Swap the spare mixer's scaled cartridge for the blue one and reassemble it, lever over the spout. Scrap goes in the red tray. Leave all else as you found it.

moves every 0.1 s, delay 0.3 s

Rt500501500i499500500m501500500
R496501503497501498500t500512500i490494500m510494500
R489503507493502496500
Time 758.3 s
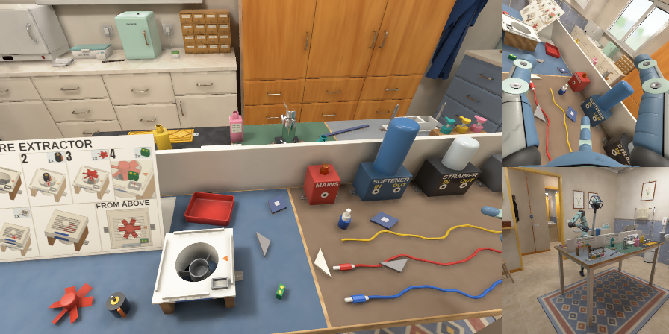C539 R609579323419507558557488581142t500418647i571541647m429541647e592530259 E505539

R482505511489504494500t500510499i491495499m509495499
R478506514486505493500t500507499i491495499m509495499
R476506515485506492500t500506500i490495500m510495500
R476507515485507492500t500505500i490494500m510494500
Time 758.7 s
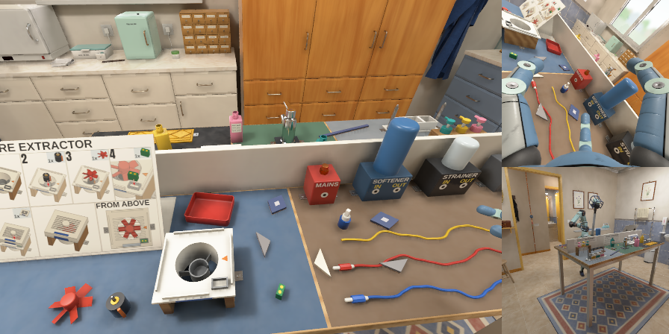C539 R605581326422517560560493580123t500430647i560535647m440535647e586526258 E505539

R475508515485508491500t500506500i489494500m511494500
R476509515486508491500t500507500i490494500m510494500
R476509515487509492500t500508500i490494500m510494500
R476510515487509492500t500508500i490494500m510494500
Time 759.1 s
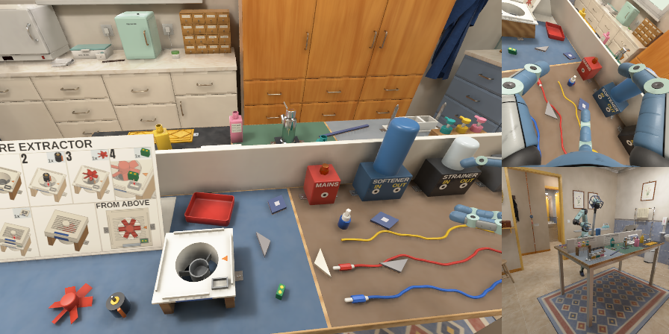C539 R595585333431540561567503574101t500437647i549528647m451528647e573520255 E505539

R476511515487510491500t500509500i490494500m510494500
R477512515488511491500t500509500i496497500m504497500
R476514515489511491500t500510500i496498500m504498500
R477515514489511491500t500511500i498499500m502499500
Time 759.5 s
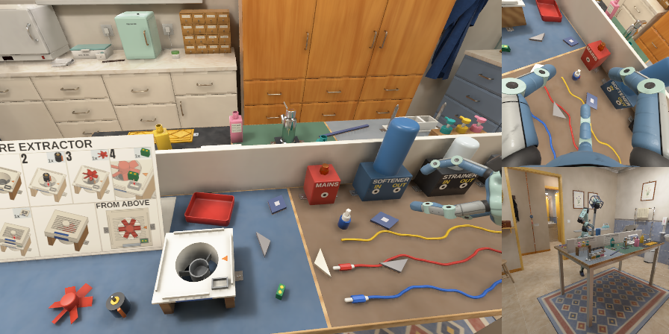C539 R585590340446559560578508563076t500448646i537521647m463521647e561516250 E505539

R478516514490512491500t500510498i485492496m515492496
R479518513491513491500t500504500i499499500m501499500
R480519512491513491500t500511498i488493496m512493496
R481520511492514491500t500500501i506503502m494503502
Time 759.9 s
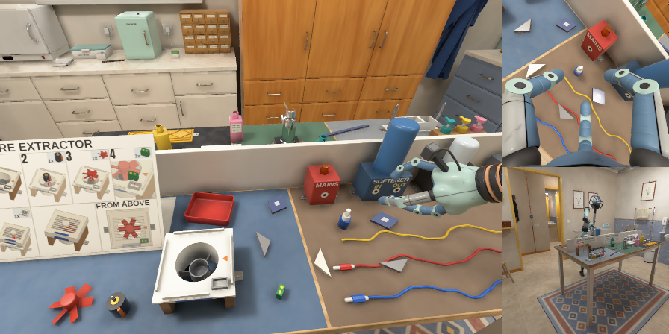C539 R575597346465575556588506547058t500461646i531518646m469518646e554514246 E505539

R483522510493514491500
R484523509494514491500
R487520508495513491500
R490517506496510492500
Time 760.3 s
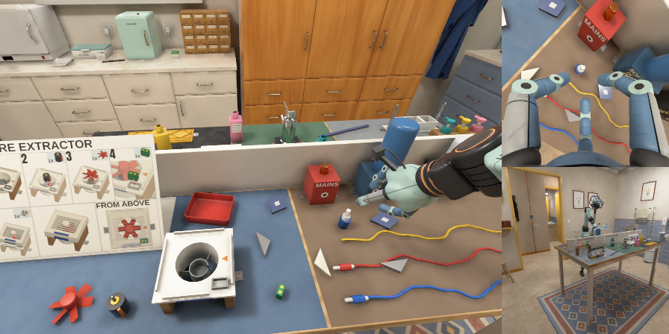C539 R568606351487585551596498528053t500464646i529517646m471517646e553514246 E505539

R494511504498507495500
hold
hold
hold
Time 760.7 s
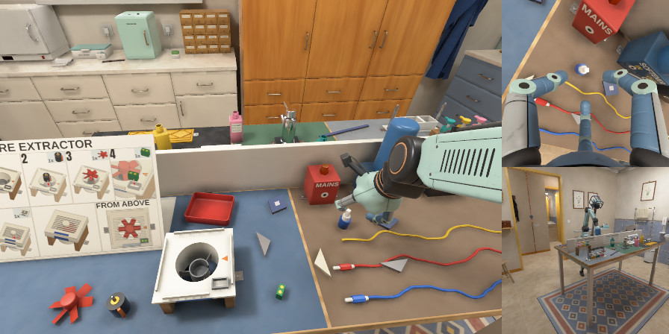C539 R564614354505588547598488513059t500462646i532519647m468519647e552515250 E505539

hold
R501507505498494497500t500505500i495497500m505497500
R502514510496488494500
R503520513495486493500t500505500
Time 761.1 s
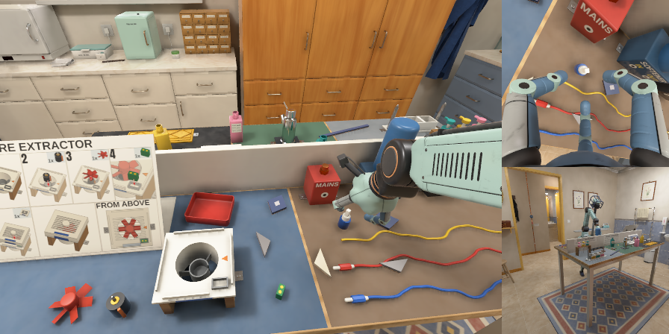C539 R564614354505588547599488512059t500462646i532519647m468519647e552516251 E505539

R503525513495486494500i496498499m504498499
R502531509497491496500t500508498i490494496m510494496
R501534506499496498500t500501500i500500499m500500499
R500529504i502501501m498501501
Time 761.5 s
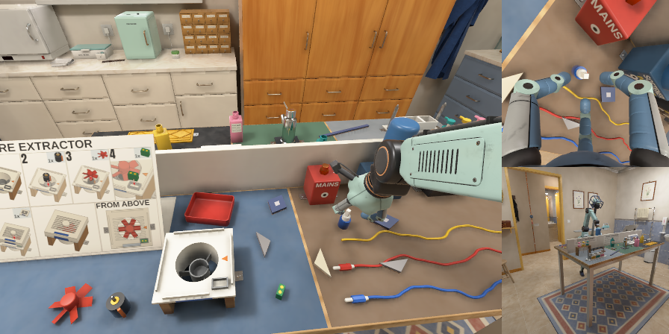C539 R565622359505591541593481532047t500468646i527516647m473516647e553519261 E505539

R500520503t500498501i503502502m497502502
R500514502t500504499i495497499m505497499
R500510501t500500501i499500500m501500500
R500506500t500506498i492496497m508496497
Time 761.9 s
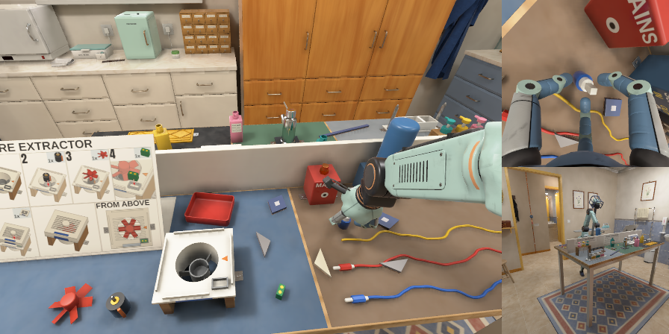C539 R565635361505591540591479536044t500470646i526515646m474515646e554524269 E505539

Rt500499501i502501501m498501501
hold
Rt500503501i498499502m502499502
Rt500503500i499500500m501500500
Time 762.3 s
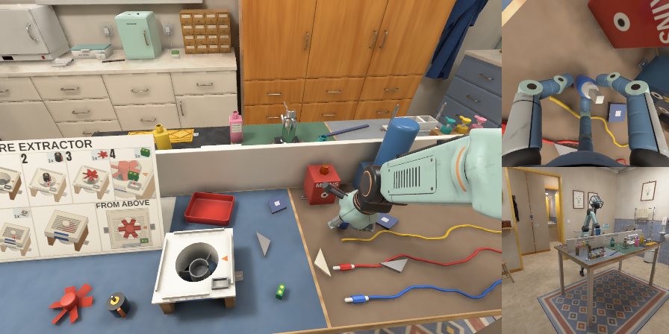C539 R565638362505591541591479536034t500474646i521512645m479512645e554525271 E505539

Rt500507498i491495497m509495497
Rt500505500i496497500m504497500
Ri497498501
Rt500501500i499500500m501500500
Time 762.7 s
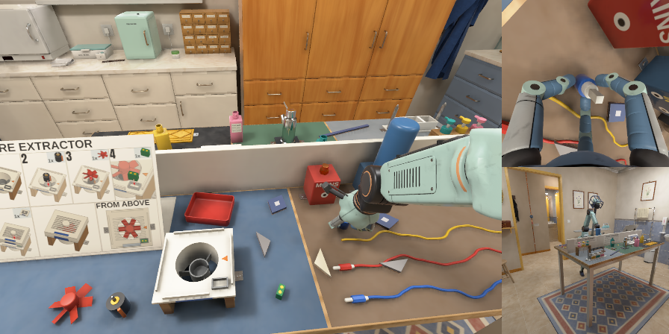C539 R565637362505591541591479536032t500476646i520512646m480512646e554525270 E505539

Rt500506497i491495495m509495495
Rt500512493i483491490m516491490
Rt500514493i482490489m518490489
Ri483490491m517490491
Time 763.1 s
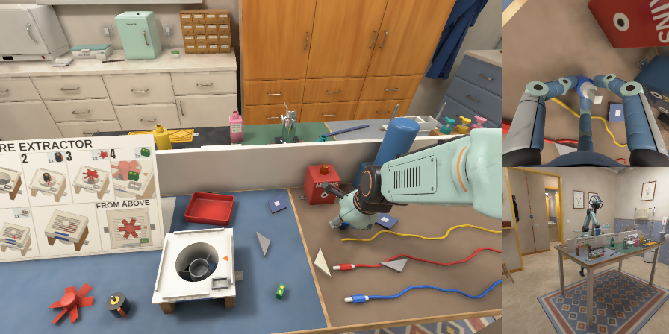C539 R565637362505591541591479535026t500478646i518511646m482511646e554525270 E505539

hold
Ri484491491
hold
R500499500
R500493501
R500485501
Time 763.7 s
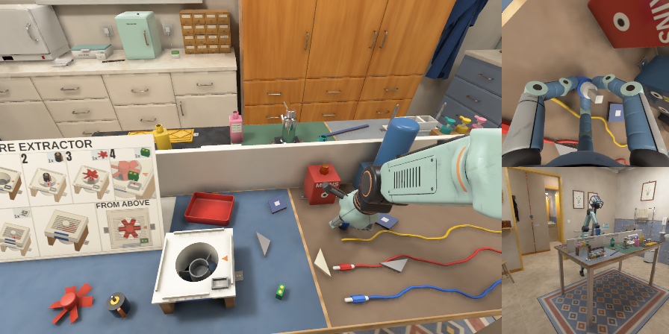C539 R565637362505591541591479535023t500480645i517510645m483510645e554525270 E505539

R500480500
R500476499
R501467498500502500500
R503459495501505499500
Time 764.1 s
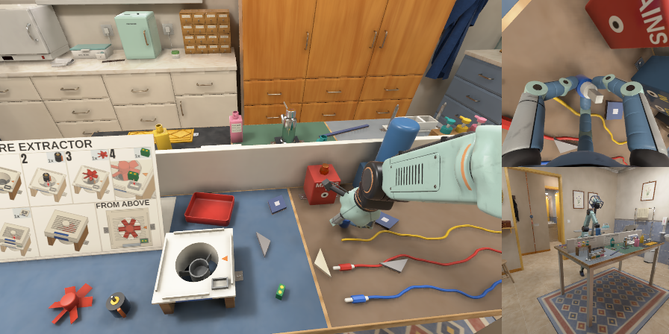C539 R565633362505591541591479535023t500480645i517510645m483510645e554523268 E505539

R506456486503507499500
R510457477503507499500
R515463469503507499500
R517470463503507499500
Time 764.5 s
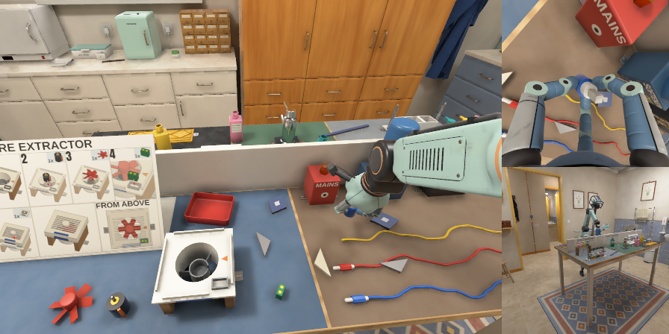C539 R566618360508591542593478531023t500480645i517510645m483510645e553518256 E505539

R519477460503507498500
R521482457503507498500
R521487455503507499500
R522490454503507499500
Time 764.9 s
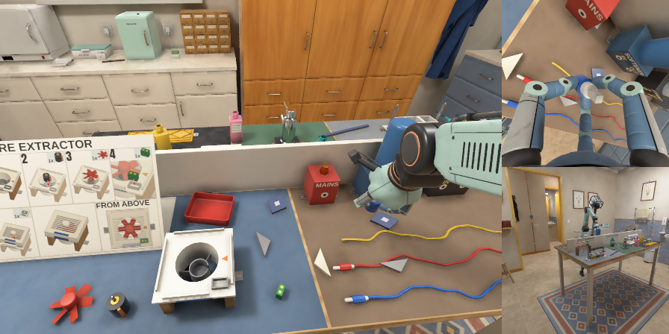C539 R573602345514588546595475519023t500480645i517510645m483510645e550512236 E505539

R522492454503507499500
R522495454503507499500
R521497457503507499500
R518498462502506499500
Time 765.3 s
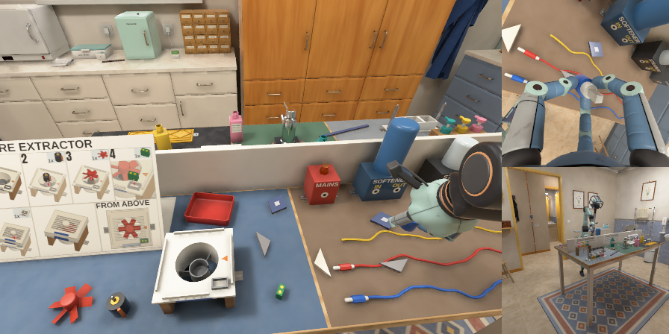C539 R582597326520585549596473508023t500480645i517510645m483510645e543511217 E505539

R514499471501504499500
R510500481501503499500
R506500491
hold
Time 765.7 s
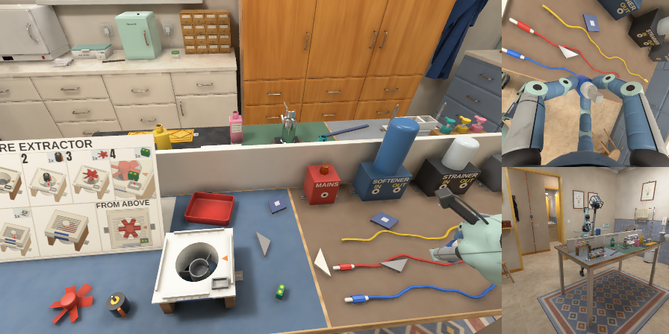C539 R590595308525582551596472498023t500480645i517510645m483510645e531514206 E505539

R501500499
hold
R500500500
hold
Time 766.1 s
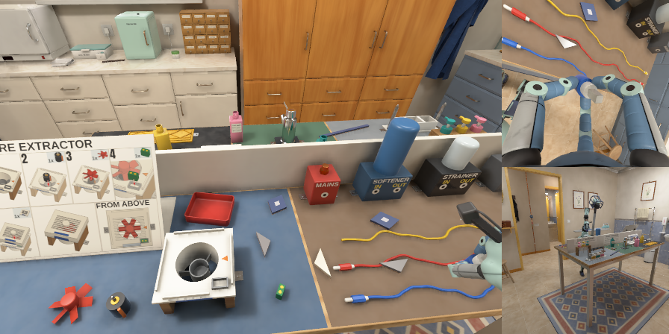C539 R592595304527582551596471496023t500480645i517510645m483510645e529515205 E505539

B501498496
B502495489
B502492481
B503488474
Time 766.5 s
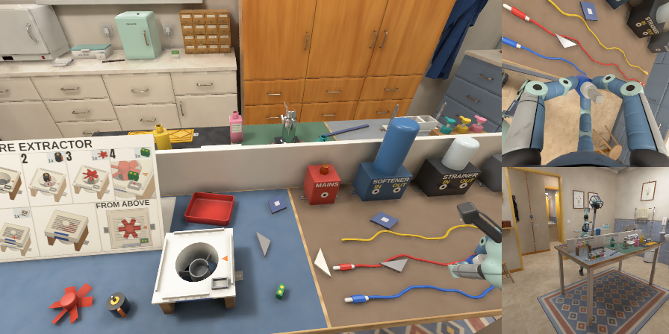C539 R592595304527582551596471496023t500480645i517510645m483510645e529515206 E505539

B505484466
B506481458
B506479452
B507476446
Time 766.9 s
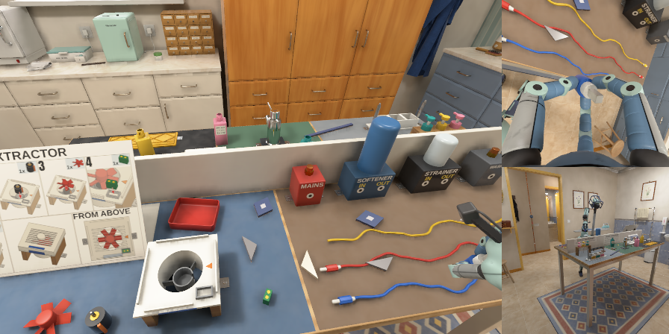C539 R592595304527582551596471496023t500480645i517510645m483510645e529515206 E505539

B507473441
B508470435
Ri483492491m517490490 B508469431
B508467427
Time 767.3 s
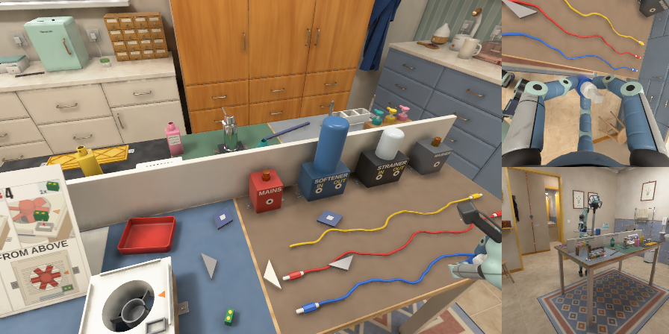C539 R592595304527582551596471496023t500480645i517510645m483510645e529515206 E505539

B509465423
B509464420
Rt500507497i489495495m511493494 B509463419
B509463419
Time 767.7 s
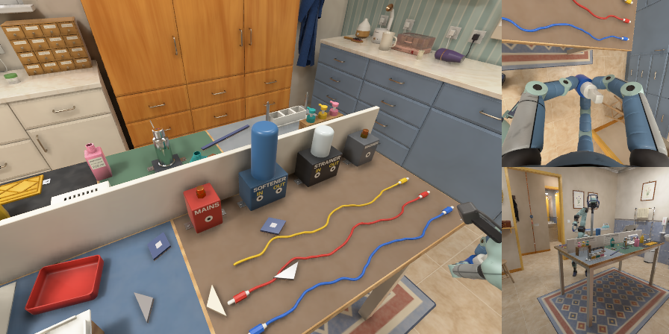C539 R592595304527582551596471496023t500480645i517510645m483510645e529515206 E505539

B509463418
Ri490495495m512494494 B509463419
B510463418
B509465422
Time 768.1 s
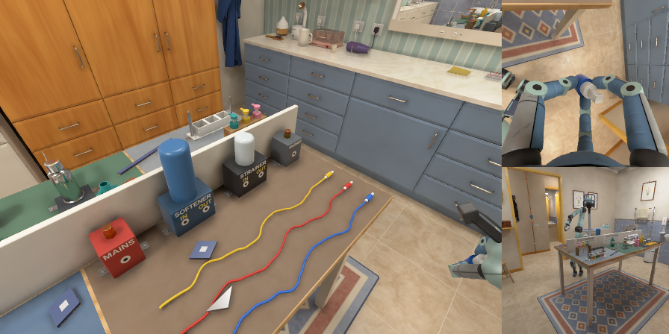C539 R592595304526582551596471496024t500479645i517510645m483510645e528515205 E505539

B509466423
B508467428
B508469432
B508471437
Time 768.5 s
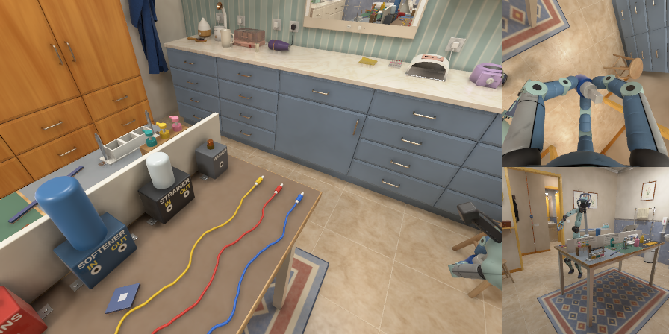C539 R592595304526582551596471496024t500479645i517510645m483510645e529515205 E505539

B507474442
B506477448
B506480454
B506482460
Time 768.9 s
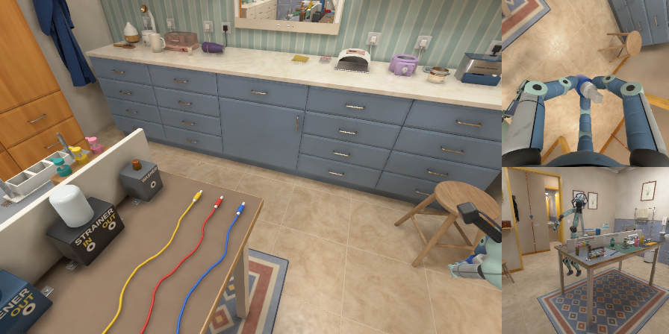C539 R592595304526582551596471496024t500479645i517510645m483510645e528515205 E505539

B505485467
B503489475
B502492483
B501496491
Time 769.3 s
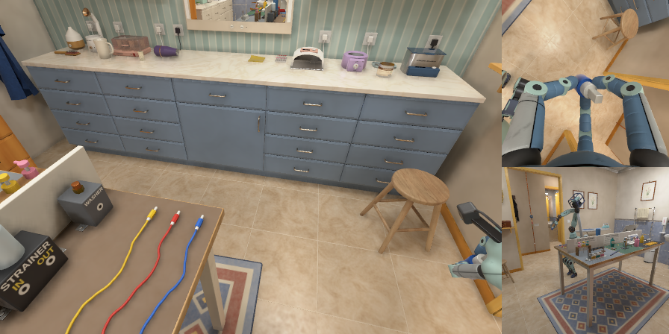C539 R592595304526582551596471496024t500479645i517510645m483510645e528515205 E505539

B501499498
B503499503
B507497506
B511495508
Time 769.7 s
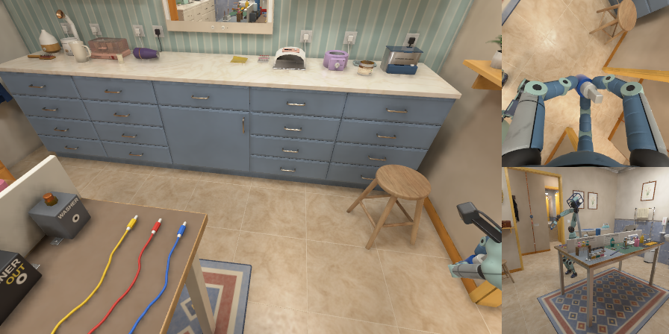C539 R592595304527582551596471496024t500479645i517510645m483510645e529515206 E505539

B515494511
B518492515
B522491518
B525489520
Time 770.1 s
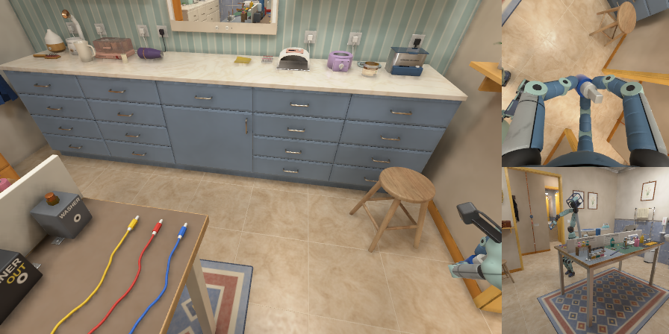C539 R592595304527582551596471496024t500479645i517510645m483510645e529515206 E505539

B529488523
B532487526
B535486529
B539484531
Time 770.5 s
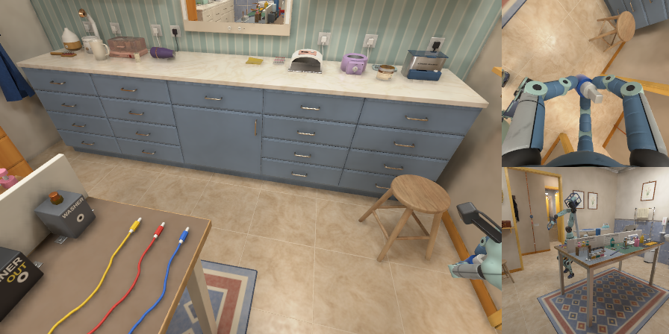C539 R592595304527582551596471496024t500479645i517510645m483510645e529515206 E505539

B543483534
B545482536
B548481538
B550480540
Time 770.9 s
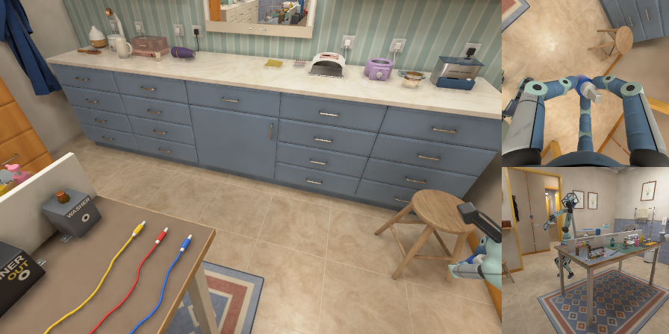C539 R592595304527582551596471496024t500479645i517510645m483510645e529515206 E505539

B553479543
B556478545
B558477547
B560477548
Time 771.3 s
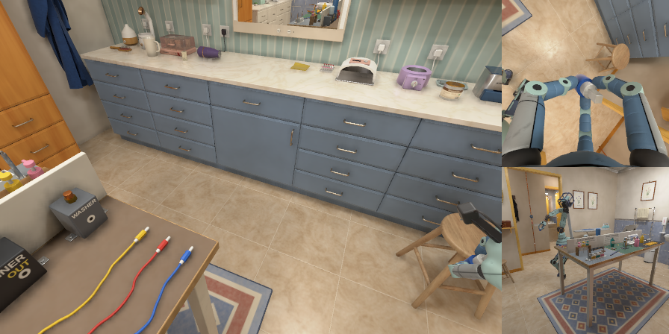C539 R592595304527582551596471496024t500479645i517510645m483510645e529515206 E505539

B563476550
B564475551
B566475552
B567475553
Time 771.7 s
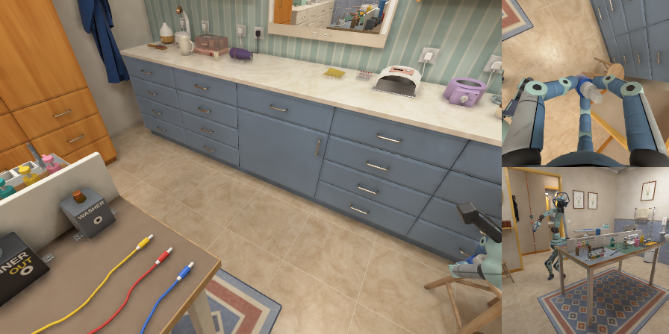C539 R592595304527582551596471496024t500479645i517510645m483510645e529515206 E505539

B568474555
B567474554
B569474555
B570474556
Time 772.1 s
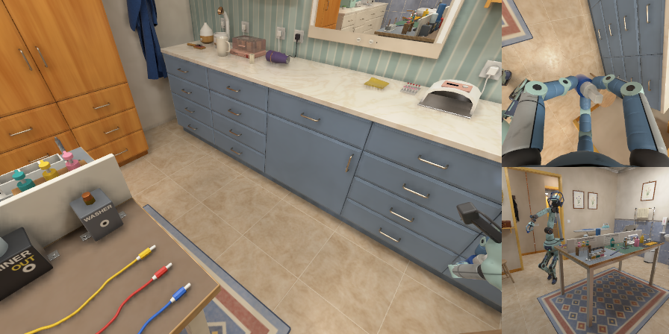C539 R592595304527582551596471496024t500479645i517510645m483510645e529515205 E505539

B571473557
B570473555
B570474555
B570474556
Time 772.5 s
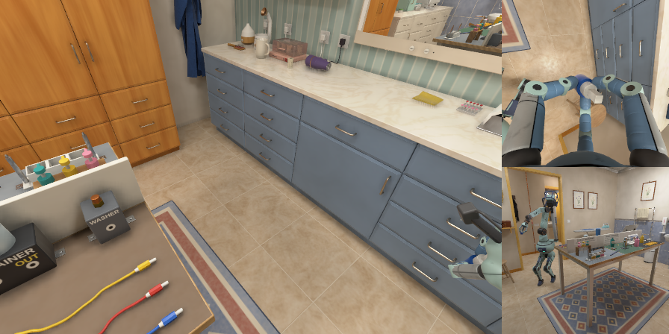C539 R592596304527582551596471496024t500479645i517510645m483510645e528515205 E505539

B569474555
B567474554
B567474554
B566475553
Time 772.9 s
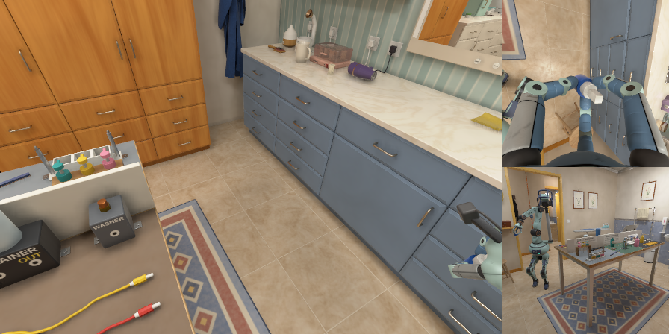C539 R592596304527582551596471496024t500479645i517510645m483510645e528515205 E505539

B564476551
B563476550
B561476548
Ri491494496 B559477547
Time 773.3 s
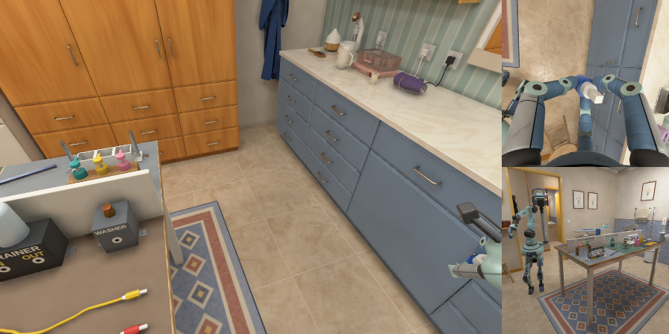C539 R592595304527582551596471496024t500479645i517510645m483510645e529515206 E505539

B557478546
B554479544
B552479542
Ri489494495m512493493 B549480539
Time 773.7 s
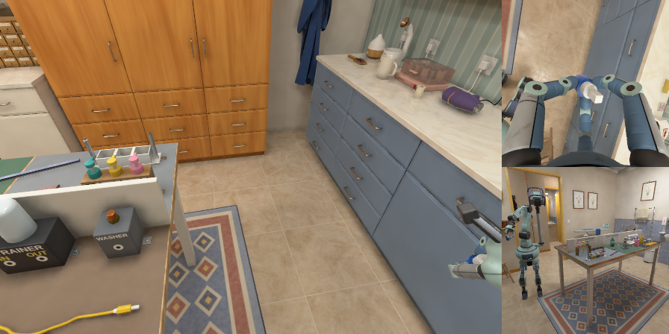C539 R592595304527582551596471496024t500479645i517510645m483510645e528515205 E505539

B546482537
Rt500509496i488494494m513493493 B544483536
Ri487494494 B540484532
Rm513492493 B537485529
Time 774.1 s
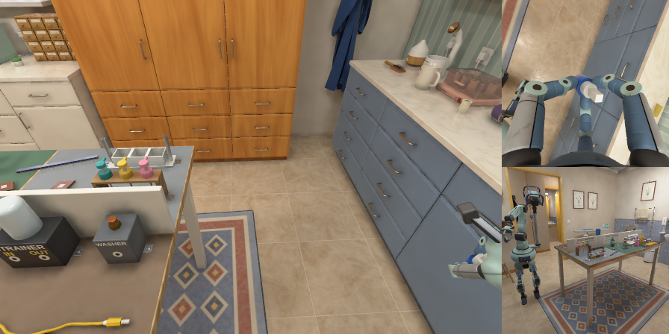C539 R592595304527582551596471496024t500479645i518509645m483510645e528515206 E505539

B534486527
B531487525
B527489522
B523490519
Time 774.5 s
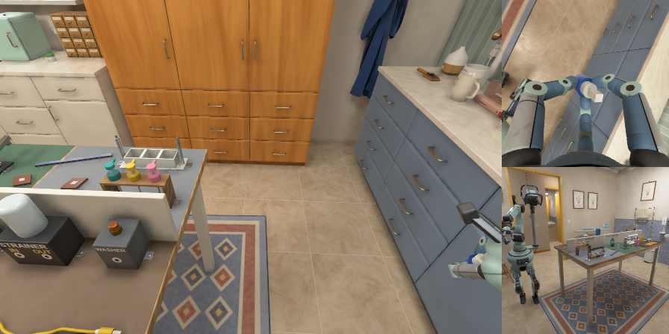C539 R592595304527582551596471496024t500479645i517509645m483510645e529515205 E505539

B519492516
B516493513
B512495510
B508496507
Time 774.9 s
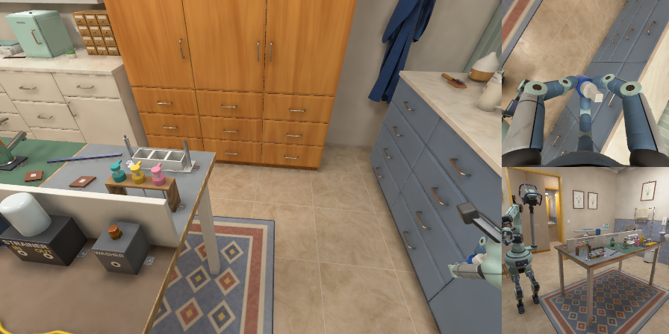C539 R592595304527582551596471496024t500479645i517509645m483510645e529515205 E505539

B505498504
hold
B504499502
B509496504
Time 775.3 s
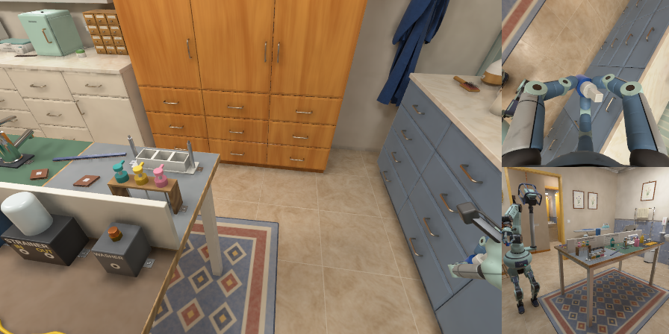C539 R592595304527582551596471496024t500479645i517509645m483510645e529515205 E505539

B516494507
B522492509
B527491511
B532489514
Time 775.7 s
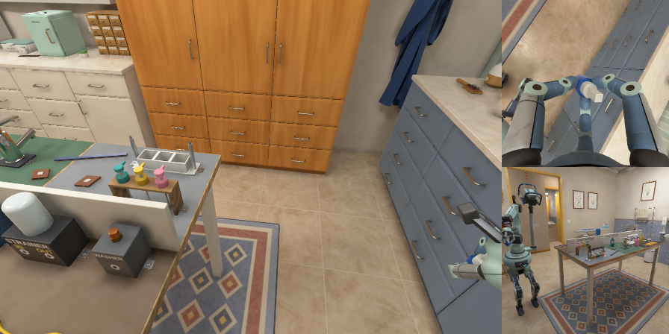C539 R592595304527582551596471496024t500479645i517509645m483510645e529515206 E505539

B536487516
B541485518
B545484520
B550483522
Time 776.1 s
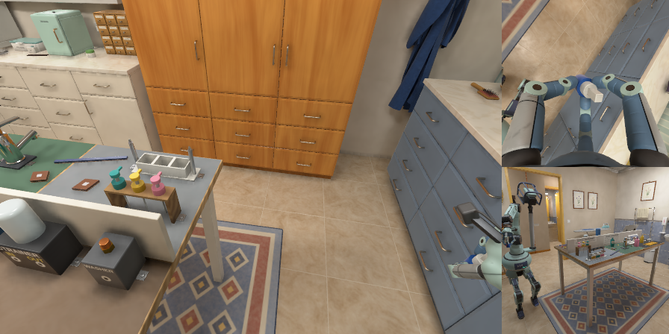C539 R592595304527582551596471496024t500479645i517509645m483510645e529515206 E505539

B553482523
B557480525
B560479526
B562478527
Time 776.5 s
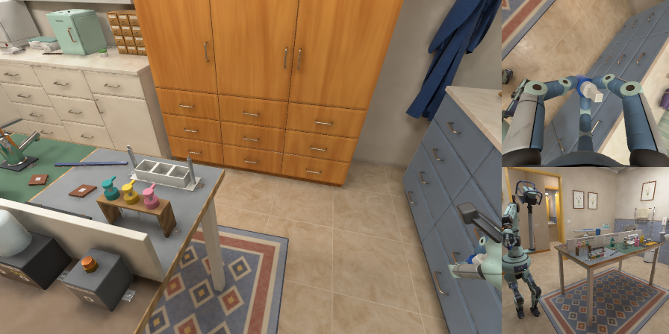C539 R592595304527582551596471496024t500479645i517509645m483510645e529515206 E505539

B564478528
B567478529
B569477530
B570476530
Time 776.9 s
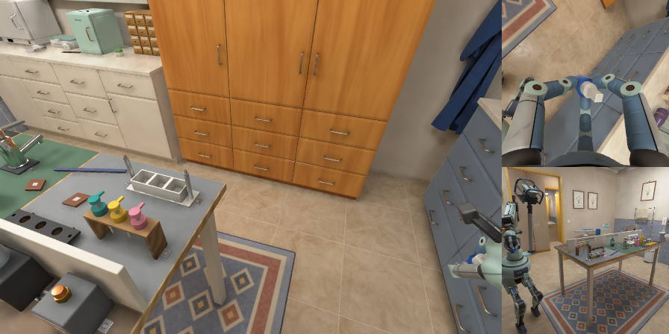C539 R592595304527582551596471496024t500479645i517509645m483510645e529515206 E505539

B569476530
B569477530
B568477530
B567477529
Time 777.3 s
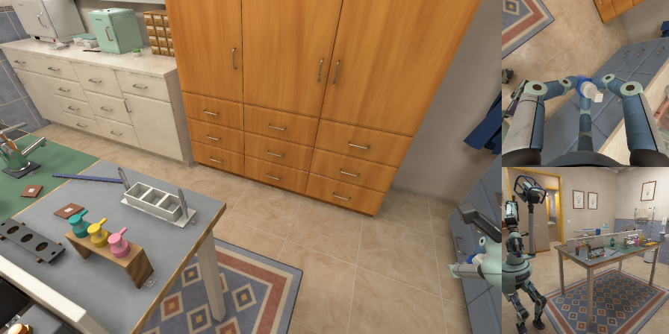C539 R592595304527582551596471496024t500479645i517509645m483510645e529515206 E505539

Ri487495493m512492493 B565478528
B563478527
B561479527
B558480525
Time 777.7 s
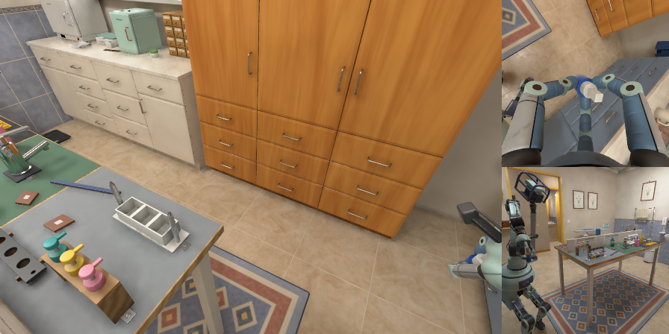C539 R592595304527582551596471496024t500479645i517510645m483510645e528515205 E505539

B555481524
B551482522
B546484520
B542486519
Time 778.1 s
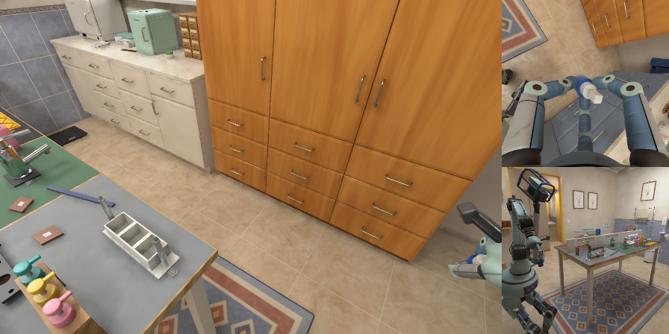C539 R592595304527582551596471496024t500479645i516510645m482509645e529515205 E505539

Ri489494494m514493493 B538487517
B533488514
B528489512
B523492510
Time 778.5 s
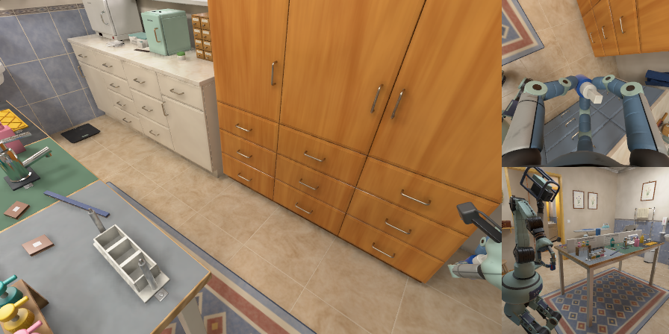C539 R592595304527582551596471496024t500479645i516510645m482509645e529515205 E505539

B517494508
B511496505
B506498503
B504498503
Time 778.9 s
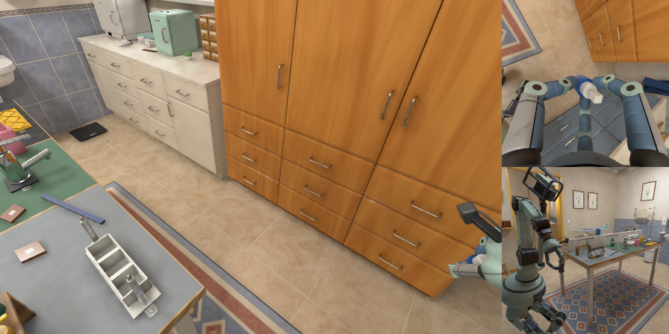C539 R592595304527582551596471496024t500479645i517510645m483509645e529515205 E505539

B508496510
B516491520
B526487531
B534483541
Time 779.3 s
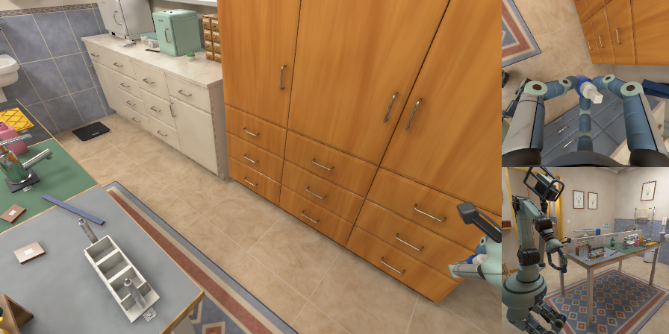C539 R592595304527582551596471496024t500479645i517510645m483509645e529515206 E505539

B541480550
B548477558
B554474565
B557473569
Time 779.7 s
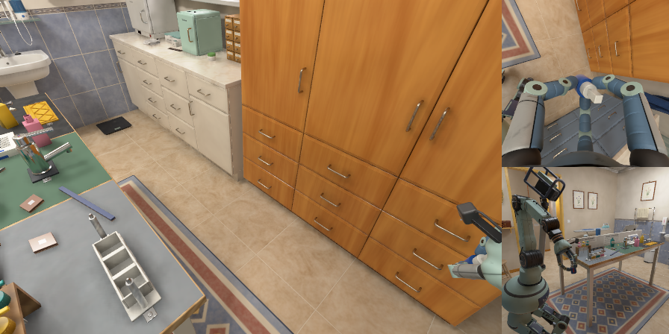C539 R592595304527582551596471496024t500479645i517510645m483509645e529515206 E505539

B560472573
B562472574
B560473573
B560473573
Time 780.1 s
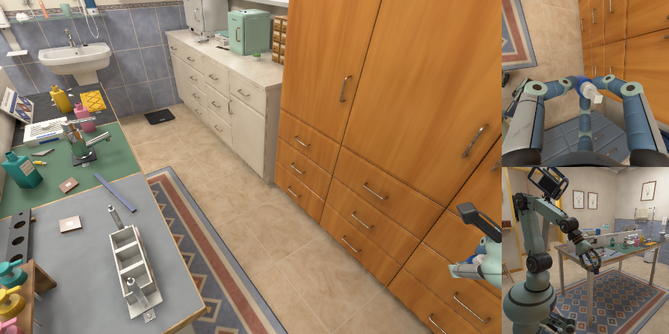C539 R592595304527582551596471496024t500479645i517510645m483509645e529515206 E505539

B557474569
B553475564
Rt500510496i489493495m514494494 B548477558
B541480551
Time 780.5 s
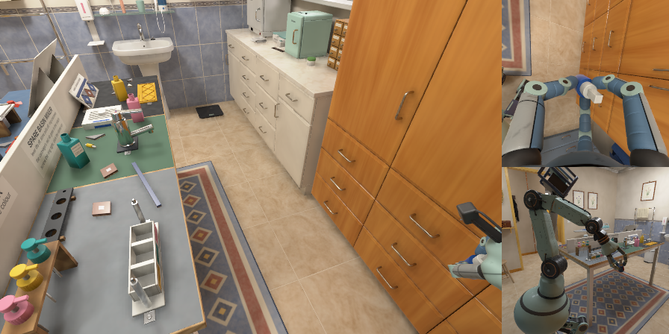C539 R592595304527582551596471496024t500479645i517510645m483509645e528515205 E505539

B533483542
B526487532
Ri487493493m513492493 B517491521
Ri486493493 B508496510
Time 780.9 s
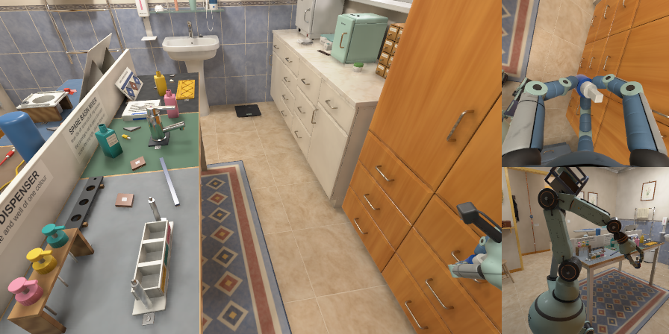C539 R592596304527582550596471496024t500479645i517510645m484510645e528515205 E505539

Rt500511495m514492492
Ri486493493
Ri485492493m515491492
hold
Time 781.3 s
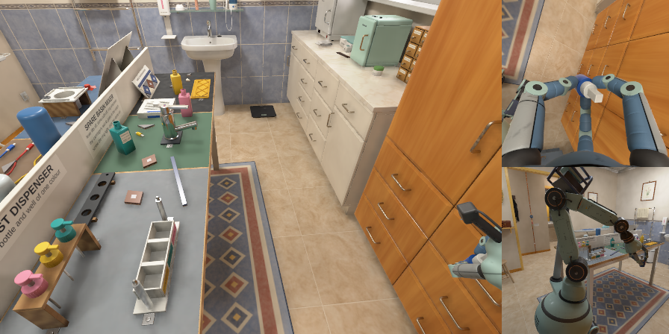C539 R592595304527582551596471496024t500479645i517510645m483510645e529515205 E505539

hold
hold
E497501
E481505
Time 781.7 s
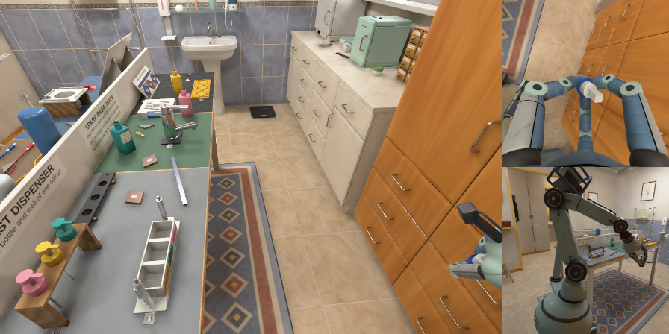C539 R592595304527582551596471496023t500479645i517509645m483510645e529515206 E505539

E460511
E446515
E453513
hold
hold
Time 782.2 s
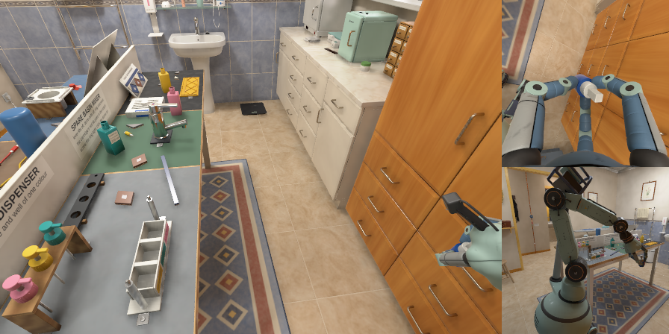C540 R584595313522582553596471506023t500479645i517509645m483510645e531514209 E499541

hold
hold
hold
hold
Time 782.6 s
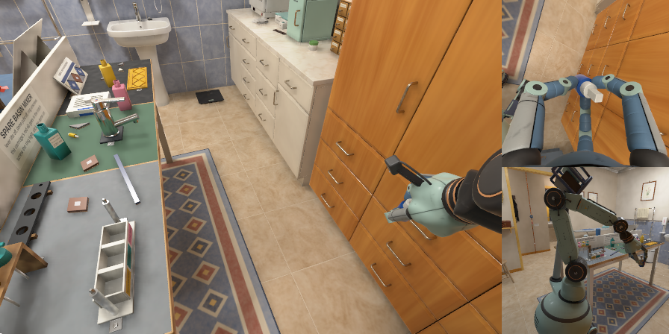C542 R573594324514582555594471518023t500479645i517509645m483510645e534514214 E491543

hold
Rt500512495i485492492 B501500501
Ri484492491m516491491 B504498503
B509496506
B515493510
B520491514
B524490517
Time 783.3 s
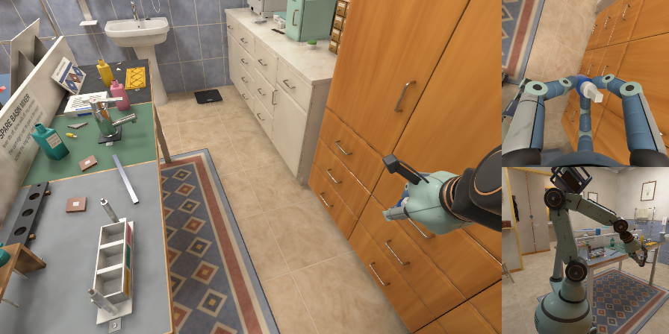C542 R573594324514582556594471518023t500479645i517509645m483510645e534514215 E491543

B528488519
B533486522
B537484526
B541483528
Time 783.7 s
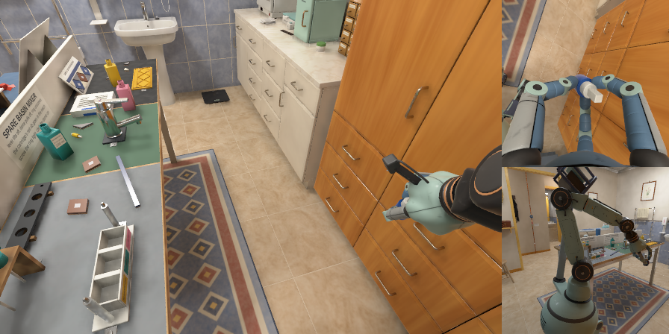C542 R573594324514582556594471518023t500479645i517509645m483509645e535514216 E491543

B545482531
B549480533
B552479536
B555478538
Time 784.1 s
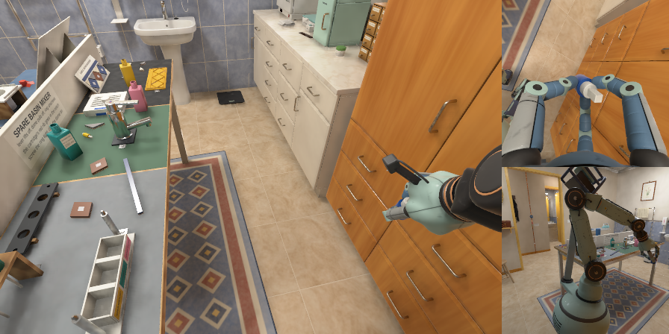C542 R573594324514582556594471518023t500479645i517509645m483509645e535514217 E491543

B557477540
B561475541
B562475542
B564475544
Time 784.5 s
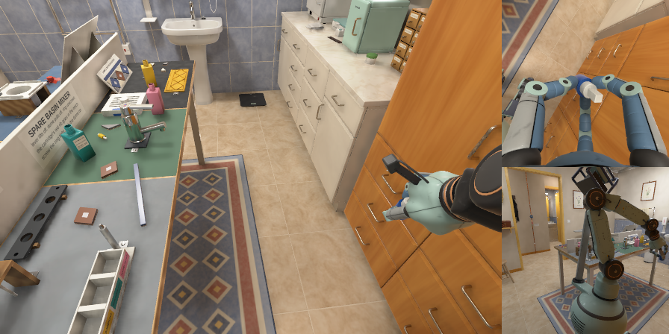C542 R573594324514582556594471518023t500479645i517509645m483509645e535514217 E491543

B566474545
B567473546
B568473547
B569473547
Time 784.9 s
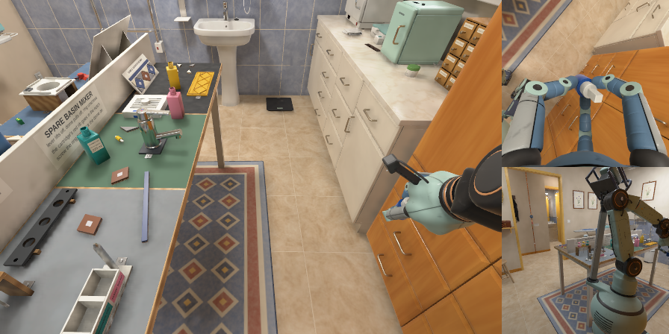C542 R573594324514582556594471518023t500479645i517509645m483509645e535514218 E491543

B568473546
B569473547
B568473547
B567473546
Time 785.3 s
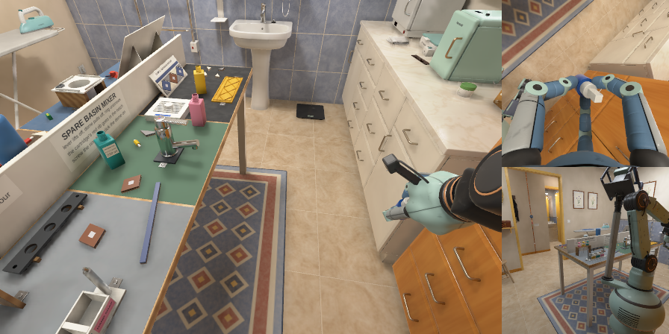C542 R573594324514582555594471518023t500479645i517509645m483509645e535514217 E491543

B565474545
B564474544
B561475542
B560476541
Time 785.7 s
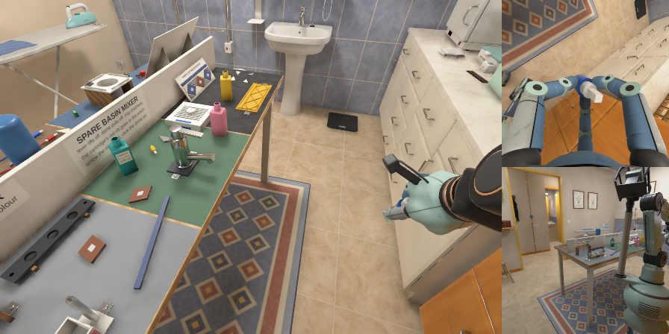C542 R573594324514582555594471518023t500479645i517509645m483509645e535514217 E491543

B557477539
B554478537
B550480534
B547481533
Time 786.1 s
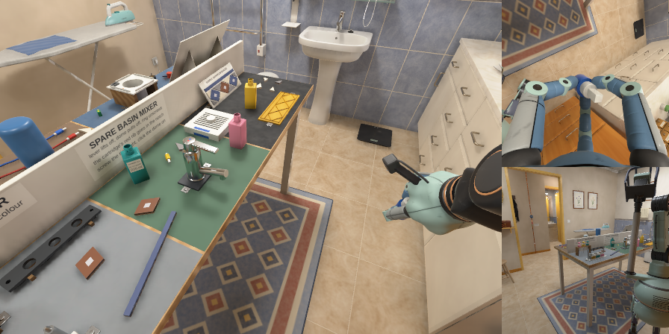C542 R573594324514582555594471518023t500479645i517509645m483509645e535514217 E491543

B543482530
B539483527
B536485524
B532487522
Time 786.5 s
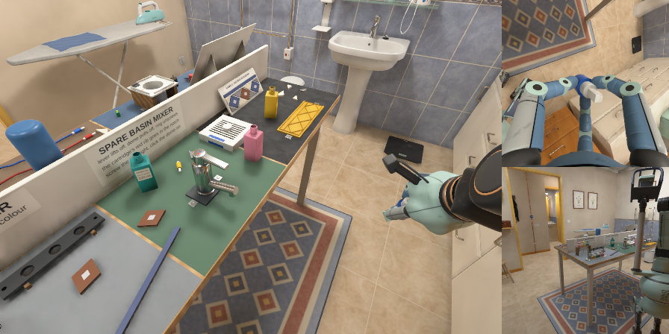C542 R573594324514582555594471518023t500479645i517509645m483509645e535514216 E491543

B526489518
B522490515
B517492512
B512495509
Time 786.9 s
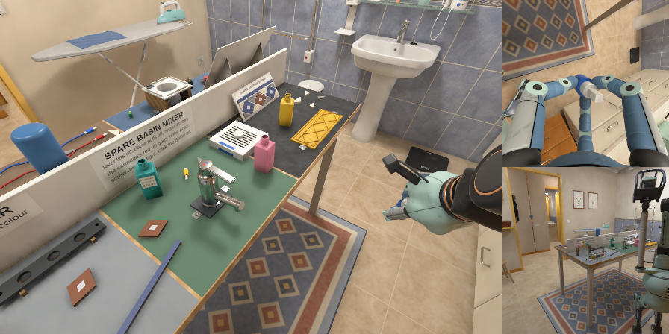C542 R573594324514582555594471518023t500479645i517509645m483509645e534514215 E491543

B508497505
B503498503
B501497507
B503493516
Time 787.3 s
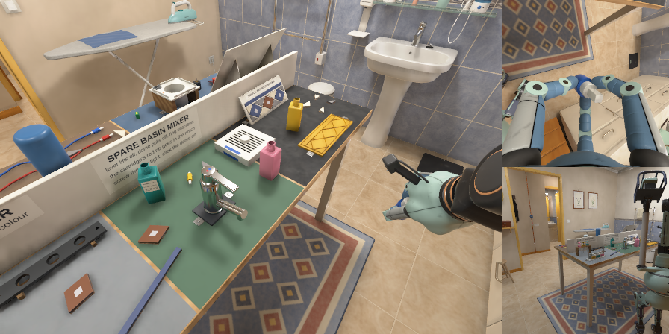C542 R573594324514582555594471518023t500479645i517509645m483509645e534514214 E491543

B506488528
B509483541
B511479551
B513476560
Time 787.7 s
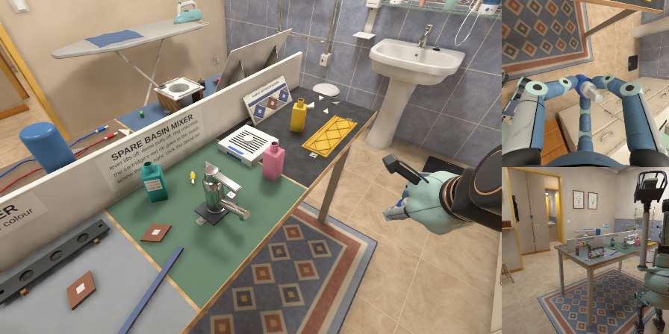C542 R573594324515582556594471518023t500479645i517509645m483509645e535514215 E491543

B514473566
B516471571
B517470574
B517470575
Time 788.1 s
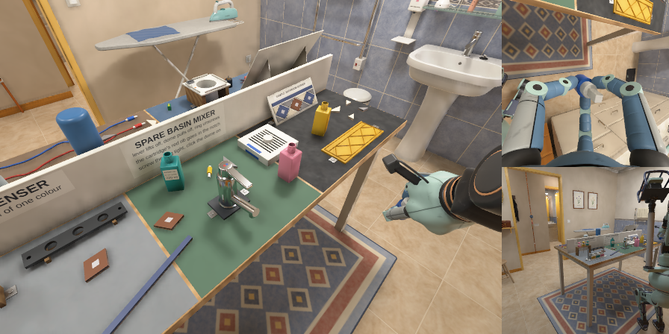C542 R573594324515582555594471518023t500479645i517509645m483509645e536514215 E491543

B516470575
B516470574
B515472569
B514475562
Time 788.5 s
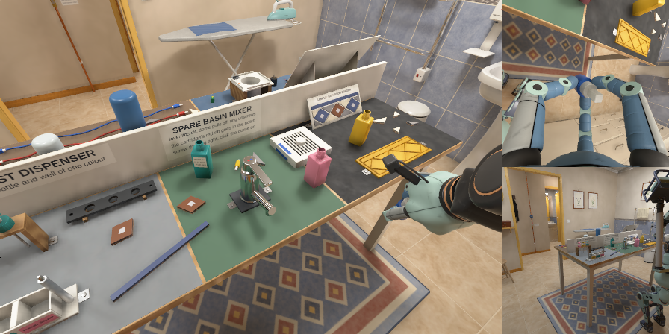C542 R573594324515582555594471518023t500479645i517509645m483509645e536514215 E491543

B512478555
B509482545
B507486534
B505491522
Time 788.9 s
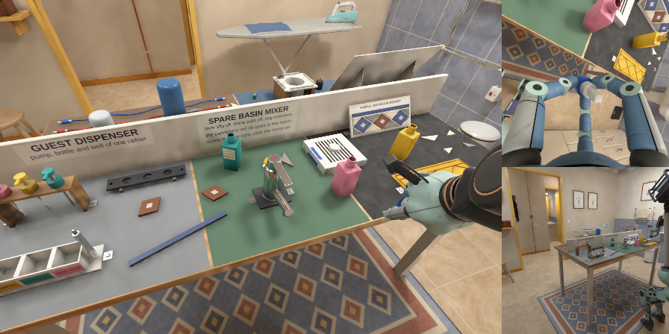C542 R573594324514582555594471518023t500479645i517509645m483509645e535514214 E491543

B502496511
hold
hold
hold
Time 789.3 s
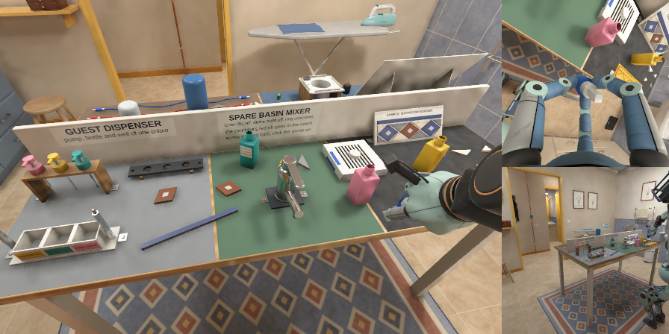C542 R573594324514582555594471518023t500479645i517509645m483509645e534514214 E491543

hold
R497500510499499500500
R492500522498498500500
R488502535498497500500
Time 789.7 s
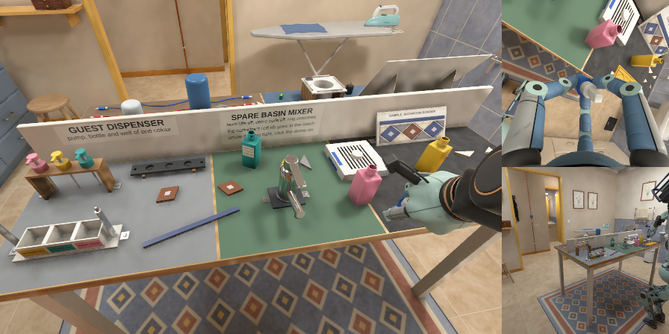C542 R573594324514582555594471518023t500479645i517509645m483509645e534514214 E491543

R485503544497497500500
R483504549497496501500
R482506552497495501500
R482510552497495501500
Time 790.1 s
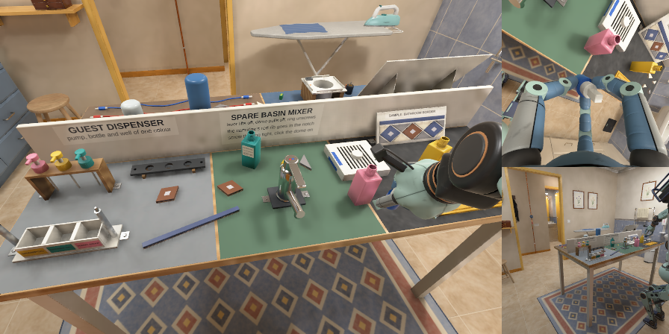C542 R569595336513584553593472522023t500479645i517509645m483509645e542510227 E491543

R482513552497495501500
R482517551497495501500
R483521549497495500500
R485528546498496501500
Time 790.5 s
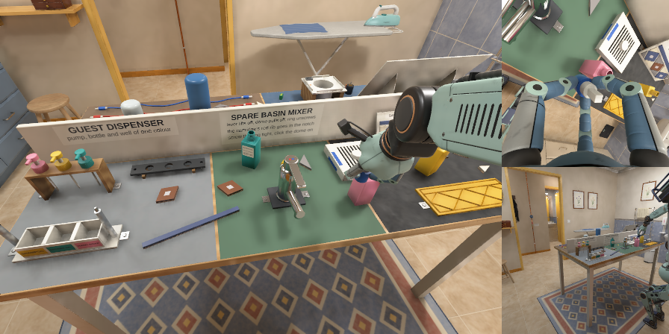C542 R562598358509587549592474530023t500479645i517509645m483509645e547511251 E491543

R486534541498496501500
R489541532497495501500t499513494
R492546525497495501500
R496544515498496501500
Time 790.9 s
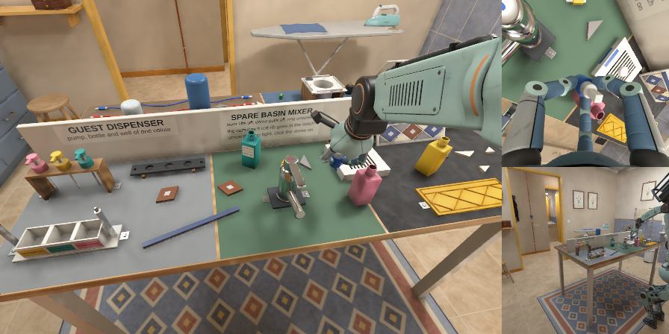C542 R555609379505589545590477537023t500479645i517509645m483509645e548519275 E491543

R499538506499497501500
R500528500
R500518499
R500512500
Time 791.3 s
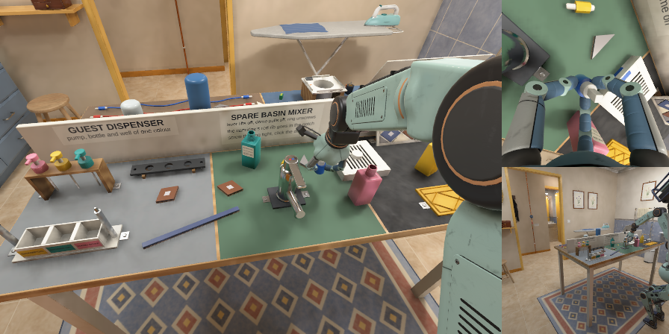C542 R552628388501591540588480544023t500479645i517510645m483509645e549527289 E491543

R500509500
R500505499
R500502499
hold
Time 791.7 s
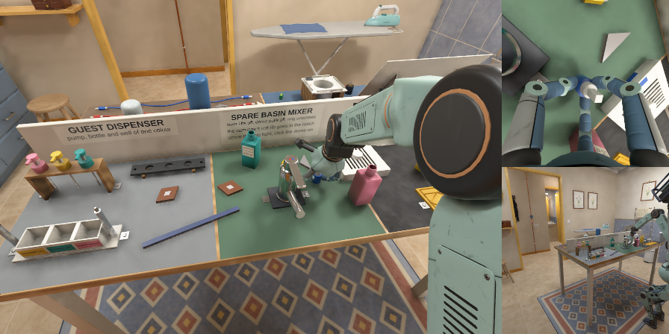C542 R552635389500591541587480544023t500479645i517510645m483509645e549530292 E491543

hold
Rt500506497i492495496m508495496
Rt500501500i499500500m501500500
Rt500498500i502501500m498501500
Rt500496500i503502500m497502500
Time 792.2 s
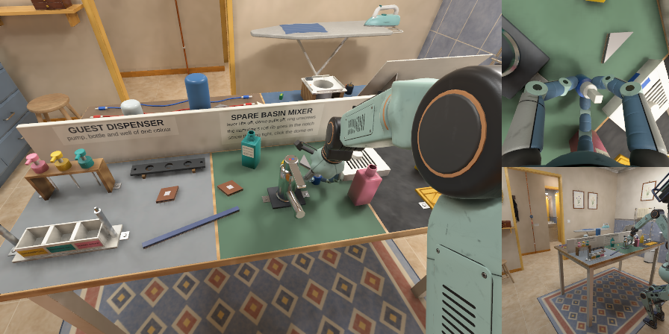C542 R552636389500591541587480544024t500479645i517510645m483510645e549529292 E491543

Rt500493500i507504500m494504500
Rt500493501i509505502m493504501
hold
Ri504502501
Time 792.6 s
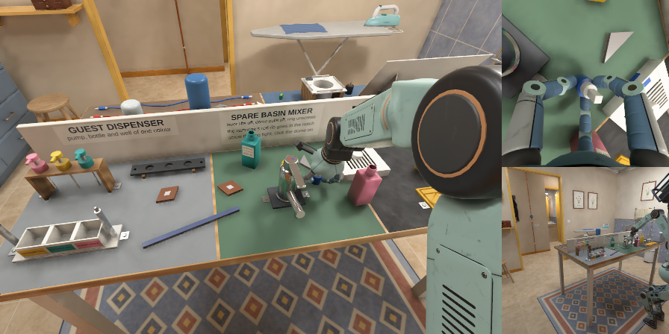C542 R552636388500591541587480544032t500475646i520512645m480512645e549530292 E491543

R500494500t500498500m497501500
R500485500m498501500
R500473500t500492500i506504500m493504500
R500463500501502501500
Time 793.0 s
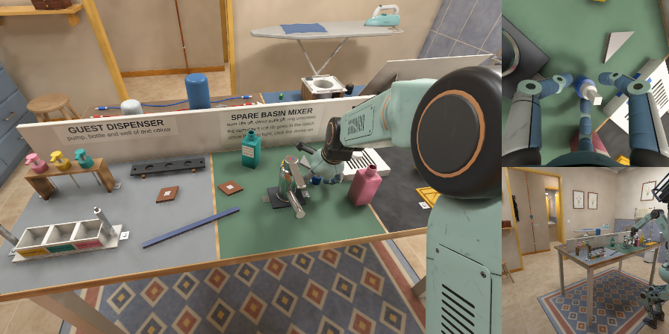C542 R552636388500591541587480544044t500470646i527515646m474515646e549529292 E491543

R499455499502505503500
R497450496503508506500
R494448492503511508500
R490451486503512509500
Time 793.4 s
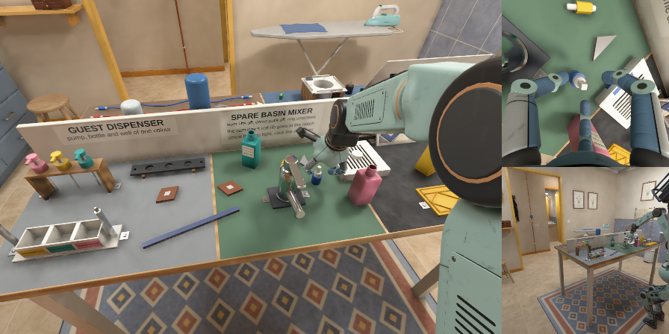C542 R551620388500591542589481541058t500462647i532519646m468518646e549524285 E491543

R484456479503511509500
R479463471503511509500
R476473467503511508500
R476483466502509508500
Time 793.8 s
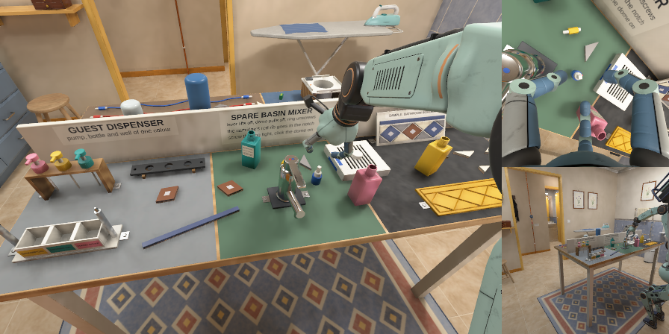C542 R547599382496588547597491524060t500462647i533519646m467519646e548517270 E491543

R479491470502507507500
R484496478501506505500
R490499487500504503500
R496500495
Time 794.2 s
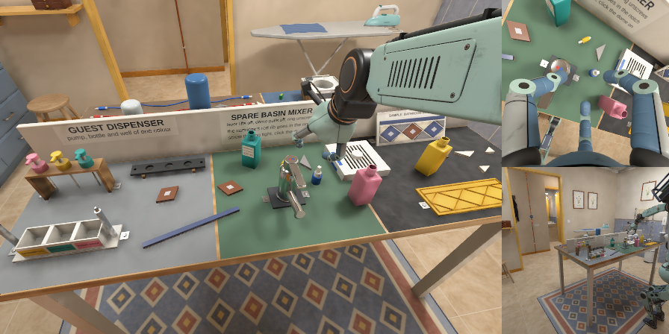C542 R537590368493585552599502510060t500462647i533519646m467519646e547512253 E491543

hold
hold
R497502503497494496500t500501500i499499500
R494504505494488493500t500505499i493496499m506497499
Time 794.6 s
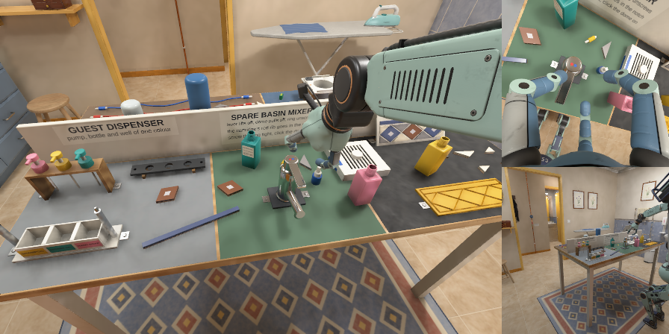C542 R534590365493585553600504507060t500462647i533519646m467519646e548511250 E491543

R493505507492486492500t500501500i499499500m500500501
R494505506492486492500t500507499i491495498m509495499
R494506505493487493500t500499501i502501501m499501501
R493506505493486493500
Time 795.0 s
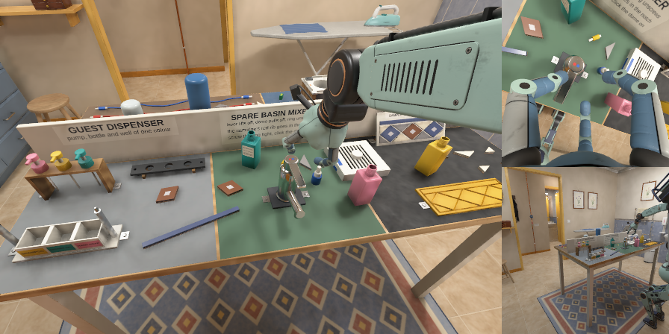C542 R532591366493589545598497521053t500465646i529517646m470517646e547512256 E491543

R493506506493486494500
R493506506493486494500t500499500i502501500
R494508506493486494500
R494510506493487495500
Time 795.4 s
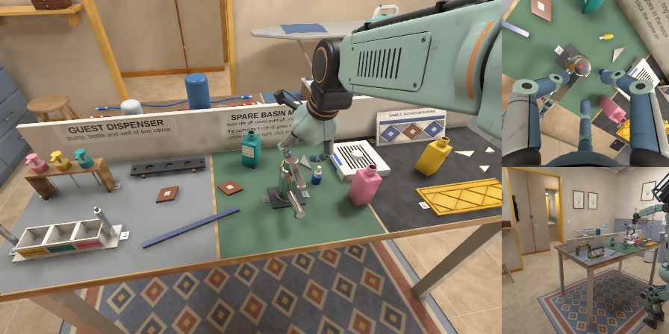C542 R529594368495594533591491541054t500464647i530518647m470518647e546515265 E491543

R495515507494489497500
R496520507496492498500
R498522506
R499520504t500501500i499499500m501499500
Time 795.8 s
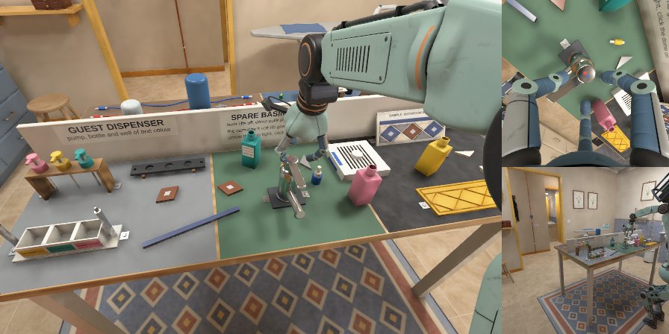C542 R527599371496597522580489559055t500464647i531518647m469518647e544519274 E491543

R499515503500500500500t500506498i493496498m507496498
R499510502t500501500i499500500m501499500
R500506501t500507498i491495497m509495497
Rt500499501i502501501m498501501
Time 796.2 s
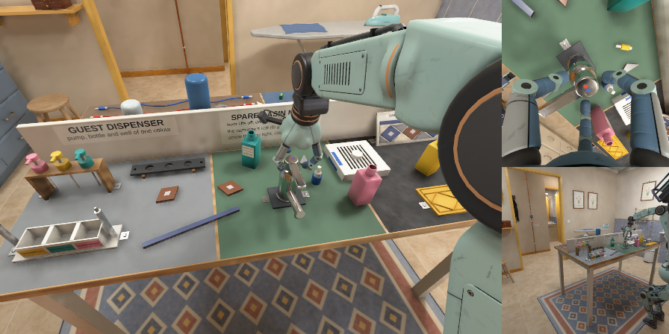C542 R526607373497598520578490562052t500466646i529517646m471517646e543521279 E491543

Ri502501501
Rt500503501i498499501m502499501
Rt500510500i492495500m506497500
Rt500503499i497498499m504498499
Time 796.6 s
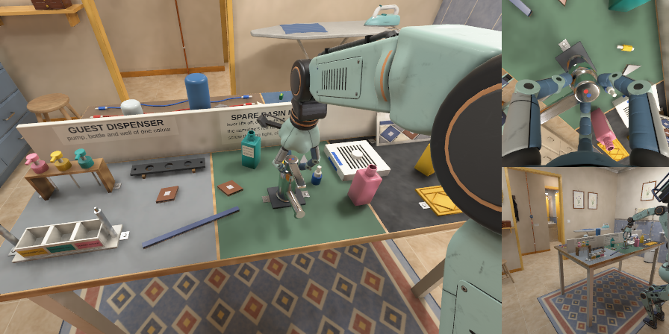C542 R526609373497598521578490562047t500468646i527516646m473516646e543521279 E491543

Rt500508497i490494496m511494496
Rt500511495i484491492m516490492
Rm515491493
Rt500509497i486492494m512493495
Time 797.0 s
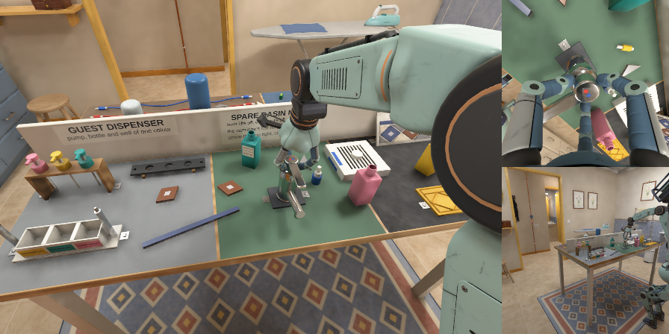C542 R526609373497598521578490562035t500474646i523513646m478513646e543521279 E491543

hold
Rt500508497
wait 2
R500493500
R500486500
R500481500
R498482498
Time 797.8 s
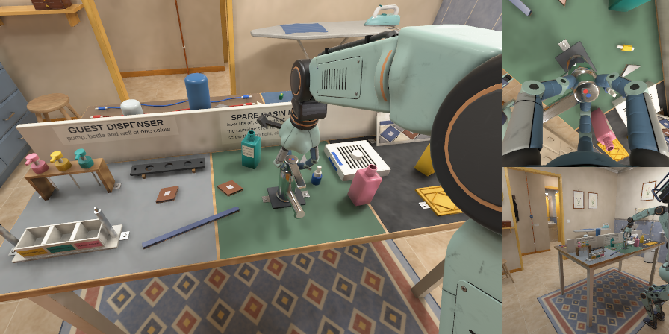C542 R526608373497598520578490562032t500476645i522512645m479512645e543521279 E491543

R488484492501500500500
R477489484503500500500t500510496i486492494m514494494
R468503477503500500500t500511495i484491492m516492492
R464517474503500501500t500513494i482490491m518491491
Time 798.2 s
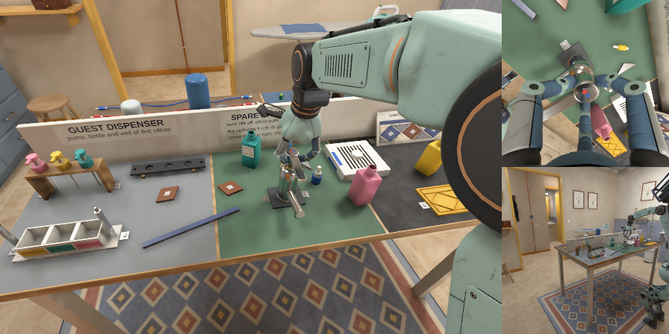C542 R524600372497598521578489562032t500476645i521512645m479511645e543520276 E491543

R467531477504500501500t500514494i481489490m519490490
R475541482504500501500
R482547487504500501500
R489549491503500501500
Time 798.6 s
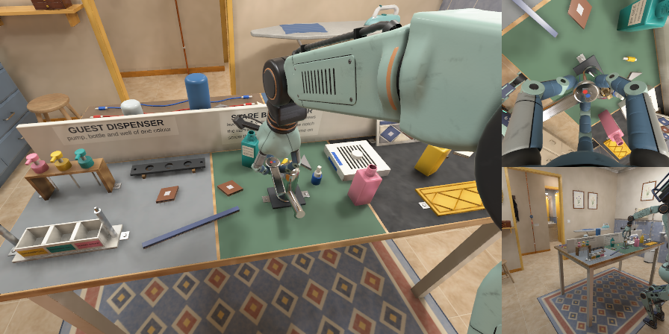C542 R510607362496596527578486561032t500476645i521512645m479512645e541517270 E491543

R494546494503500501500
R497541497503500501500
R499529498
R500519499
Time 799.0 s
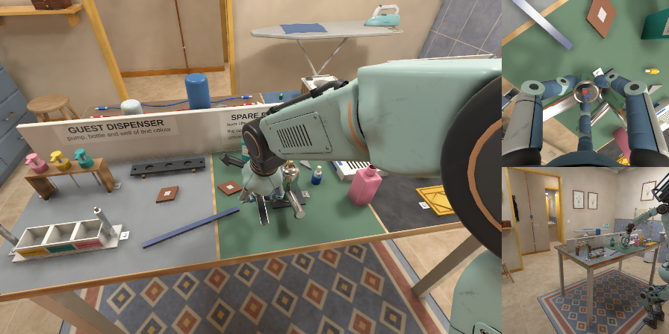C542 R504628358495595532578483560032t500476645i521512645m480511645e538519274 E491543

R500513500
R500509500
R501504500
hold
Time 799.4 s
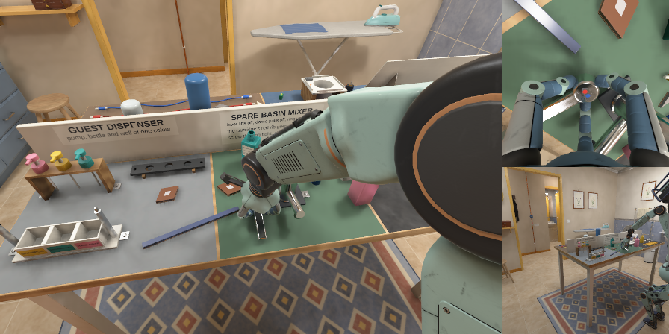C542 R503638358495594534578483560032t500476645i521512645m480511645e535522279 E491543

hold
Rm519491491
Rt500510496i486492494m515493494
Rt500503499i495497498m505498498
Rt500499500i501500500m499500500
Rt500497500i503502500m497501500
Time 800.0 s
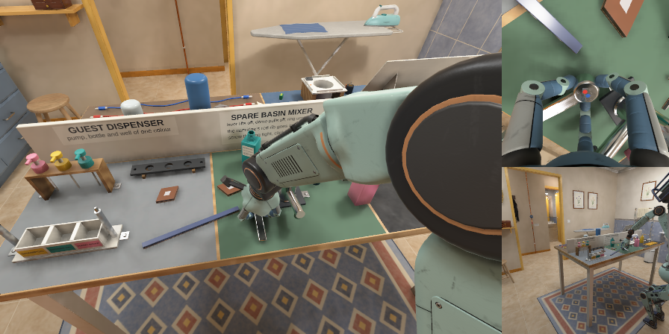C542 R504639358495594534578483560032t500476645i521512645m480512645e535522279 E491543

Rt500497500i503502500m497502500
hold
Rt500498500m498502500
Rt500497501i502501501m497502501
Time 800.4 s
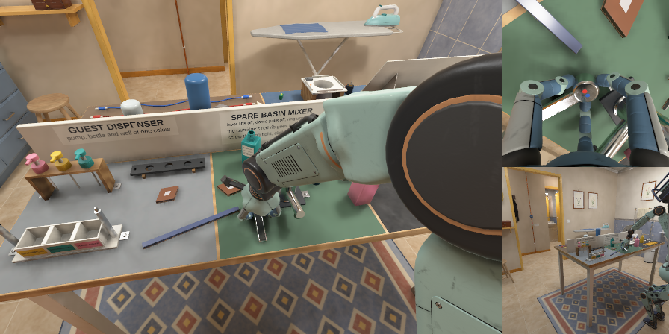C542 R503639358495594534578483560037t500473645i524513645m477512646e535522279 E491543

R500499500t500493501i505503501m494504501
R499491500i505503501
R499481500t500494500i505503500m495503500
R500472500498504501500t500493500i507504500m493504500
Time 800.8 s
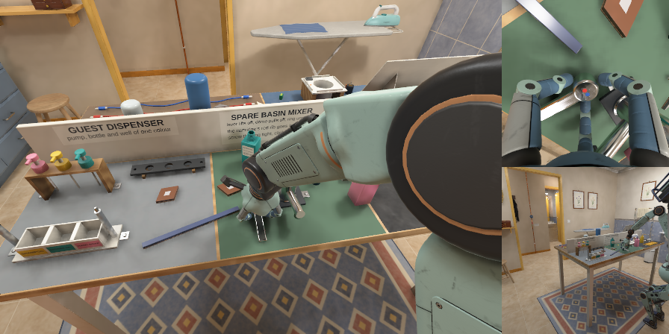C542 R504638358495594534578483560045t500469646i527515646m473515646e535522279 E491543

R501467501495509502500
R503465503493513503500
R505466505492515503500
R509468508492515503500
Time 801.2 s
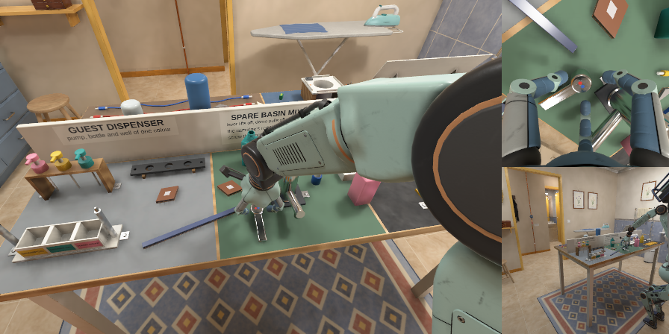C542 R504627358495595531582486555062t500461646i534519646m466520647e537520274 E491543

R513470510492516503500
R517474513492516502500
R520478516492516501500
R523484518492516500500
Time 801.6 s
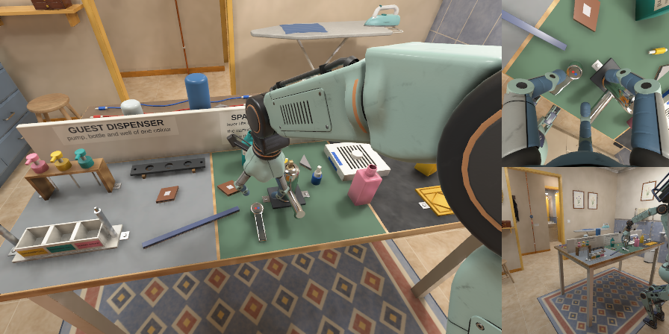C542 R507613361496598520594496535065t500460646i535520646m465520646e539519274 E491543

R526489520492516500500
R527494520493516500500
R526500519493516500500
R518514514495512499500
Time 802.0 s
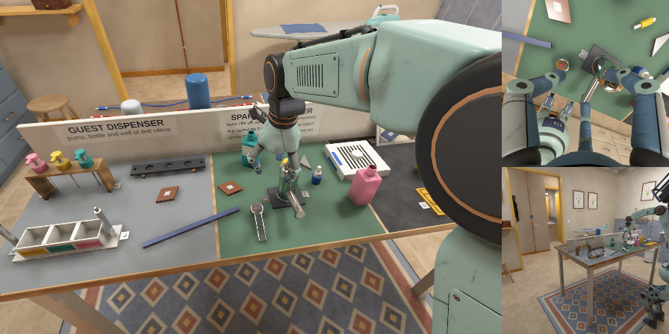C542 R518605368499600509599500512065t500460646i535520646m465521646e540523281 E491543

R509525508496509499500
R503525502
R501519500
R500513499t500507499i491495498m509495498
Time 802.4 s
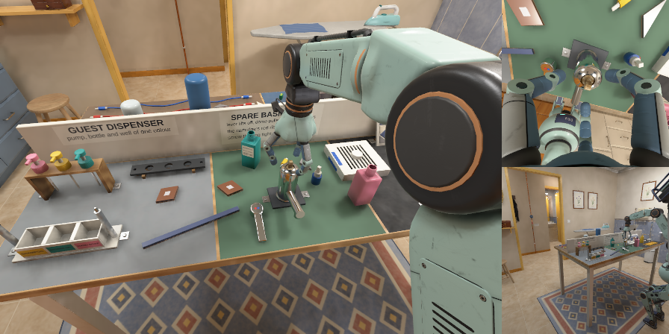C542 R526610374500600500600500492065t500460646i535520646m465521646e541529290 E491543

R500510500t500502500i498499500m502499500
R500505500t500510498i488493497m512493497
Rt500498501i502501501m498501501
R500500500i503502501
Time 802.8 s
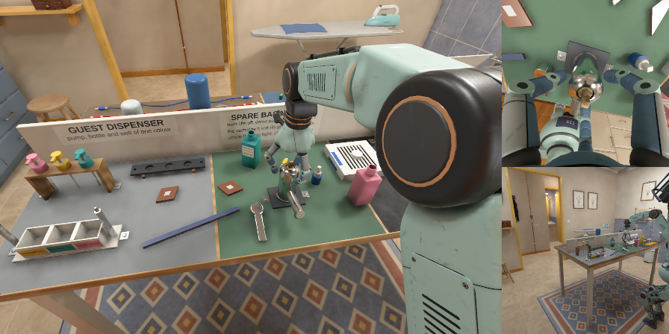C542 R526617374500600500600500491056t500463646i531518646m469518646e540530292 E491543

Rt500504499i494497499m505497499
Rt500523493i474485489m526485489
Rt500536484i459476474m541476474
Rt500506499i491495498m509495498
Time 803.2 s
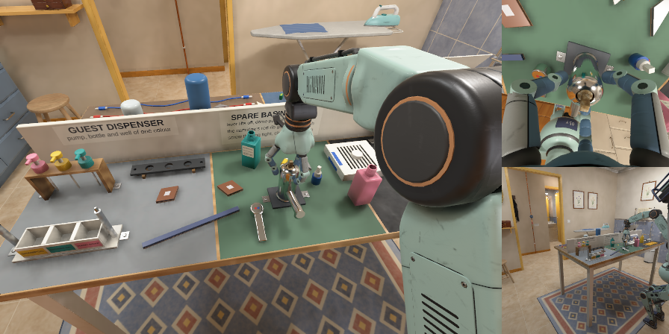C542 R526617374500600500600500491055t500464646i531518646m470518646e540530292 E491543

Rt500520492i474485487m526486488
Rt500533483i460477472m539478473
Rt500536481i457475468m542476469
hold
Rm541477469
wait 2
R500493500
R500487500
R500484500
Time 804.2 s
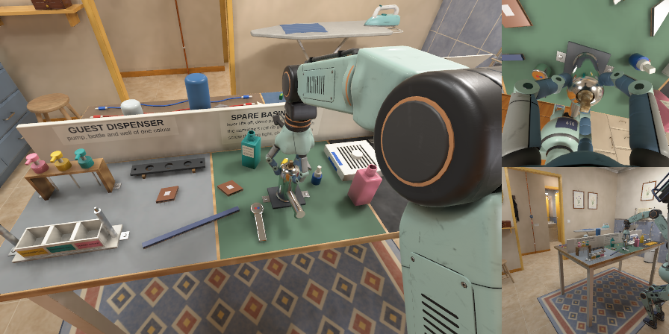C542 R526617374500600500600500491045t500469645i527516645m474515645e540530292 E491543

R500484500
R500477500
R502471499500501500500
R514475491500507500500
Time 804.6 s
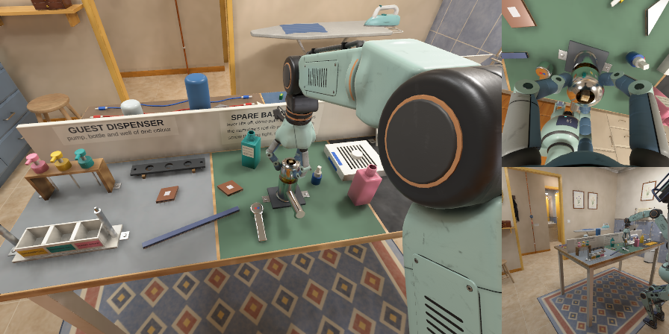C542 R526611374500600500600500491045t500469645i527516645m474515645e541529291 E491543

R527485484500513500500
R536501479500516500500
R538517477499517500500m542478469
R532531481499517499500
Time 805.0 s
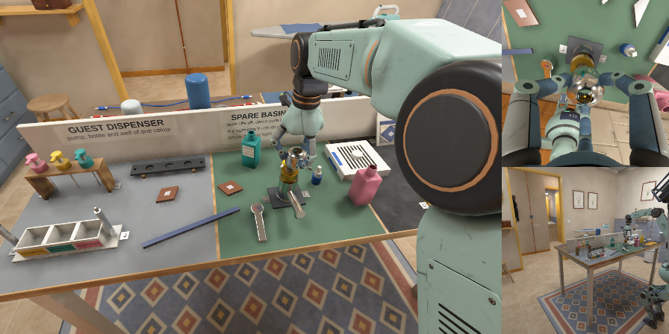C542 R532601370500600500598500481045t500469645i527516645m474515645e543525285 E491543

R525540485500517499500
R518545489500517500500
R512547493500517500500
R506544496500515499500
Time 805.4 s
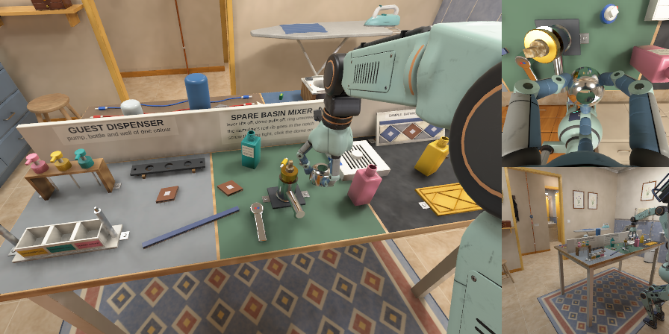C542 R546613361500600500590500457045t500469645i527516645m474515645e547522280 E491543

R503537498500512499500
R501526499
R500517500500502500500
R500511500
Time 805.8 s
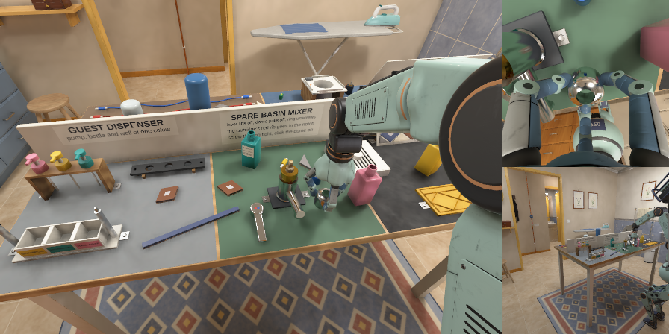C542 R549632359500600500578500437045t500469645i527516645m474515645e548525286 E491543

R500509500
hold
R500501500
hold
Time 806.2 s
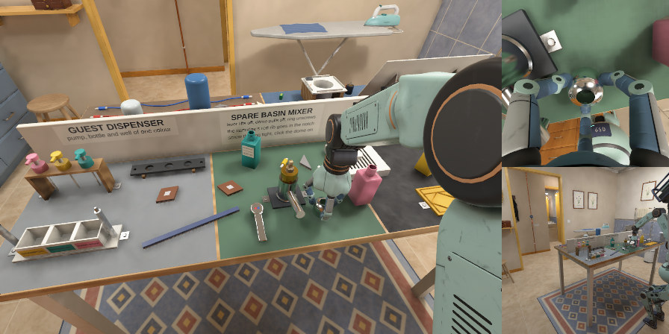C542 R550638359500600500577500436045t500469645i527516645m474515645e548527288 E491543

hold
Rt500527488i465480479m534482480
Rt500510497i487492495m513493495
Rt500499500i501500500m499500500
Rt500497500i502501500m498501500
Rt500497500i502501500m498501500
Ri501501500
R500498500t500495500i504503500m495503500
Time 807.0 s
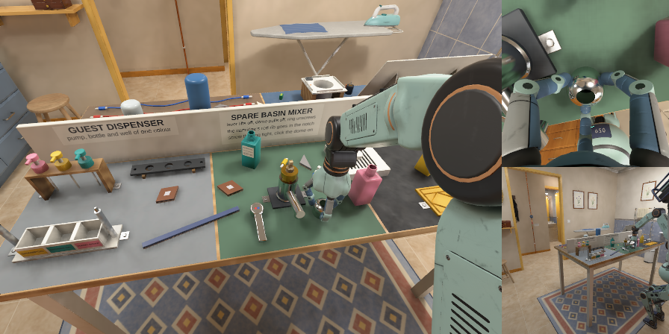C542 R550639359500600500577500436049t500467646i529517646m473516646e548527288 E491543

R500490500i505503500m494503500
R500479500t500499501i501501501m497501501
R499466501500501500500t500501501
R497456502500502500500
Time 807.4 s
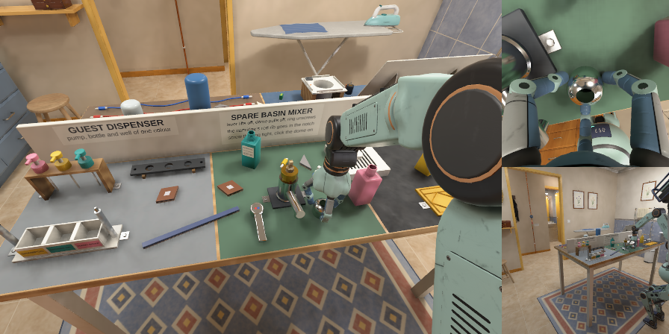C542 R550637359500600500577500436059t500462646i533519646m468519646e548526287 E491543

R493450504500502500500i500499500
R488448507500503500500
R479455513499503500500
R469463519499503500500
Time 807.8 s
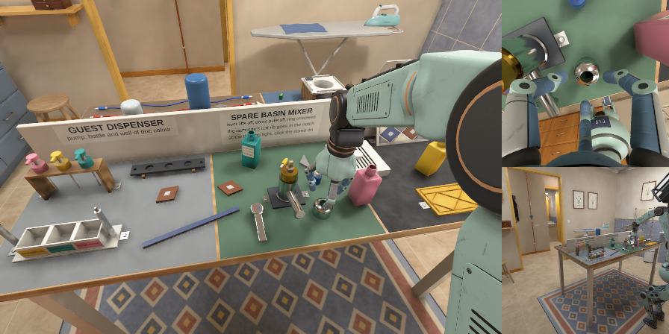C542 R548618360500600501575500434058t500463647i532519647m468518647e548522281 E491543

R460479525
R457496526500502500500
R467517519500503501500
R481531511
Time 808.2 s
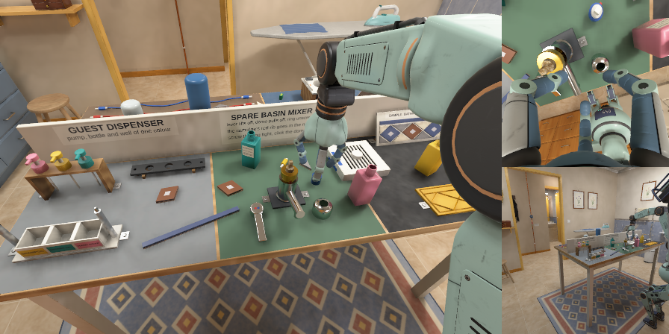C542 R536602368501600500573500431058t500463647i533518647m468518647e544524284 E491543

R493530504
R499522501i499500500m501500500
R500515500t500506499i491495498m508495498
R500510500t500502500i497499500m502499500
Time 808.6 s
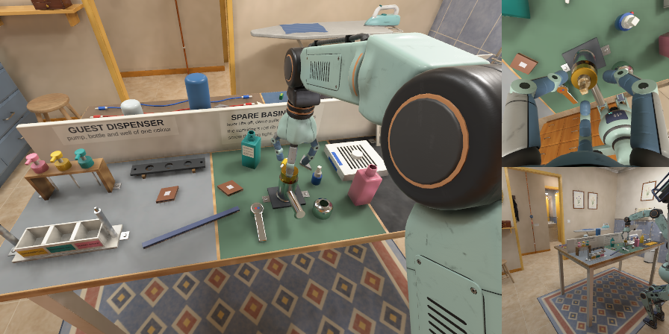C542 R526612374500600500571500429058t500463647i533518647m468518647e541529291 E491543

R500505499t500509498i489494497m511494497
Rt500499501i502501501m498502501
Ri503502501m497502501
Rt500504499i494497499m506497499
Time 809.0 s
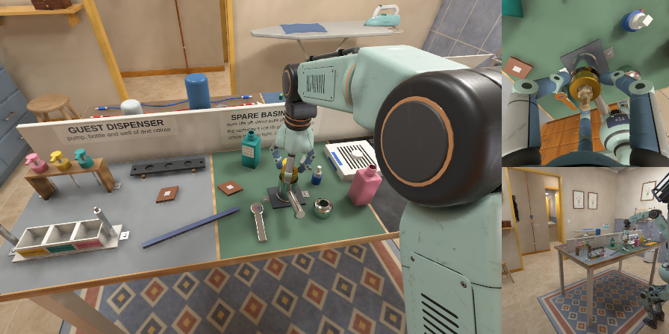C542 R526617374500600500571500429048t500467646i527516646m473516646e540530292 E491543

Rt500522492i474485488m526485488
Rt500534483i460477473m540477473
Rt500534481i459476468m541476468
Rt500531484i462479473m537478473
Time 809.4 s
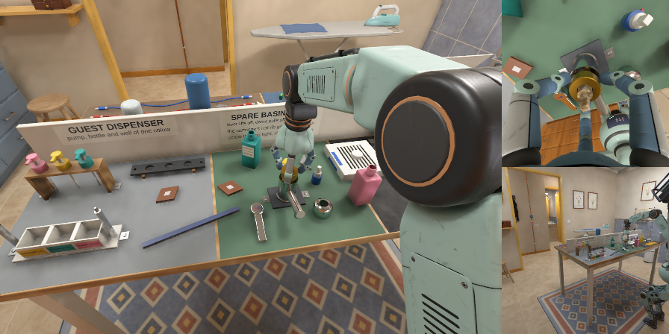C542 R526617374500600500571500429041t500471646i525514646m475514646e541530292 E491543

Rt500528486i465480476m535480476
Rt500526487i467481478m534481478
Rt500525488i468482480m533482480
Rt500524489m532483481
Ri469483481m531483481
hold
R500500500500498500500t500523490
R500500500500494500500i470483482m530483482
R500499500500488500500
R500499500500483500500
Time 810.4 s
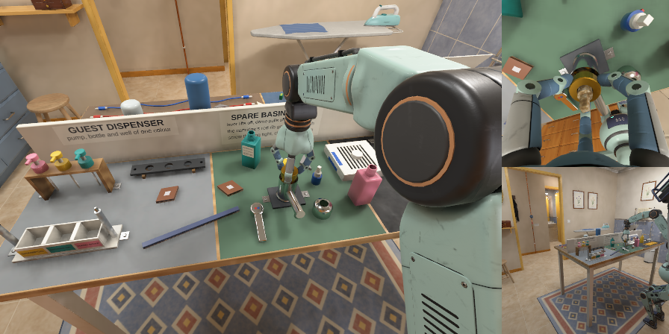C542 R526617374500600500571500430040t500472645i524514645m476514645e540530292 E491543

R500500500500476500500
R500500500500467500500
R500499500501459500500
R500499500501453500500
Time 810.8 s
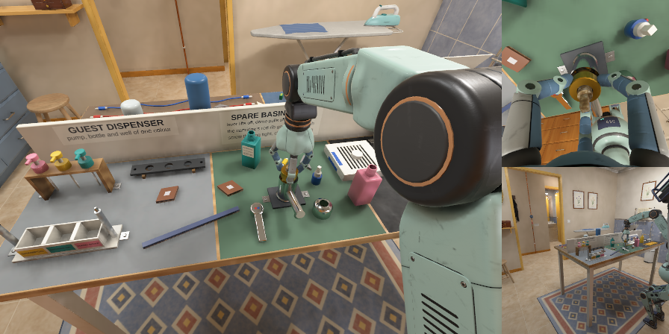C542 R526617374500600500584500446040t500472645i524514645m476514645e540530292 E491543

R500500500500450500500
R500500500500449500500
R500499500500448500500
R500499500500448500500
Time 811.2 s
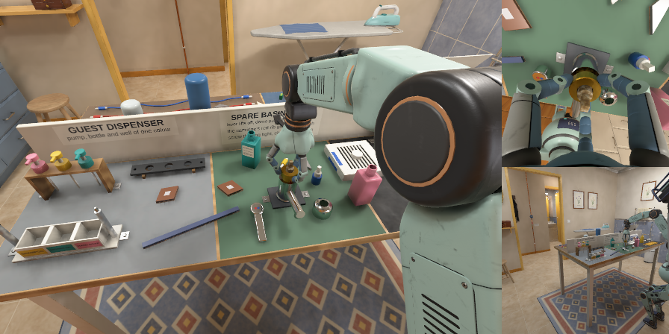C542 R526617374500600500600500507040t500472645i524514645m476514645e540530292 E491543

R500500500500449501500
R500499499500449501500
R500499499500448500500
R500500500500449500500
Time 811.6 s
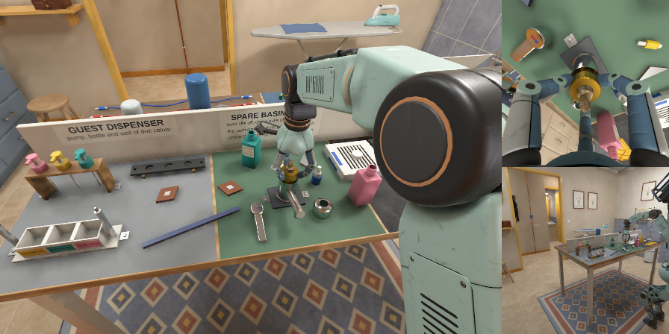C542 R526617374500600500566500575040t500472645i524514645m476514645e540530292 E491543

R500499499500449500500
R500499499500449500500
R500500499500448501500
R501499499500448501500t500522491i471483483m529483483
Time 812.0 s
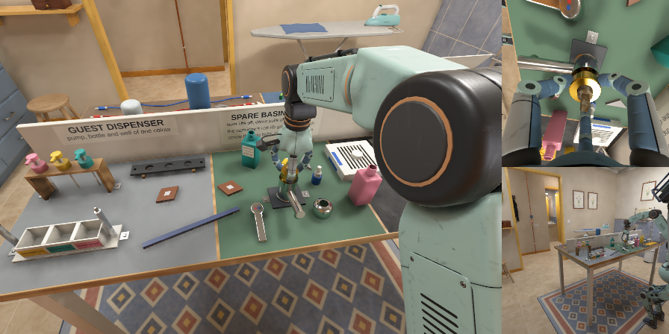C542 R526617374500600500494500600040t500472645i524514645m476514645e540530292 E491543

R501499500500448500500
R501500500500449500500
R501499499500448500500t500521491i471484483m529484484
R501499499500448500500m528484484
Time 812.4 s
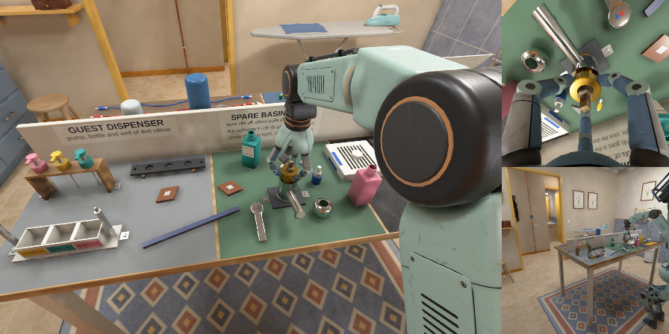C542 R526617374500600500425500567040t500472645i524514646m476514645e540530292 E491543

R500500500500449500500t500520491i472484484m528485484
R501500500500449501500i473484484
R501499500500448501500
R501499500500449500500
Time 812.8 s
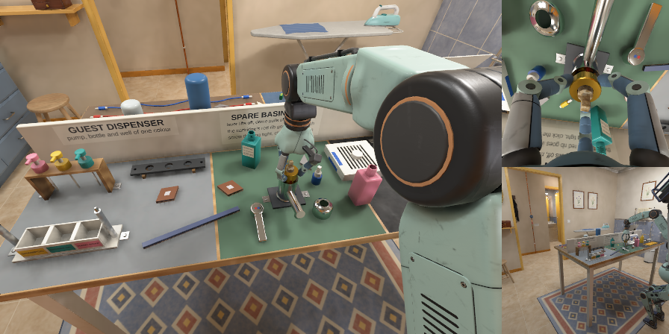C542 R526617374500600500400500495040t500472645i524515646m476514646e540530292 E491543

R500500500501454500500
R500500500501465500500
R500500500500478500500
R500500500500490500500
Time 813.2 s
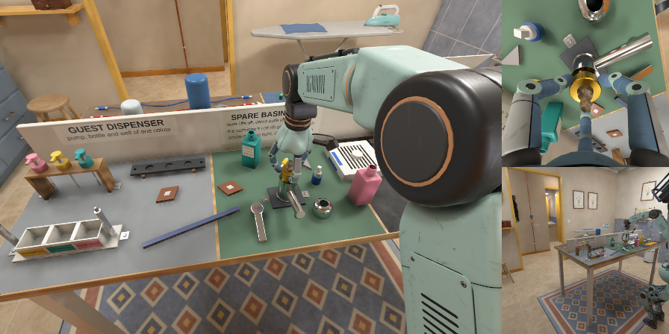C542 R526617374500600500432500427040t500472645i524515646m476515646e541530292 E491543

hold
hold
R501500500499502500500t500515494i479487489m522487489
R501500500499506500500t500505498i492495497m508495497
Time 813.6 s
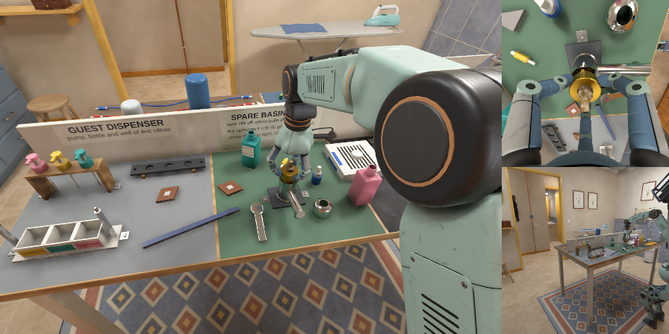C542 R526617374500600500455500411040t500472645i524515646m476515646e540530292 E491543

R500500500500514500500t500499500i501501500m499500500
R500500500500524500500t500497500i502502500m498502500
R500500500500538499500t500495500i504503500m496502500
R500500500500549499500t500493500i506504500m494503500
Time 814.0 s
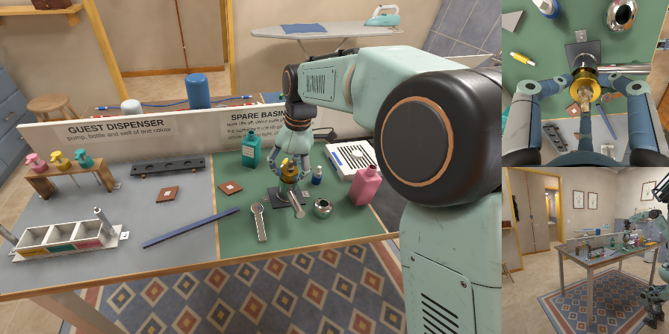C542 R526617374500600500449500414041t500471645i525514646m475515646e541530292 E491543

R500500500500553500500t500495501
R501500500500555500500i503501501
R500500500499554500500
R500500500499555500500
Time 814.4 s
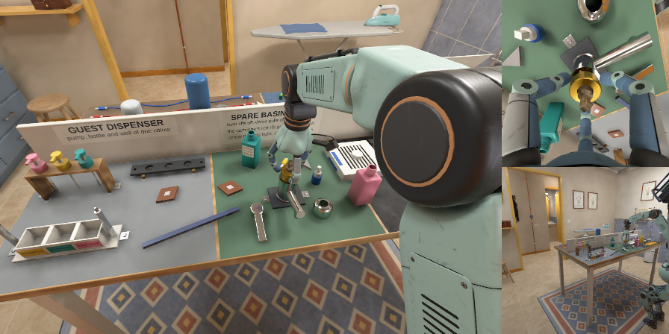C542 R526617374500600500408500460053t500465646i530518646m470518646e540530292 E491543

R500500500500555500500
R500500500500555500500m500500501
R500500500500554500500i501500500
R500500500500554500500
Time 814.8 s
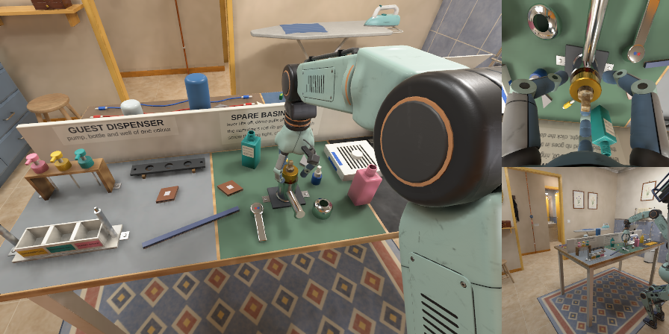C542 R526617374500600500408500540057t500463646i532518647m468519646e540530292 E491543

R500500500500554500500
R500500500499554500500
R500500500499555500500
R500500500500554500500
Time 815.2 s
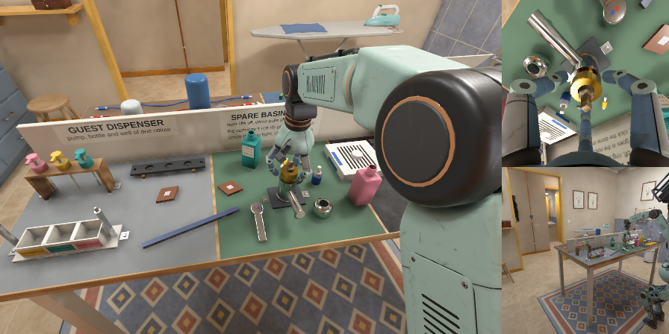C542 R526617374500600500467500594058t500463646i532518647m468519647e540530292 E491543

R500500500500554500500
R500500500500554500500
R500500500500554500500
R500500500500554500500
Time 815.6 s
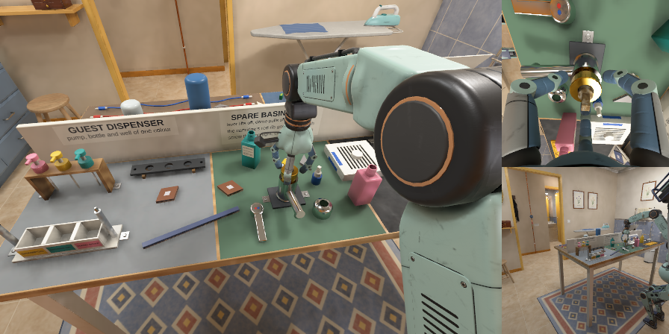C542 R526617374500600500547500588058t500463646i532518647m468519647e540530292 E491543

R500500500499554500500
R500500500499554500500t500504501i495497500m505497500
R500500500500554499500t500504501
R500500500500553499500t500505500i495497500m505497500
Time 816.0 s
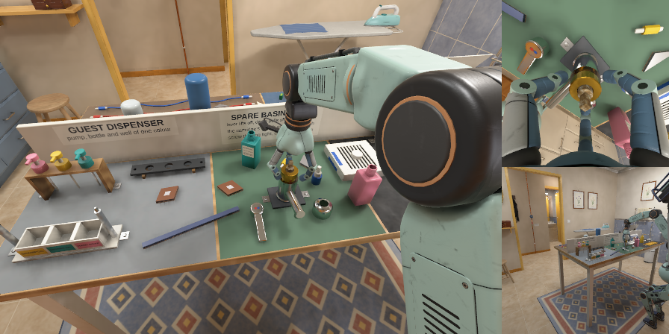C542 R526617374500600500597500525058t500463646i532518647m468519647e541530292 E491543

R500500500500543500500t500506500i495497500m505497500
R500500500500531500500t500506498i494497498m506496498
R500500500500519500500t500516494i481489491m519489491
Rt500521491i475486487m525484486
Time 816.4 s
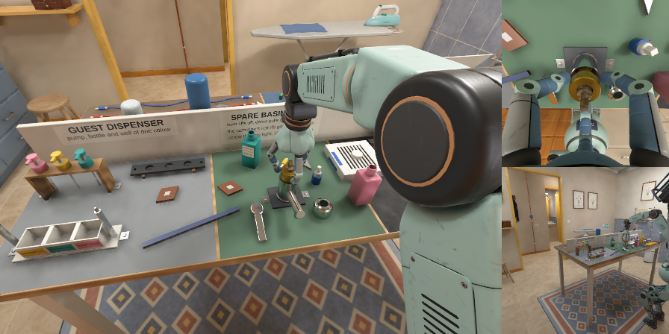C542 R526617374500600500586500449047t500468647i527516647m473516647e541530292 E491543

R500499500500491500500m524485488
R500499500500476500500t500521491i475486487m525484486
R500499500500462500500m526484486
R500498500500451500500
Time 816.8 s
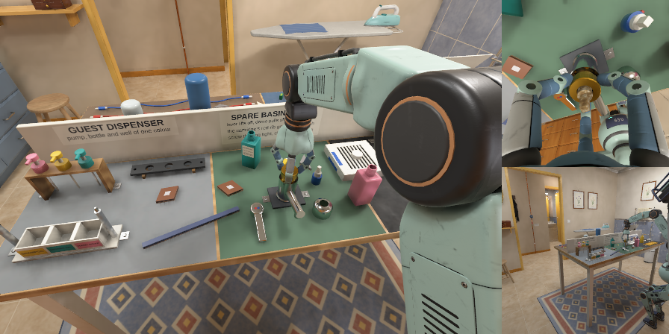C542 R526617374500600500573500432040t500471646i524514646m476515646e541530292 E491543

R500499500500446500500
R500499499501445500500m525485486
R500498499501444501500
R500499499500445500500
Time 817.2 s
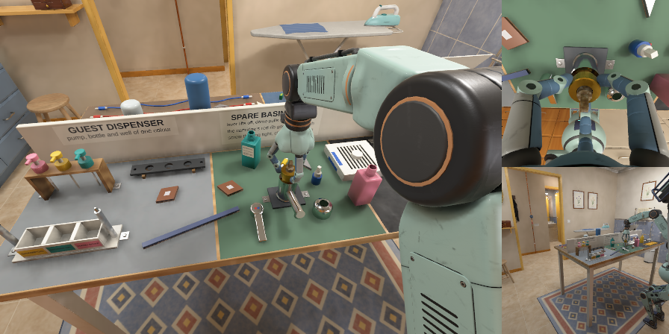C542 R526617374500600500599500486040t500471646i523514646m476515646e540530292 E491543

R500499499500445500500
R500498499500444500500
R500498499500445500500
R500499499500445500500
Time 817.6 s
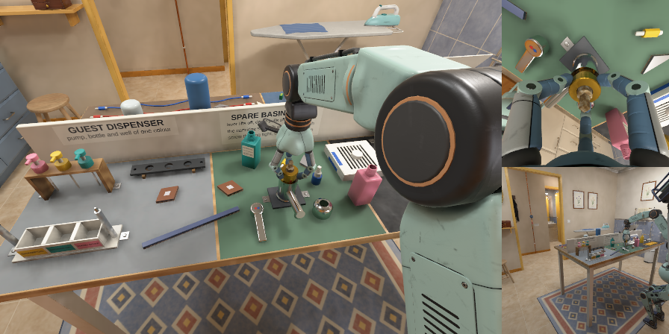C542 R526617374500600500576500565040t500472646i524514646m476515646e540530292 E491543

R501499499500444500500
R501498499500445500500
R501498500500445500500
R501499500500445500500i476485487m524483487
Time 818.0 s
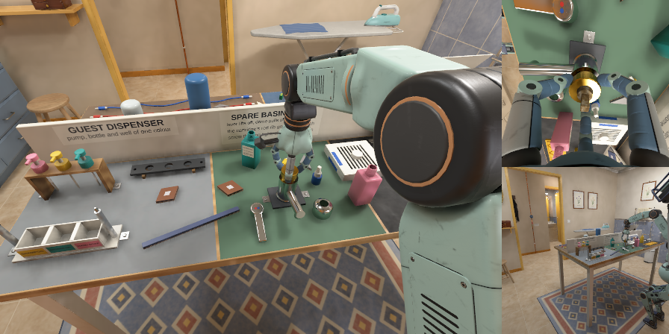C542 R526617374500600500503500600040t500472646i524514646m476515646e540530292 E491543

R501499500500445501500
R501498500500446501500
R501499500500444500500
R501499500501445500500
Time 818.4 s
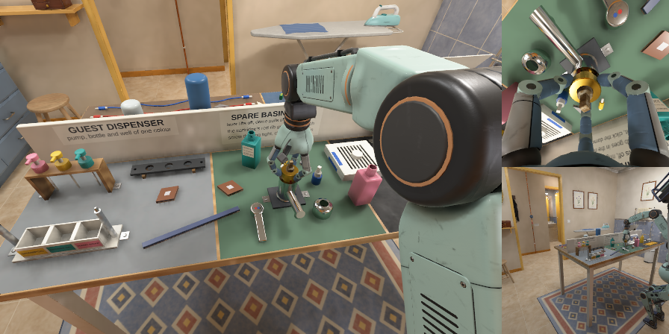C542 R526617374500600500427500569040t500472646i524514646m476515646e541530292 E491543

R501498500501445500500
R501499500500445500500
R501499500500445500500
R501499500500447500500t500520492i477485488m524484487
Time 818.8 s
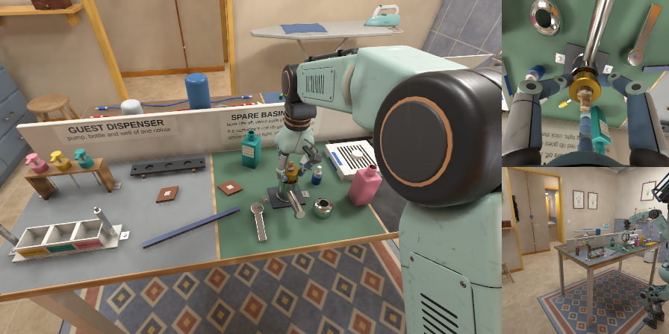C542 R526617374500600500400500492040t500472646i524514646m476515646e541530292 E491543

R500499500500457500500
R500499501500469500500
R500499501500482500500
Rt500519492i478485488
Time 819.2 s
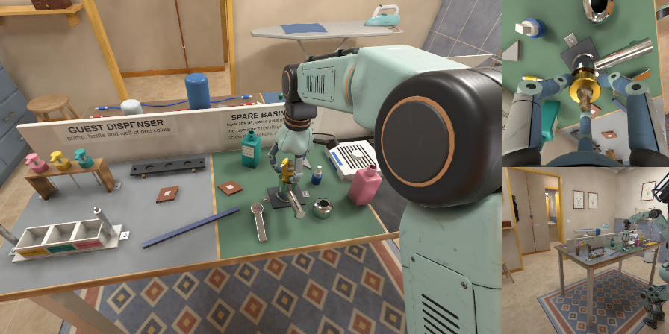C542 R526617374500600500436500423040t500472646i523514646m475515646e540530292 E491543

Rm523485487
Ri479486489m523485488
Rt500514495i484489492m518488492
R500499500500502500500t500505499i494496498m506496498
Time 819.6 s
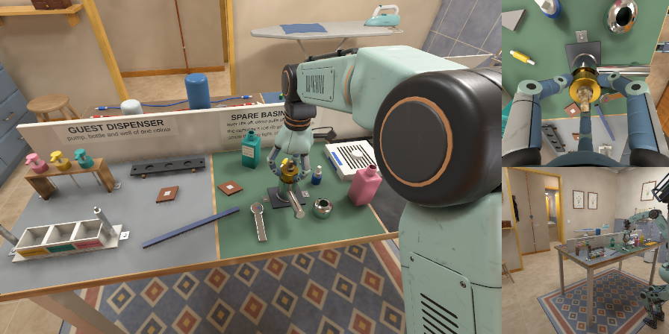C542 R526617374500600500455500411040t500472646i524514646m475515646e540530292 E491543

R500499500500506500500t500499500i501500500m499500500
R500499500500515500500t500497500i502502500m497501500
R500499500500525500500t500495500i504503500m496502500
R500500500500538500500t500493500i506504500m494503500
R500500500500549500500t500495500i506503500
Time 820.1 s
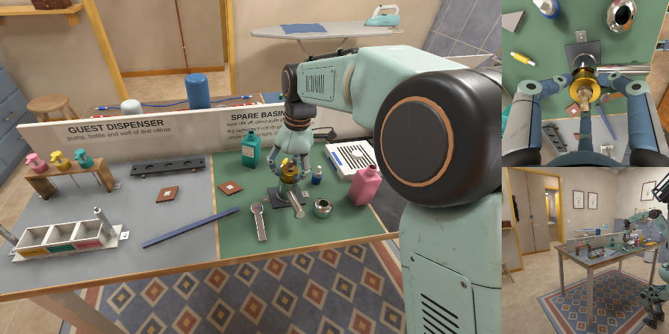C542 R526617374500600500449500414044t500470646i525515646m474516646e540530292 E491543

R500500500500553500500i504502500
R500500500500554500500m499500500
R500501500499554500500
R500501500499554500500
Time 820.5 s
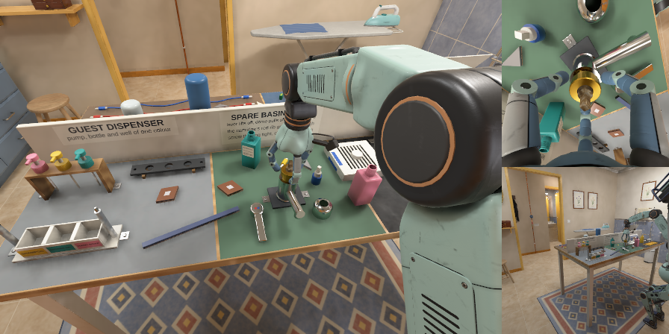C542 R526616374500600500409500460057t500463646i531518646m469519647e540530292 E491543

R500500500500555500500
R500499500500555500500
R500500500500554500500
R500501500499554500500
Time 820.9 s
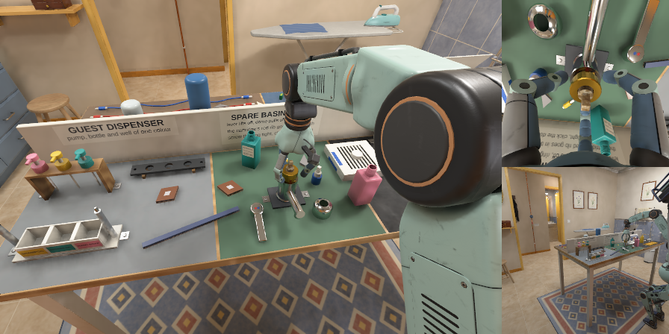C542 R526617374500600500408500540058t500463646i532519646m468518647e540530292 E491543

R500500500499555500500
R500500500500555500500
R500500500500555500500
R500500500500554500500
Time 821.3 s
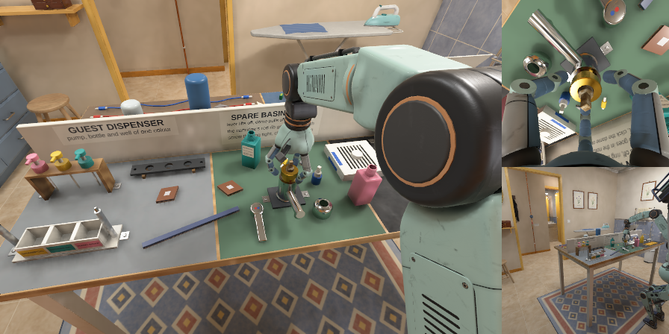C542 R526617374500600500466500594058t500463646i532519646m468518647e540530292 E491543

R500500500500555500500
R500500500499555500500
R500500500499554500500
R500500500500555499500
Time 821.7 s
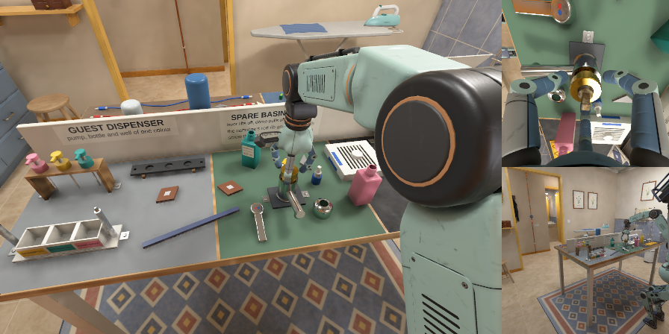C542 R526617374500600500547500588058t500463646i532519646m468518647e540530292 E491543

R500499500500555499500
R500500500500554500500t500504500i495497500m504498500
R500500500500555500500i492495500
R500500500500553500500t500504500i496498500m504498500
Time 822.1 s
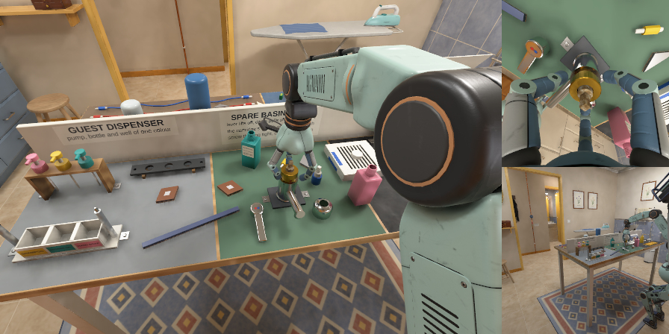C542 R526617374500600500597500525058t500463646i532519646m468518647e540530292 E491543

R500500500500542500500t500504500i496498500m504498500
R500500500500531500500t500504500i497498500m504498500
R500500500500519500500t500504500m504498500
Rt500506498i492495497m508495497
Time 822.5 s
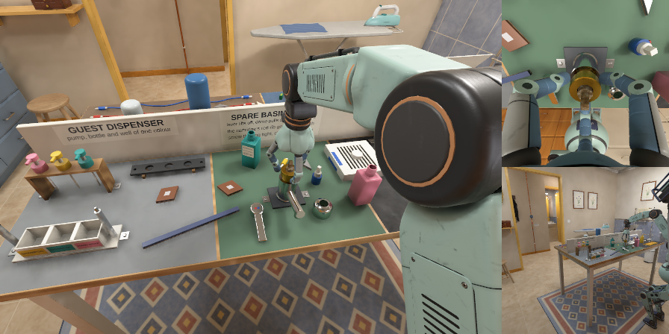C542 R526617374500600500586500449048t500467646i527516646m472516647e540530292 E491543

R500500500500491500500t500519492i476487487m523486488
R500500500500476500500t500529485i464480476m534479477
R500499500500461500500t500526487i467481479m532482480
R500499500500451500500t500525488i469481481m531483481
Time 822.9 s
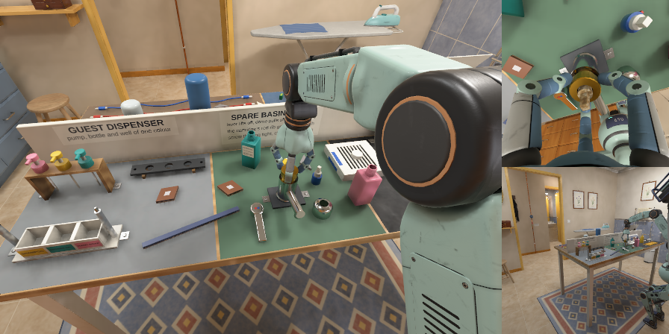C542 R526617374500600500573500432042t500470646i525514646m475515646e541530292 E491543

R500499500500446500500i470481481
R500499500500445500500
R500499499501445500500
R500499499501445501500
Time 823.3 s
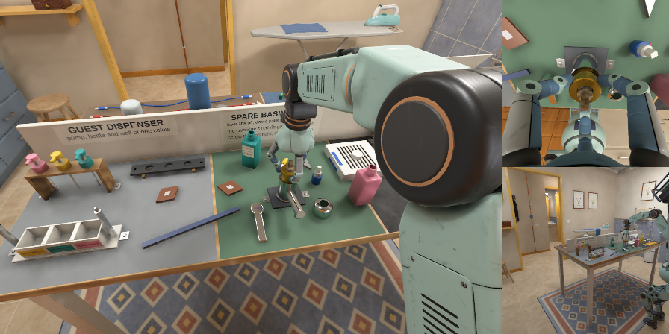C542 R526617374500600500599500487039t500472645i523515645m476513646e540530292 E491543

R500499500500444500500
R501499500500445500500
R501499500500445500500i470480481m531484482
R500499500500445500500
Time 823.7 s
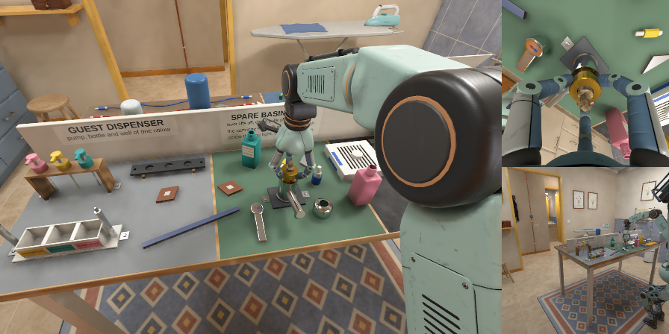C542 R526617374500600500576500565039t500472645i523515645m476513645e540530292 E491543

R500499500500444500500
R501499500500444501500
R501499500500445501500
R500499500500445500500
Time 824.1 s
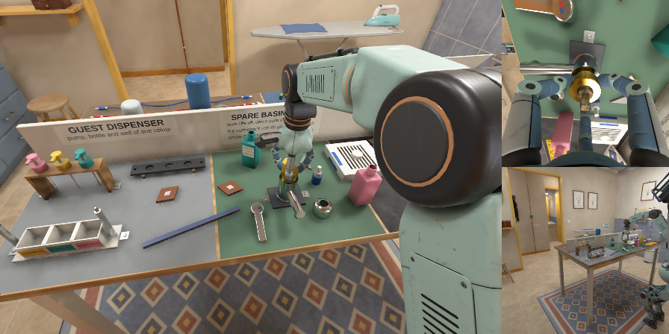C542 R526617374500600500502500600039t500472645i524514646m476514645e540530292 E491543

R500499500501445500500
R500499500500445500500t500524489i470480481
R501499500500444500500
R501499500500445500500
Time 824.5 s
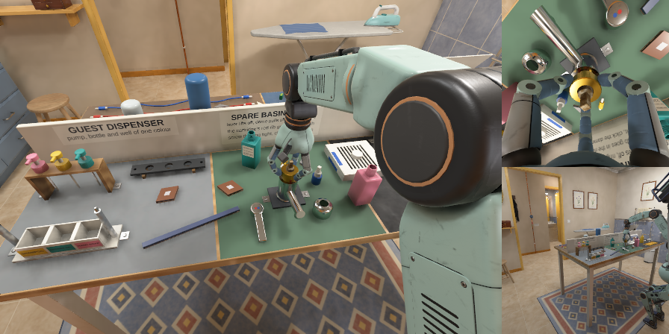C542 R526617374500600500428500569039t500472645i524514646m476514645e540530292 E491543

R501499499500445500500m529484483
R500499500500445500500
R500499500500445501500
R501499500500447501500
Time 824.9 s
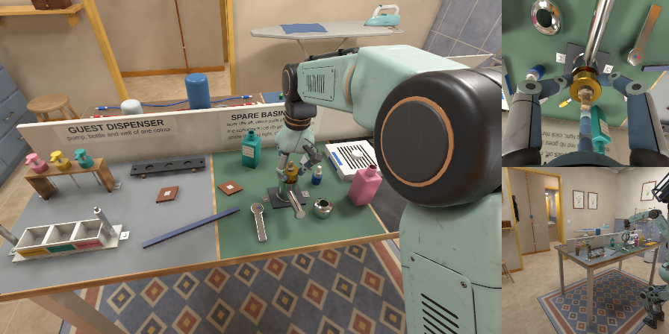C542 R526617374500600500400500492040t500472645i524514646m476514645e540530292 E491543

R501499500501457500500
R501499500501469500500
R501499500500482500500
hold
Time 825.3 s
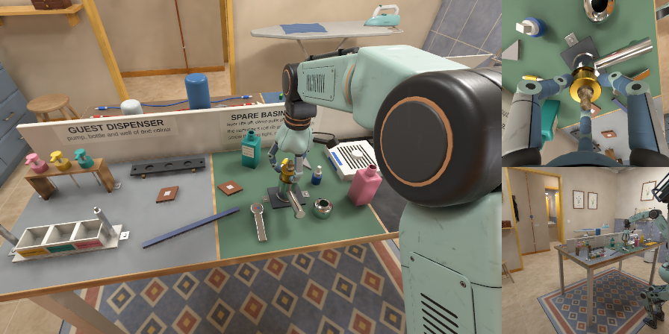C542 R526617374500600500436500423040t500472645i524514646m476514645e541530292 E491543

hold
R501499500500502500500t500518493i477484488m523487489
R501499500500506500500t500506498i492494497m508495497
R501499500500515500500t500499500i501501500m499500500
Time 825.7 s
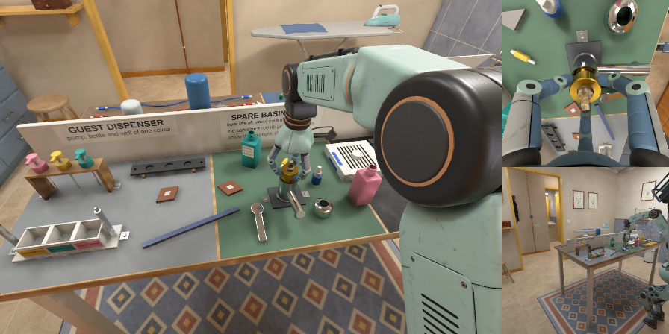C542 R526616374500600500455500411040t500472645i524514646m476514645e541530292 E491543

R500499500500525500500t500497500i502502500m498501500
R500500500500538500500t500495500i504502500m496502500
R500500500500548500500t500493500i506503500m494503500
R500500500500553500500t500495501m494503500
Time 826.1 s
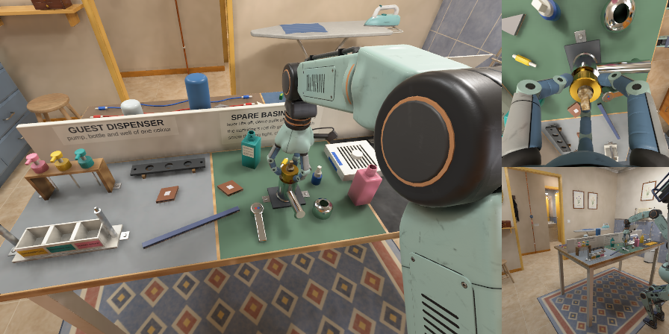C542 R526616374500600500442500419043t500470646i526515646m475516646e541530292 E491543

R500500500499553500500m496502500
R500500500499554500500
R500500500500554500500
R500499500500553500500m500499500
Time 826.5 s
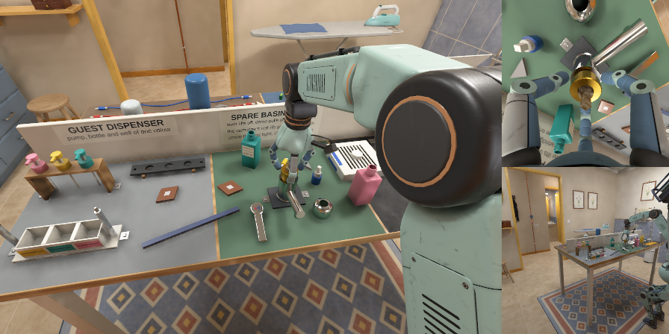C542 R526616374500600500403500477056t500464646i531518646m469519646e540530292 E491543

R500499500499553500500
R500500500499553500500
R500500500500553500500
R500500499500554500500
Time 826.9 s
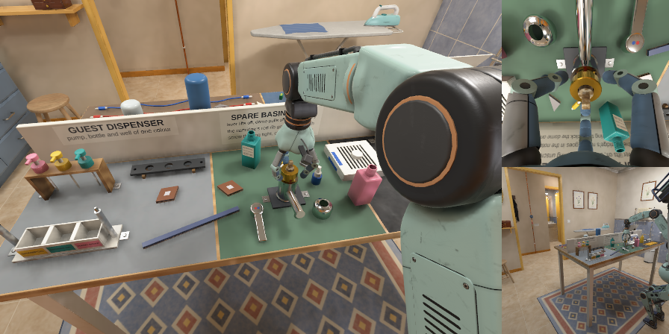C542 R526616374500600500417500556058t500463647i532518646m468519646e541530292 E491543

R500500500500554500500
R500500500499553500500
R500500500499553500500
R500500500500553499500
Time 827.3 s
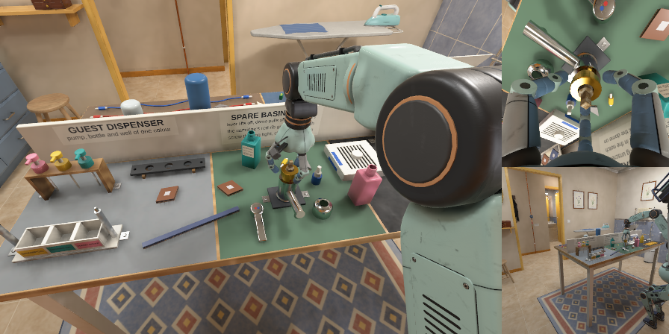C542 R526616374500600500483500599058t500463647i532518646m468518646e541530292 E491543

R500500500500554499500
R500499500500554500500
R500499500500553500500
R500500500500554500500
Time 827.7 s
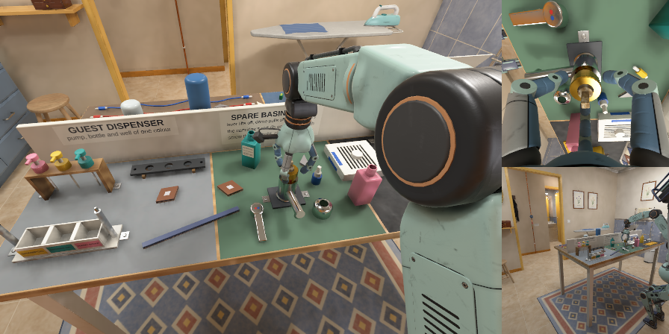C542 R526616374500600500560500580058t500463647i532518646m468518646e540530292 E491543

R500500500500554500500t500505500i496498500m505498500
R500500500500553500500m508496500
R500500500500551500500t500505500i496498500m504498500
R500500500500541500500t500505500i496498500m504498500
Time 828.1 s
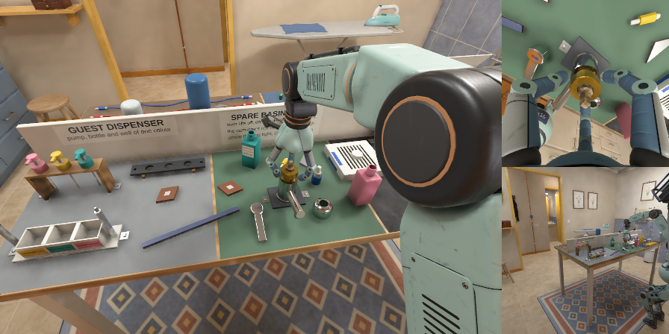C542 R526616374500600500599500511057t500464647i532518646m468518646e540530292 E491543

R500500500500530500500t500504500i496498500m503498500
R500500500500519500500t500501500i496498500
Rt500513495i485491494m515491494
R500500500500492500500t500526488i470483483m529483483
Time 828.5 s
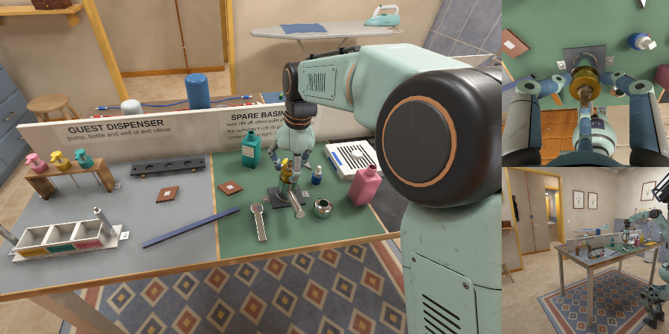C542 R526616374500600500584500446045t500470647i527516646m474515646e541530292 E491543

R500500500500477500500t500530485i467481478m533480478
R500499500500463500500t500526488i471482482m530483482
R500499500500453500500t500523490i474482485m528485484
R500499500500449500500t500522490i476483486m527485485
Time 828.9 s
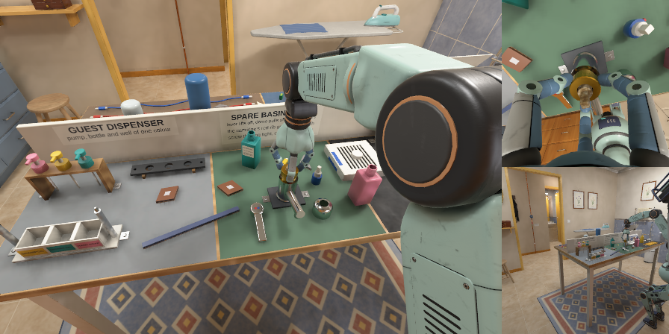C542 R526616374500600500583500445040t500472646i524515646m476514646e541530292 E491543

R500499500500447500500m526486485
R500499500500446500500t500521491i477483487m526486486
R500499500500447501500m525486486
R500499500500448501500
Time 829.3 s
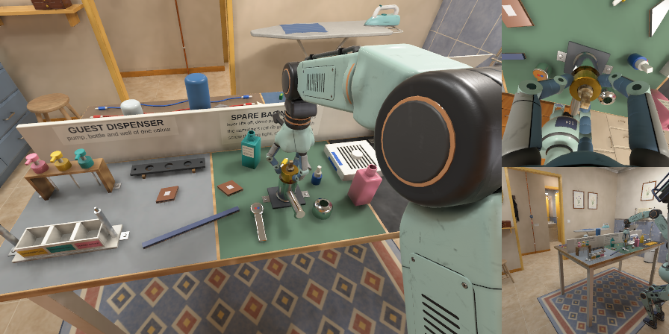C542 R526616374500600500599500512040t500472646i524515646m476514646e540530292 E491543

R500499500501447500500i477484487m525486487
R500499500501447500500
R500499500500447500500
R500499500500448500500
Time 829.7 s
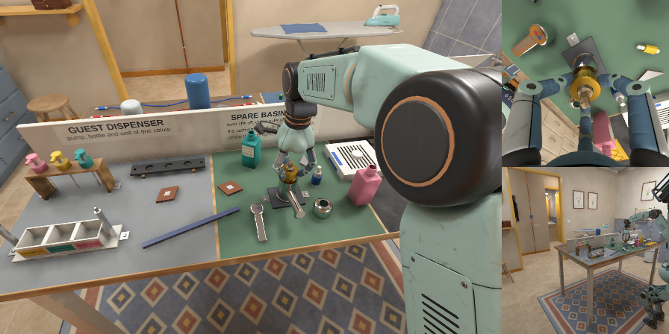C542 R526616374500600500560500580040t500472646i524515646m476514646e540530292 E491543

R500499500500448500500
R500499500500447500500
R500499500500447500500
R500499499500447501500
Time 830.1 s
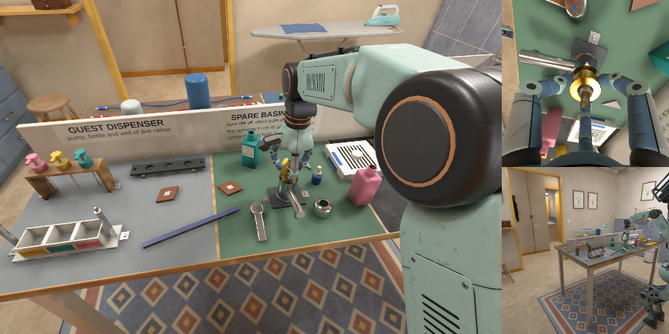C542 R526616374500600500484500599040t500472646i524515646m476514646e540530292 E491543

R500499499500448501500
R500499500500448500500
R500499500500447500500i478483487
R501499499500447500500
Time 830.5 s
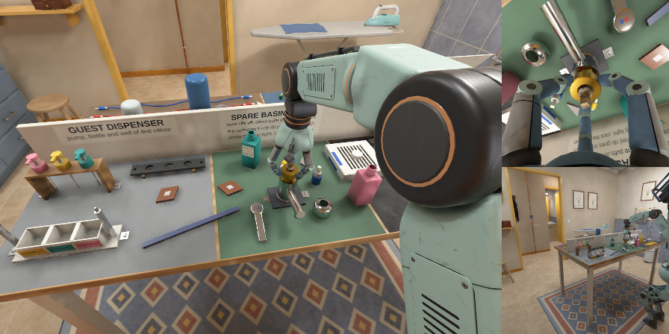C542 R526616374500600500418500558040t500472646i524515646m476514646e541530292 E491543

R501499499501447500500
R500499499500448500500
R501499500500448500500
R501499500500447501500
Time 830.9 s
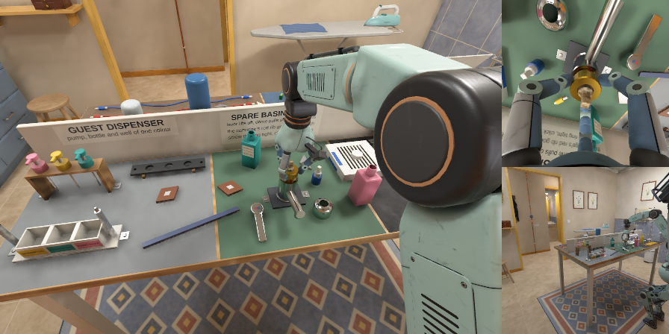C542 R526616374500600500402500481040t500472646i524515646m476514646e541530292 E491543

R501499499500448501500
R501500500500459500500
R500499500500470500500
R500498500500484500500
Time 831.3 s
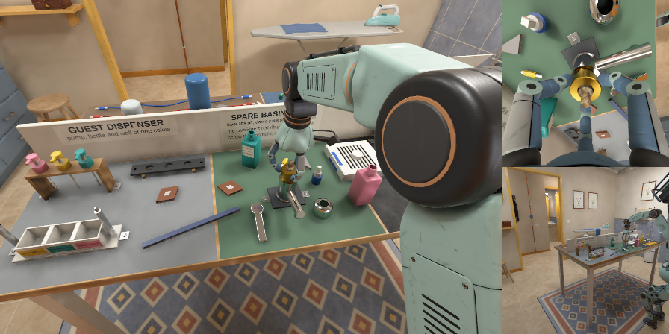C542 R526615374500600500444500417040t500472646i525514646m477514646e541530292 E491543

R501496500500495500500
Rt500520491m523485487
hold
hold
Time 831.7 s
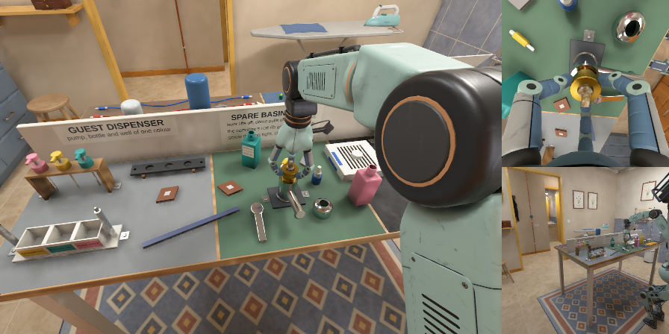C542 R526615374500600500479500402040t500472646i525514646m477514646e541530292 E491543

R500491500
R500481500
R499473500t500522491i476483487m524485487
R497470497500501500500
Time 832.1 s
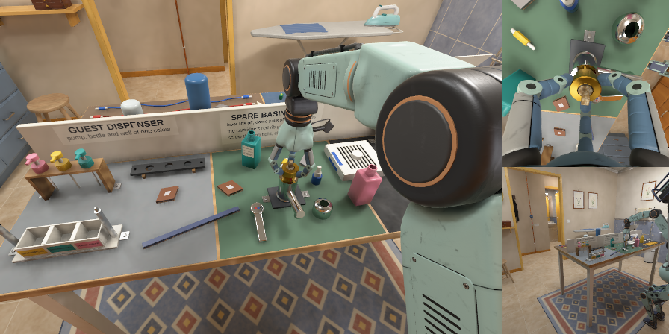C542 R526614374500600500479500402040t500472646i525514646m477514645e541529291 E491543

R483477486500504500500
R469488473500507500500
R460498465500509500500
R459505464500509500500
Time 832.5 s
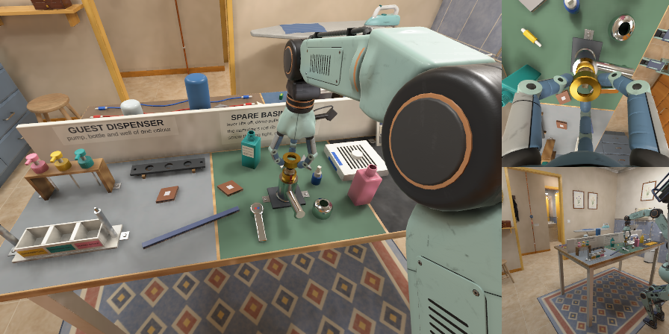C542 R525603373500600500477500403040t500471646i525514646m477514645e540527287 E491543

R461512465499509500500t500521491m522485487
R462518466499508500500
R465526469500508500500i477484487m522485488
R468534472500509500500
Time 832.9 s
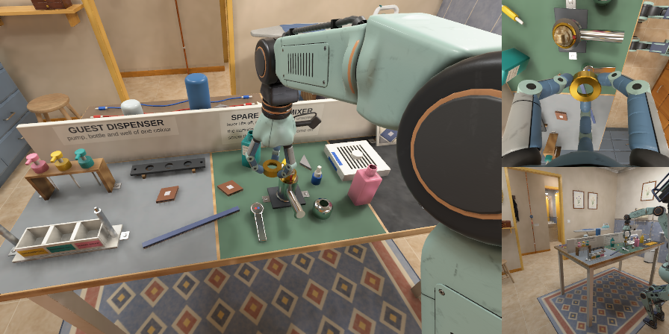C542 R508603358500600500465500406040t500471646i525514646m477514645e537522278 E491543

R475541477499509501500
R481546483499509501500
R489545490500508500500
R495541495500506500500
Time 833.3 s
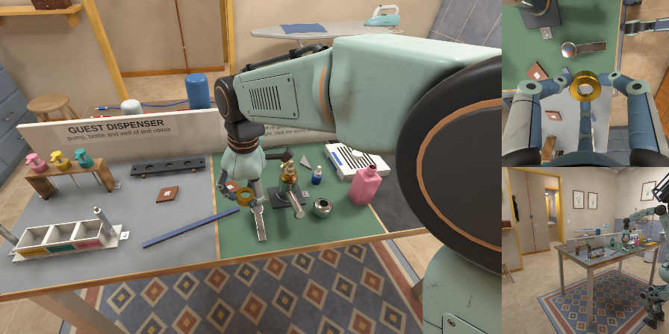C542 R493616345501600500453501412040t500471646i525514646m477514645e533522277 E491543

R498530498500504501500
R500521500
R501514500
R500509500
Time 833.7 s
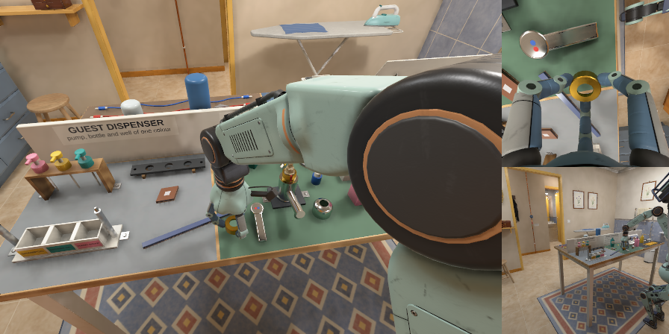C542 R488635341501600500444500417040t500471646i525514646m477514645e528525282 E491543

hold
hold
hold
R500500500t500511496i487491495m512492495
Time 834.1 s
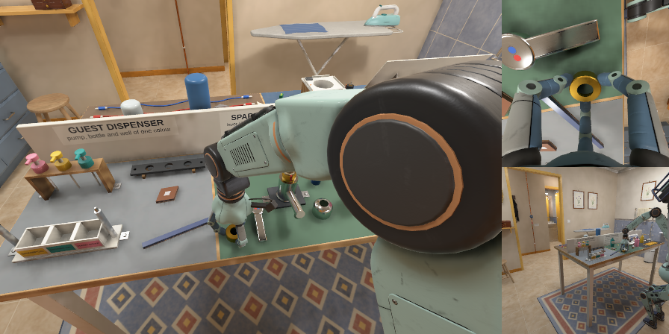C542 R488640341500600500443500418040t500471646i525514646m477514645e527527284 E491543

Rt500499500i499500500m501500500
Rt500498500i502501500m498501500
Rt500497500i503502500m497502500
hold
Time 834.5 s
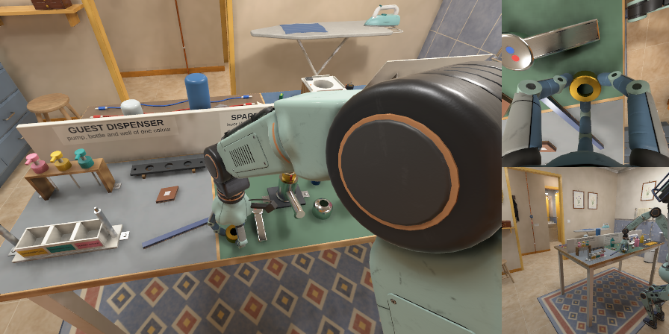C542 R488640341500600500443500418041t500470646i526514646m476514646e527527284 E491543

hold
Rt500499500i501501500m498501500
Rt500499500i501501500m497501500
R500495500500501500500t500496500i504503500m495503500
R500485500500502500500t500496500
R501472501500505500500t500511500i490495500m509495500
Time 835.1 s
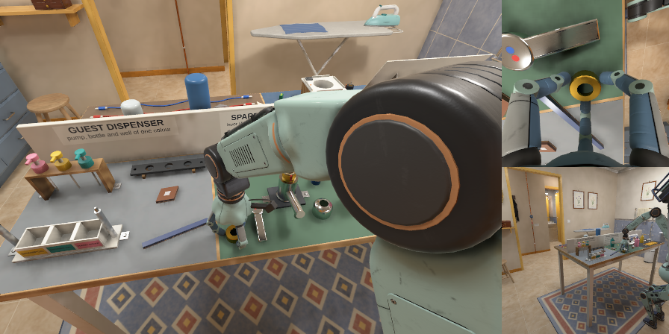C542 R488640341500600500443500418049t500467646i529516646m473516646e527527284 E491543

R503460503500510500500t500511500i490494500m509495500
R509454508500515500500t500512500i490494500m509494500
R515451514500518500500t500503499i496498499m503498499
R522455520499518499500t500510497i488493495m512493496
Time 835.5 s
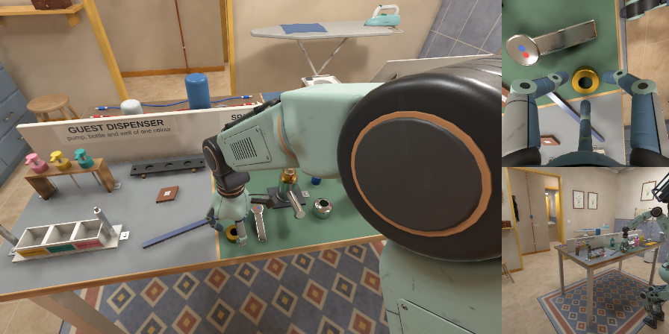C542 R488632342500600500438500421046t500470647i527516647m473516646e530523279 E491543

R529461526499518499500t500503499i496498499m503498499
R534471530500518500500t500510497i488493495m512493495
R538478534500518500500t500499501i500500501m500500501
R540485535500518499500t500507497i491495496m509495496
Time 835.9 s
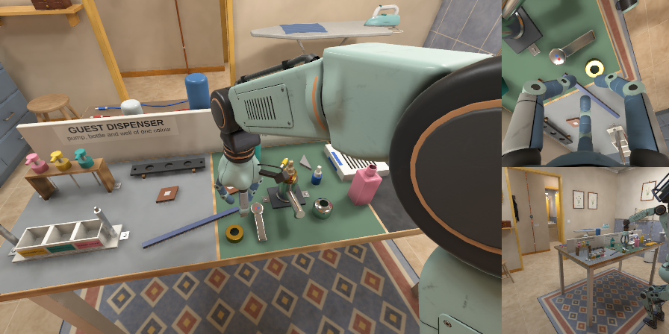C542 R496611348500600500420500440023t500480645i516509644m483510644e535521277 E491543

R541491536500518499500t500494503i507504504m493504504
R539498535500517500500
R534506530500516500500
R523513520501512499500
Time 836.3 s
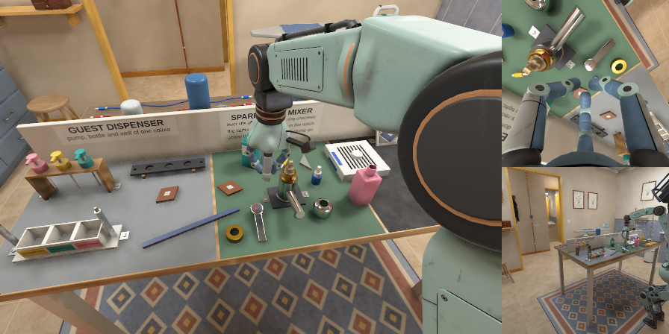C542 R513602363500600500406500465010t500485643i510506642m489506642e539524283 E491543

R510518509
R502517502t500503499i497498499m503498499
R500513500500500500500t500509496i489494495m511494495
R500508500t500504498i496497498m504498498
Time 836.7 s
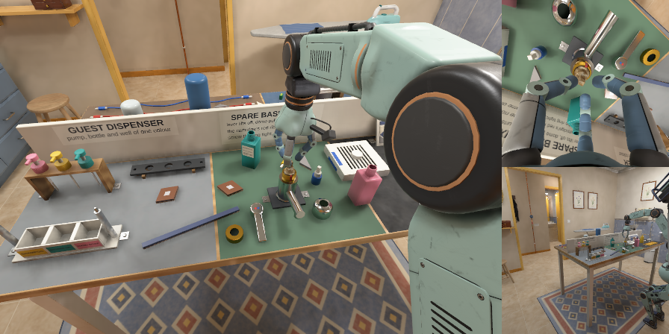C542 R526605374500600500401500484026t500479647i518510647m481511646e541529290 E491543

Rt500508497i490494495m510494495
Rt500498501i500500501m499501501
R499500500t500503499i494497497m505497498
Rt500508496i486493492m513493493
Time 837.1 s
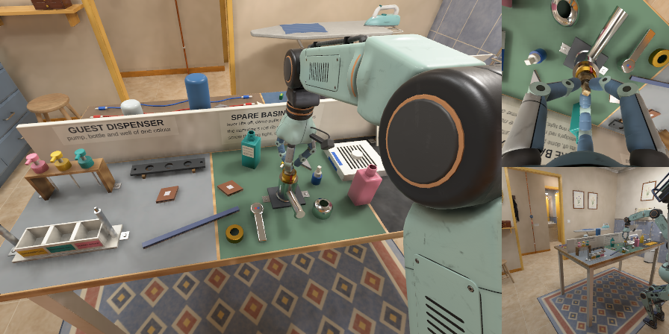C542 R526610374500600500401500485013t500484644i512507644m488507644e541529291 E491543

Rt500516491i479488485m520489486
Ri479489486
Rt500509495i483493489m516493490
Ri483493489
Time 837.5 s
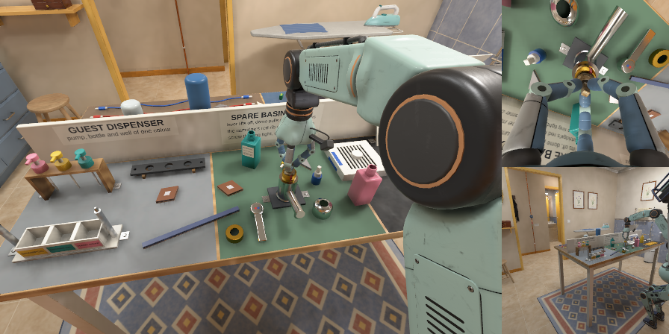C542 R526610374500600500401500484007t500489643i511505643m490505643e541529291 E491543

Ri482493488
Rt500509495m517493489
Rt500510495i481492488m518492489
R500498500t500510494i480492487m518492488
R500492500t500511494m519492488
R500484500i479491486m520492487
R500476500
R500471500t500511493
R498459499500499500500i479491485m520492486
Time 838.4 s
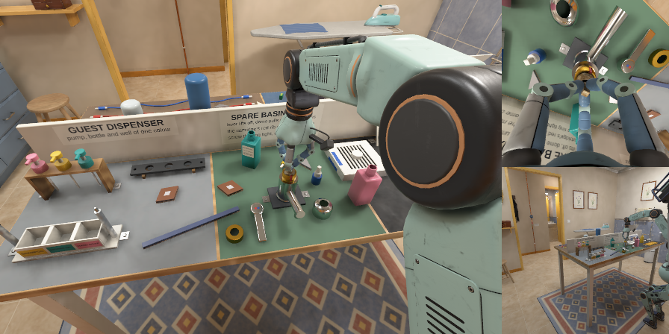C542 R526609374500600500401500484005t500490642i510504643m490504643e541529290 E491543

R492445499500498500500
R477456498500497500500
R462478497500497500500t500510494
R451494496499497500500
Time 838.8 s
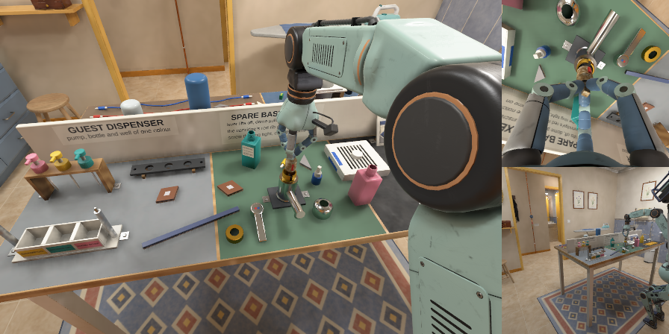C542 R525594374500600500401500484005t500490642i510504643m490504643e540528289 E491543

R446499495499497500500i479492485
R444501495500497500500
R445501495500497500500
R446502495500496500500
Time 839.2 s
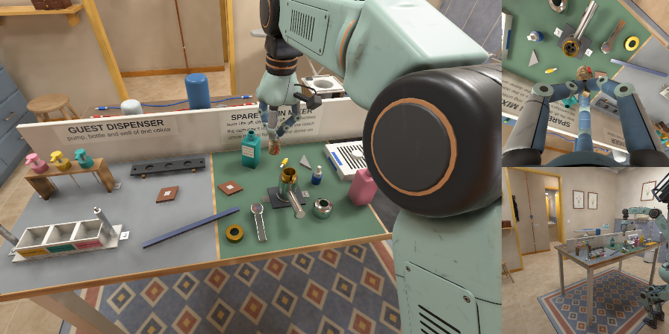C542 R508584373500600500402500479005t500490642i510504643m490504643e533531291 E491543

R446504495500496501500
R449514495500497501500
R455526495500497501500
R464538497500497501500
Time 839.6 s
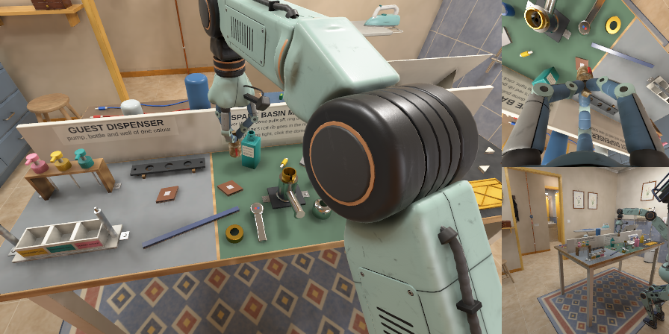C542 R484585371501600500403501474005t500490642i510504643m490504643e521538295 E491543

R475546498500497500500
R484551498500497500500
R490552499500497501500
R495548499500497501500i478492485m521493485
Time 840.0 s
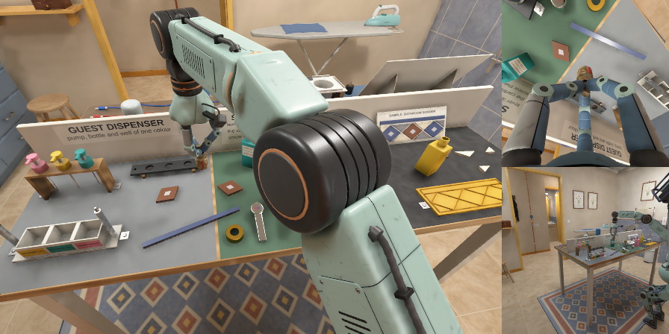C542 R466598369500600500405500470005t500490642i510504643m490504643e513545298 E491543

R498542500
R499532500500499500500
R500521500
R501513500
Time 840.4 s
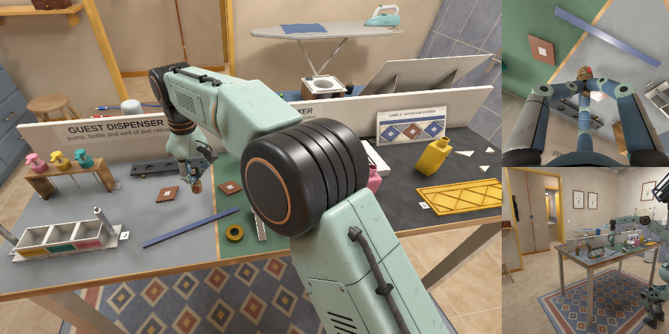C542 R461620369500600500406500465005t500490642i510504643m490504643e511548299 E491543

R500509500
R500505500
hold
hold
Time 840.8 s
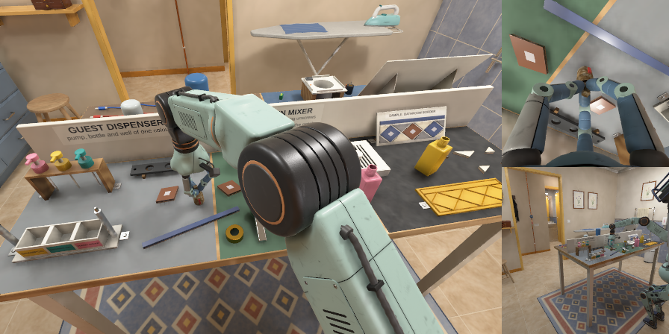C542 R461629369500600500406500465005t500490642i510504643m490504643e510549300 E491543

hold
Rt500505497i488496493m511496494
Rt500500501i499500500m501500500
R500495500t500498500i502501500m498501500
R500486500t500497500i502501500m498501500
R501476500503501502500t500499499i500500499m500500499
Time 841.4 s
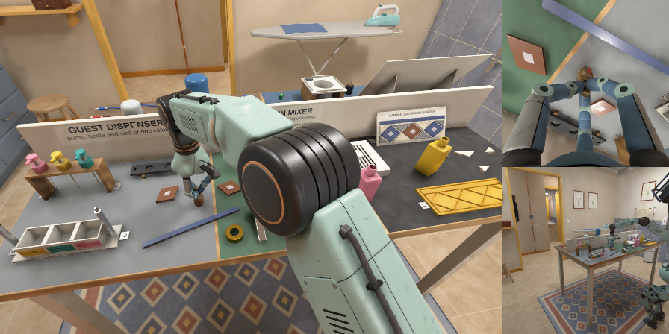C542 R461630369500600500406500465006t500490642i510504643m490504643e511549300 E491543

R504469500508503506500t500498500i502501500m499501500
R510467501512505508500t500491502i508506501m492505501
R517470502513507509500t500489503i509507502m491507503
R524475504514507510500t500490503i508506502m492506503
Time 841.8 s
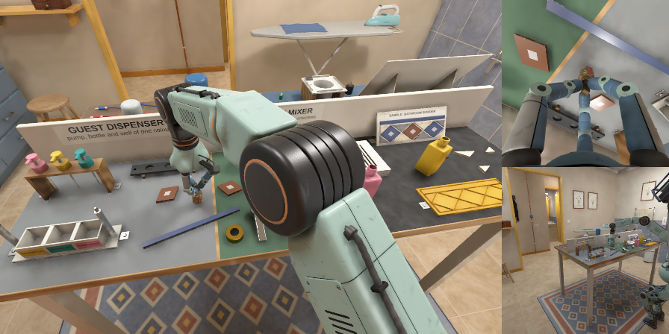C542 R462622369498600503406499466010t500487642i512505644m488505643e514543296 E491543

R531480506514507509500t500494502i505504502m495504502
R537484507514508508500t500496501m497502501
R541488509514509508500t500498501
R546491510512509506500
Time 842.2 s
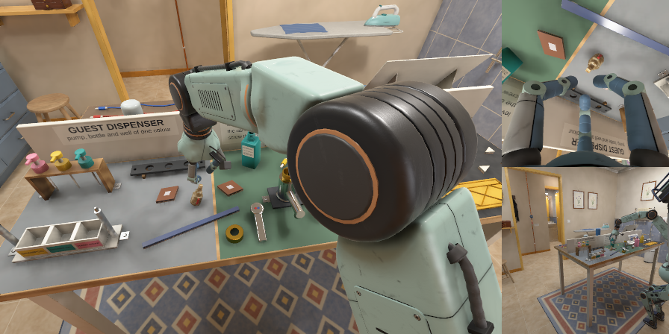C542 R470610371485596525404492474032t500476645i521512645m479512646e527527284 E491543

R549494511507510503500
R552497513503511501500
R552499513501510500500
R552499513501510500500
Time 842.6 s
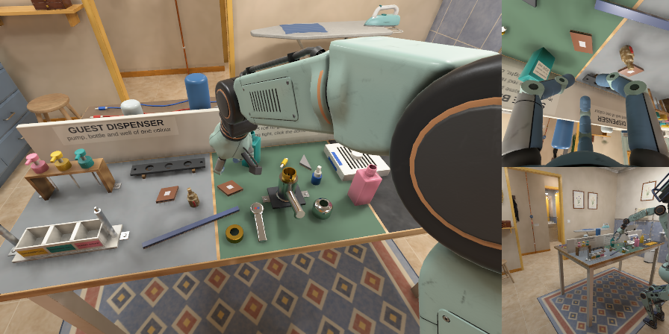C542 R489605375480588544402486485036t500473647i523513646m477513646e537520274 E491543

R553500513500511500500
R551500513497511499500
R550500513492510498500
R547501513488510497500
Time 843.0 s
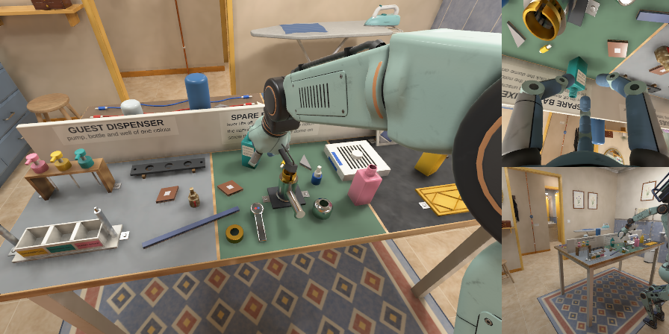C542 R512604381486586549401484500036t500473647i523513646m477513646e542518273 E491543

R543503513485509497500
R539506512483508498500
R535509511483507498500
R531515509483507498500
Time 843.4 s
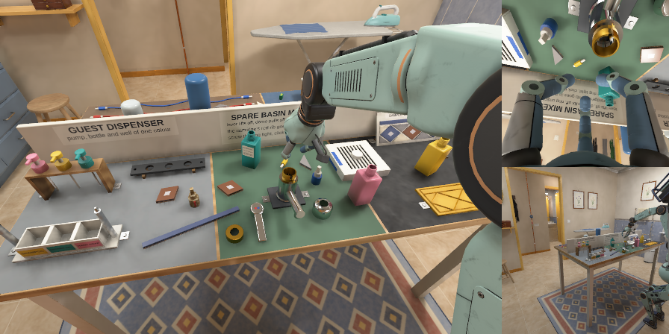C542 R534605385495593538402488517037t500473647i523513646m477513646e545523282 E491543

R524522507483507499500
R516524505486506500500
R508522503491504500500
R502515501495502500500
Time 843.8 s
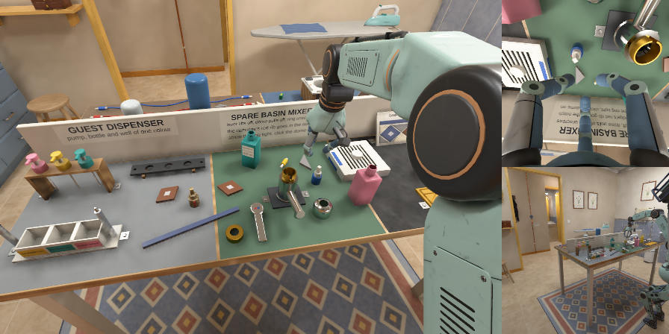C542 R549610389500599513405496530037t500473647i523513646m477513646e548534298 E491543

R500507500
hold
hold
R499504500500492500500
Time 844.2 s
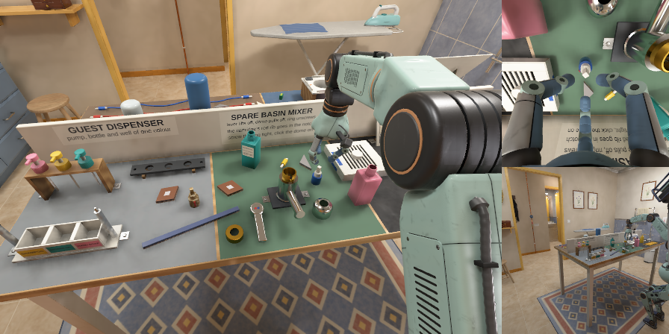C542 R552618390500600500406500535037t500473647i523513646m477513646e550541305 E491543

R499508500500485500500
R500510499500483500500
R500512499500483500500
R500515499500485500500
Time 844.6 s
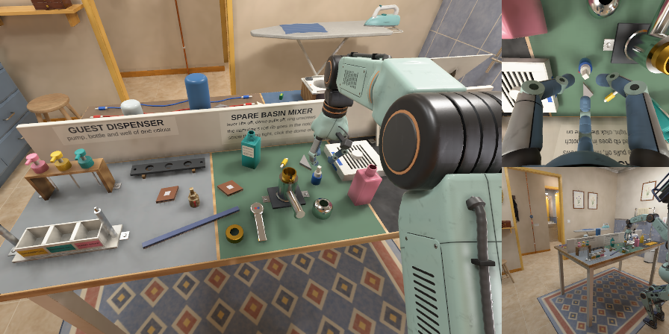C542 R552619390500600500404500528037t500473647i523513646m477513646e549541305 E491543

R500518499500488500500
R500519499
R500517500501498500500t500501500
R500514500t500505498i495497498m505497498
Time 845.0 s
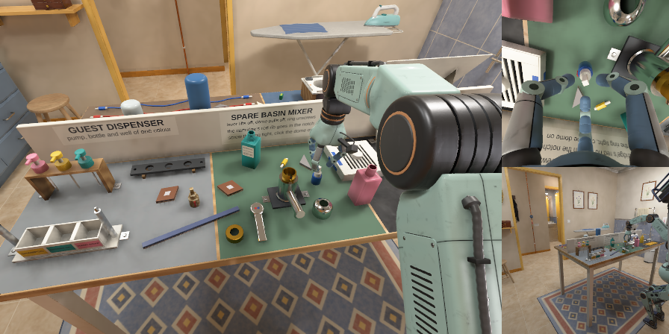C542 R552625389500600499400500504037t500473647i523513646m477513646e549542306 E491543

R500510500t500502500i498499500m502499500
R500505500t500505498i493496498m506497498
R500502500t500498501i501501501m498501501
Rt500499501i501501501m499501501
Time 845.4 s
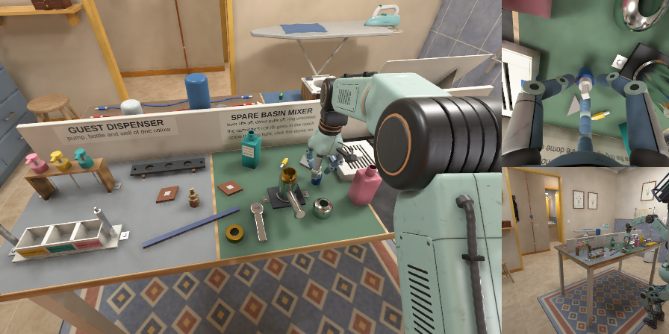C542 R552632389500600500400500501032t500476646i521512646m479512645e549543307 E491543

Rt500508501i498499501m507496501
hold
Rt500505500m504498500
Rt500503500i496497500m503498500
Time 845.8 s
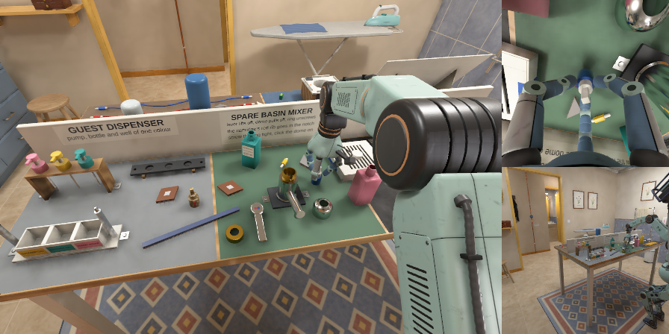C542 R552633389500600500400500501031t500476647i520512646m480512646e549544307 E491543

Rt500501500i496497500
Rt500501500i498499500
Rt500506497i493496496m507496496
Rt500512494i486492492m514492492
Rt500516492i481489489m519490488
hold
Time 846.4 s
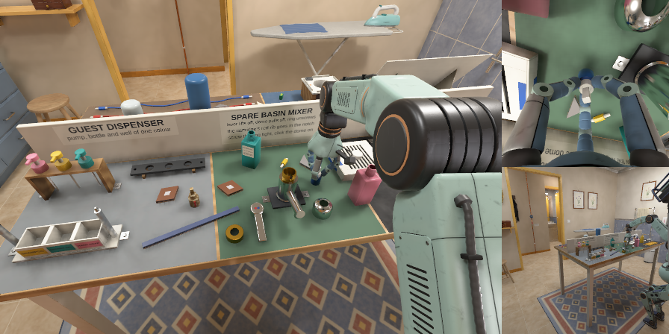C542 R552633389500600500400500501018t500484647i516510647m485508647e549544307 E491543

Rt500514493i481489489
Rm519489488
hold
hold
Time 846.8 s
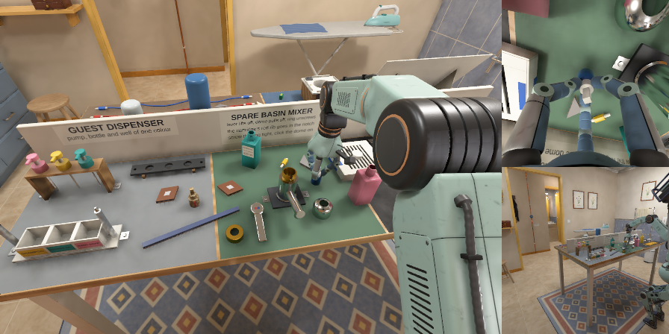C542 R552633389500600500400500501016t500486646i516509647m487508647e549544307 E491543

R500490500
R500479500500502500500
R500467500500514500500
R499460500500527500500
R498458499499535500500
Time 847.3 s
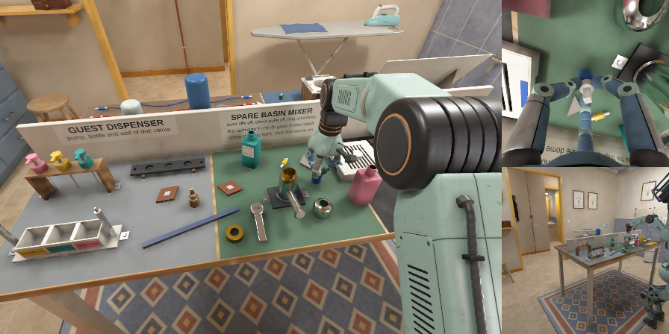C542 R552629389500600500400500502016t500486646i516509647m487508647e549542306 E491543

R496457498499540500500t500513493i480490488
R494458497499542500500
R491460495499542500500
R486462492500542500500
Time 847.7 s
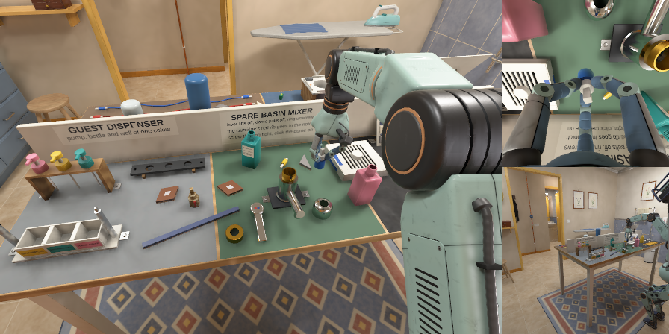C542 R551610388500600500413500550016t500486646i516509647m487508647e549539302 E491543

R480466488500543500500
R473476484499542500500
R467487481499543500500
R465496479499543500500
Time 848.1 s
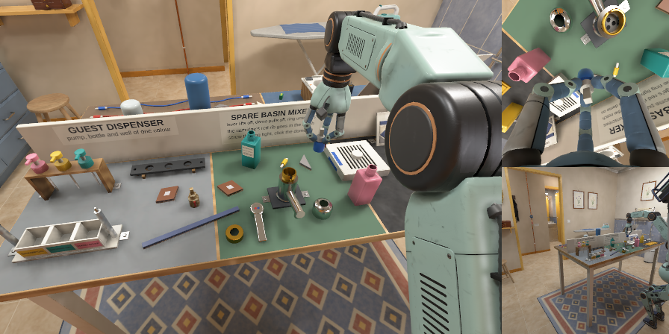C542 R545594385500600500461500592016t500486646i516509647m487508647e547535298 E491543

R467504479500542500500
R476519485500541500500
R485531491499539500500
R494531497499529500500
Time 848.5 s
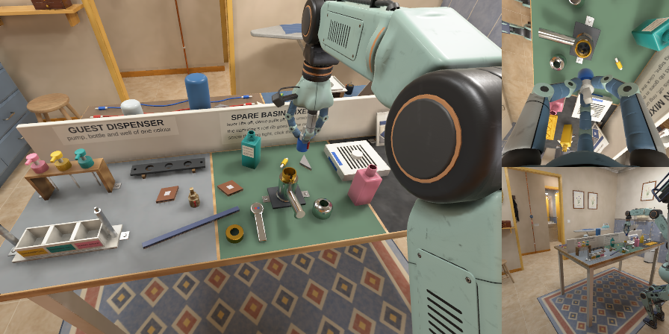C542 R530591376500600500524500597016t500486646i516509647m487508647e542529291 E491543

R498523499500517500500
R500511499501508501500
Rt500512494i479491488
R501500500500500500500
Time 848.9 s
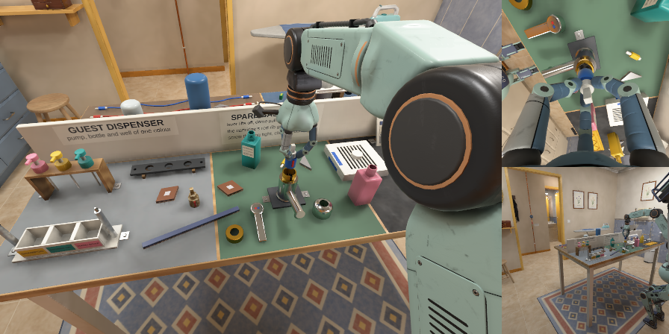C542 R526603374501600500563500578016t500486646i516509647m487508647e541529290 E491543

hold
R500501500500499500500
R499503499502498499500t500507497i485494492m514492492
R498506498503497497500
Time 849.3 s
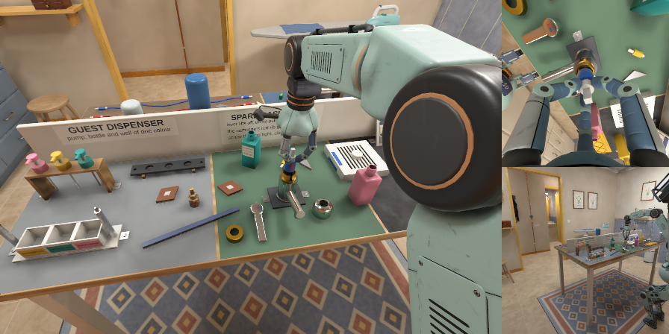C542 R526604374500600500564500577016t500486646i515510647m486508647e541528290 E491543

R499508498502497497500
R500509499
R500509500500500500500
R500509500
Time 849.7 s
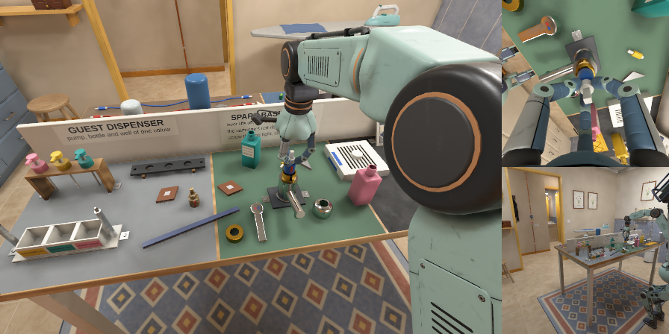C542 R526607374503600503561496579016t500486646i515510647m486508647e540527289 E491543

R500510500t500509496i484492491m517492490
R500511501t500511495i482491490m519491489
R500512501t500512494i480490488m521490487
R500511500
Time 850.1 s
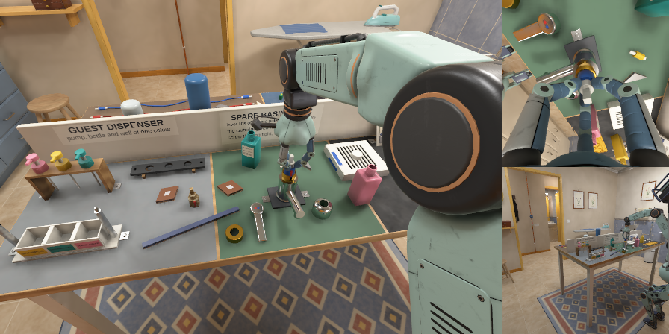C542 R526610373503600503561496579016t500486646i515510646m486508647e540528289 E491543

R500511500
R500511500
R500508500
Rt500513493i482488489m519489488
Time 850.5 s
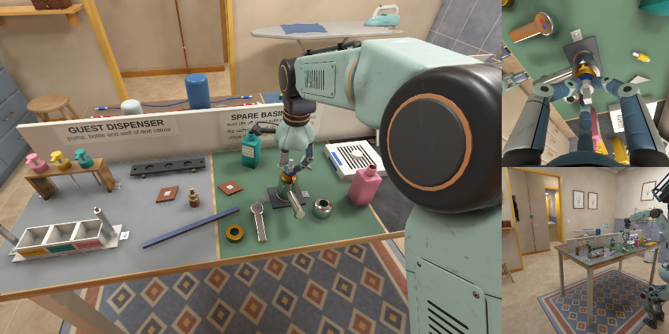C542 R526614373503600503561496579016t500486646i515510646m486508647e540528290 E491543

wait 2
R500504500t500512494i483489490m517490490
R499501500t500504497i492494495m508496495
Rt500493500i503501499m496502499
R500500500t500489501i506503500m492505500
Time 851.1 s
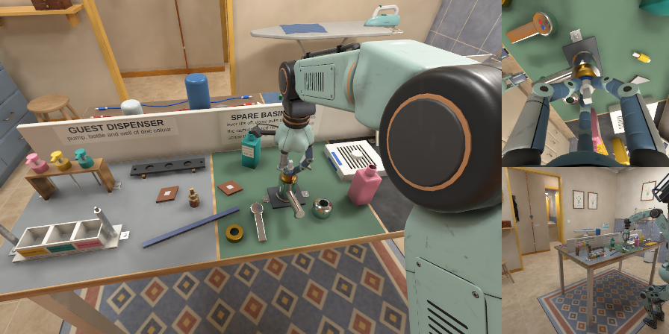C542 R526614374503600504562495579016t500486646i515510646m486508646e540528290 E491543

R500500500t500489502i507503501m491505501
Rm494504501
Rt500498500m498502500
R500498500t500498500i502501500m498501500
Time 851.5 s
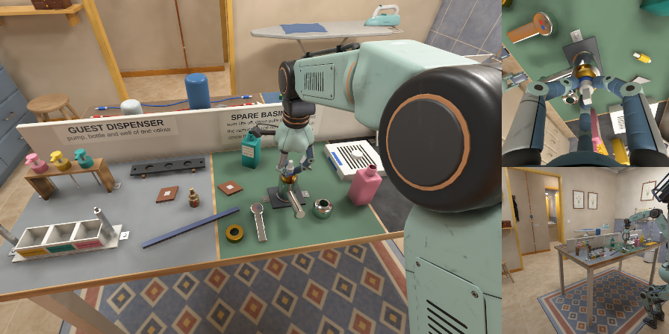C542 R526614373503600503561496579030t500476646i520512646m480511646e540528290 E491543

R500489500t500499500m499501500
R499480499500498500500t500495500i505503500m495503500
R494475495500487500500t500489500i510506500m491506500
R487477490499475500500m491505500
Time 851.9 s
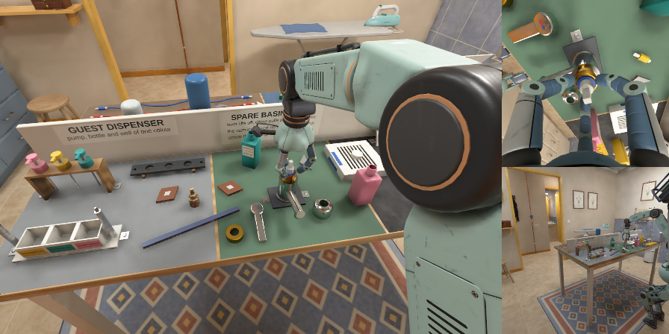C542 R526612373503600503561496579037t500473647i523513647m477513646e540528289 E491543

R480486483498466499500
R475496478498461499500
R473501477499459500500
R473503476499458500500
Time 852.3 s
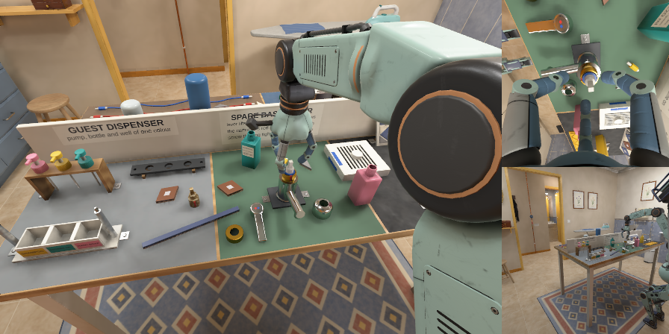C542 R520603369503600503532497595057t500463647i532518647m468518647e539525285 E491543

R473505476498458500500
R472507476498457500500
R474509478499458500500
R474511477499458500500
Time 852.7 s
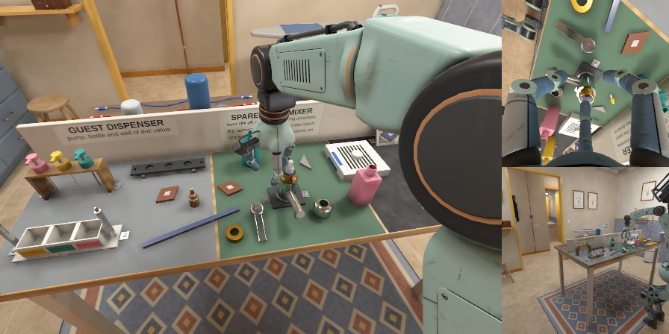C542 R508604359502600502469499595059t500462647i533519647m467519647e537522279 E491543

R475515478498457500500
R477518480498458501500
R479523482499458501500
R483527485499458501500
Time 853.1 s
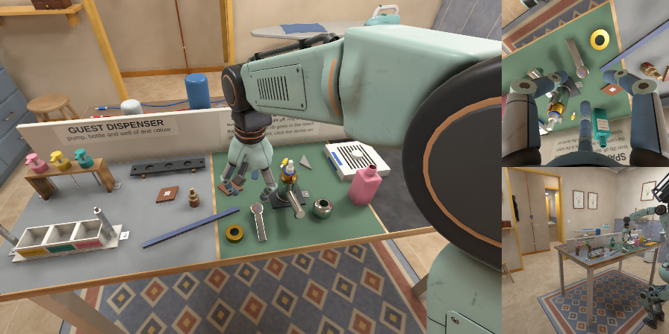C542 R497609349502600501418501557059t500462647i533519647m467519647e535521276 E491543

R488531489499458500500
R492532493499461500500
R496527496500471501500
R499521498500482501500
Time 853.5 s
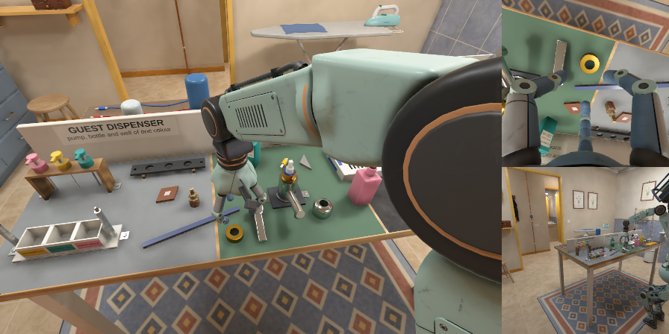C542 R489621342501600500400501496059t500462647i533519647m467519647e532522277 E491543

R501512499
R501504500500498500500
hold
hold
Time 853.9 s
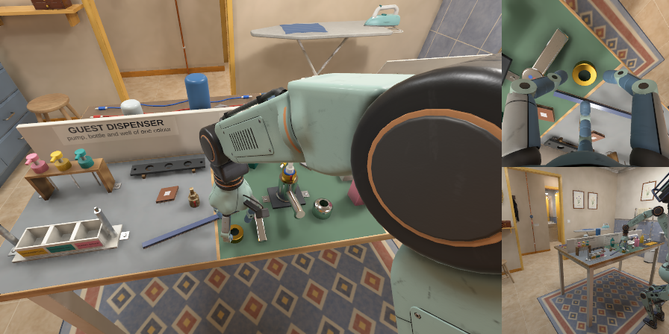C542 R488631341500600500406500466059t500462647i533519647m467519647e530524280 E491543

R500507500
R501515500
R502518500
R501516500t500501500i499500500
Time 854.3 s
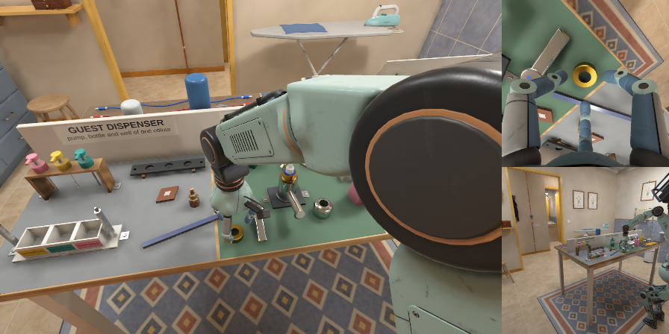C542 R488632341500600500406500465059t500462647i533519647m467519647e529524280 E491543

R500513499t500508498i491495498m509495498
R500510500t500503500i498498500m503499500
Rt500510498i488493497m512493497
Rt500498501i502501501m498501501
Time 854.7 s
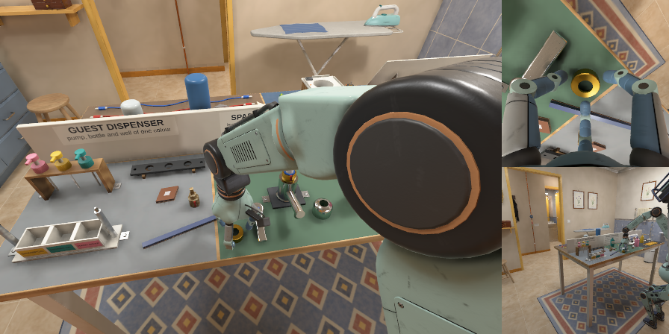C542 R489639341500600500406500465055t500464646i531518646m469518646e528526283 E491543

Rt500504501i497499501m499500501
Rt500505499i493496498m507496498
Rt500522491i473485486m527484486
Rt500533481i461477471m541477471
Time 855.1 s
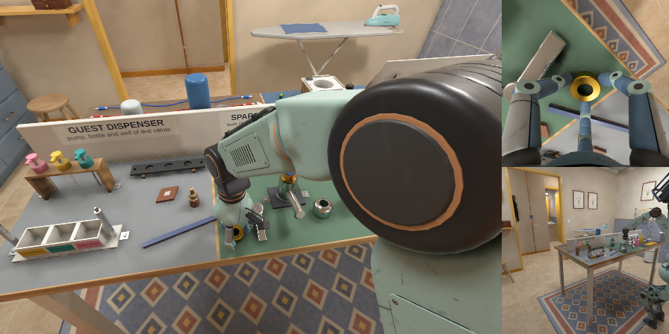C542 R489640341500600500406500465047t500468647i527515646m472516646e528527283 E491543

Rt500536479i458476467m542476467
R500500500t500534480
Rm541476468
hold
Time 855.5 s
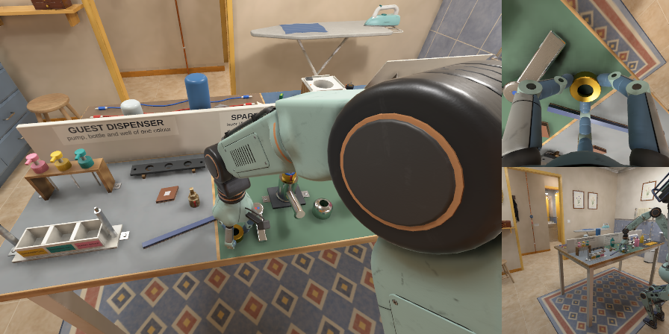C542 R489640341500600500406500465039t500473645i524514645m475514645e528527283 E491543

Rt500533481
R500498500
R500490500
R500480500500499500500
R501468501500493500500
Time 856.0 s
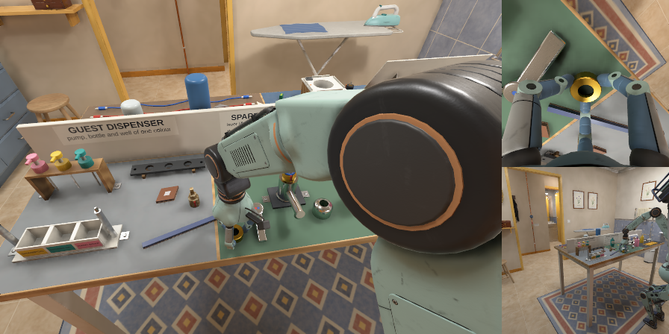C542 R489640341500600500406500465039t500473645i524514645m475514645e528527283 E491543

R503460503500487500500
R508456508500484500500
R513456512499483500500
R519459518499482500500
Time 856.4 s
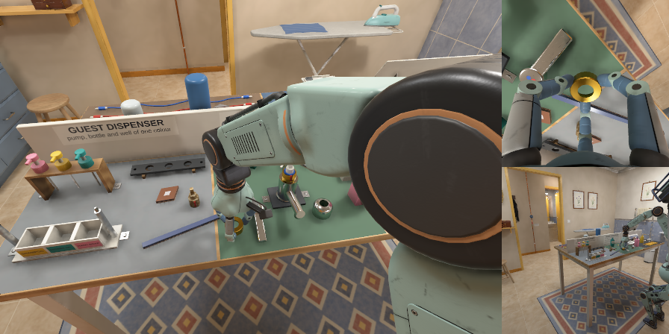C542 R489627342500600500410500456039t500473645i524514645m475514645e531523278 E491543

R525464523500482500500
R529471527500482500500
R533477530500482500500
R535485531500482500500
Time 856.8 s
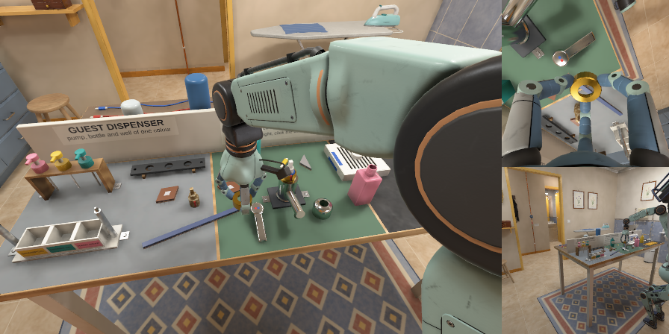C542 R498609349500600500425500433039t500473645i524514645m475514645e535521276 E491543

R536489533501481500500
R536493533501481500500m542477467
R536498532501482499500
R529512525501485499500
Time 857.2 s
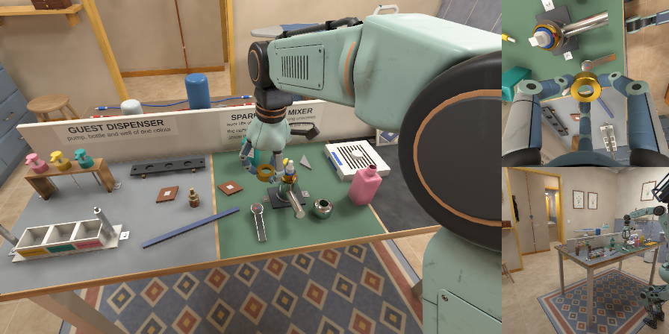C542 R513601362499600500447499415039t500473645i524514645m475514645e538523282 E491543

R519524517500489500500
R509527508500494500500
R503524502
R500518499
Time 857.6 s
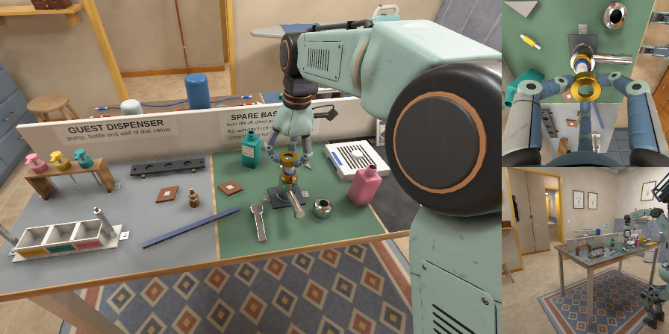C542 R525606373500600499467499405039t500474645i524514645m476514645e541528290 E491543

R500512499
R500509500
R500508500
hold
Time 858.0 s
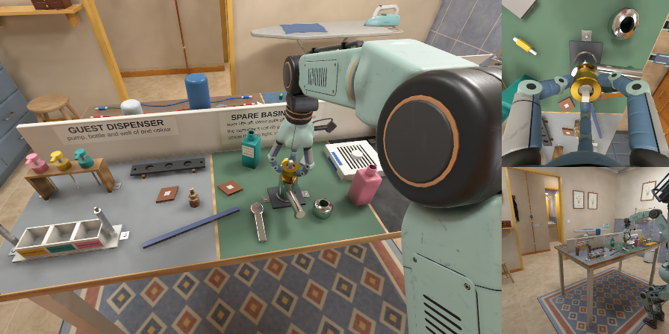C542 R526614374500600500469500405039t500474645i524514645m476514645e541530292 E491543

R500502500
R500502500
hold
R500502500500502500500t500531483i460477469m541477469
R500502500500511500500t500529485i461479472m539478472
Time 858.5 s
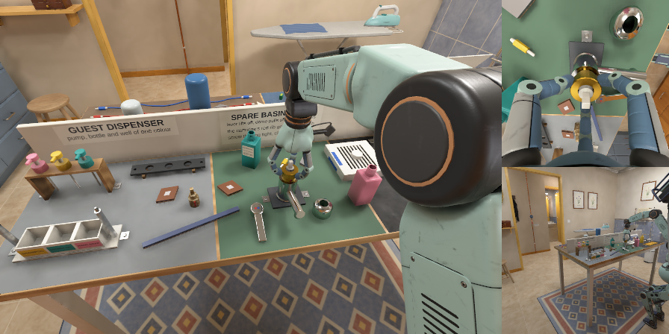C542 R526616374500600500469500405039t500474645i524514645m476514645e540530292 E491543

R500502500500522500500t500528486i463480474m537479474
R500502500500536500500t500527487i464480476m536479476
R500502500500548500500t500526488i464481477m535480477
R500502500500553500500t500525488i465481477
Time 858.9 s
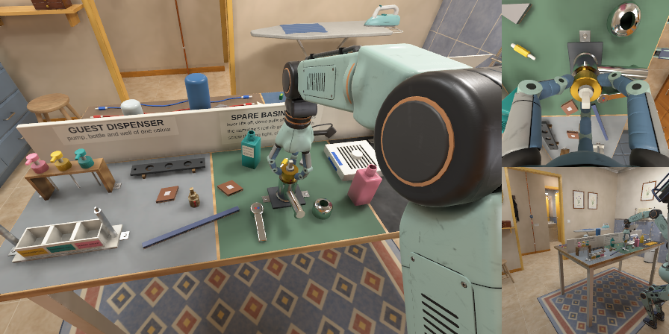C542 R526616374500600500453500412039t500473645i524514645m476515645e540530292 E491543

R500502500499554500500i465482478m534481478
R500502500499554500500i466482479m534481479
R500502501500554499500
R499502501500554499500t500524489
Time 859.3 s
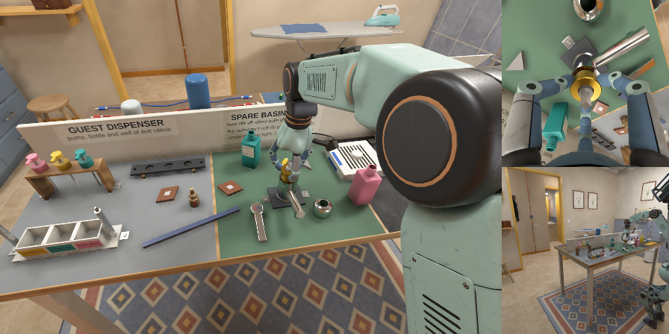C542 R526616374500600500406500467039t500473645i524514645m476515645e541530292 E491543

R500502501499553500500
R500502501499552500500
R500502501500552500500i466484480m532481480
R500502500500553500500
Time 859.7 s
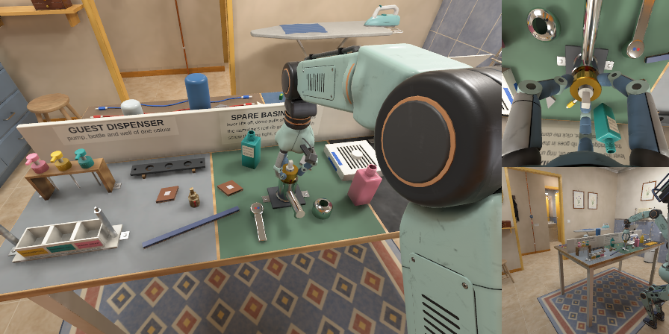C542 R526616374500600500411500545039t500473645i525513645m476515645e540530292 E491543

R500502501500554500500t500524489m531482481
R500502501500553500500i467484480
R500502501500553500500
R500502501499553500500
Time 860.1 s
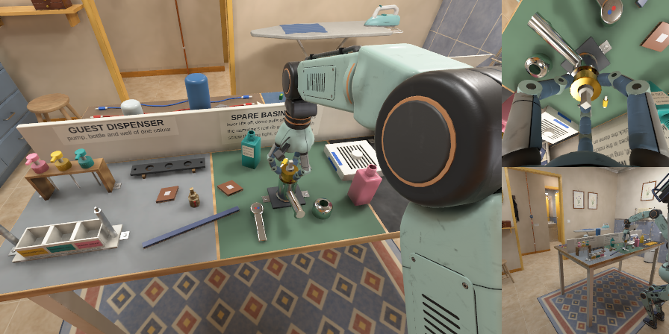C542 R526616374500600500469500595039t500472645i524513645m476514645e540530292 E491543

R500502501499553500500
R500502501500553500500
R500502501500554500500
R501502501500554500500
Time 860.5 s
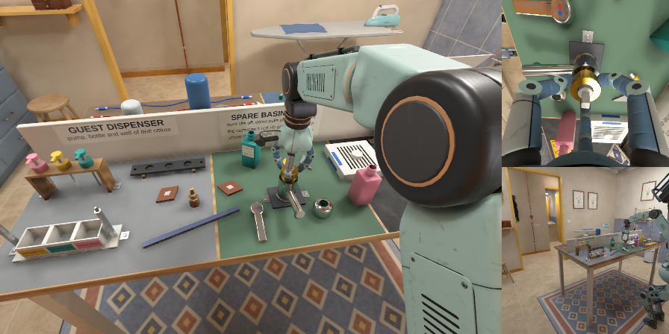C542 R526616374500600500546500589039t500472645i524513645m476514645e540530292 E491543

R501502501499554500500
R500502501499553500500
R500502500500553500500
R500502500500553499500
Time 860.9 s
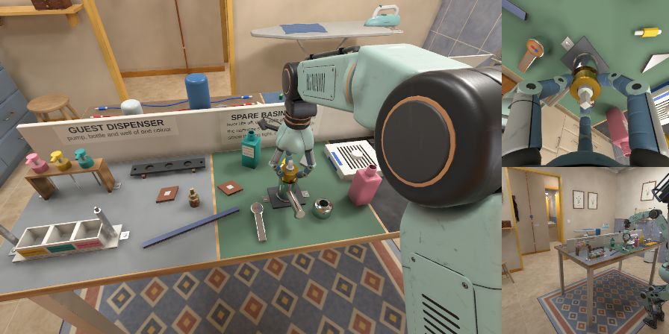C542 R526616374500600500596500529039t500472645i524513645m476514645e541530292 E491543

R500502500500552500500
R501502500500542500500
R501502500499531500500
R500502501499517500500
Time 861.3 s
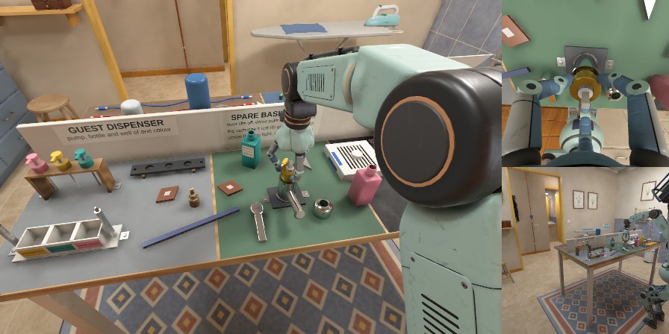C542 R526616374500600500588500452039t500473645i524514645m475514645e540530292 E491543

hold
R500502500
hold
Rt500518493i475488487m525487487
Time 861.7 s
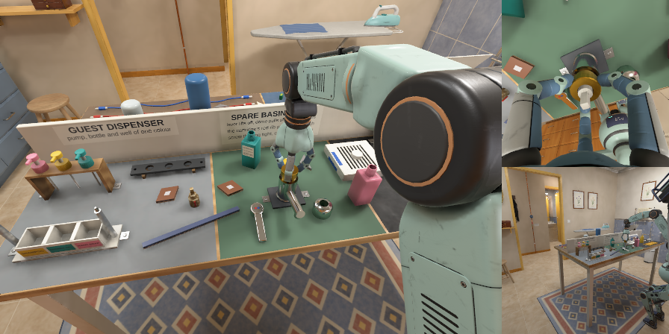C542 R526616374500600500571500429039t500473645i524514645m475514645e540530292 E491543

R500502500500499500500t500506498i491495497m509495497
R500502500500495500500t500499500i501500500m499500500
R500502500500487500500t500497500i502501500m498501500
R500503500500477500500t500495500i504502500m497502500
R500502500500463500500t500493501i506503501m495504501
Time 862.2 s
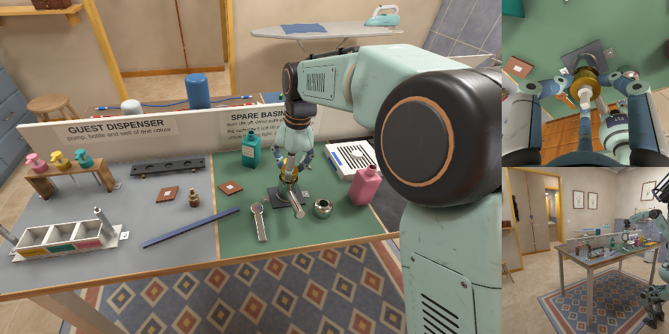C542 R526616374500600500573500432042t500471646i525514645m474514645e540530292 E491543

R500500500500454500500t500494501i506503501
R500499500500449500500i504502501
R500500500500448501500t500499500
R500500500500448501500
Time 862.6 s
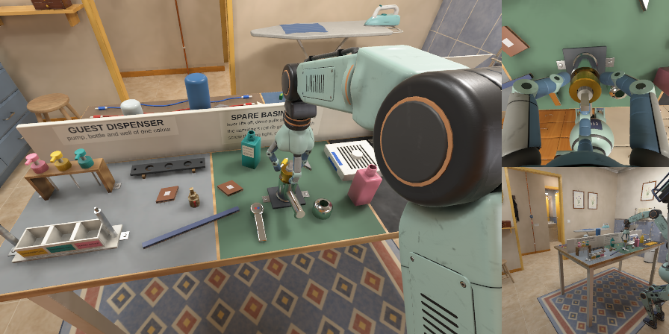C542 R526617374500600500597500476054t500464646i530517646m469517646e540530292 E491543

R500500500500448500500
R500500500501448500500
R500500500500447500500
R500500500500448500500
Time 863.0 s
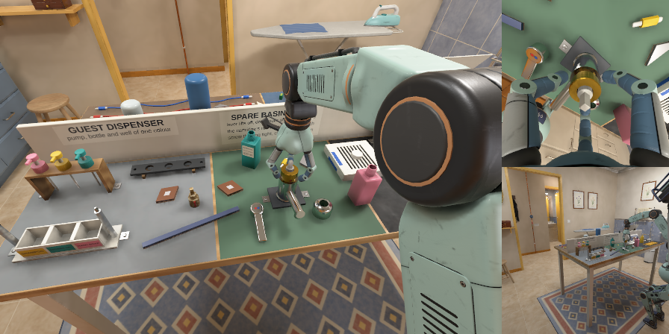C542 R526617374500600500586500552057t500463646i532518647m468518646e540530292 E491543

R500500501500449501500
R500500500500448501500
R500500500500448500500
R500500500500448500500
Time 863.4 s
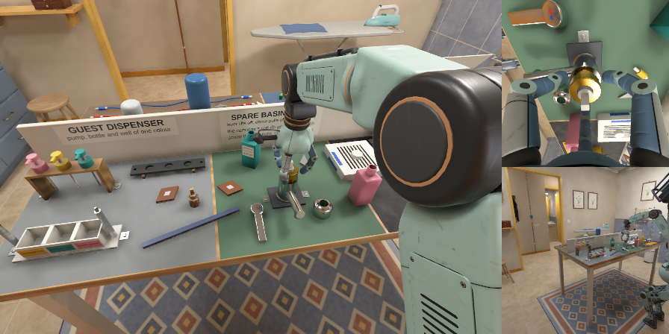C542 R526617374500600500523500597057t500463646i532518647m468518646e540530292 E491543

R500500500500448500500
R500500500500449500500
R500500500500448500500
R500501500500447501500
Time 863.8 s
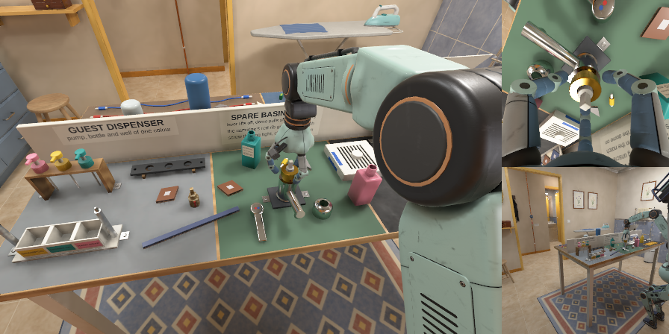C542 R526617374500600500447500585057t500463646i532518647m468518646e540530292 E491543

R500501500500449501500
R500500500501449500500
R500500500501448500500
R500500500500448500500
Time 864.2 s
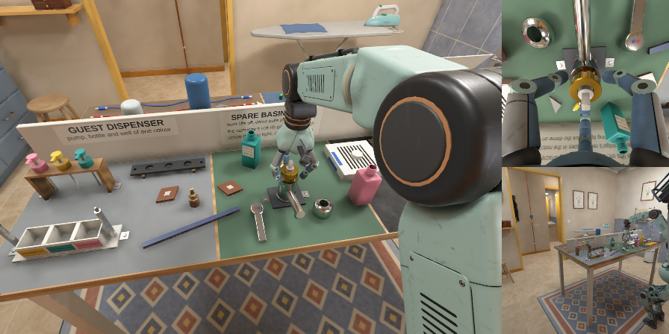C542 R526617374500600499403500522057t500463646i532518647m468518646e540530293 E491543

R500500500500449500500t500504500i496498500m504498500
R500500500500448500500
R500500500500450500500t500505500i496498500m504498500
R500500500501459500500t500504500i496498500m504498500
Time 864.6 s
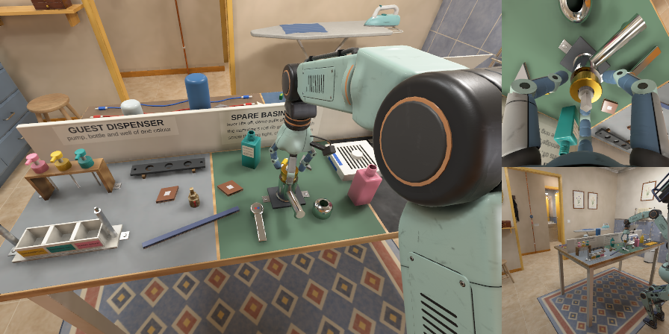C542 R526617374500600500415500447056t500464646i531518647m469518647e540530292 E491543

R500500500501470501500t500504500i496498500m504498500
R500500500500483500500t500501500i499499500m501499500
Rt500510497i487492495m513493495
R500500500500508500500t500521491i473484485m528485485
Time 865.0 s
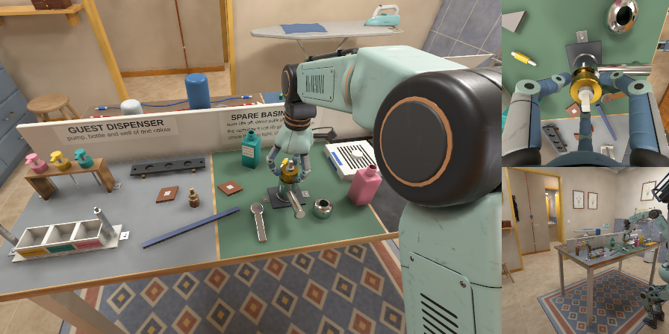C542 R526617374500600500462500407045t500470646i527516647m473515647e540530292 E491543

R500500500500522500500t500528486i465479477m536480477
R500499500500537500500t500525487i467482479m532482480
R500499500500547500500t500523489i468484481m530483482
R500499500500552500500t500522490i470485483m528484484
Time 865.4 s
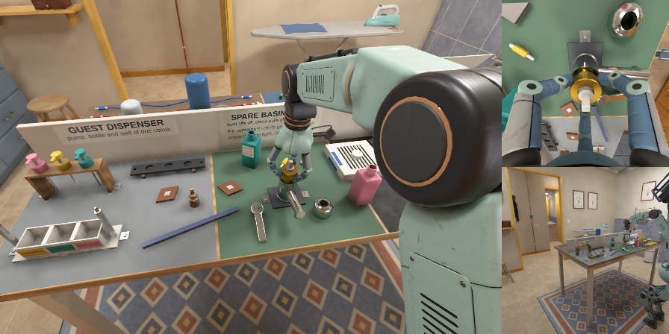C542 R526617374500600500453500412040t500473645i525513646m476514646e540530292 E491543

R500499500500553500500t500521490
R500499500500553500500t500521491i471486484m527484485
R500499500500553500500
R500499500499553500500t500520491
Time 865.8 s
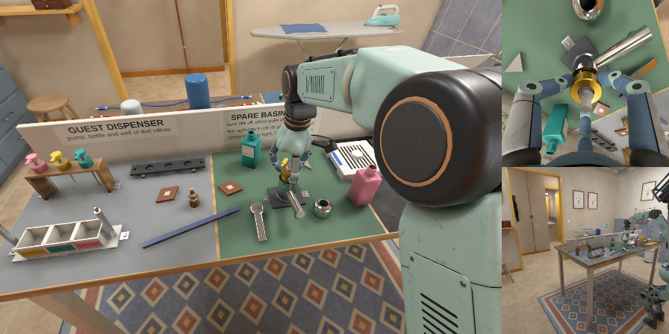C542 R526617374500600500406500467039t500473645i525513646m476514646e540530292 E491543

R500499500499552500500m526484485
R500499500500553500500
R500499500500552500500i471487485m526485486
R500499501500552500500
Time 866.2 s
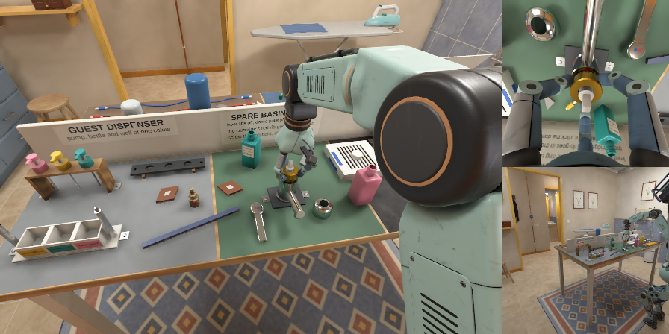C542 R526617374500600500411500545040t500473645i525514646m476514646e540530292 E491543

R500499501500553500500
R500499501500553500500
R500499501499553500500
R500499501499553500500
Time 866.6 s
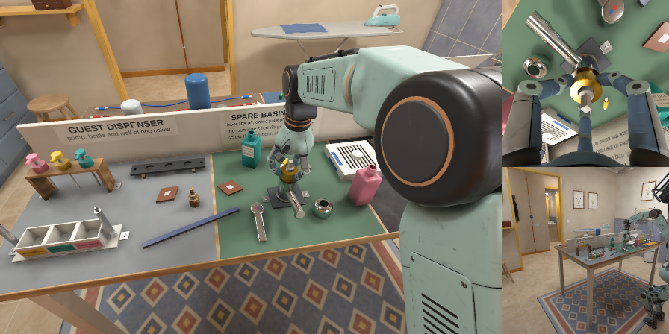C542 R526617374500600500469500595040t500473645i525514646m475513646e541530292 E491543

R500499501500553500500
R500499501500553500500
R500499501500553500500
R501499501500553500500
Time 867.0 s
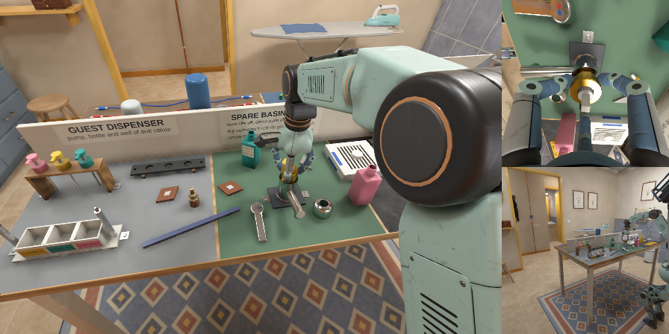C542 R526617374500600500547500588040t500472645i525514646m475513646e540530292 E491543

R501499501500552500500
R501499501499553500500
R501499500499553500500
R501499500500553499500
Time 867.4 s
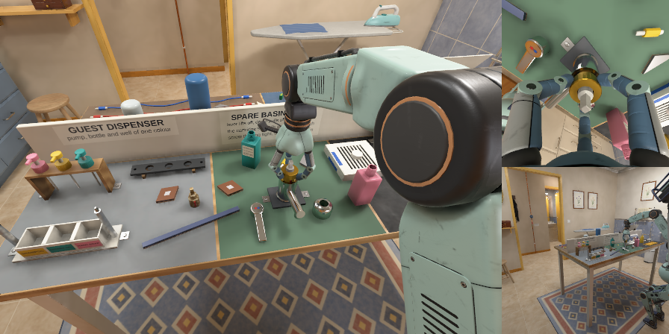C542 R526617374500600500596500528040t500473645i524514646m475513646e541530292 E491543

R501499500500551499500
R501499500500541500500
R501499500500530500500
R501499500500516500500
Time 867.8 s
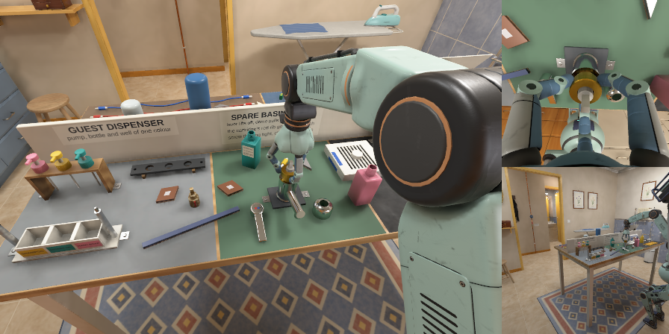C542 R526617374500600500587500452040t500473645i524514646m475513646e540530292 E491543

Rt500520492i473487486m527487486
hold
hold
R500499500500498500500t500510496i486493494m515493494
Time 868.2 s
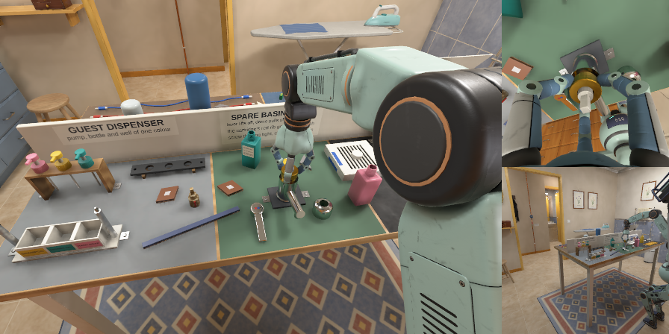C542 R526617374500600500570500429040t500473645i524514646m475513646e540530292 E491543

R500499500500495500500t500500499i499500500m501500500
R501499500500487500500t500498500i502501500m498501500
R501499500500476500500t500496500i503502500m497502500
R500500500500463500500t500494500i506503500m496504500
R500500500500453500500t500493500i506503500m496505500
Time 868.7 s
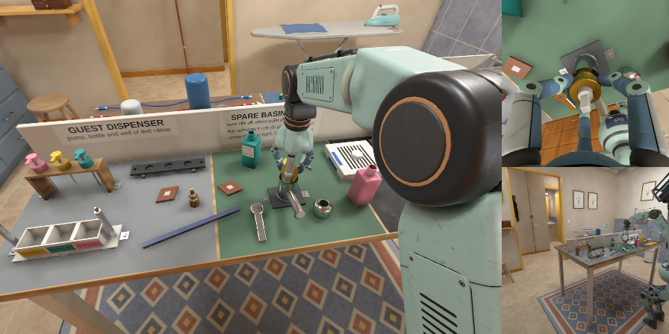C542 R526617374500600500574500433043t500471646i525515646m473513646e540530292 E491543

R500500500500449501500
R500500500500448501500t500498501m499502500
R500501500501448500500
R500500500501448500500
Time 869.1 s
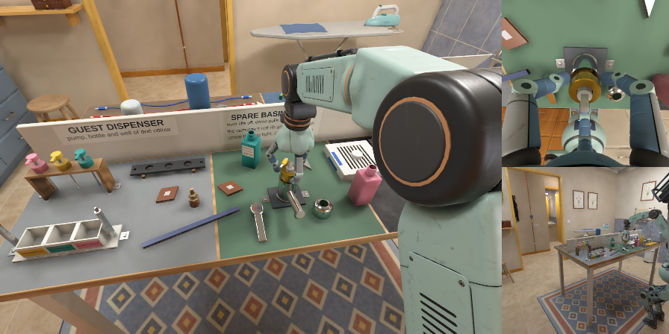C542 R526617374500600500599500486055t500464646i530518646m469517646e540530293 E491543

R500500500500447500500
R500500500500448500500
R500500500500448500500i500500501
R500500500500448500500
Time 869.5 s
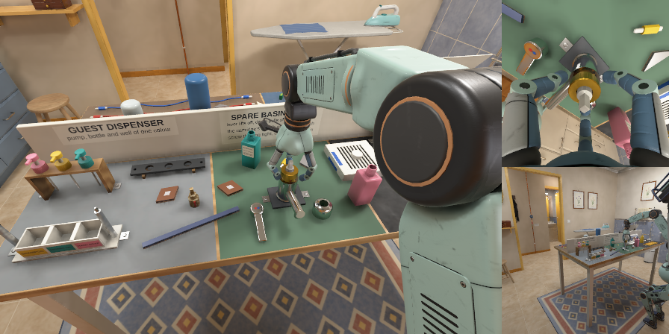C542 R526617374500600500580500560058t500463647i532519646m468519646e540530292 E491543

R500500500500448500500
R500500500500448500500
R500500500500448500500
R500500500500448500500
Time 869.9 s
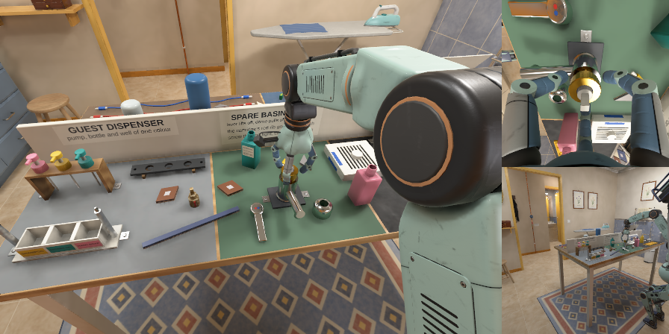C542 R526617374500600500513500599058t500463647i532519647m468519646e540530292 E491543

R500500500500449500500
R500500500500448500500
R500500500500449500500
R500500500500448500500
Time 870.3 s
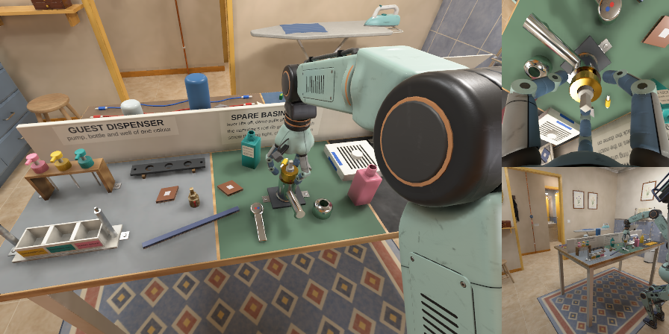C542 R526617374500600500439500579058t500463647i532519647m468519646e540530292 E491543

R500500500500448500500
R500500500500448500500
R500500500500448500500
R500500500500448500500t500505500i495497500m504498500
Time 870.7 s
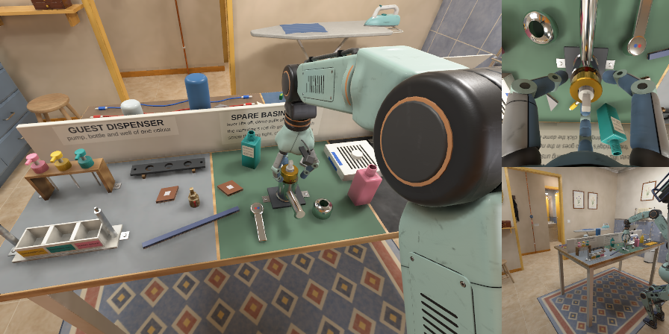C542 R526617374500600500401500513058t500463647i532519647m468519646e540530292 E491543

R499500500500448500500
R499500500500450501500t500505500i495497500m504498500
R500500500500459501500t500505500i495497500m504497500
R501500500501471500500t500505500m504497500
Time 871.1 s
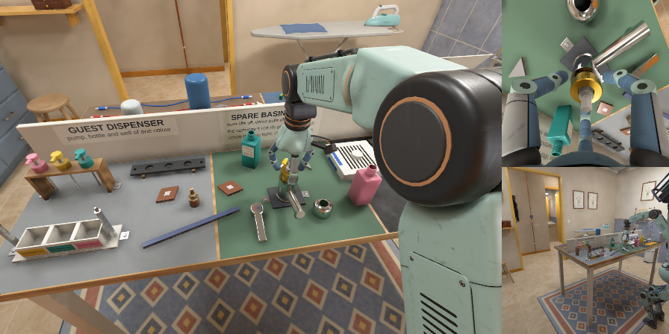C542 R526617374500600500421500439053t500465647i530517647m470518646e540530293 E491543

R500500500501482500500i499499499m504497500
Rt500509496i486491494m512494495
R500500500500508500500t500518492i475485487m523488489
R500500500500523500500t500519491i474484486m524487487
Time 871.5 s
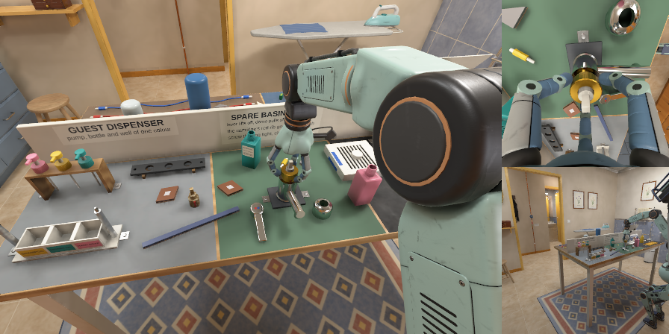C542 R526617374500600500465500406044t500471647i526516647m473515647e540530292 E491543

R500499500499537500500t500517493i475486487m522488489
R500499500499548500500i476487488
R500499500500551500500i475487488
R500499500500553499500
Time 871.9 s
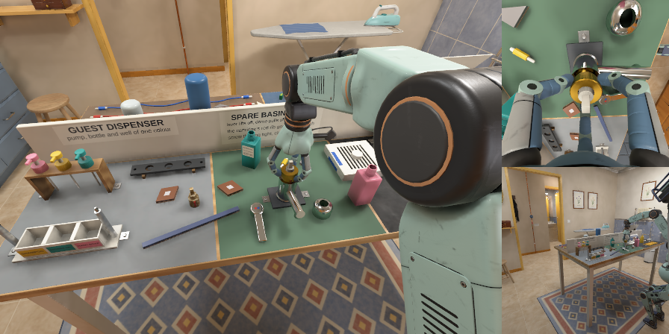C542 R526617374500600500447500416040t500473646i525514646m475514646e540530292 E491543

R500499500500552500500
R500499500500553500500
R500499500500552500500
R499499500499552500500
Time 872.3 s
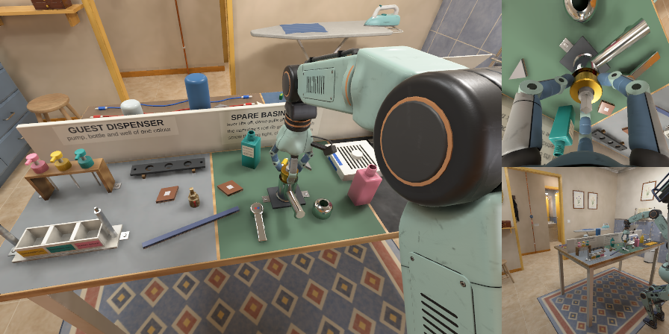C542 R526617374500600500403500478040t500473646i525514646m475514646e540530292 E491543

R499499501500553500500
R500499501500552500500
R500499501500552500500i475489488m521490490
R500499501500553500500
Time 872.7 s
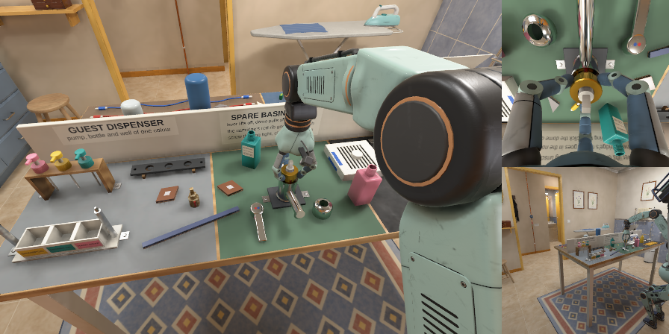C542 R526617374500600500416500554040t500473646i525514646m475514646e540530292 E491543

R500499501500553500500
R500499501500552500500
R500499501500552500500
R500499501500553500500
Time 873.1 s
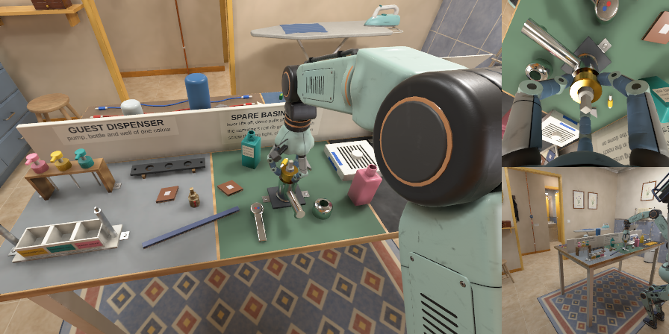C542 R526617374500600500480500598040t500472646i525514646m475514645e540530292 E491543

R500499501500553500500
R501499501500552500500
R501499501500552500500
R501499501500552500500
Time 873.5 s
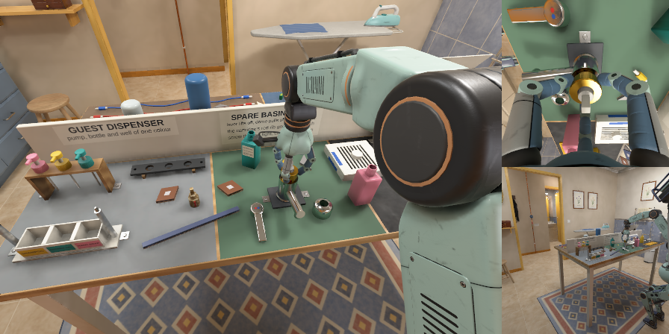C542 R526618374500600500556500583040t500472646i525514646m475514646e540530292 E491543

R501499501500553500500
R501499501499553500500
R501499500499553500500
R501499500500550499500
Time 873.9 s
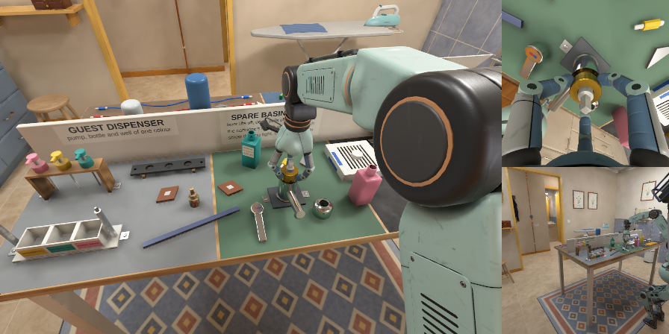C542 R526618374500600500598500518040t500473646i525514646m475514646e540530292 E491543

R501499500500541499500
R501499500500530500500
R501499500500517500500
hold
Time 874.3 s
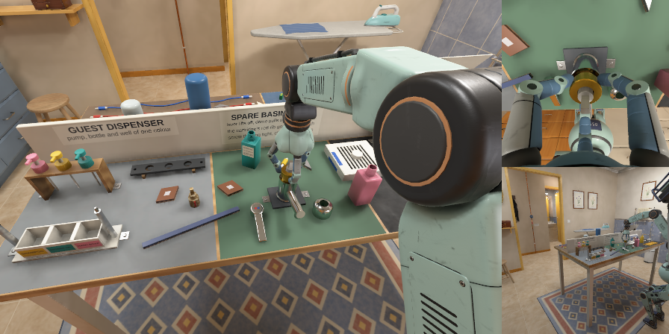C542 R526618374500600500584500445040t500473646i525514646m475514646e540530292 E491543

hold
hold
R501499500500498500500t500509497i487494495m512495496
R501499500500495500500t500501500i499500500m501500500
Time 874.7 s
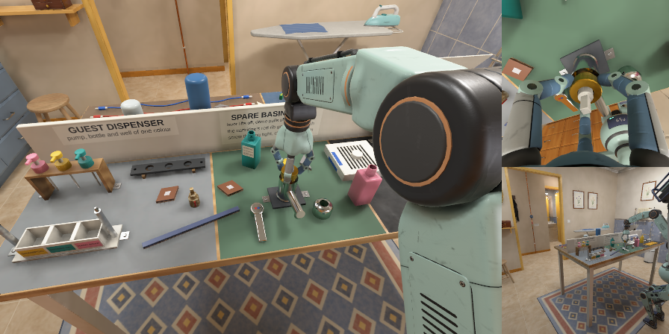C542 R526618374500600500570500429040t500473646i524514646m475514646e540530292 E491543

R501499500500486500500t500498500i502501500m498501500
R500499500500476500500t500496500i504501500m497502500
R500500500500464500500t500493500i507503500m495504500
R500500500500453500500t500493500m495505500
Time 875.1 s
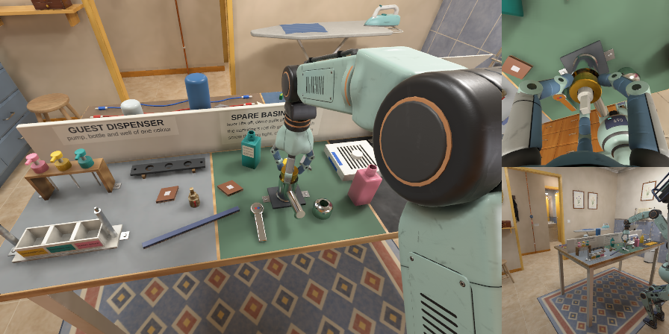C542 R526617374500600500577500436044t500471646i525516647m472514646e540530292 E491543

R500500500500449500500m497503500
R500500500500448501500t500498500
R500500500500448501500
R500500500500448500500m501500500
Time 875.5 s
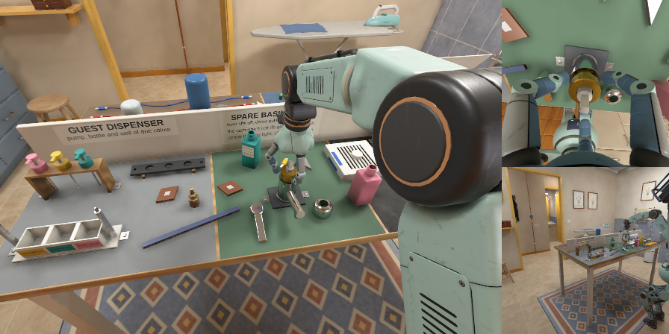C542 R526617374500600500600500496057t500463646i531518647m467518646e540530292 E491543

R500500500500449500500
R500500500500449500500
R500500500500448500500
R500500500500448501500
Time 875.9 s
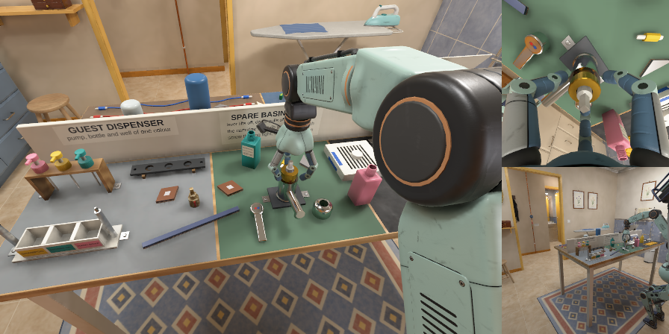C542 R526617374500600500573500568058t500463646i532519647m468518646e540530293 E491543

R500500500500449501500
R500500500501448500500
R500500500501447500500
R500500500500448500500
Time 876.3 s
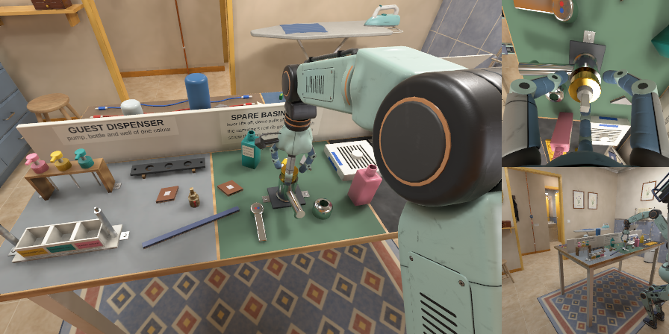C542 R526617374500600500504500600058t500463646i532519647m468518646e540530293 E491543

R500500500500448500500
R500500500500449500500
R500500500500448500500
R500500500500447500500
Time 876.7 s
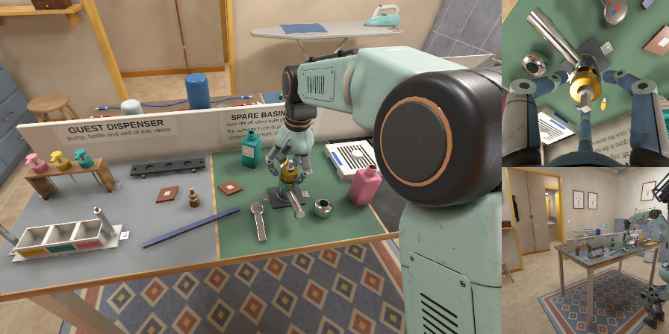C542 R526617374500600500432500573058t500463646i532519647m468518646e540530292 E491543

R500500500500449500500
R500500500500448500500
R500500500500448500500
R500500500501449500500t500505500i496497500m504497500
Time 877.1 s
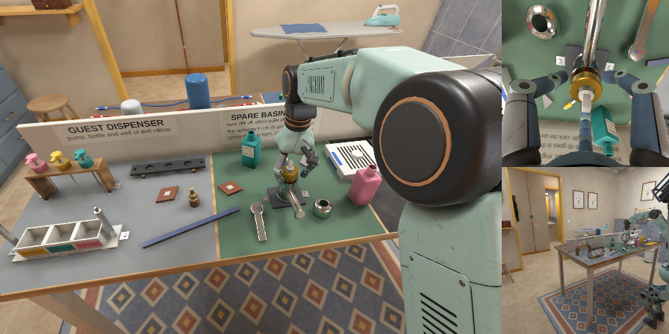C542 R526617374500600500400500504058t500463646i532519647m468518646e540530293 E491543

R500500500501448501500t500510500m508495500
R500500500500449500500t500504500i496497500m504498500
R500500500500459500500t500504500i495497500m504498500
R499500500500470500500t500500501i498499500m500501500
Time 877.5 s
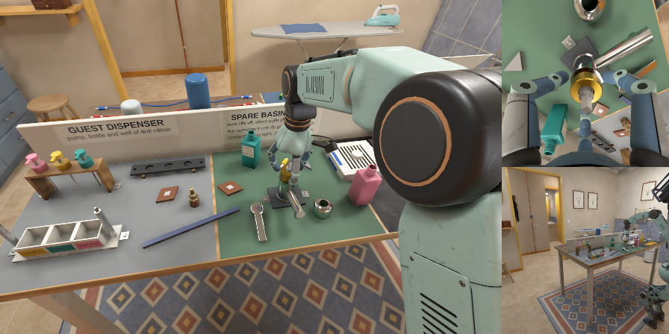C542 R526617374500600500427500432050t500468646i530517647m471516646e540530292 E491543

R500500500500482500500t500509497i489494496m511494496
Rt500520492i476486488m525486488
R500500500500508500500t500529485i466480478m534480478
R500499500500522500500t500525488i469482481m531482481
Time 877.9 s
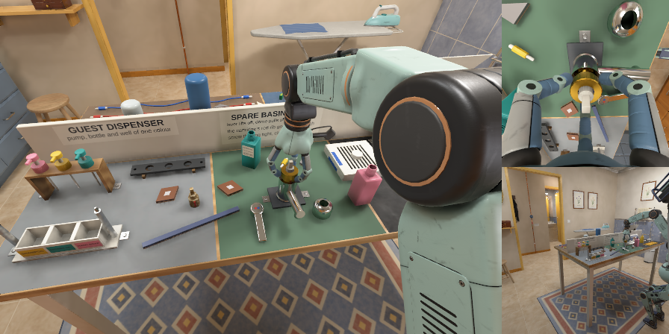C542 R526617374500600500467500406043t500471647i526516647m474515646e540530293 E491543

R500499500500537500500t500523489i471484483m529484483
R500499500500547500500t500521490i472485485m527485485
R500499500500552500500t500520491i473485486
R500499500500552500500m526485486
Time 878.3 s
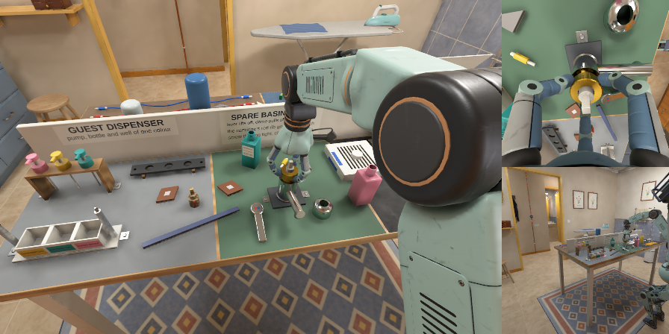C542 R526618374500600500440500420040t500473646i525514646m476514645e540530293 E491543

R500499500500552500500
R500499500499553500500i473486486m525485486
R500499500499552500500
R499499500500553499500m525485487
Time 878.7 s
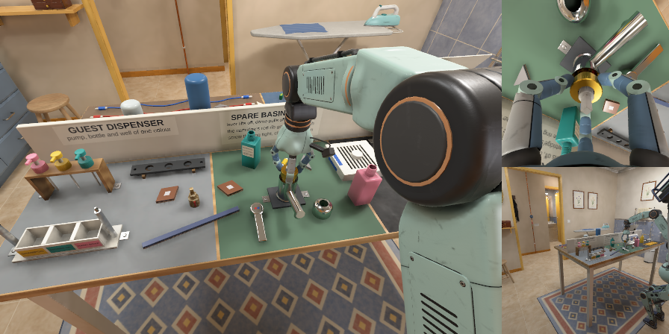C542 R526618374500600500401500487040t500473646i525514646m476514645e540530292 E491543

R499499500500553499500
R500499500500552500500
R500499501500552500500
R500499501500553500500
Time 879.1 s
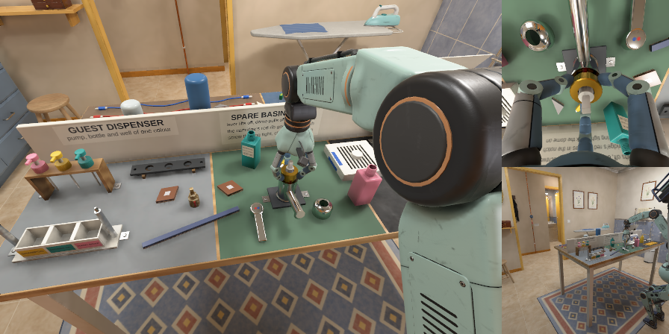C542 R526618374500600500421500562040t500473646i525514646m476514645e540530292 E491543

R500499501500552500500
R500499501500552500500
R500499501500553500500
R500499501500552500500
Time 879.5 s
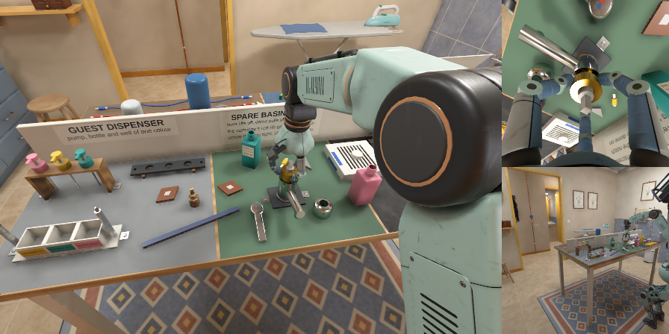C542 R526618374500600500488500599040t500473646i525514646m476514645e540530292 E491543

R500499501500553500500
R500499501500552500500
R500499501500552500500i474488486m526486486
R501500501500551500500
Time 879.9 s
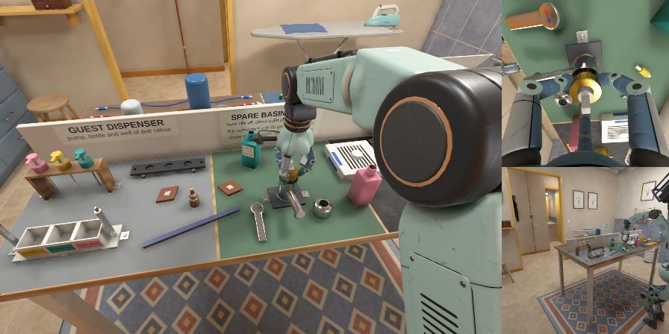C542 R526618374500600500563500578040t500472646i525514646m476513646e540530292 E491543

R501499501500545500500
R501499501500540500500
R501499501500534500500
R501499501500528500500
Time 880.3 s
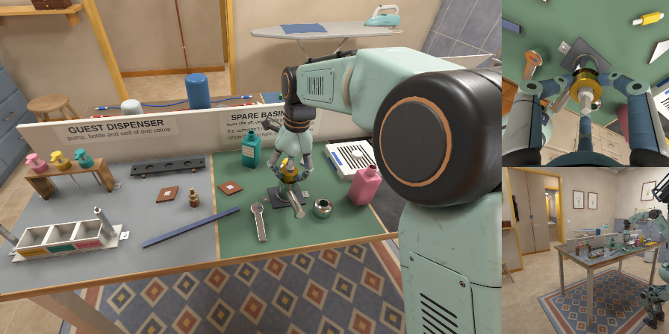C542 R526618374500600500599500515040t500473646i525514646m476514646e540530292 E491543

R501499502500522500500i471489485m522482486
R501499502500518500500i469491485m521480486
R501499501500510500500i469494486m520477486
hold
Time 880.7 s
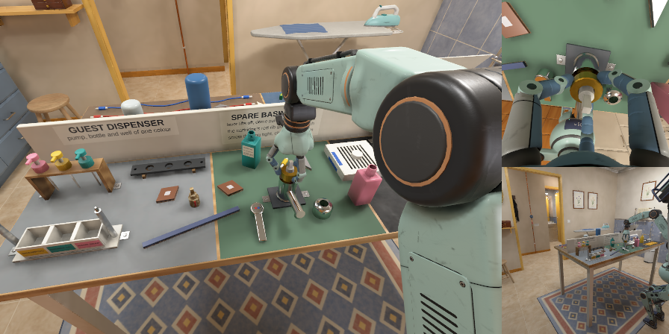C542 R526618374500600500596500473040t500473646i527511645m479519645e540530293 E491543

Ri470497487m519474486
Ri470498487m518473486
R501499500500502500500t500515494i477495491m517481490
Rt500505498i492499498m505493498
Rt500499500i501500500m499501500
Rt500497500i502502500m497502500
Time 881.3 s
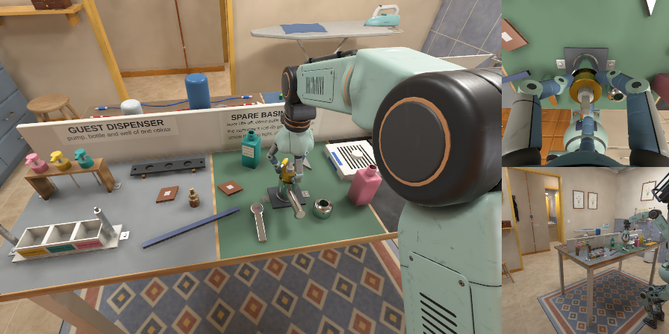C542 R526618374500600500594500465040t500473646i527509645m479519645e540530293 E491543

Rt500497500i503503500m497502500
Rm498501500
hold
Rt500499500i500503500m497498500
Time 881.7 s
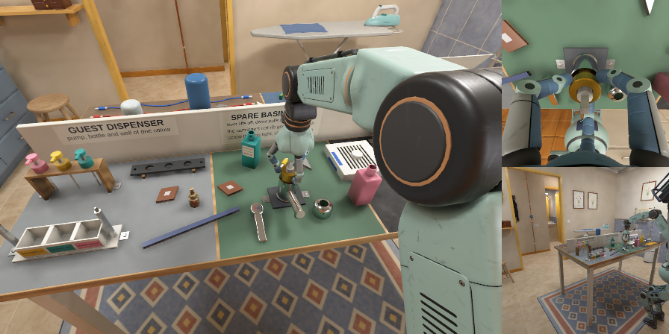C542 R526618374500600500593500464046t500469646i529510645m477521646e540530293 E491543

R500499500t500495501i502505501m493498501
R500490500i502506501m493498501
R501479499t500493501i504506501m492500501
R507469495t500495500i504505500m494501500
R516464490500499500500
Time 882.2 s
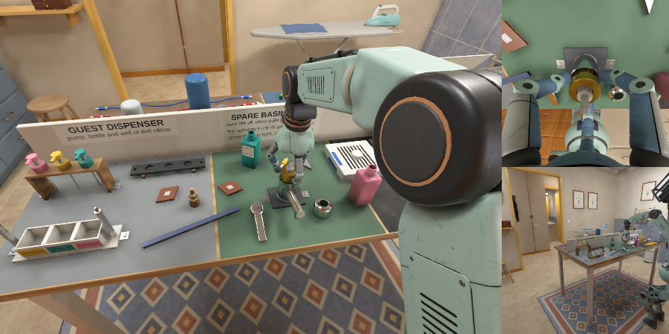C542 R526617374500600500593500464052t500465646i531515646m472520646e541530292 E491543

R530475482
R541494476500499500500t500499500
R542514476
R535530479
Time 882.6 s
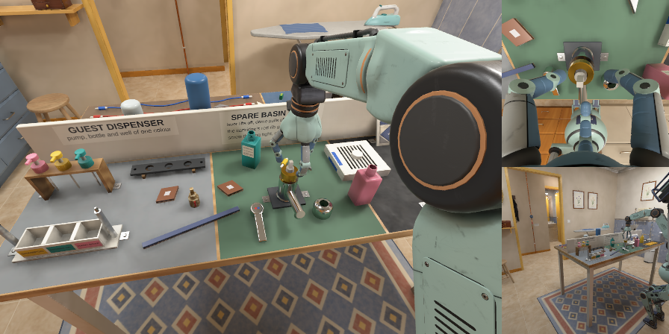C542 R531604371500600500593500465064t500460647i535520646m465520647e544525285 E491543

R523540486499499499500
R512542492
R505535496
R502524498
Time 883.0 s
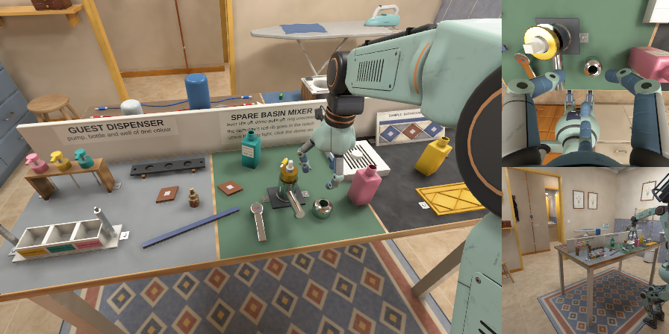C542 R547612361499600500594501465065t500459647i535520646m465521646e548521280 E491543

R501512500
hold
hold
hold
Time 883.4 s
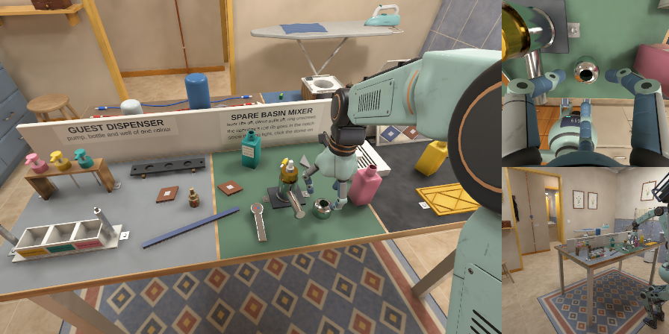C542 R549625359500600499594500466065t500459647i535520646m465521646e548523283 E491543

R500510501
R501520502
R501525501
R500524500t500501500
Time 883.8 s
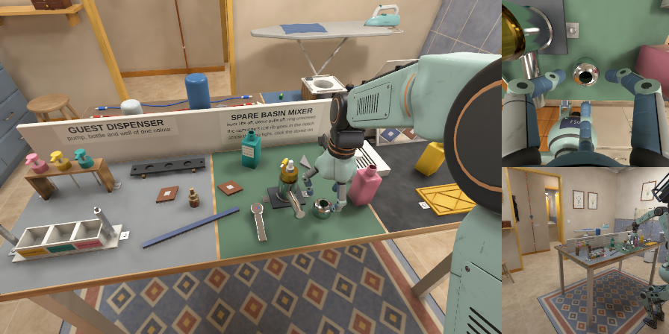C542 R550627360500600500594500466065t500459647i535520646m465521646e548524284 E491543

R500518500501500500500t500507498i492495498m508495498
R500512500t500503500i498499500m502498500
R500506500t500509498i489494498m511493498
Rt500498501i502501501m498501501
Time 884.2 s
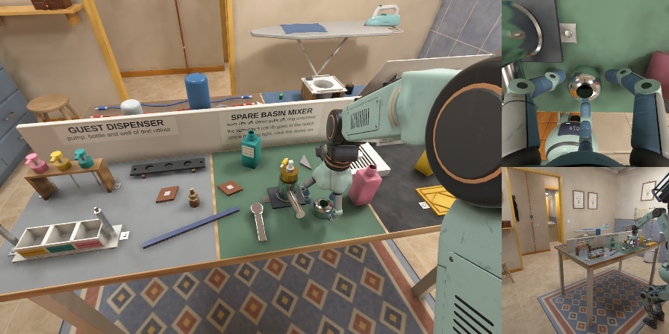C542 R550637360500600500594500466062t500461646i534520646m466520646e548527288 E491543

hold
Rt500505499i494497499m506497499
Rt500523493i474485489m527485489
Rt500535484i459476475m541476474
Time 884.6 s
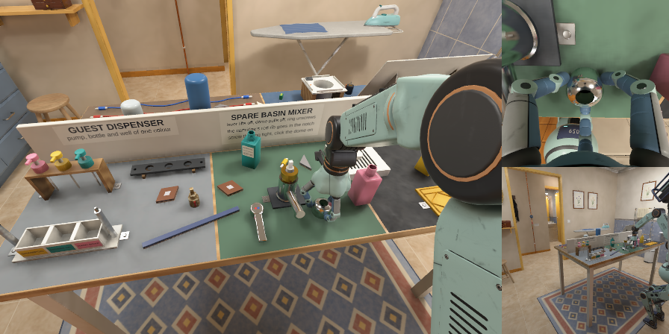C542 R550639360500600500594500466056t500463646i531518646m469518646e548527289 E491543

Rt500507498i491495497m509495497
Rt500521492i475485488m525485487
Rt500534483i461477473m539477472
Rt500536480i458475469m542475468
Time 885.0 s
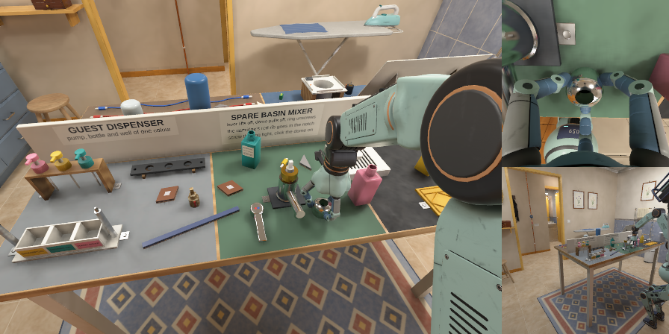C542 R550639360500600500594500466046t500468646i526516645m474515645e548527289 E491543

Rm541476469
Rt500536481
Ri460475470m541475469
Rt500535482
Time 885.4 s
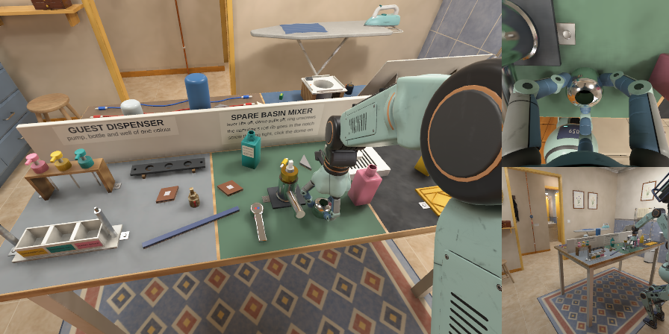C542 R550639360500600500594500466045t500469645i526516645m474516645e548527289 E491543

R500498500
R500489500
R500479500500499500500
R499467500500494500500
R497457502500489500500
R492450505500486500500
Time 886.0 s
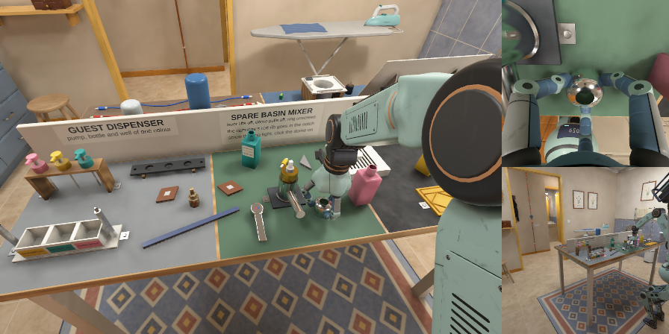C542 R550635360500600500594500466045t500469645i526516645m474516645e548526287 E491543

R487450508499485500500
R479453513499484500500
R471460517500484500500
R462472521500485500500
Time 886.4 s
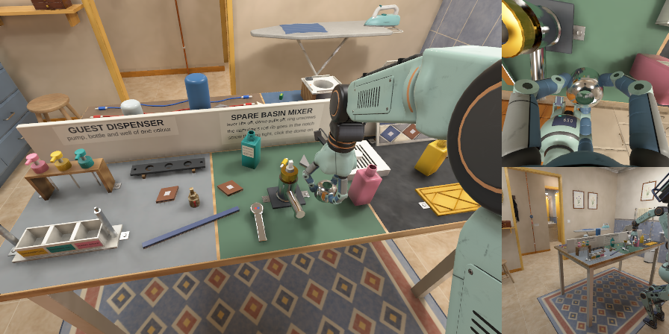C542 R547616361500600500599500483045t500469645i526516645m474516645e547522281 E491543

R458485524500485501500
R467508520500488501500
R480528512500492500500
R491533505500496500500
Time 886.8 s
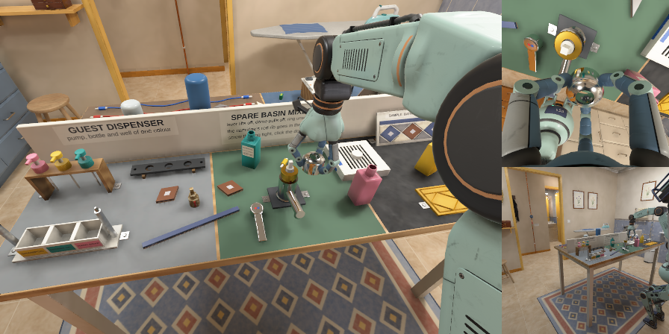C542 R534600369501600500600499506045t500469645i526516645m474516645e543525286 E491543

R497529501
R500520500
R501514499
R500510500
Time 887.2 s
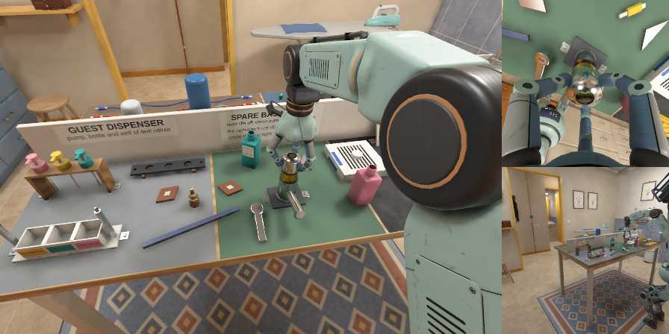C542 R526611374501600500599500517045t500469645i526516645m474516645e540530291 E491543

R500508500i460474470
R500505500
hold
hold
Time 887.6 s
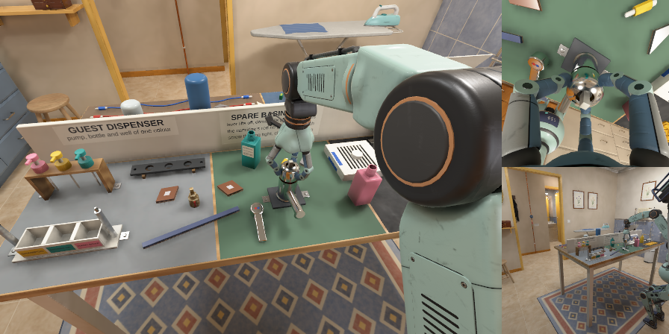C542 R526617374500600500599500517045t500469645i526516645m474516645e540530293 E491543

R500505500
R500508500
R500511500
R500514500
R500516500i459476470m541476470
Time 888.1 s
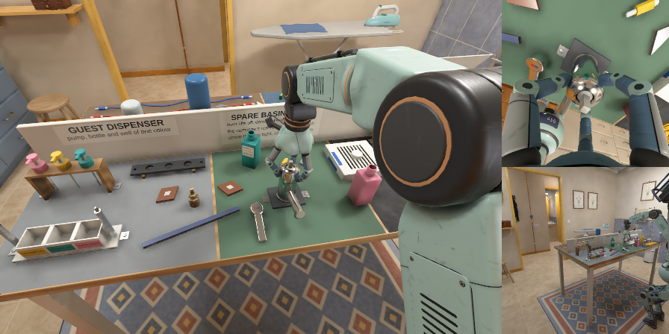C542 R526618374500600500599500517045t500469645i526516645m474516645e540530293 E491543

R500517500
R500518501
R500519501
hold
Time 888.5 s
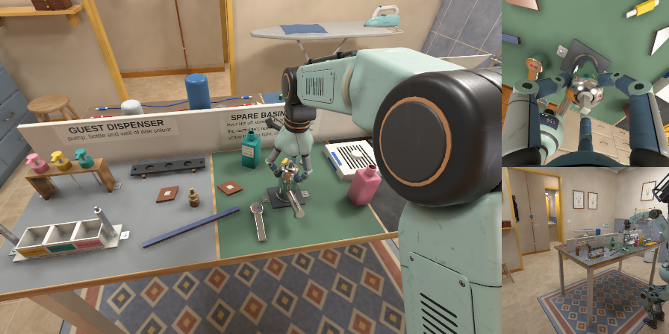C542 R526618375500600501599500517045t500469645i526516645m474516644e540530293 E491543

hold
R500514501
R500509501
R500504501
R500500500
R500499500
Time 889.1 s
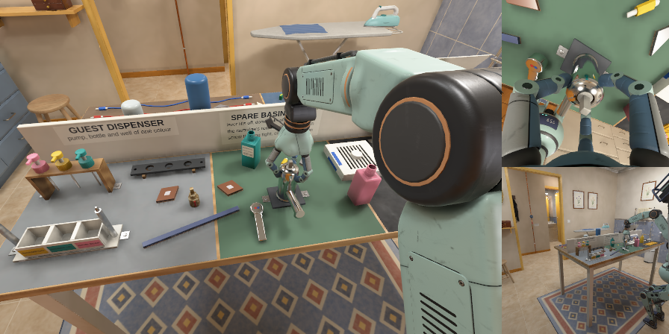C542 R526618374500600501599500517045t500469645i525516644m474516644e540530293 E491543

R500498501500500500500
R500497501
hold
hold
R500498500t500519493i477486489m524486489
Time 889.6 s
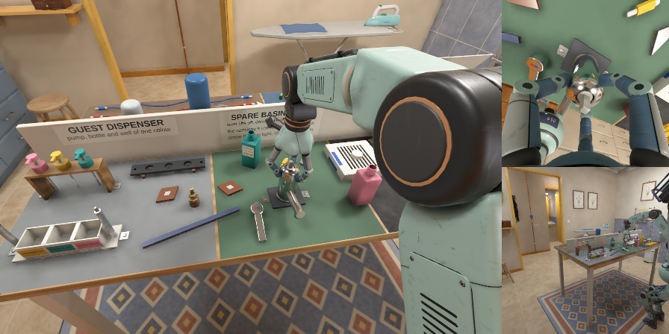C542 R526618374500600500599500517045t500469645i526516645m474516645e540530292 E491543

Rt500500499i499500500m501500500
Rt500498500i501501500m499501500
Rt500497500i502501500m498501500
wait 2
R500495500t500496500i505502500m495503500
R500486500t500495501i506503501
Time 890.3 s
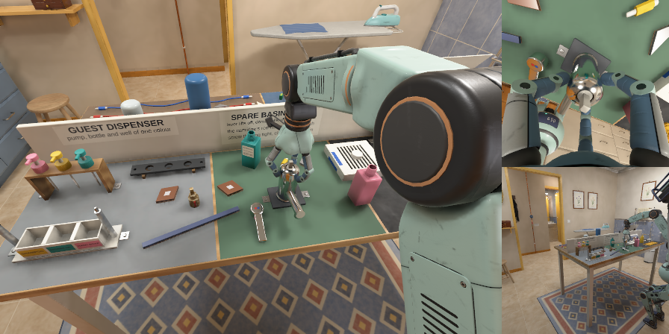C542 R526617374500600500599500517052t500465645i528518646m471517646e540530292 E491543

R494481495501497500500t500500501i502500501m499500501
R485482486504491500500t500502501
R476489478506486500500
R469498472507484500500
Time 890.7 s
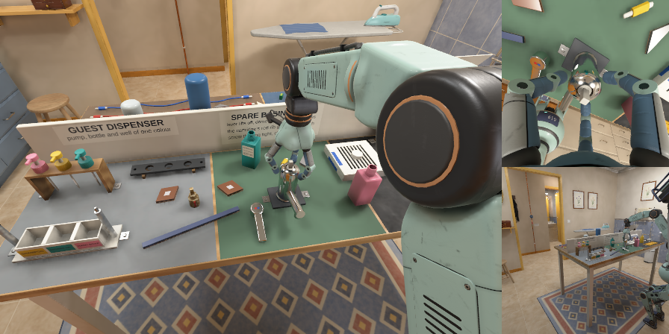C542 R525612373500600501598500519060t500462646i533520646m467520646e540529290 E491543

R467509471507484500500
R468518472507483500500
R475525477507484500500
R482531483507485499500
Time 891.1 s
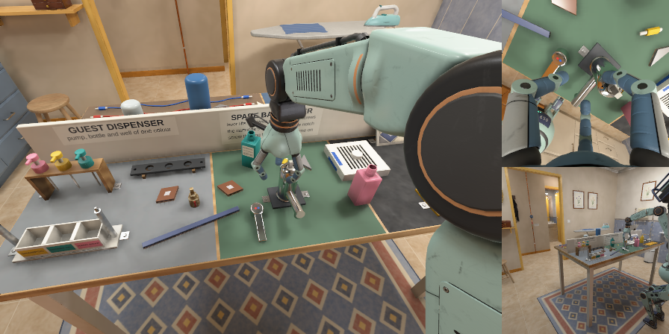C542 R513611363499599511591496540056t500464646i531518647m469518647e539521278 E491543

R490531490505488499500
R496525495503492500500
R499516499502496500500
hold
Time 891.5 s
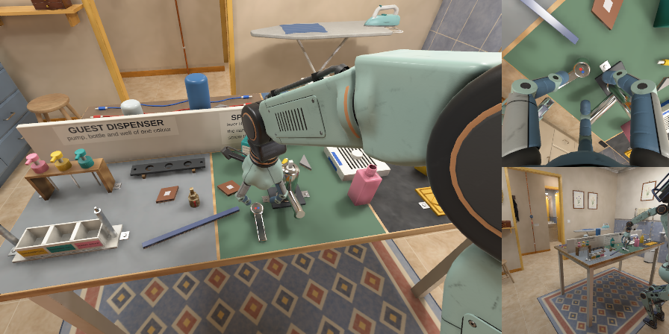C542 R504623355497598520580490559055t500464646i531518647m469518647e538520275 E491543

R500501500
hold
hold
R500509503500501500500
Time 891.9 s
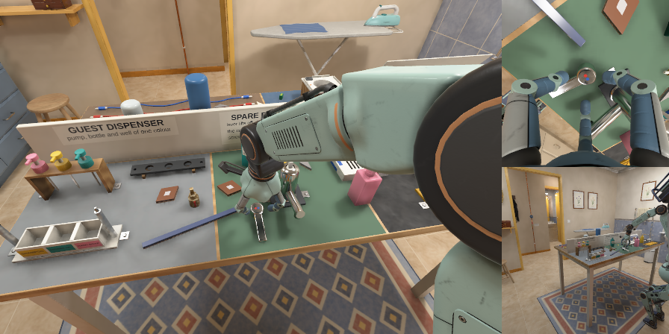C542 R504627355497597522578489562055t500464646i531518647m469518647e537520275 E491543

R499518506500502500500
R499521507
R500521506m501499500
R500516504t500505499i494496498m507496498
R500511502t500503500i498498500m502499500
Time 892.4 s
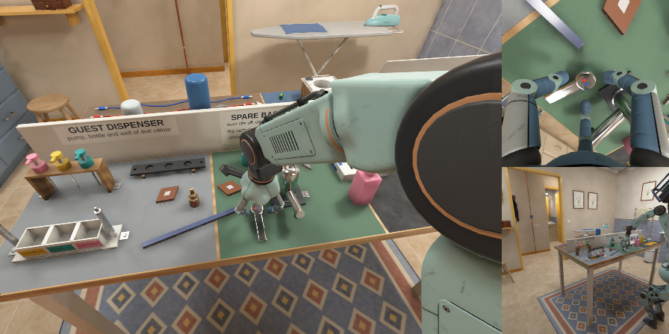C542 R503634357497598522579489560055t500464646i531518647m469518647e535523280 E491543

R500506501t500506499i492495498m508495498
Rt500500501i501501501m498501501
hold
Rt500504501i497498501m503498501
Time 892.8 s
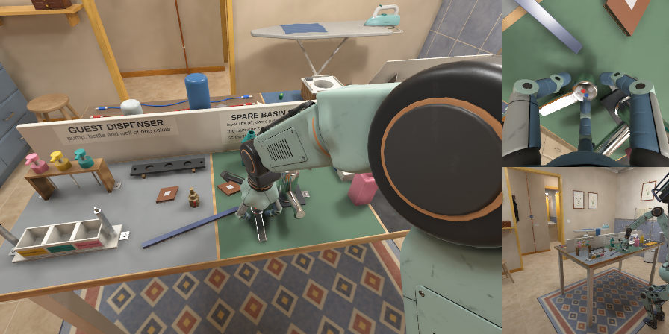C542 R503639358497598522579489560047t500468646i527515646m473515646e534525283 E491543

Rt500510500i492495500m504498500
Rt500506500i496498500m505497500
Rt500506500i496498500m505497500
Rt500501500i499500500m501500500
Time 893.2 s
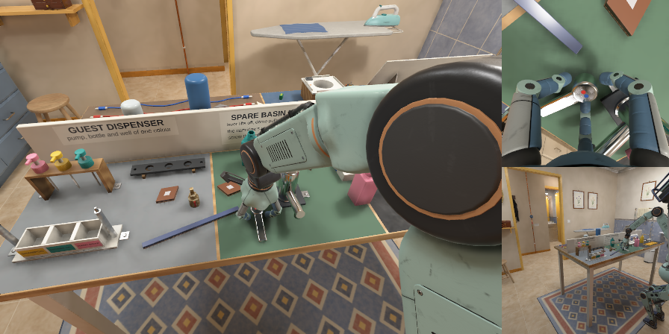C542 R503639359497597522579489560040t500472647i524514647m475514647e534525283 E491543

Rt500508497i491495496m508495496
Rt500514494i483490492m516491492
Rt500518491i478487488m522487488
Rt500512495i485491493m515491493
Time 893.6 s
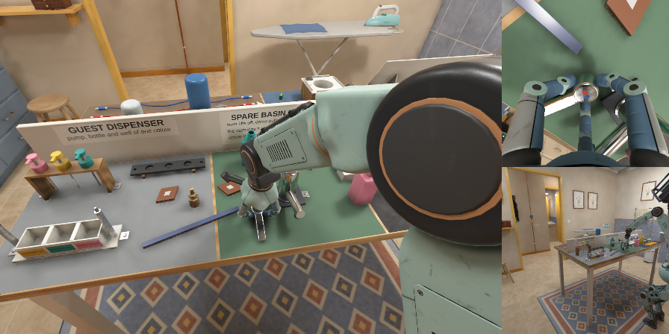C542 R503639358497597522579489560034t500476647i522513647m477513647e534525283 E491543

hold
hold
R500490500m515492493
R500479500
R500468501498501500500
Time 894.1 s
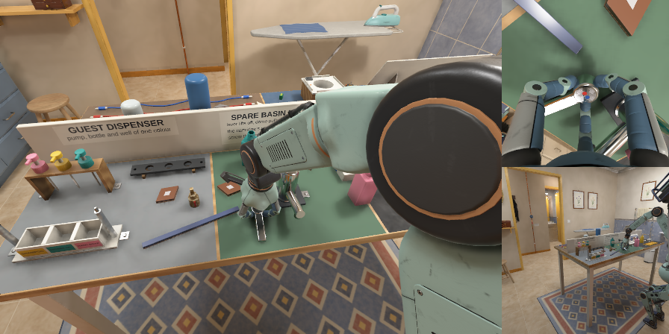C542 R503639358497597522579489560032t500477646i521512646m478513646e534525283 E491543

R501460502497501499500t500512495i485490493m516491493
R504454504495501499500t500514494i482489491m518490491
R507451506494501500500t500515493i480488490m520489490
R513453511493501499500t500516492i479488489m521488489
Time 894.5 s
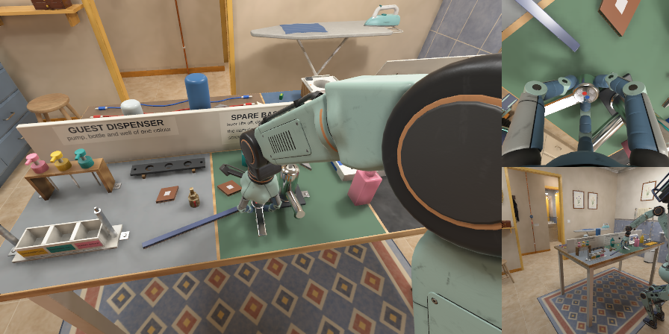C542 R504628359497598521579490560032t500477646i521512646m478513646e536522278 E491543

R519456515493501499500
R528464521493501499500
R534474525494501499500
R535486525495501499500
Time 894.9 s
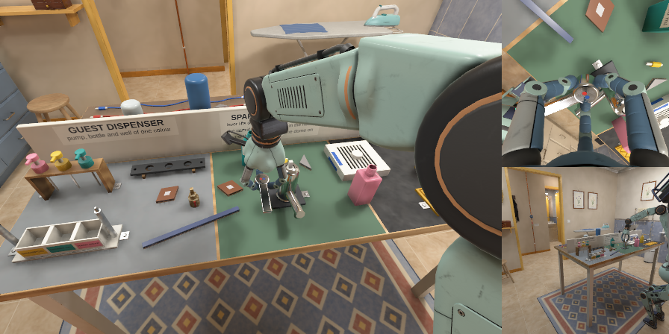C542 R508608362498599512580494559031t500478646i520512646m478513646e538521278 E491543

R531497522495500499500
R520507515496500499500
R508514507
R501510501
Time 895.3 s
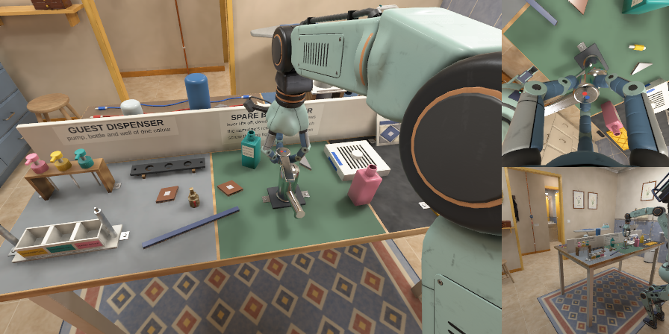C542 R522598371499600503581499559031t500478646i520512646m478513646e541526287 E491543

hold
hold
R500500500
hold
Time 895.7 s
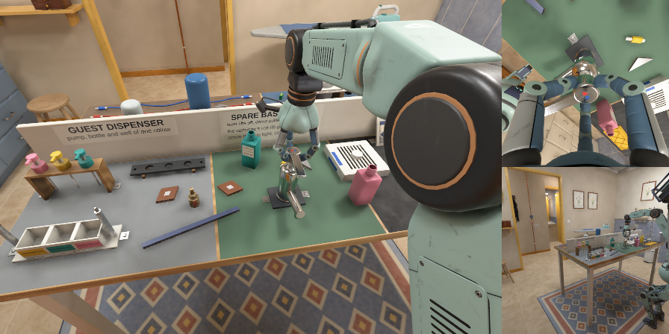C542 R526602374500600500581500559031t500478646i520512646m478513646e541528290 E491543

R500504500500498500500
R499508500500497500500
R499509500499498500500t500516493i480487489m522489489
R500508500
R500508500
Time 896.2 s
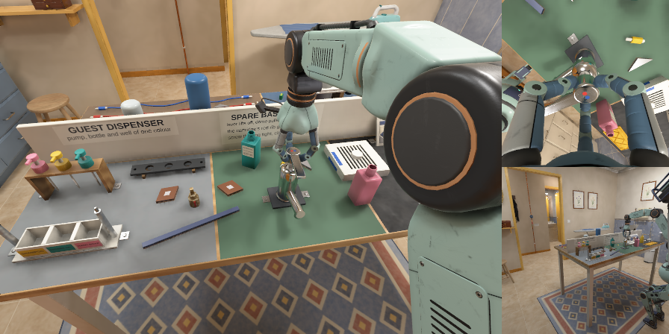C542 R526603374500600500580500560031t500478646i520512646m478513646e541528290 E491543

R500508500
R500508500
R500508501
R500505501
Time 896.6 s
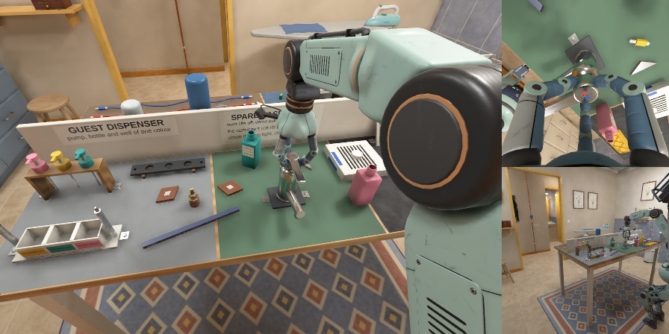C542 R526607374500600500579500561031t500478646i521512646m478513646e541529291 E491543

hold
hold
R500502500t500508497i489494496m511494496
R500501501t500501500i499500500m501500500
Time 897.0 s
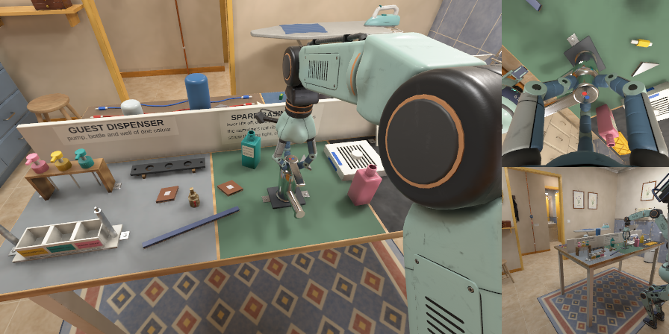C542 R526609374500600500579500561031t500478646i521511646m479513646e541529291 E491543

R500501501t500498500i502501500m498501500
Rt500496500i503502500m497502500
Rt500493500i506503500m495503500
Rt500492500i505503500m494504500
Rt500495500m497502500
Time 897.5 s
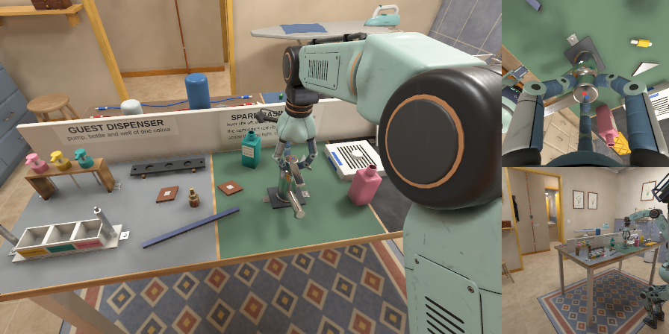C542 R526609374500600500579500561036t500475646i523513646m476514646e541529291 E491543

hold
hold
R500498500t500497500i504503500m497501500
R500489500
R498479499501499500500t500500501i500501500m500500501
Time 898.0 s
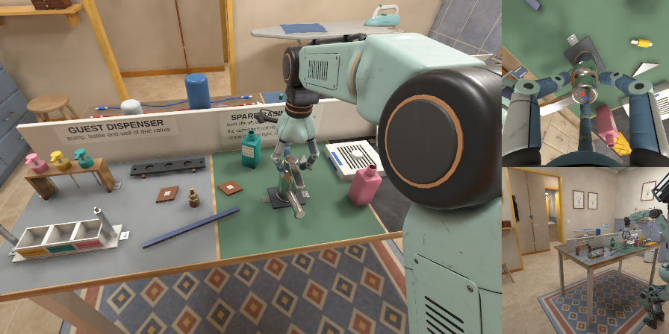C542 R526609374500600500579500561048t500468647i527515646m472517646e541529291 E491543

R489472497503498502500t500502500m502499500
R477470494505498503500t500502500m502499500
R462480491507497504500
R451492488509496506500
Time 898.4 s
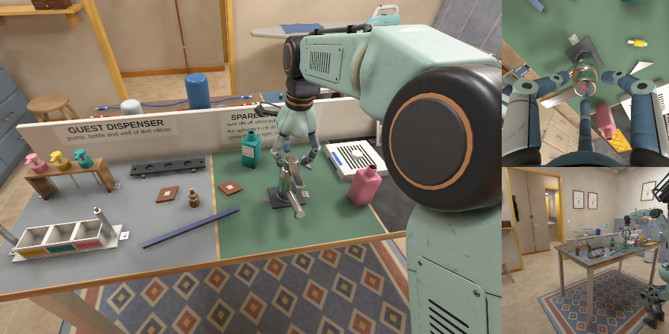C542 R524601374499600502578500562052t500466647i529517646m470517647e540527288 E491543

R446499487509496506500
R446503487509496506500
R445507487509496506500
R447510487510496506500
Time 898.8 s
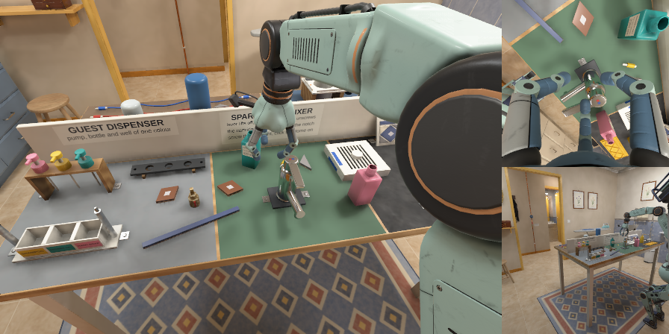C542 R504595370491599514575497566050t500467647i528517646m471516647e538522280 E491543

R449515487510496506500
R451521488510496506500
R460529490509496505500
R471534492508497504500
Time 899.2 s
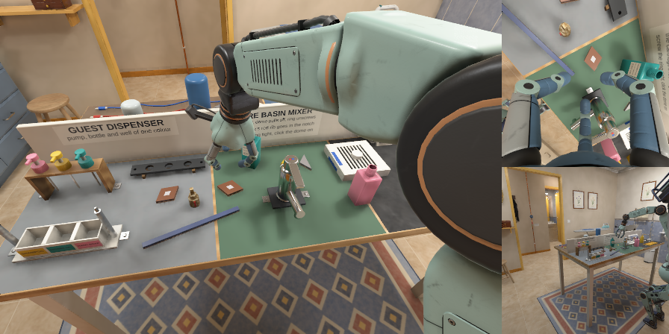C542 R480600365482595527571493570050t500467647i528517646m471516647e534521275 E491543

R484530496506498503500
R494523498505498503500
R499513499
hold
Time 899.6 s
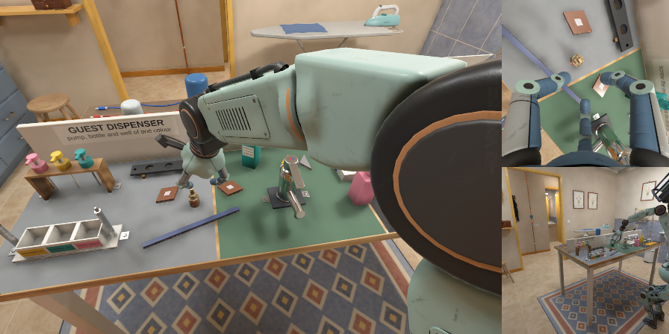C542 R466612362476590537569489572050t500467647i528517646m471516647e530522276 E491543

hold
hold
R498500500
R494500499500499500500
R493500499500498500500
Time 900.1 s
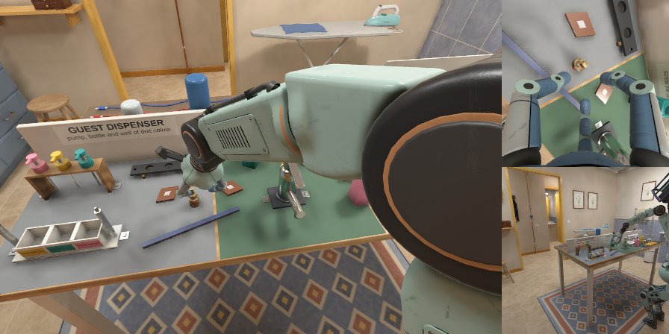C542 R466616362474588539568488572050t500467647i528517646m471516647e530522276 E491543

R493500499
R496500499
hold
hold
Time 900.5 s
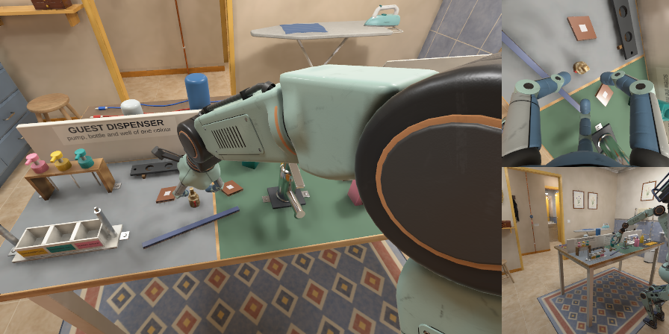C542 R463616361473588539567488573050t500467647i528517646m471516647e529522277 E491543

R497505504500494497500t500501500m501500500
R494511508501488493500t500505499i495497499m506497499
R493517511501486492500t500501500i500500501m501500500
R492520511500486492500t500506499i494496499m507496498
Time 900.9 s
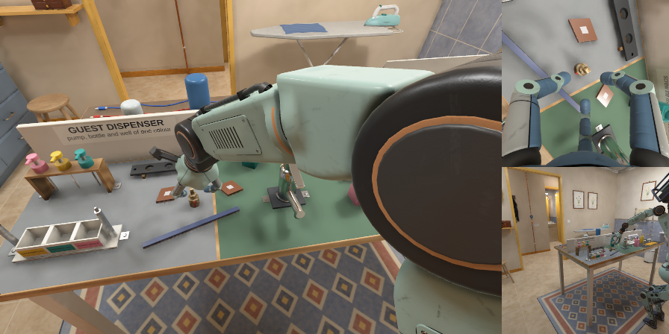C542 R462616362474589538564487576050t500467647i528517646m471516647e528523278 E491543

R494526509500490495500t500499500i501500500m499501500
R496531506501495498500t500498500i501500500
R498528503
R499519502t500500501i501500500m499500500
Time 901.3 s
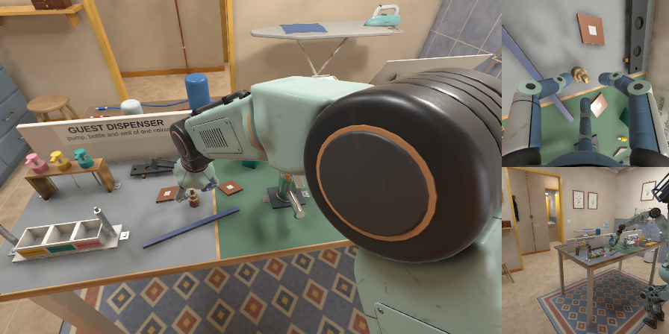C542 R460625366477591533547480586040t500472646i525514646m476514646e522529285 E491543

R499513502t500506499i494497499m506496499
R499510501t500502500i498499500m501499500
R500505501t500506498i493496498m507496498
R500502500t500499501i502501501m498501501
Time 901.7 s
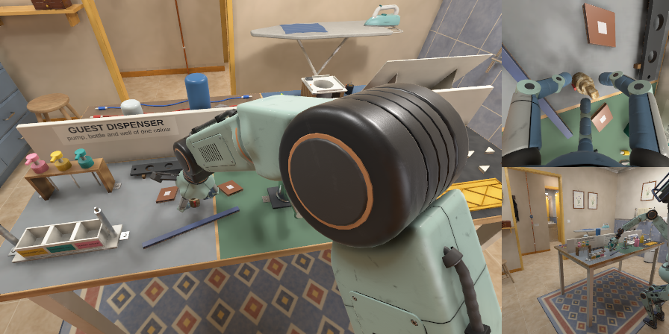C542 R459635367477591534545480587043t500470647i526515646m475515646e519533289 E491543

Ri502501501m498501501
Rt500504501i498499502m502499502
Rt500502500i499499500m501499500
Rt500507497i491495497m509495497
Rt500506500i495497500m505497500
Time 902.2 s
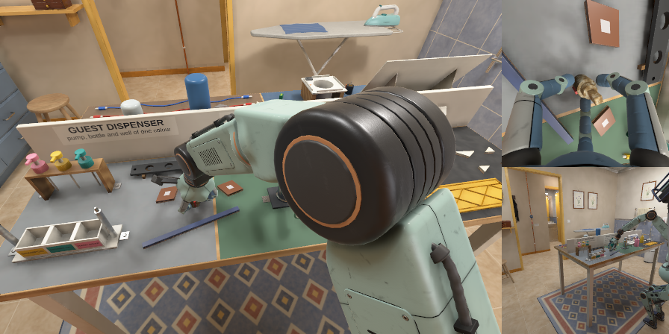C542 R459637367477591534545480587040t500472647i524514646m476514646e519534289 E491543

Rt500504501i497498501m503498501
Rt500501499i498499499m502499499
Rt500507496i489494494m510494494
Rt500513493i482489490m517490490
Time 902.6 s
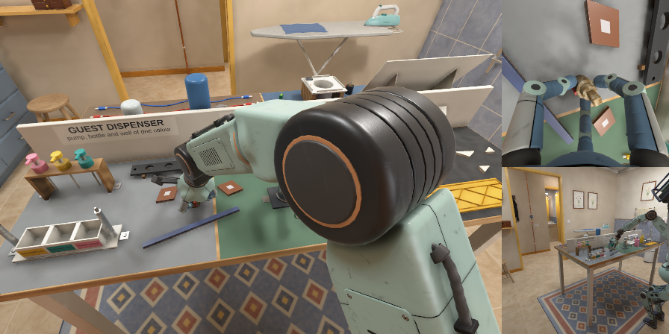C542 R459636367477591534545480587028t500478646i519511646m481511646e519534289 E491543

Rt500514493i482490490m517490490
Rt500513494
Ri484490491
hold
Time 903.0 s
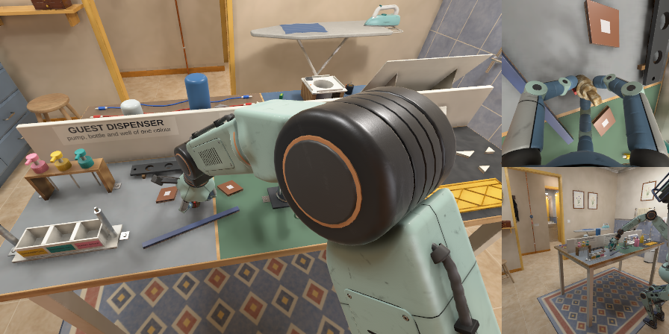C542 R459637367477591534545480587025t500479646i518510645m482510645e519534289 E491543

hold
R500492500
R500484500
R500477500
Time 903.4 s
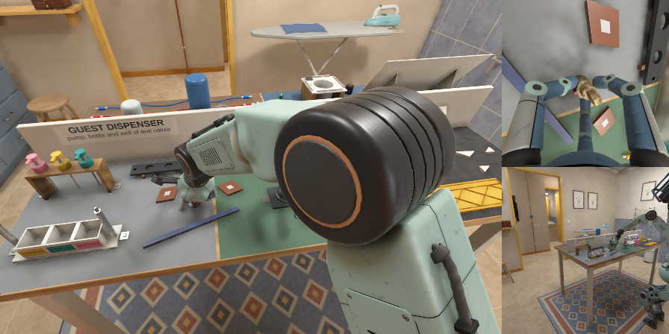C542 R459637367477591534545480587025t500479645i518510645m482510645e519534289 E491543

R501473500500501499500
R506465498500504499500
R513457495500507499500
R525458490500509499500
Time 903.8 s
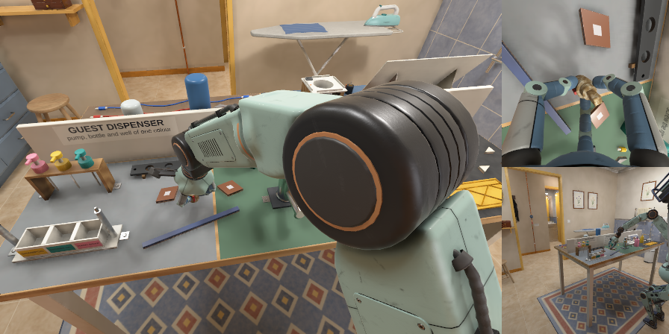C542 R459628367477591534546479586025t500479645i518510645m482510645e521531286 E491543

R536464486501510499500
R543471484501511499500
R546478483501511499500
R548483483501510499500
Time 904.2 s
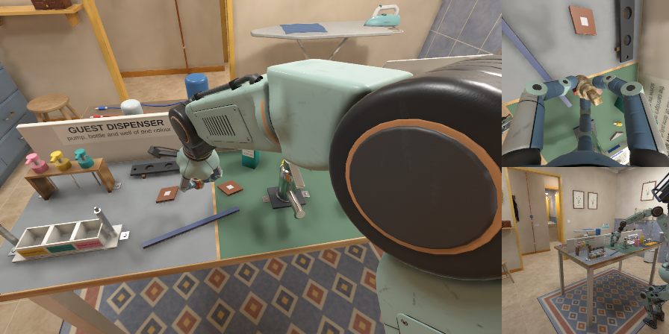C542 R469610363483591537556478580025t500479645i518510645m483510645e530522276 E491543

R550485482501510499500
R551488481501511499500
R551490481501511499500
R550491481502510499500
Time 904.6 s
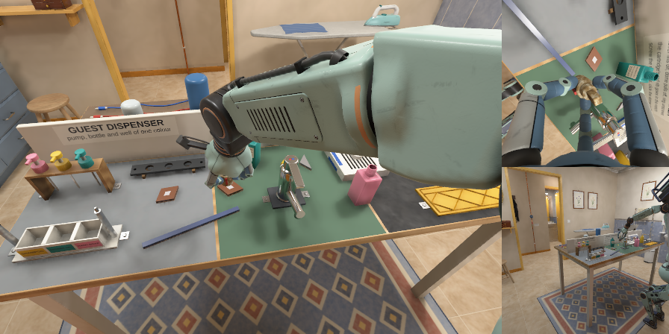C542 R490602356489590542568476570025t500479645i518510645m483510645e541514262 E491543

R551492481502511500500
R552494481502511500500
R551495482502510499500
R552496481503510499500
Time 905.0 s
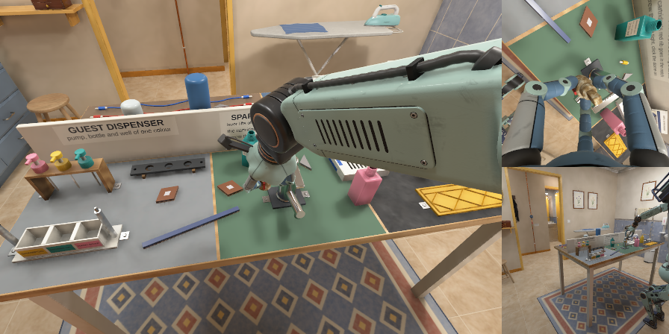C542 R513597347496589546578474557025t500479645i518510645m483510645e551511246 E491543

R551496481503510500500
R551497481503511500500
R551498482503511500500
R552498482503510500500
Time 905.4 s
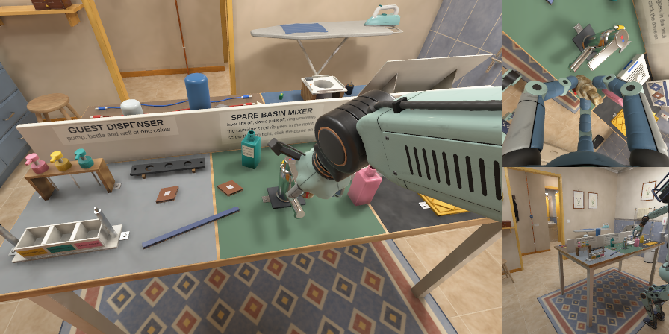C542 R535595338502587550586473544025t500479645i518510645m483510645e553510229 E491543

R551498482503510500500
R549499483503509500500
R544500485503508500500
R534500488503507500500
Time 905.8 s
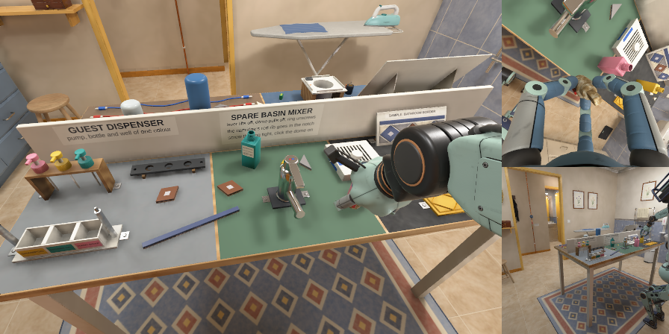C542 R558595330509584553592472528025t500479645i518510645m483510645e545512216 E491543

R523500492502505500500
R513500496
R505500499500501499500i484489491m515490492
hold
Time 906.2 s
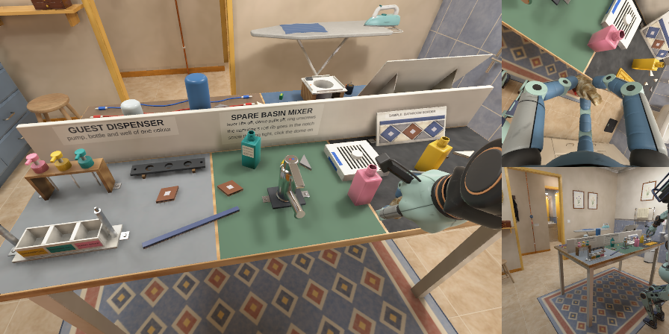C542 R572594324513582556594472518025t500479645i518510645m483510645e534514214 E491543

hold
hold
B500502504
B500506512
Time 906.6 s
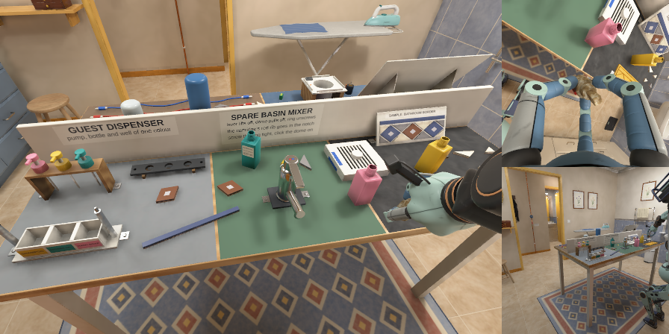C542 R573594324515582555594471518025t500479645i518510645m482510645e533514214 E491543

B501510521
B501513530
B501516538
B501520545
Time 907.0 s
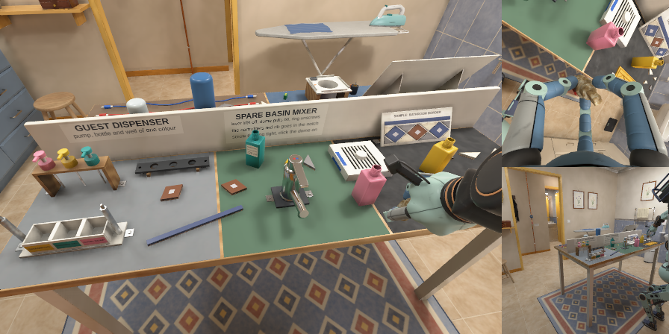C542 R573594324515582555594471518025t500479645i518510645m482510645e533514214 E491543

B501523553
B501526559
B501528564
B501531569
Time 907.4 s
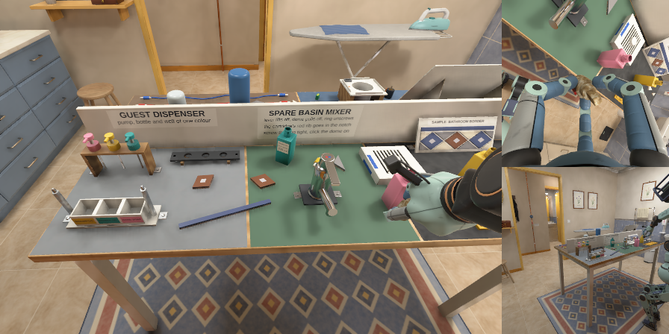C542 R573594324515582555594471518025t500479645i518510645m482510645e534514214 E491543

B501532573
B501534577
B501535580
B501535580
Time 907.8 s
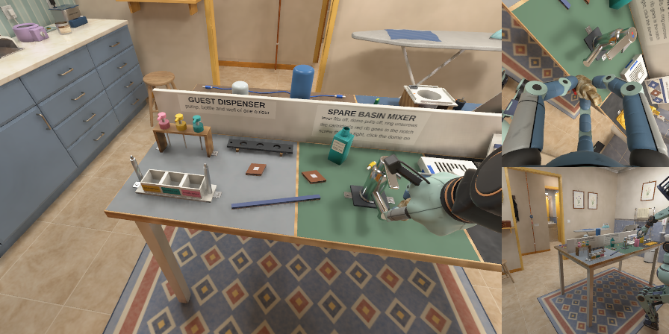C542 R573594324515582555594471518025t500479645i518510645m482510645e534514214 E491543

B501535581
B501536581
B501535579
B500534577
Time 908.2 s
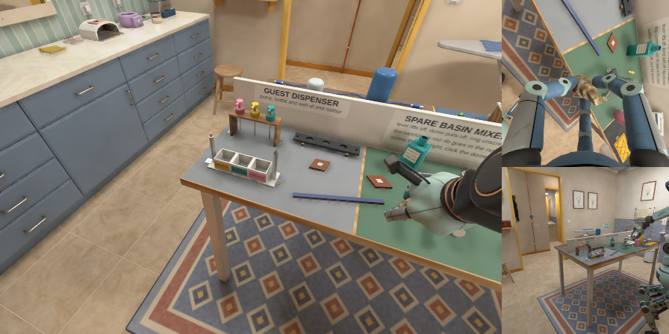C542 R573594324515582555594471518025t500479645i518510645m482510645e534514214 E491543

B500533574
B501530570
B501528564
B501526559
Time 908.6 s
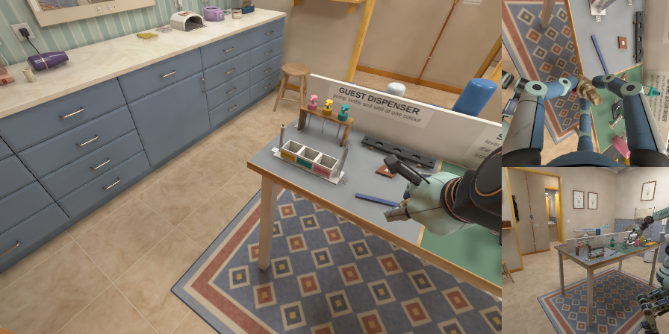C542 R573594324515582555594471518025t500479645i518510645m482510645e534514214 E491543

B501523552
B501519544
B501516537
B501513529
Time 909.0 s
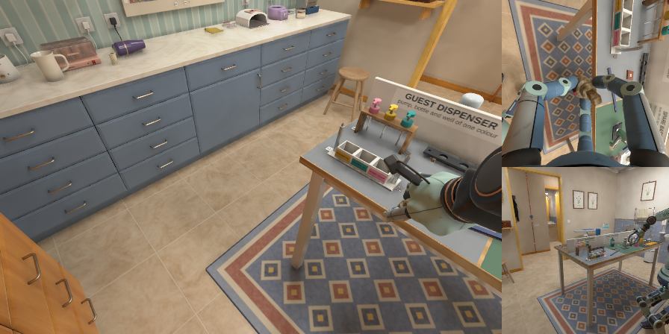C542 R574594324515582555594471518025t500479645i518510645m482510645e534514214 E491543

B501509521
B501505512
hold
B503502499
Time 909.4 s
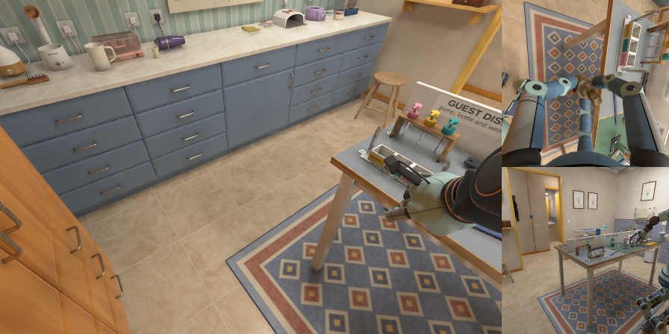C542 R574594324515582555594471518025t500479645i518510645m482510645e534514214 E491543

B508505496
B513508494
B518511492
B523514490
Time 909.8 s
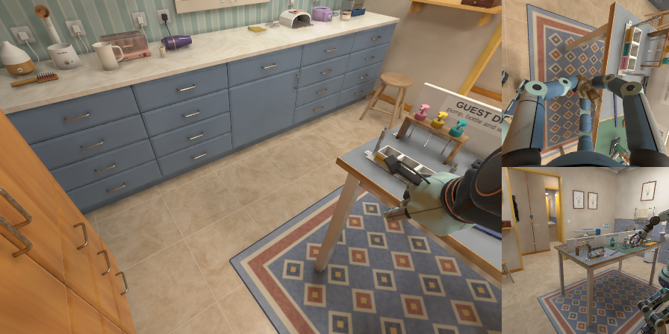C542 R573594324515582556594471518025t500479645i518510645m482510645e533514215 E491543

B528517488
B532519486
B536521484
B540523482
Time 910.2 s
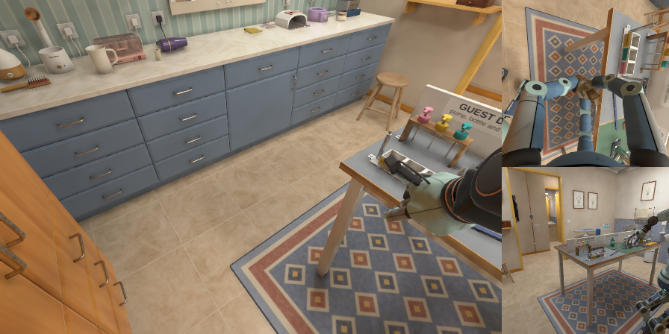C542 R573594324515582556594471518025t500479645i518510645m482510645e533514214 E491543

B544526481
B548528479
B551530478
B553531476
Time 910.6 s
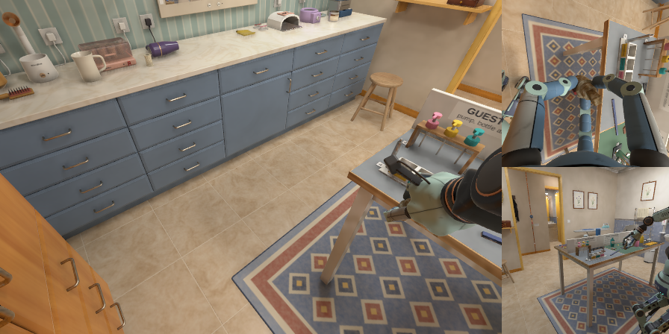C542 R573594324514582556594471518025t500479645i518510645m482510645e533514214 E491543

B556533475
B558533474
B560534474
B562536473
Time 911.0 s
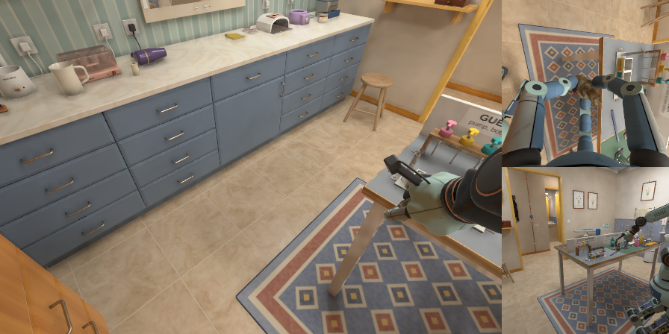C542 R573594324515582555594471518025t500479645i518510645m482510645e533514214 E491543

B562536473
B562536472
B563536472
B564537472
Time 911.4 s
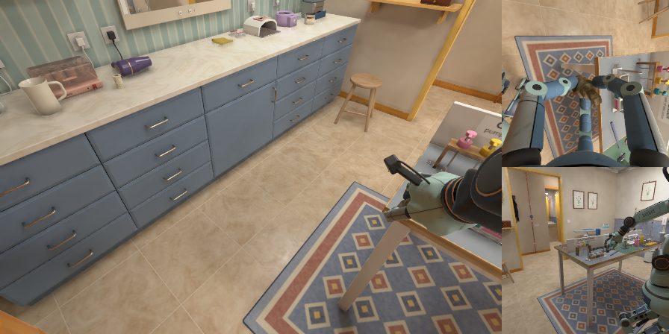C542 R573594324515582555594471518025t500479645i518510645m482510645e534514214 E491543

B563536472
B562535473
B560535474
B557534475
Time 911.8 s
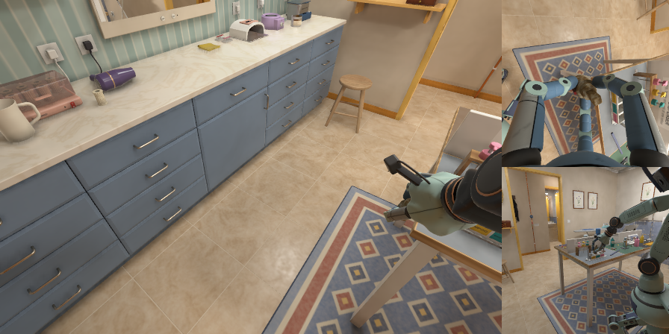C542 R573594324515582555594471518025t500479645i518510645m482510645e534514214 E491543

B555532475
B553530476
B550529478
B546527480
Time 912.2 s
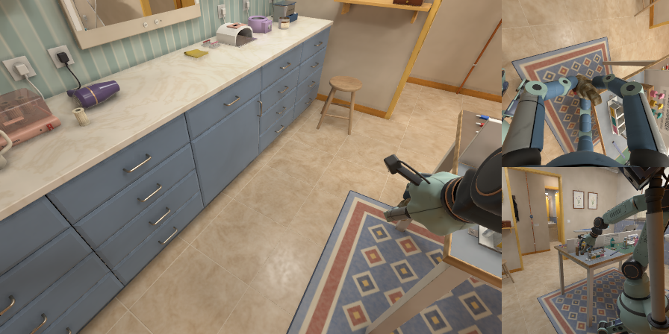C542 R573594324515582555594471518025t500479645i518510645m482510645e534514214 E491543

B543526481
B540524482
B536521484
B532518486
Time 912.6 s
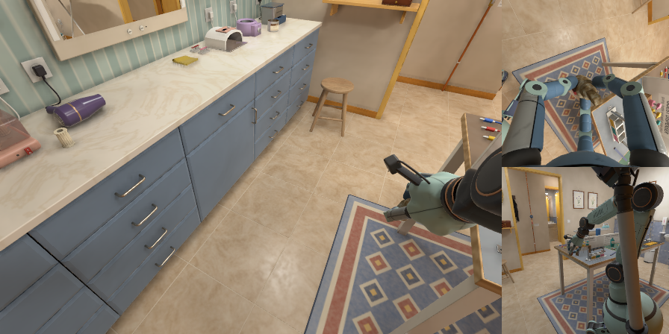C542 R573594324515582555594471518025t500479645i518510645m482510645e534514214 E491543

B527516488
B522513490
B517510492
B512507495
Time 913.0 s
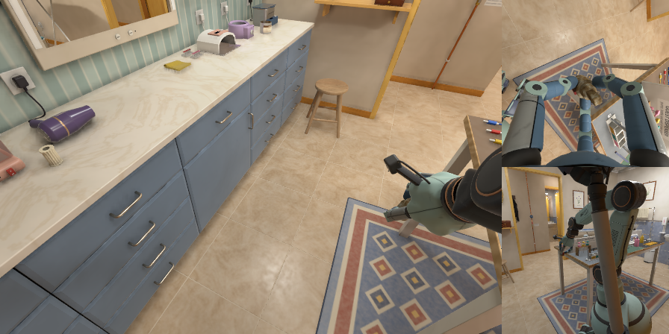C542 R573594324515582555594471518025t500479645i518510645m482510645e533514214 E491543

B507505497
hold
Ri484489490m514490493 B503501498
B507501496
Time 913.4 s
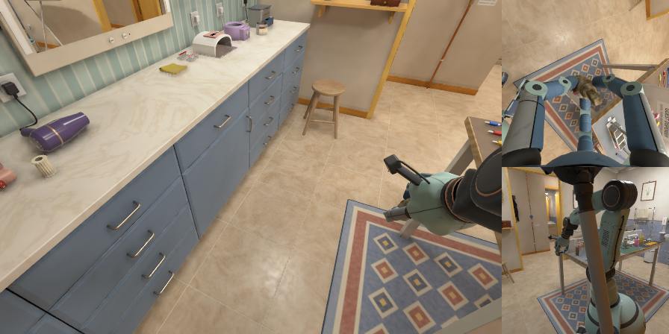C542 R573594324515582555594471518025t500479645i518510645m482510645e534514214 E491543

B511502494
B516503492
B520504489
B524505487
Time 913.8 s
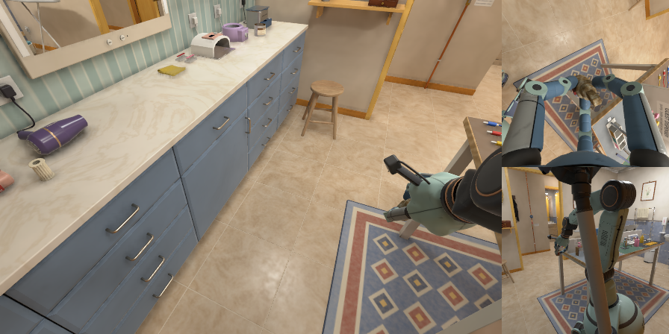C542 R573594324515582555594471518025t500479645i517510645m482509645e533514214 E491543

B529505485
B533506482
B536507480
B539507478
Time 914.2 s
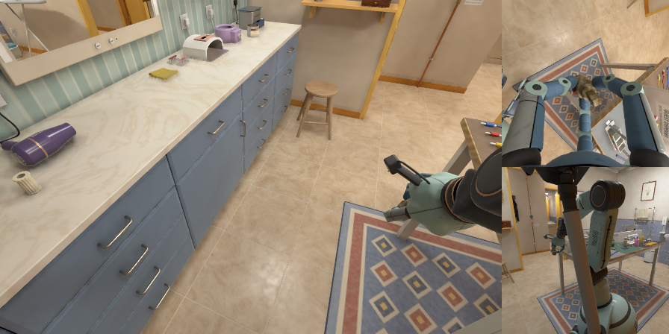C542 R573594324515582556594471518025t500479645i517510645m482509645e533514215 E491543

B543508476
B547508475
B551509473
B554509470
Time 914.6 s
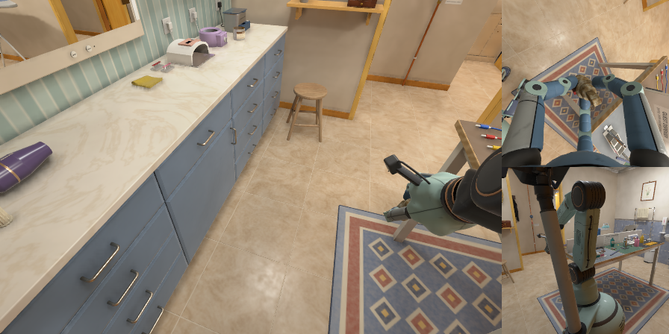C542 R573594324515582556594471518025t500479645i517510645m482509645e533514214 E491543

B556509469
B560510467
B562511466
Rt500514493i485489491m515491492 B565511465
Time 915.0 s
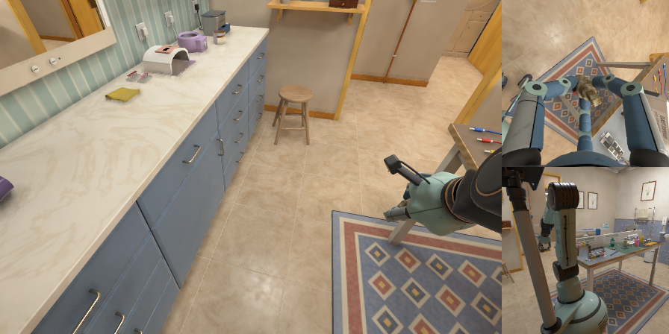C542 R573594324515582556594471518025t500479645i517510645m482509645e533514215 E491543

B567511464
B568511463
B569511462
B571512461
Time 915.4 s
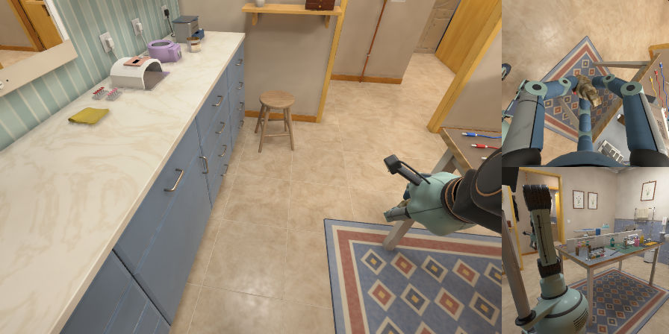C542 R573594324515582556594471518025t500479645i517510645m482509645e534514214 E491543

B572512461
B573512460
B573512460
B573512460
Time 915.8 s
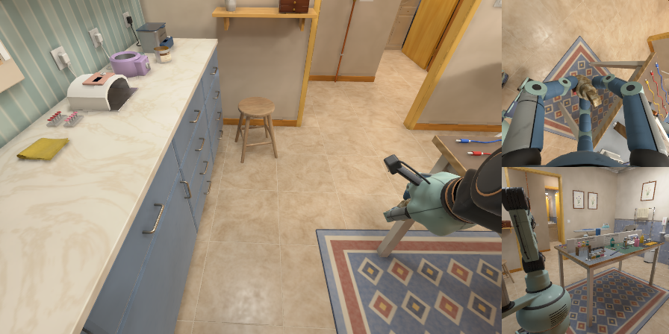C542 R573594324515582556594471518025t500479645i517510645m482509645e534514214 E491543

B574512460
B574512460
B573512460
B571511461
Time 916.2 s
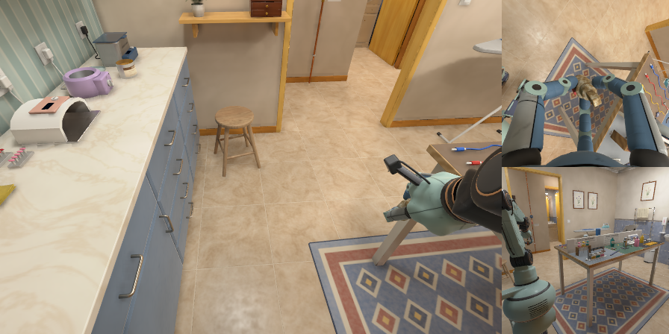C542 R573594324515582556594471518025t500479645i517510645m482509645e533514214 E491543

B570511462
B569511463
B569512462
B567511463
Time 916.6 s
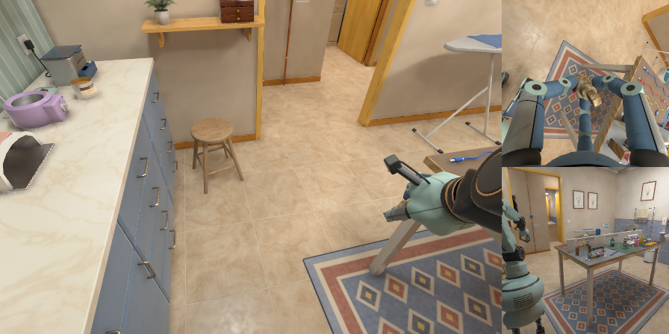C542 R573594324515582555594471518025t500479645i517510645m482509645e534514214 E491543

B564511465
B562510466
B558510468
B556510470
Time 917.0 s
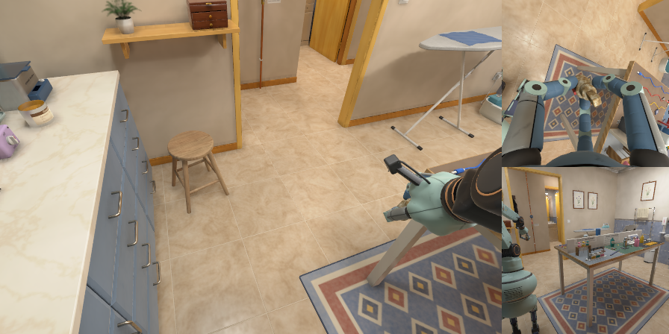C542 R573594324515582555594471518025t500479645i517510645m482509645e533514214 E491543

B554509471
Ri486488491m516491491 B550508472
B548508473
B544508476
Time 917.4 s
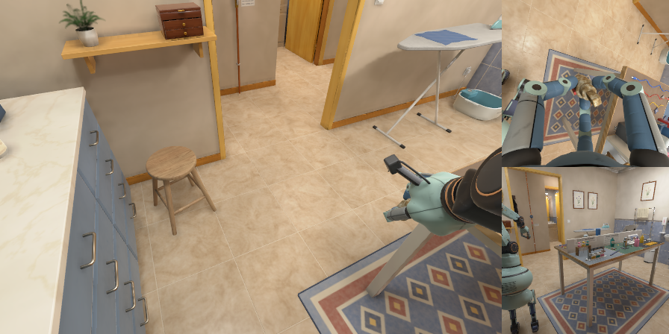C542 R573594324515582555594471518025t500479645i517510645m482509645e534514214 E491543

B540508479
B536507480
B532506482
B529505484
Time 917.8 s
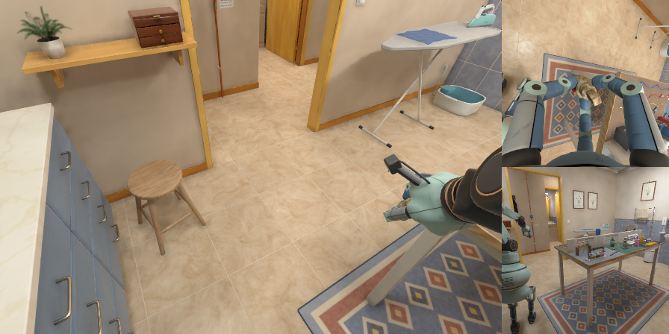C542 R573594324515582555594471518025t500478645i518509645m483510645e534514214 E491543

B525505487
Ri485490491m514491492 B520504489
B515503492
B511502494
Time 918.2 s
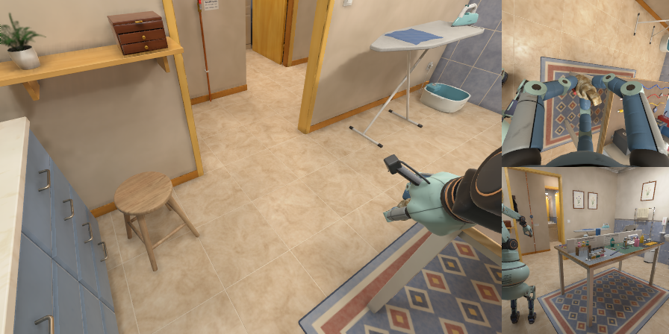C542 R573595324515582555594471518025t500478645i518509645m483510645e534514214 E491543

B507501496
hold
B504502495
B510506487
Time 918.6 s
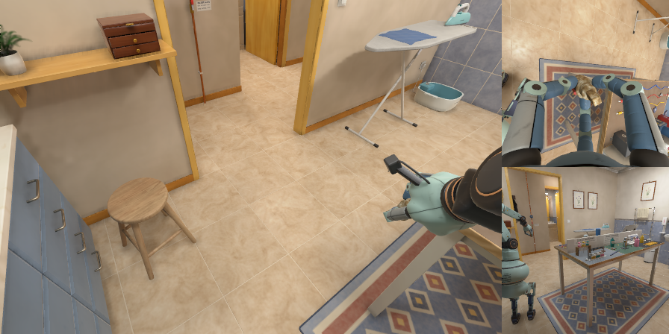C542 R573594324515582555594471518025t500478645i518509645m483510645e534514214 E491543

B518511476
B525515467
B532519459
B539522451
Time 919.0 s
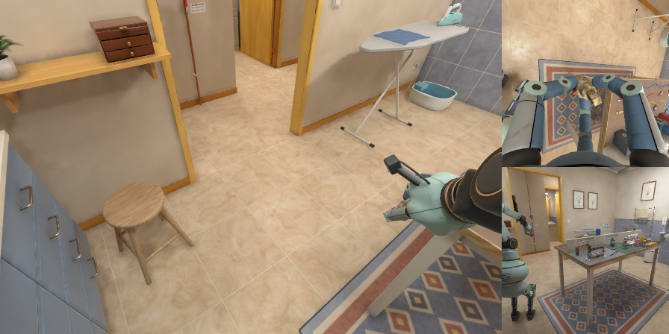C542 R573594324514582556594471518025t500478645i518509645m483510645e533514214 E491543

B544525443
B549527437
B553529431
B556530428
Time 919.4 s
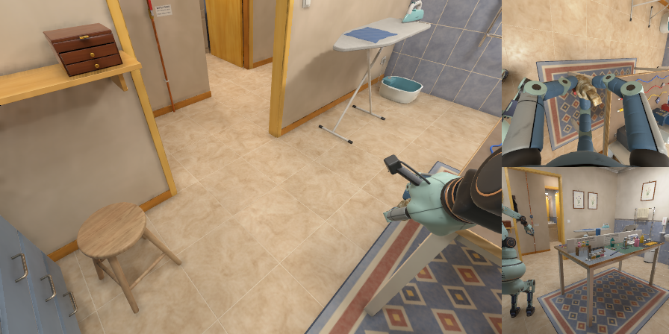C542 R573594324514582556594471518025t500478645i518509645m483510645e533514214 E491543

B559531424
B561532422
B561532422
Rm514490492 B561532423
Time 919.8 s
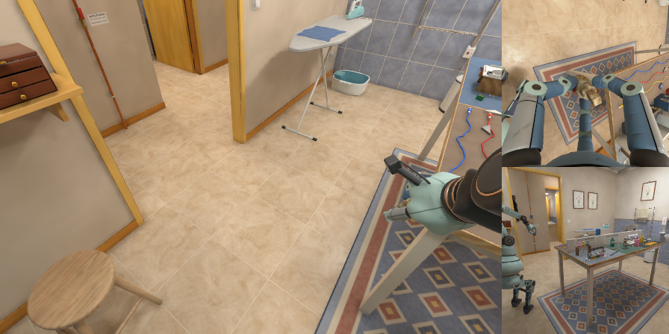C542 R573594324514582556594471518025t500478645i518509645m483510645e533514215 E491543

B559532425
B557531426
B554529430
B550527436
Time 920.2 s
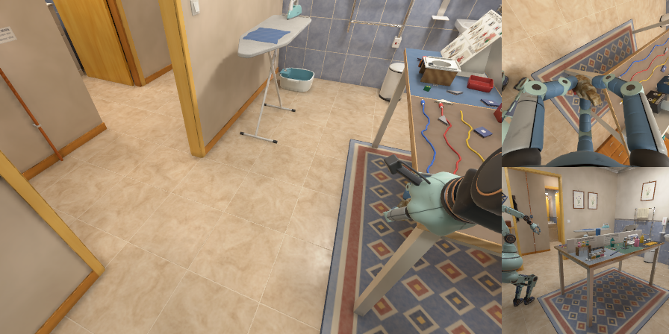C542 R573594324514582556594471518025t500478645i518509645m482509645e533514214 E491543

B545525442
B539522449
B533519456
B526515465
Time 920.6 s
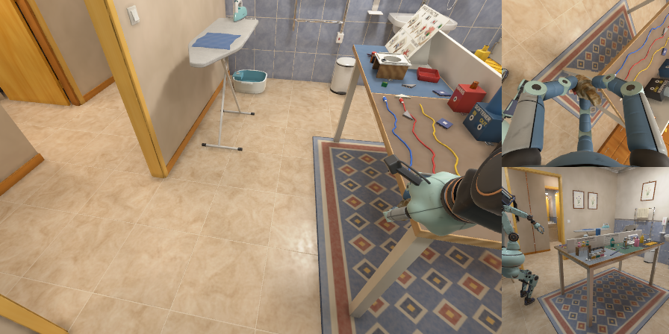C542 R573594324515582555594471518025t500478645i518509645m482509645e534514214 E491543

B520512474
B513508484
B505503493
hold
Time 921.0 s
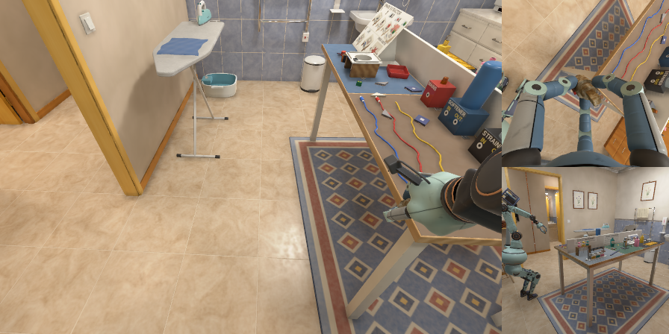C542 R573594324515582555594471518025t500478645i518509645m482509645e534514214 E491543

hold
hold
hold
hold
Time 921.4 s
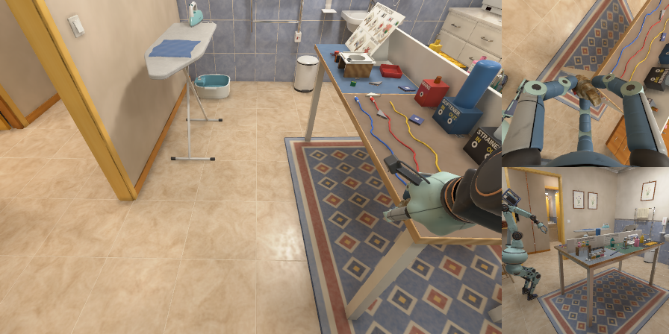C542 R573594324515582555594471518025t500478645i518509645m482509645e533514214 E491543

hold
hold
B503501498
B507503496
B511505494
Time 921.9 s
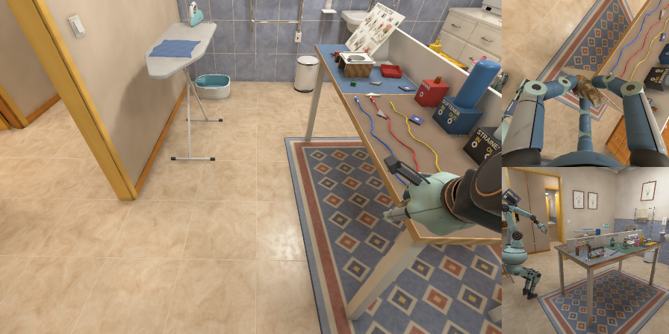C542 R573594324515582555594471518025t500478645i518509645m482509645e533514214 E491543

B515507492
B519508490
B523510488
B527511486
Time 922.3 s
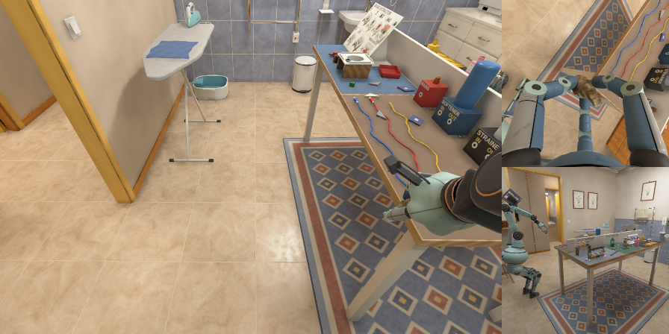C542 R573594324515582555594471518025t500478645i518509645m482509645e533514214 E491543

B530513484
B533514482
B537515480
B540517478
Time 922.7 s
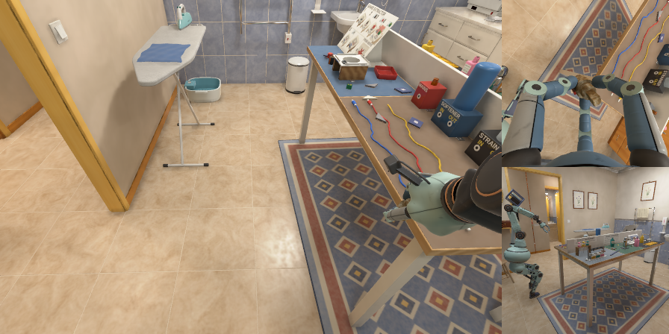C542 R573594324515582555594471518025t500478645i518509645m482509645e533514214 E491543

B544519476
B547520474
B550520473
B551521472
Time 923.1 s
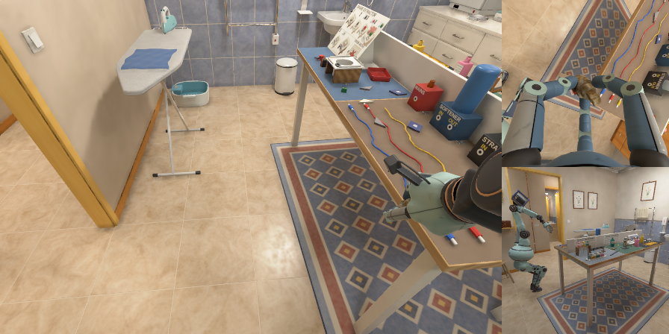C542 R573594324515582555594471518025t500478645i518509645m482509645e533514214 E491543

Ri485491492m514490492 B554522471
B557523469
B559524468
B561525467
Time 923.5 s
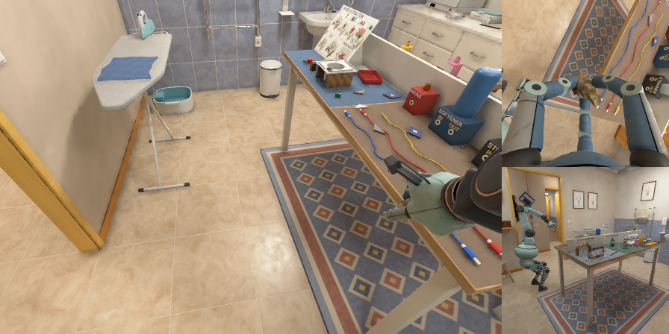C542 R573594324514582556594471518025t500478645i518510645m482509645e533514214 E491543

B563526466
B564526466
B566527464
B567527464
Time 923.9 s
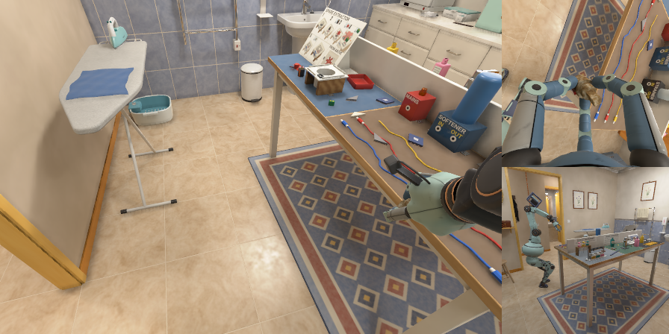C542 R573594324515582555594471518025t500478645i517510645m482509645e533514214 E491543

B568527464
B569528463
B570528462
B569528462
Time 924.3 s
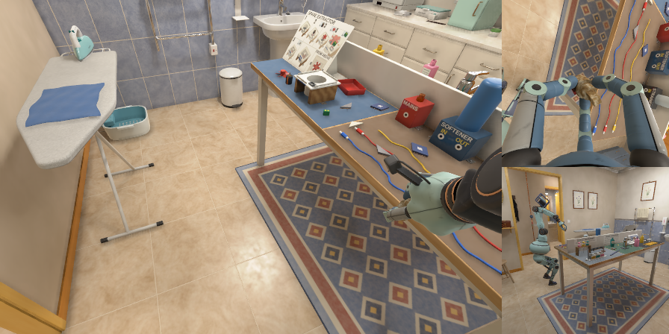C542 R573594324515582556594471518025t500478645i517510645m482509645e533514214 E491543

B569528463
B569528463
B568528463
B569528463
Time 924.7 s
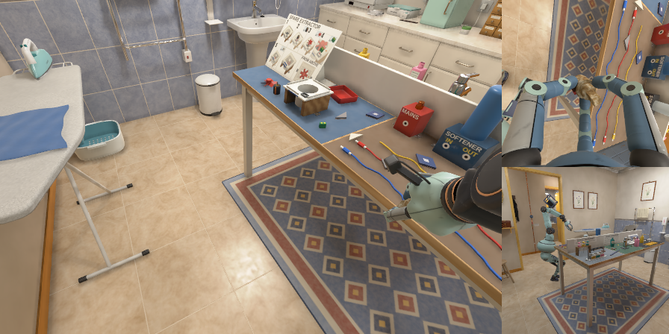C542 R573594324515582555594471518025t500478645i517510645m482509645e533514214 E491543

B567527464
B567527464
B564526465
B563526466
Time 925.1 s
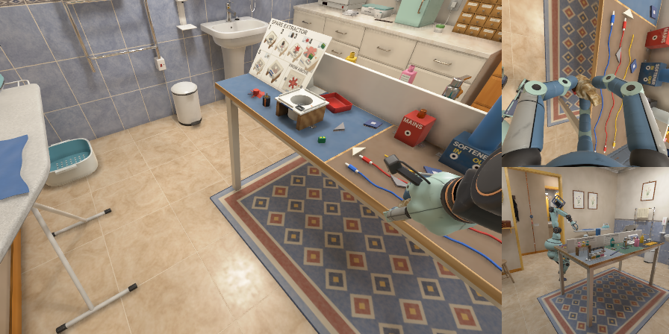C542 R573594324515582555594471518025t500478645i517510645m482509645e534514214 E491543

Ri486489492 B561525467
B559524468
B558523469
B555522471
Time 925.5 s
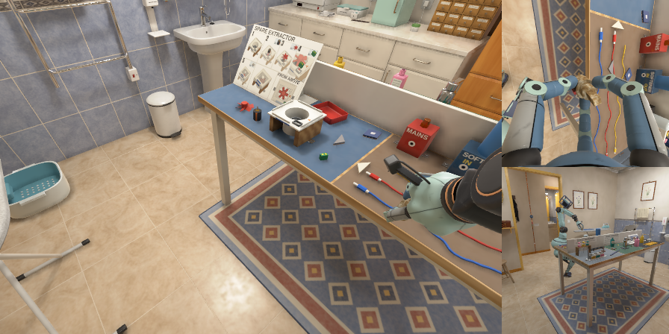C542 R573594324515582555594471518025t500478645i518510645m482509645e534514214 E491543

B552522472
B549521473
B546519475
B544518476
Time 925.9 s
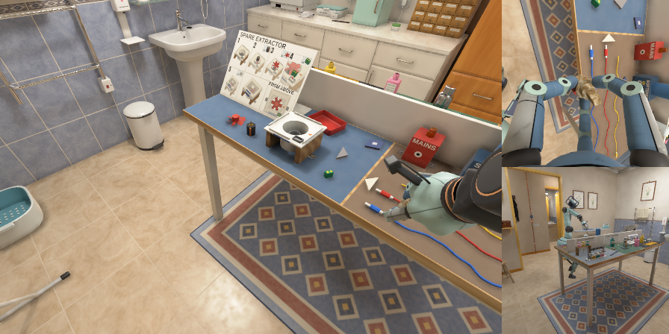C542 R573594324515582555594471518025t500478645i518509645m482509645e533514214 E491543

B541517478
B537516480
B533514482
B530513484
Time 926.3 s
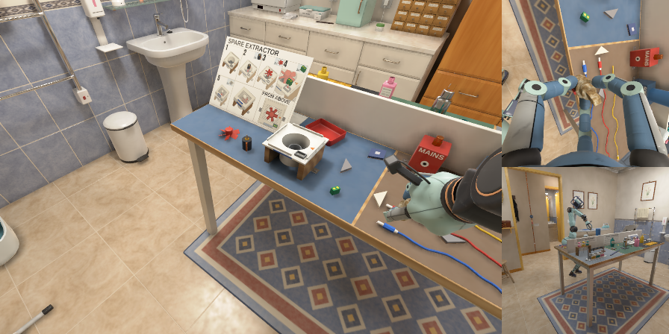C542 R573594324515582555594471518025t500478645i518509645m482509645e533514214 E491543

B526511486
B522510488
B519508490
B515506491
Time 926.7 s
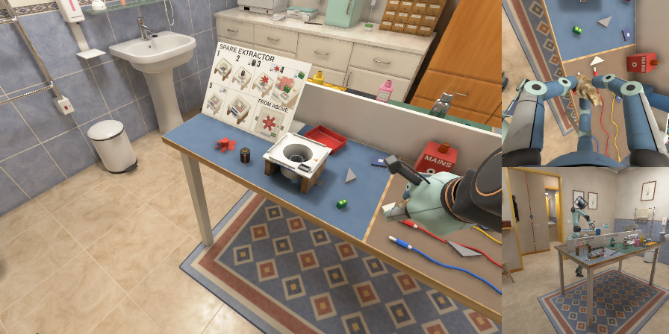C542 R573594324515582555594471518025t500478645i518509645m482509645e534514214 E491543

B511505493
B507503496
B504502498
B502502496
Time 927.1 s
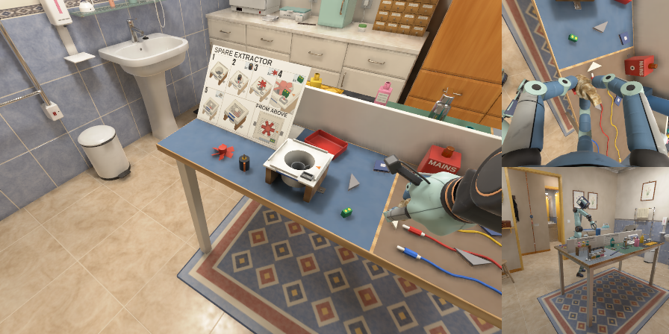C542 R573595324515582555594471518025t500478645i518509645m482509645e534514214 E491543

B502506487
B505511475
B508516463
B511521452
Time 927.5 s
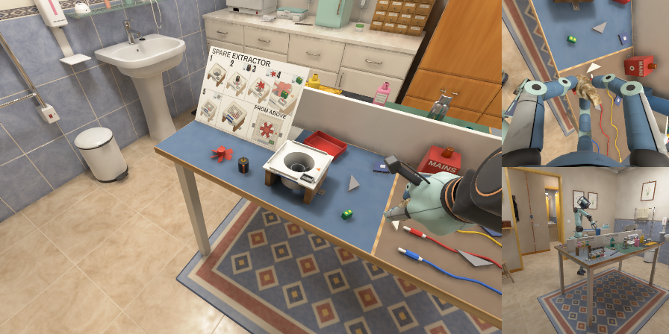C542 R573595324514582555594471518025t500478645i518509645m482509645e533514214 E491543

B513525443
B515527436
B517530430
B518532425
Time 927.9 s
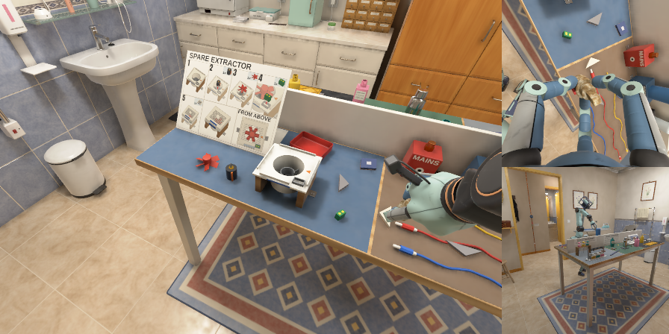C542 R573594324514582555594471518025t500478645i518509645m482509645e533514214 E491543

B518532424
B518532423
B517531425
B516529429
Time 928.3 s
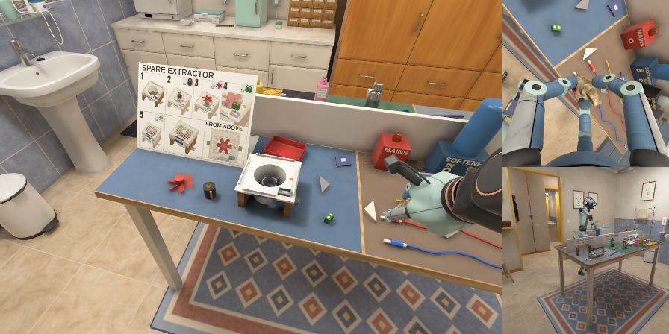C542 R573594324514582555594471518025t500478645i518509645m482509645e534514214 E491543

B515527436
B514525442
B511521452
B508516461
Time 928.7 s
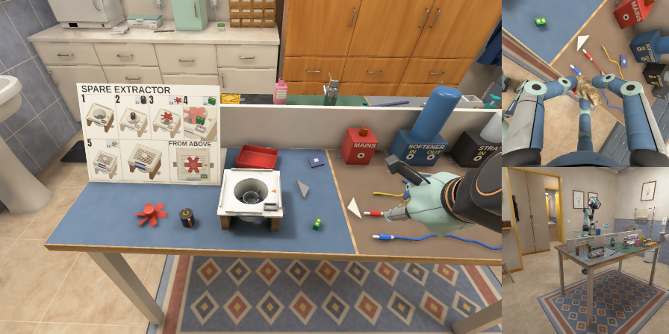C542 R573594324514582555594471518025t500478645i518509645m482509645e533514214 E491543

B505511473
B503506485
hold
hold
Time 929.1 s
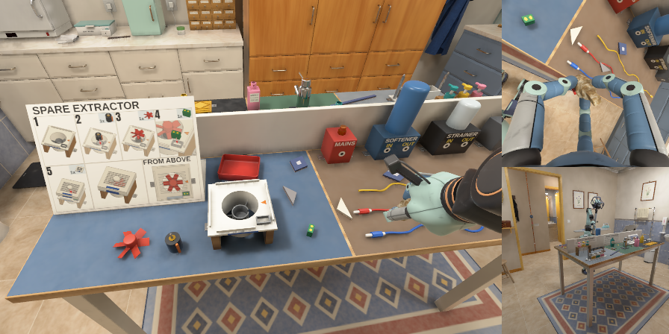C542 R573594324515582555594471518025t500478645i518509645m482509645e534514214 E491543

hold
hold
hold
hold
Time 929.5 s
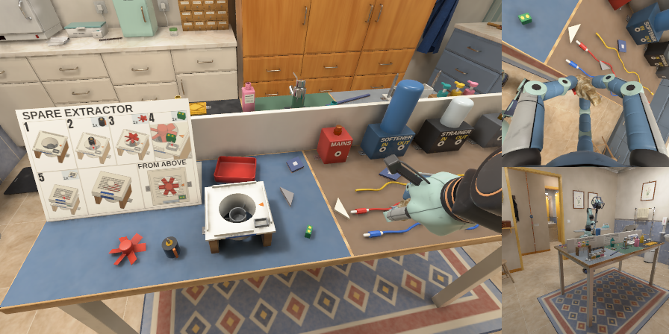C542 R573594324515582555594471518025t500478645i518509645m482509645e533514214 E491543

R492501506499498500500
R483502514499497500500
R474503522498495500500
R467504527498493500500
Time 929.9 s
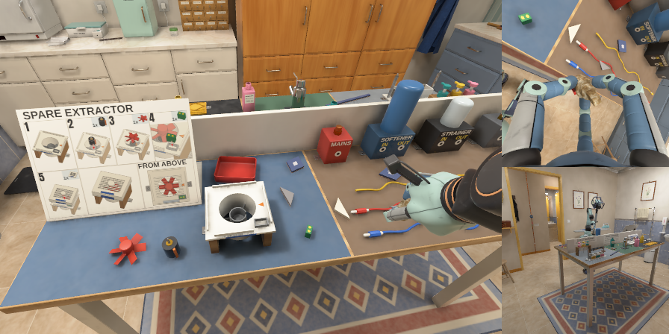C542 R572595325514582555594471519025t500478645i518509645m482509645e535513215 E491543

R461505531498492500500
R458506533498492500500
R457506534497491500500
R457506534498491500500
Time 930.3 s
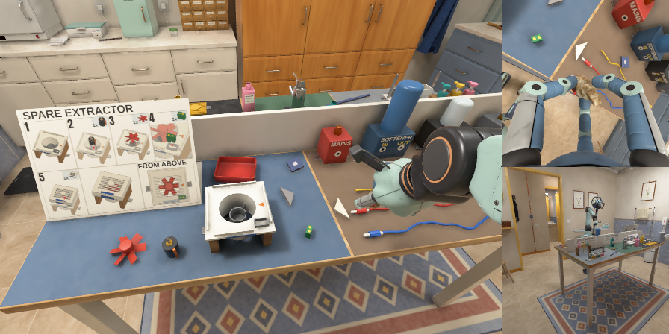C542 R559596336510584554592471528025t500478645i518509645m482509645e545511223 E491543

R457507535498491501500
R458507534498491501500
R458507534499491501500
R459507534499491501500
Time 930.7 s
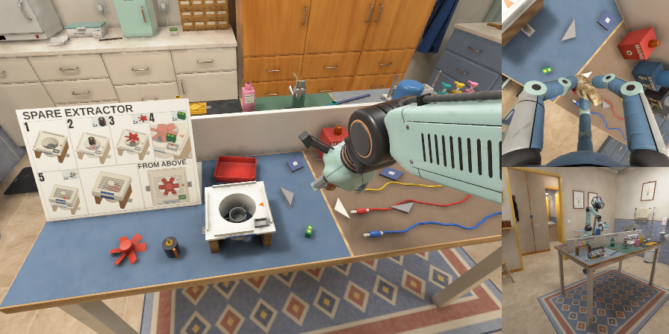C542 R540599352504586551587472541025t500478645i518509645m482509645e549510242 E491543

R458508534499491501500
R458509534499491501500
R459510534499491501500
R460510534499491501500
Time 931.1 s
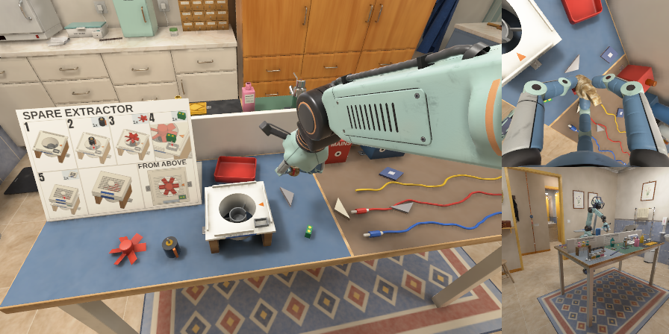C542 R522602367497587549581474552025t500478645i518509645m482509645e545513260 E491543

R460512534500491501500
R460514533500491501500
R464515530500491501500
R469516527500492501500
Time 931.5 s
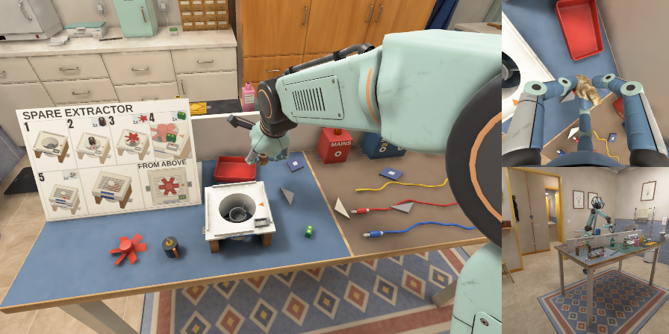C542 R503607382490588546574475563025t500478645i518509645m482509645e538521277 E491543

R478515520500494501500
R487513512500496501500
R494507505501498501500
hold
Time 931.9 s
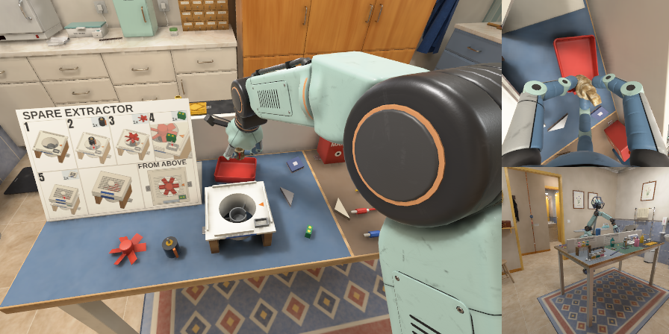C542 R490614393485589543566477571025t500478645i518509645m482509645e531531290 E491543

R501500500
hold
hold
hold
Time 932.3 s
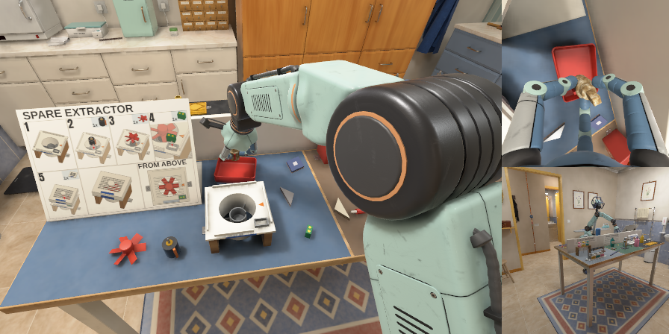C542 R488615395483588544565477572025t500478645i518509645m482509645e530532292 E491543

R500505506499497499500
R500512512497494498500
R500521518496492498500
R500526519496492499500
R500529512497495499500
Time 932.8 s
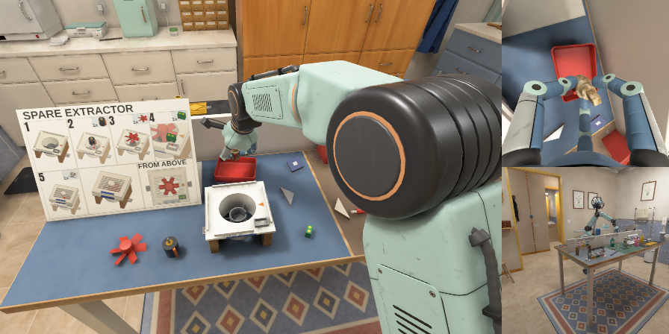C542 R488617397483589542563477575025t500478645i518509645m482509645e530535296 E491543

R500528504
R500521501
R501515500
R501511500
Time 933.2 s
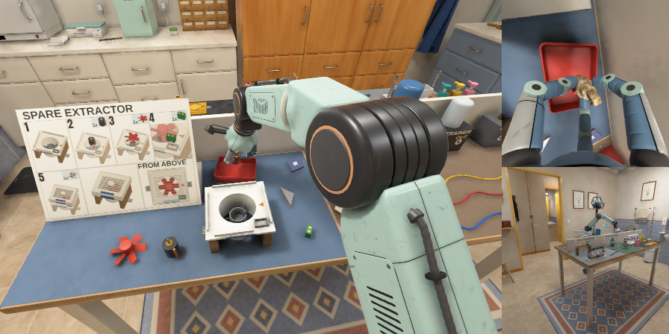C542 R488629402481592536555480581025t500478645i518509645m482509645e528544303 E491543

R500509500
R500505500
hold
hold
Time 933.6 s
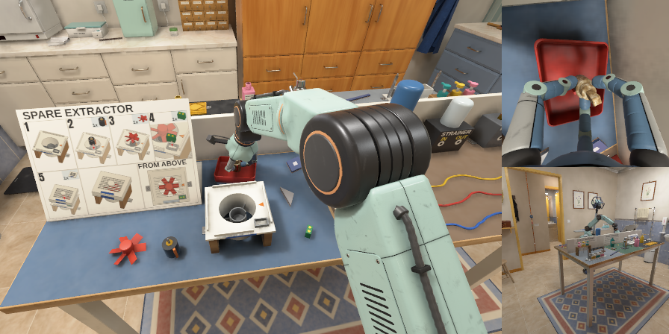C542 R488635403481591536555480581025t500478645i518509645m482509645e528546305 E491543

R500501500t500519491i481488489m519488489
R500500500i480488488m520488488
Rt500506497i493495497m507496497
Rt500498500i501500500m499500500
Rt500496500i503501500m497501500
Rt500495500i504502500m496502500
Rt500493501i507504501m493504501
Rt500495501i506504501m494504501
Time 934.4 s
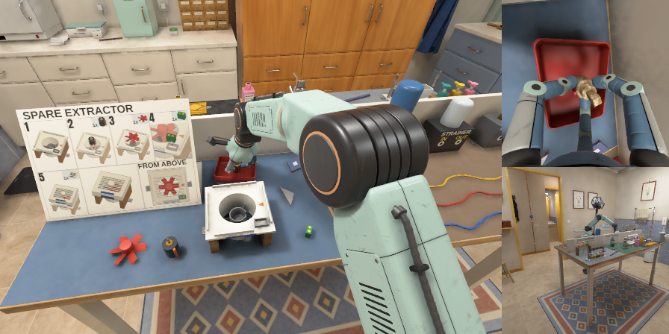C542 R488635403481591536555480581028t500477645i519510645m481510645e528546305 E491543

hold
R500498500t500498501i503502501m497502501
R500490500
R500479500t500494500i506504500m494504500
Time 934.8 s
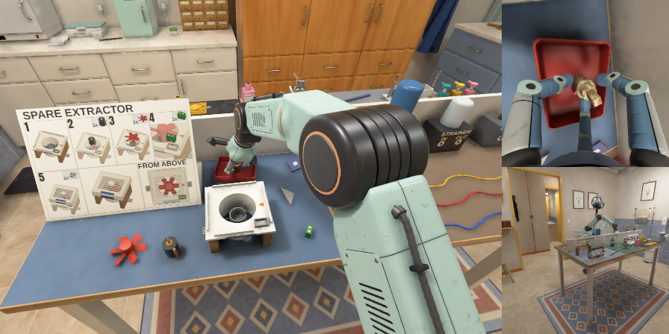C542 R488636403481591536555480581042t500470646i525514646m475514646e528546305 E491543

R500466500501499500500t500483500i515509500m485509500
R500457499502499500500t500472500i524514500m475515500
R500451498503500500500t500465500i531518500m469518500
R501448497505501501500t500466500i532518500m468519500
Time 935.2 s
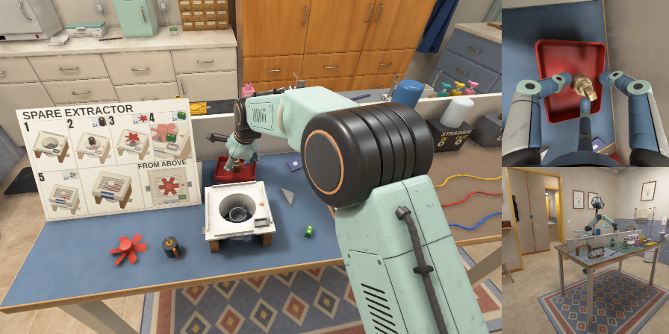C542 R488629403481591536555479581051t500466647i529517647m471516647e529543303 E491543

R502447493506501501500i522513499
R504450487505500500500t500488499
R509460475505500500500t500495499m498501499
R514471465506501501500t500498500
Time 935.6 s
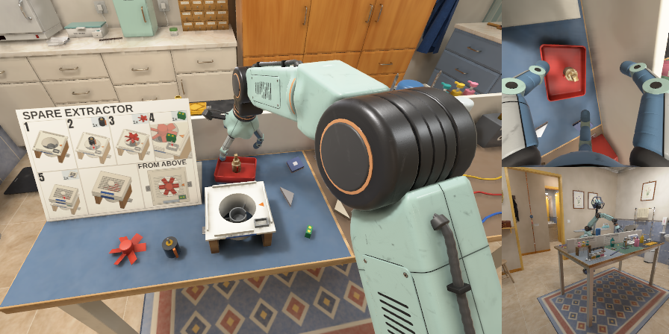C542 R489607402480589542555475579135t500425648i565538648m434538648e531534294 E491543

R516485458506501501500t500501500
R515497460504501500500t500501500
R510506473503500500500
R505511487502500500500
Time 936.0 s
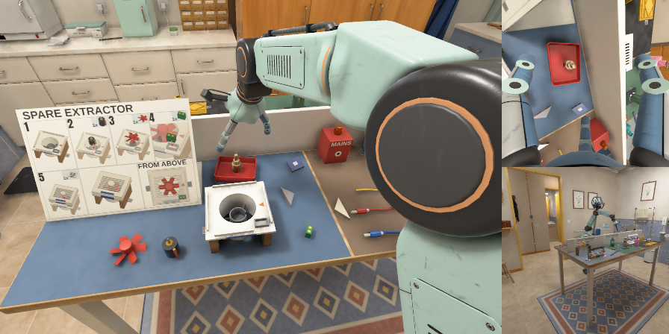C542 R493591390480584550556468576142t500417647i571541647m430541647e538521277 E491543

R502509495
hold
hold
hold
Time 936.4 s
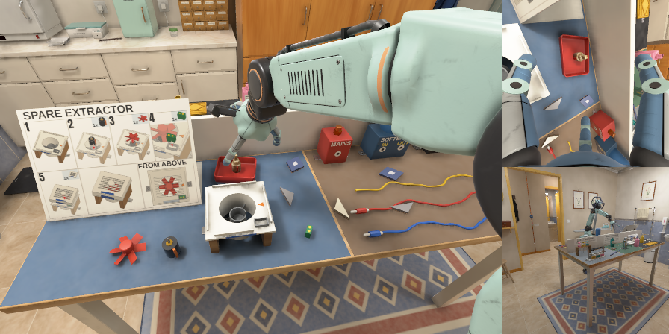C542 R497594379480582554556464575142t500418647i571541647m429541647e541517269 E491543

hold
hold
hold
hold
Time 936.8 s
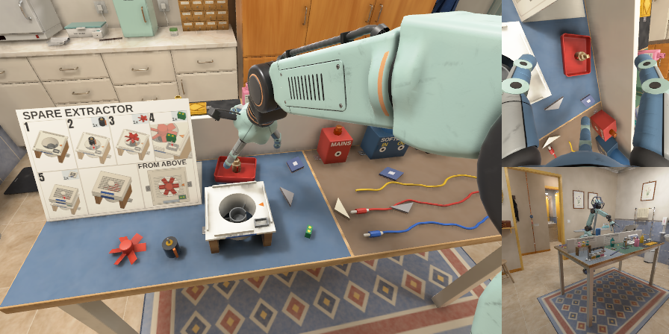C542 R497594379480582554556465575142t500418647i571541647m429541647e541517269 E491543

hold
hold
hold
hold
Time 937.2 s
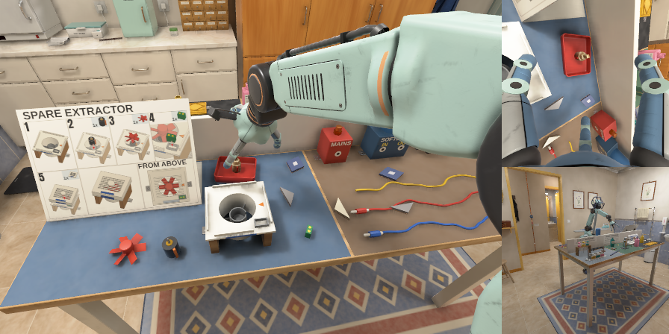C542 R497594379480582554556465575142t500418647i571541647m429541647e541517269 E491543

done
